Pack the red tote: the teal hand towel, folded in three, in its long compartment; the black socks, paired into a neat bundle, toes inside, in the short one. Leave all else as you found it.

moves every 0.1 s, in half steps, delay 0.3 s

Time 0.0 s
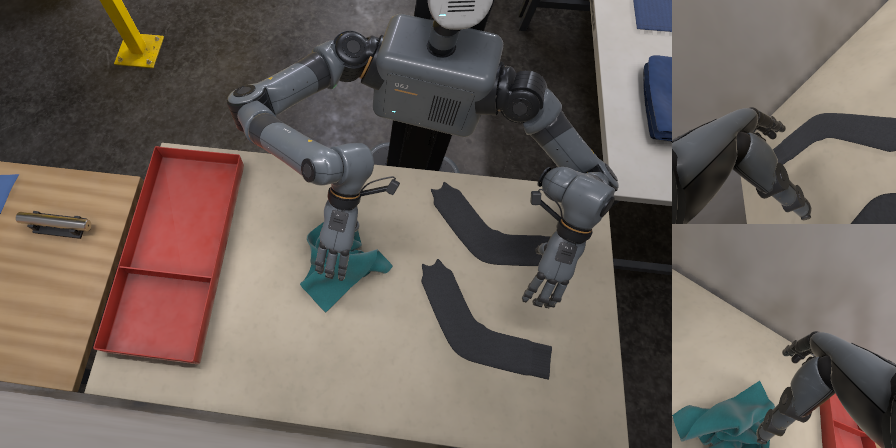C568 R500750338501600500470500405096t517487622i529606624m506607625r482607621e446734420 L607763326500600501529500596096t517513622i529394623m506393625r482393621e658780392

hold
R500496500 L500496500
R500484500e500486500 L500484500e500484500
R500470500e500470500 L500470500e499470502
R499458502e499458502 L499458502e500458500
R501450503e500454500 L499450502e500454496
R500450500e501454498 L500450500e500454496
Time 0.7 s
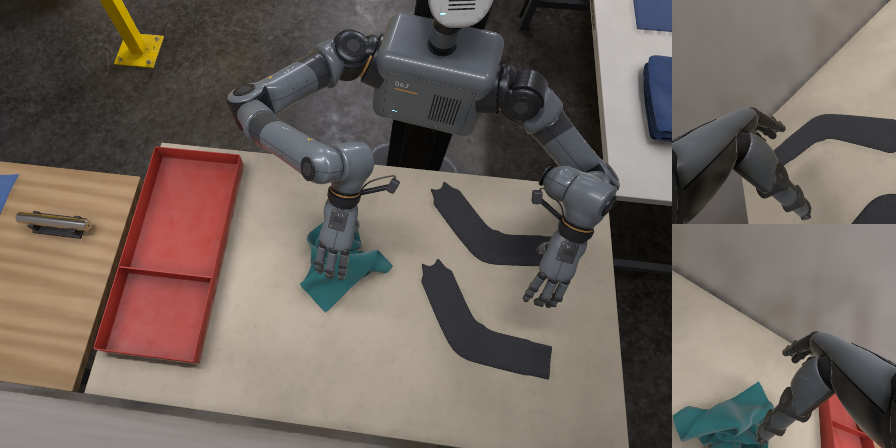C568 R500746338501600500470500405096t517487622i529606624m506607625r482607621e446731419 L607760326500600501529500596096t517513622i529394623m506393625r482393621e658777392

R500454500e500456500 L500454500e501456498
R500460500e500460500 L500460500e500460500
R500460500e500460500 L500460500e500462500
R500462500e500462500 L500462500e499462502
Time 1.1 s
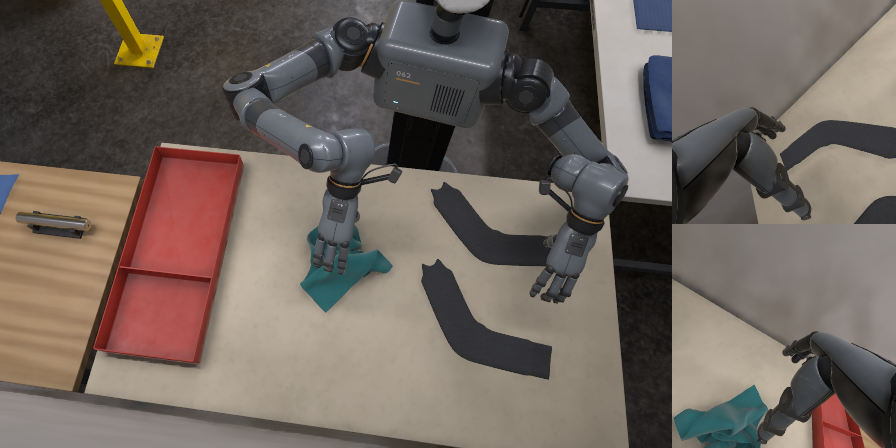C568 R500736338501600500470500405096t517487622i529606624m506607625r482607621e446721419 L606749326500600501529499596096t517513622i529394623m506393625r482393621e658767391

R500460500e500460500 L500460500e499460502
R500456500e500456500 L499456502e502456501
R499458502e500458500 L499458502e502458501
R499466502e499462502 L502466501e500464504
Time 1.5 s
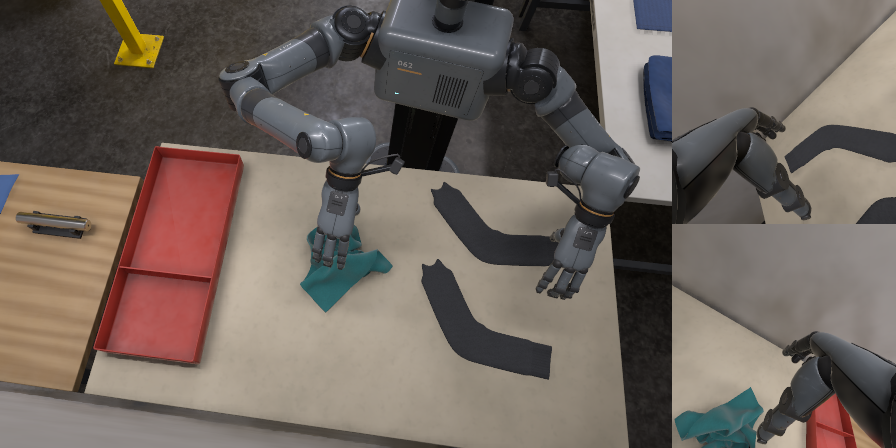C568 R500727338501600500470500405096t517487622i529606624m506607625r482607621e446712419 L607740326500600501529500596096t517513622i529394623m506393625r482393621e658758391

R500480500e497472501 L500480500e501476507
hold
hold
hold
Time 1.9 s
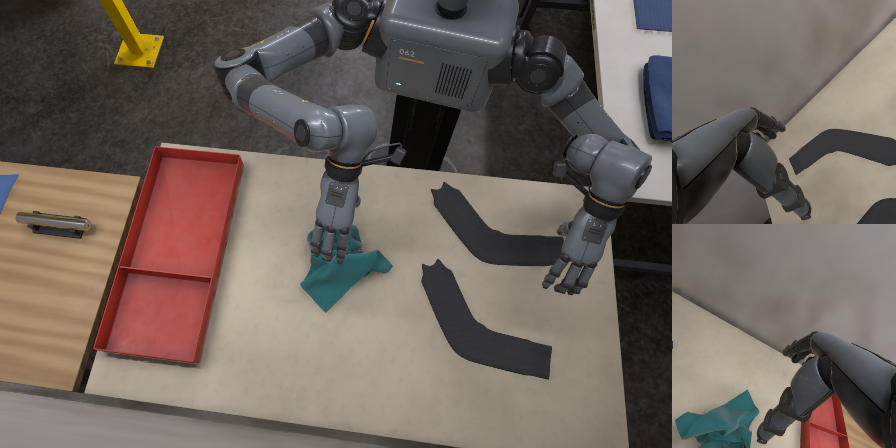C568 R500720338501600500470500405096t517487622i529606623m506607625r482607621e446704420 L607733326500600501529500596096t517513622i529394623m506393625r482393621e658750392

hold
hold
hold
R504500502501500498500
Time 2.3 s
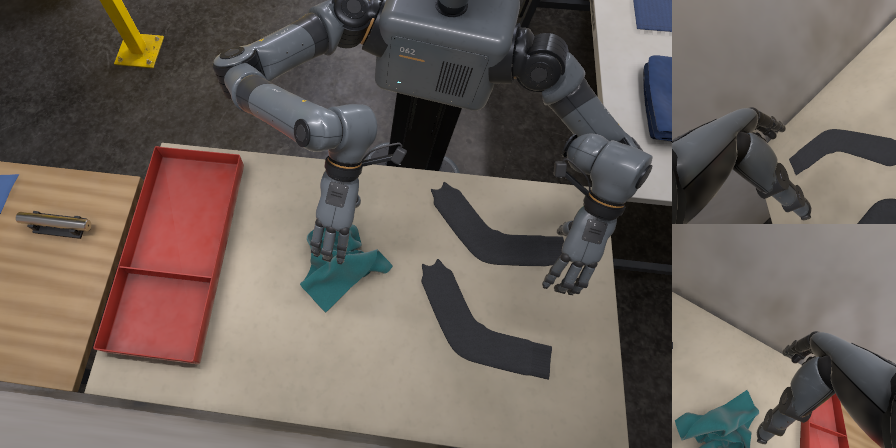C568 R500720338501600500470500405096t517487622i529606623m506607625r482607621e446704420 L606733326500600501529499596096t517513622i529394623m506393625r482393621e658750392

R508504502501500494500
R515506505503498490500
R522508509504498484500e496504504
R529510510504500478500e495502506
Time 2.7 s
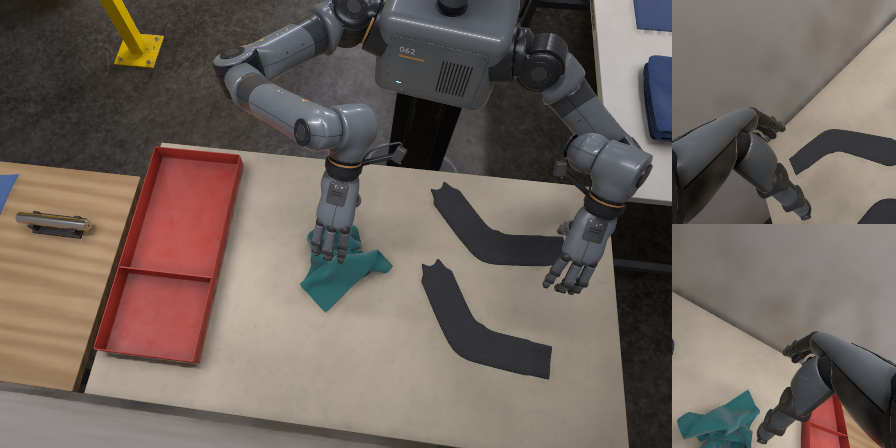C568 R501720338503600500470501405096t517487622i529606624m506607625r482607621e446704420 L607733326500600501529500596096t517513622i529394623m506393625r482393621e658750392

R533510514506500474500e494504508
R540510518509500469500e495510506
R548508520512500463500e496512504
R554504522514502458500e496512504
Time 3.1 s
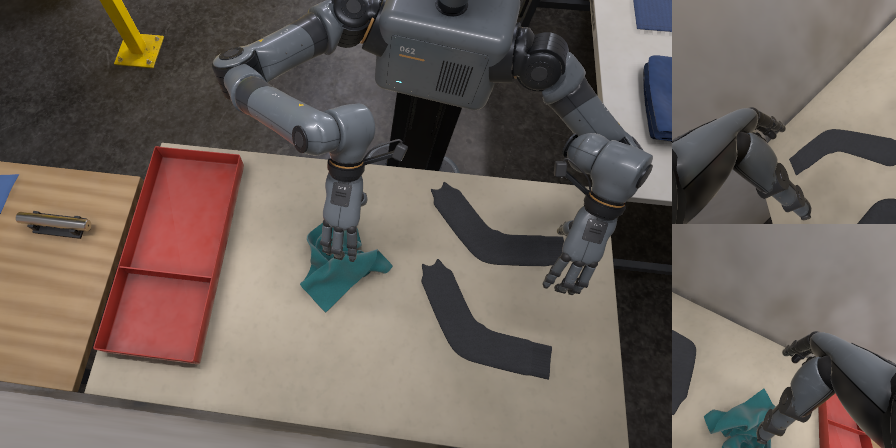C568 R507722341518598504472509405096t517487622i529606623m506607625r482607621e445705421 L606733326500600501529500596096t517513622i529394623m506393625r482393621e658750392

R555500525517504453500e494512508
R556492528520506447500e489518513
R556482528524510443500e489520513
R554472527528512438500e492516512
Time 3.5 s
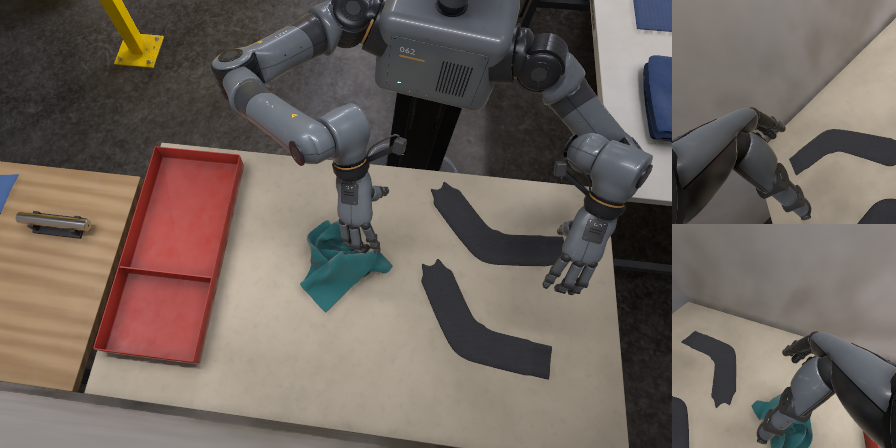C568 R520723346547587513476528407096t517487622i529606623m506607625r482607621e444708422 L606733326500600501529500596096t517513622i529394623m506393625r482393621e658750392

R550464525535516435500e491518513 Le502500501
R542452519540518433500e489520513
R532442512544522430500e490522515
R518436500550524426500e489520517
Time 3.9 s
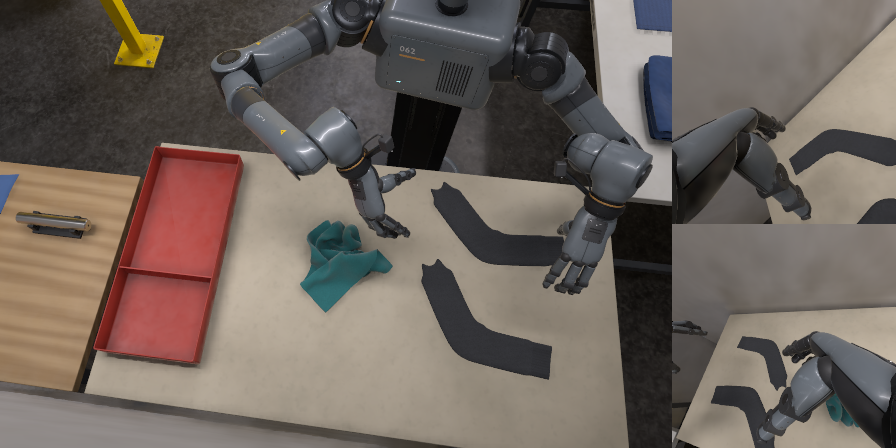C568 R533716352582552523487556418096t517487622i529606623m506607625r482607621e442711424 L606733326500600501529500596096t517513622i529394623m506393625r482393621e659749393

R504432488557526426500e490520515
R488428474562528424500e492524516
R474428463567528424500e493520514
R461430452572528422500e493516514
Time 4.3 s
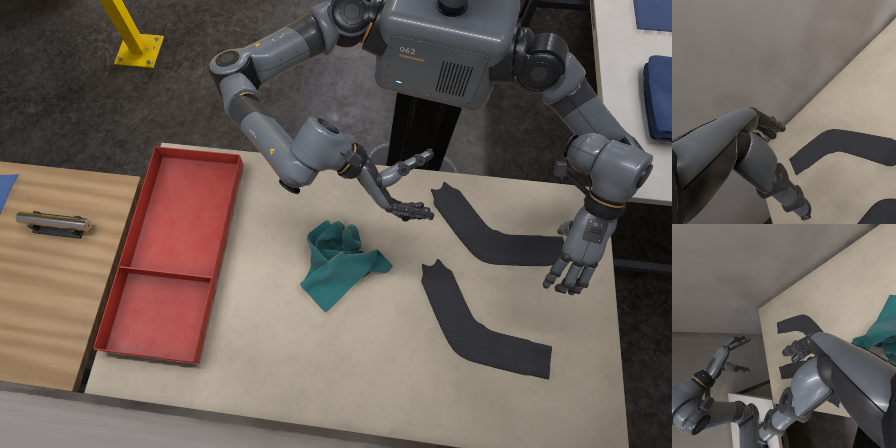C568 R538700352599494515513583446096t517487622i529606623m506607625r482607621e440715428 L606733326500600501529500596096t517513622i529394623m506393625r482393621e658750392

R448436443576526419500e496518509
R439442434578522418500e497522510
R433456429580518419500e500520504
R428476424585514419500e501518503
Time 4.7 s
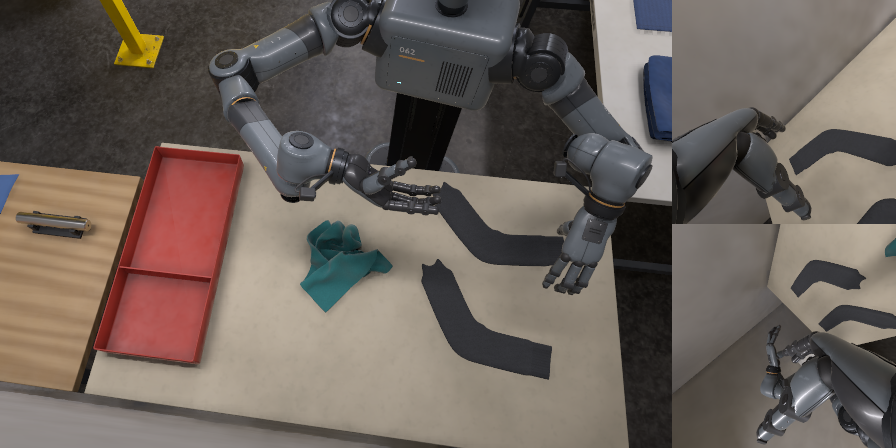C568 R529682341578442476557581487096t517487622i529606623m506607625r482607621e438719431 L606733326500600501529500596096t517513622i529394623m506393625r482393621e658750392

R426498423587510418500e501518503
R427522426589508419500e501518503
R433548429591504420500e502518501
R444568437590500422500e503516499
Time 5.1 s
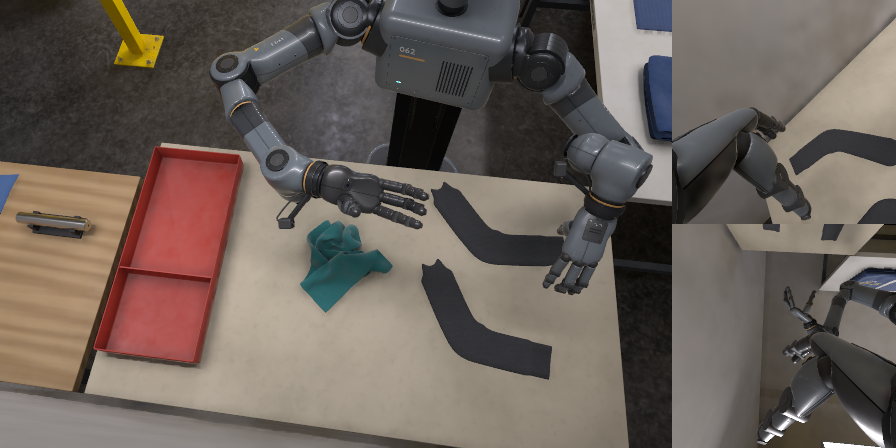C568 R515676325540436434590540515096t517487622i529606623m506607625r482607621e438722431 L606733326500600501529500596096t517513622i529394623m506393625r482393621e659750393

R457586447592498423500e503522504
R472598462591496425500e502522505
R486606473590496426500e502516501
R502610487588494430500
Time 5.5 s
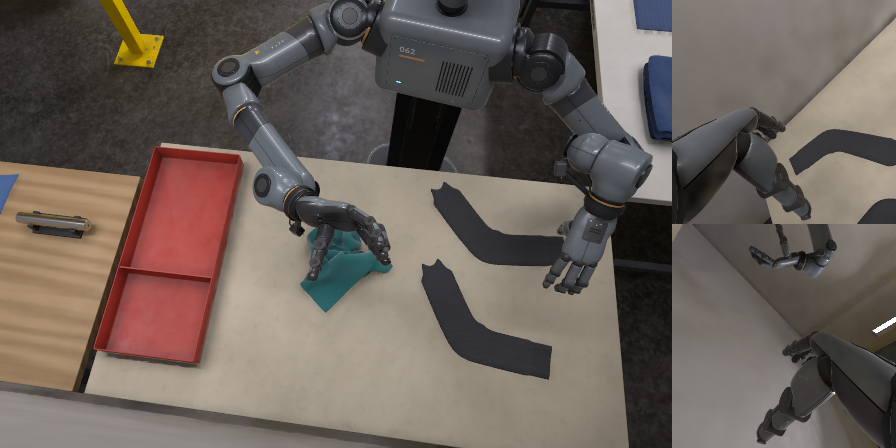C568 R499692307512489401591461515096t517487622i529606623m506607625r482607621e439726431 L606733326500600501529500596096t517513622i529394623m506393625r482393621e659749393

R513612500588492434500
R517622506589494446500e504512496
R513626511582498469500e508520493
R504620515567498495500e510516489
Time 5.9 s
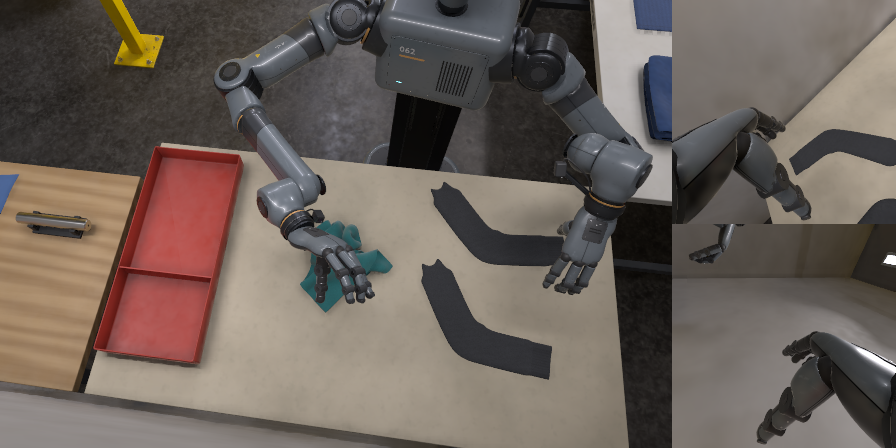C568 R499719304527546416557422475096t517487622i529606623m506607625r482607621e439728432 L606733326500600501529500596096t517513622i529394623m506393625r482393621e659750393

R488602514553498515500e509506487
R480590517543496526500e509504487
R477580520537494529500e508498484
R475570523534494526500e507498486
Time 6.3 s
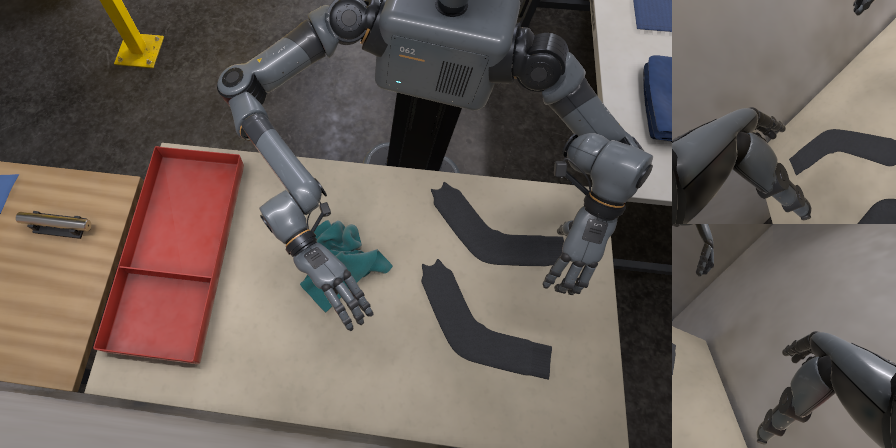C568 R500747308532580450551441438096t517487622i529606623m506607625r482607621e441731430 L606733326500600501529500596096t517513622i529394623m506393625r482393621e659749393

R474560525530494524500e507502490
R476552526528492520500e508500488
R478542527524492519500e506498487
R480534526523492516500e507502490
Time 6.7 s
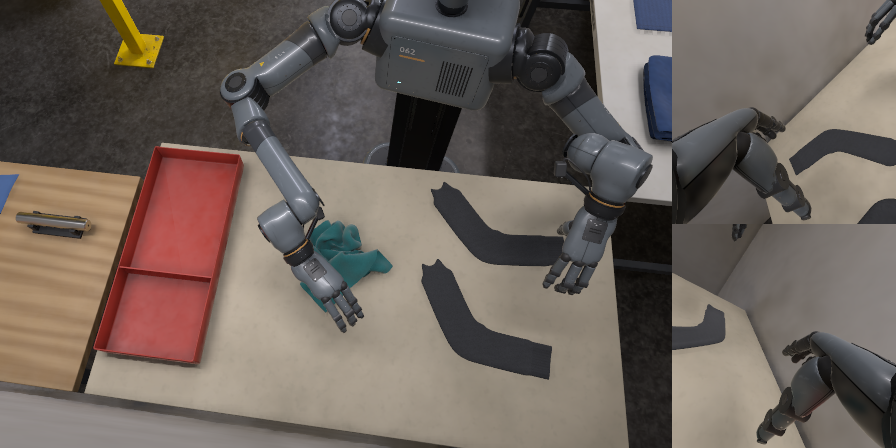C568 R494763314516595475564470429096t517487622i529606623m506607625r482607621e443732427 L607733326500600501529500596096t517513622i529394623m506393625r482393621e659750392

R484528523520494514500
R487524518517496511500
R488518514512496508500
R492510512508496506500
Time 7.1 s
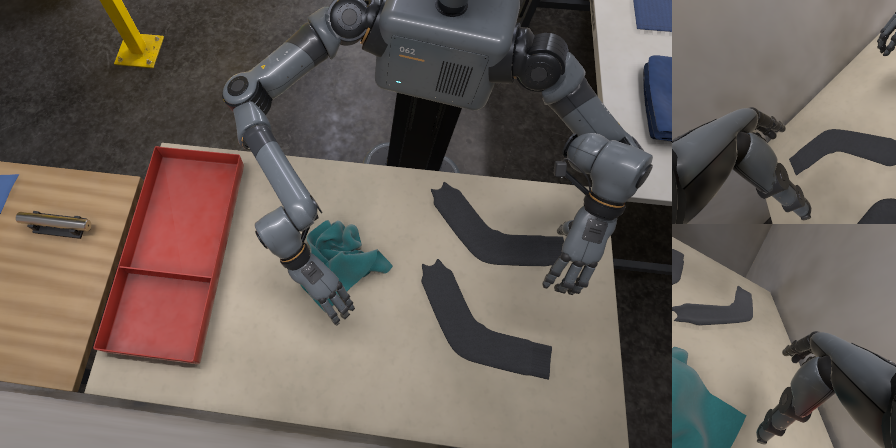C568 R490772320505600492570491430096t517487622i529606623m506607625r482607621e444732425 L606733326500600501529500596096t517513622i529394623m506393625r482393621e659749393

R496506509507498504500
hold
R499500502
hold
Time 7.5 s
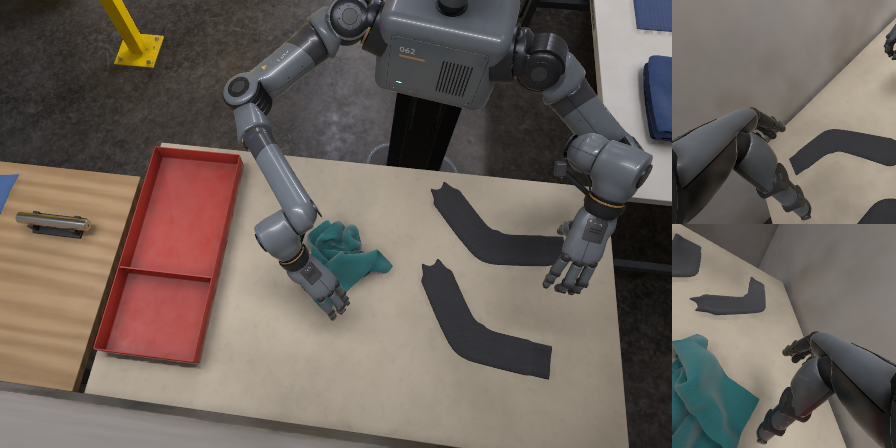C568 R487775323500600500572500431096t517487622i529606623m506607625r482607621e444731424 L606733326500600501529500596096t517513622i529394623m506393625r482393621e659749393

R500500500
hold
Rt500505501i499495501m500494500r500494500 L495502502t500495501i499505501m500506500r501506500
Rt500511502i499489501m500489500r501489500 L485508504t500489502i499511501m500511500r501511500e505496503
Ri499489501m500488500r501488500 L469518509500502500500i499511501m500512500r501512500e516486508
Rt500512500i499488500m500488500r501488500 L449528513t500488500i499512500m500512500r501512500e524472510
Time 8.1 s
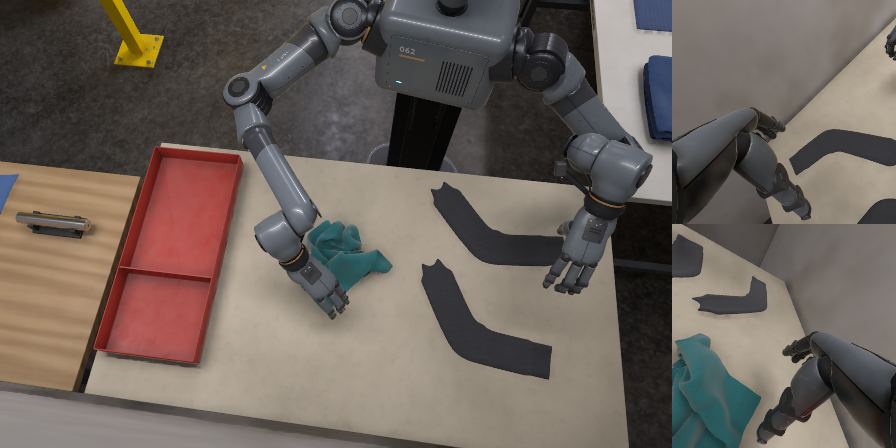C568 R487775323500600500572500431096t517488622i529605624m506606625r482606621e444731424 L606733326500600501529499596096t517512622i529395624m506394625r482394621e658750393

R499500502t500511500i499488500m500488500r501488500e502508501 L431540517500504500500t500489500i499512500m500512500r501512500e517474502
R500502500t500510500i499488500m500488500r501488500 L419548520t500490500i499512500m500512500r501512500e498492490
R500504500t500512500i499488500m500488500r501488500 L410550520499504502500t500488500i499512500m500512500r501512500
Rt500512500i499490500m500489500r501489500 L407550521501506503500t500496500i500501500m500501500r500505500
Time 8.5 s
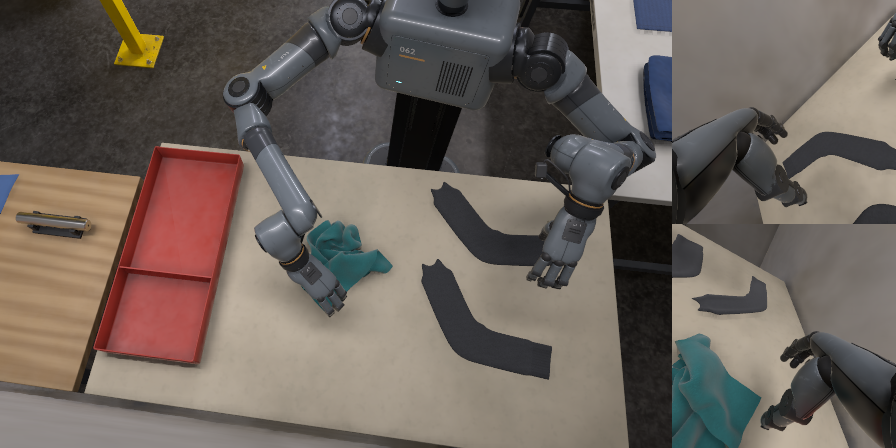C568 R487775324500600500572500431070t517503624i527589625m506590625r484590621e444732424 L595739329500600500531499595070t517497624i527411625m506410625r484410621e662745394

Rt500510500i500495500m500495500r500495500 L409550522501506503500t500487499i500505499m500502499r500504500
R500500500t500502500i500497500m500496500r500496500 L411548523499504502500t500499500i500503500m500504500r500503500
Rt500502500m500498500 L411550523499504502500t500497500m500505500
R500502500t500503499i500496499 L410550520499504502500i500500501m500501500
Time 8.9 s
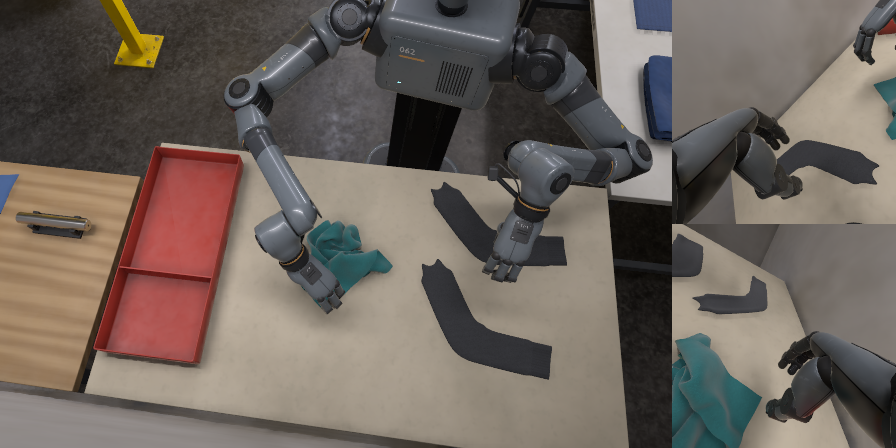C568 R487775323500600500572500431046t517515624i526577625m506578625r485578621e445732424 L577749332500600501534499594053t517488624i527419625m506418625r484420621e658746389

Rt500501500i500499500 L410550520500504500500t500488498i500506499m500501499
Rt500504500i500497500m500498500 L410550520500506500500t500499500i500501500m500501500
R499502502t499500500i500501500m500499500 L410550520499506502500t500495499i500504499m500503500
Ri500501500 L412550521499504502500t500505501i500497501m500501501
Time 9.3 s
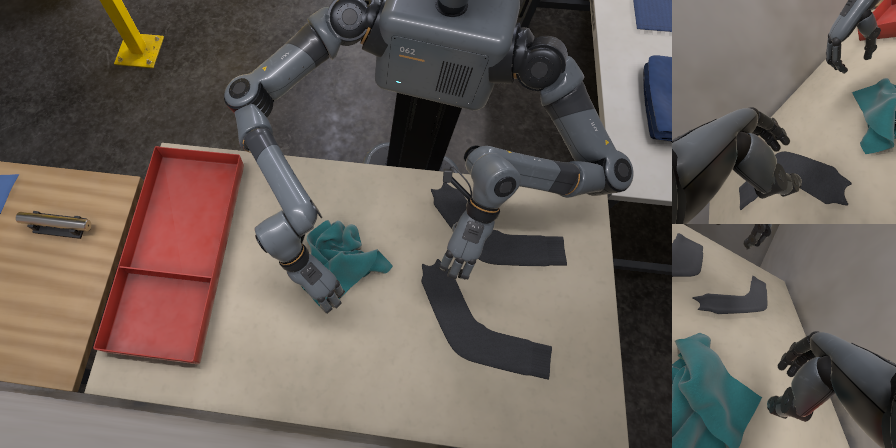C568 R487776323500600500572500431039t517519623i526574624m506575625r485575621e445732424 L554761337501600500537499593044t517483623i526423625m506421624r485423621e644751380

R500512500499500502500t500499500m500501500 L420556518499504502500i500498500
R500530500t500499500 L435564515
R500546500 L453570510501502503500
R500554500 L472570506e485532522
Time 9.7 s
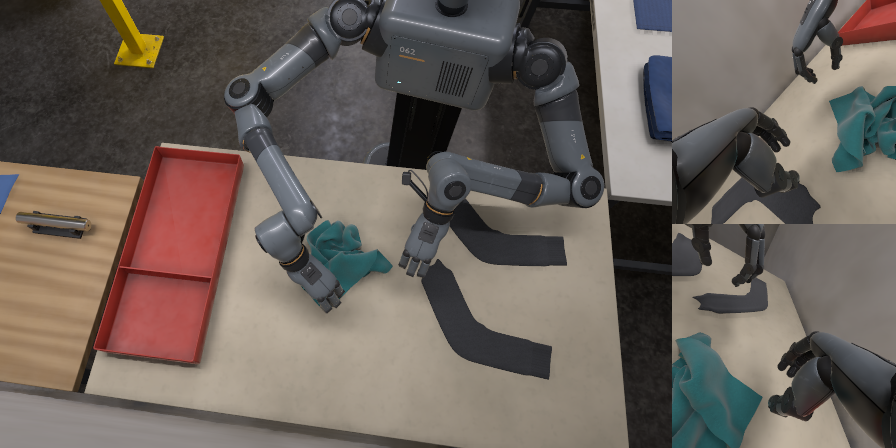C568 R487777323500600500572500431039t517519623i526575625m506574625r485575621e445733424 L535773342501600500540500591042t517482624i526424625m506423625r485423621e630756376

R502552501 L489560504
R502540501 L499542502
R500524500 L502524501
L501510498
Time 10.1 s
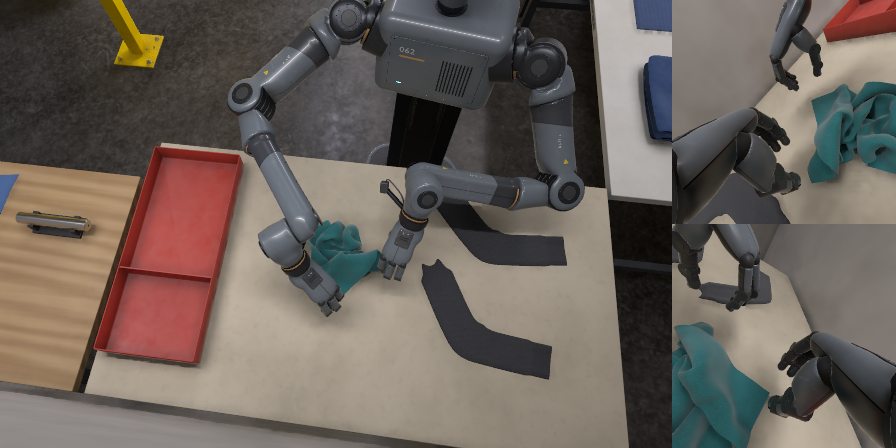C568 R487788323500600500572500431040t517519623i526575625m506575625r485575621e446737425 L527788343500600500541500591044t517483624i526423625m506423625r485423621e626762379

hold
R502500501
hold
R500504500 L502504501
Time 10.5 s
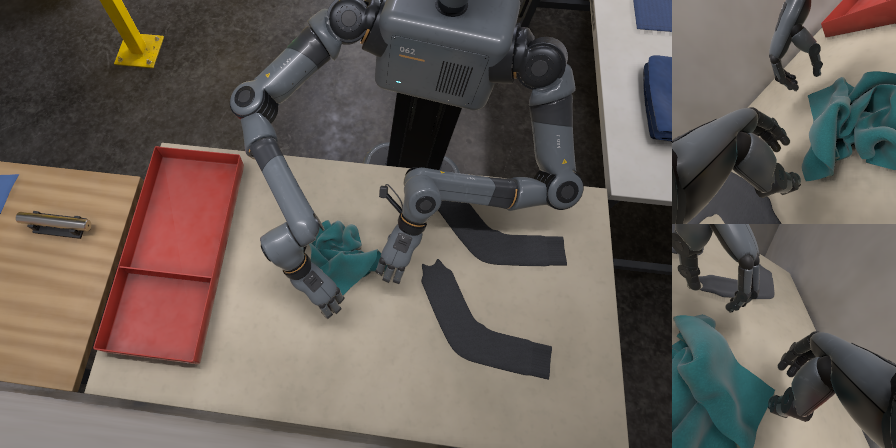C568 R487791323499600500572500431040t517519623i526575625m506575625r485575621e447739425 L528791343500600500541500591044t517483624i526423625m506423625r485423621e626763380

R500510500 L499514502
R502520501 L499526502
R502528501 L497538501
R501528503502500501500 L497544501497500501500
R503526504 L499546502
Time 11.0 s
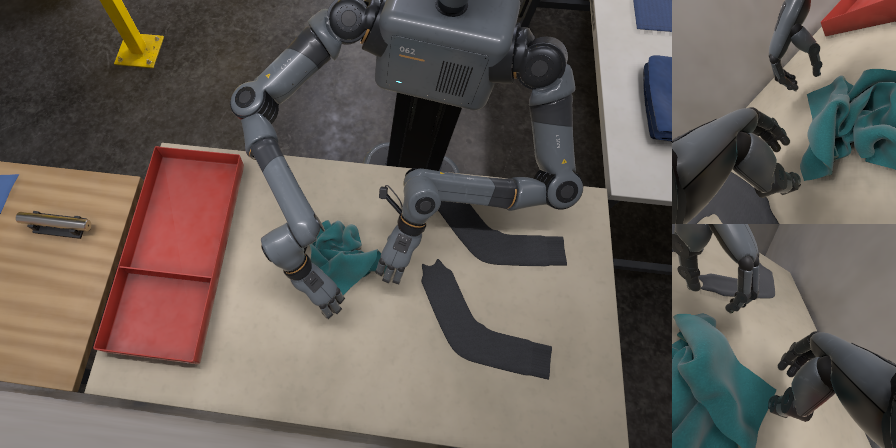C568 R488794324500600500572500431040t517519623i526575625m506575625r485575621e447740425 L527794343500600500541500591044t517483624i526423625m506423625r485423621e626764381

R504518502 L499540502
R502512501 L499530502
L500520500
R500502500 L500510500
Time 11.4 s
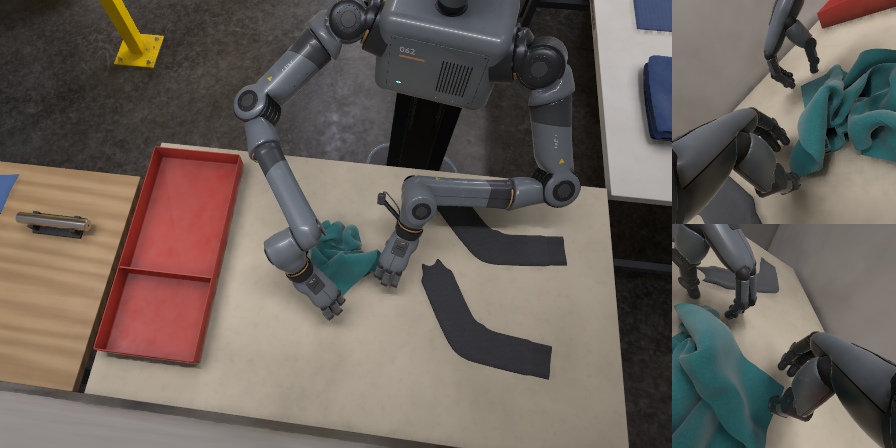C568 R488799324499600501572501431040t517519623i526575625m506575625r485575621e448742425 L527804344500600499541501591044t517483624i526423625m506423625r485423621e627767384

R500502500 L500506500
L499506502
R500502500 L499508502
R500504500 L500508500
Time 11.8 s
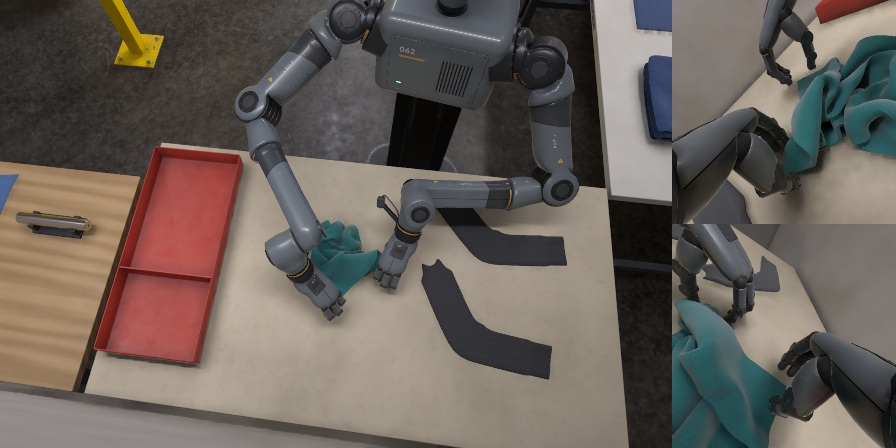C568 R488800324499600501572501431040t517519623i526575625m506575625r485575621e448742425 L527807343500600499541501591044t517483624i526423625m506423625r485423621e627767385

hold
hold
hold
R500502500
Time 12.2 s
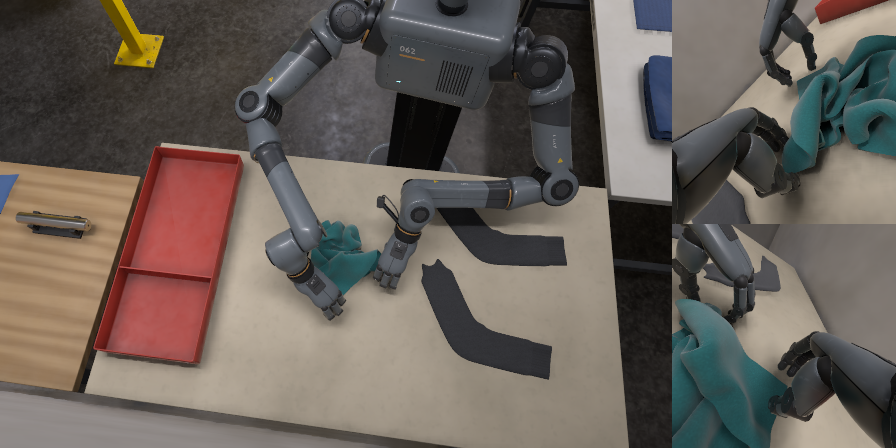C568 R488801324499600501572501431040t517519623i526575625m506575625r485575621e449742425 L527807344499600499541501591044t516483624i526423625m506423625r485423621e627767385

R500504500
Lt501501500
R500504500
R500504500
R498504499
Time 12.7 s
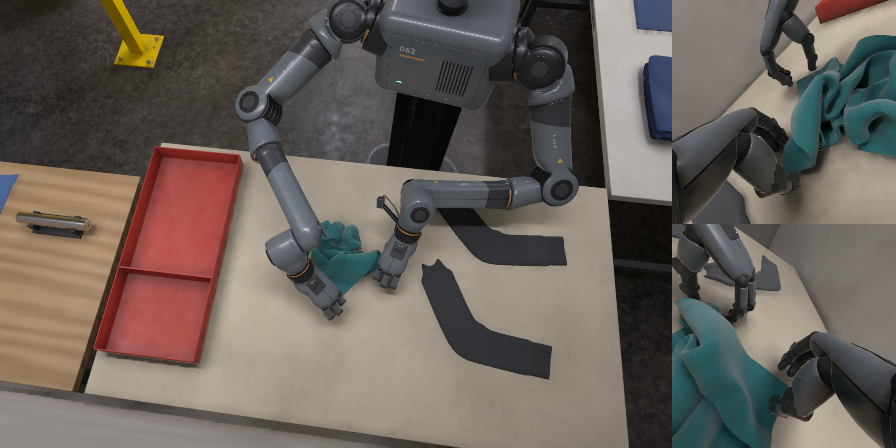C568 R488801324499600501572501431040t517519623i526575625m506575625r485575621e449743425 L527807344500600499541501591044t516483624i526423625m506423625r485423621e626767385

hold
R501502498
hold
hold
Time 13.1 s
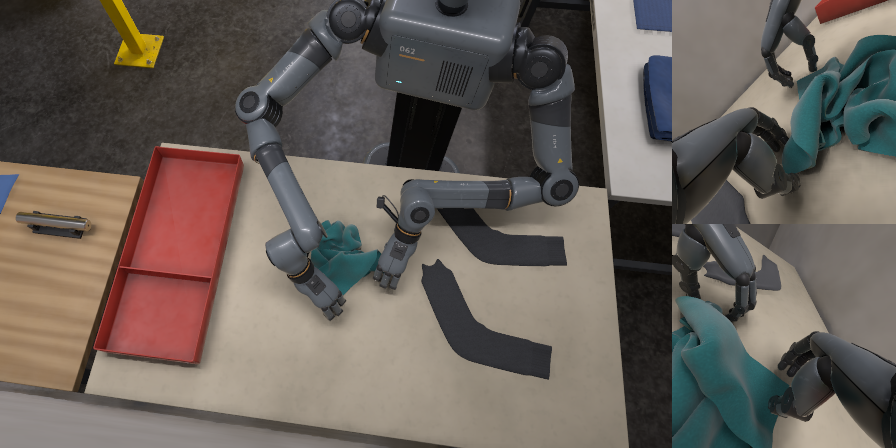C568 R488802324499600501572501431040t517519623i526575625m506575625r485575621e449743425 L527807343500600499541501591044t516484623i526423625m506423625r485423621e626767385

Lt502500500
hold
R500504500
hold
R500504500
R498504499
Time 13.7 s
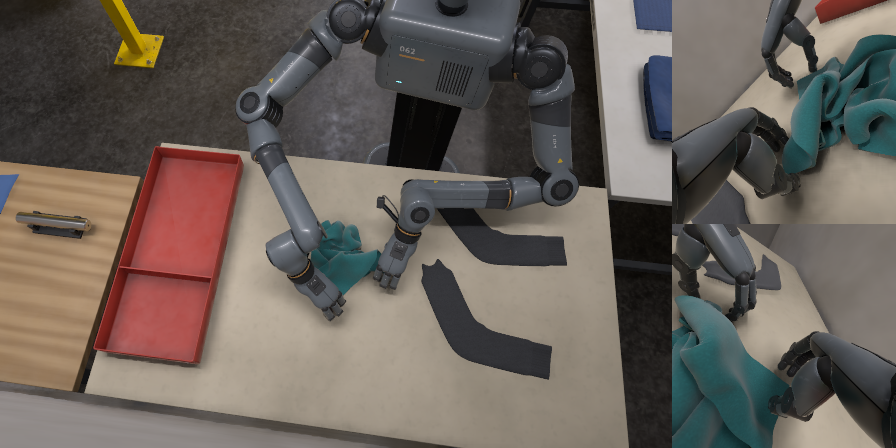C568 R488802324499600501572501431040t517519623i526575625m506575625r485575621e449743425 L527807343500600499541501591044t517484623i526423625m506423625r485423621e627767385

R498506499
Lm500500499
R500502500
hold
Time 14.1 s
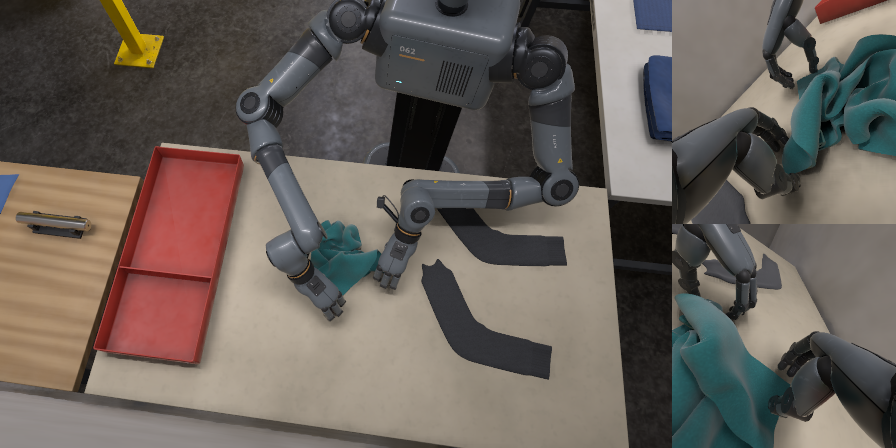C568 R488803324499600501572501431040t517519623i526575625m506575625r485575621e449743425 L527807343500600499541501591044t517484623i526423625m506423625r485423621e627767385

hold
Lt501500501m500500501
R500502500
R500504500
R498506499
L499506502
R500504500
hold
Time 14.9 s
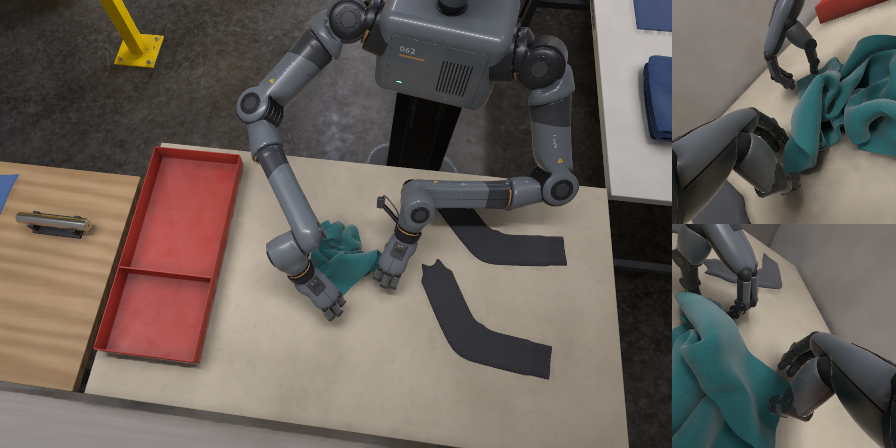C568 R488804324499600501572501431040t517519623i526575625m506575625r485575621e449744425 L527807343500600499541501591044t517483624i526423625m506423625r485423621e626767385

R500502500
hold
hold
R500502500
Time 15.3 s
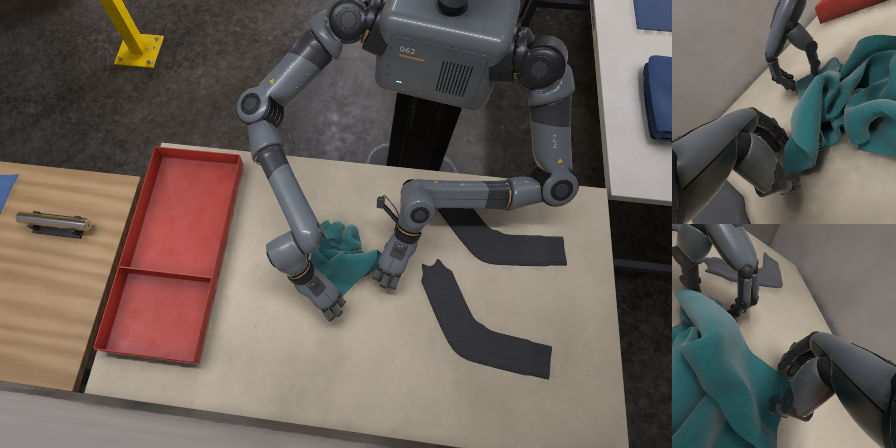C568 R488804324499600501572501431040t517519623i526575625m506575625r485575621e449744425 L527807343500600499541501591044t517483624i526423625m506423625r485423621e626767385

R500504500 Lt502500500
R500506500
Lt502501499
R499504497 L500508500
R499504497
R500502500
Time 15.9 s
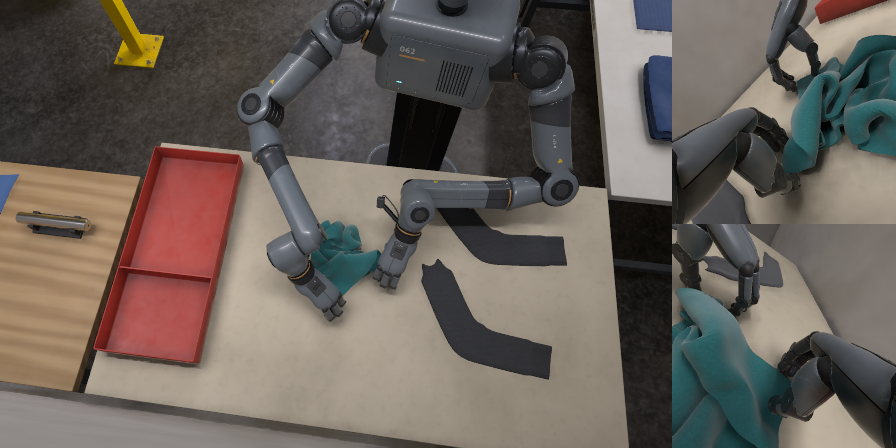C568 R488805324499600501572501431040t517519623i526575625m506575625r485575621e449744425 L527807344500600499541501591044t517483624i526423625m506423625r485423621e626767385

hold
Lt501499501
hold
hold
R500502500
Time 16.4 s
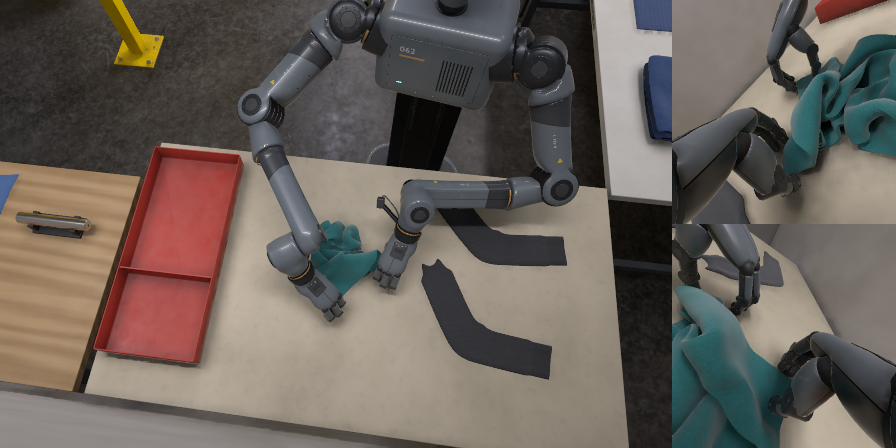C568 R488806324499600501572501431040t517519623i526575625m506575625r485575621e450745425 L527807343500600499541501591044t517484623i526423625m506423625r485423621e627767385

R498504499
R498506499 L499506502
hold
R501504498 L500506500
R500506500
hold
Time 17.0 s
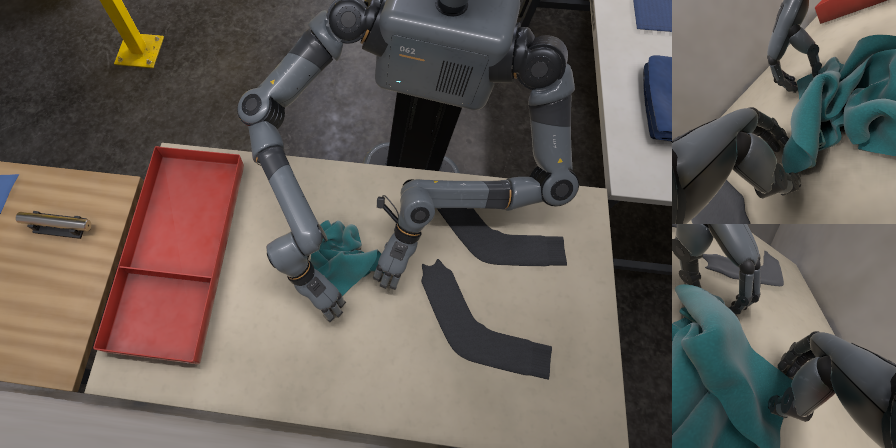C568 R488806324499600501572501431040t517518623i526575625m506575625r485575621e450745425 L527807344500600499541501591044t517483624i526423625m506423625r485423621e626767385

hold
Rt500503500i500497500m500497500r500497500 Lt500497500i500503500m500503500r500503500
R498506499502500501500t500505500i500495500m500495500r500495500 Lt500495500i500505500m500505500r500505500
R499508497504500502500m500495500r500495500 Lm500505500r500505500
R501508498504500502500t500505500i500495500m500495500r500495500 Lt500495500i500505500m500505500r500505500
R501508498504500502500i500495500m500495500r500495500 Lt500495500i500505500m500505500r500505500
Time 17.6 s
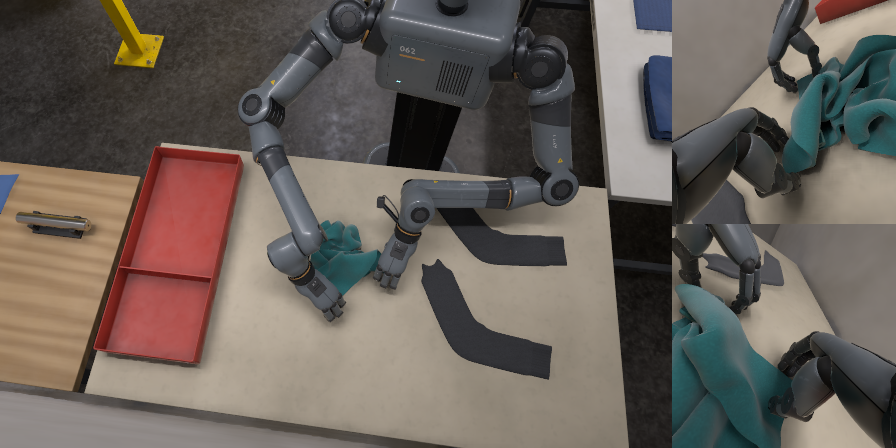C568 R488806324499600501572502431038t516519623i526574625m506574625r485574621e450745424 L527807344500600499541501591042t517483624i526425625m506424625r485424621e626767385

Rt501504500i500495500m500495500r500495500 Lt500495500m500505500r500505500
R498508499502498501500t501505500i500495500m500495500r500495500 L501508498t500494500i500505500m500505500r500505500
Ri500495500m500495500r500495500 Lt500494500i500505500m500505500r500505500
R500508500500500500500t500505500i500495500m500495500r500495500 Lt500493500m500506500r500505500
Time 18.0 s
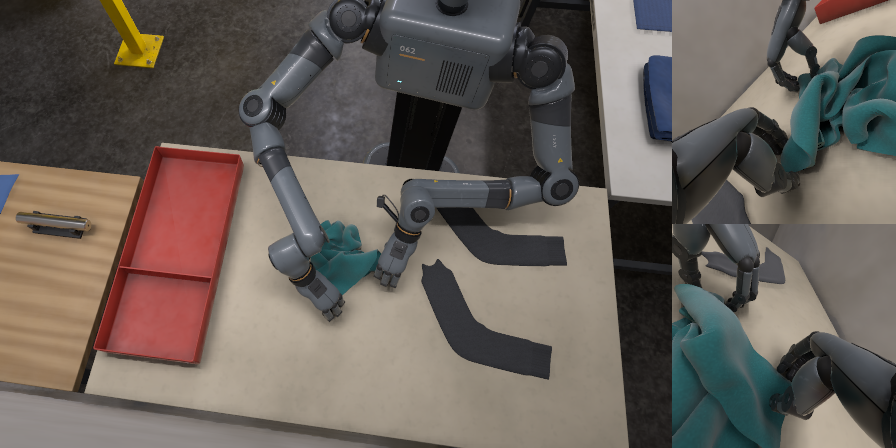C568 R488807324497600503572504431029t516522624i525568625m506567625r486567621e451744423 L527807344499600499541501591034t517481624i526431625m506431625r485430621e626767385

Rt500505500i500495500m500495500r500494500 Lt500492500i500505500m500506500r500505500
Rt500506500i499495500m500495500r500494500 L500508496t501492499i500505500m500506500r500505500
Rt500506500i499495500m500495500r501494500 L500508496t501491499i500505500m500506500r500505500
Rt501507500i499494500m500495500r501494500 Lt501491499i500505500m500506500r500505500
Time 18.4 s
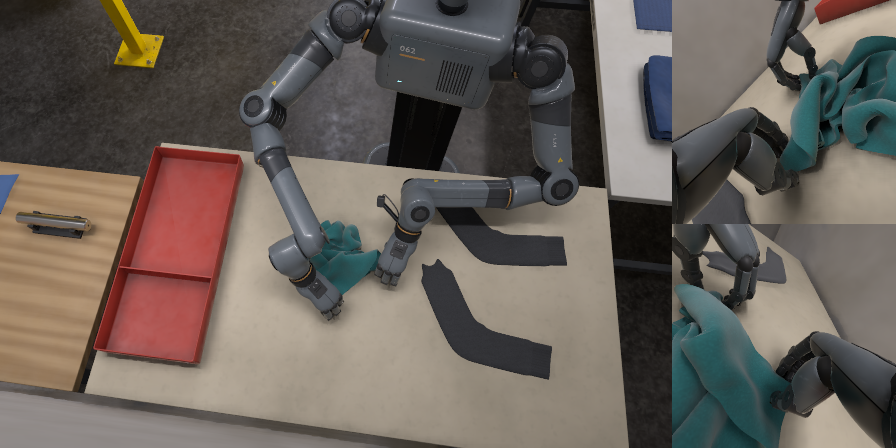C568 R488807324496600503573505431021t517525624i525563625m506562625r486562621e451744423 L527807344499600499541501591027t516479624i525436625m506436625r486436621e627767385

R499506497t501508500i499494500m500495500r501494500 Li500505500m500506500r500506500
Rt501503500i499494500m500494500r501494500 Lt500493500i500505500m500506500r500506500
R501508498t500501499i499493499m500494499r501494499 Lt500493500i499506500m500506500r501506500
Ri499493499m500494500 Lt500493500i499506500m500506500r501506500
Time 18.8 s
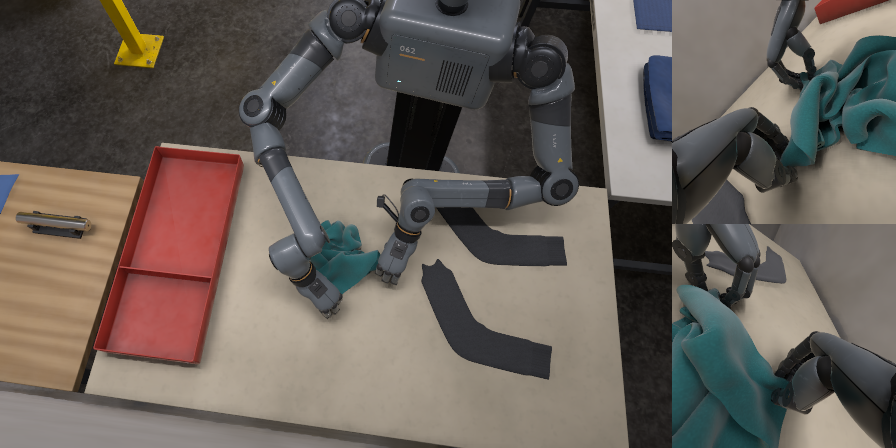C568 R488806324496600503573505431010t516529624i524557625m506556625r487554621e451744423 L527807344499600499541501591013t517472624i524442625m506444625r486442621e626767385

Rt501511497m500498498 Lt500491499i499506499m500504499r500506500
Rt502523494i499491496m500496497 Lt500490499i499506498
Rt504533488i499486493m500494495 Lt500489498
Rt504534487i499485492m500492496 Lt501489497m500503499
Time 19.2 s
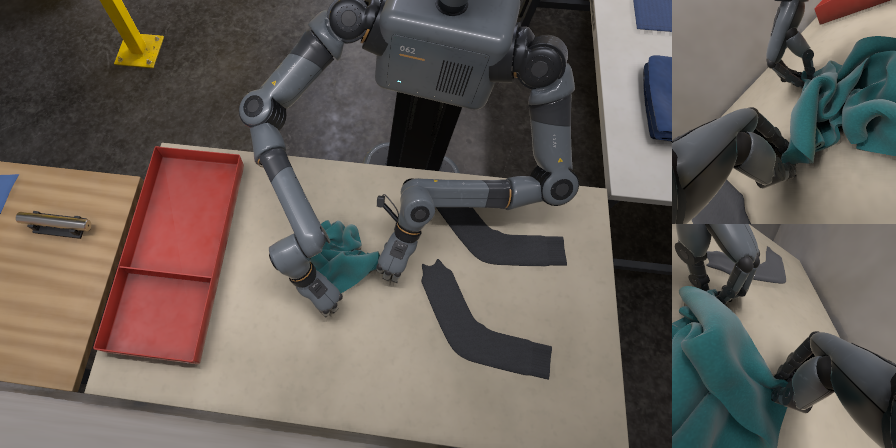C568 R488806324496600503573505431005t516529624i524551625m506550625r487548621e451744423 L527807344499600499541501591004t516469625i524447626m506451625r487450621e626767385

R501506498t504534486i499484492 L502508496t503478493i499511496m500506497
R501498498 L502500496t504469487i499517493m500509495
R499488497 L502488496t505466486i498519492m500509495
R498466495498502499500 L501466494497500501500
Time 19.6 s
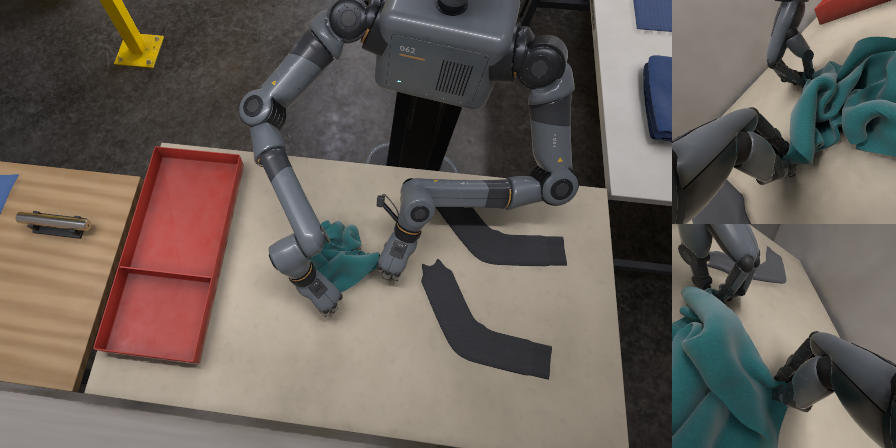C568 R488806324496600503573505431001t516533624i524551625m506551624r487547621e451744423 L527807344499600499541501591001t516467625i524448625m506452625r487453621e626767385

R496442494498504499500 L501442489496500500500
R493424488496508498500 L501424480494498499500t505467486
R488414479494512495500 L501414471494496499500
R484406470492516494500 L502406461493496501500e487466467
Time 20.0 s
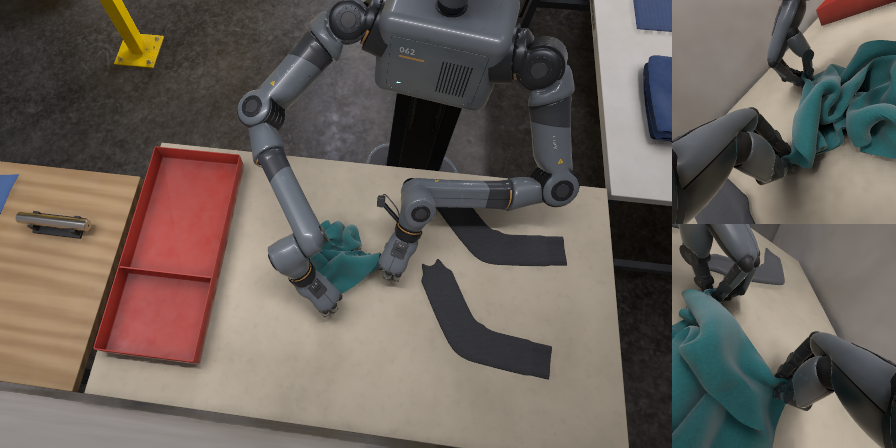C568 R488801323497600503572504431001t516535624i524552625m506551625r487547621e449742423 L527802343499600498541502591000t515465624i524450625m506453625r487453621e626766383

R484404465492518494500 L503404454490496502500e486462464
R484402465491518496500 L503404453488496501500e484462465
R484402465489518495500 L503402453489494499500
R484404465489518495500 L502402452489494499500
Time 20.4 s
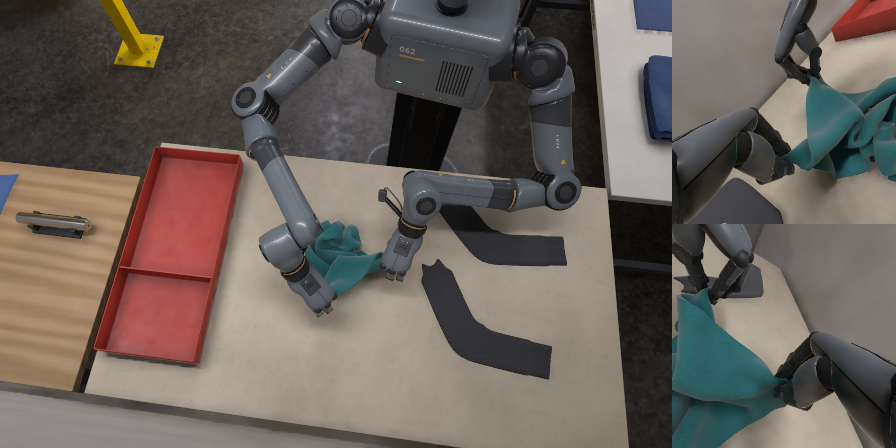C568 R485782318500600498564498424001t516535624i524552625m506551625r487547621e447735422 L527782335499600493539507592000t515465624i524450625m506453625r487453621e624759377

R482406464489518495500e501462485 L500406451488494501500
R480410463487520494500 L503410445487494503500
R479414461487524494500 L503412439487494503500
R479418456485526495500m500491495 L502416432485492504500
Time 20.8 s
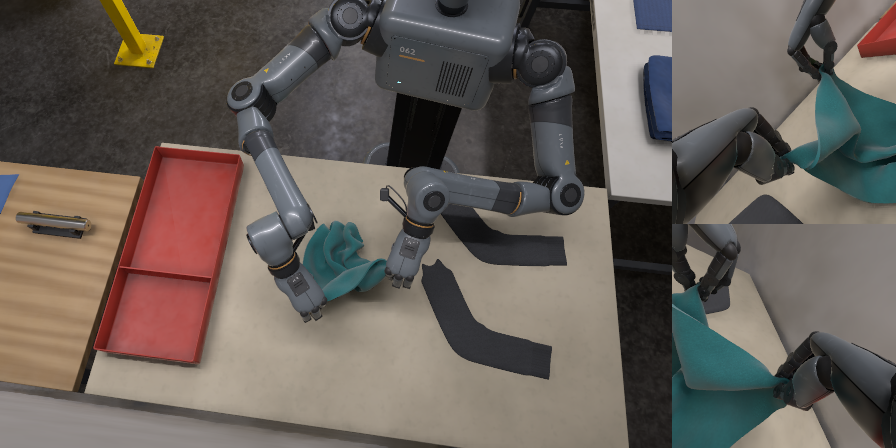C568 R482763311503600491554491417000t516535624i524552625m506552625r487547621e447730420 L528763326499599485535514593000t515465624i524450625m506453625r487453621e620753371

R480422454484526496500 L502422428484492505500e486456479
R478426454485526495500 L502426425484492505500e487454480
R478426454483528494500 L502426423484492505500
R478430454482528496500 L502428420484492505500
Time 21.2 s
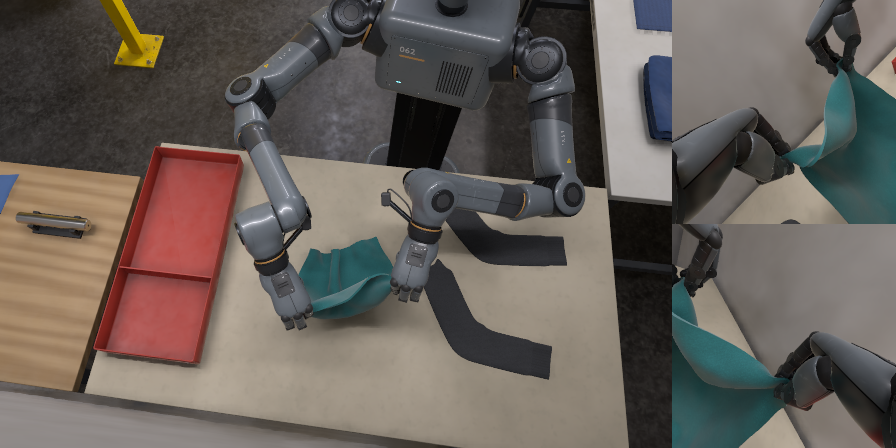C568 R477741300505598479536479409000t515535624i524552625m506552625r487547621e449722416 L528741310498597475529525592000t515465624i524450625m506453625r487453621e615741365

R480434454481528497500 L500432420483492507500
R480438454479530498500 L499436417483492507500
R481440453480530499500t506530487 L501440413483490507500
R483448458483528498500 L499448421485492508500
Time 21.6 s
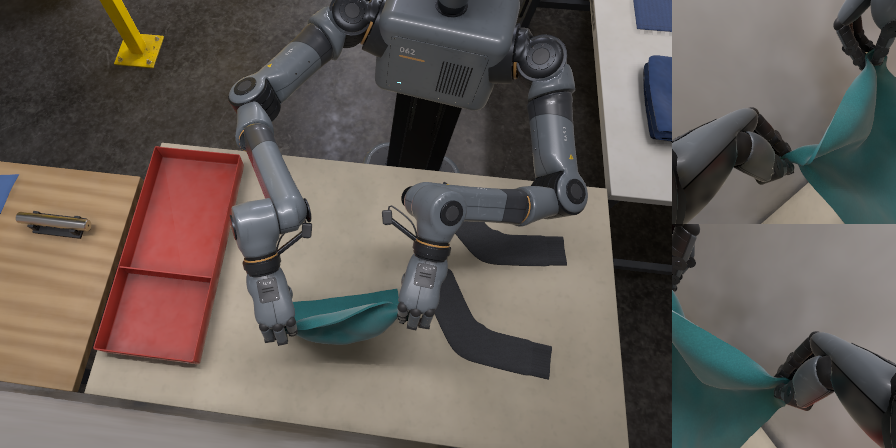C568 R472725289504594467515467407000t515535623i524552625m506552625r487547621e453717411 L529725292497593464522536591000t515464624i524450625m506453625r487453621e610731361

R486458464485524499500 L500456433487494509500e478468496
R490470475489516499500 L499468453488496505500e486474497
R494480486491510500500 L498480472492498503500
R496490496496506500500 L499492488
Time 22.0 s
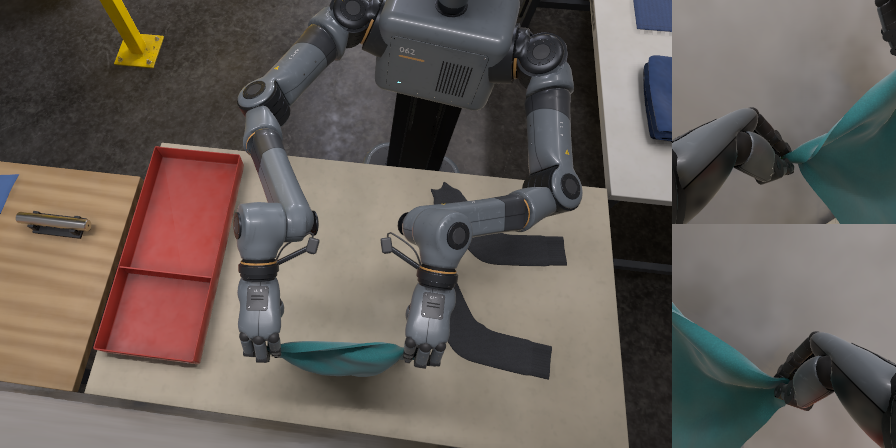C568 R468714280498590456497456411000t514536623i524552625m506552625r487547621e458714406 L529714275495589455515545588000t515464624i524450625m506453625r487453621e604725360

hold
hold
hold
hold
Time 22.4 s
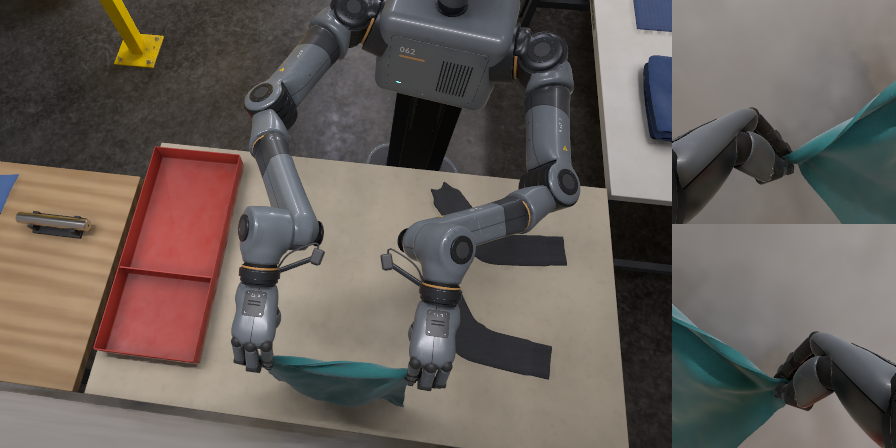C568 R467709276494587451488450414000t514536623i524552625m506552625r487547621e462713404 L529709268494587450512550586000t515464624i524450625m506453625r487453621e602721359

hold
hold
hold
hold
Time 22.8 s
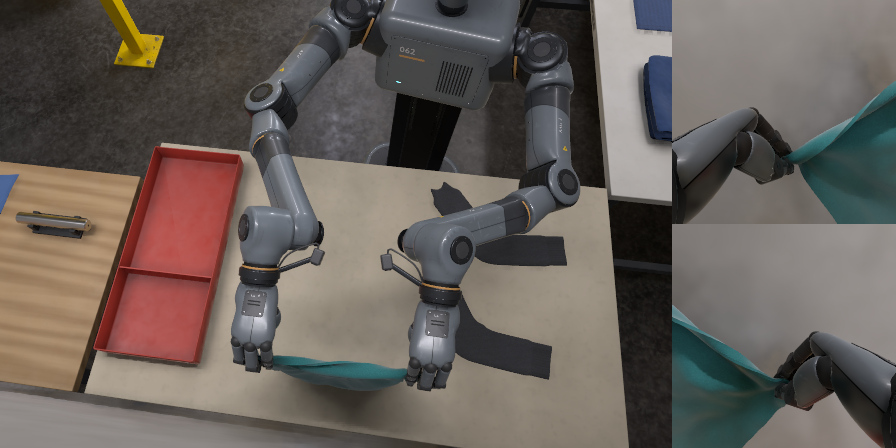C568 R467709276494587451489450414000t514536623i524552625m506552625r487547621e462713404 L529709268494586450512550586000t515464624i524450625m506453625r487453621e602721359

hold
hold
hold
hold
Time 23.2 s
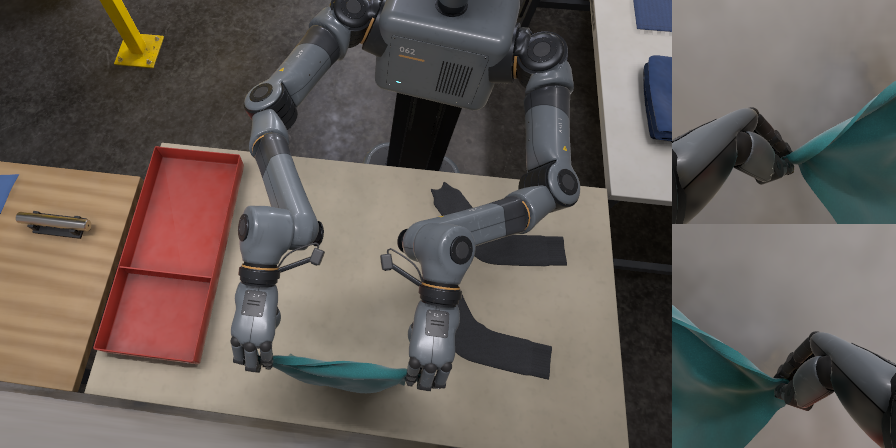C568 R467709276494587451489450414000t514536623i524552625m506552625r487547621e462713404 L529709268494586450512550586000t515464624i524450625m506453625r487453621e602721359

hold
hold
hold
hold
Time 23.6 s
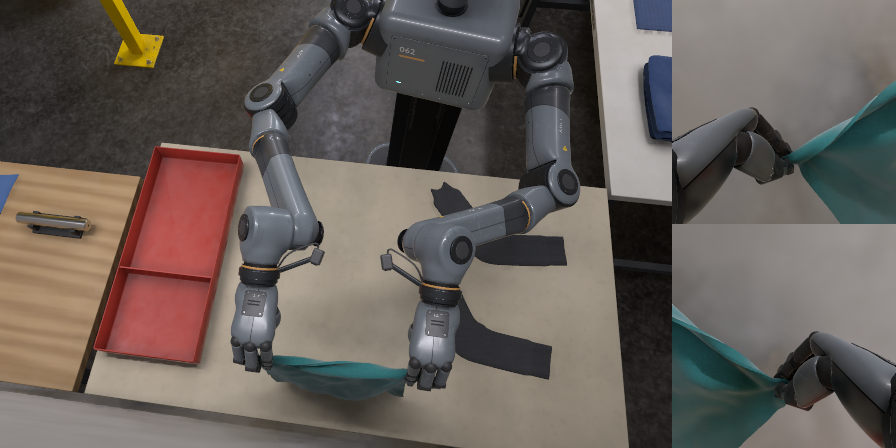C568 R467709276494587451489450414000t514536623i524552625m506552625r487547621e462713404 L529709268494586450512550586000t515464624i524450625m506453625r487453621e602721359

hold
hold
hold
hold
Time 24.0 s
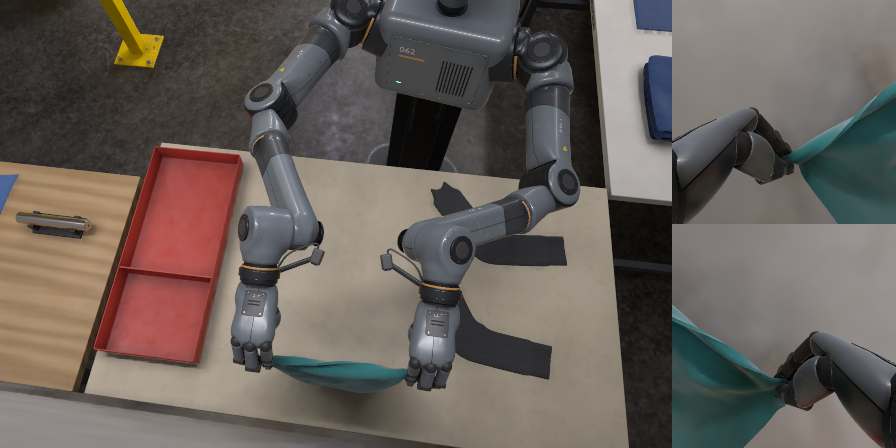C568 R467709276494587451489450414000t514536623i524552625m506552625r487547621e462713404 L529709268494586450512550586000t515464624i524450625m506453625r487453621e602721359

hold
hold
hold
hold
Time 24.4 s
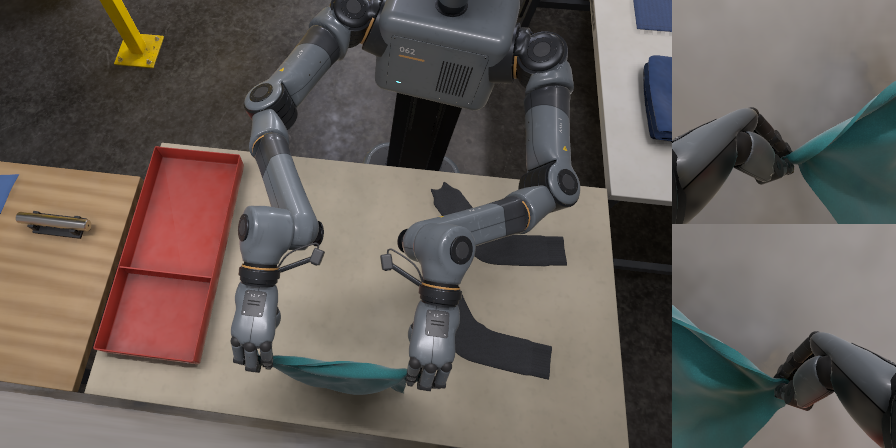C568 R467709276494587451489450414000t514536623i524552625m506552625r487547621e462713404 L529709268494586450512550586000t515464624i524450625m506453625r487453621e602721359

hold
R502504505 L504504506502498501500
R502510514502500501500 L505512513
R502524528504500500500 L505526525504498500500
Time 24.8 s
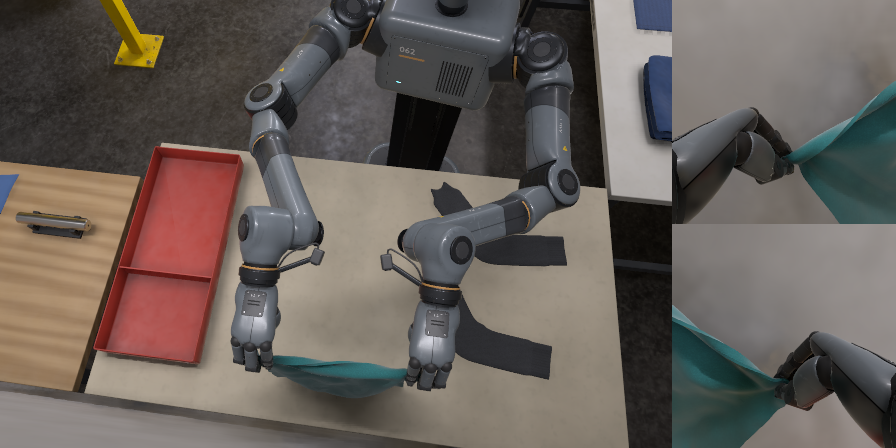C568 R467709276494587451489450414000t514536623i524552625m506552625r487547621e462713404 L529709268494586450512550586000t515464624i524450625m506453625r487453621e602721359

R505538540509500500500 L508538538509500500500
R506554550512500499500e461524534 L509554549512500499500
R507564557514500498500 L509566558514500498500
R507572562514500498500 L508570560515500496500
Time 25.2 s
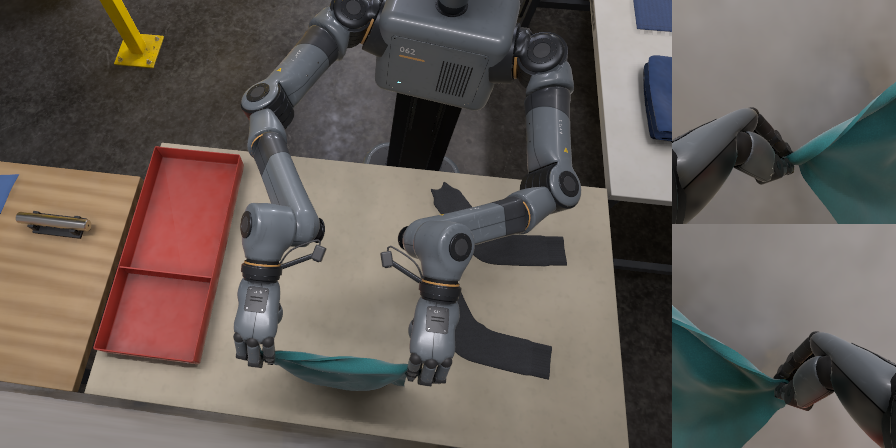C568 R467713280494588453489452413000t514536623i524551625m506552625r487547621e457717408 L530713272494588453511548587000t515464624i524450625m506453625r487453621e605725360

R507572562514500498500 L508570560515500496500
R507574562517500497500 L507572562515500496500
R507574562517500497500 L508572560517500497500e524538514
R508572560517500497500 L510572561516500499500e524534514
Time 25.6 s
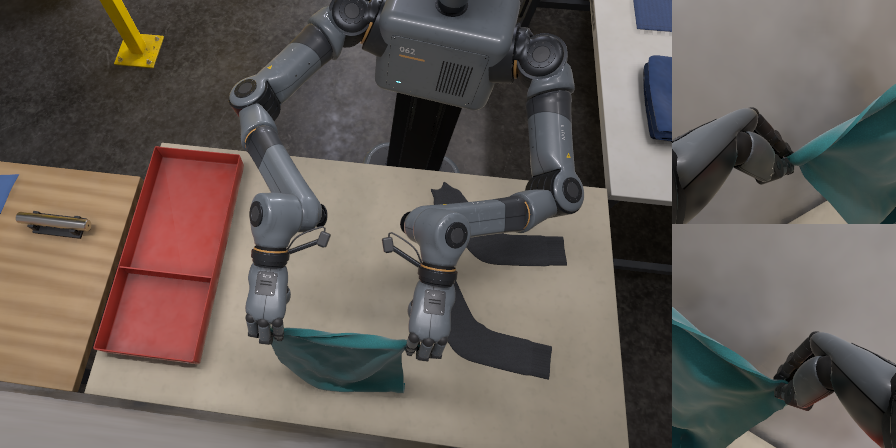C568 R469727293494592461488461409000t514536623i524551625m506552625r487547621e448724417 L531727285495592461512539591000t515464624i524450625m506453625r487453621e611735362

R508572560517500497500 L510572561514500498500
R509574563516500499500e478514540 L508572560515500496500
R507574562514500498500 L507572562517500497500
R507572562515500496500 L507570562515500496500
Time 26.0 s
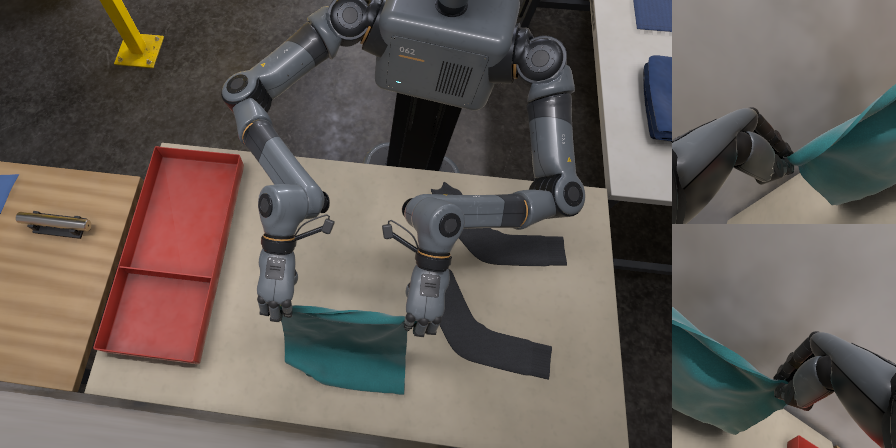C568 R471743306496596472487472405000t514535623i524551625m506552625r487547621e443730426 L533744299496596472512529595000t515464624i524450625m506453625r487453621e616744366

R508572564515500496500 L509568563514500498500
R509568567513500497500 L510566565512500499500
R509566567512500499500 L509566567510500498500
R508564569512500499500 L508562569510500498500e521528526
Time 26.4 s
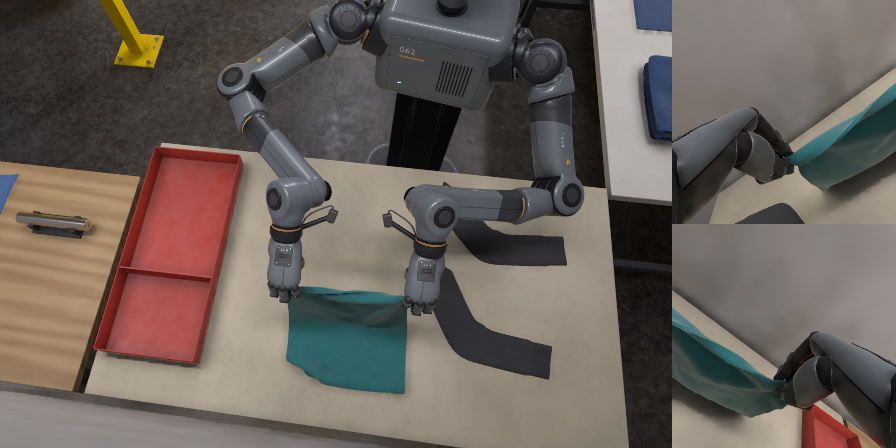C568 R473759320498598482487482403000t514535623i524551625m506552625r487547621e438734436 L535760313498598482512518598000t515464624i524450625m506453625r487453621e620753371

R509564572510500498500 L510562570510500498500
R509562572507500499500 L510560570510500498500
R509562572509500500500 L509562572510500498500
R509562572510500498500e492500547 L509562572508500497500
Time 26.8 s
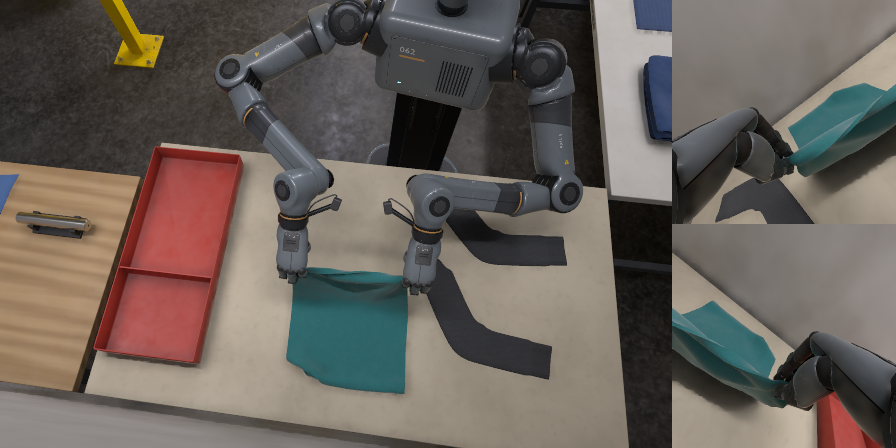C568 R474774336498599490487490401000t514535623i524551625m506552625r487547621e435737447 L537774328498599489512511599000t514464624i524450625m506453625r487453621e625761378

R510560570508500497500e494500548 L510560570508500497500
R511558568507498499500e496498545 L511558568507500499500
R510552565506498501500e497498541 L510552565507500499500
R508544560504500500500e499502542 L508544560
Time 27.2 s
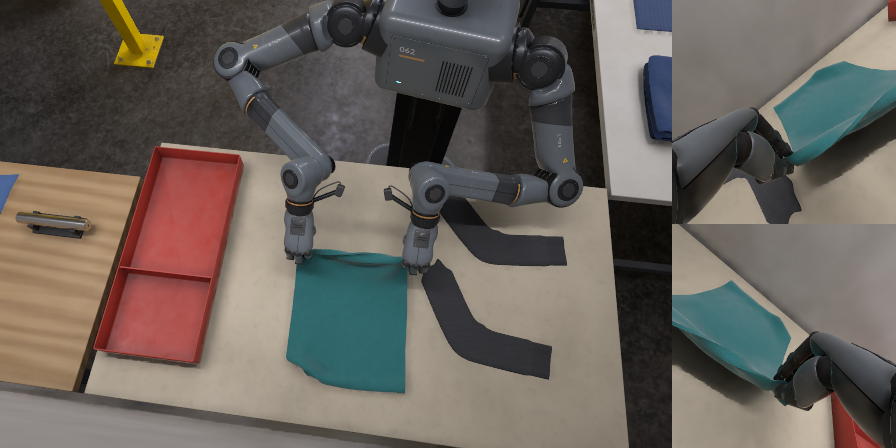C568 R476788352499600496486495401000t514535623i524551625m506552625r487547621e434738459 L538788344499600495512505599000t514464624i524450625m506453625r487453621e629767386

R507538553e501502538 L507536553
R505530545503500499500 L507530544503500499500
R505522536 L505522536
R504514524 L504514524
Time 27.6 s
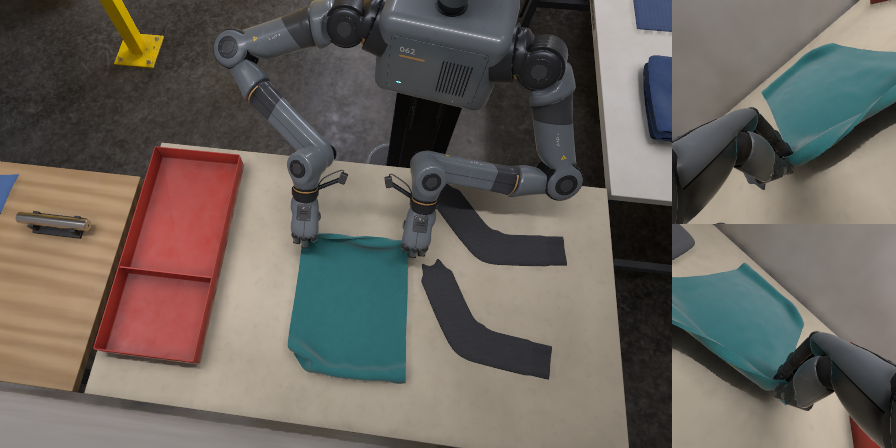C568 R478798366499600499487499401000t514535623i524551625m506552625r487547621e433738468 L540798358500600499512501599000t514464624i524450625m506453625r487453621e632772393

R504508515 L502510514
R501506507 L501506507
hold
hold
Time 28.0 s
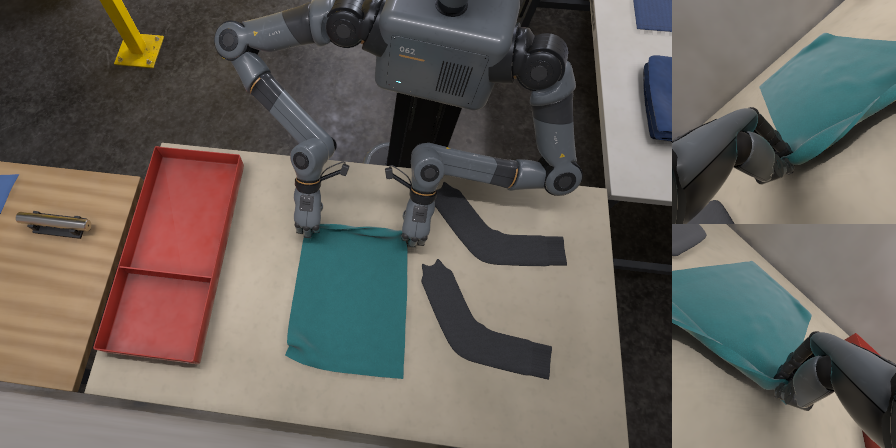C568 R479803373500600500487499401000t514535623i524551625m506552625r487547621e433738473 L541803365500600499512501599000t514464624i524450625m506453625r487453621e634773396

hold
Rt505526489i499486494m500494496r500503501 Lt505473488i499515493m500505496r500497500
Rt504509496i500502499m500506499r499508501 Lt503491495i500497500m500491500r499486502
Rt503488500i502520501m500516500r498527502 Lt502512499i502480500m500474502r498477502
Rt502480501i502520500m500520500r497529501 Lt502520500i502477500m500474500r498474500
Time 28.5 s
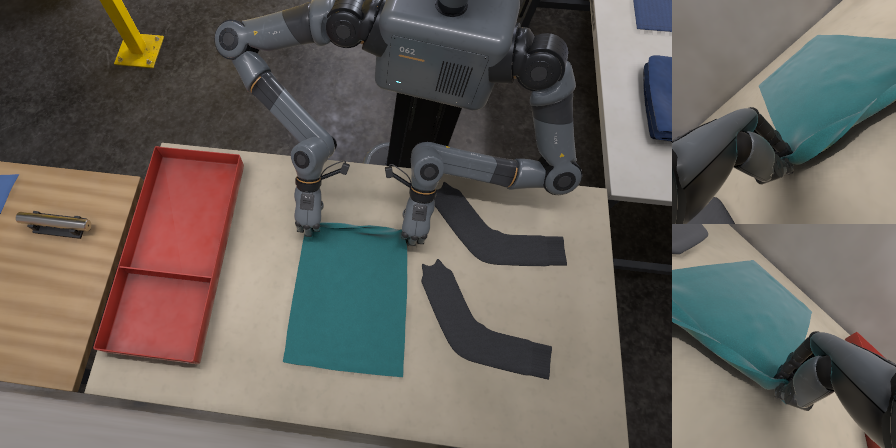C568 R479803373500600500487500401000t514535623i524551625m506552625r487547621e433738473 L541803365500600500512500599000t514464624i524450625m506453625r487453621e634773396

Rt502478501i502524500m500517500r498520499 Lt502524501i502479499m500479499r498480499
Rt500488500i501513499m500512500 Lt501514500i501487499r499491498
Ri501506499 Lt500505500i500495499r500497499
Rr500501500 Li500499500m500499500
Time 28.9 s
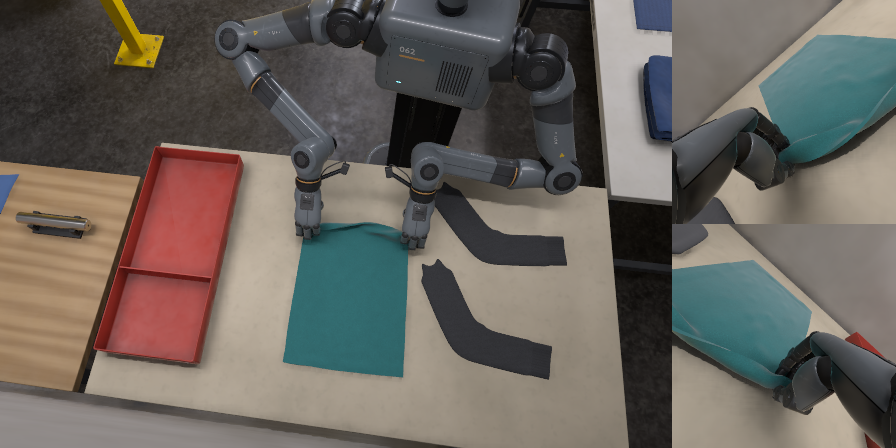C568 R479803373500600500487500401029t517523624i525568625m506569625r485574623e433738473 L541803365500600500512500599029t516475623i526431625m506429626r485429623e634773396

Rt500501500i500499500 Lt500499500
Lt500499500
hold
hold
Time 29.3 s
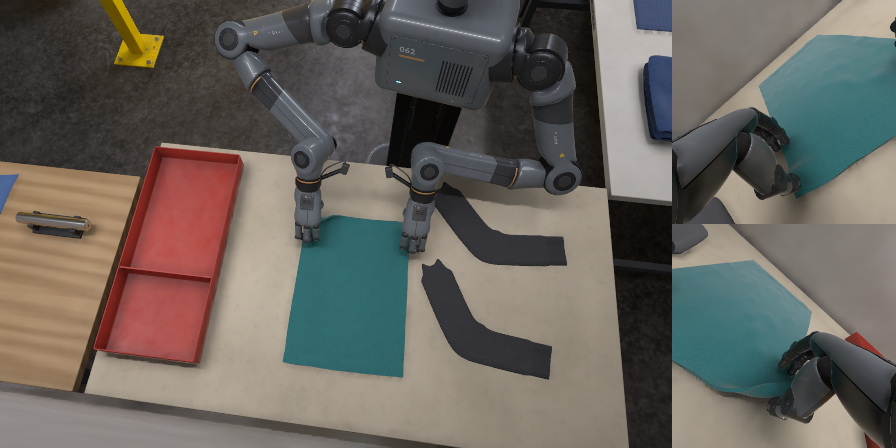C568 R479803373500600500487500401045t517516623i526577624m506577625r485577621e433738473 L541803365500600500512500599045t517484623i526423625m506422624r485423621e634773396

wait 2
R500496500 L500496500
R500488500 L500488500
R501478498 L501478498
R500468496 L500468496
R497464483 L497464483e494490481
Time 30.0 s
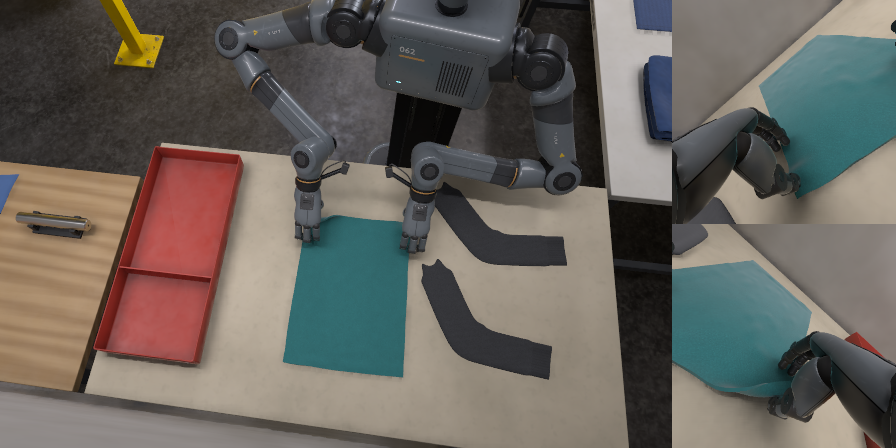C568 R479802373500600500487500401044t517517623i526577625m506577625r485577621e433737473 L541802365500600500512500599045t517484623i526423625m506422624r485423621e633773396

R494466463 L494466463e490486475
R492474440 L490476439e486486473
R487488418 L485488419e486484471
R485496403 L484496405e485480468
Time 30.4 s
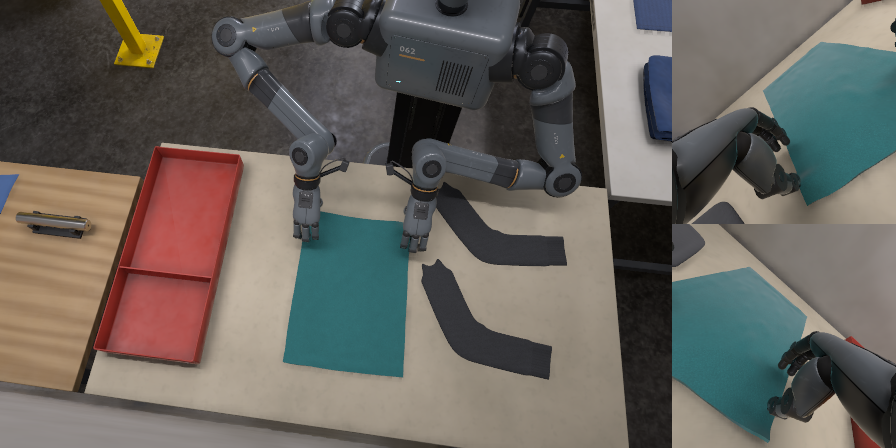C568 R479795369500600500487500401044t517517623i526577625m506577625r485577621e432735469 L541795361500600500512500599045t517484623i526423625m506422624r485423621e632771392

R485500399 L484500398e483478467
R484502396 L483500395499500502500
R484500394 L483500395
R484502398 L483504400
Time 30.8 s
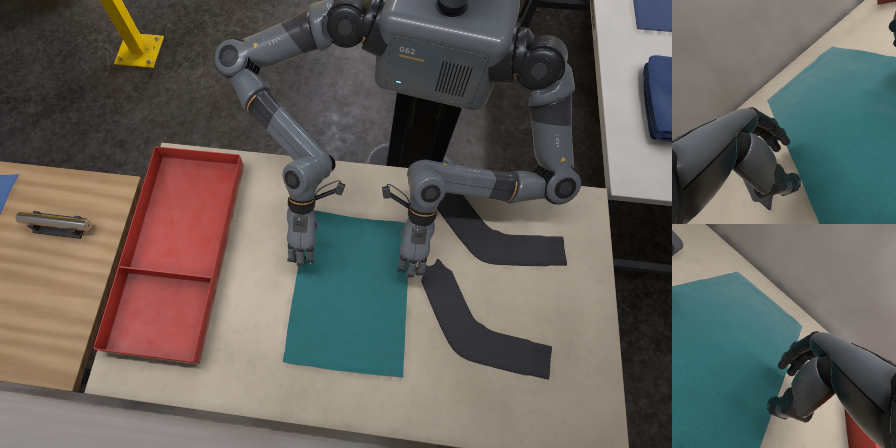C568 R476793352500600500487500401044t517517623i526577625m506577625r485577621e434739458 L538794344500600500512500599045t517484623i526423625m506422624r485423621e629768387

R484506401 L483506400
R486512415e533502434 L485510414e470476474
R490516435 L488516434
R493516456 L493518456
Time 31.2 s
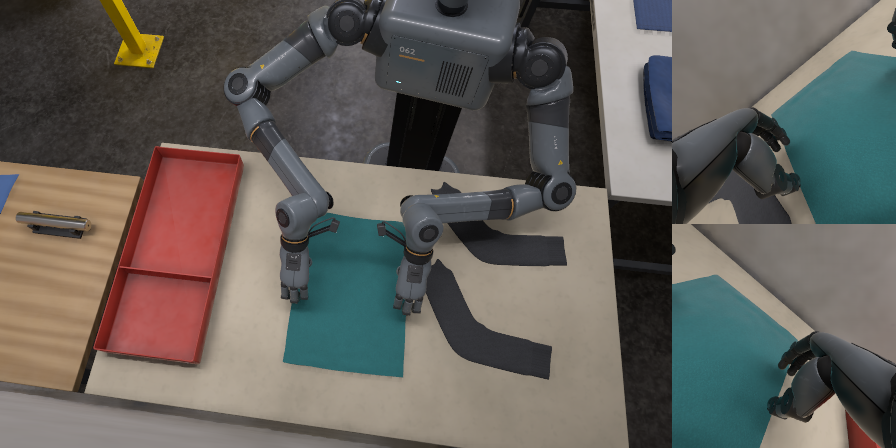C568 R473794326500600501487501401044t517517623i526577625m506577625r485577621e443744435 L534794319500600501512499599045t517484623i526423625m506422624r485423621e620762378

R495516478498498499500 L497516479
R496512494 L499512493
R498506499497500501500
L500502500
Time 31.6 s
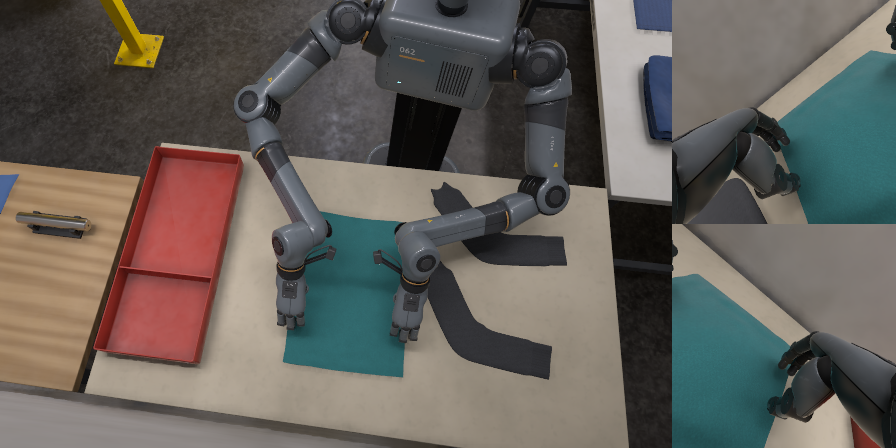C568 R471798316500600501488501401044t517517623i526577625m506577625r485577621e448744427 L532798308500600501512499599045t517484623i526423625m506422624r485423621e616760375

hold
hold
R500504500 L500504500
R500514500 L500514500
R501522498 L501522498
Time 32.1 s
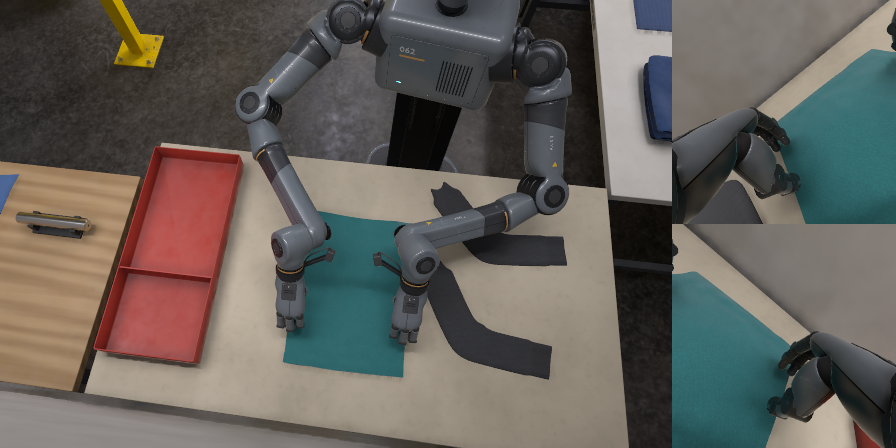C568 R471798315500600500488500401044t517517623i526577625m506577625r485577621e448745427 L532799308500600500512500599045t517484623i526423625m506422624r485423621e616760376

R501526498 L502526496498500499500
R501526498497500501500 L501528498497500501500
R501524498 L500526500
R501518498 L498518499
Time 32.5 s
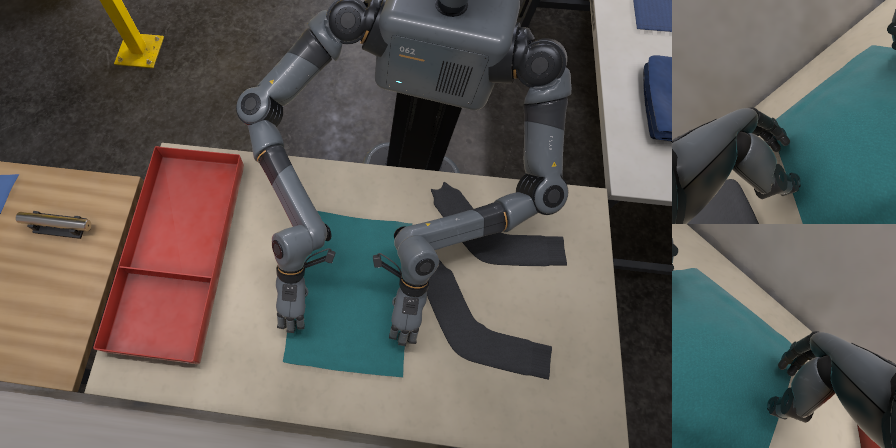C568 R471802315500600500488500401044t517517623i526577625m506577625r485577621e449747427 L532802307500600500512500599045t517484623i526423625m506422624r485423621e615761376

R498512499 L500510500
R500510500 L500510500
hold
hold
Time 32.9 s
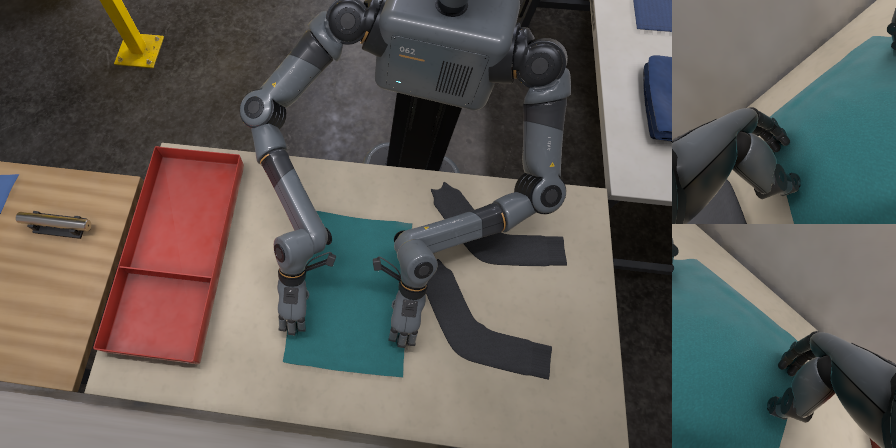C568 R471806315500600499488499401044t517517623i526577625m506577624r485577621e450748427 L532807307499600499512501599044t517484623i526423625m506423624r485423621e615762377

Lm500501501
Lt500500501
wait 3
Rt500503500i500498500m500497500r500497500 Lt500496500i500503500m500504500r500503500
Rt500505500i500495500m500495500r500495500 Lt500494500i500505500m500506500r500505500
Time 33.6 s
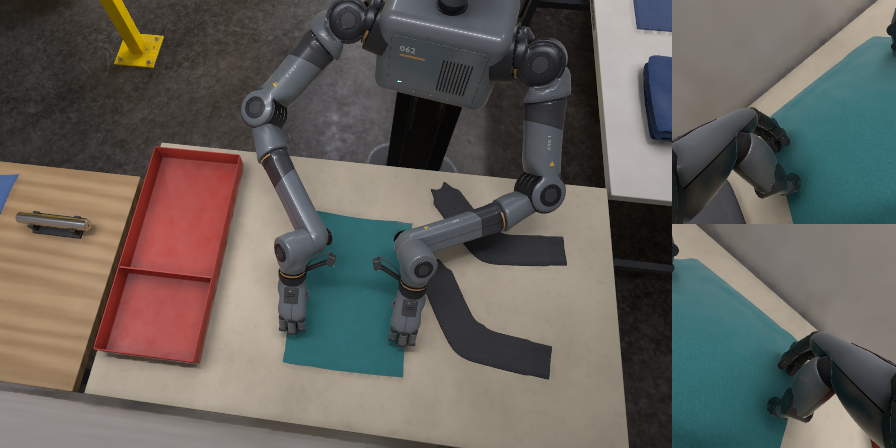C568 R471806315500600498488498401044t517517623i526577625m506577624r485577621e451748427 L532807307499600498512502599044t517484624i526423625m506423625r485423621e615762377

Rr500495500 Lr500505500
Ri500495500m500495500r500494500 L501508498t501494500i500505500m500506500r500505500
R498510499t500504500i500496500m500495500r500494500 Lt501494500i500505500m500506500r500505500
Rt500504500i500496500r500494500 Lt501494500i500505500m500506500r500506500
Rt500505500i500496500m500495500r501494500 Lt500494500i500505500m500505500r500506500
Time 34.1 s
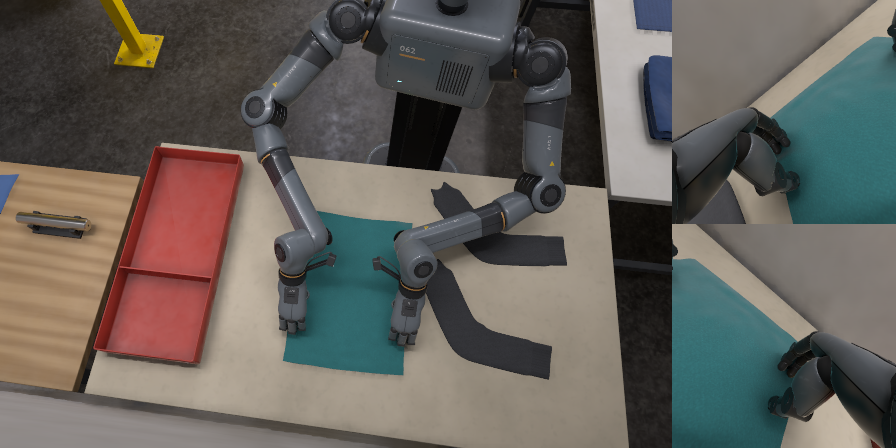C568 R471806315500600498488498401037t516519624i526573625m506573624r485573621e451748427 L532807307499600499512501599036t516480624i526428625m506428625r485428621e615762377

Ri500495500m500495500r501494500 L501510498t500493499i500505500m500505500r500506500
R498508499t501505500i500495500r501494500 Lt500493499i500505500m500505500r500506500
Rt501506500i500495500m500495500r501494500 Lt500493499i500505500m500505500r501506500
R498510499i500495500m500495500r501494500 Li499505500m500505500r501506500
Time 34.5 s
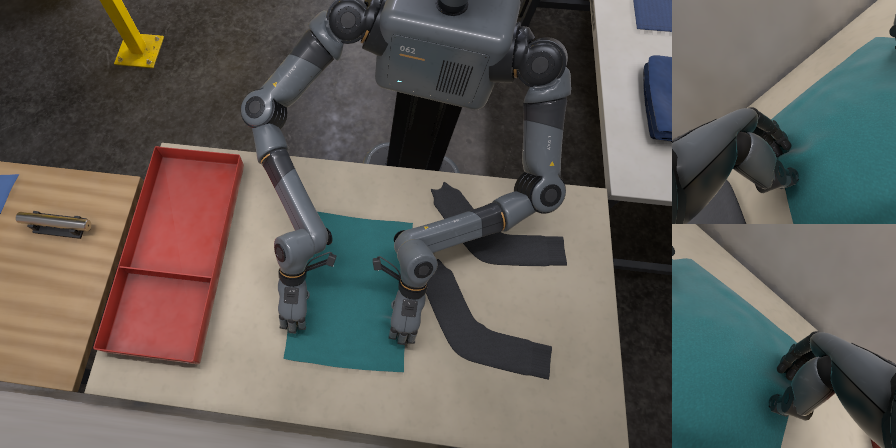C568 R471806315500600499488498401030t516521624i525568625m506568624r486565621e451748427 L532806307499600499512501599025t517475624i525433625m506435625r486434621e615762377

Rt500506500i500495500r501494500 Lt500496500i499505500m500505500r501506500
Rt500506500i500495500m500495500r501494500 Lt501495500i499506500m500505500r501506500
Rt500506500i500495500m500495500r501494499 Li499506500m500506500r501506500
R498508499t500507500i499495500m500495500r501494499 Lt501498499i499507499m500501499r501506500
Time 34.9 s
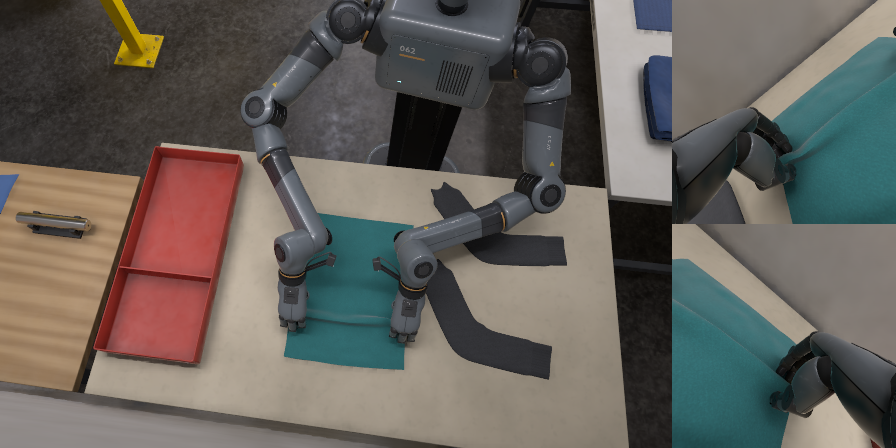C568 R471806315500600498488498401020t517525624i525563625m506562624r486558621e451748427 L532807307499600498512502599014t516470624i525439625m506440625r486442621e615762377

Rt500507500i499494500m500495500r501494500 Lt500499499i499508499r501506499
R498510499t500508499i499494500m500495500 Li499508499
Rt501504499i499493500m500495500 Li499507499
Ri499493499m500494500 Lt501494499i500505498m500501500r500499500
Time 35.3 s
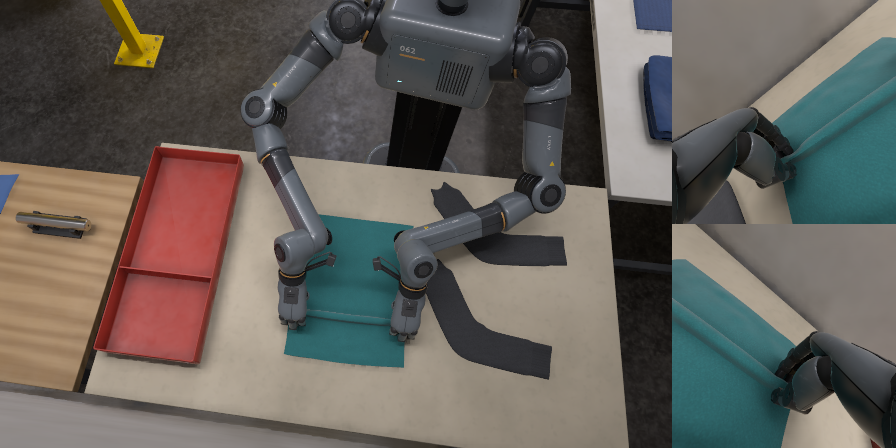C568 R471806315500600498488498401011t516530624i524558625m506557625r487551621e451748427 L532806307499600498512502599010t517470624i524444625m506443625r487449622e615762377

Ri499493498m500494499 Lt502483496i499510496m500504499r500499500
Rt501509498m500498499 Lt503473490i499515492m500507497
Rt502520494i499490496m500496497 Lt504469488i499517492m500508497r500501500
Rt503530489i499484493m500494496 Lt504470488i499517492m500507498
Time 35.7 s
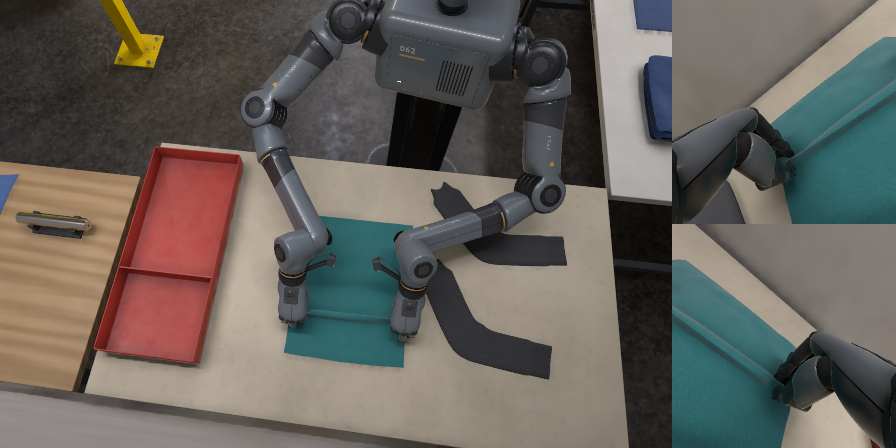C568 R471806314500600498488498401004t517531624i524552625m506552625r487547621e451748426 L532807307499600498512502599008t516470624i524449625m506443624r487451621e615762377

Rt504532487i499482492m500492496
R497508501 L503506499r500501500
R497500501t504531487 L503500499t504472488i498519491
R498488499i498481492m500491495 L503488499m500508497
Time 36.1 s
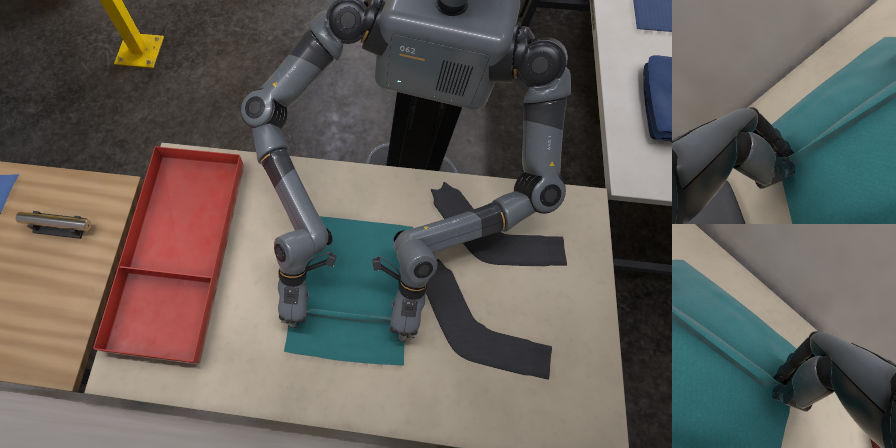C568 R471806314500600498488498401001t516534624i524551625m506551625r487547621e451748427 L532807307499600498512502599002t516466623i524448625m506445624r487452621e615762377

R498468499t504531487 L501468498t504471488
R499444502m500490495 L500444500
R499422502t504532486i498481491 L501424503i498520491
R500408500 L502410501
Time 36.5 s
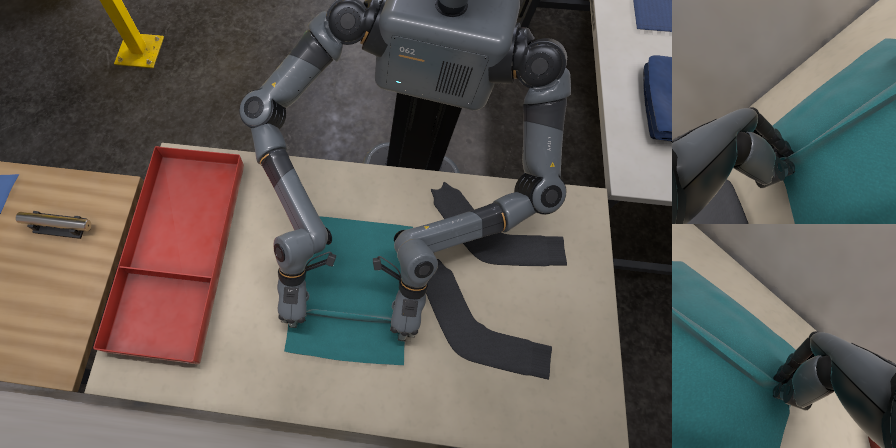C568 R471803314500600499488499401000t516534624i524551625m506552625r487547621e450747427 L532803307499600499512501599002t517465623i524448625m506446624r487452621e615762377

R500402500 L501400498
R501398498e486454493 L501398498e494462472
R498396499 L500396500499500497500
R498394499 L500396500
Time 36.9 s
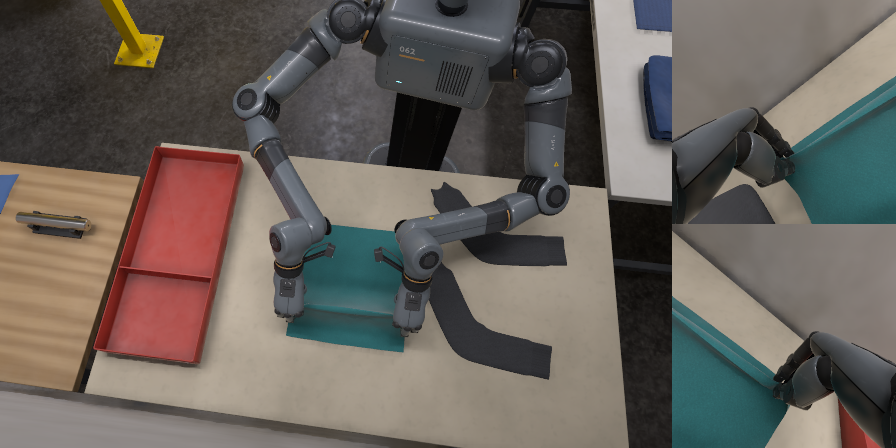C568 R471784315500600498488498401000t516535624i524551625m506552625r487547621e446740426 L532784307499600499512501599002t517465623i524448625m506446624r487452621e615757373

R500394500 L500394500
R503396499 L501398498
R508402497500502500500 L505402494500502500500
R516410495497506501500 L514410485497506501500e499454479
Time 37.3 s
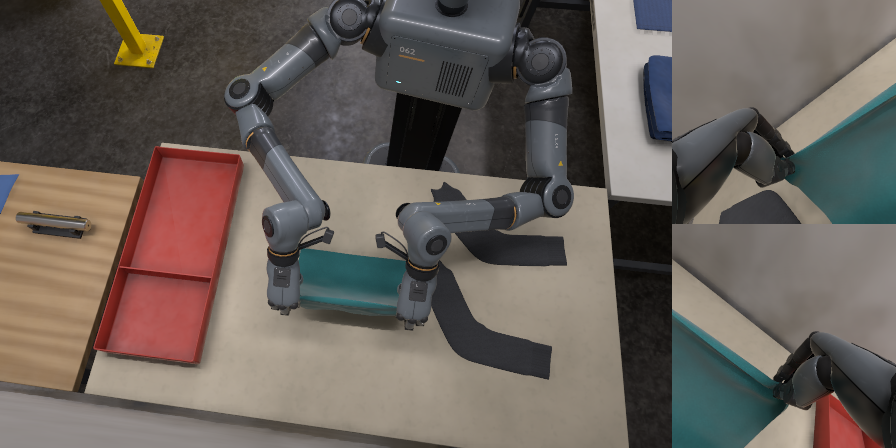C568 R471760314500600498488498401000t516535624i524551625m506552625r487547621e444731424 L532761307500600499512501599002t517465623i524448625m506446624r487452621e612748367

R534426490497510501500e515468474 L530426470496510500500
R552440486495514502500e520468468 L545440455495514502500
R566454479492518503500e529478463 L558454442492518503500
R577464476489520504500 L566462434489520504500
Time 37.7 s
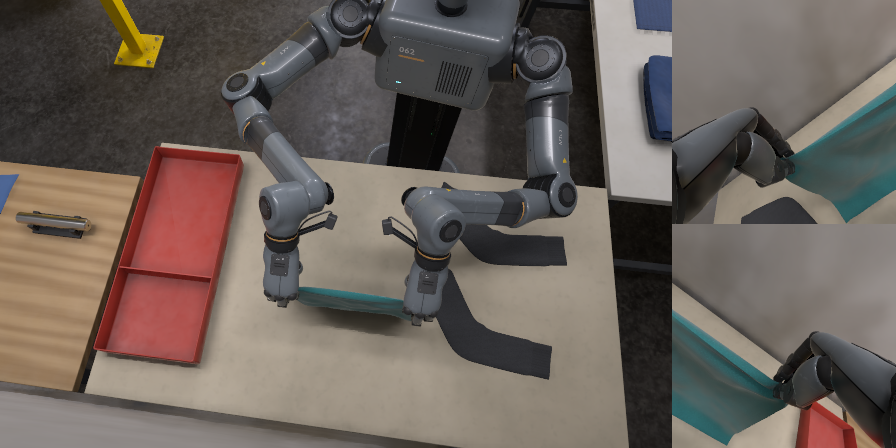C568 R475741313500600497483497401000t516535624i524551625m506552625r487547621e446723419 L535741303500600497516503599002t517465623i524448625m506446624r487452621e612739363

R581466476489522504500 L568464431489522504500
R583468476489524504500m500489495 L569468429489524504500
R586466476489524504500 L569466429489524504500m500508496
R588466475490522506500 L567466428489524504500
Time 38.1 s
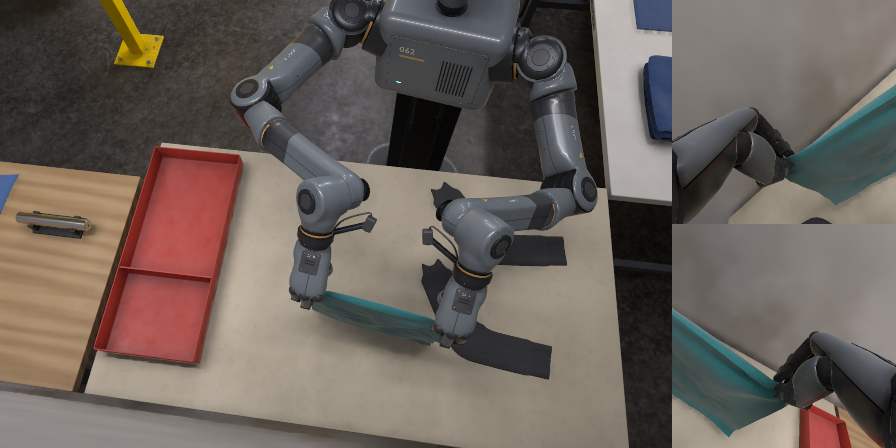C568 R491732308496599490469490406000t516535624i524551625m506552625r487547621e455719409 L549732289496599491531510595002t517465623i524448625m506446624r487453621e620734363

R589466473490524506500 L567464428488522505500
R587468474490524506500e586466458 L565464432488522505500
R575472479491520505500e578466469 L557468439490520506500
R559476485494514504500 L544476452493516505500
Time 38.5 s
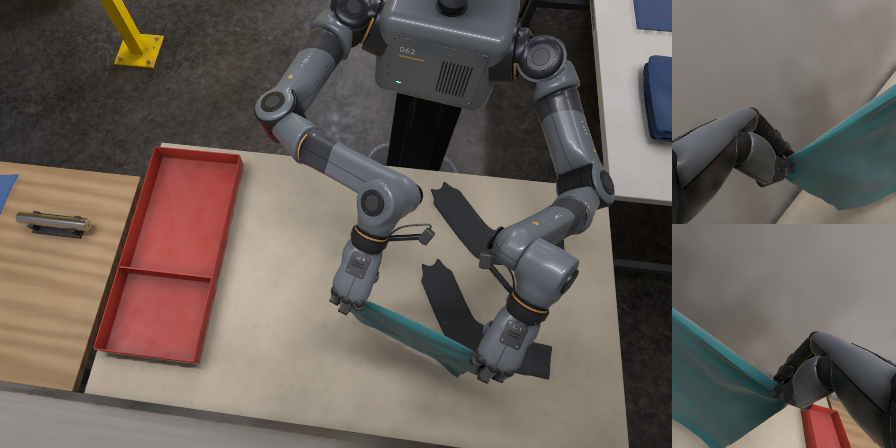C568 R510724302490598484452481414000t515535624i524551625m506552626r487547621e472713398 L564724273491598484547518586002t517465623i524448625m506446624r487453621e625729363

R538484490494510504500 L529484469495510502500
R521492495496506503500 L515490483496506500500
Rm500489494
R500500500
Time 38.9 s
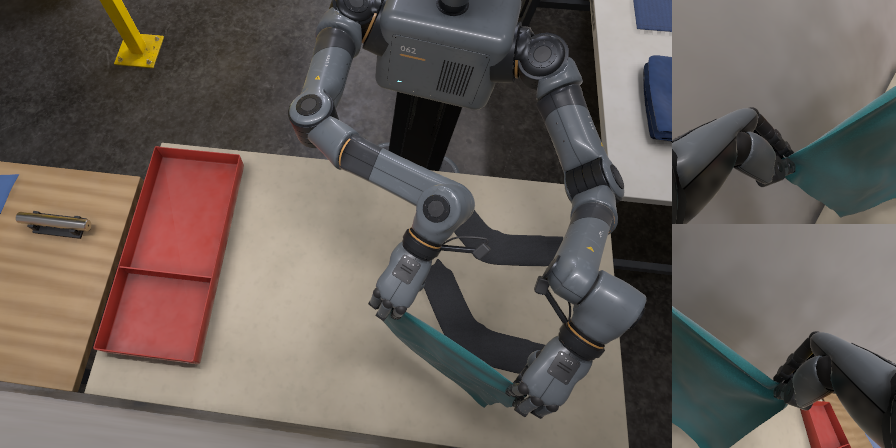C568 R524719298485597480443475422000t515535624i524551625m506552626r487547621e487707393 L574719262485597481557524579002t517465623i524448625m506446624r487453621e625722362

hold
hold
hold
hold
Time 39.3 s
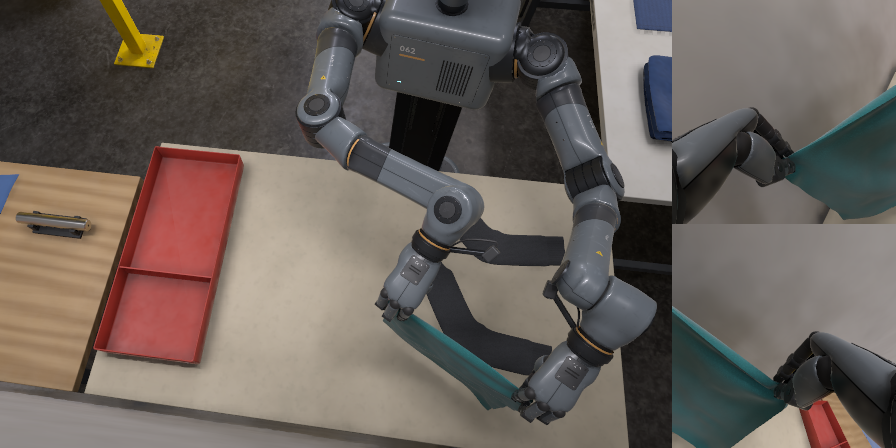C568 R525719298484597480442475422000t515535624i524551625m506552626r487547621e489707393 L574719261485597480558525578002t517465623i524448625m506446624r487453621e625722362

B500500496
L500498500 B500500488
L500498500 B500500479
L496498500 B500500471
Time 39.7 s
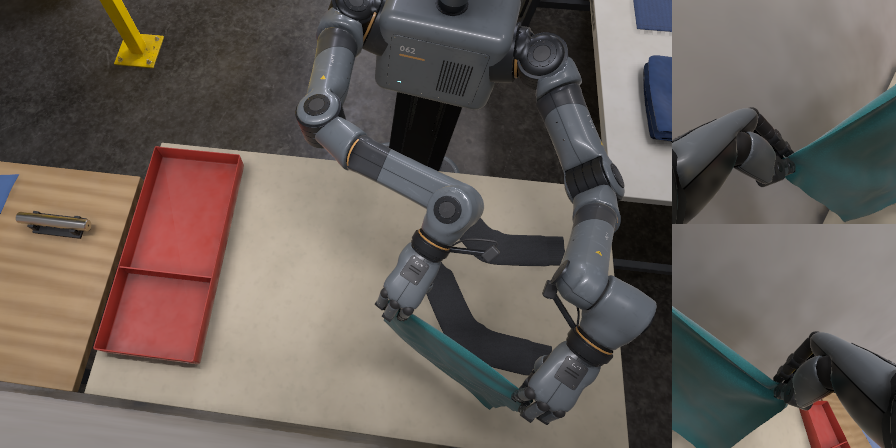C568 R525719298484597480442475422000t515535624i524551625m506552626r487547621e489707393 L574719261485597480558525578002t517465623i524448625m506446624r487453621e625722361

R495500502 B500500464
R495498502 B500500457
R496498503 L497500501 B500500451
R498500504498502499500 B500500446
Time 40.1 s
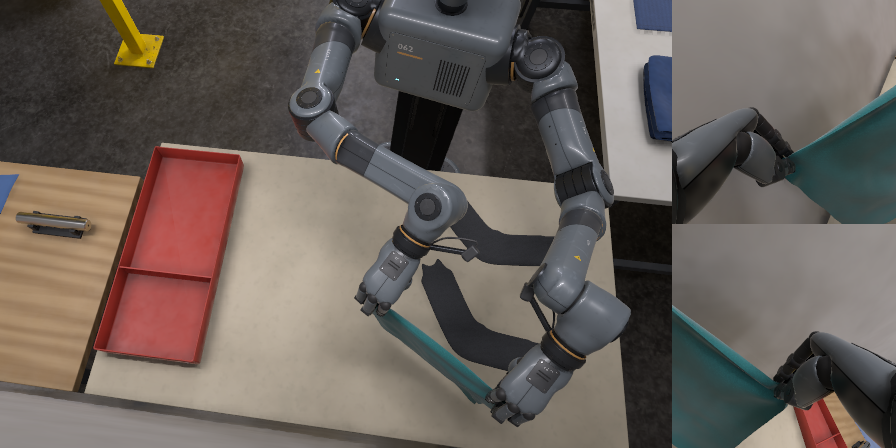C568 R511719301483597481436475427000t515535624i524551625m506552626r487547621e483707399 L557719261483597481564525573002t517465623i524448625m506446624r487453621e615722357

R498500504 B500500441
R497498501500500500500 L499498502 B500500435
R496498503 B500500430
B500500426
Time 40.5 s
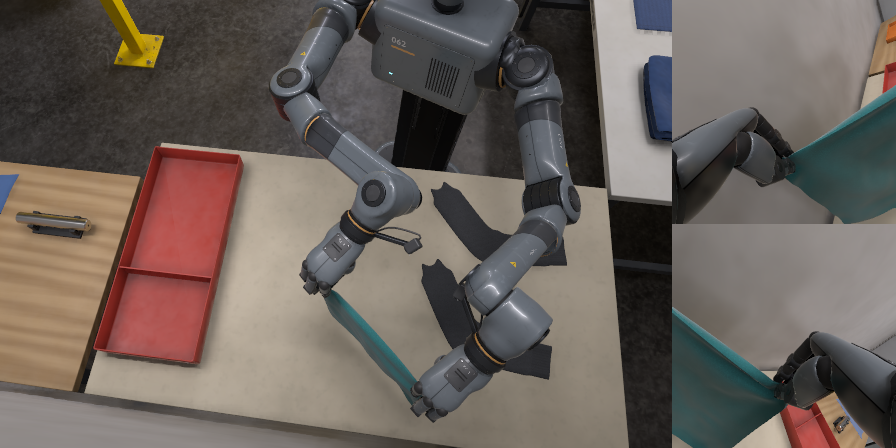C568 R484719312480597484425474440000t515535624i524551625m506552626r487547621e472707413 L523719264481597484575525561001t517465623i524448625m506446624r487453621e596722349

L498498504 B500500422
B500500420
B500500418
B500500417
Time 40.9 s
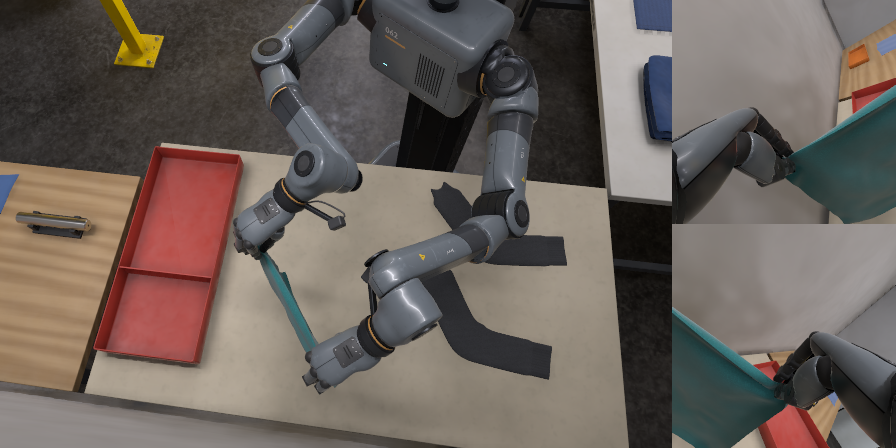C568 R450719334477597489413474458000t514535624i524551625m506552626r487547621e461707434 L478719278478597489587525543001t518465623i524448625m506446624r487453621e569722345

B500500417
B500500418
B500500420
B500500421
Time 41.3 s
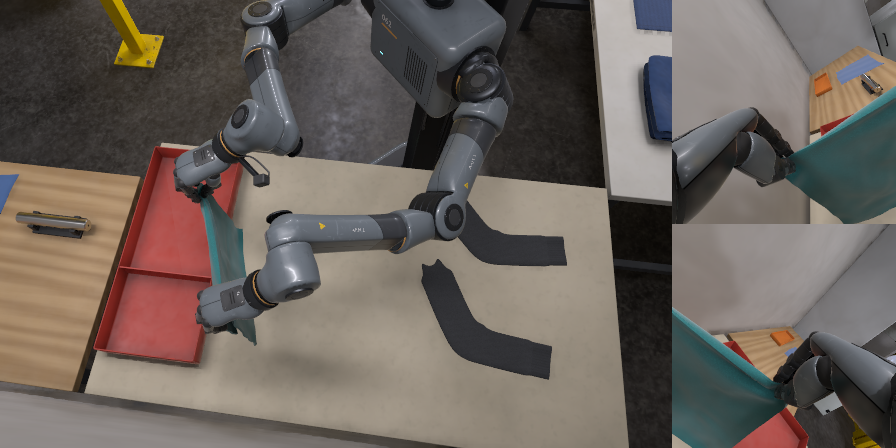C568 R420719366475597495405474481000t514535624i524550625m506552626r487547621e456707461 L433719305476597495595525520001t518465623i524448625m506447624r487453621e537722347

B500500423
B500500427
B500500432
B500500437
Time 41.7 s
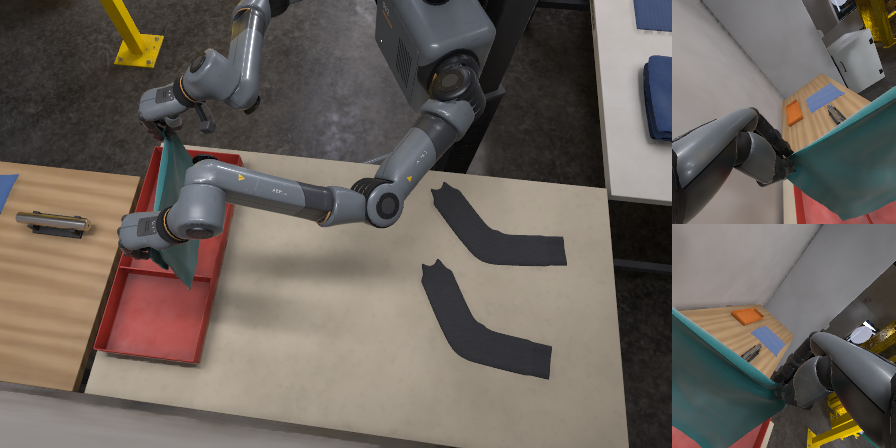C568 R399719403475597501403474504000t514535624i524550625m506552626r487547621e457707486 L397719341475597501597525497001t518465623i524448625m506447624r487453621e508722356

B500500443
L502500496 B500500449
R501500498t507531487 L502500496 B500500455
R501500498 B500500462
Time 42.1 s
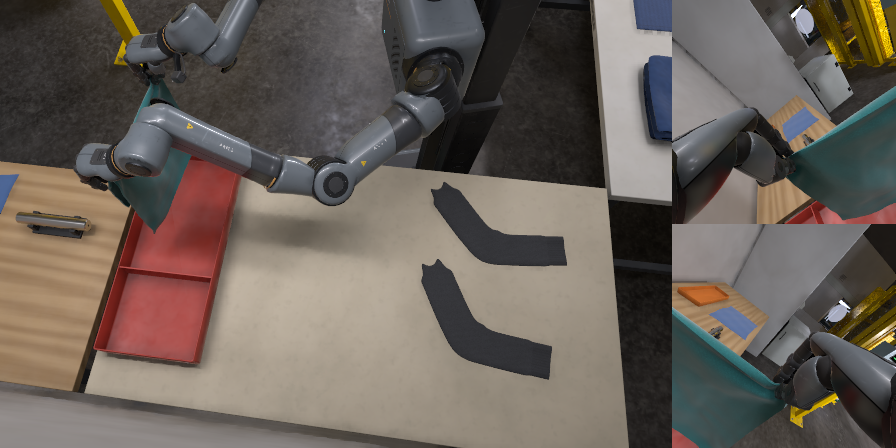C568 R389719436475597506406475523000t513535624i524550625m506552626r487547621e462707506 L375719376476597505594525478001t518465623i524448626m506447624r487453621e487722369

L502498496 B500500469
R504498497 B500500476
B500500484
R502498496 L503500495 B500500492
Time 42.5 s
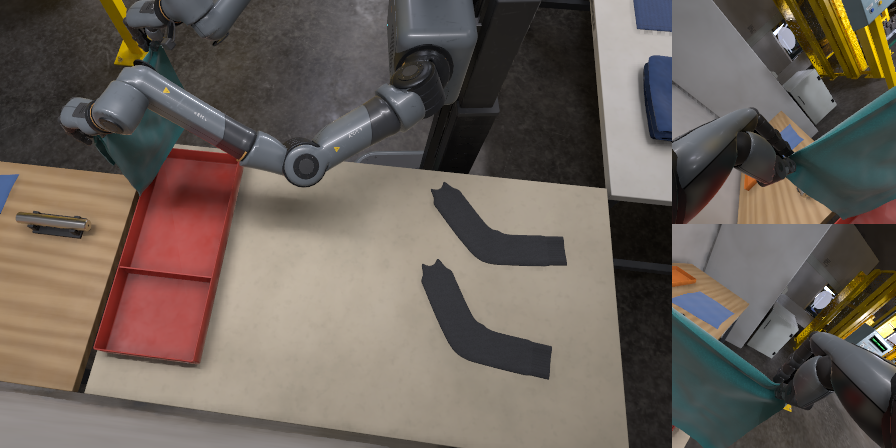C568 R387719457476597509409475534000t513536624i524550625m506552626r487547621e468707518 L365719399476597508591525466001t518465623i524448626m506447624r487453621e476722378

B504500498
B515500500
B528500501
B535500501
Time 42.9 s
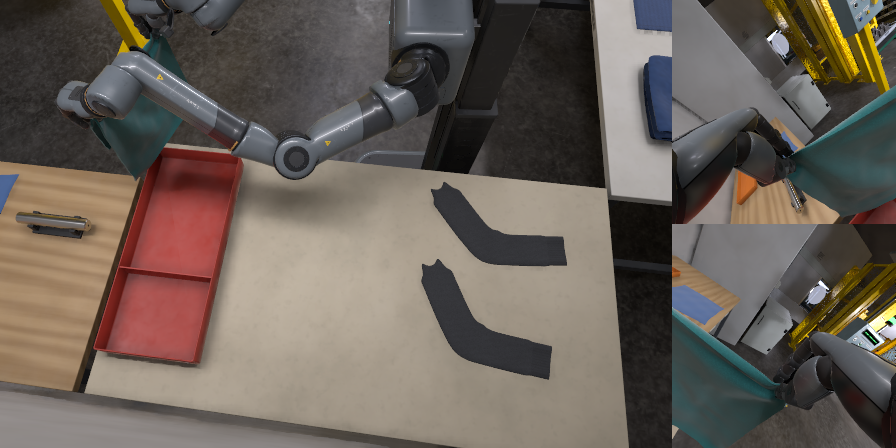C568 R386718462476597510411474537000t513536624i524550625m506552626r487547621e469707521 L363719405476597509590525463001t518465623i524448626m506447624r487453621e472722381

B532500501
B522500501
B509500503
L523484498 B501500515
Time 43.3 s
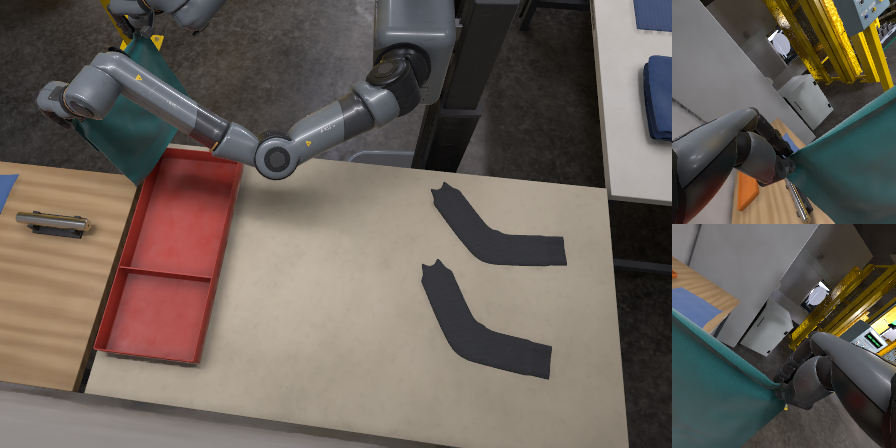C568 R371719463477597510411475537000t513536624i524550625m506552626r487547621e455707521 L348720405477597509590525464001t518465623i524448626m506447624r487453621e459722382

B499500533
R525490495 L527488491 B499500550
R510496489 B499500559
L492506489 B499500559
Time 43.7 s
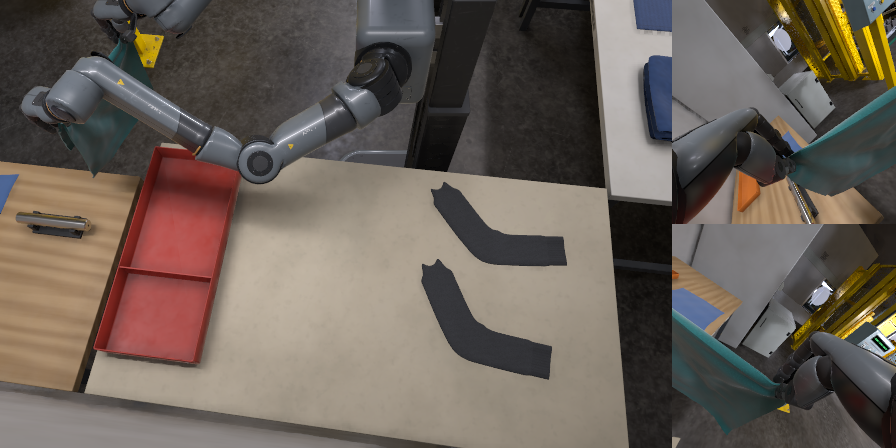C568 R368719459477597509410475535000t513536624i524550625m506552626r487547621e452707521 L347720401477597508591524466001t518465623i524448626m506447624r487453621e459722379

B500500551
R483512507 L483510507 B501500536
R497500510 B501500517
R506494510 L507490508
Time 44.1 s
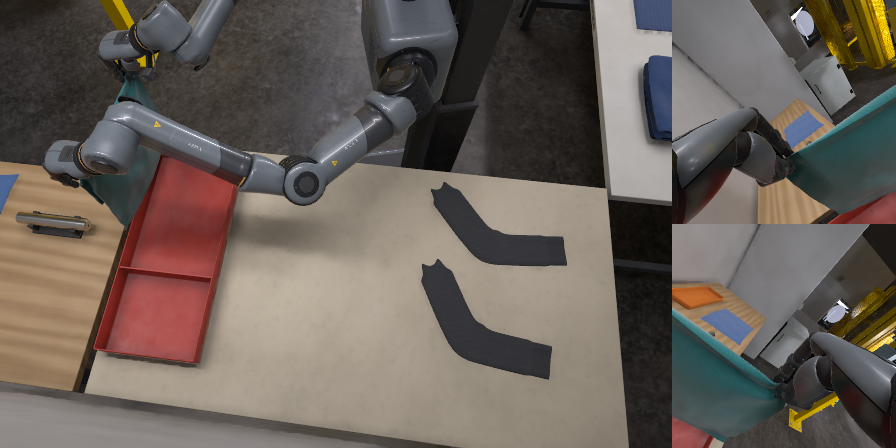C568 R377718423475597505405474516000t514536624i524550625m506552626r487547621e445707499 L367719362475597504595525484001t518465623i524448626m506447624r487453621e479722364

R504494511 L505492509
hold
R496504500
hold
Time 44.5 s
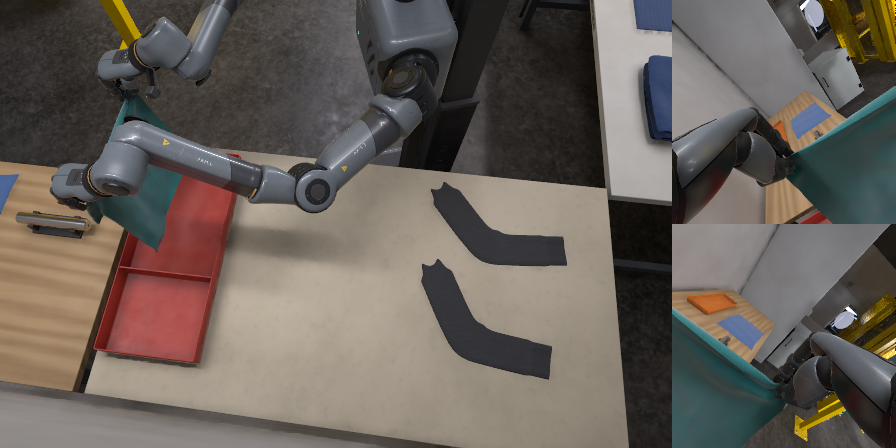C568 R378718419474597504404474514000t514536624i524550625m506552626r487547621e443707497 L370718358475597503596526487001t518465623i524448626m506447624r487453621e482722363

hold
hold
L502498501
hold
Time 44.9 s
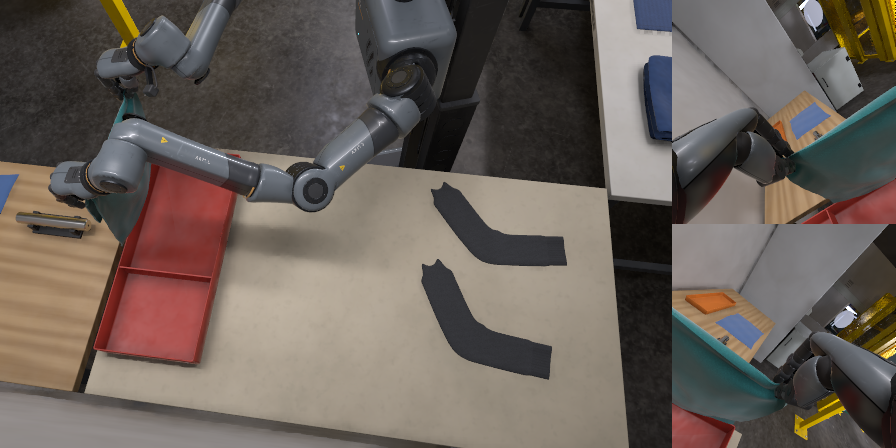C568 R377719419475597504404474514000t514536624i524550625m506552626r487547621e443707497 L369719359475597503596525487001t518465623i524448626m506447624r487453621e481722363

L500500500
hold
hold
hold
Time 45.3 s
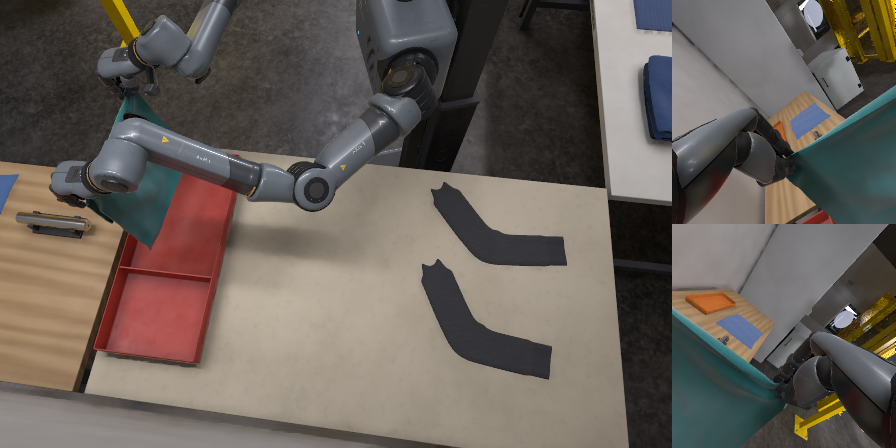C568 R378719420475597504404474514000t514536624i524550625m506552626r487547621e443707497 L369719359475597503596525487001t518465623i524448626m506447624r487453621e482722363

hold
hold
hold
hold
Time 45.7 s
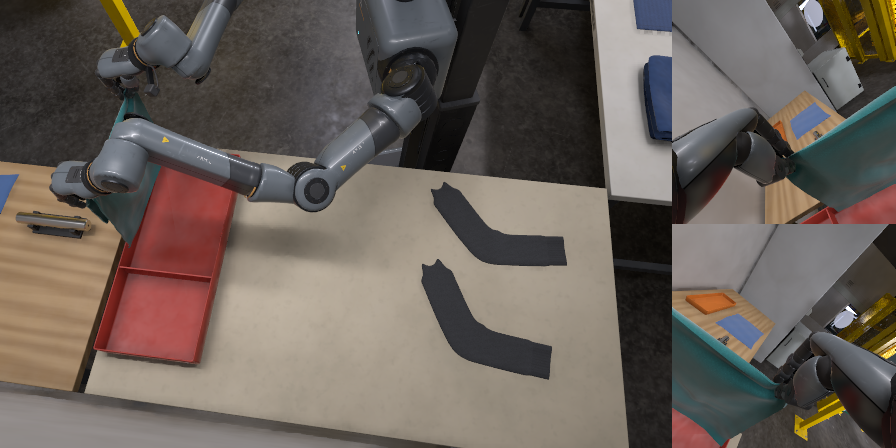C568 R378719420475597504404474514000t514536624i524550625m506552626r487547621e443707497 L370719359475597503596525487001t518465623i524448626m506447624r487453621e482722363

hold
hold
hold
hold
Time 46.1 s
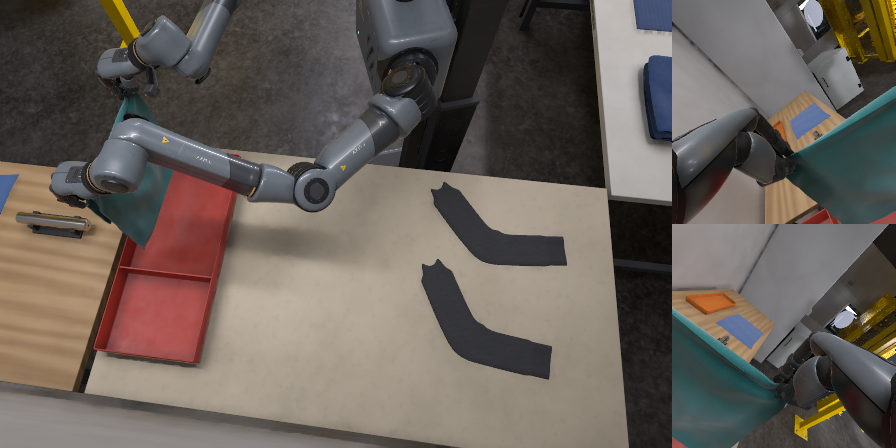C568 R378719420475597504404474514000t514536624i524550625m506552626r487547621e443707497 L370719359475597503596525487001t518465623i524448626m506447624r487453621e482722363

L500500500
hold
hold
hold
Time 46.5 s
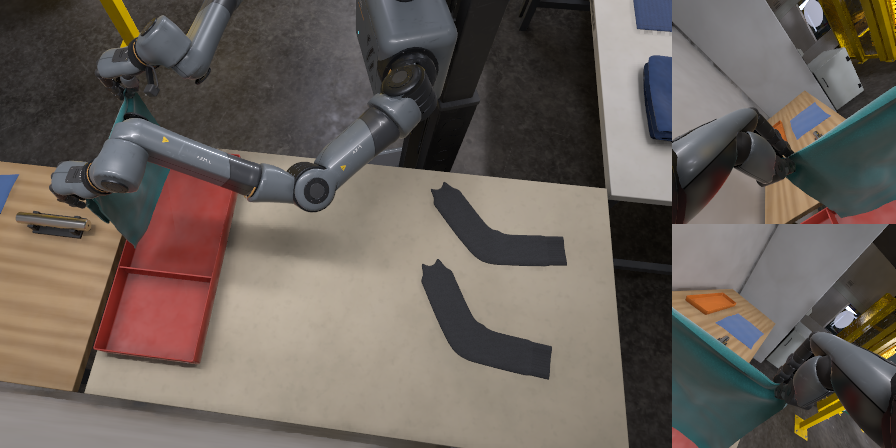C568 R378719420475597504404474514000t514536624i524550625m506552626r487547621e443707497 L369719359475597503596525487001t518465623i524448626m506447624r487453621e482722363

hold
hold
hold
hold
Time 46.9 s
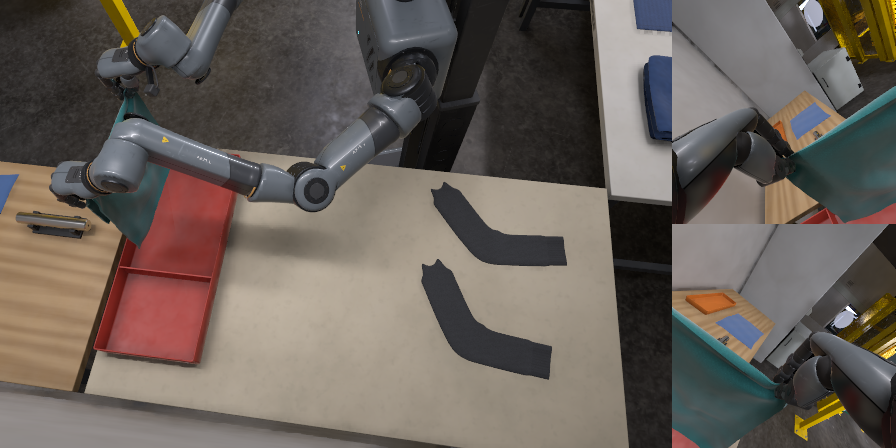C568 R378719420475597504404474514000t514536624i524550625m506552626r487547621e443707497 L369719359475597503596525487001t518465623i524448626m506447624r487453621e482722363

hold
R504508497 L502508496
R506518492 L506518492
R513534487 L513534487
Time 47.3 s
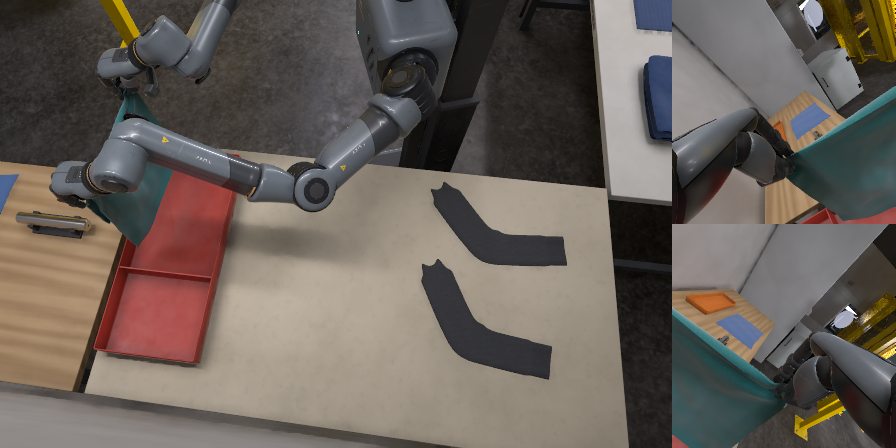C568 R378719420475597504404474514000t514536624i524550625m506552626r487547621e443707497 L369719359475597503596525487001t518465623i524448626m506447624r487453621e482722363

R521548484 L521550481
R531560482499500497500 L532560480501500498500
R542564483500498496500 L542566483500500496500
R551564487500498496500 L551566487500500496500
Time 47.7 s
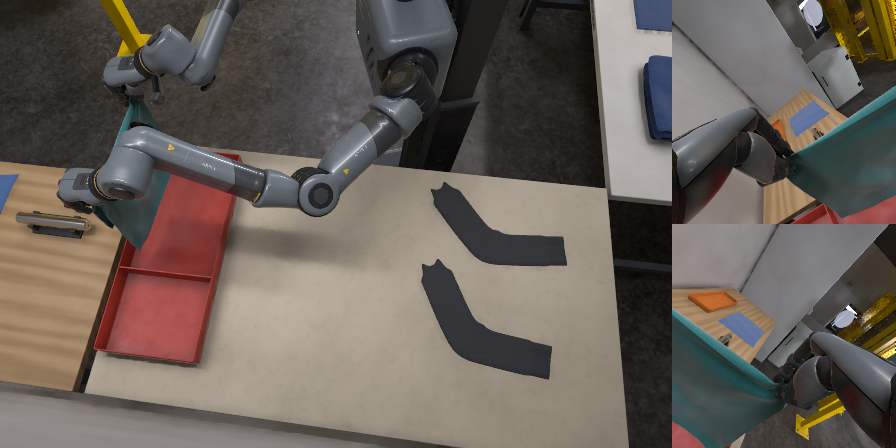C568 R380726417475597504404474514000t514536624i524550625m506552626r487547621e443711496 L372726356475597503596525487001t518465623i524448626m506447624r487453621e485727360

R558562491499500493500e501534507 L556562490499500493500
R562562493499500493500e502534505 L560562492500502491500
R560560492499500493500e504536504 L562562493500502491500
R560564492500500491500e506538501 L562564493499500493500
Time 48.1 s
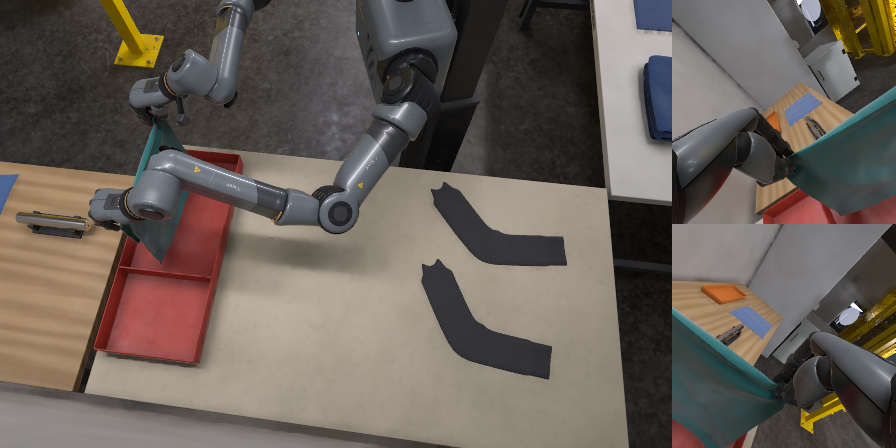C568 R391740414478598503403478513000t514535624i524550625m506552626r487547621e444720497 L383741353478598503597522487001t518465623i524448625m506447624r487453621e497737354

R560562492500500491500e507536499 L560562492499500493500
R560560492500502491500e509532495 L560562492500500491500
R560560492499500493500e504516500 L560560492500500491500
R557560493499500493500e501504503 L556560494500502491500
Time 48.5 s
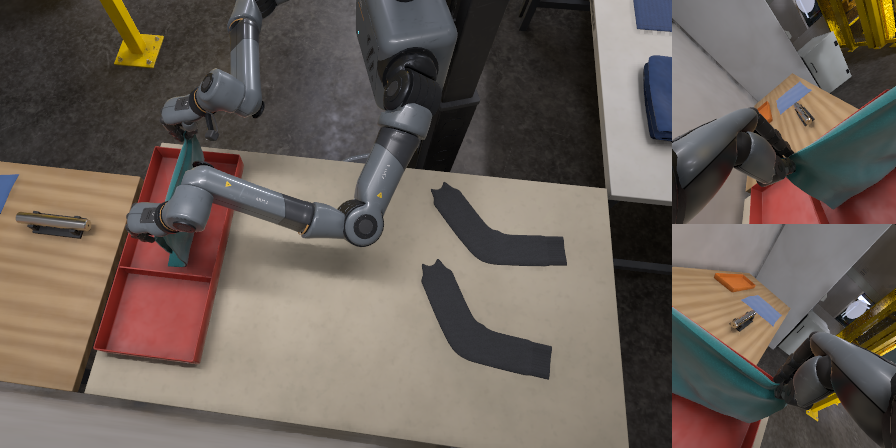C568 R405754412484599502402484513000t514535624i524550625m506552626r487547621e445728498 L397755351483599502598517487001t518465623i524448625m506447624r487453621e510745350

R550558494499500493500e500500500 L550558494499502493500
R533550496499500493500e500502500 L533550496499500493500
R512540499 L512542499
R486530502500500496500 L486530502499500497500
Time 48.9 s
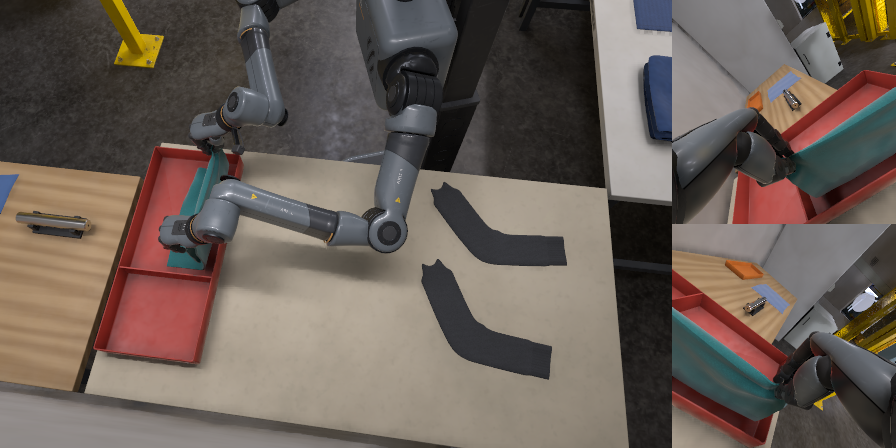C568 R416766411488599502402488514000t514535624i524550625m506552626r487547621e445730498 L408766350488599502598512486001t518465623i524448625m506447623r487453621e520749349

R466522505 L467522504499500497500
R454518508 L454518506
R448518510 L447518507
R446522509 L445520508
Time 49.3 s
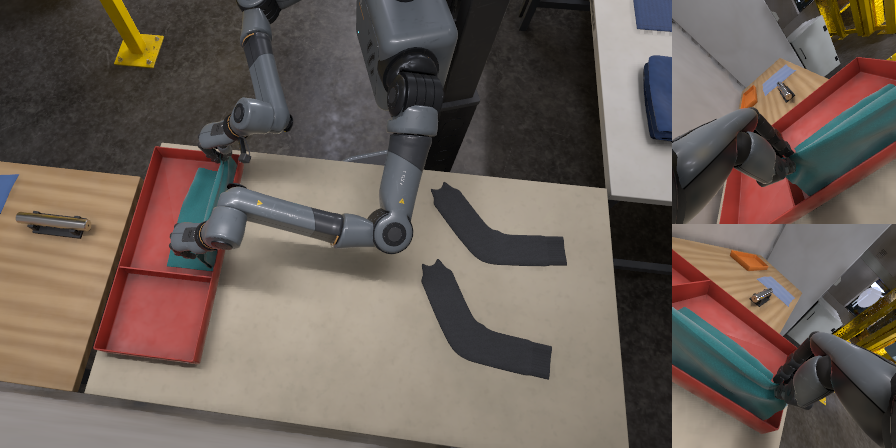C568 R416775410492600502401491514000t514535624i524550625m506552626r487547621e446732498 L408775349491600501599509487001t518465623i524448625m506447623r487453621e522752350

R444526510499500502500 L445524508499500502500
R444530510 L445530506
R448534510501500503500e501502498 L448534506
R454540508500500504500e502504496 L454538506500500504500
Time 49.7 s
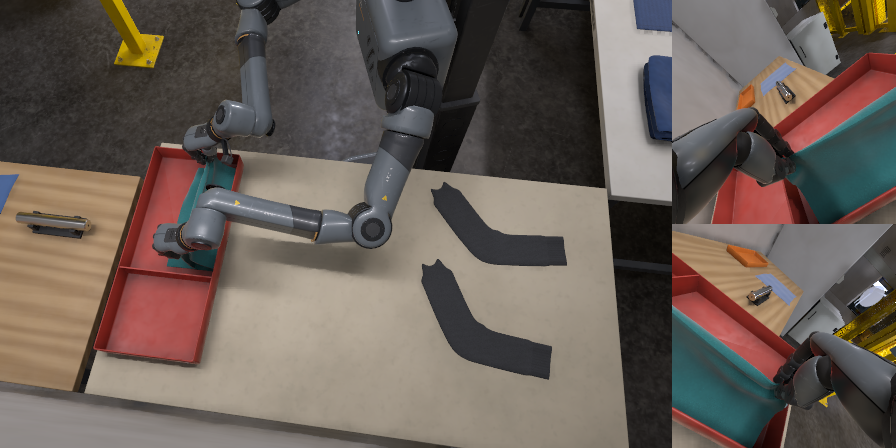C568 R404780412492600502401491514000t514535624i524550625m506552626r487547621e446733499 L395780351492600502599508486001t518465623i524448625m506447623r487453621e510752354

R459540506 L459540506
R466540505 L464540505500498504500
R471540505500500504500 L470538503
R472542506 L474540503500500504500
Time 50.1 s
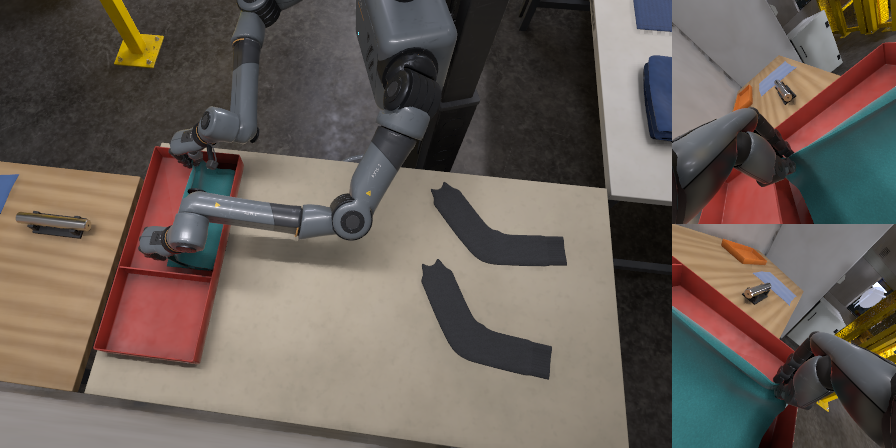C568 R393788414490599502401490514000t514535624i524550625m506552626r487547621e446734498 L385789353490600502599510486001t518465623i524448625m506447623r487453621e501753360

R475542505 L477540502
R480536504501500503500 L479534501498500504500
R483530503500500504500 L481528502
R487522503 L488520501
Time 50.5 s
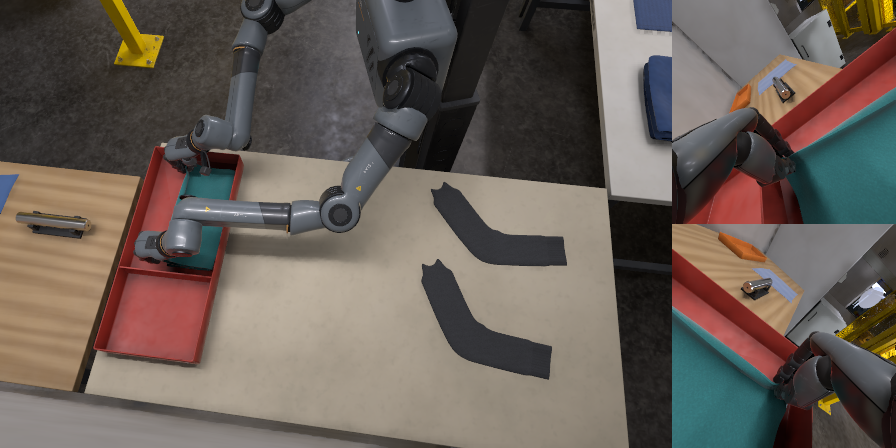C568 R387798414488599502402488514000t514535624i524550625m506552626r487547621e449738495 L379798353488599502598512486001t518465623i524448625m506447623r487453621e495753365

R494514504 L493512501501500503500
R498508504
L500500500
hold
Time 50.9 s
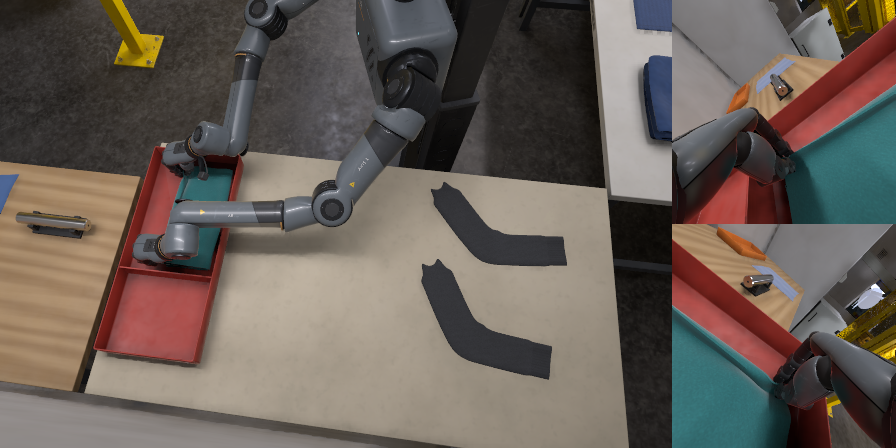C568 R384802415487599502402487514000t514535624i524550625m506552626r487547621e450740494 L376803354487599502598514486001t518465623i524448625m506447623r487453621e492753368

hold
Rt506527489i499485493m500492495r500503500 Lt502475490i499517493m500504498r500497501
Rt504510496i500501499m500504498r499511501 Lt500491496i500501498m500494500r499492500
Rt503490500i502516501m500516499r498519501 Lt499511500i502484500m500482501r498474502
Rt503483500i502520500m500519499r498521500 Lt499518500i502479499m500485500r498475500
R500500500t502479500i502522498m500517499r499514499 Lt499520501i502479499m500484501
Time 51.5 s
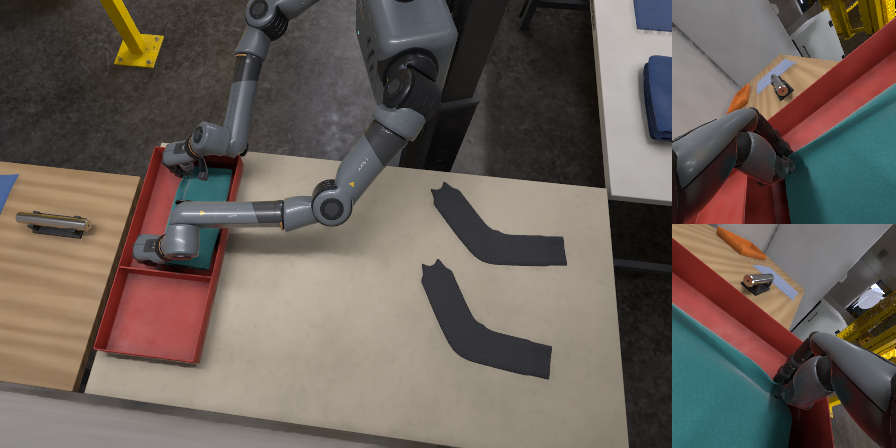C568 R384803415487599502402486514000t514536624i524551625m506553626r487549621e450740494 L375803354486599502598514486001t518465623i524448626m506447624r487451621e492754368

Rt501482500i501514499m500510500r499508499 Lt499512500i501487499
Rt501487499i501506499r499506499 Li500496500
hold
Rr500503500 Lt500501500
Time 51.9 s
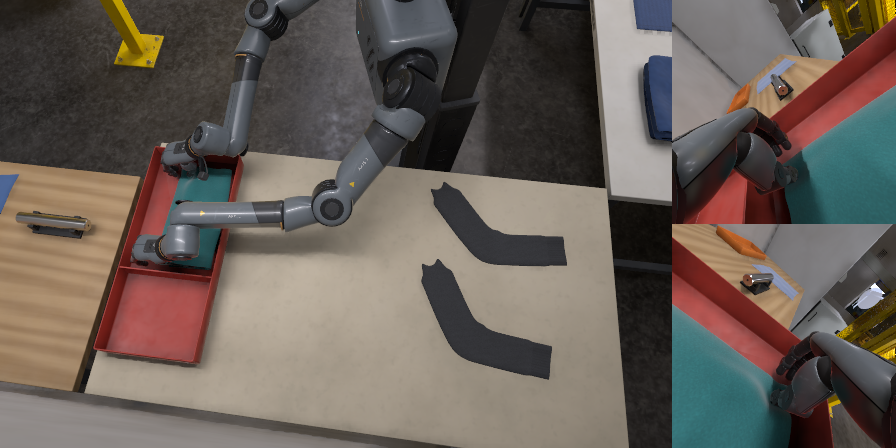C568 R384803415487599502402486514035t517521623i526572624m506572624r485570621e450740494 L375803354486599502598514486037t517480624i526426625m506428624r485426621e492754368

Rt500499501i500499501 Li500501500
Rt499501501
Rt499502501 Lt500500501
Rt499503501
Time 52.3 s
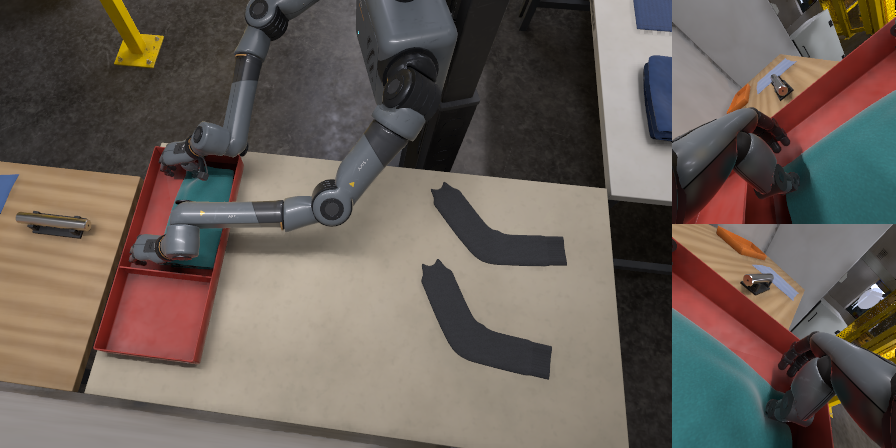C568 R384803415487599502402486514047t518512623i526575624m506575625r485575621e450740494 L375803354486599502598514486042t517483623i526425625m506425625r485425621e492754368

Rt499504501 Lt500499501
Rt500504500
Rt500504500 Lt501499500
hold
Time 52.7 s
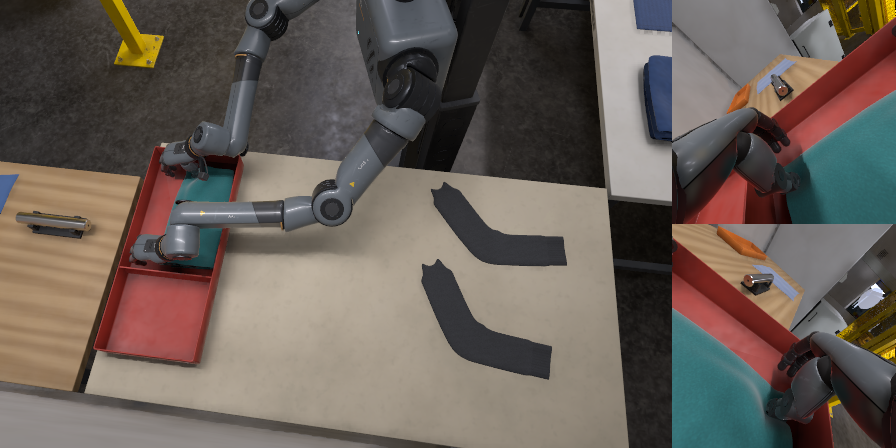C568 R384803415487599502402487514043t517515624i526575625m506575625r485575621e450740494 L376803354486599502598514486041t517482624i526425625m506425625r485425621e492754368

Rt500502500
hold
Lt500500499
R500496500 L500498500
R500490500 L500492500
R502480501 L500480500
R504468502e488480510 L503466499
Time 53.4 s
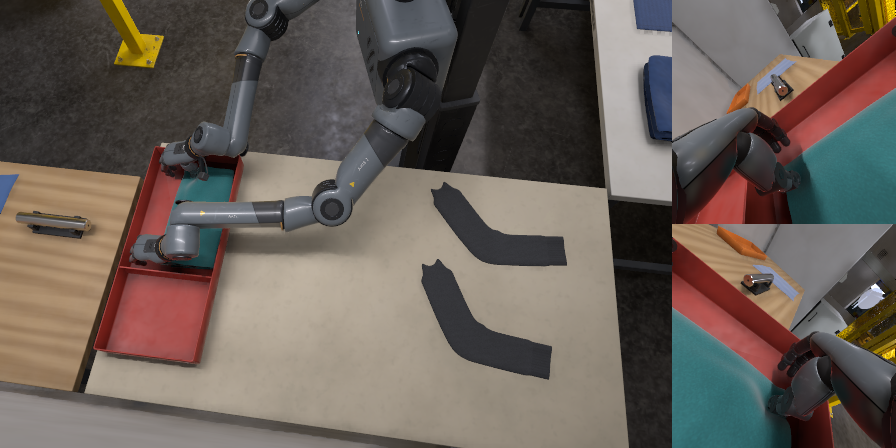C568 R384803415487599502402486514040t517519624i526575625m506575625r485575621e450740494 L376803354486599502598514486040t517481624i526425625m506425625r485425621e492754368

R509452500500498500500 L509452500499500497500
R519436498501498498500 L518438500
R528426498500500496500 L527428500500500496500
R538422501501498494500 L531424504498500495500
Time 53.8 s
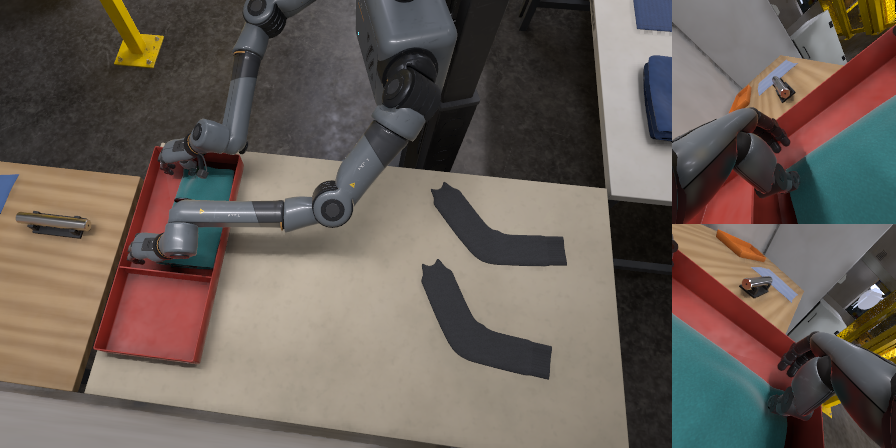C568 R384797415486599502402486514039t517519624i526575625m506575625r485575621e448736496 L376797354486599502598514486040t517481623i526425625m506425625r485425621e493752366

R540430513501494494500t500499500e482472536 L522430518499502493500
R541446529501488494500e482478554 L508446538499504493500
R540464546499484493500e485490571 L488462561499504493500
R538482563499478493500e490498589 L469480581499506493500
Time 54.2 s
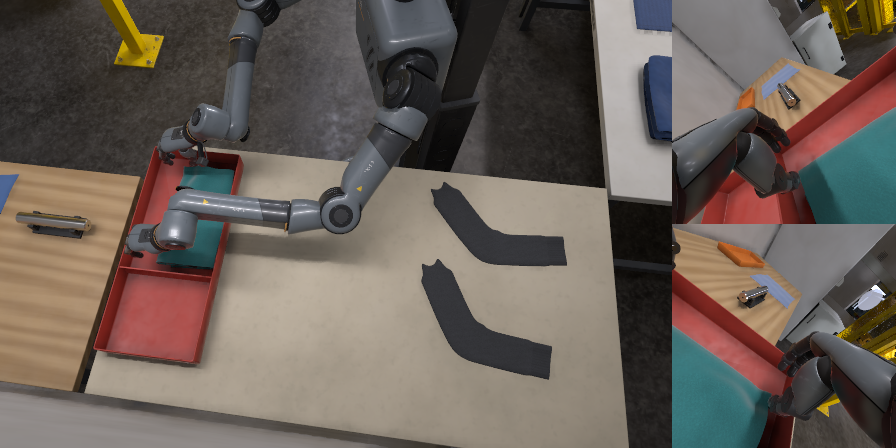C568 R391781415489599502401489512039t517519624i526575625m506575625r485575621e444731502 L381782354489599501599511486040t517481623i526425625m506425625r485425621e497750361

R537492574502474492500e496498598 L459490591500506496500
R538496577504472493500e504498600 L455492596499506497500
R539496575501472494500e511496599 L455494596498508495500
R537496574501474494500e518492598 L456494594498508495500
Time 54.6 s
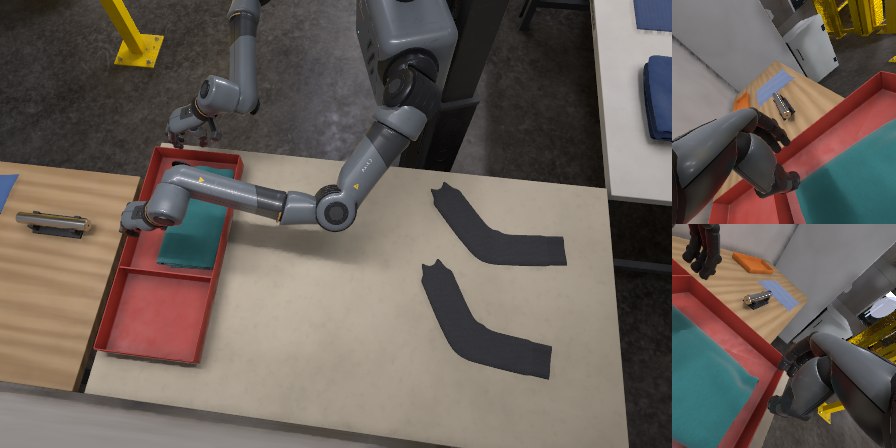C568 R400774426493600500400493498040t517518624i526575625m506575625r485575621e442729521 L378775369495600501598505482040t517481623i526425625m506425625r485425621e490747366

R534496571501476494500e524490592 L458494589499506497500
R531498564501478494500e525486580 L464496578499504497500
R525498548503482495500e522486560 L473498558499504497500
R516498530502488496500 L483496539
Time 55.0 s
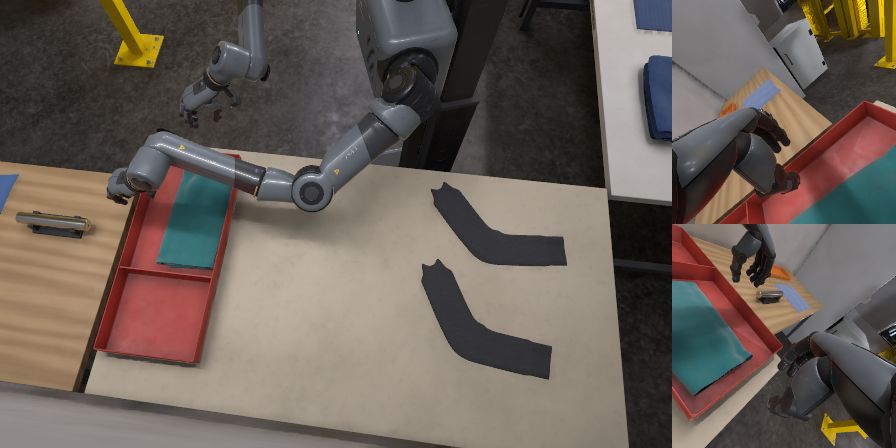C568 R408773443497600500403497477040t517518624i526575625m506575625r485575621e445728543 L367774390499600500597501477040t517481623i526425625m506425625r485425621e478742377

R508500515501494498500 L490498520
hold
R502500501
hold
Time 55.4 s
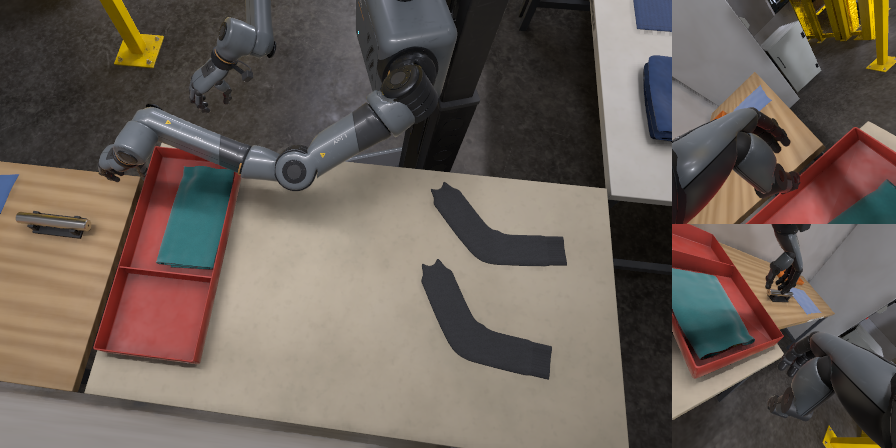C568 R413772452499600500406499466040t517518624i526575625m506575625r485575621e449726552 L362773402501600499597499475040t517481623i526425625m506425625r485425621e472739384

R500500500
B500500501
B500500506
L500500500 B500500513
B500500521
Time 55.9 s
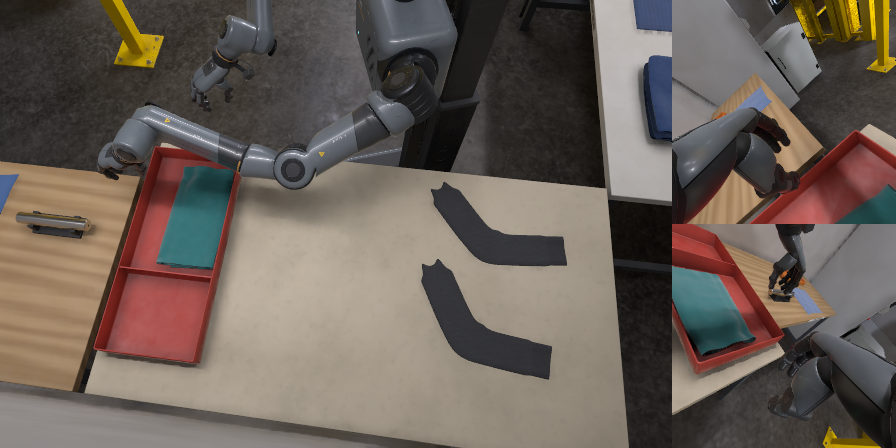C568 R413773453499600501406500466040t517518624i526575625m506575625r485575621e449726552 L362773402500600500597500475040t517481623i526425625m506425625r485425621e473739384

R502500496 L502500496 B500500528
B500500534
B500500540
B500500545
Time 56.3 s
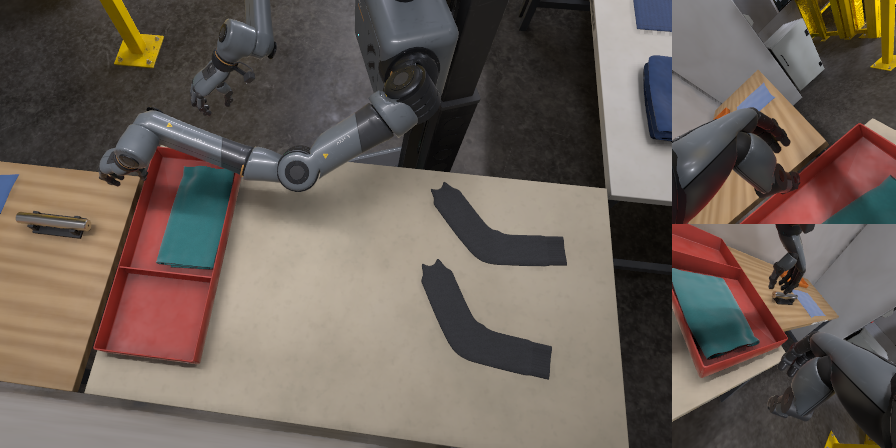C568 R414773447499600500408500462040t517518624i526575625m506575625r485575621e445726546 L365773394500600500598500479040t517481623i526425625m506425625r485425621e478739380

B500500551
R501498498 L501500498 B500500556
B500500561
B500500566
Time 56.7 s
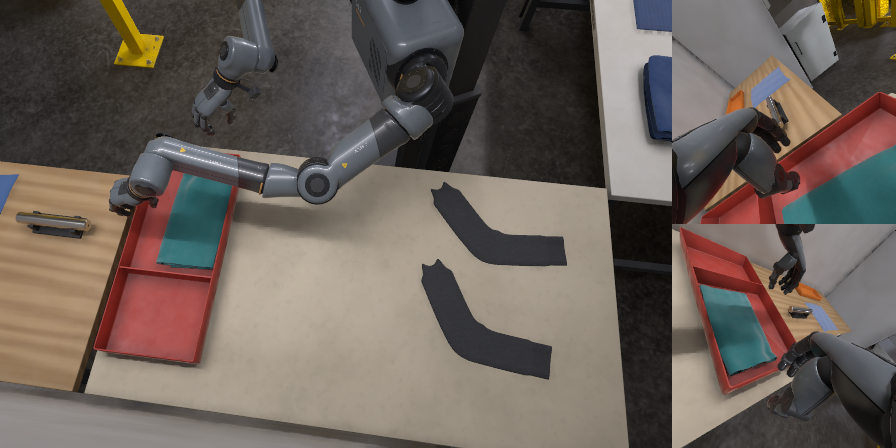C568 R418773430499600500413500450040t517518624i526575625m506575625r485575621e435726532 L377773371500600500600500492040t517481623i526425625m506425625r485425621e491739372

L503498499 B500500570
B500500573
R503500499 L503500499 B500500577
R503500499500498500500 B500500579
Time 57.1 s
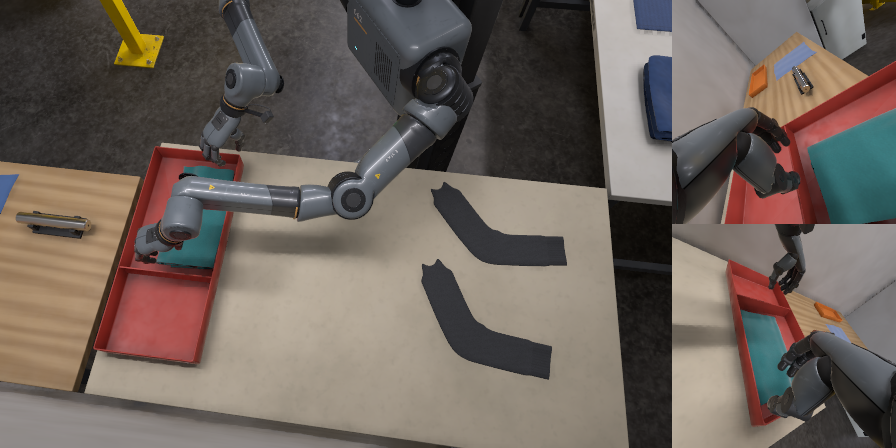C568 R428772406499600500425500434040t517518624i526575625m506575625r485575621e425726509 L399773340500600500599500511040t517481623i526425625m506425625r485425621e511740363

B500500582
B500500583
B500500584
B500500584
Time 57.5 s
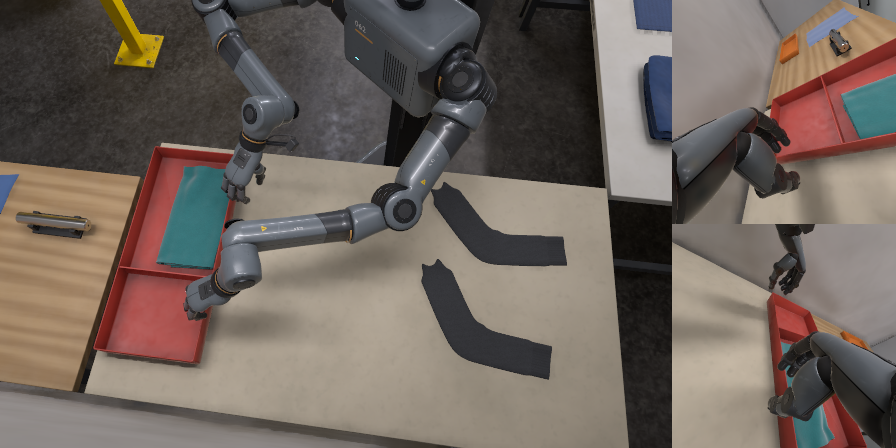C568 R444773383499600500440500420040t517518624i526575625m506575625r485575621e420726486 L429773313500600500595500531040t517481623i526425625m506425625r485425621e531740358

B500500583
B500500583
B500500581
B500500580
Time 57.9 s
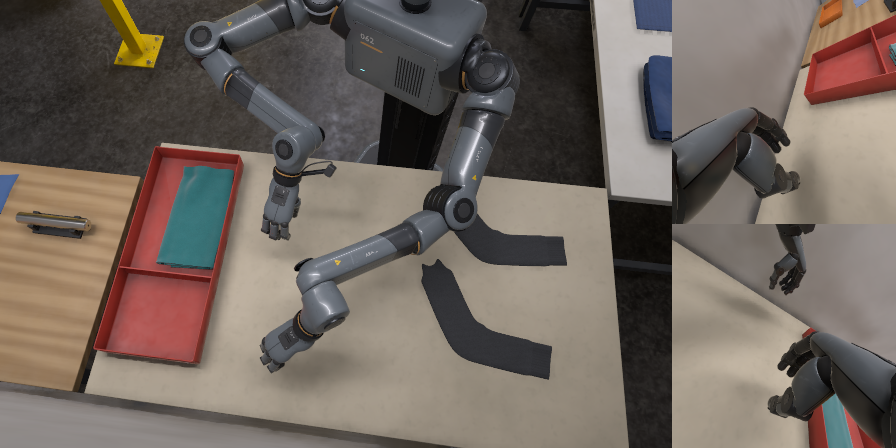C568 R473773358499600500466500406040t517518624i526575625m506575625r485575621e421726446 L478773286500600500582500557040t517481623i526425625m506425625r485425621e567740359

B500500577
B500500574
B500500570
B500500566
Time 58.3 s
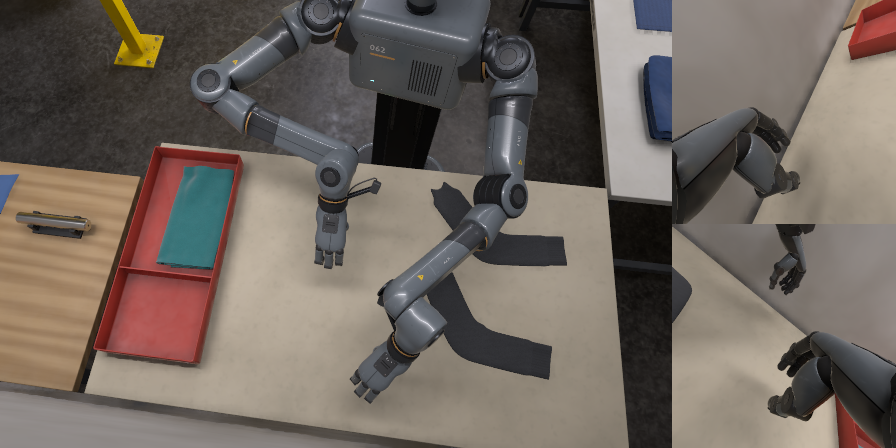C568 R499773345499600500487500401040t517518624i526575625m506575625r485575621e428726424 L520773276500600500568500573040t517481623i526425625m506425625r485425621e587740365

B500500562
L497498501 B500500557
R497500501 B500500551
B500500545
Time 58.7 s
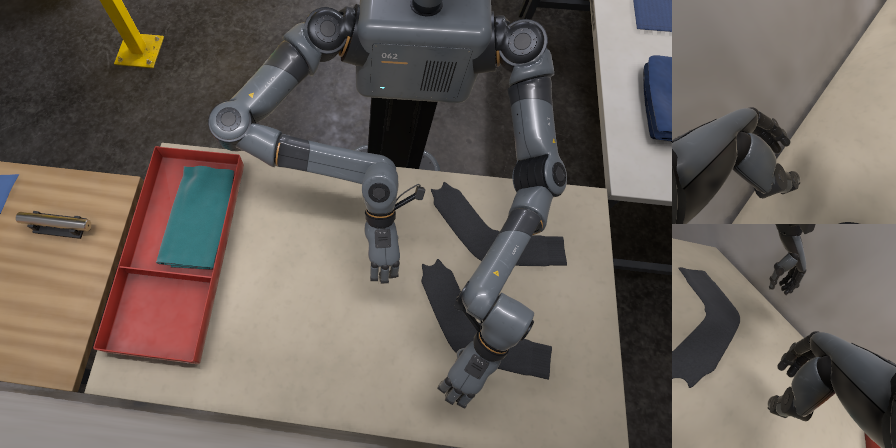C568 R530773337499600500511500401040t517518624i526575625m506575625r485575621e444726394 L567773275500600500548500588040t517481623i526425625m506425625r485425621e613740380

B500500539
L497500501 B500500533
B500500526
R498500499500502500500 L498500499 B500500520
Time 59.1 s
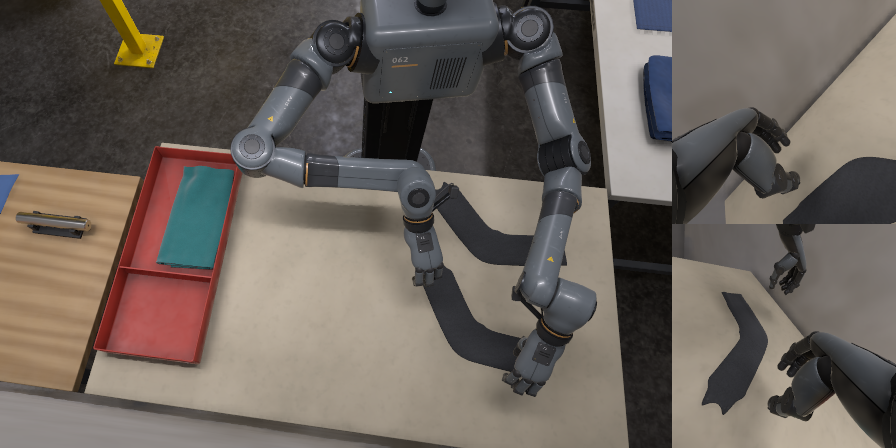C568 R551773336499600500526500403040t517518624i526575625m506575625r485575621e456726381 L596773281500600500534500594040t517481623i526425625m506425625r485425621e625740390

B500500513
R497498501 L496498500 B500500507
hold
hold
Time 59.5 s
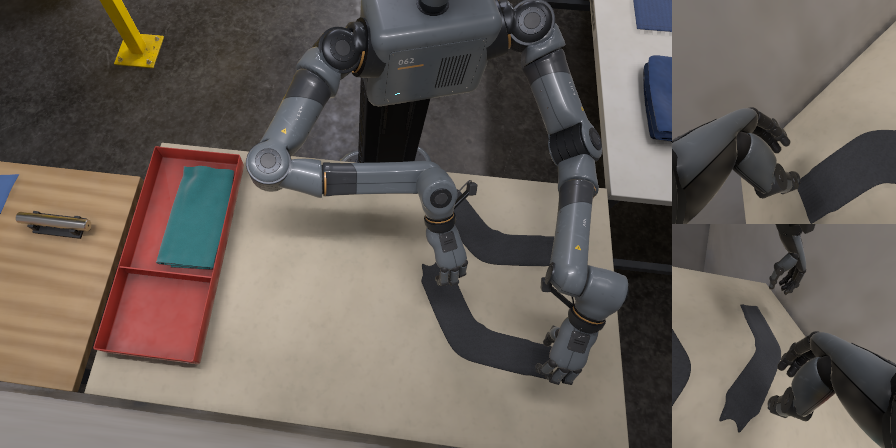C568 R561773337499600500532500405040t517518624i526575625m506575625r485575621e462726375 L611773285500600500527500596040t517481623i526425625m506425625r485425621e630740396

R500500500
hold
hold
R500502500 L500502500
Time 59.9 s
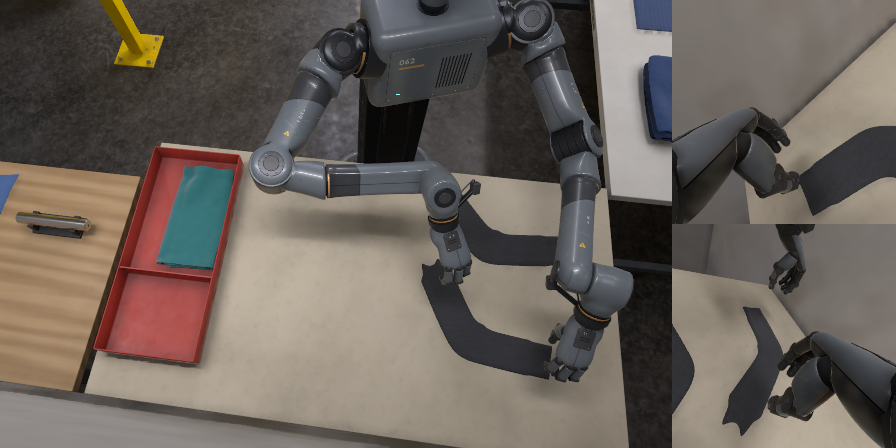C568 R561772337499600500533500406040t517518624i526575625m506575625r485575621e462726375 L611773286500600500526500596040t517481623i526425625m506425625r485425621e630740396

R500514500 L502514501
R502530501 L503530504
R504550502 L504550504
R505568503498500499500 L507566504497500501500
R507580504 L509582504
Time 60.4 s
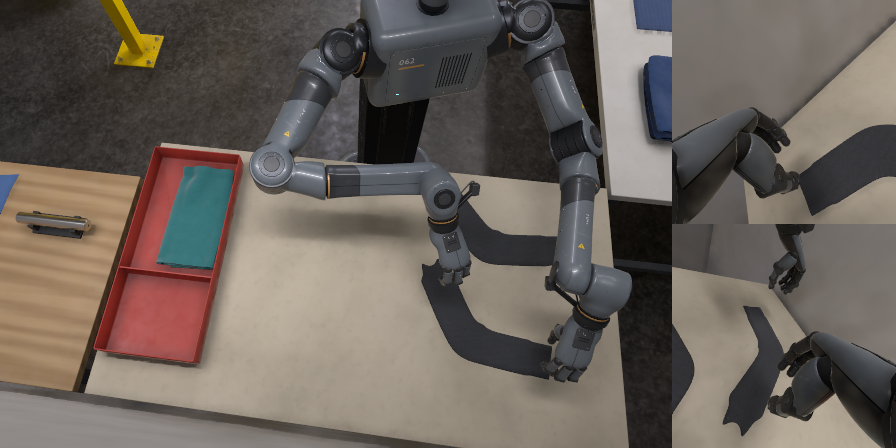C568 R561776337499600500533500406040t517518624i526575625m506575625r485575621e462727375 L612776286500600500526500596040t517481623i526425625m506425625r485425621e630741397

R504590504498498499500 L509588504497498501500
R504584504 L505582503
R503572504 L504572502
R502552501501500498500 L504550502
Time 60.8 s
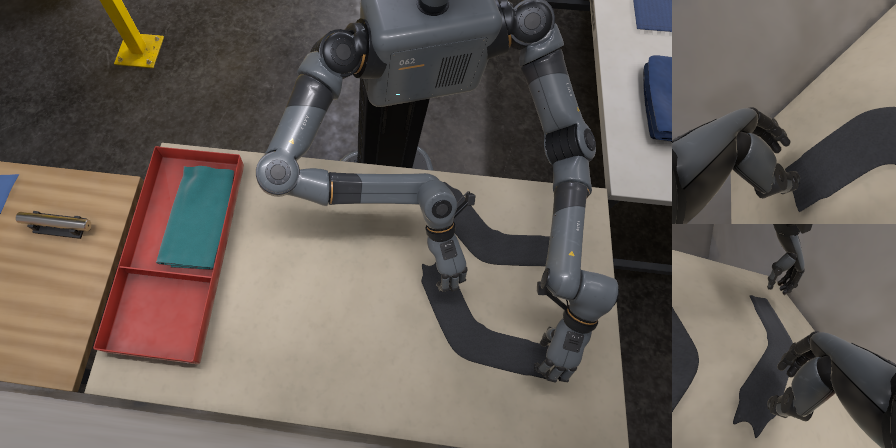C568 R563793338500600499534499406040t517518624i526575625m506575625r485575621e464737377 L613793287500600499526501597040t517481623i526425625m506425625r485425621e629747399

R499534502 L502534501
R500516500 L500518500
R500508500 L500508500
R500506500 L500506500
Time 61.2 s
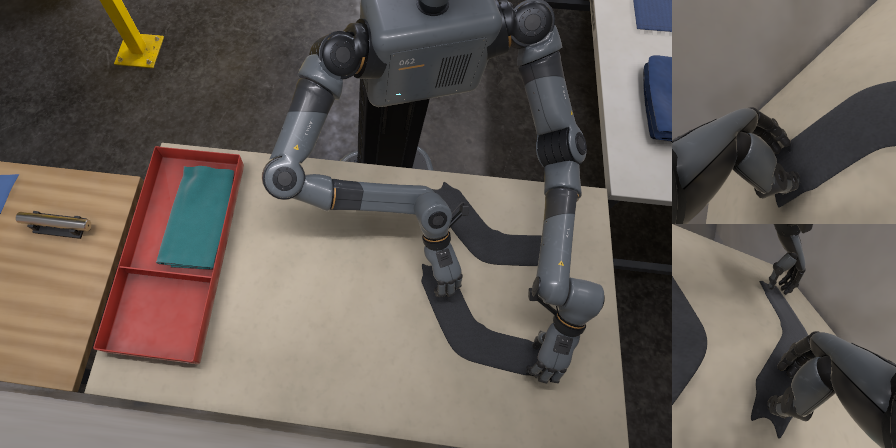C568 R563805338500600499534499406040t517518624i526575625m506575625r485575621e465742378 L614805287500600499526501597040t517481623i526425625m506425625r485425621e627750400

R499506502 L500506500
R497506501 L500506500
Rt500501500 L500506500
R500506500 L500506500t499501501
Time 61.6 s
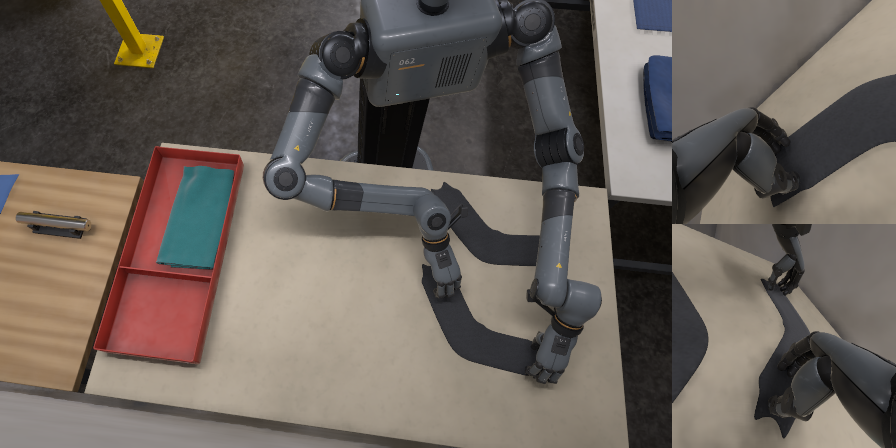C568 R563806338501600499534499406040t517518624i526575625m506575625r485575621e465744379 L614807287500600498526502597040t517481623i526425625m506425625r485425621e625750399

hold
Ri500501499
hold
hold
Lt500501500
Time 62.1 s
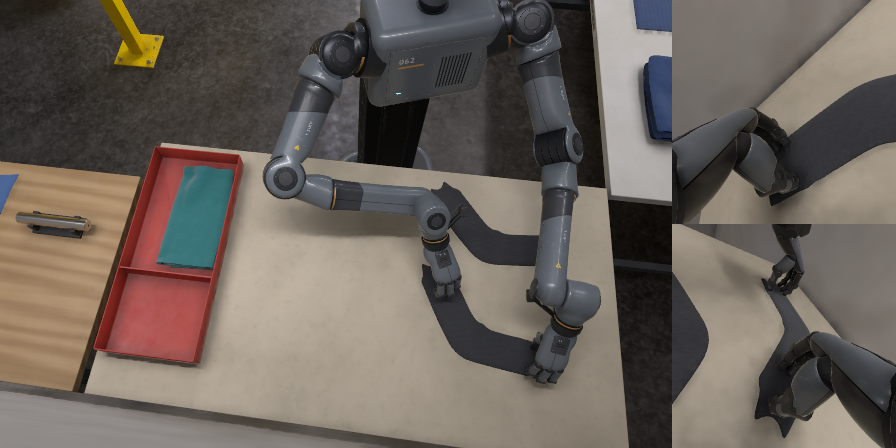C568 R563806338501600499534498406040t517518624i526575625m506575625r485575621e466744379 L614807287500600498526502597040t517481624i526425625m506425625r485425621e625750399

hold
R498508499i500500501
L502508501
hold
L500510500t500502500
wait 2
Ri500498500m500499500 L503510499i500501500m500501500r500501500
Rt500505500i499494500m500495500r500495500 L503510499502500501500t501496500i499505500m500505500r500505500
R500508496 L503510499503500499500
R501508494t500505500i499494500m500495500r500495500 L501512498504500500500i499505500m500505500r500505500
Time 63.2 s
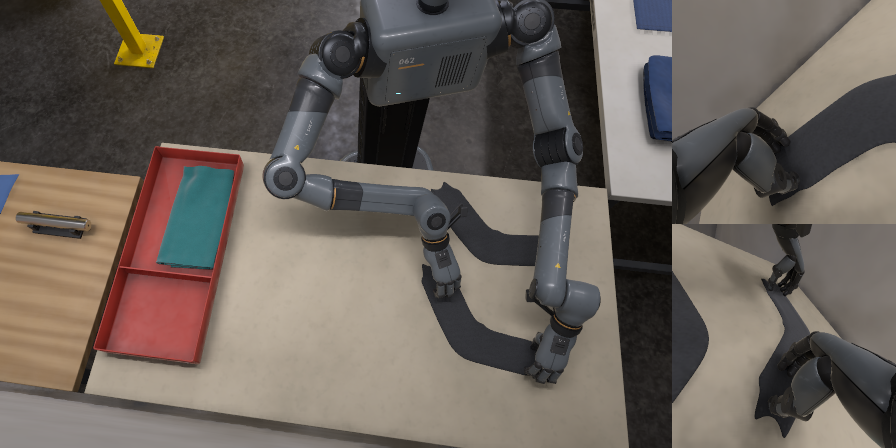C568 R563806338501600499534499406040t517519624i526575625m506575625r485575621e465744379 L614807287500600498526501597040t516481623i526425625m506425625r485425621e625750399

R501508494t500505500i499494500m500495500r500495500 L501512498504500500500t500496500i499506500m500505500r500506500
R501508494t500505500i499494500m500495500r500495500 Lt500496500m500505500
R503510495t500505500i499493500m500495500r500495500 L502510501503500499500t500496500i499506500m500505500r500506500
R503510495t500505500i499493500m500495500r500495500 L504512502t500496500i499506500m500505500r501506500
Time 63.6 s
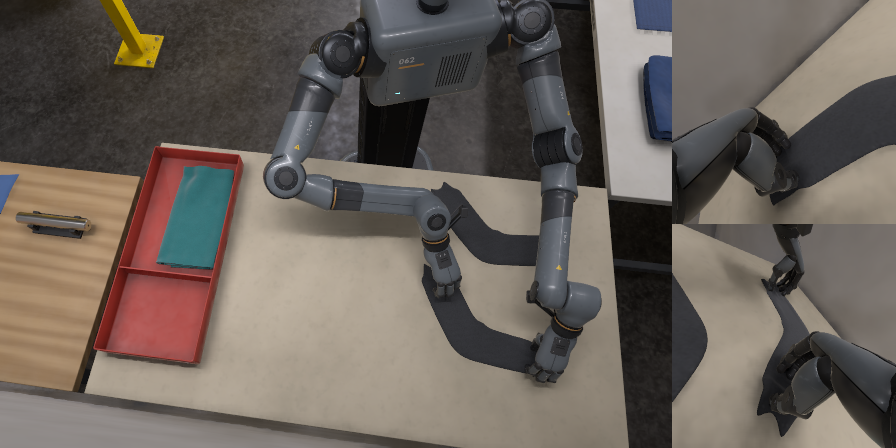C568 R563806338501600499534498406030t516523624i525568625m506569625r485569621e466744379 L613808287500600501526499597031t517478623i526431625m506431625r485431621e623748398

R500508496t501505500i499493500m500495500r500495500 Lt500496500i499506500m500505500r501506500
R500508496t501506500i499493500m500495500r500495500 Lt500496500i499506500m500505500r501506500
R501510494t501506500i499493499m500495500r500495500 Lt500495500i499506500m500505500r501506500
R501510494t500506500i499493499m500495500r500495500 Lt500495500i499506500m500505500r501506500
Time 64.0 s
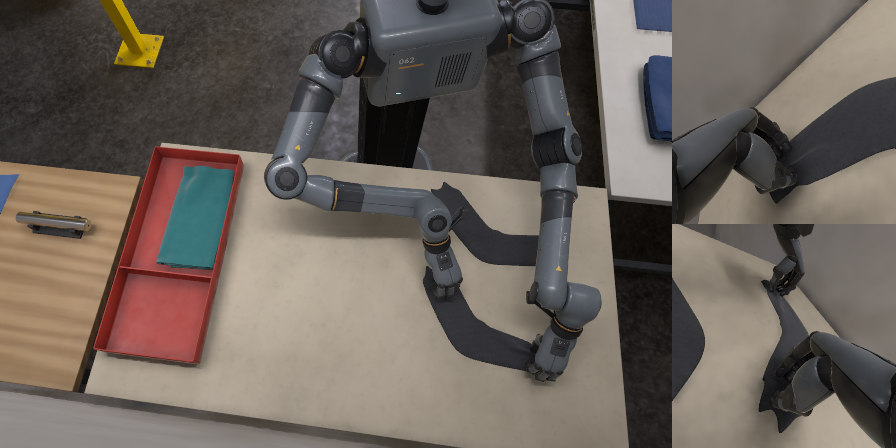C568 R564806337501600498534498406018t516527624i525561625m506563625r486563621e466744379 L613807287500600501526499597020t517474624i525438625m506437625r486439621e623748397

R501508494t500506500i499493500m500495500r500495500 Lt500495500i499506500m500505500r501506500
R501508494t500506500i499494500m500495500r500495500 Lt500495500i499506500m500505500r501506500
R501510494t500507499i500495499m500495500r500495500 Lt500495500i499506499m500505500r501506499
R501510494t500508499i500496499m500495500r500495500 Lt500494500i499506499m500505500r500505499
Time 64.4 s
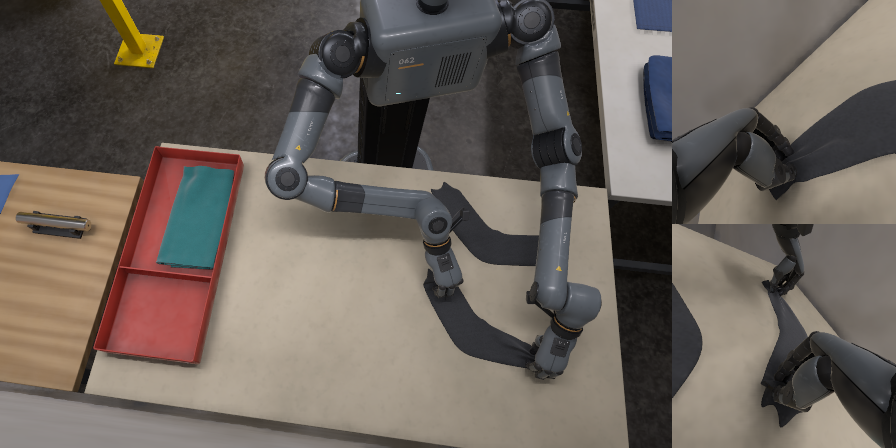C568 R564806336501600499534498406005t517533624i524553625m506557625r487557621e467744378 L613807287500600501526499597009t517469624i524445625m506443625r487446621e623748397

R501508494t501503499m500494500r500495500 Lt500494500m500505500
R499508493t501503499m500494499r500495500 L503510499t500498500m500505500
Rt501508498i500496499m500499499 L503512499t500492498i500504499m500502499
Rt502513496i499493497m500499498 Lt501487496i499508497m500503498
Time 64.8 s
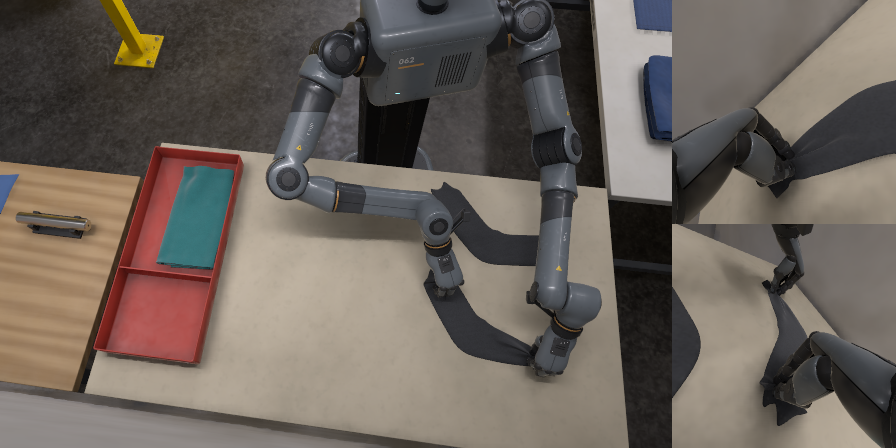C568 R565806335501600499534499406000t516535625i524550625m506552625r487551621e467744378 L613807287500600501526499597001t517466624i524449625m506448625r487452621e623748397

Rt502517495i499491497m500498498 Lt501483495i499509497m500504498
R499508497
hold
hold
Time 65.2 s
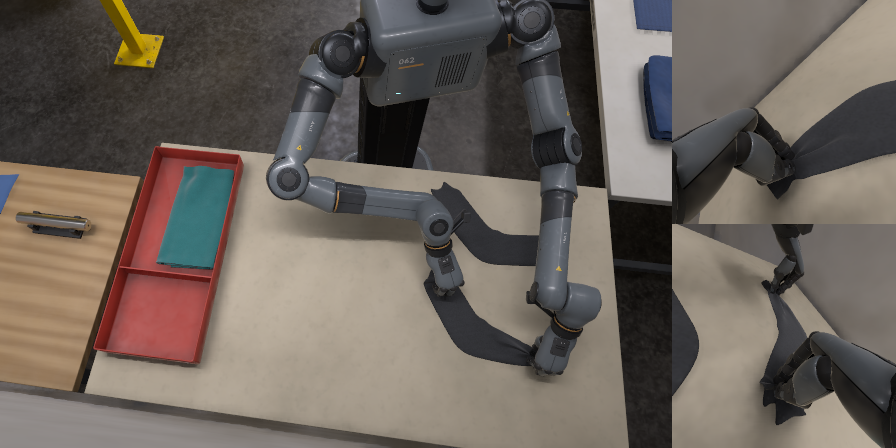C568 R565806335501600499534499406000t516536624i524550625m506551624r487548621e467744378 L613807287500600502526498597000t517466624i524450625m506450625r487452621e623748397

R499508497
hold
L503510499
R499500497 L504504500
R501490498 L505494503500498500500
R504472506 L507476512
R510454521502500501500 L509456527497500501500
R516442539 L512440548497500501500
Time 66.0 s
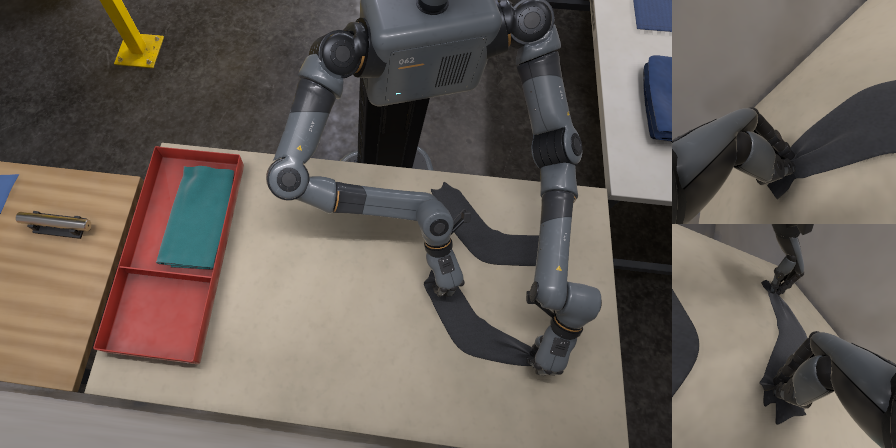C568 R565806335500600499534499406000t515536624i524548624m506551624r487548621e467743378 L614807287500600502526498597000t516465624i524450625m506450625r487452621e624749398

R521440553499498502500 L516440566500498500500
R519452565499494502500e504484491 L520452581500494500500
R515468572502492501500 L522468591502492501500
R511484577502488501500 L524484601502490501500
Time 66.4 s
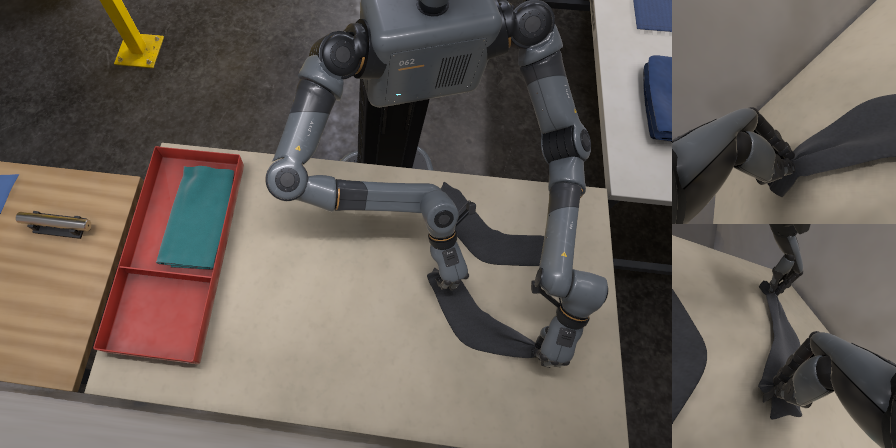C568 R567796340500600500534500406000t515537624i524548624m506551624r487548621e468741377 L616797295500600500525500597000t516464624i524450625m506450625r487452621e636755408

R509494580500486500500 L524494605502488501500
R507500581500486500500 L524500610502486501500
R506500579502486501500e503510504 L525500608502486501500
R506500570502486501500e504504500 L522500596502488501500
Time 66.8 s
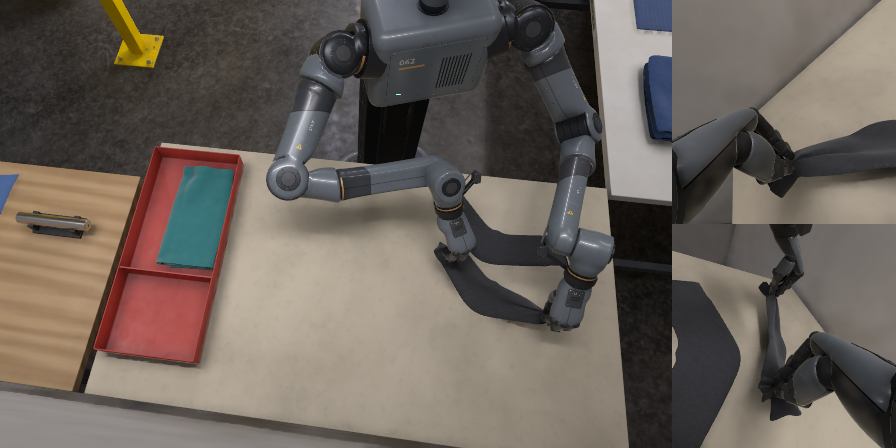C568 R570789356500600499541500409000t515537624i524548624m506551624r487548621e468741377 L621791315500600500518500598000t516464624i524450625m506450625r487452621e648763427

R505502558500488500500 L521502580503488499500
R504502542500492500500 L514502556503492499500
R501500525502496501500 L507500535502496501500
R501500512 L504502515
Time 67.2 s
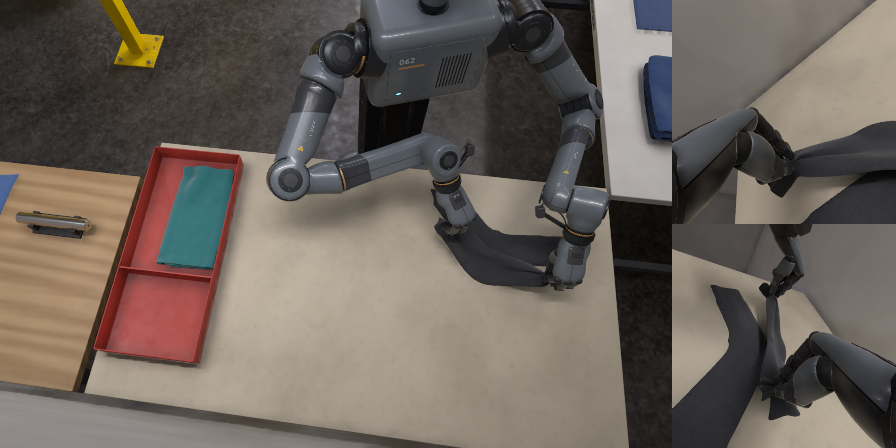C568 R571789371500600500550500413000t515537624i524548624m506551624r487548621e468742377 L626790335500600499509501600000t516464624i524450625m506450625r487452621e653766443

hold
R500502500
L500500500
hold
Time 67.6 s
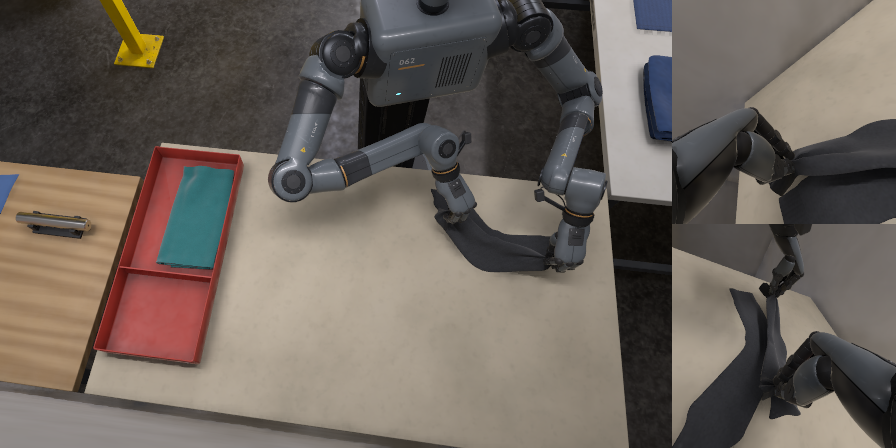C568 R572789378500600500553500415000t515537624i524548624m506551624r487548621e469744377 L628791344500600500504500600000t516464624i524450625m506450625r487452621e655767451

hold
R502502505 L502502505
R505508512 L505508512
R512516521 L512516521
R518524531500498500500 L516522530
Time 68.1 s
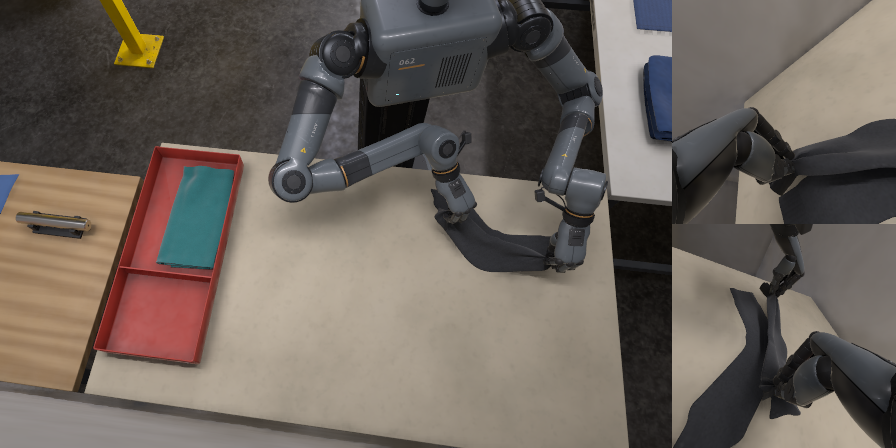C568 R572789378500600500553500415000t515537624i524548624m506551624r487548621e469744377 L628791344500600500504500600000t516464624i524450625m506450625r487452621e655767451

R522532536 L521530535
R522538536 L522538536
R516540530e524522505 L517540529
R512538521e515516505 L513536520
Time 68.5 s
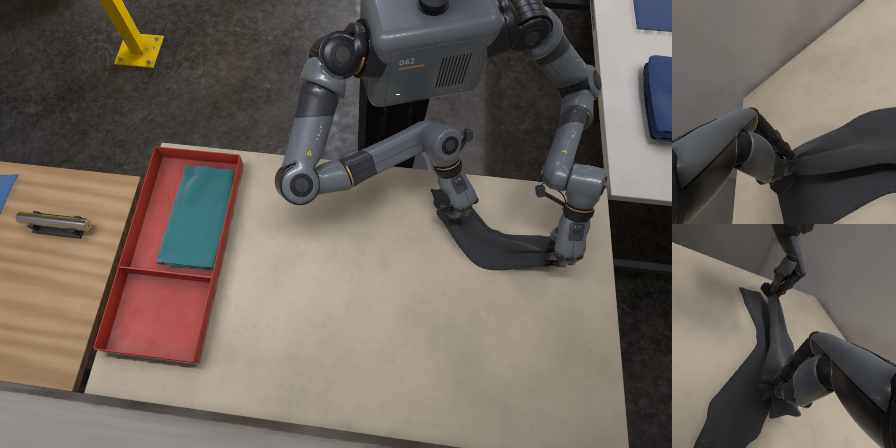C568 R575795385500600500554500416000t515537624i524548624m506551624r487548621e474749378 L631796350500600500504500600000t516464624i524450625m506450625r487452621e655767460

R507528512501500498500e509512504 L507528512
R503518508 L503518508
R503508504 L503508504
R502502501
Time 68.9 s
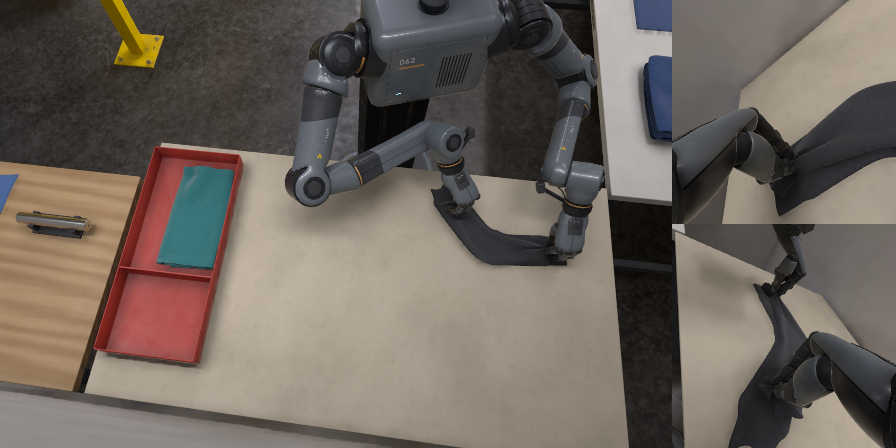C568 R578803390500600500554500416000t515537624i524548624m506551624r487548621e479753379 L634804355500600500504500600000t516464624i524450625m506450625r487452621e655768467

L500502500
hold
hold
hold
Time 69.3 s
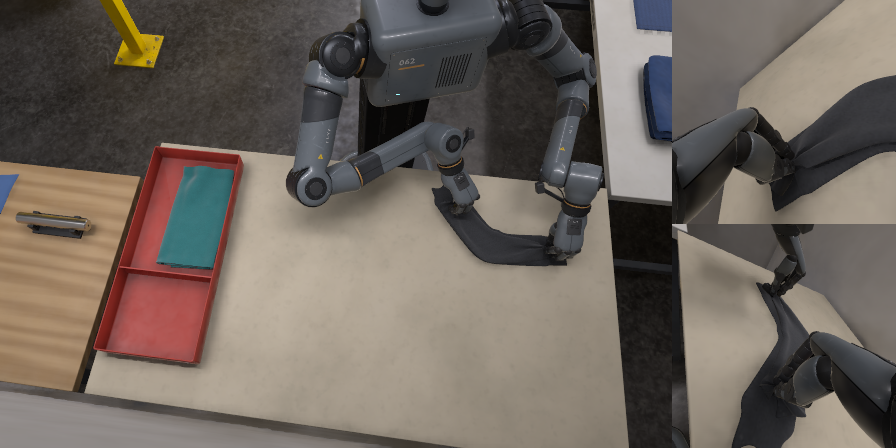C568 R578804390500600500554500416000t515537624i524548624m506551624r487548621e479754380 L635805356500600500504500600000t516464624i524450625m506450625r487452621e655768467

Rt502507498i500501500m500504500r499507501 Lt502492497i500502499m500498499r499494502
Rt502489500i502519503m500514501r498523502 Lt501509500i502483503m500486501r498479502
Rt502474500i503531502m500533501r497534501 Lt501523500i503473501m500467502r497468502
Rt502470500i503537500m500527501r497532499 Lt501527500i503473500m500474501r498475500
Rt500478499i502525497m500518499r498519498 Lt500519499m500485498r499488499
Rt500490499m500509498 Lt500508499i501490498m500493497r499492498
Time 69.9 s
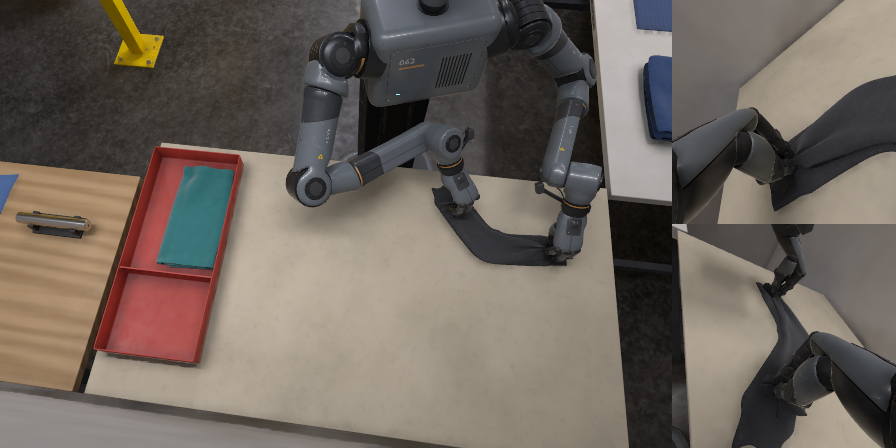C568 R578804390500600500554500416006t516534624i524554626m506559625r486561623e479754380 L635805356500600500504500600007t517466624i524442627m506442625r486440623e655768467

Rm500505499
Lm500496500
hold
hold
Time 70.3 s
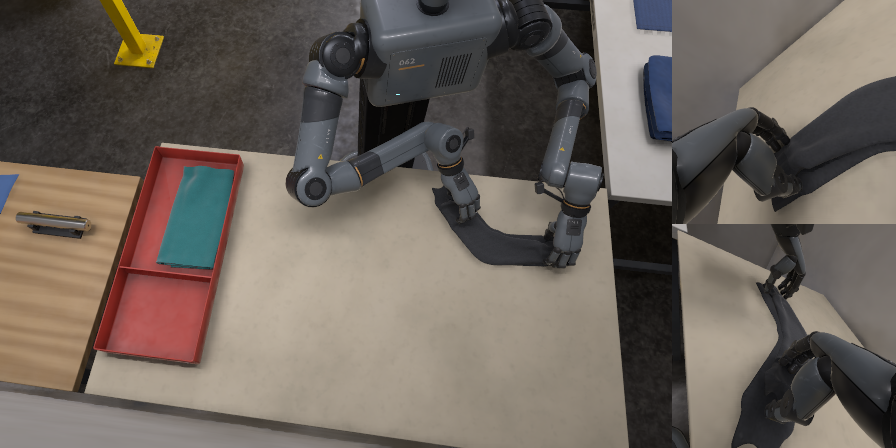C568 R578804390500600500554500416061t517508623i527586625m506584624r484586621e479754380 L635805356500600500504500600053t517489623i527419625m506420624r484420622e655768467

hold
Rt500501500
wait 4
R500496500 L500494500
R500488500 L500488500
R500476500 L500476500
R499466502 L499466502
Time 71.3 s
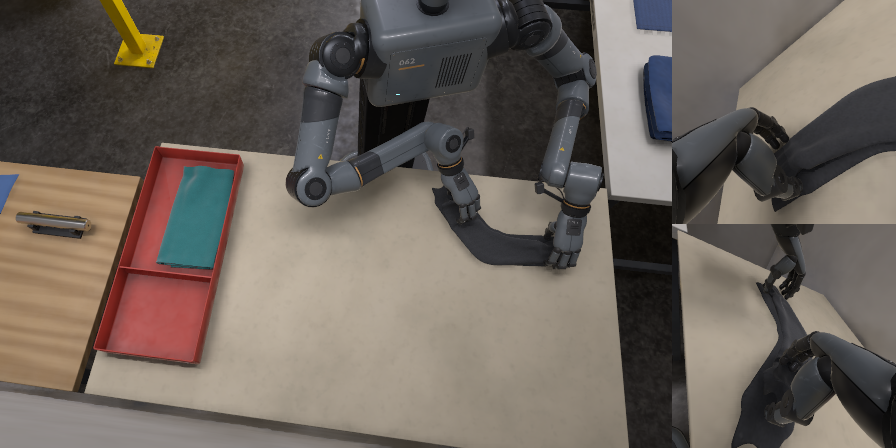C568 R578803390500600500554500416062t517508623i527586625m506586624r484586621e479754380 L635804356500600500504500600056t517490623i527417625m506417625r484416621e655768467

R499464502 L499464502502504501500
R499464502 L502464501502512501500
R498474504 L503472499500520500500
R498484504 L502484501500526500500
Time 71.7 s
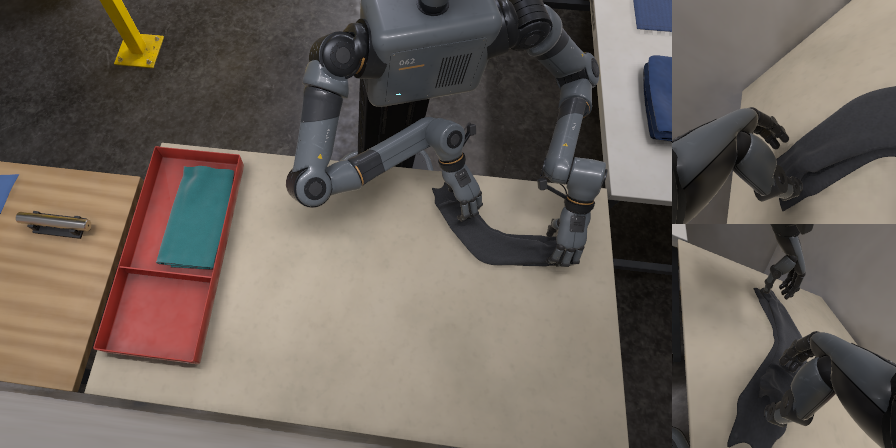C568 R578797390500600500554500416062t517508623i527586625m506586624r484586621e479752379 L635798356500600500505500600056t517490623i527417625m506417625r484416621e657766466

R497494505 L504494502500532500500
R497498505 L504500502500536500500
R496500507 L504500502500536500500
R495500506 L505498503500536500500
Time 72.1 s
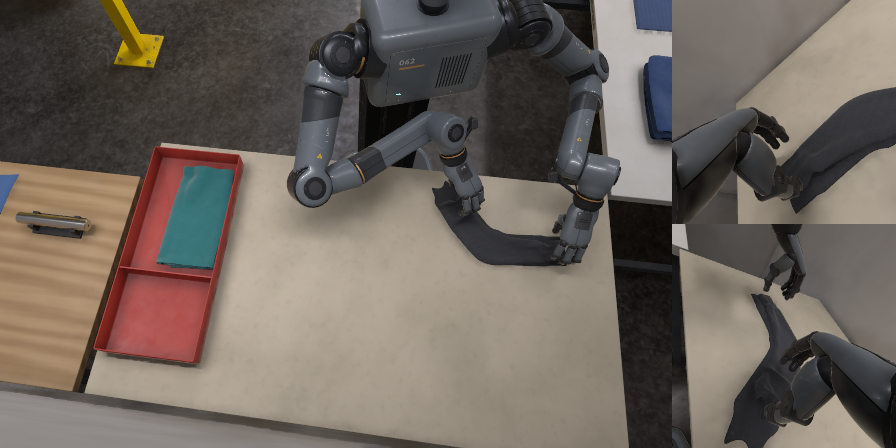C568 R578793391500600500554500416062t517508623i527586625m506586624r484586621e479752378 L635794356500600501525500597056t517490623i527417625m506417625r484416621e661761465

R496500504 L504500502500536500500
R496500504 L504500502500536500500
R496500507 L504500502500536500500
R496500507 L504500502502536501500
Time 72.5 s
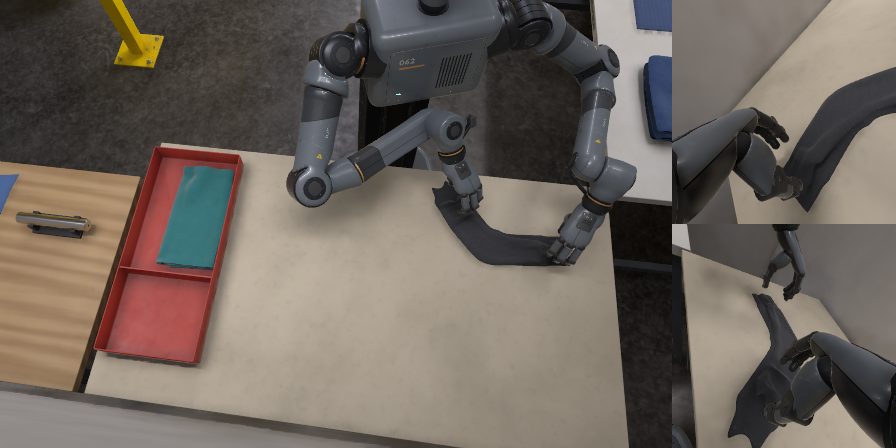C568 R577793392500600500554500416062t517508623i527586625m506586624r484586621e479752378 L636794356500600500551500586056t517490623i527417625m506417625r484416621e664757463

R497500505e501496498 L504500502502536501500
R496500504e501494498 L505500503500536500500
R496500504 L504500500500536500500
R496500507 L504500500500536500500
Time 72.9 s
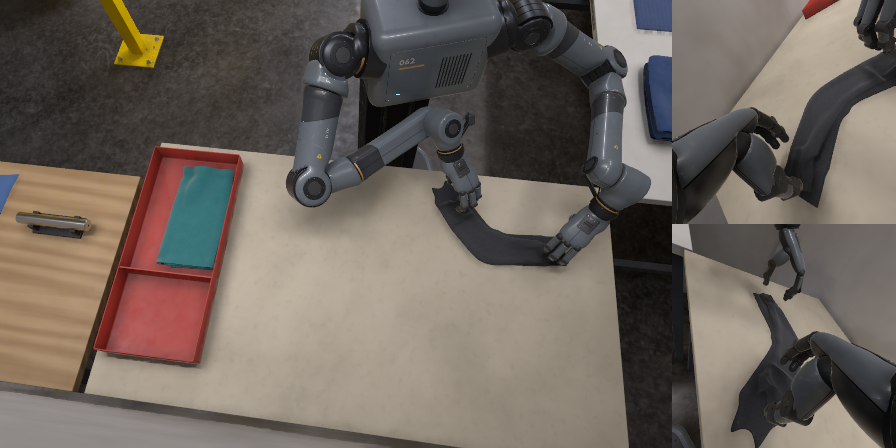C568 R576793394500600500554500416062t517508623i527586625m506586624r484586621e479752378 L637794357500600501573500568056t517490623i527417625m506417625r484416621e666754459

R496500507 L504500502500536500500
R497500505 L504500502500536500500
R496500504499502502500 L504500502500536500500
R495500506 L504500502502536501500
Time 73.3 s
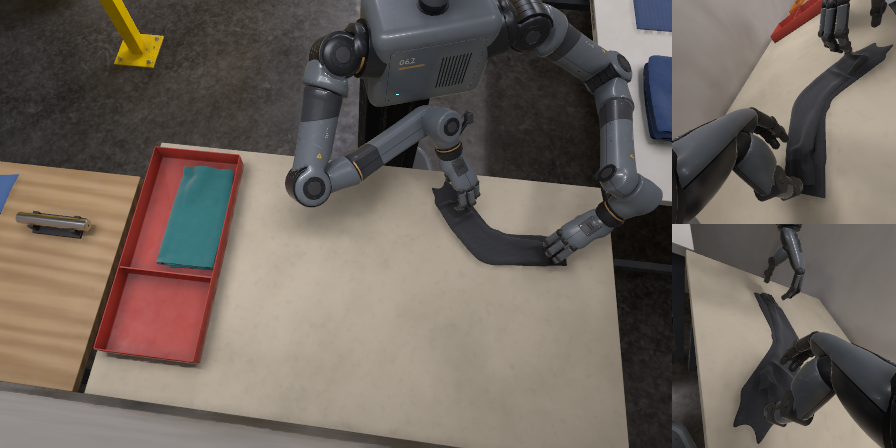C568 R576793395500600500554500416062t517508623i527586625m506586624r484586621e479752379 L637794357500600500589500545056t517490623i527417625m506417625r484416621e666753453

R496500507 L504500500502536501500
R497500505 L504500500500534500500
R497508505 L504508502501530498500
R497516505 L504516502500526500500
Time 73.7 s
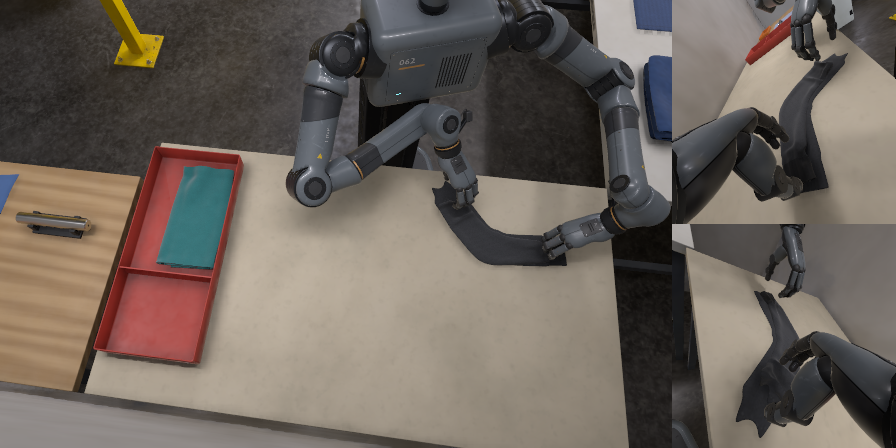C568 R575793396499600500553500415062t517508623i527586625m506586624r484586621e479752379 L638794357499600500598501518056t517490623i527417625m506417625r484416621e665752446

R498524504 L502524501500520500500
R497530501 L502530501500512500500
R498526499 L502528501
R500520500 L500520500
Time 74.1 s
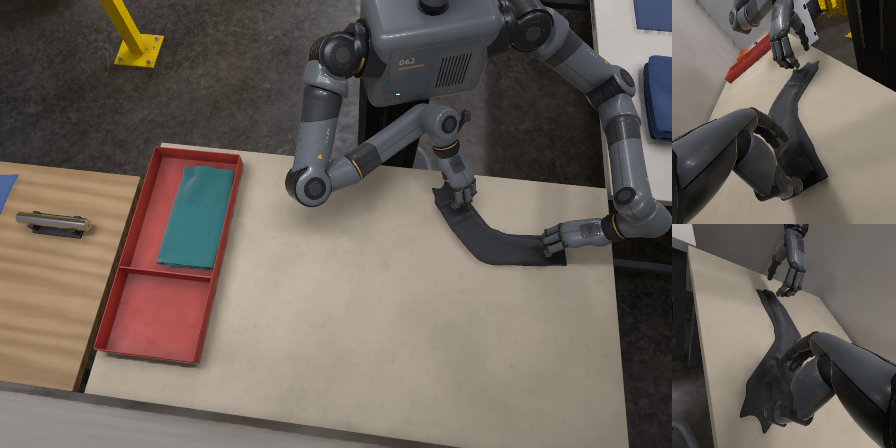C568 R574796397499600500553500415062t517508623i527586625m506586624r484586621e478754380 L639797358499600500600501498056t517490623i527417625m506417625r484416621e664752441

R500512500 L498510499
hold
hold
hold
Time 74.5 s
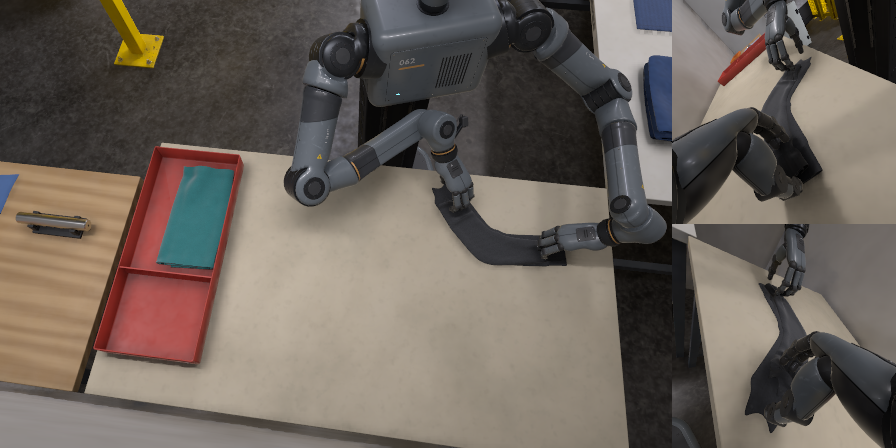C568 R574801397499600500553500415062t517508623i527586625m506586624r484586621e477755381 L639802358499600500600501496056t517490623i527417625m506417625r484416621e663753441

R499506502498500499500 L500506500
R499512502497500496500 L499512502499500502500
R500516500497498496500 L497516501500502504500
R500520500496498498500 L497518501
R500520500496500498500 L497518501501500503500
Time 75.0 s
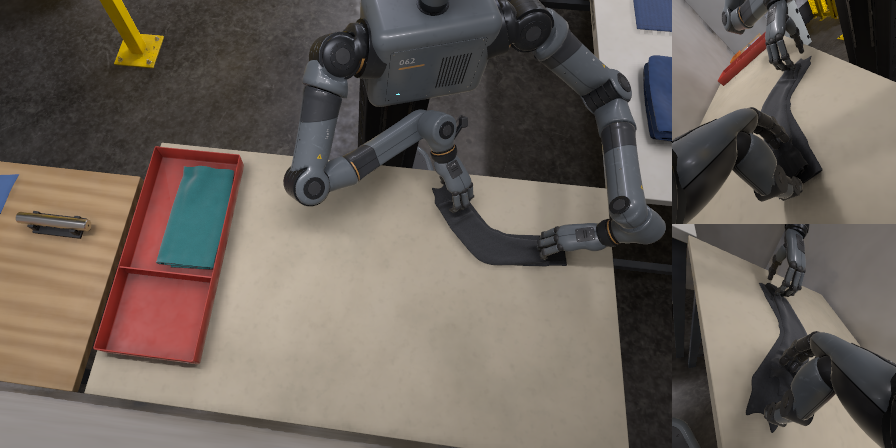C568 R574802397500600499553499415062t517508623i527586625m506586624r484586621e477755381 L639803358499600500600501496056t517490623i527417625m506417625r484416621e663754441

R499516502497500496500 L497516501500500504500
R500514500497500496500 L498514499
R500512500
hold
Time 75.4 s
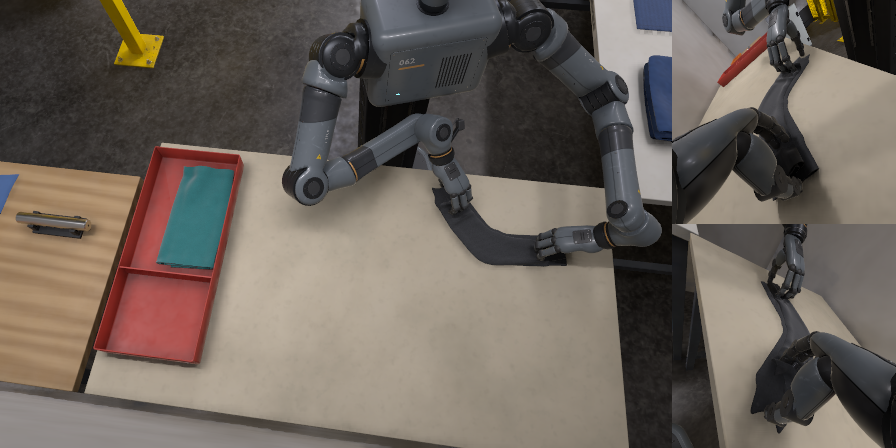C568 R574806397502600497554496416062t517508623i527586625m506586624r484586621e476757383 L638807358496600501600504495056t517490623i527417625m506417625r484416621e661755440

R499510497 L500508500
R499508497
hold
Rt501500501 Lt500499501m500498501
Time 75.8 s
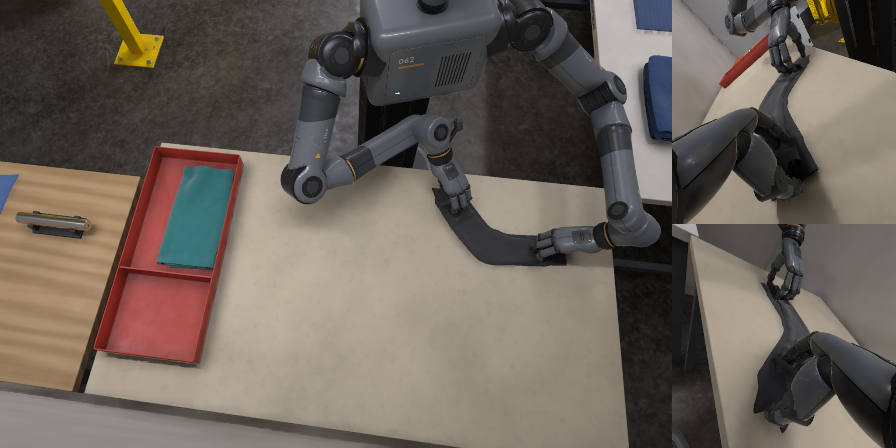C568 R574806397504600496554495416062t516508623i527586625m506586624r484586621e476757383 L638807358495600500600505495056t517490623i527418624m506418624r484416621e661755440

Ri500499500m500500501
hold
Lm500498500
Ri500497500m500498500r500499500 Lt500499500i500501501m500501500r500502500
R501508498t500503500i499494500m500495500r500495500 Lt500496499i500505500m500505500r500505500
R502508496 L497508501
R503506495i499495500m500495500r500495500 L496508500t500496500i500505500m500505500r500505500
R504506493i500495500m500495500r500495500 L496508500t500495500i500505500m500505500r500505500
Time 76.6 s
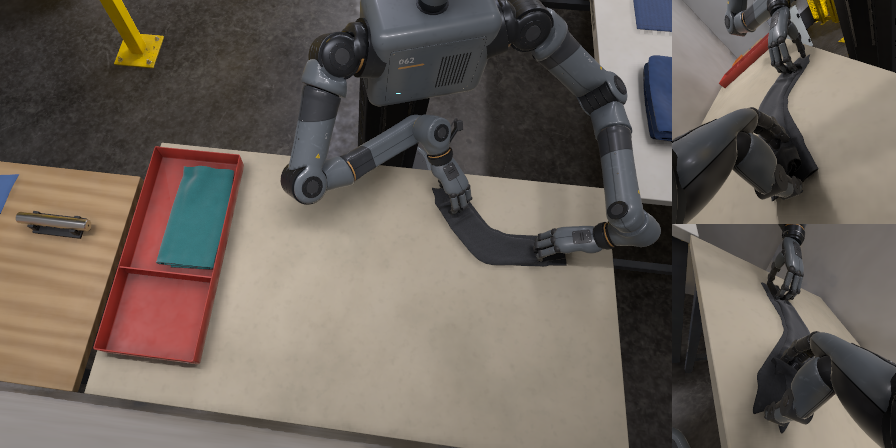C568 R574806397503600496554495416060t517508624i527583625m506584625r484585621e476757383 L638807358496600500600504495055t517489624i527418625m506418624r484418621e661755440

R504506493t500504500i500495500m500495500r500495500 Li500505500m500505500r500505500
R504506493i500495500m500495500r500495500 L497508501i500505500m500505500r500505500
R504506493t501504500i500495500m500495500r500495500 L497508501t500496500i500505500m500505500r500505500
R504506493t501505500i500495500m500495500r500495500 L497510501t500496500i500505500m500505500r500505500
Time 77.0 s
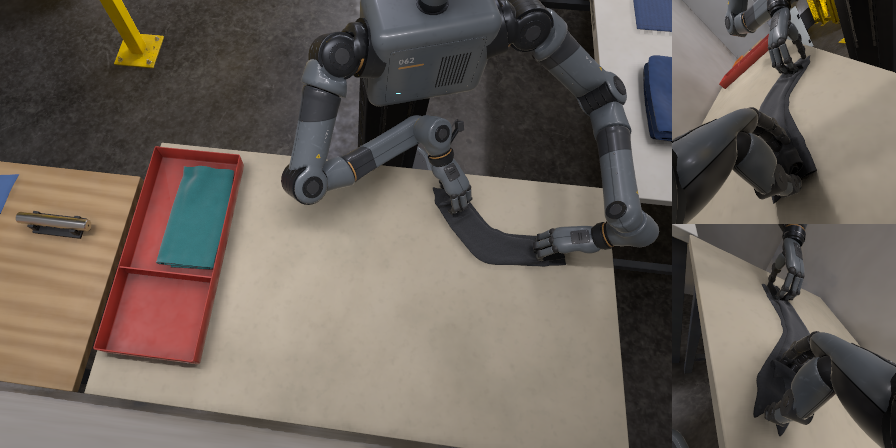C568 R575806397504600496554495416055t516508624i526578625m506580625r485579621e476757383 L637807358495600500600505495046t517486624i526423625m506423624r485423621e661755440

Rt501505500i500495500m500495500r500494500 L497510501t500496500i500505500m500505500r500505500
R501506494t500506500i500495500m500495500r500494500 L498508499t500495500i500505500m500505500r500505500
R502506492t500506500i500495500m500495500r500494500 L498508499t500495500i500505500m500505500r500505500
R504506493t500506500i500495500m500495500r501494500 L498510499t500495500i500505500m500505500r500505500
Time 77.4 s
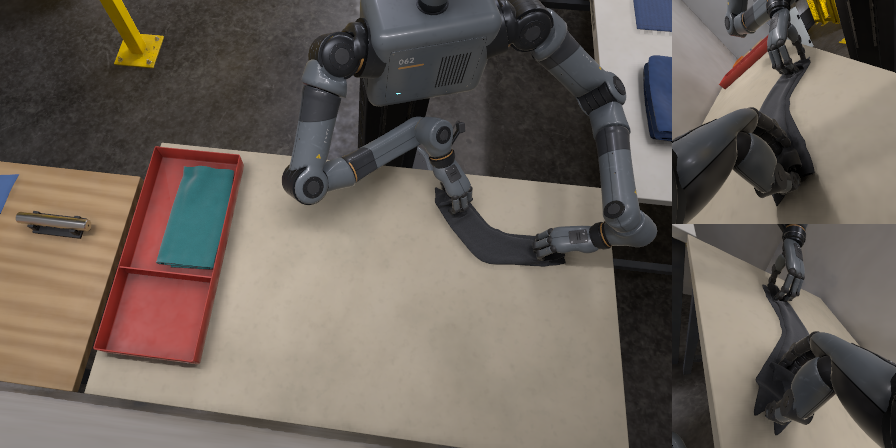C568 R576806396504600496554494416046t517511624i526573625m506574625r485572621e476757382 L635807358495600500600505495036t517481624i526428625m506429624r485430621e661756440

R504506493t500506500i500495500m500495500r501494500 L497510501t500495500i500505500m500505500r500505500
R502506492t500506500i500495500m500495500r501494500 L498508499t500495500i500505500m500505500r500505500
R501506494t500506500i500495500m500495500r501494500 L498508499t500495500i500505500m500505500r500505500
R503506495t500507500i500495500m500495500r501494500 L498510499t500495500i500505500m500505500r500505500
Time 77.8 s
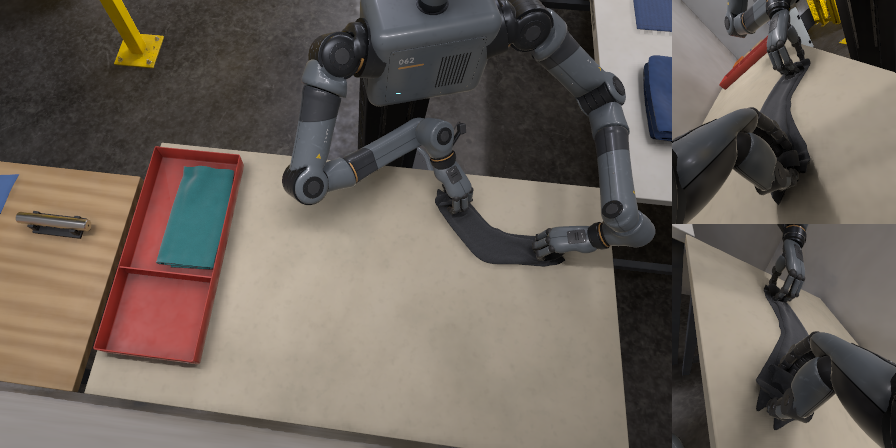C568 R576806394504600496553494416035t517516624i525567625m506568625r486565621e477756382 L634807358495600500600505495026t517476624i525433625m506434624r486436621e661756440

R503506495t500507500i499495500m500495500r501494500 L498510499t500495500i500505500m500505500r500505500
R503506495t500507500i499494500m500495500r501494500 L498508499t500495500i500505500m500505500r500506500
R504506493t500507500i499494500m500495500r501494499 L498508499t500495500i500505500m500505500r501506500
Rt500507500i499494500m500495500r501494499 L498510499t500494500i499505500m500505500r501506500
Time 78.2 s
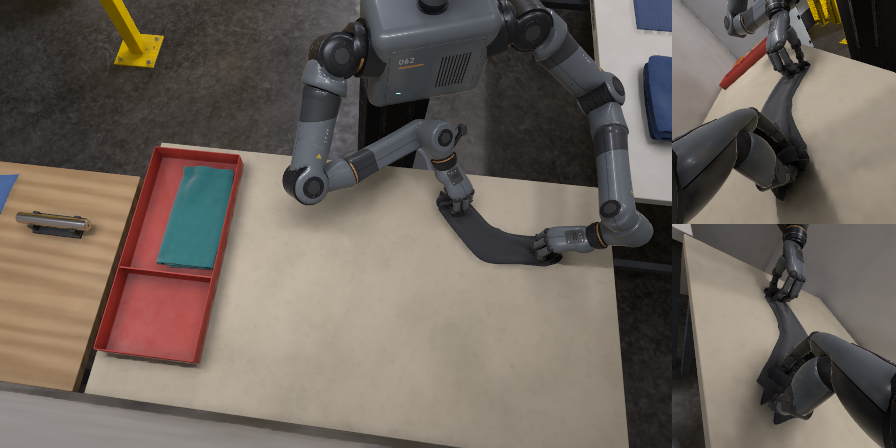C568 R577806394504600495553494416024t517522624i525562625m506563624r486559621e477756382 L633807358495600500600505495017t517471624i525438625m506439624r486441621e661756440

R501508494t500507500i499494500m500495500r501494500 L498510499t500493500i499506500m500505500r501506500
R501508494t500507499i499493499m500495500 L498510499t500493500i499506500m500505500r501506499
R503508495t500507500i499493499m500495500r500497500 L498510499t500497499i499507500m500506500
R503508495t500507500i499494499m500495500 L498510499i499508498m500504499
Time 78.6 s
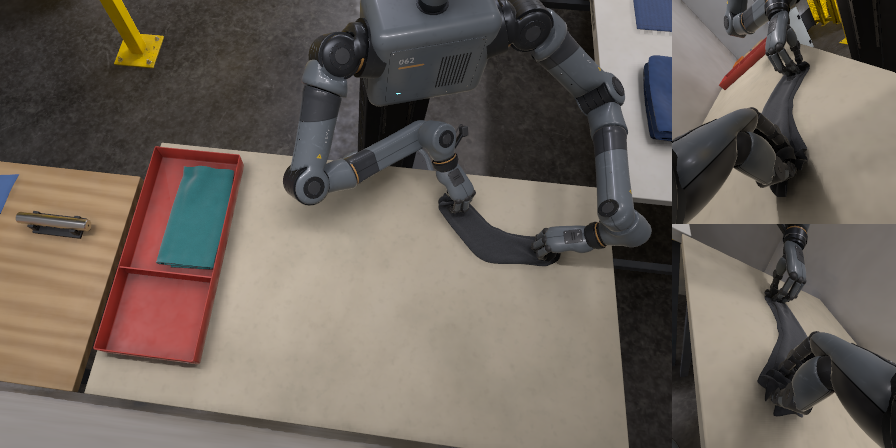C568 R577806392504600495554494416009t517530624i524555625m506557624r487551621e477756382 L632807358495600500600505495008t516468625i524443625m506444625r487449622e661756440

Rt500503499m500495500 L498510499t501490498i500505499m500502499
Rm500495500 L500508500t502481496i499507497m500503498
R499510497t501510498m500499499 Lt503474492i499510495m500505497
Rt501516496i500494498m500499498 Lt503473491i499512495m500507497
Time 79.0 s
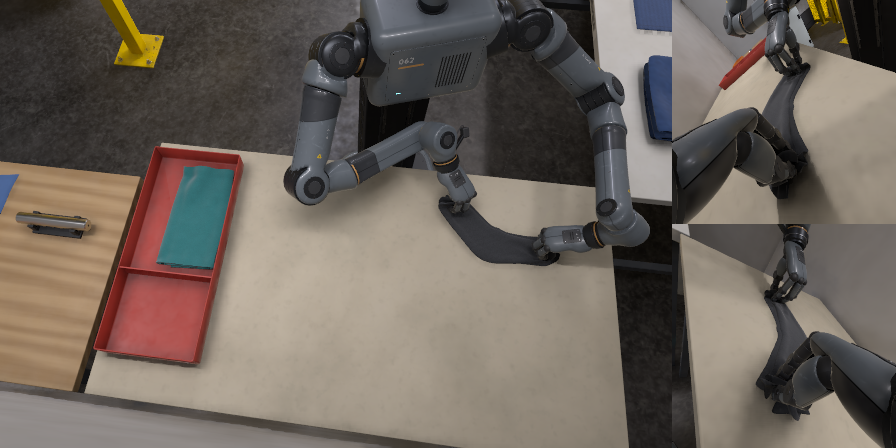C568 R578806392504600495554494416004t516531625i524551625m506553625r487548621e477756382 L631806358495600500600505495006t516470625i524448625m506447625r487453621e661756441

Rt502523494i499491497m500497498
Rt503526491i499488495m500495497
Rm500494498
hold
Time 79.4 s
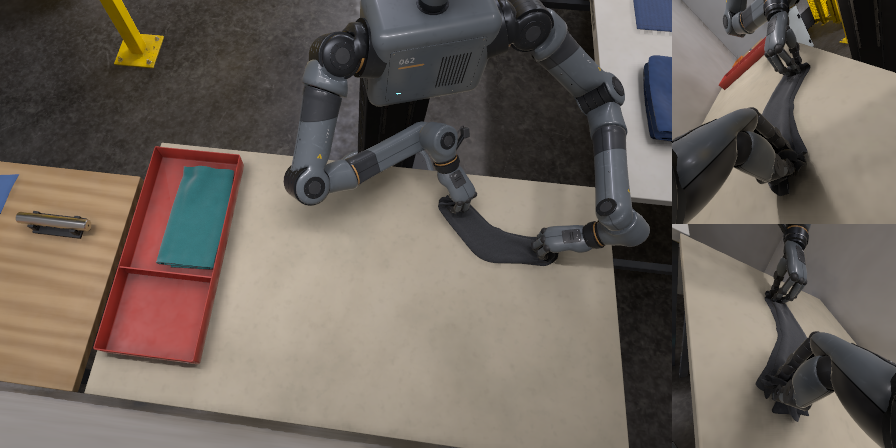C568 R578806392504600495554494416003t516532625i524551625m506553624r487548621e477756382 L632806358495600500600505495003t515465625i524447625m506446625r487453621e661756441

hold
R501502494503500504500
R505492489504498504500 L501508498501500503500
R510476480504498504500m500494497 L503508499502500505500
R516460472506496505500 L503506499501500507500
R522452464508492506500 L503506499502500510500
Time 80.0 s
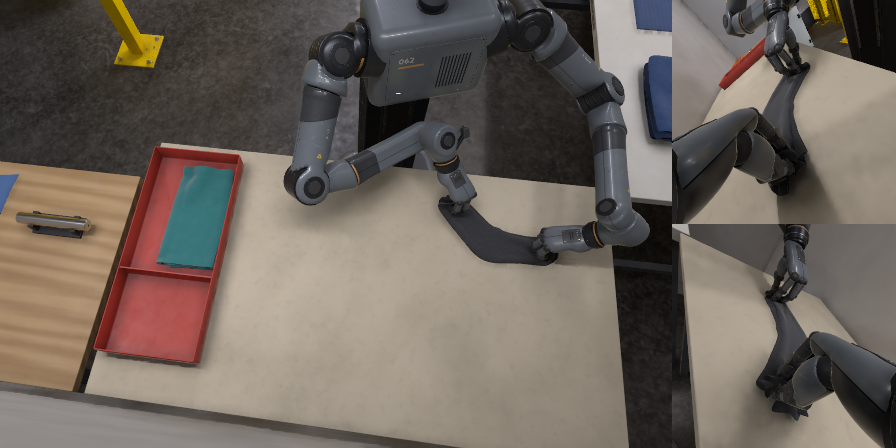C568 R578805391503600496554496416002t516533625i524551625m506553625r487548621e478755381 L632806358495600500600505495003t515466625i524447625m506446625r487453621e661756441

R528452456508488506500e516460472 L503504499501500512500
R534460450506484505500 L500504500501500512500
R538470445505484503500 L502502501501500512500
R544484448505482503500 L502502501501500512500
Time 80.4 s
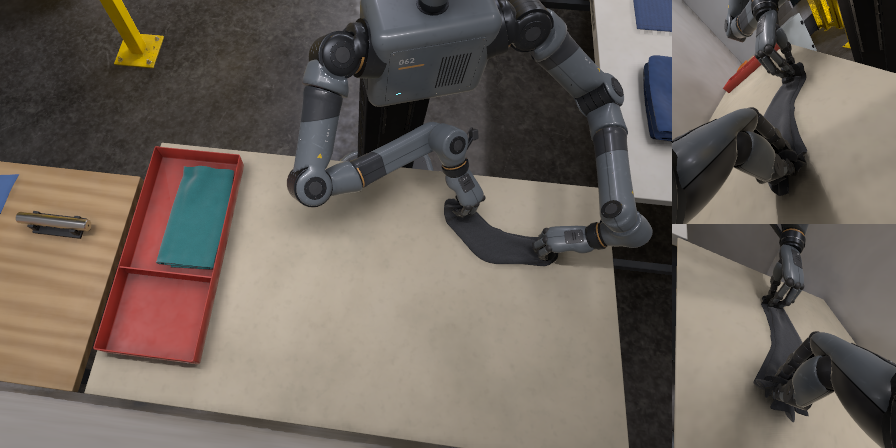C568 R582797385498600501558502418002t516533625i524551625m506553625r487548621e481749376 L632806358488599501599512495003t515465625i524447626m506446625r487453621e660757440

R547498450505480503500 L503502499501500512500
R546516452504482502500 L501500498501500512500
R544532457503486504500 L501500498502500510500
R537538465502488501500 L500500500501500507500
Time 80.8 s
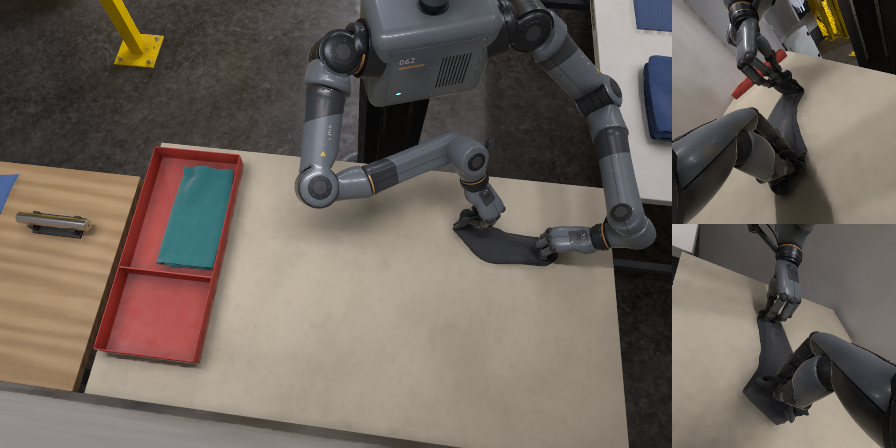C568 R591792373494600505568508427002t516533625i524551625m506552625r487548621e487743372 L632806358480598501598520495003t515465625i524447626m506445626r487453621e659758440

R529538474500492500500e527502500
R517530484500496500500
R511520492500496500500 L500500500501500503500
R504512496
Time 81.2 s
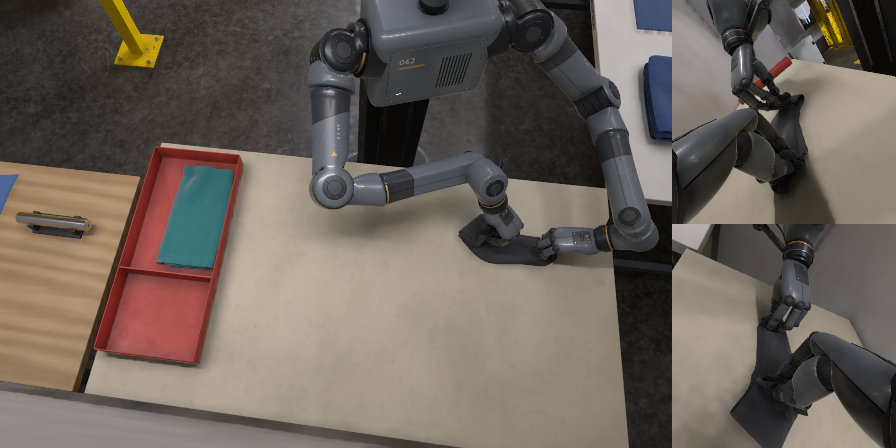C568 R600798365491599507575511435002t516533624i524551625m506552625r487548621e494743372 L632806358473596501596527496002t515465625i524446626m506445626r487453621e659758439

L500500500500500500500
hold
R499500502
hold
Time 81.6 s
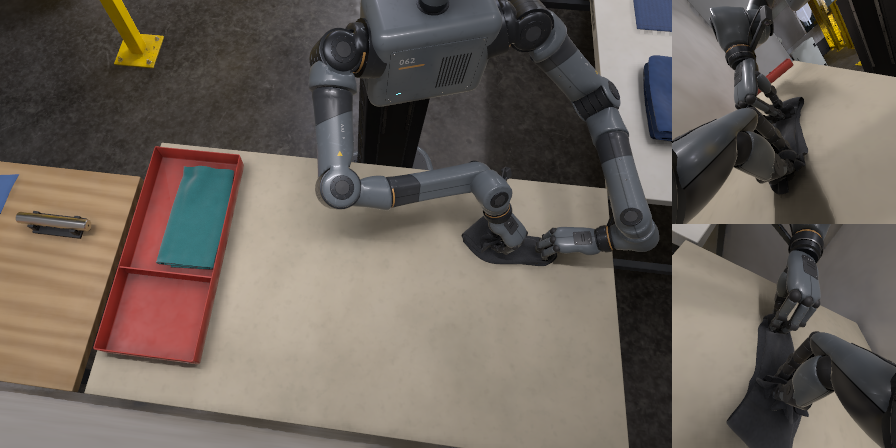C568 R602802363491599507577512437002t516533624i524551625m506552625r487548621e496744372 L632806358472596502596528496002t515465625i524446626m506445626r487453621e658758439

hold
R501500498t502521493i499490496m500497498r500502500
R503500499t501508497i500505501m500506500r499511501
R505498498t501493499i501515501m500517501r498521501
R507498495t501487499i502520500m500515500r498525501
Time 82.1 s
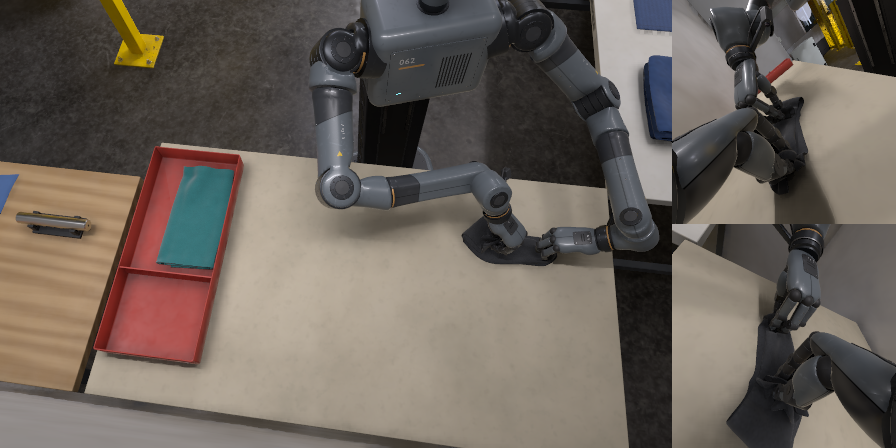C568 R602802363491599507577511437002t516533624i524551625m506552625r487548621e496744372 L632806358473596502596527496002t515465625i524446626m506445626r487453621e659758439

R508498493t500483500i502518499m500514499r499516499
R509498491t500490500i501511498m500508499
R511498492t500497500i500504499r500501499
R511498492
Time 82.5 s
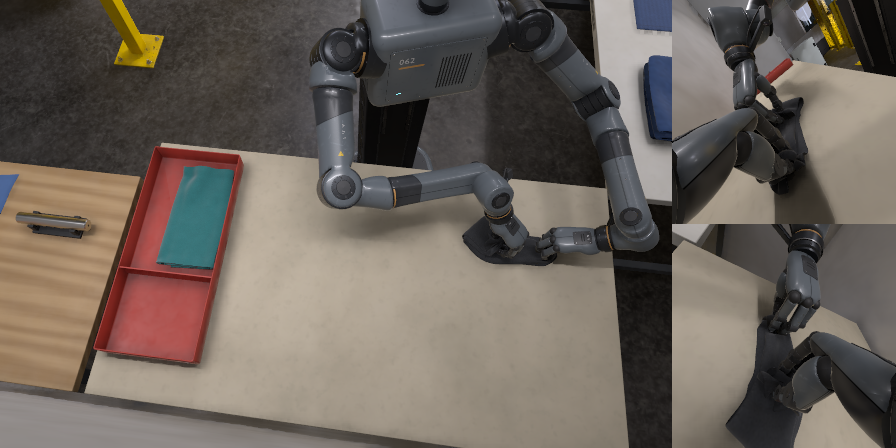C568 R603802362491599507577511437024t517526623i525567626m506567625r485570622e497743372 L632806358473596502596527496002t515465625i524446626m506445626r487453621e659758439

R511498492
R511498492499500497500i500499500
R511498492
R508498493m500499500
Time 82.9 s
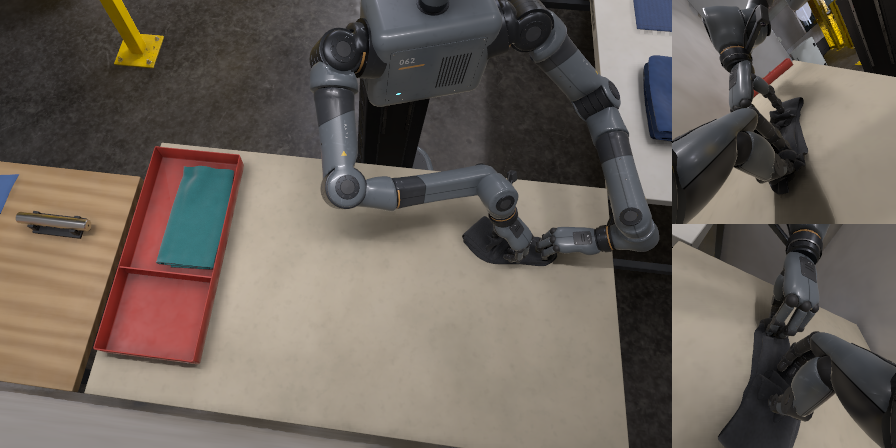C568 R606802360491599507577512437037t517520623i526574625m506574624r485573621e500743372 L632806358473596502596527496002t515465625i524446626m506445626r487453621e659758439

R510488494
R507478495
R500464500
R490452506
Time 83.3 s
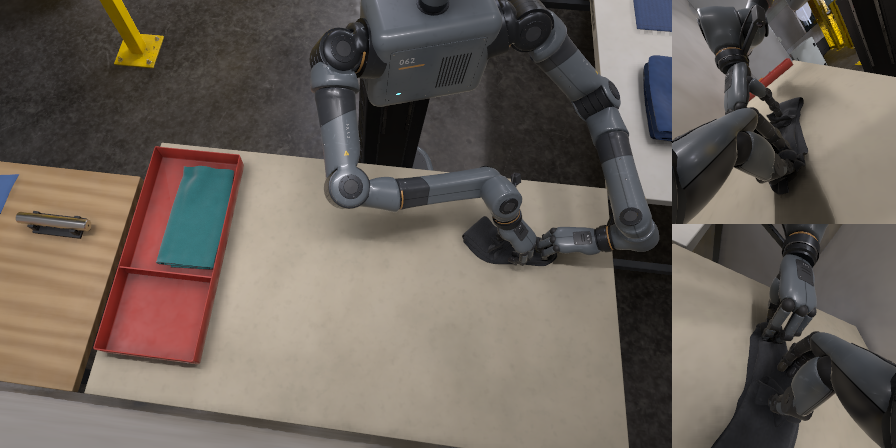C568 R608801359492599507577511437036t517520623i526573625m506574624r485573621e501743372 L632806358473596502596527496002t515465625i524446626m506445626r487453621e659758439

R477442520e477474488
R463440533
R449444544
R439450550
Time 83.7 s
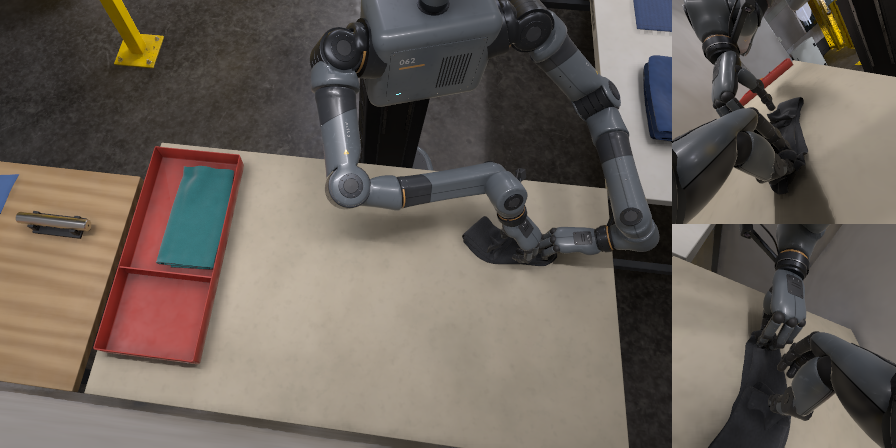C568 R607792359492599507577510437036t517521623i526573625m506573624r485573621e499738370 L632806358473596502596527496002t515465625i524446626m506445626r487453621e659758439

R442456549
R450466542
R465476530
R479486519 L500502500
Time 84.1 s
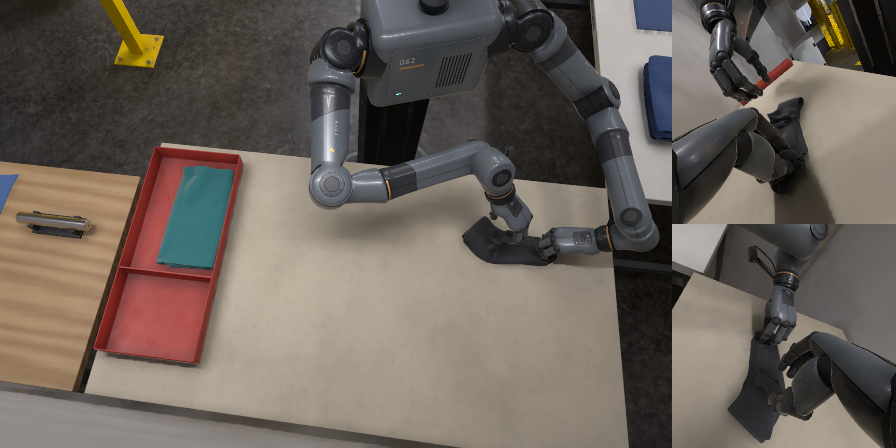C568 R596780369493600506577509437036t517521623i526573625m506573624r485573621e488735369 L632806358473596502596528496002t515465625i524446626m506445626r487453621e659758439

R491494509
hold
hold
R492500498500496500500 L498498499499500497500
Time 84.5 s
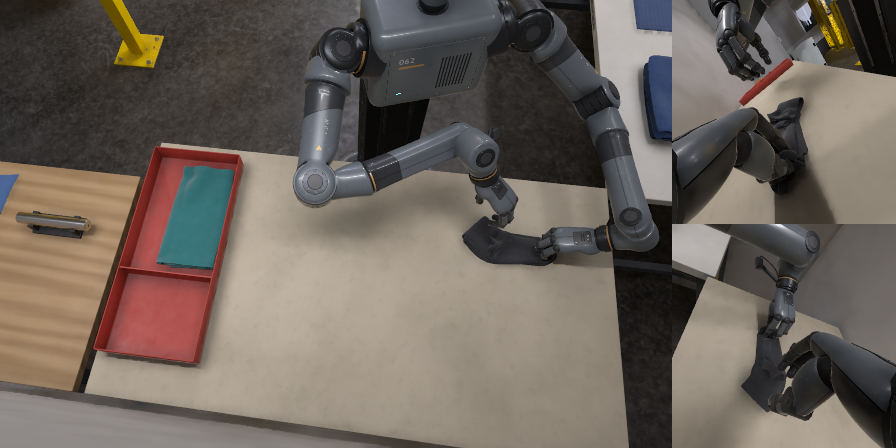C568 R589775375492600506577510437036t517521623i526573625m506573624r485573621e483734370 L632806358473596502596527496002t515465625i524446626m506445626r487453621e658758439

R483500498500492500500 L496496500500500496500
R469498500501484498500 L493492501499502493500
R457498501501478498500e441484511 L490486502498502490500
R445498499499472497500 L486482502498502486500
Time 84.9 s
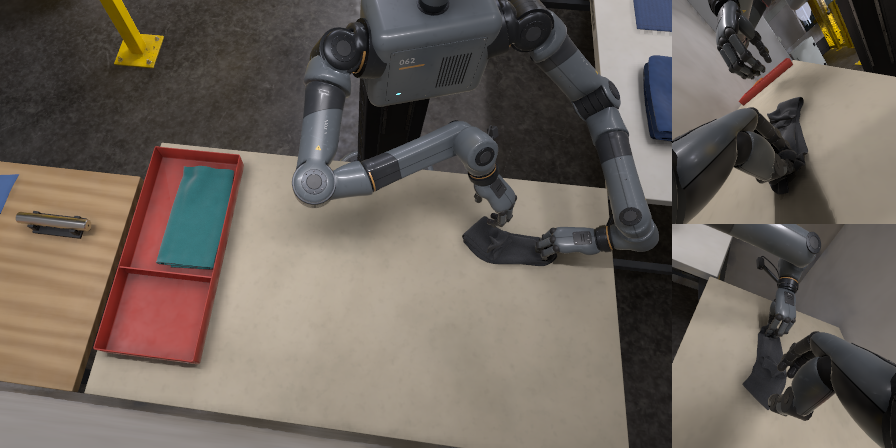C568 R588775374492599506578510438036t517521623i526573625m506573624r485573621e481734370 L632806358474597502596526496002t515465625i524446626m506445626r487453621e659758439

R436496499499466497500 L484480501499504484500
R431496499500464496500 L487480500498504481500
R431496499502464496500 L486480502497502483500
R432498498501464498500 L483480503498504486500
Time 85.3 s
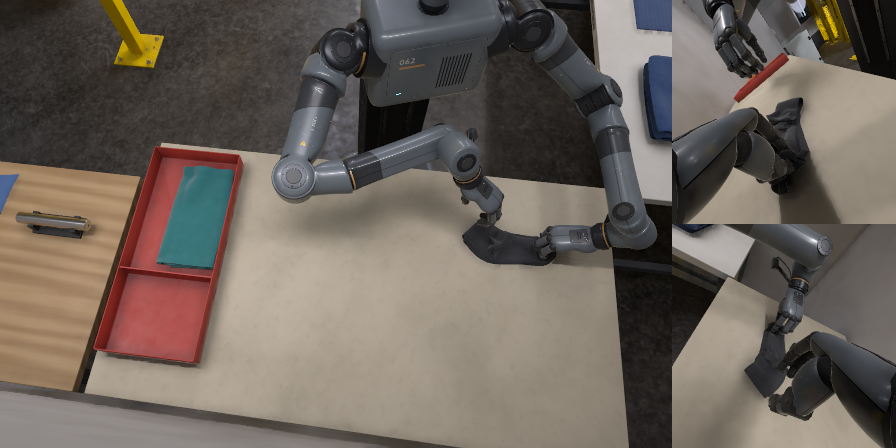C568 R577775374493600505588509454036t517521623i526573625m506573624r485573621e466730374 L630803358483598501598517494002t515465625i524446626m506445626r487453621e660757440

R434498498499466497500 L483480503498504486500
R434496498499466497500e441468547 L481482502499506488500
R432496498501464498500e446494551 L478482500499508493500
R432498498502464496500e455492549 L473480500499510497500
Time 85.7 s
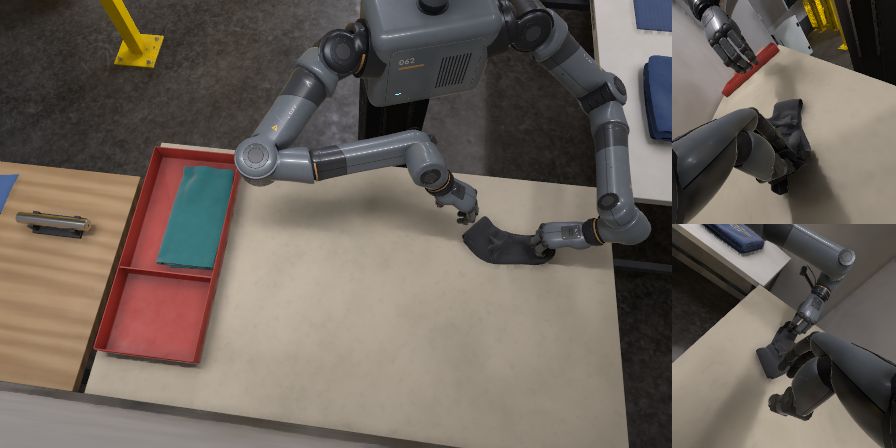C568 R562774374494600502598506480036t517521623i526573625m506573624r485573621e449723383 L627798358495600500599505491002t515464625i524446626m506445626r487453621e661755440

R432498498501464498500e460478545 L472482502500510500500
R432498498501464498500e466470541 L472482502500510500500
R434498498501464498500e473468536 L472482502500512500500
R437498496501468498500e480470530 L469484505502512501500e496502489
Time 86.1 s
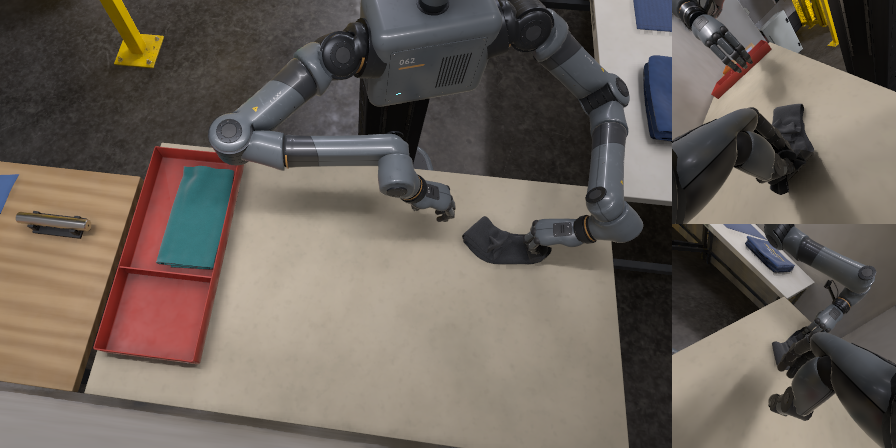C568 R549773373497600501600503504036t517521623i526573625m506573624r485573621e440720392 L623795358500600499599500486002t515464625i524446626m506445626r487453621e661754438

R444496497501472498500 L465488507502514501500e495500484
R457496497500478500500 L458494513500518500500
R471500499502484501500 L453502519500522500500
R485500499502490501500 L450514524500524500500
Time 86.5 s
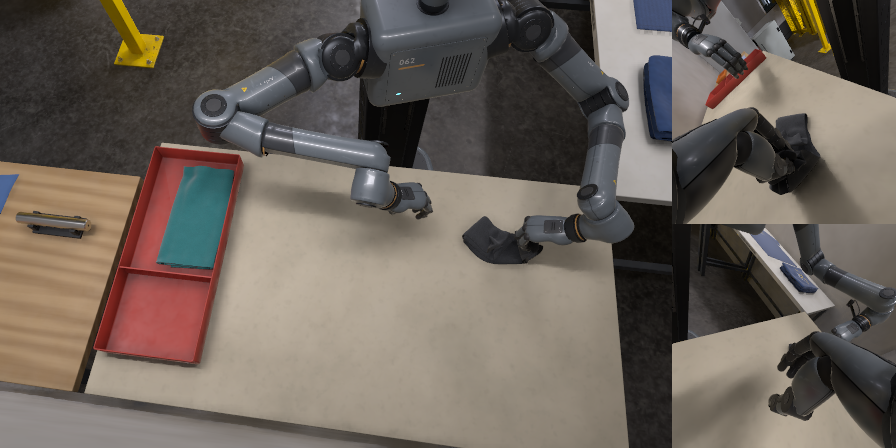C568 R533773373499600500595501532036t517521623i526573625m506573624r485573621e432712402 L615791359500600500597500476002t515464625i524446626m506445626r487453621e660753433

L447524525500524500500
L454530524500520500500
L465530521500516500500t503476491
L478524513500510500500
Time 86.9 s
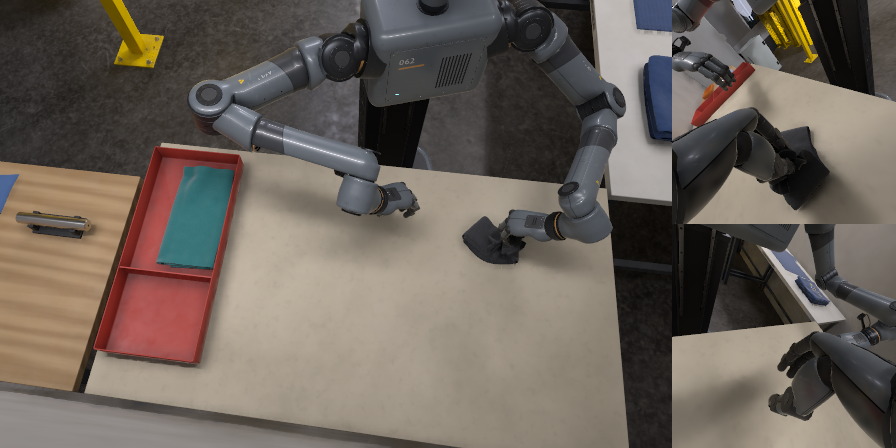C568 R528772372500600500591500542036t517521623i526573625m506573624r485573621e432711404 L604792363500600500592500460002t516464625i524446626m506446626r487453621e657756431

L487514509501506503500
L494508504
L497502501500500500500
hold
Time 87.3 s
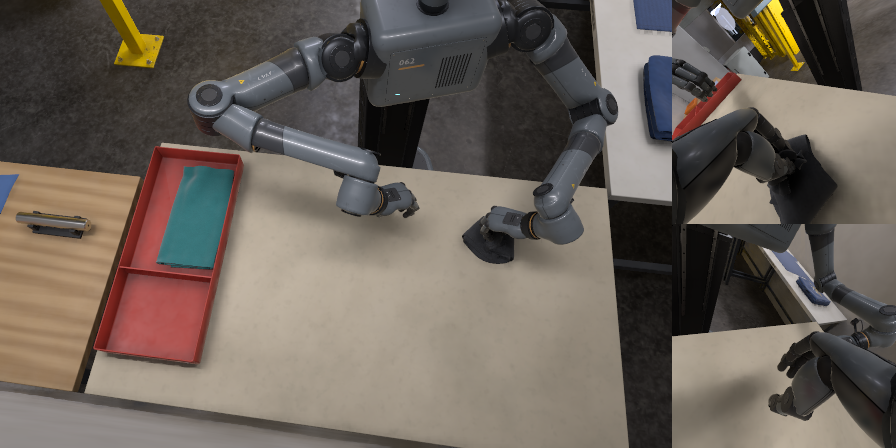C568 R528772372500600500591500542036t517521623i526573625m506573624r485573621e432711403 L597798367500600500587500451002t516464625i524446626m506446626r487453621e655758430

hold
hold
hold
hold
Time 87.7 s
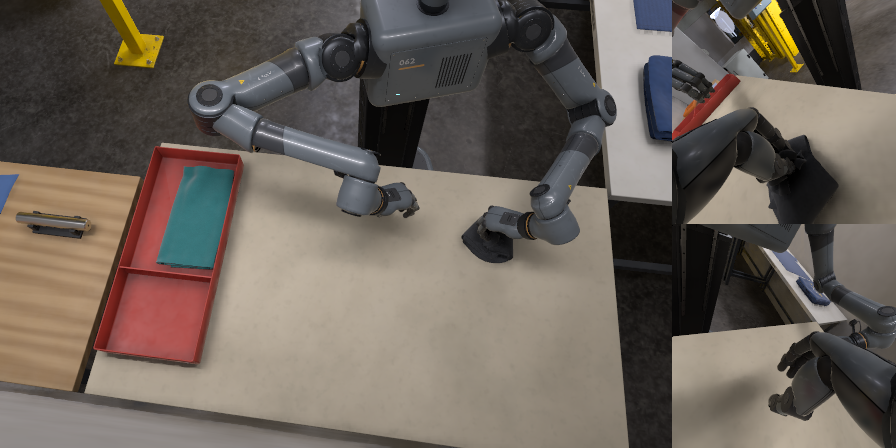C568 R528772372499600500591500542036t517521623i526573625m506573624r485573621e432711403 L597799367500600500587500450002t516464625i524446626m506446626r487453621e654758430

Lt503478492i499512495m500507496r500499501
L499500502t502489496i500503498m500500498r499492501
L496502503t501504498i501492499m500490499r499487501
L494502504t501511499i501486499m500486500r499484500
L491502505t501513500i501486499m500487500
L490502506t500511500i501489500m500492500r499492499
L490502506t500504500i500496500m500498499r499494500
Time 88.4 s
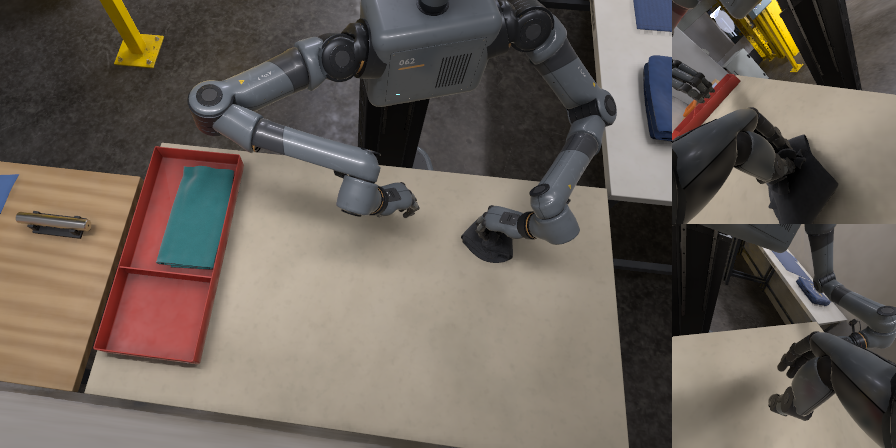C568 R528772372499600500591500542036t517521623i526573625m506573624r485573621e432711403 L596799368500600500587500450008t516465623i524442625m506440625r487444621e654759431

L490500506
L493496505t500499500i500501500m500501500
L494492504i500501500
L500482500
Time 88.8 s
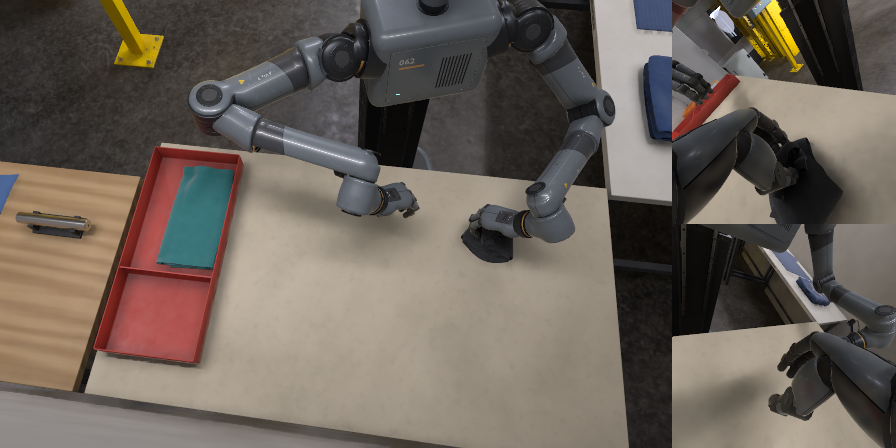C568 R528772372499600500591500542036t517521623i526573625m506573624r485573621e432711403 L594799369500600500587500450030t517477623i526430625m506430624r486433621e654759431

L508470497
L516466490
L520468487501500498500
L519478489
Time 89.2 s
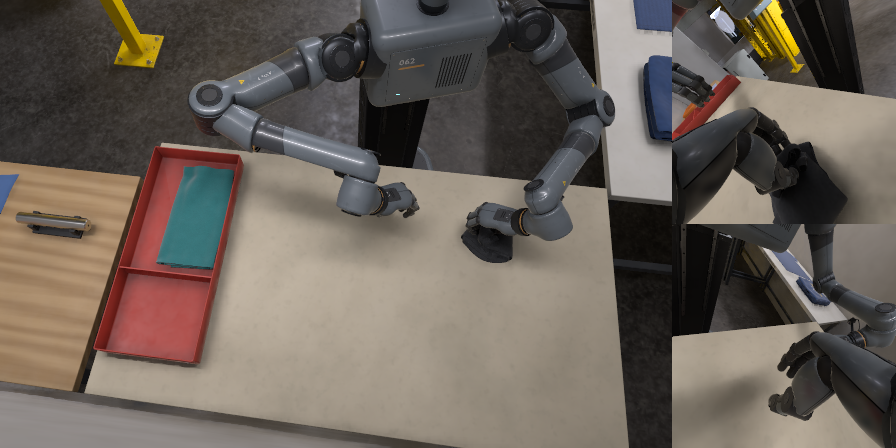C568 R528772372499600500591500542036t517521623i526573625m506573624r485573621e432711403 L593796369500600500587500450029t517476623i526431625m506431625r485431621e655758430

L516488490
hold
hold
hold
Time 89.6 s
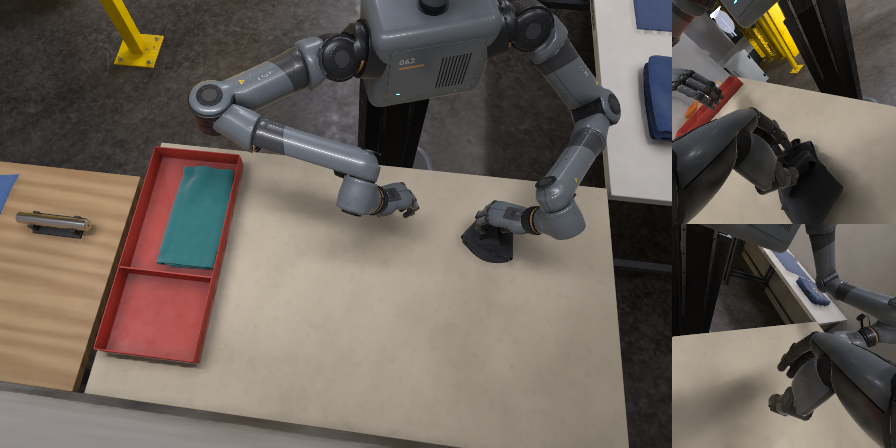C568 R528772372499600500591500542036t517521623i526573625m506573624r485573621e432711403 L597790367500600500587500450028t517476623i526431625m506431625r485431621e656756429

L500500500
hold
hold
hold
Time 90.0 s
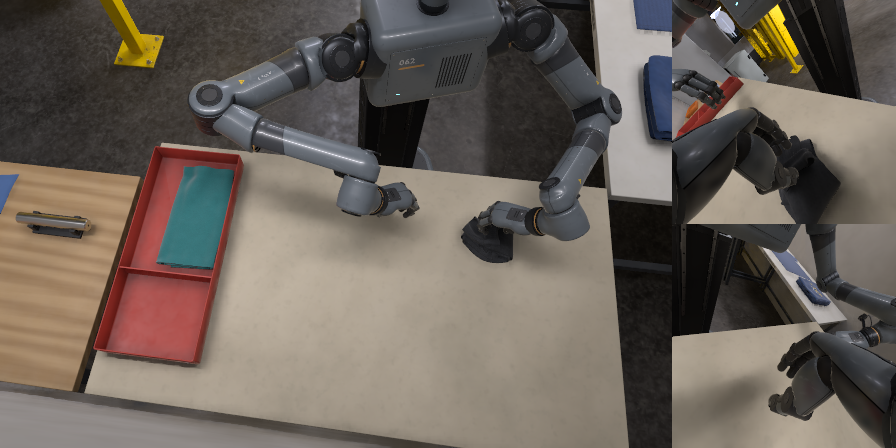C568 R528772372499600500591500542036t517521623i526573625m506573624r485573621e432711403 L598790366500600500587500450028t517476623i526431625m506431625r485431621e656755429

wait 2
L503500499499500502500t500495500i500505500m500505500r501506500
L506502496502500505500t500490500i499510500m500511500r501511500
L512504493505500509500t500498500i500501500m500501500r500505500
L520504487508500515500t501492498i500504499m500502499r500504500
L529506483513500520500t500498500i500504500m500504500r500503500
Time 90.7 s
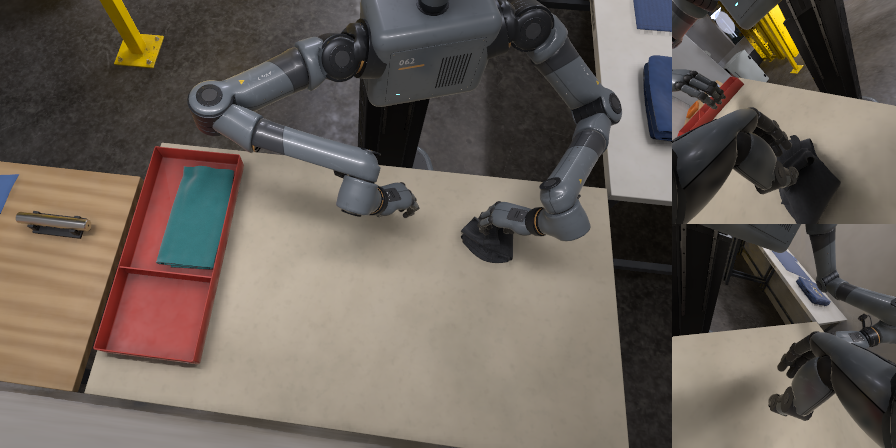C568 R528772372499600500591500542036t517521623i526573625m506573624r485573621e432711403 L599790366499600501587501450020t517472623i525435625m506435625r486436621e656756429

L534510481514500525500i500504500m500505500
L535516479514500525500t499499501i500504500m500505500
L529522481513500522500t500497501i500503500
L521528486510500516500t500495499i500504499m500502499
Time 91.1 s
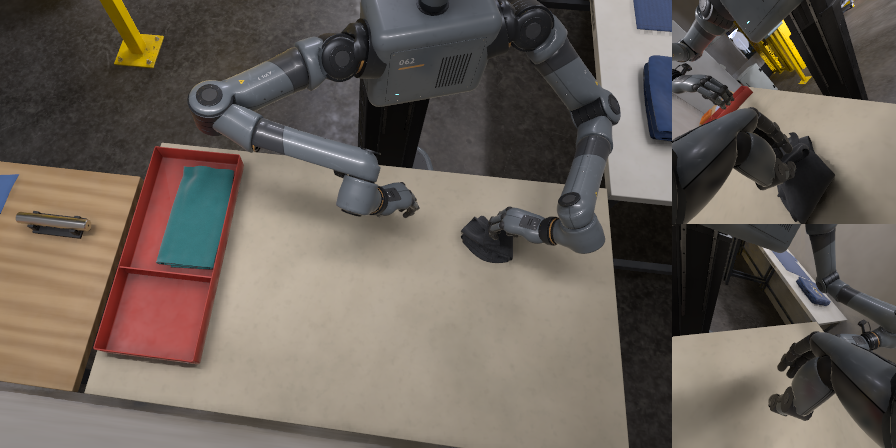C568 R528772372499600500591500542036t517521623i526573625m506573624r485573621e432711403 L604792363484598509585519451011t517467623i525440625m506440625r486441621e654756427

L512536493505500509500t500499500i500501500m500501500
L505542498503500504500t500499500
L502540501
L500534500
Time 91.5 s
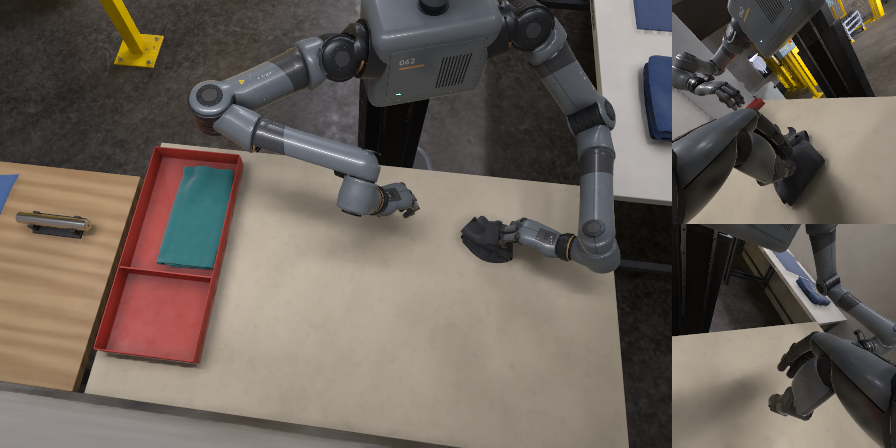C568 R528772372499600500591500542036t517521623i526573625m506573624r485573621e432711403 L608798360471594516582534453004t517463623i524443624m506443624r486442621e651757424

L498526499
L497516501
L499506502
R500500500 L502504501t499502500
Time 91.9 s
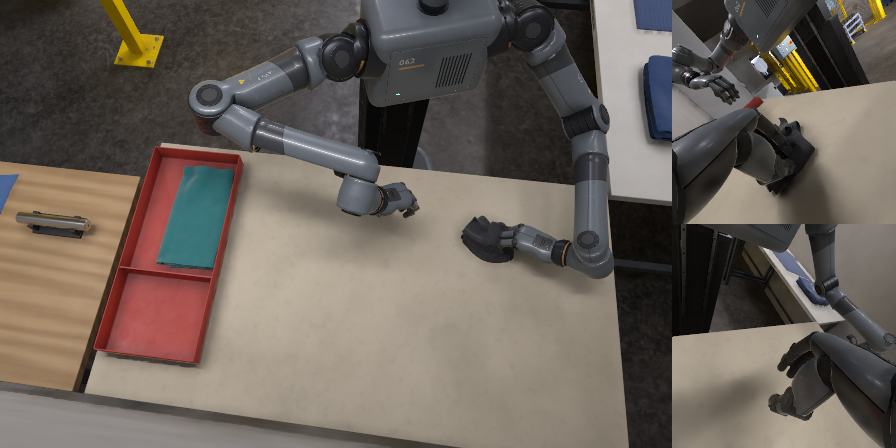C568 R528772372499600500591500542036t517521623i526573625m506573624r485573621e432711403 L609805360470594517581534453004t517463623i524442624m506443624r486442621e649759424

Lt500503500m500499500
L500502500
L500502500t500504501
Lr500501500
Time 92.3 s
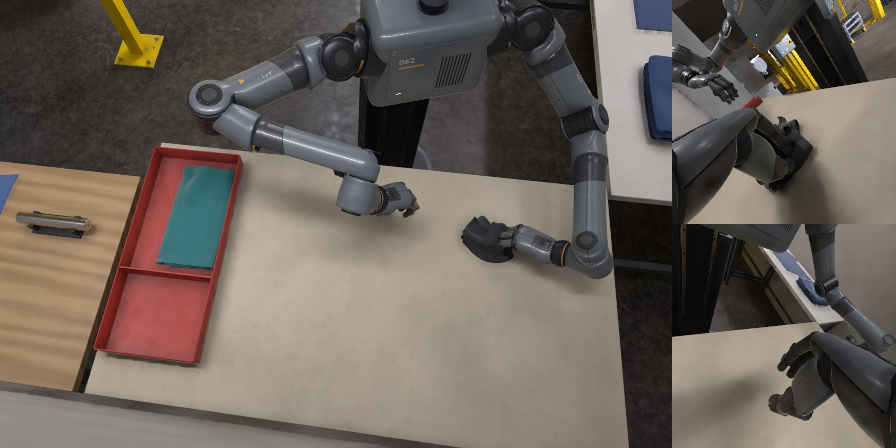C568 R528772372500600500591500542036t517521623i526573625m506573624r485573621e432711403 L609805360470594517581534453004t517462623i524442625m506442624r486442621e649759424

Lt500498500i500502500m500501500r500505500
Lt501493498i500504498m500502499
Lt501492497i500505498
Lt500495499r500502499
Li500502500
Lt500498500m500501500
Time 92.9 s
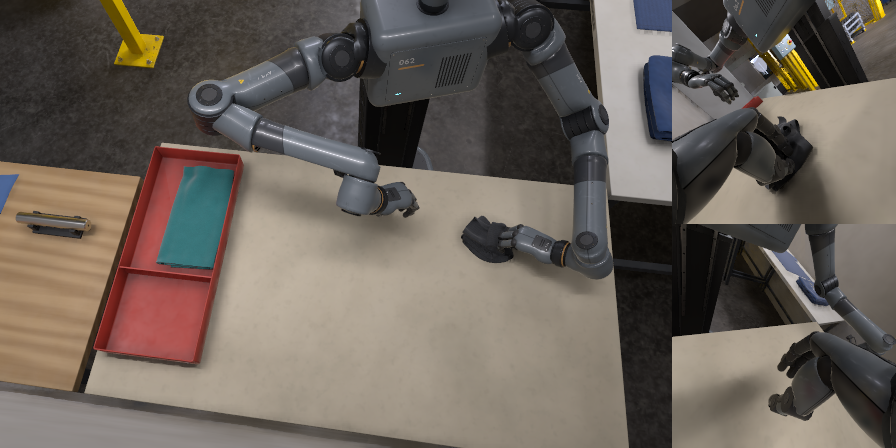C568 R528772372499600500591500542036t517521623i526573625m506573624r485573621e432711403 L609805360470594517581534453000t517460622i524444624m506443624r487446622e649759424

L499502502t499510503i501491503m500491503r499489503
L496500503t499532504i503470504m500474504r497470504
L494500504t500543502i504462502m500461501r496458501
L494500504t500540499i503467499m500467499
L498504504t500536497i502477497
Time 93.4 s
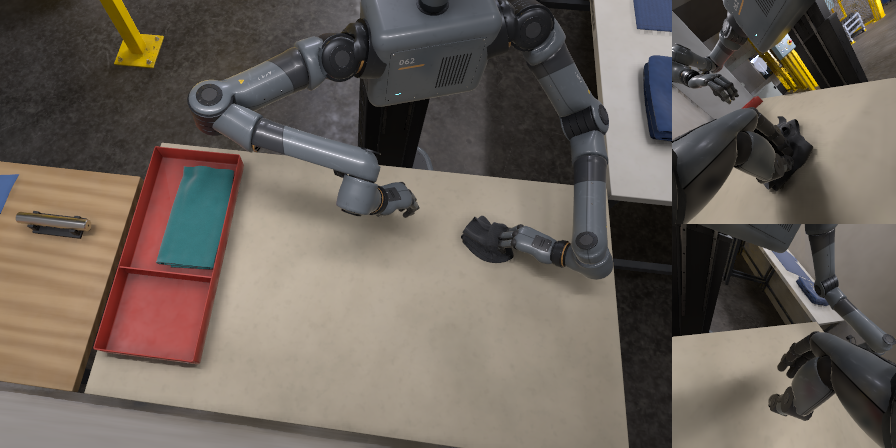C568 R528772372499600500591500542036t517521623i526573625m506573624r485573621e432711403 L608805361470594517581534453004t517461623i525442625m506440625r486442622e649759424

L501506503t500534494i501489498m500491498r499491498
L501508503t499532492i500496499m500496499
L501508503t499528492
L501508503500498500500t499522492
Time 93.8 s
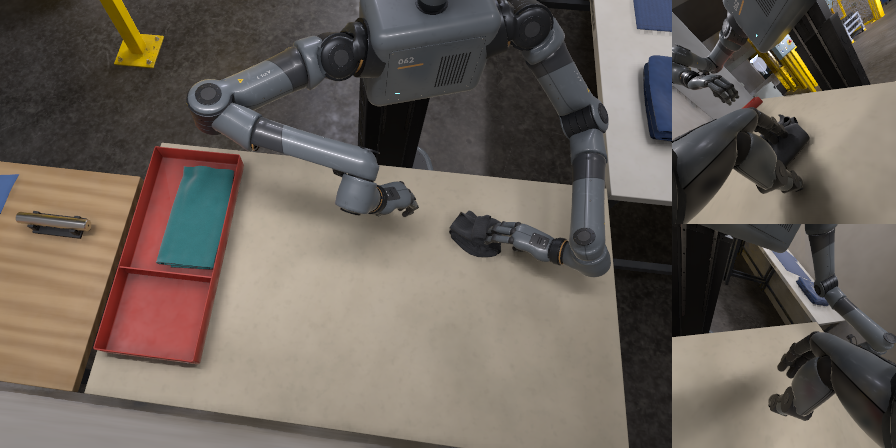C568 R527772373500600500591500542036t517521623i526573625m506573624r485573621e432711404 L606803361471594516581533452075t518493626i528401625m506403625r483404622e650759425

L499504502499498497500
L496502504497500496500t500505498
L493500505497500496500t500495502
L491498505498500495500t500485506
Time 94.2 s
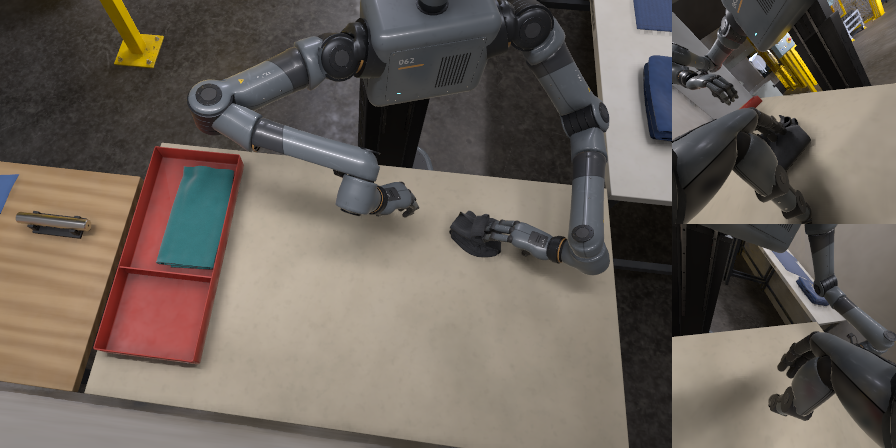C568 R527772372500600500591500542036t517521623i526573625m506573624r485573621e432711403 L606804362473595515583531453096t516521618i528400625m506400624r483400621e650760426

L491500505496500494500t500484506
L491502505496500496500t500487504
L494504504497500496500
L494504504498500495500
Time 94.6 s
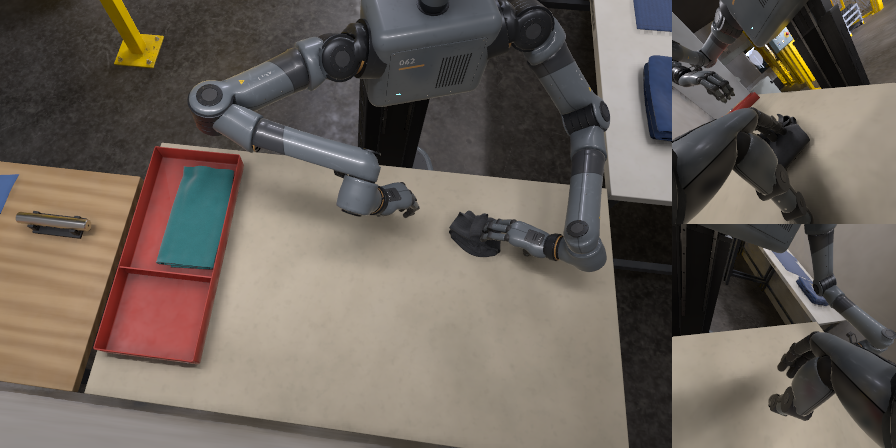C568 R528772372499600500591500542036t517521623i526573625m506573624r485573621e432711403 L605804363477596513584527452096t516516620i528400625m506400624r483400621e651760427

L493504505498500495500
L493504505497500496500
L493504505497500496500
L493502505497500496500t500502500
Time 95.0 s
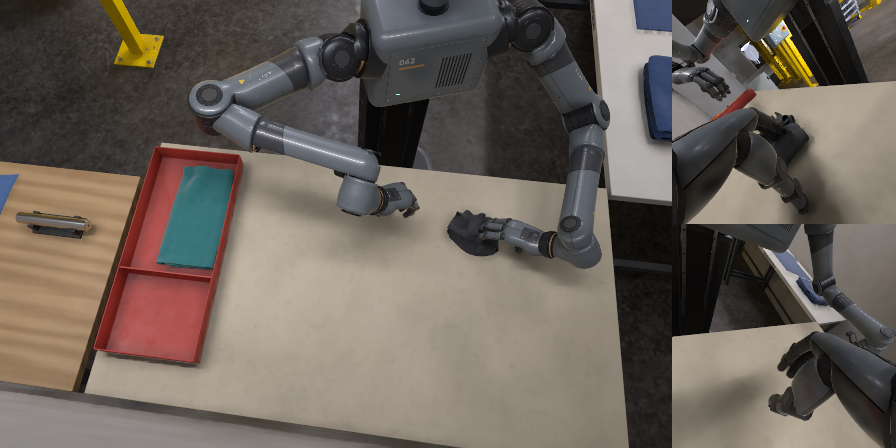C568 R528772372499600500591500542036t517521623i526573625m506573624r485573621e432711403 L603805363480597511585523452090t516507623i528400625m506400624r483400621e651760428

L494502504497500496500
L494502504t500502499
L494500504499500497500t501499499
L494502504t501497500
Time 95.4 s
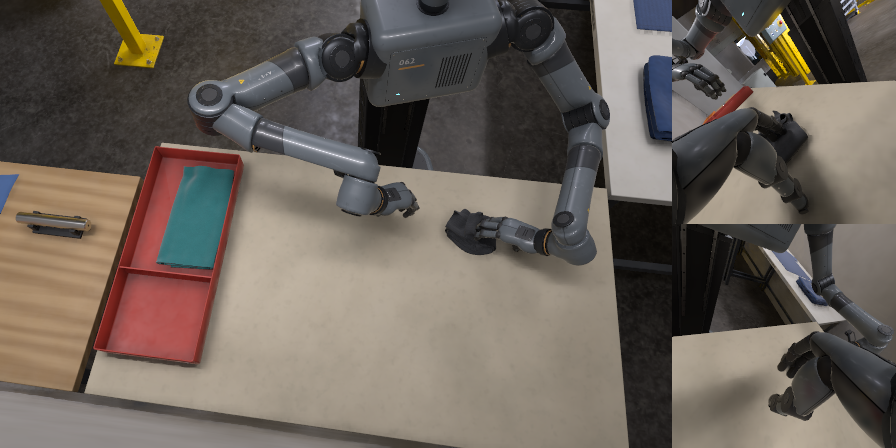C568 R528772372499600500591500542036t517521623i526573625m506573624r485573621e432711403 L602805364483598509585519451091t516507623i528400625m506400624r483400621e652761429

L494502504499500497500t501498501
L493502505t500499501m500500501
L494502504499500497500t500500501
L494502504497500496500i500501500
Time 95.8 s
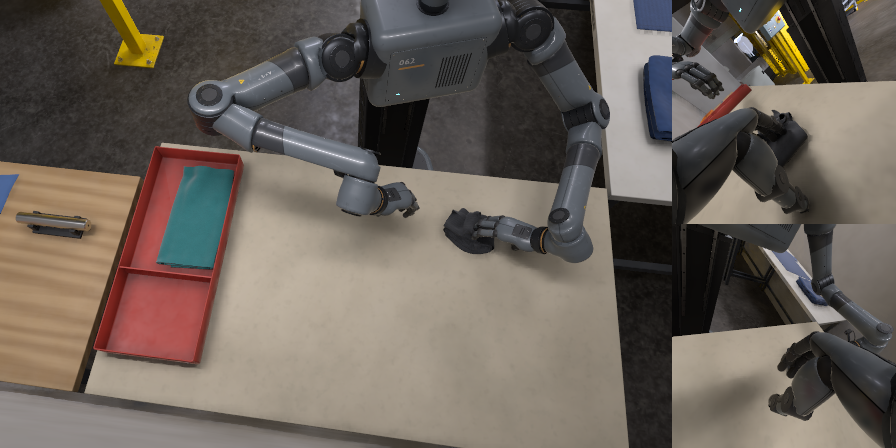C568 R528772372499600500591500542036t517521623i526573625m506573624r485573621e432711403 L601805365485598509586517451091t517507623i528400625m506400624r483400621e652761430

L494502504
hold
hold
hold
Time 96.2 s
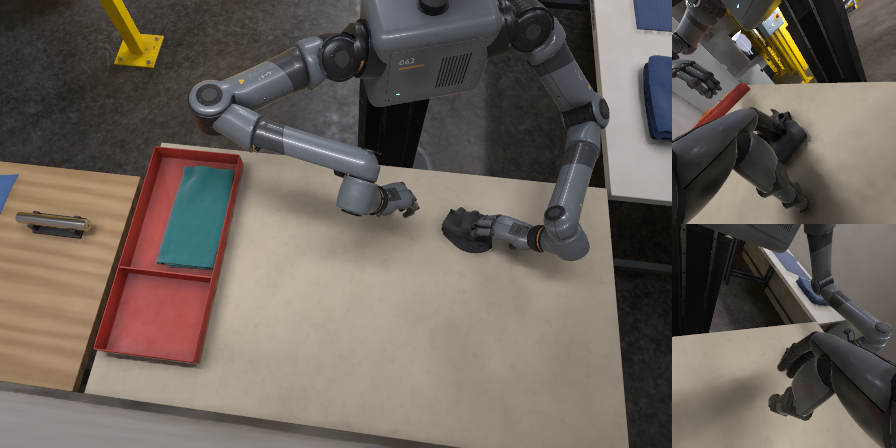C568 R528772372499600500591500542036t517521623i526573625m506573624r485573621e432711403 L600805366487599507586515451090t517507624i528400625m506400625r483400621e652761430

L499498502499500497500
L496494503498500495500m500500499
L496488504495500491500
L494482504492500489500
L489480508492500489500i500499500
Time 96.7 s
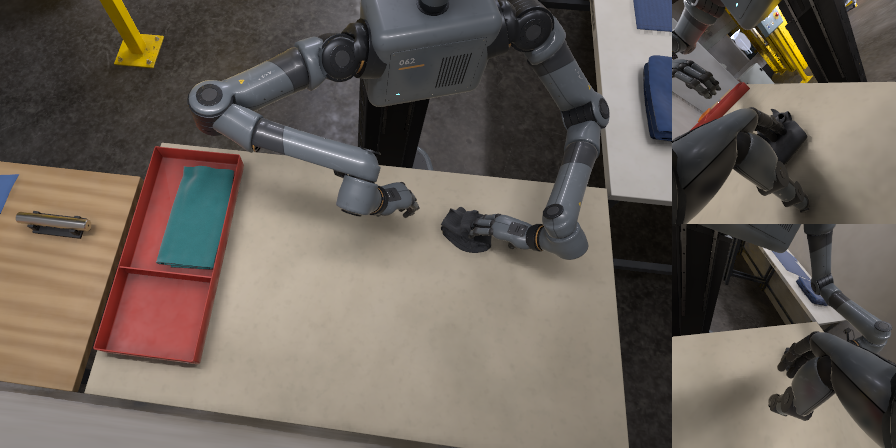C568 R528772372499600500591500542036t517521623i526573625m506573624r485573621e432711403 L599805366487599507586515451090t517507624i528401625m506400625r483400621e652761431

L483482512495500488500m500499500
L478488513496500489500
L473492514495502491500
L472494515496502496500
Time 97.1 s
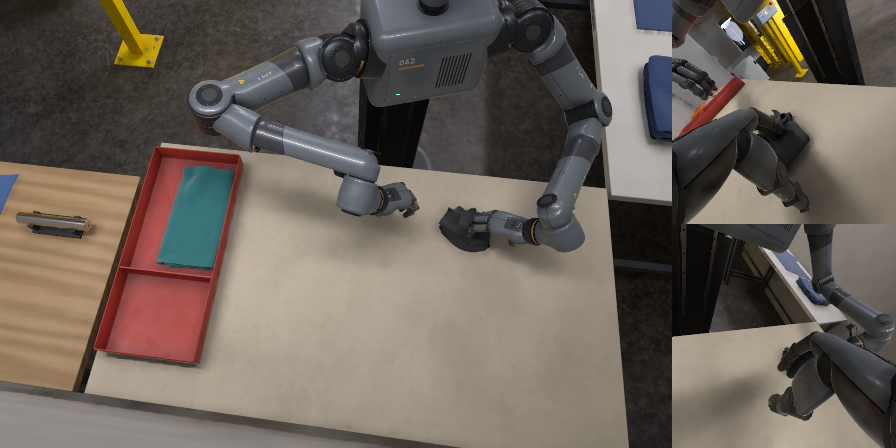C568 R528772372499600500591500542036t517521623i526573625m506573624r485573621e432711403 L598801367496600502587505451090t517507624i528400625m506400624r483400621e653760431

L471496517497500496500
L471500519
L473498518498500499500
L477490515
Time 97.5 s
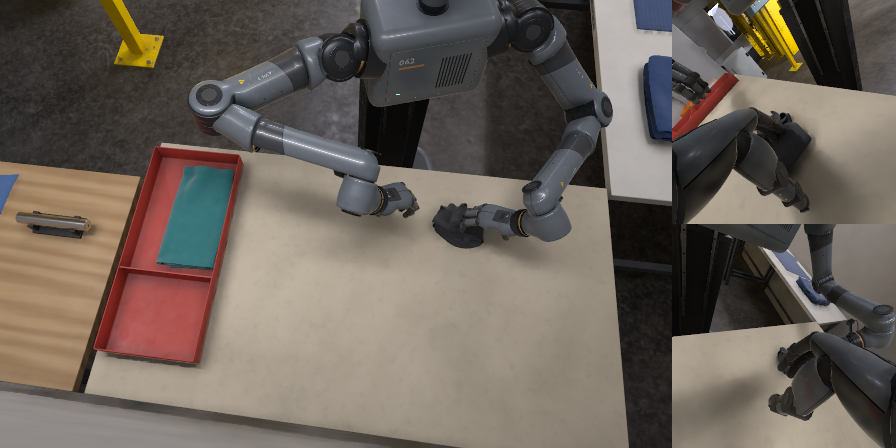C568 R528772372499600500591500542036t517521623i526573625m506573624r485573621e432711403 L592799370502600499587498450090t517507624i528400625m506400624r483400621e653761431

L479480512
L485468508501500498500
L490462506
L494468504500500500500
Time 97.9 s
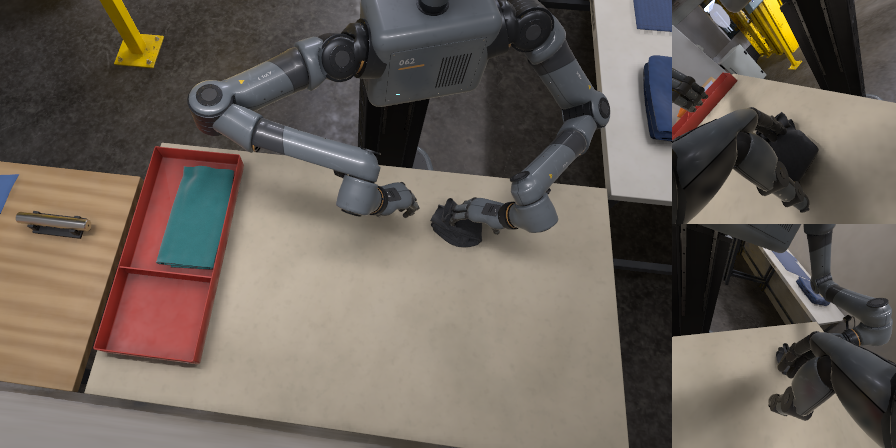C568 R528772372499600500591500542036t517521623i526573625m506573624r485573621e432711403 L586798373503600498587497450090t517507624i528400625m506400624r483400621e652761432

L496478503
L499488502
hold
hold
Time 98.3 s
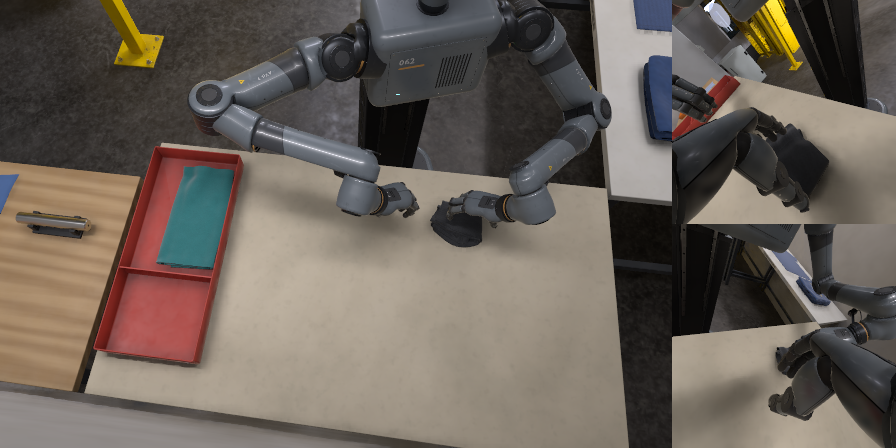C568 R528772372499600500591500542036t517521623i526573625m506573624r485573621e432711403 L584791374503600498587496451091t517507624i528400625m506400624r483400621e653760430

hold
R509502500500496500500t500494500i501506500m500506500r499506500 L508498493
R521502502500490500500t500488500i501512500m500512500r499511500 L521494484500502500500
R542504501501484498500t500484500i502516500m500517500r499514500 L539486470
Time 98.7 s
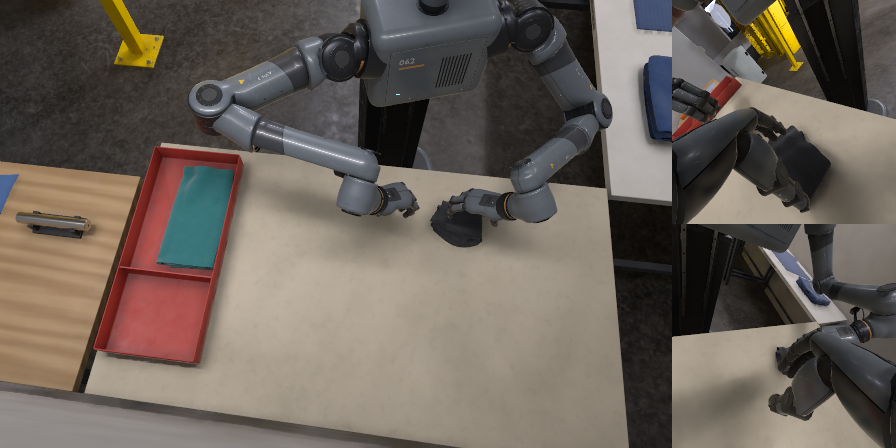C568 R528772372499600500591500542036t517521623i526573625m506573624r485573621e432711403 L584790375503600498587496451091t517507624i528400625m506400624r483400621e653760430

R560506501501476498500t500482500i502517500m500518500r499516500 L557482457502502501500e517466484
R575508502500468500500t500482500i502517500m500518500r498517500 L571478446502504501500e523450476
R584508502500464500500t500483499i501514500m500517500r498519500 L581474440502504501500e523440471
R588508503501464498500t500488498m500512500 L583472436501504503500e520438470
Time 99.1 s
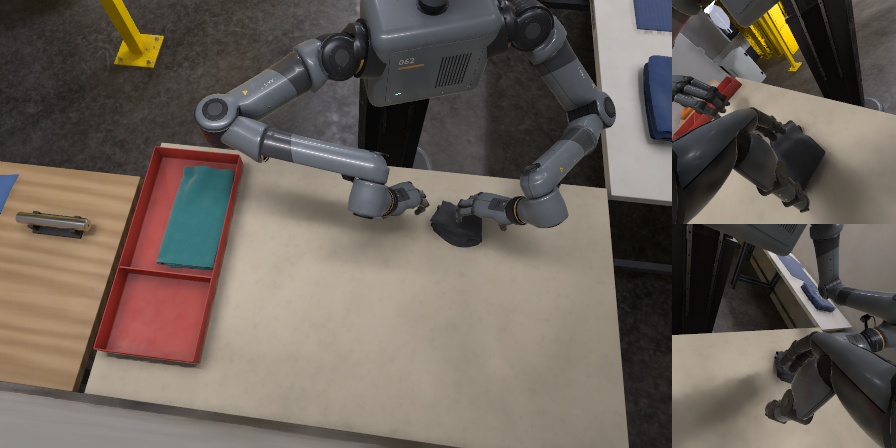C568 R536773373500600501584499553067t517505624i527589625m506589624r484588621e438719394 L592787369503600499586497449091t517507624i528400625m506400624r483400621e655756427

R588508503499464497500i501506499 L583470436499504502500e514434467
R588508503499464497500 L582470438500504500500e508432466
R588508503501464498500 L582472438502504501500e497438461
R579518503500466500500 L575474443502504501500e490446462
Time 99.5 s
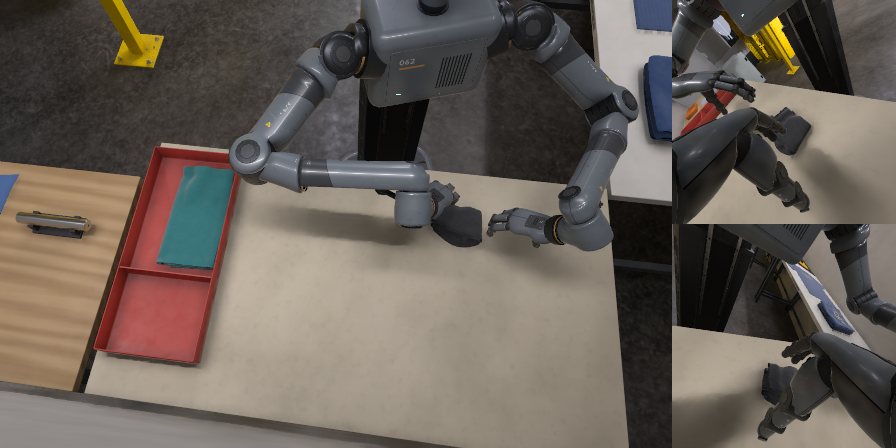C568 R555775373500600501566499575096t517488622i529604624m506606625r482606621e457729379 L610781355501600499584499446091t517507624i528400625m506400624r483400621e659742421

R568528502498472499500 L567478451500504500500e486452464
R548538502499480497500 L546484465e488462474
R528546503499488497500 L526488479498502499500e492470480
R513540502498494499500 L511494492
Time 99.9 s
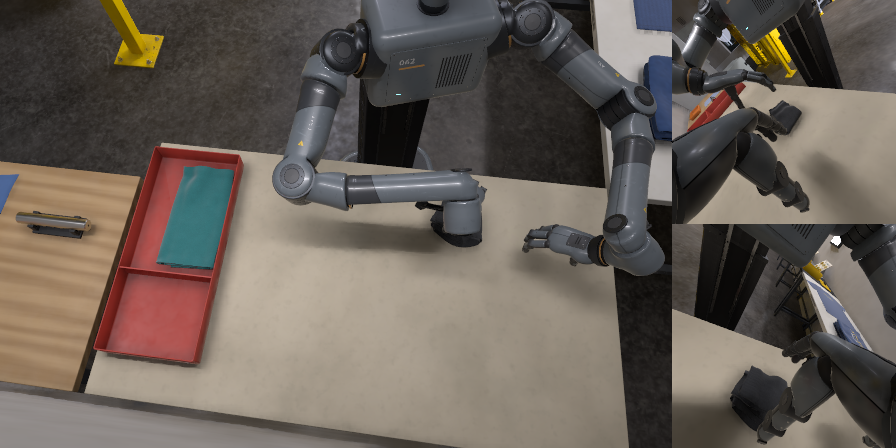C568 R571779374500600502547498588096t517487622i529604624m506607625r482607621e474733371 L625776344500600501583501444091t517507624i528400625m506400624r483400621e658732414

R502528501 L504498497
R500516500
hold
hold
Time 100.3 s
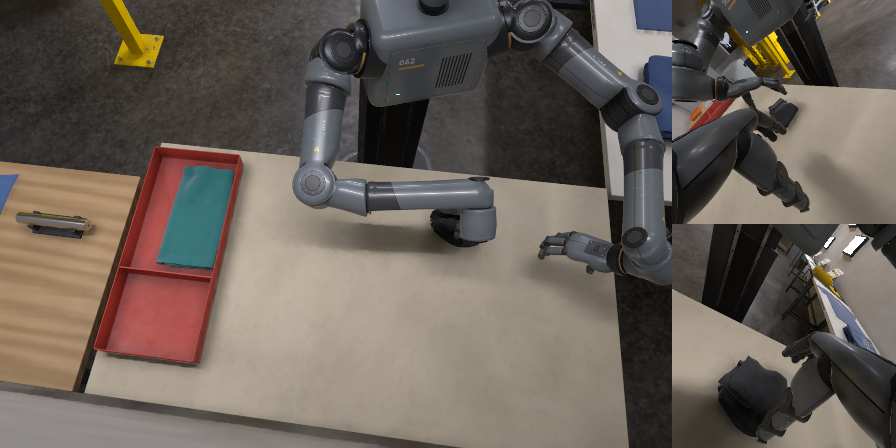C568 R577788374500600502539498592096t517487622i529604624m506607625r482607621e485737370 L631774340500600500582500443091t517507624i528400625m506400624r483400621e656726410

hold
R497506501501498498500
R497514501501496498500
R497526501500494500500
R497538501500494500500
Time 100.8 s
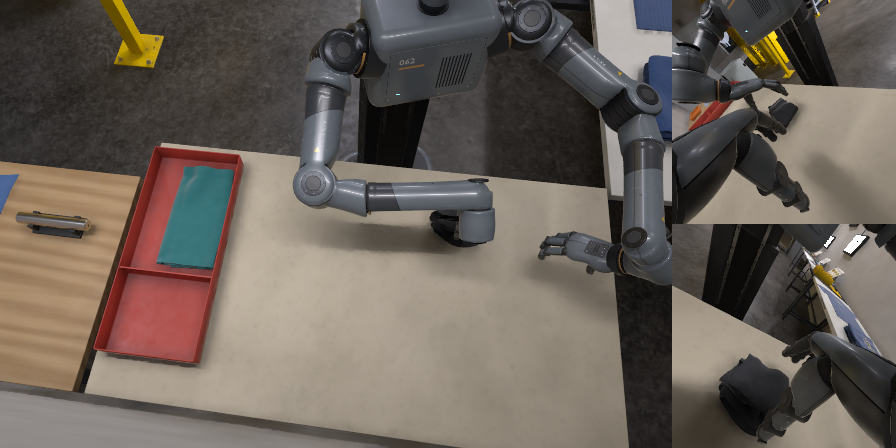C568 R577789374501600501539498592096t517487622i529604624m506607625r482607621e484738370 L631774340500600500582500443091t517507624i528400625m506400624r483400621e656726410

R497546501500494500500
R497548501
R498542499500498500500e504510504
R499536502
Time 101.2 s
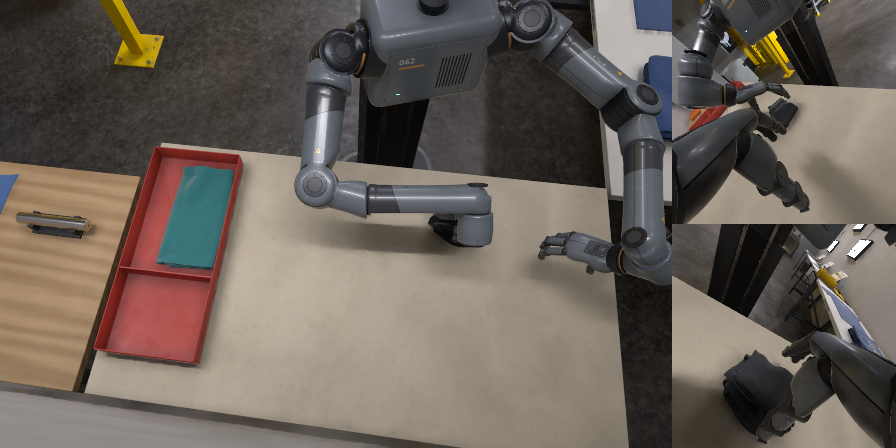C568 R576796375501600502535498593096t517487622i529604624m506607625r482607621e486741372 L631774340500600500582500443091t517507624i528400625m506400624r483400621e656726410

R499526502
R500514500
R498506499
hold
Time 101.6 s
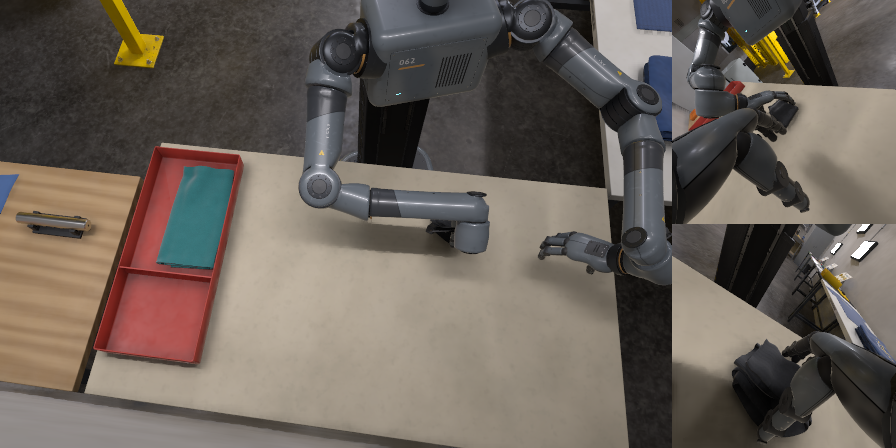C568 R576804375501600502534498594096t517487622i529604624m506607625r482607621e487743372 L631774340500600500582500443091t517507624i528400625m506400624r483400621e656726410

R500500500
hold
Rt500502501i500498501m500497500r500498500
Rt500508502i499492501m500491500r501492500
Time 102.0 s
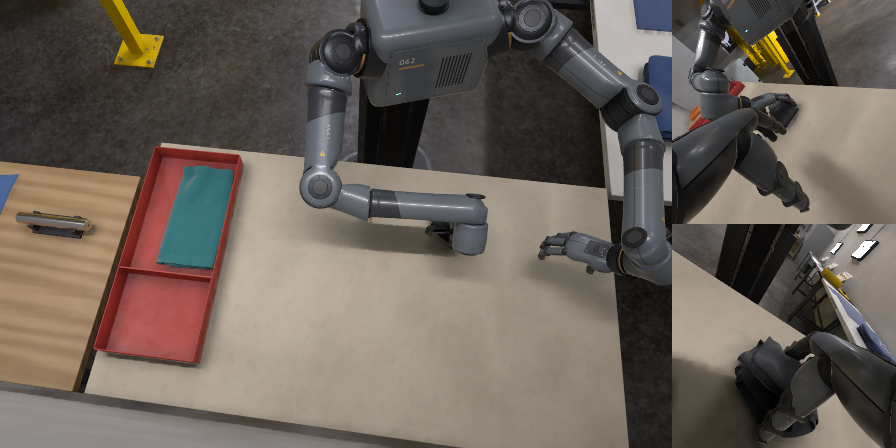C568 R576806375501600502534498594096t517487622i529604624m506607625r482607621e487744373 L631774340500600500582500443091t517507624i528400625m506400624r483400621e656726410

Rt500512502i499489501m500488500r501489500
Rt500513501i499489500m500488500r501489500
Ri499491499m500488500r501489500
Ri499491499m500488500r501489500
Ri499489500m500488500r501489500
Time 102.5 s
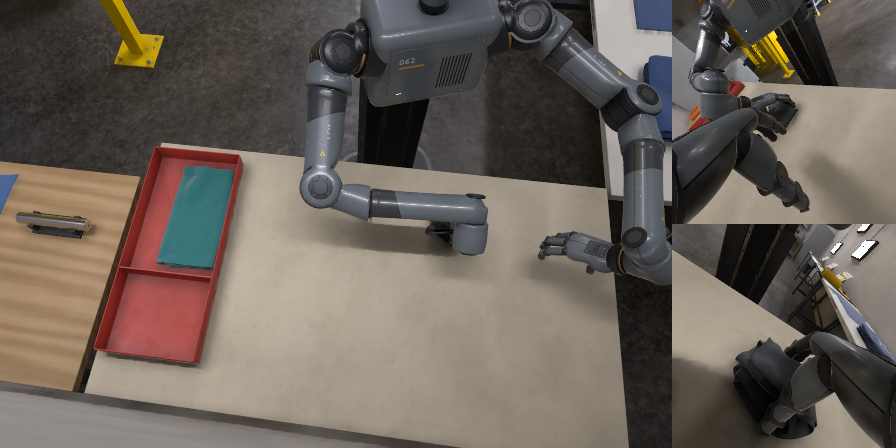C568 R576806375501600502534498594081t517497624i528593625m506595624r483596621e487744373 L631774340500600500582500443091t517507624i528400625m506400624r483400621e656726410

R500502500t500503498i499488500m500488500r501489500
Rt500509499i499488500m500488500r501488500
R500502500t500511500i499489500m500489500r501488500
Rt500512500i500495500m500495500r500495500
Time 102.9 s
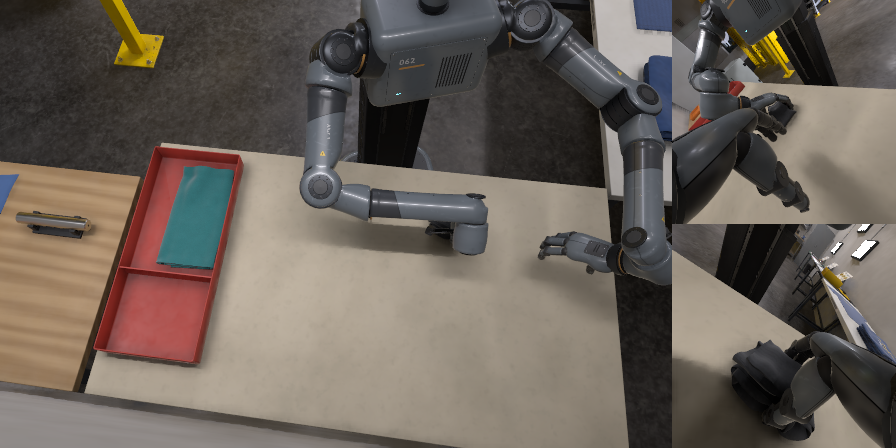C568 R576806375501600502534498594061t517503624i527581625m506581625r484583621e487744373 L631774340500600500582500443091t517507624i528400625m506400624r483400621e656726410

Rt500512500i500496500m500496500r500495500
R499502502t500511500
Rt500501500i500497500r501492500
Rt500505499i499493499m500496499r501490500
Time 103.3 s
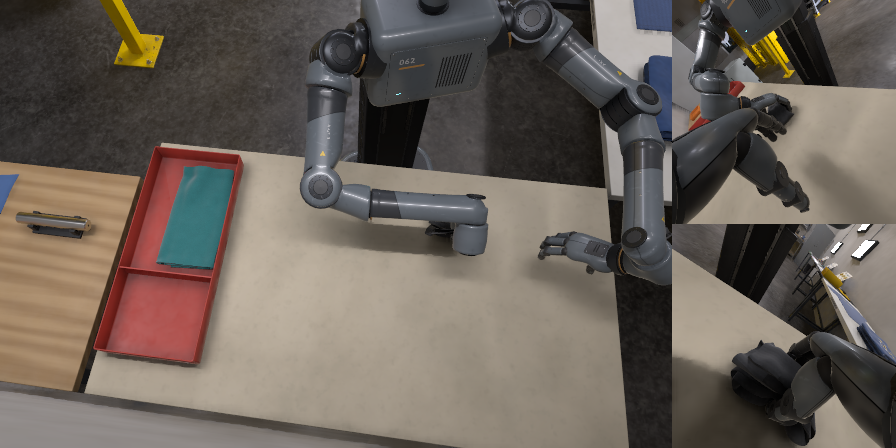C568 R576806374501600502534498594040t517515624i526572625m506571625r485573621e487744373 L631774340500600500582500443091t517507624i528400625m506400624r483400621e656726410

Rt501509498i499491498m500494499
Rr501494499
Rt501508499i500494499m500496500r500496499
Rm500497500r500496500
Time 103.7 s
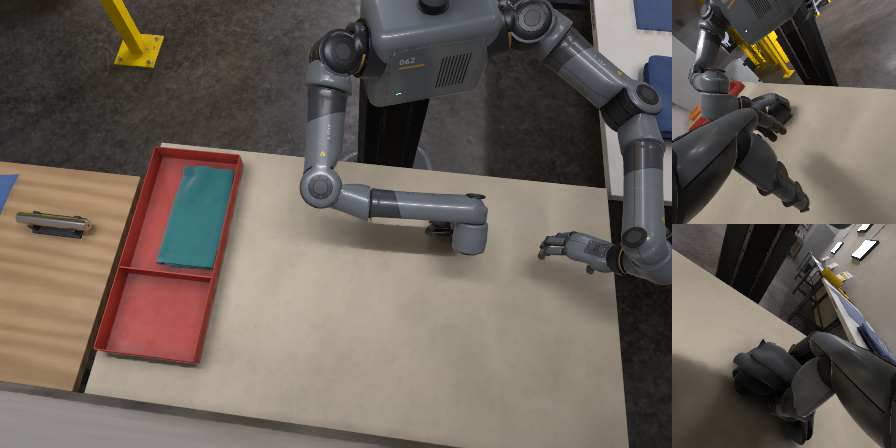C568 R576807375501600502534498594030t517520623i525566624m506567624r486564622e487744373 L631774340500600500582500443091t517507624i528400625m506400624r483400621e656726410

R500502500t500501500i500498500
Ri500498500m500498500r500496500
hold
Rt500499501i500499501
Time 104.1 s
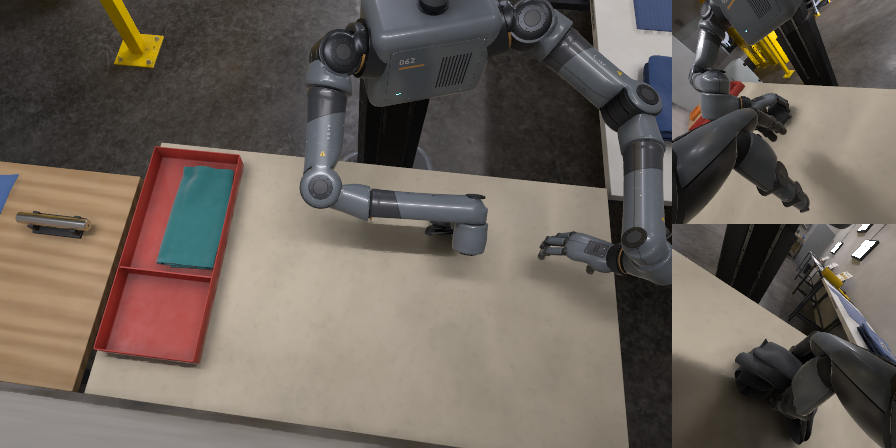C568 R576807375501600502534498594021t517524623i525562624m506563624r486560622e487744373 L631774340500600500582500443091t517507624i528400625m506400624r483400621e656726410

hold
Rr500498500
Ri500499500m500499500r500497500
Rt500501500i500498500m500498500
R498502499
hold
Rt500502500r500498499
hold
Ri500498500m500499501
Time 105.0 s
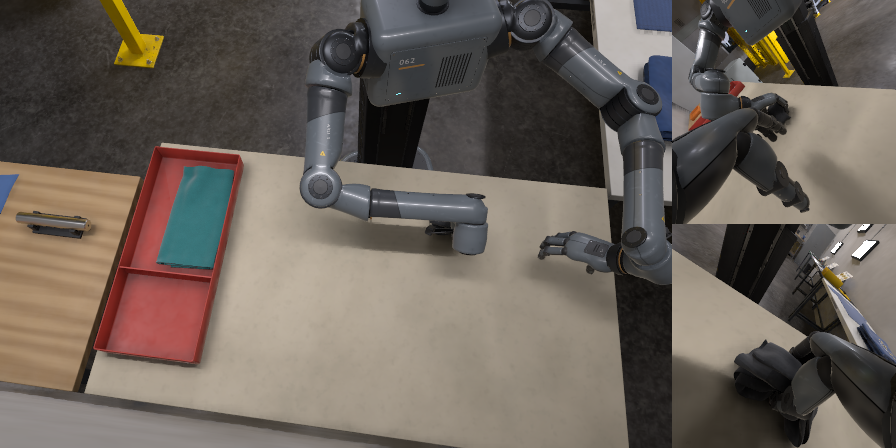C568 R576806375501600502534498594021t517522624i525561625m506560625r487555621e487744373 L631774340500600500582500443091t517507624i528400625m506400624r483400621e656726410

R501502498r500498500
Rm500498500
Rt500503500i500497500r500498500
Rr500498500
Rt500504500i500497499m500498500
Ri500497499r500498499
Rr500498499
R500500500t500504499
R500494500m500498499r500498500
R500484500
R500466500
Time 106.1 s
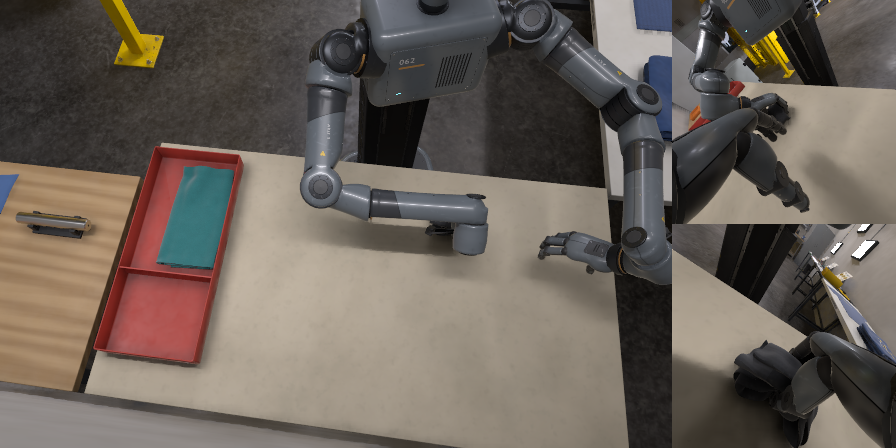C568 R576806375501600502534498594019t517523624i525559625m506558625r487553621e487744373 L631774340500600500582500443091t517507624i528400625m506400624r483400621e656726410

R498446499t500504500m500499500
R497424501
R496412500500502500500
R487416496500506500500i500497500
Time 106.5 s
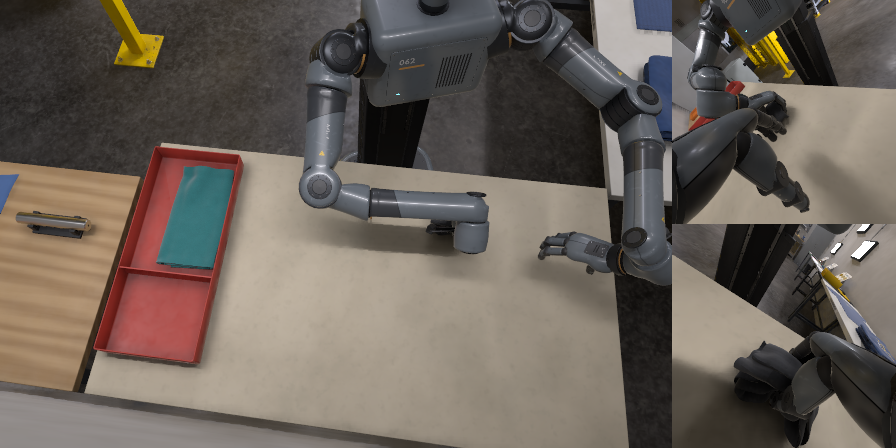C568 R576801375501600502534498594018t517523624i525559625m506557624r487552621e486741372 L631774340500600500582500443091t517507624i528400625m506400624r483400621e656726410

R472432493500512500500t500505499e462466497
R452454485500522500500r500498499
R433472478501530498500i500496499m500498500
R420488476501534498500
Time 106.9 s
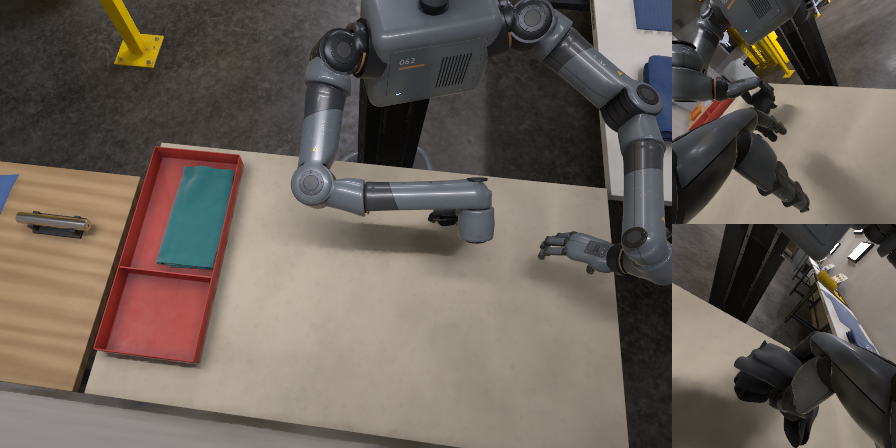C568 R574783374501600501537498593018t517523624i525559625m506557625r487552621e480734370 L631774340500600500582500443091t517507624i528400625m506400624r483400621e656726410

R417496474501536498500r500498500
R415500473501536498500
R415500473501536498500e413470555
R417500474500536500500
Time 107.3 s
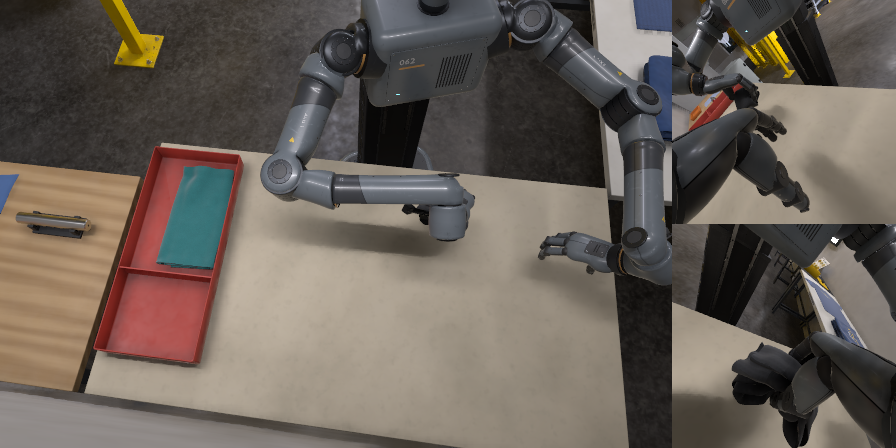C568 R559778369503600501558498582017t516523624i524558625m506557625r487551621e460731377 L631774340500600500582500443091t517507624i528400625m506400624r483400621e656726410

R417498474500538500500
R414498475501538498500
R415498473501536498500
R415500473500536500500
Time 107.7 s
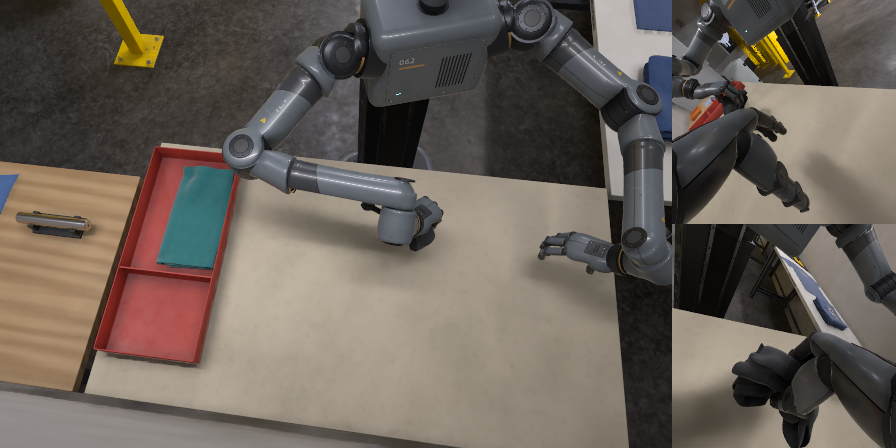C568 R540777363504600500578497562017t516524624i524557625m506556625r487551622e442724390 L631774340500600500582500443091t517507624i528400625m506400624r483400621e656726410

R415500473500538500500
R417500474500538500500
R417498474500536500500
R415498473501536498500
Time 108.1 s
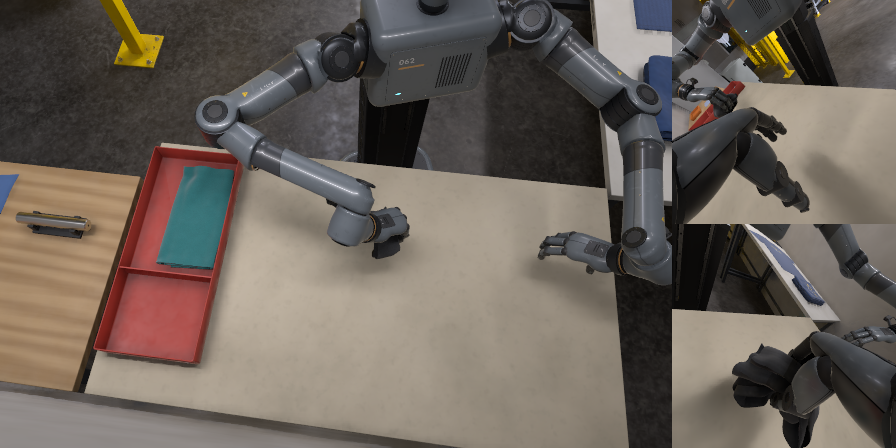C568 R523777357505600499591496540016t516524624i524557625m506556625r487551622e433717401 L631774340500600500582500443091t517507624i528400625m506400624r483400621e656726410

R415498473499538497500
R415500473498538499500
R417498474500536500500
R416498472500538500500
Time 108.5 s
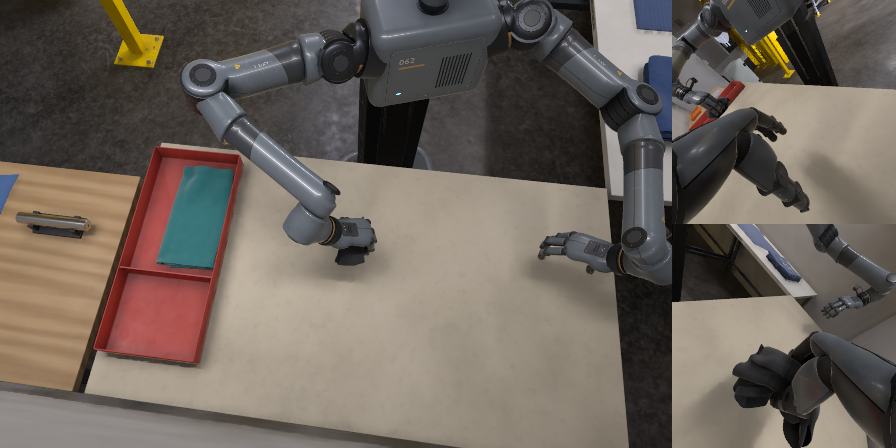C568 R502777350506600497599494509016t516524624i524557625m506556625r487551622e427701417 L631774340500600500582500443091t517507624i528400625m506400624r483400621e656726410

R416498472500538500500
R415498473500536500500
R417498474498536499500
R415500473498538499500
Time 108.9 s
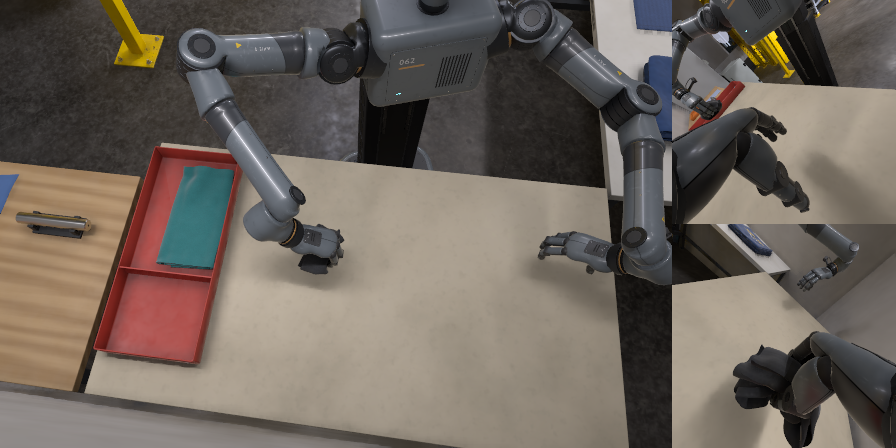C568 R483777344505600495598494480016t516524624i524557625m506556625r487551622e428691423 L631774340500600500582500443091t517507624i528400625m506400624r483400621e656726410

R414500475501538498500
R417498474501536498500
R418498473498538499500
R415498473498538499500
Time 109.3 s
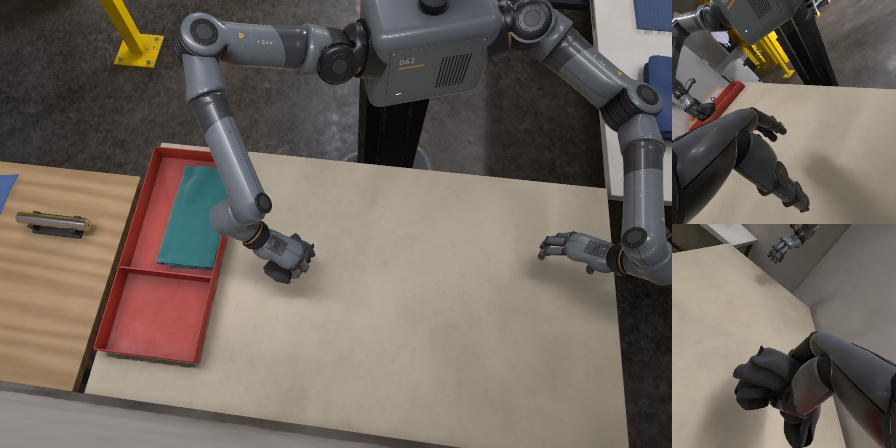C568 R464776338505600493588492453016t516524624i524557625m506556625r487551621e430686426 L631774340500600500582500443091t517507624i528400625m506400624r483400621e656726410

R415498473498538499500
R417500474500538500500
R417498474500536500500
R417498474498536499500
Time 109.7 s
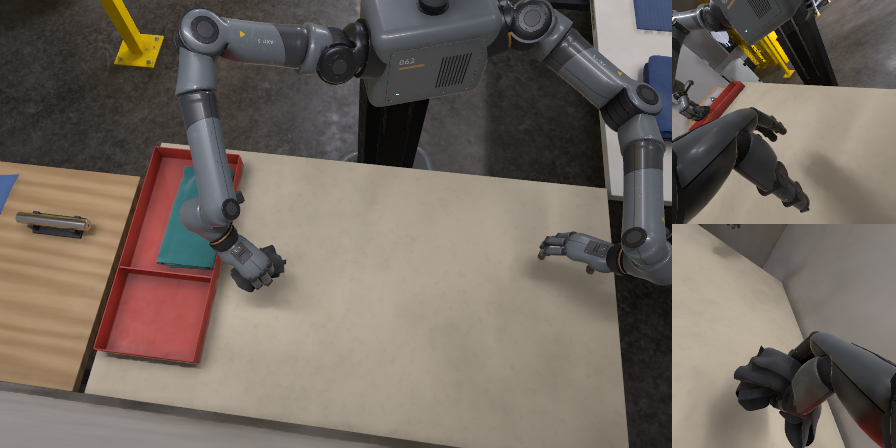C568 R446776332504600491571491430016t516524624i524557625m506556625r487551621e430686427 L631774340500600500582500443091t517507624i528400625m506400624r483400621e656726410

R417498474498538499500
R417498474500538500500
R416498472498538499500
R418498473498536499500
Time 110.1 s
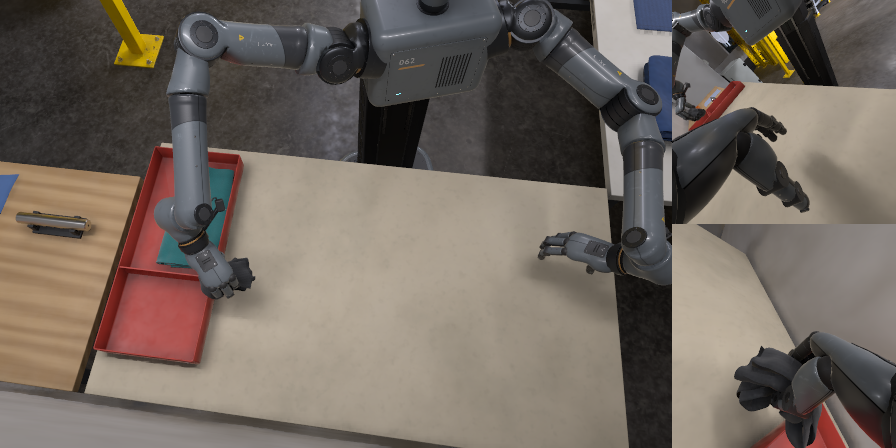C568 R427776326503599490548490413016t516524624i524557625m506556625r487551621e429688425 L631774340500600500582500443091t517507624i528400625m506400624r483400621e656726410

R417498474498536499500
R417498474498538499500
R419498473500538500500
R427496475500534500500t501504500
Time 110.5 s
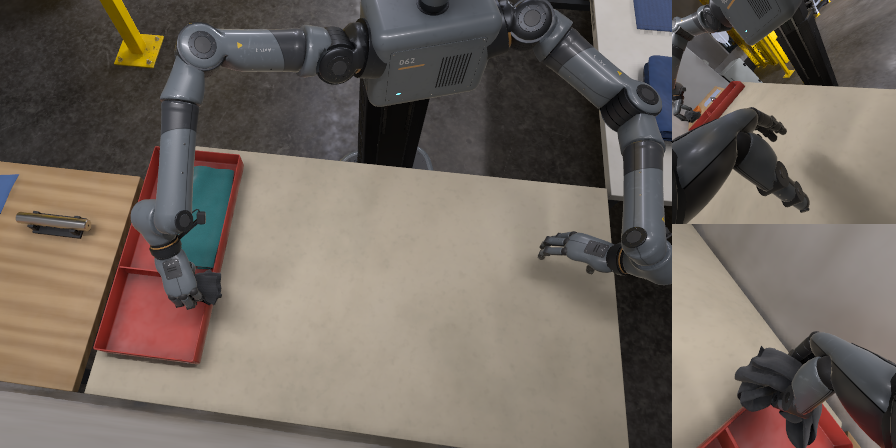C568 R408776319501599490521490403015t516524624i524556625m506556625r487551621e427694423 L631774340500600500582500443091t517507624i528400625m506400624r483400621e656726410

R439498479497528501500
R456498485497520501500
R473498491499512502500t501505499m500498499r500498499
R488498496i500497499
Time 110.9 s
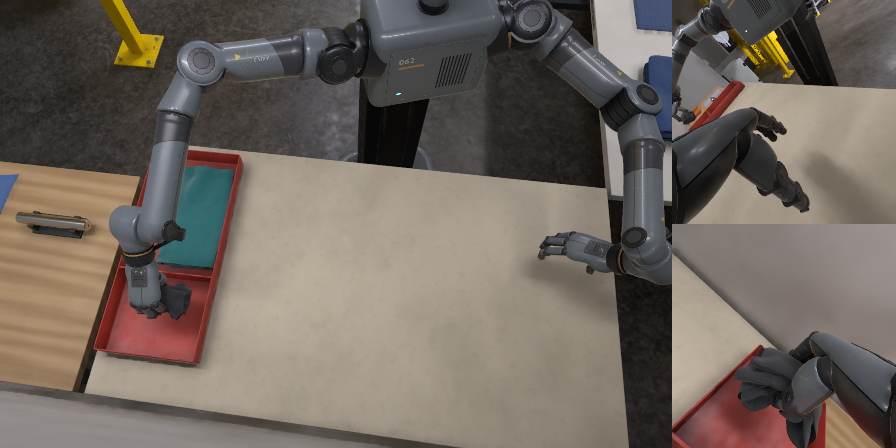C568 R391775314500599490494490401015t516525624i524556625m506556625r487551621e426702419 L631774340500600500582500443091t517507624i528400625m506400624r483400621e656726410

hold
R500500500
R500500500500502500500t501504500r500499500
hold
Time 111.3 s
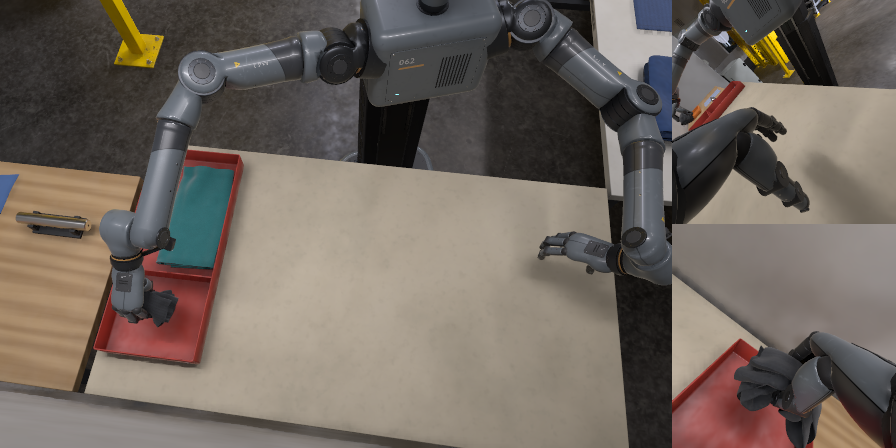C568 R386775312498599489487489401014t516525624i524556625m506556625r487550621e426704418 L631774340500600500582500443091t517507624i528400625m506400624r483400621e656726410

hold
hold
Rm500498500
Rt501505499r500498500
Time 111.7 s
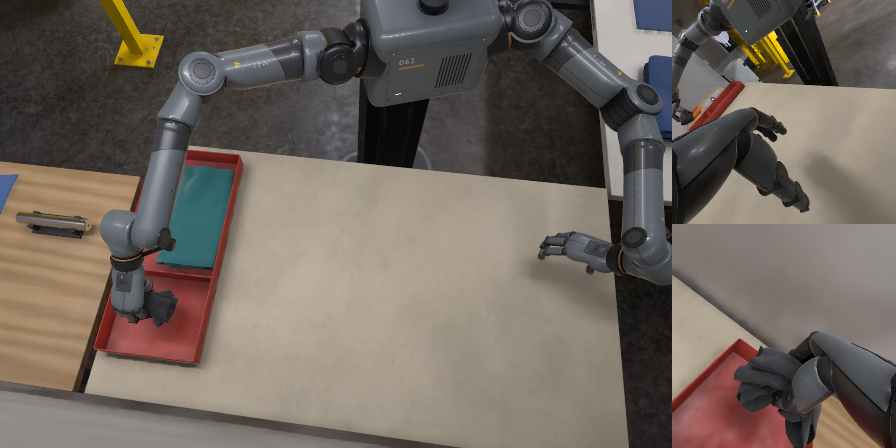C568 R386775312498599489486489402014t516525624i524556625m506555625r487549622e426704418 L631774340500600500582500443091t517507624i528400625m506400624r483400621e656726410

hold
hold
Rm500498499
Rr500499499
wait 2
R500508500
R500518500
R500536500
R497550501500498500500e502522487
R497562501
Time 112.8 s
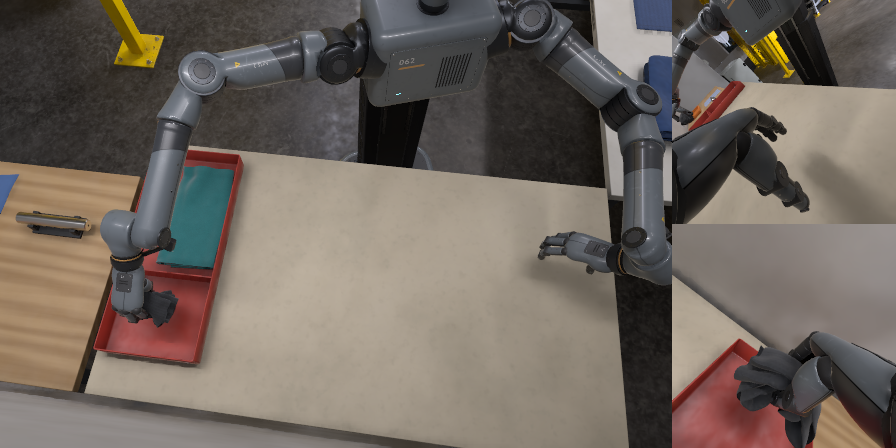C568 R386777312498599489486489402013t516525624i524556625m506555625r487549621e426705417 L631774340500600500582500443091t517507624i528400625m506400624r483400621e656726410

R498566499
R499568502
R500560500
R500548500
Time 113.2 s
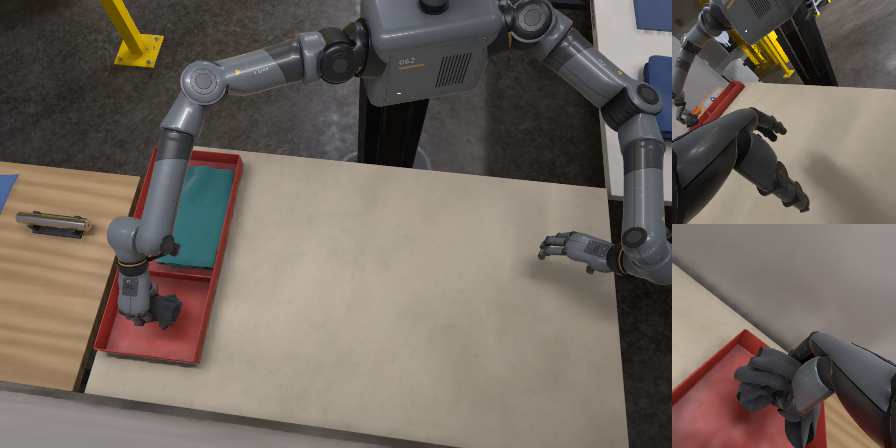C568 R385788312499599489487489401013t516525624i524556625m506555625r487549621e427713414 L631774340500600500582500443091t517507624i528400625m506400624r483400621e656725410

R500538500500500500500
R499524502
R500516500
R500506500
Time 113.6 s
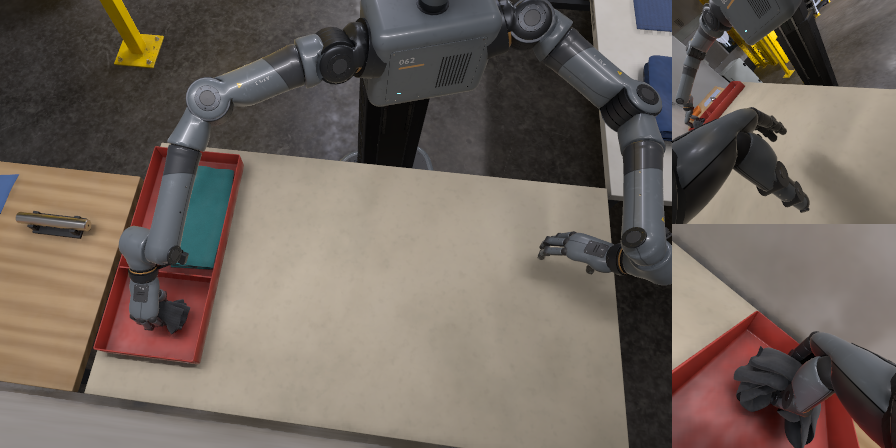C568 R385801312499599489487489401013t516525624i524556625m506555625r487549621e428720412 L631774340500600500582500443091t517507624i528400625m506400624r483400621e656725410

hold
hold
hold
hold
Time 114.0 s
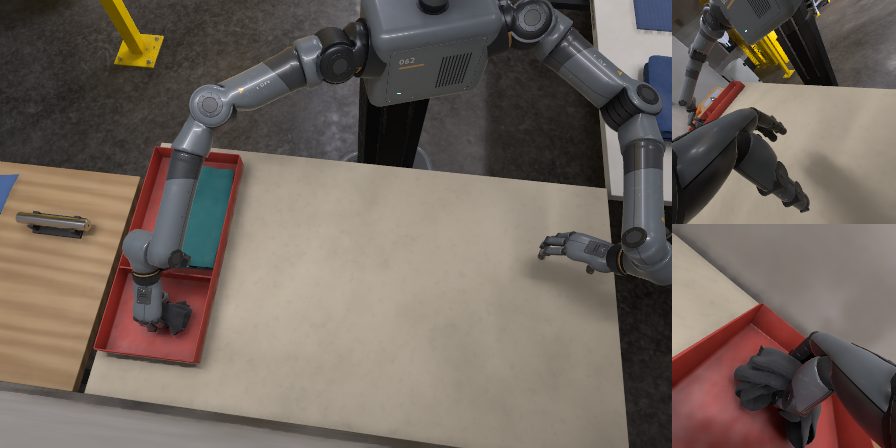C568 R385804312499599489487489401013t516525624i524556625m506555625r487549621e428722411 L631774340500600500582500443091t517507624i528400625m506400624r483400621e656725410

hold
Rt501498501i501506502m500508502r499509502
Rt500483501i502523502m500524502r498526504
Rt501472500i503536501m500535501r496543501
Rt500473498m500535498r497535499
Rt500484498i502522497
Rr499510497
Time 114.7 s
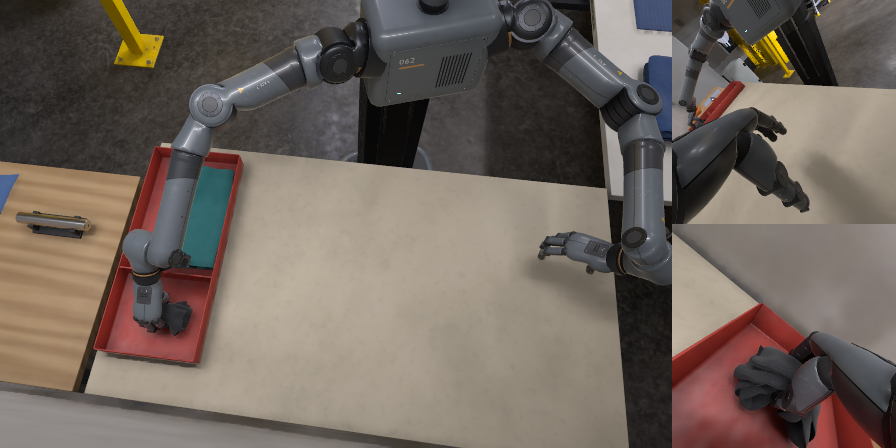C568 R385804312499599489487489401035t516517625i525569627m506569627r486565625e428722411 L631774340500600500582500443091t517507624i528400625m506400624r483400621e656725410

Rr499507498
hold
hold
hold
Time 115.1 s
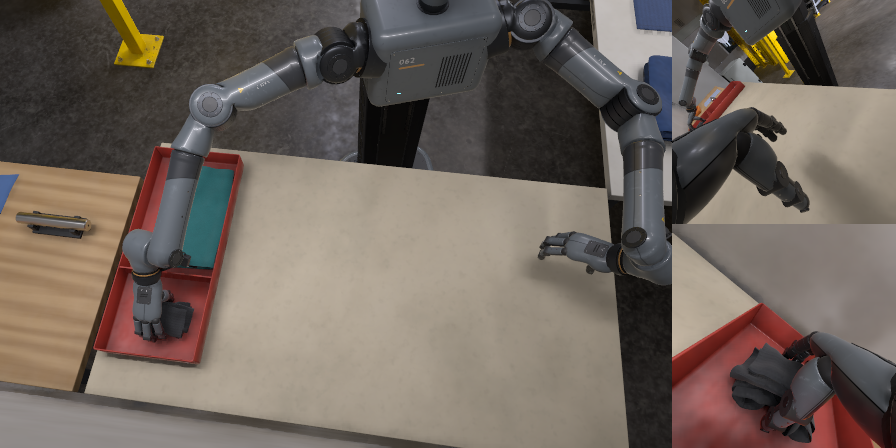C568 R385804312499599489487489401085t516496623i528597625m506598625r483594622e428722411 L631774340500600500582500443091t517507624i528400625m506400624r483400621e656725410

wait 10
R500494500
R500486500
R500474500
R501462503
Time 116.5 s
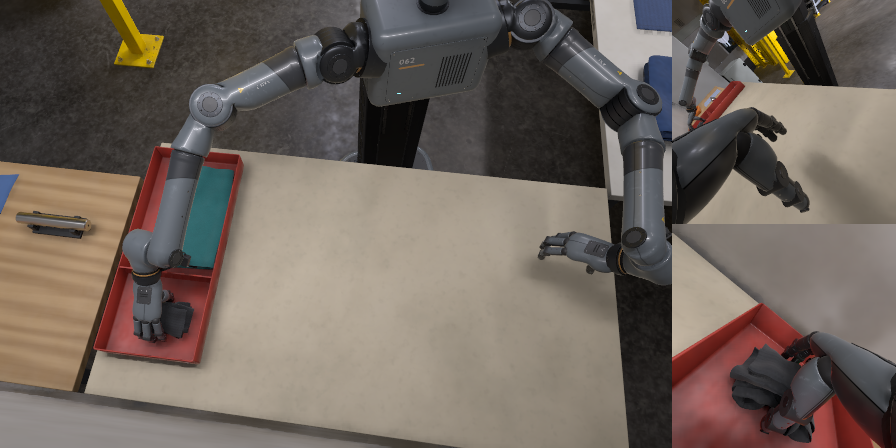C568 R385804312499599489487489401086t516496623i528598625m506598625r483598621e428722412 L631774340500600500582500443091t517507624i528400625m506400624r483400621e656725410

R499444502
R499430502
R503418504
R508414506
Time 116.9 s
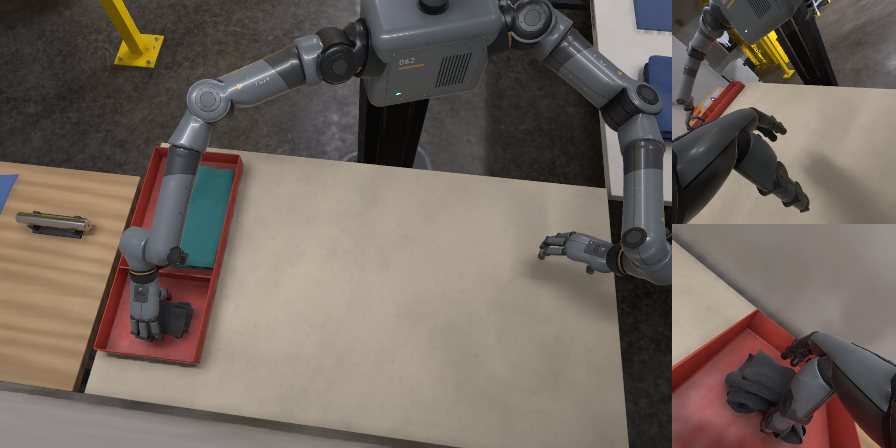C568 R385797312499599489487489401086t516496623i528598625m506598625r483598621e427716414 L631774340500600500582500443091t517507624i528400625m506400624r483400621e656725410

R513410511
R515408514
R518420518
R518436518
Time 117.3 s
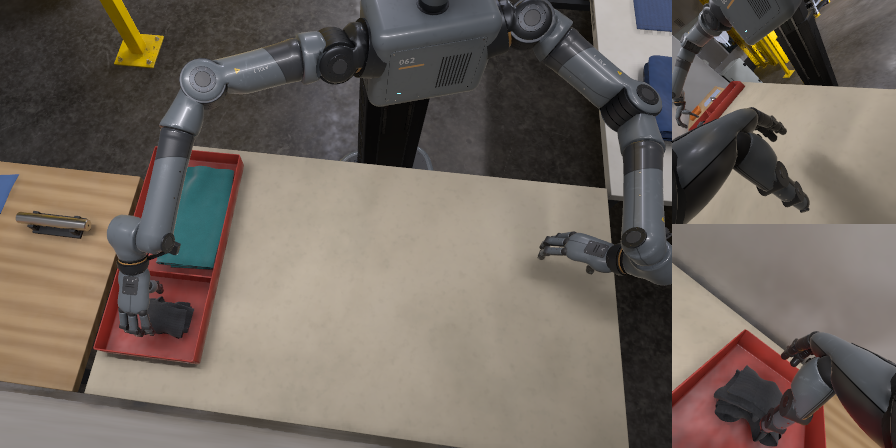C568 R386779313498599489487489401086t516496623i528598625m506598625r483598621e426703419 L631774340500600500582500443091t517507624i528400625m506400624r483400621e656725410

R513456513
R510472507
R504488504
R502496501
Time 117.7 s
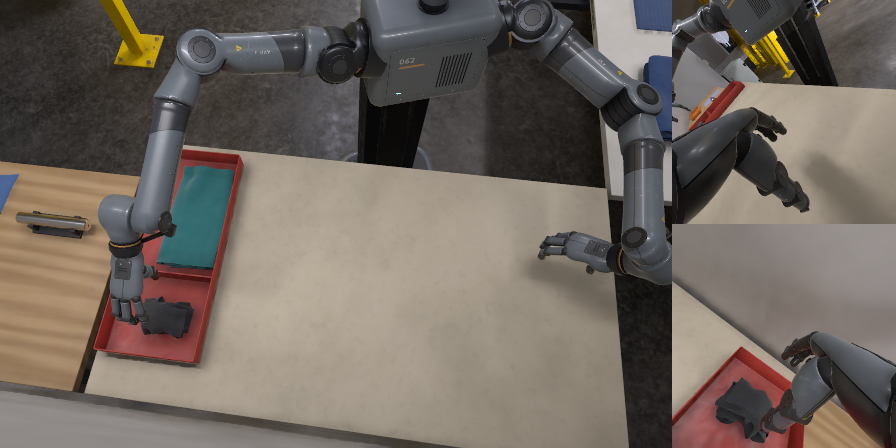C568 R390762317498599489487489402086t516496623i528598625m506598625r483598621e428691424 L631774340500600500582500443091t517507624i528400625m506400624r483400621e656725410

hold
hold
hold
hold
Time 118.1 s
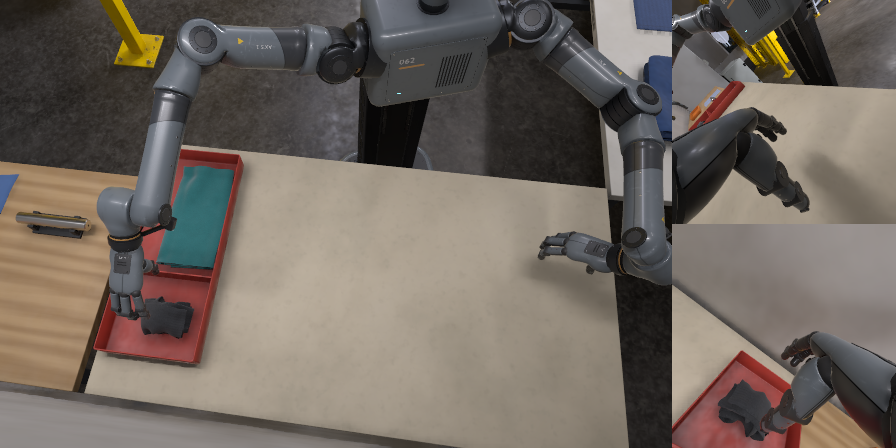C568 R391760318499599489487489401086t516496623i528598625m506598625r483598621e428689425 L631774340500600500582500443091t517507624i528400625m506400624r483400621e656725410

hold
hold
hold
hold
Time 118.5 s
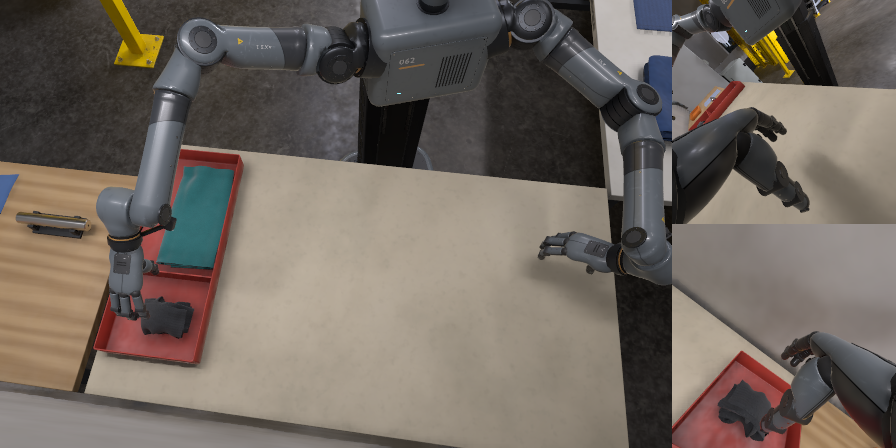C568 R391760317499599489487489401086t516496623i528598625m506598625r483598621e428690425 L631774340500600500582500443091t517507624i528400625m506400624r483400621e656725410

hold
hold
hold
hold
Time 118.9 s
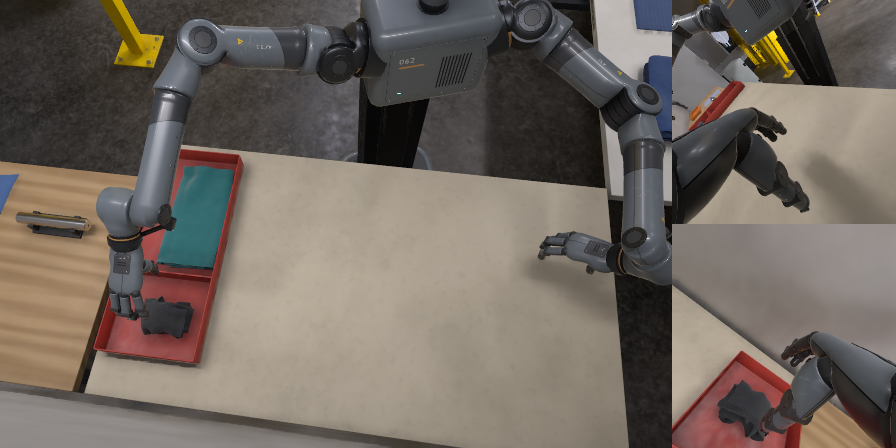C568 R391760317499599489487489401086t516496623i528598625m506598625r483598621e428690425 L631774340500600500582500443091t517507624i528400625m506400624r483400621e656725410

done
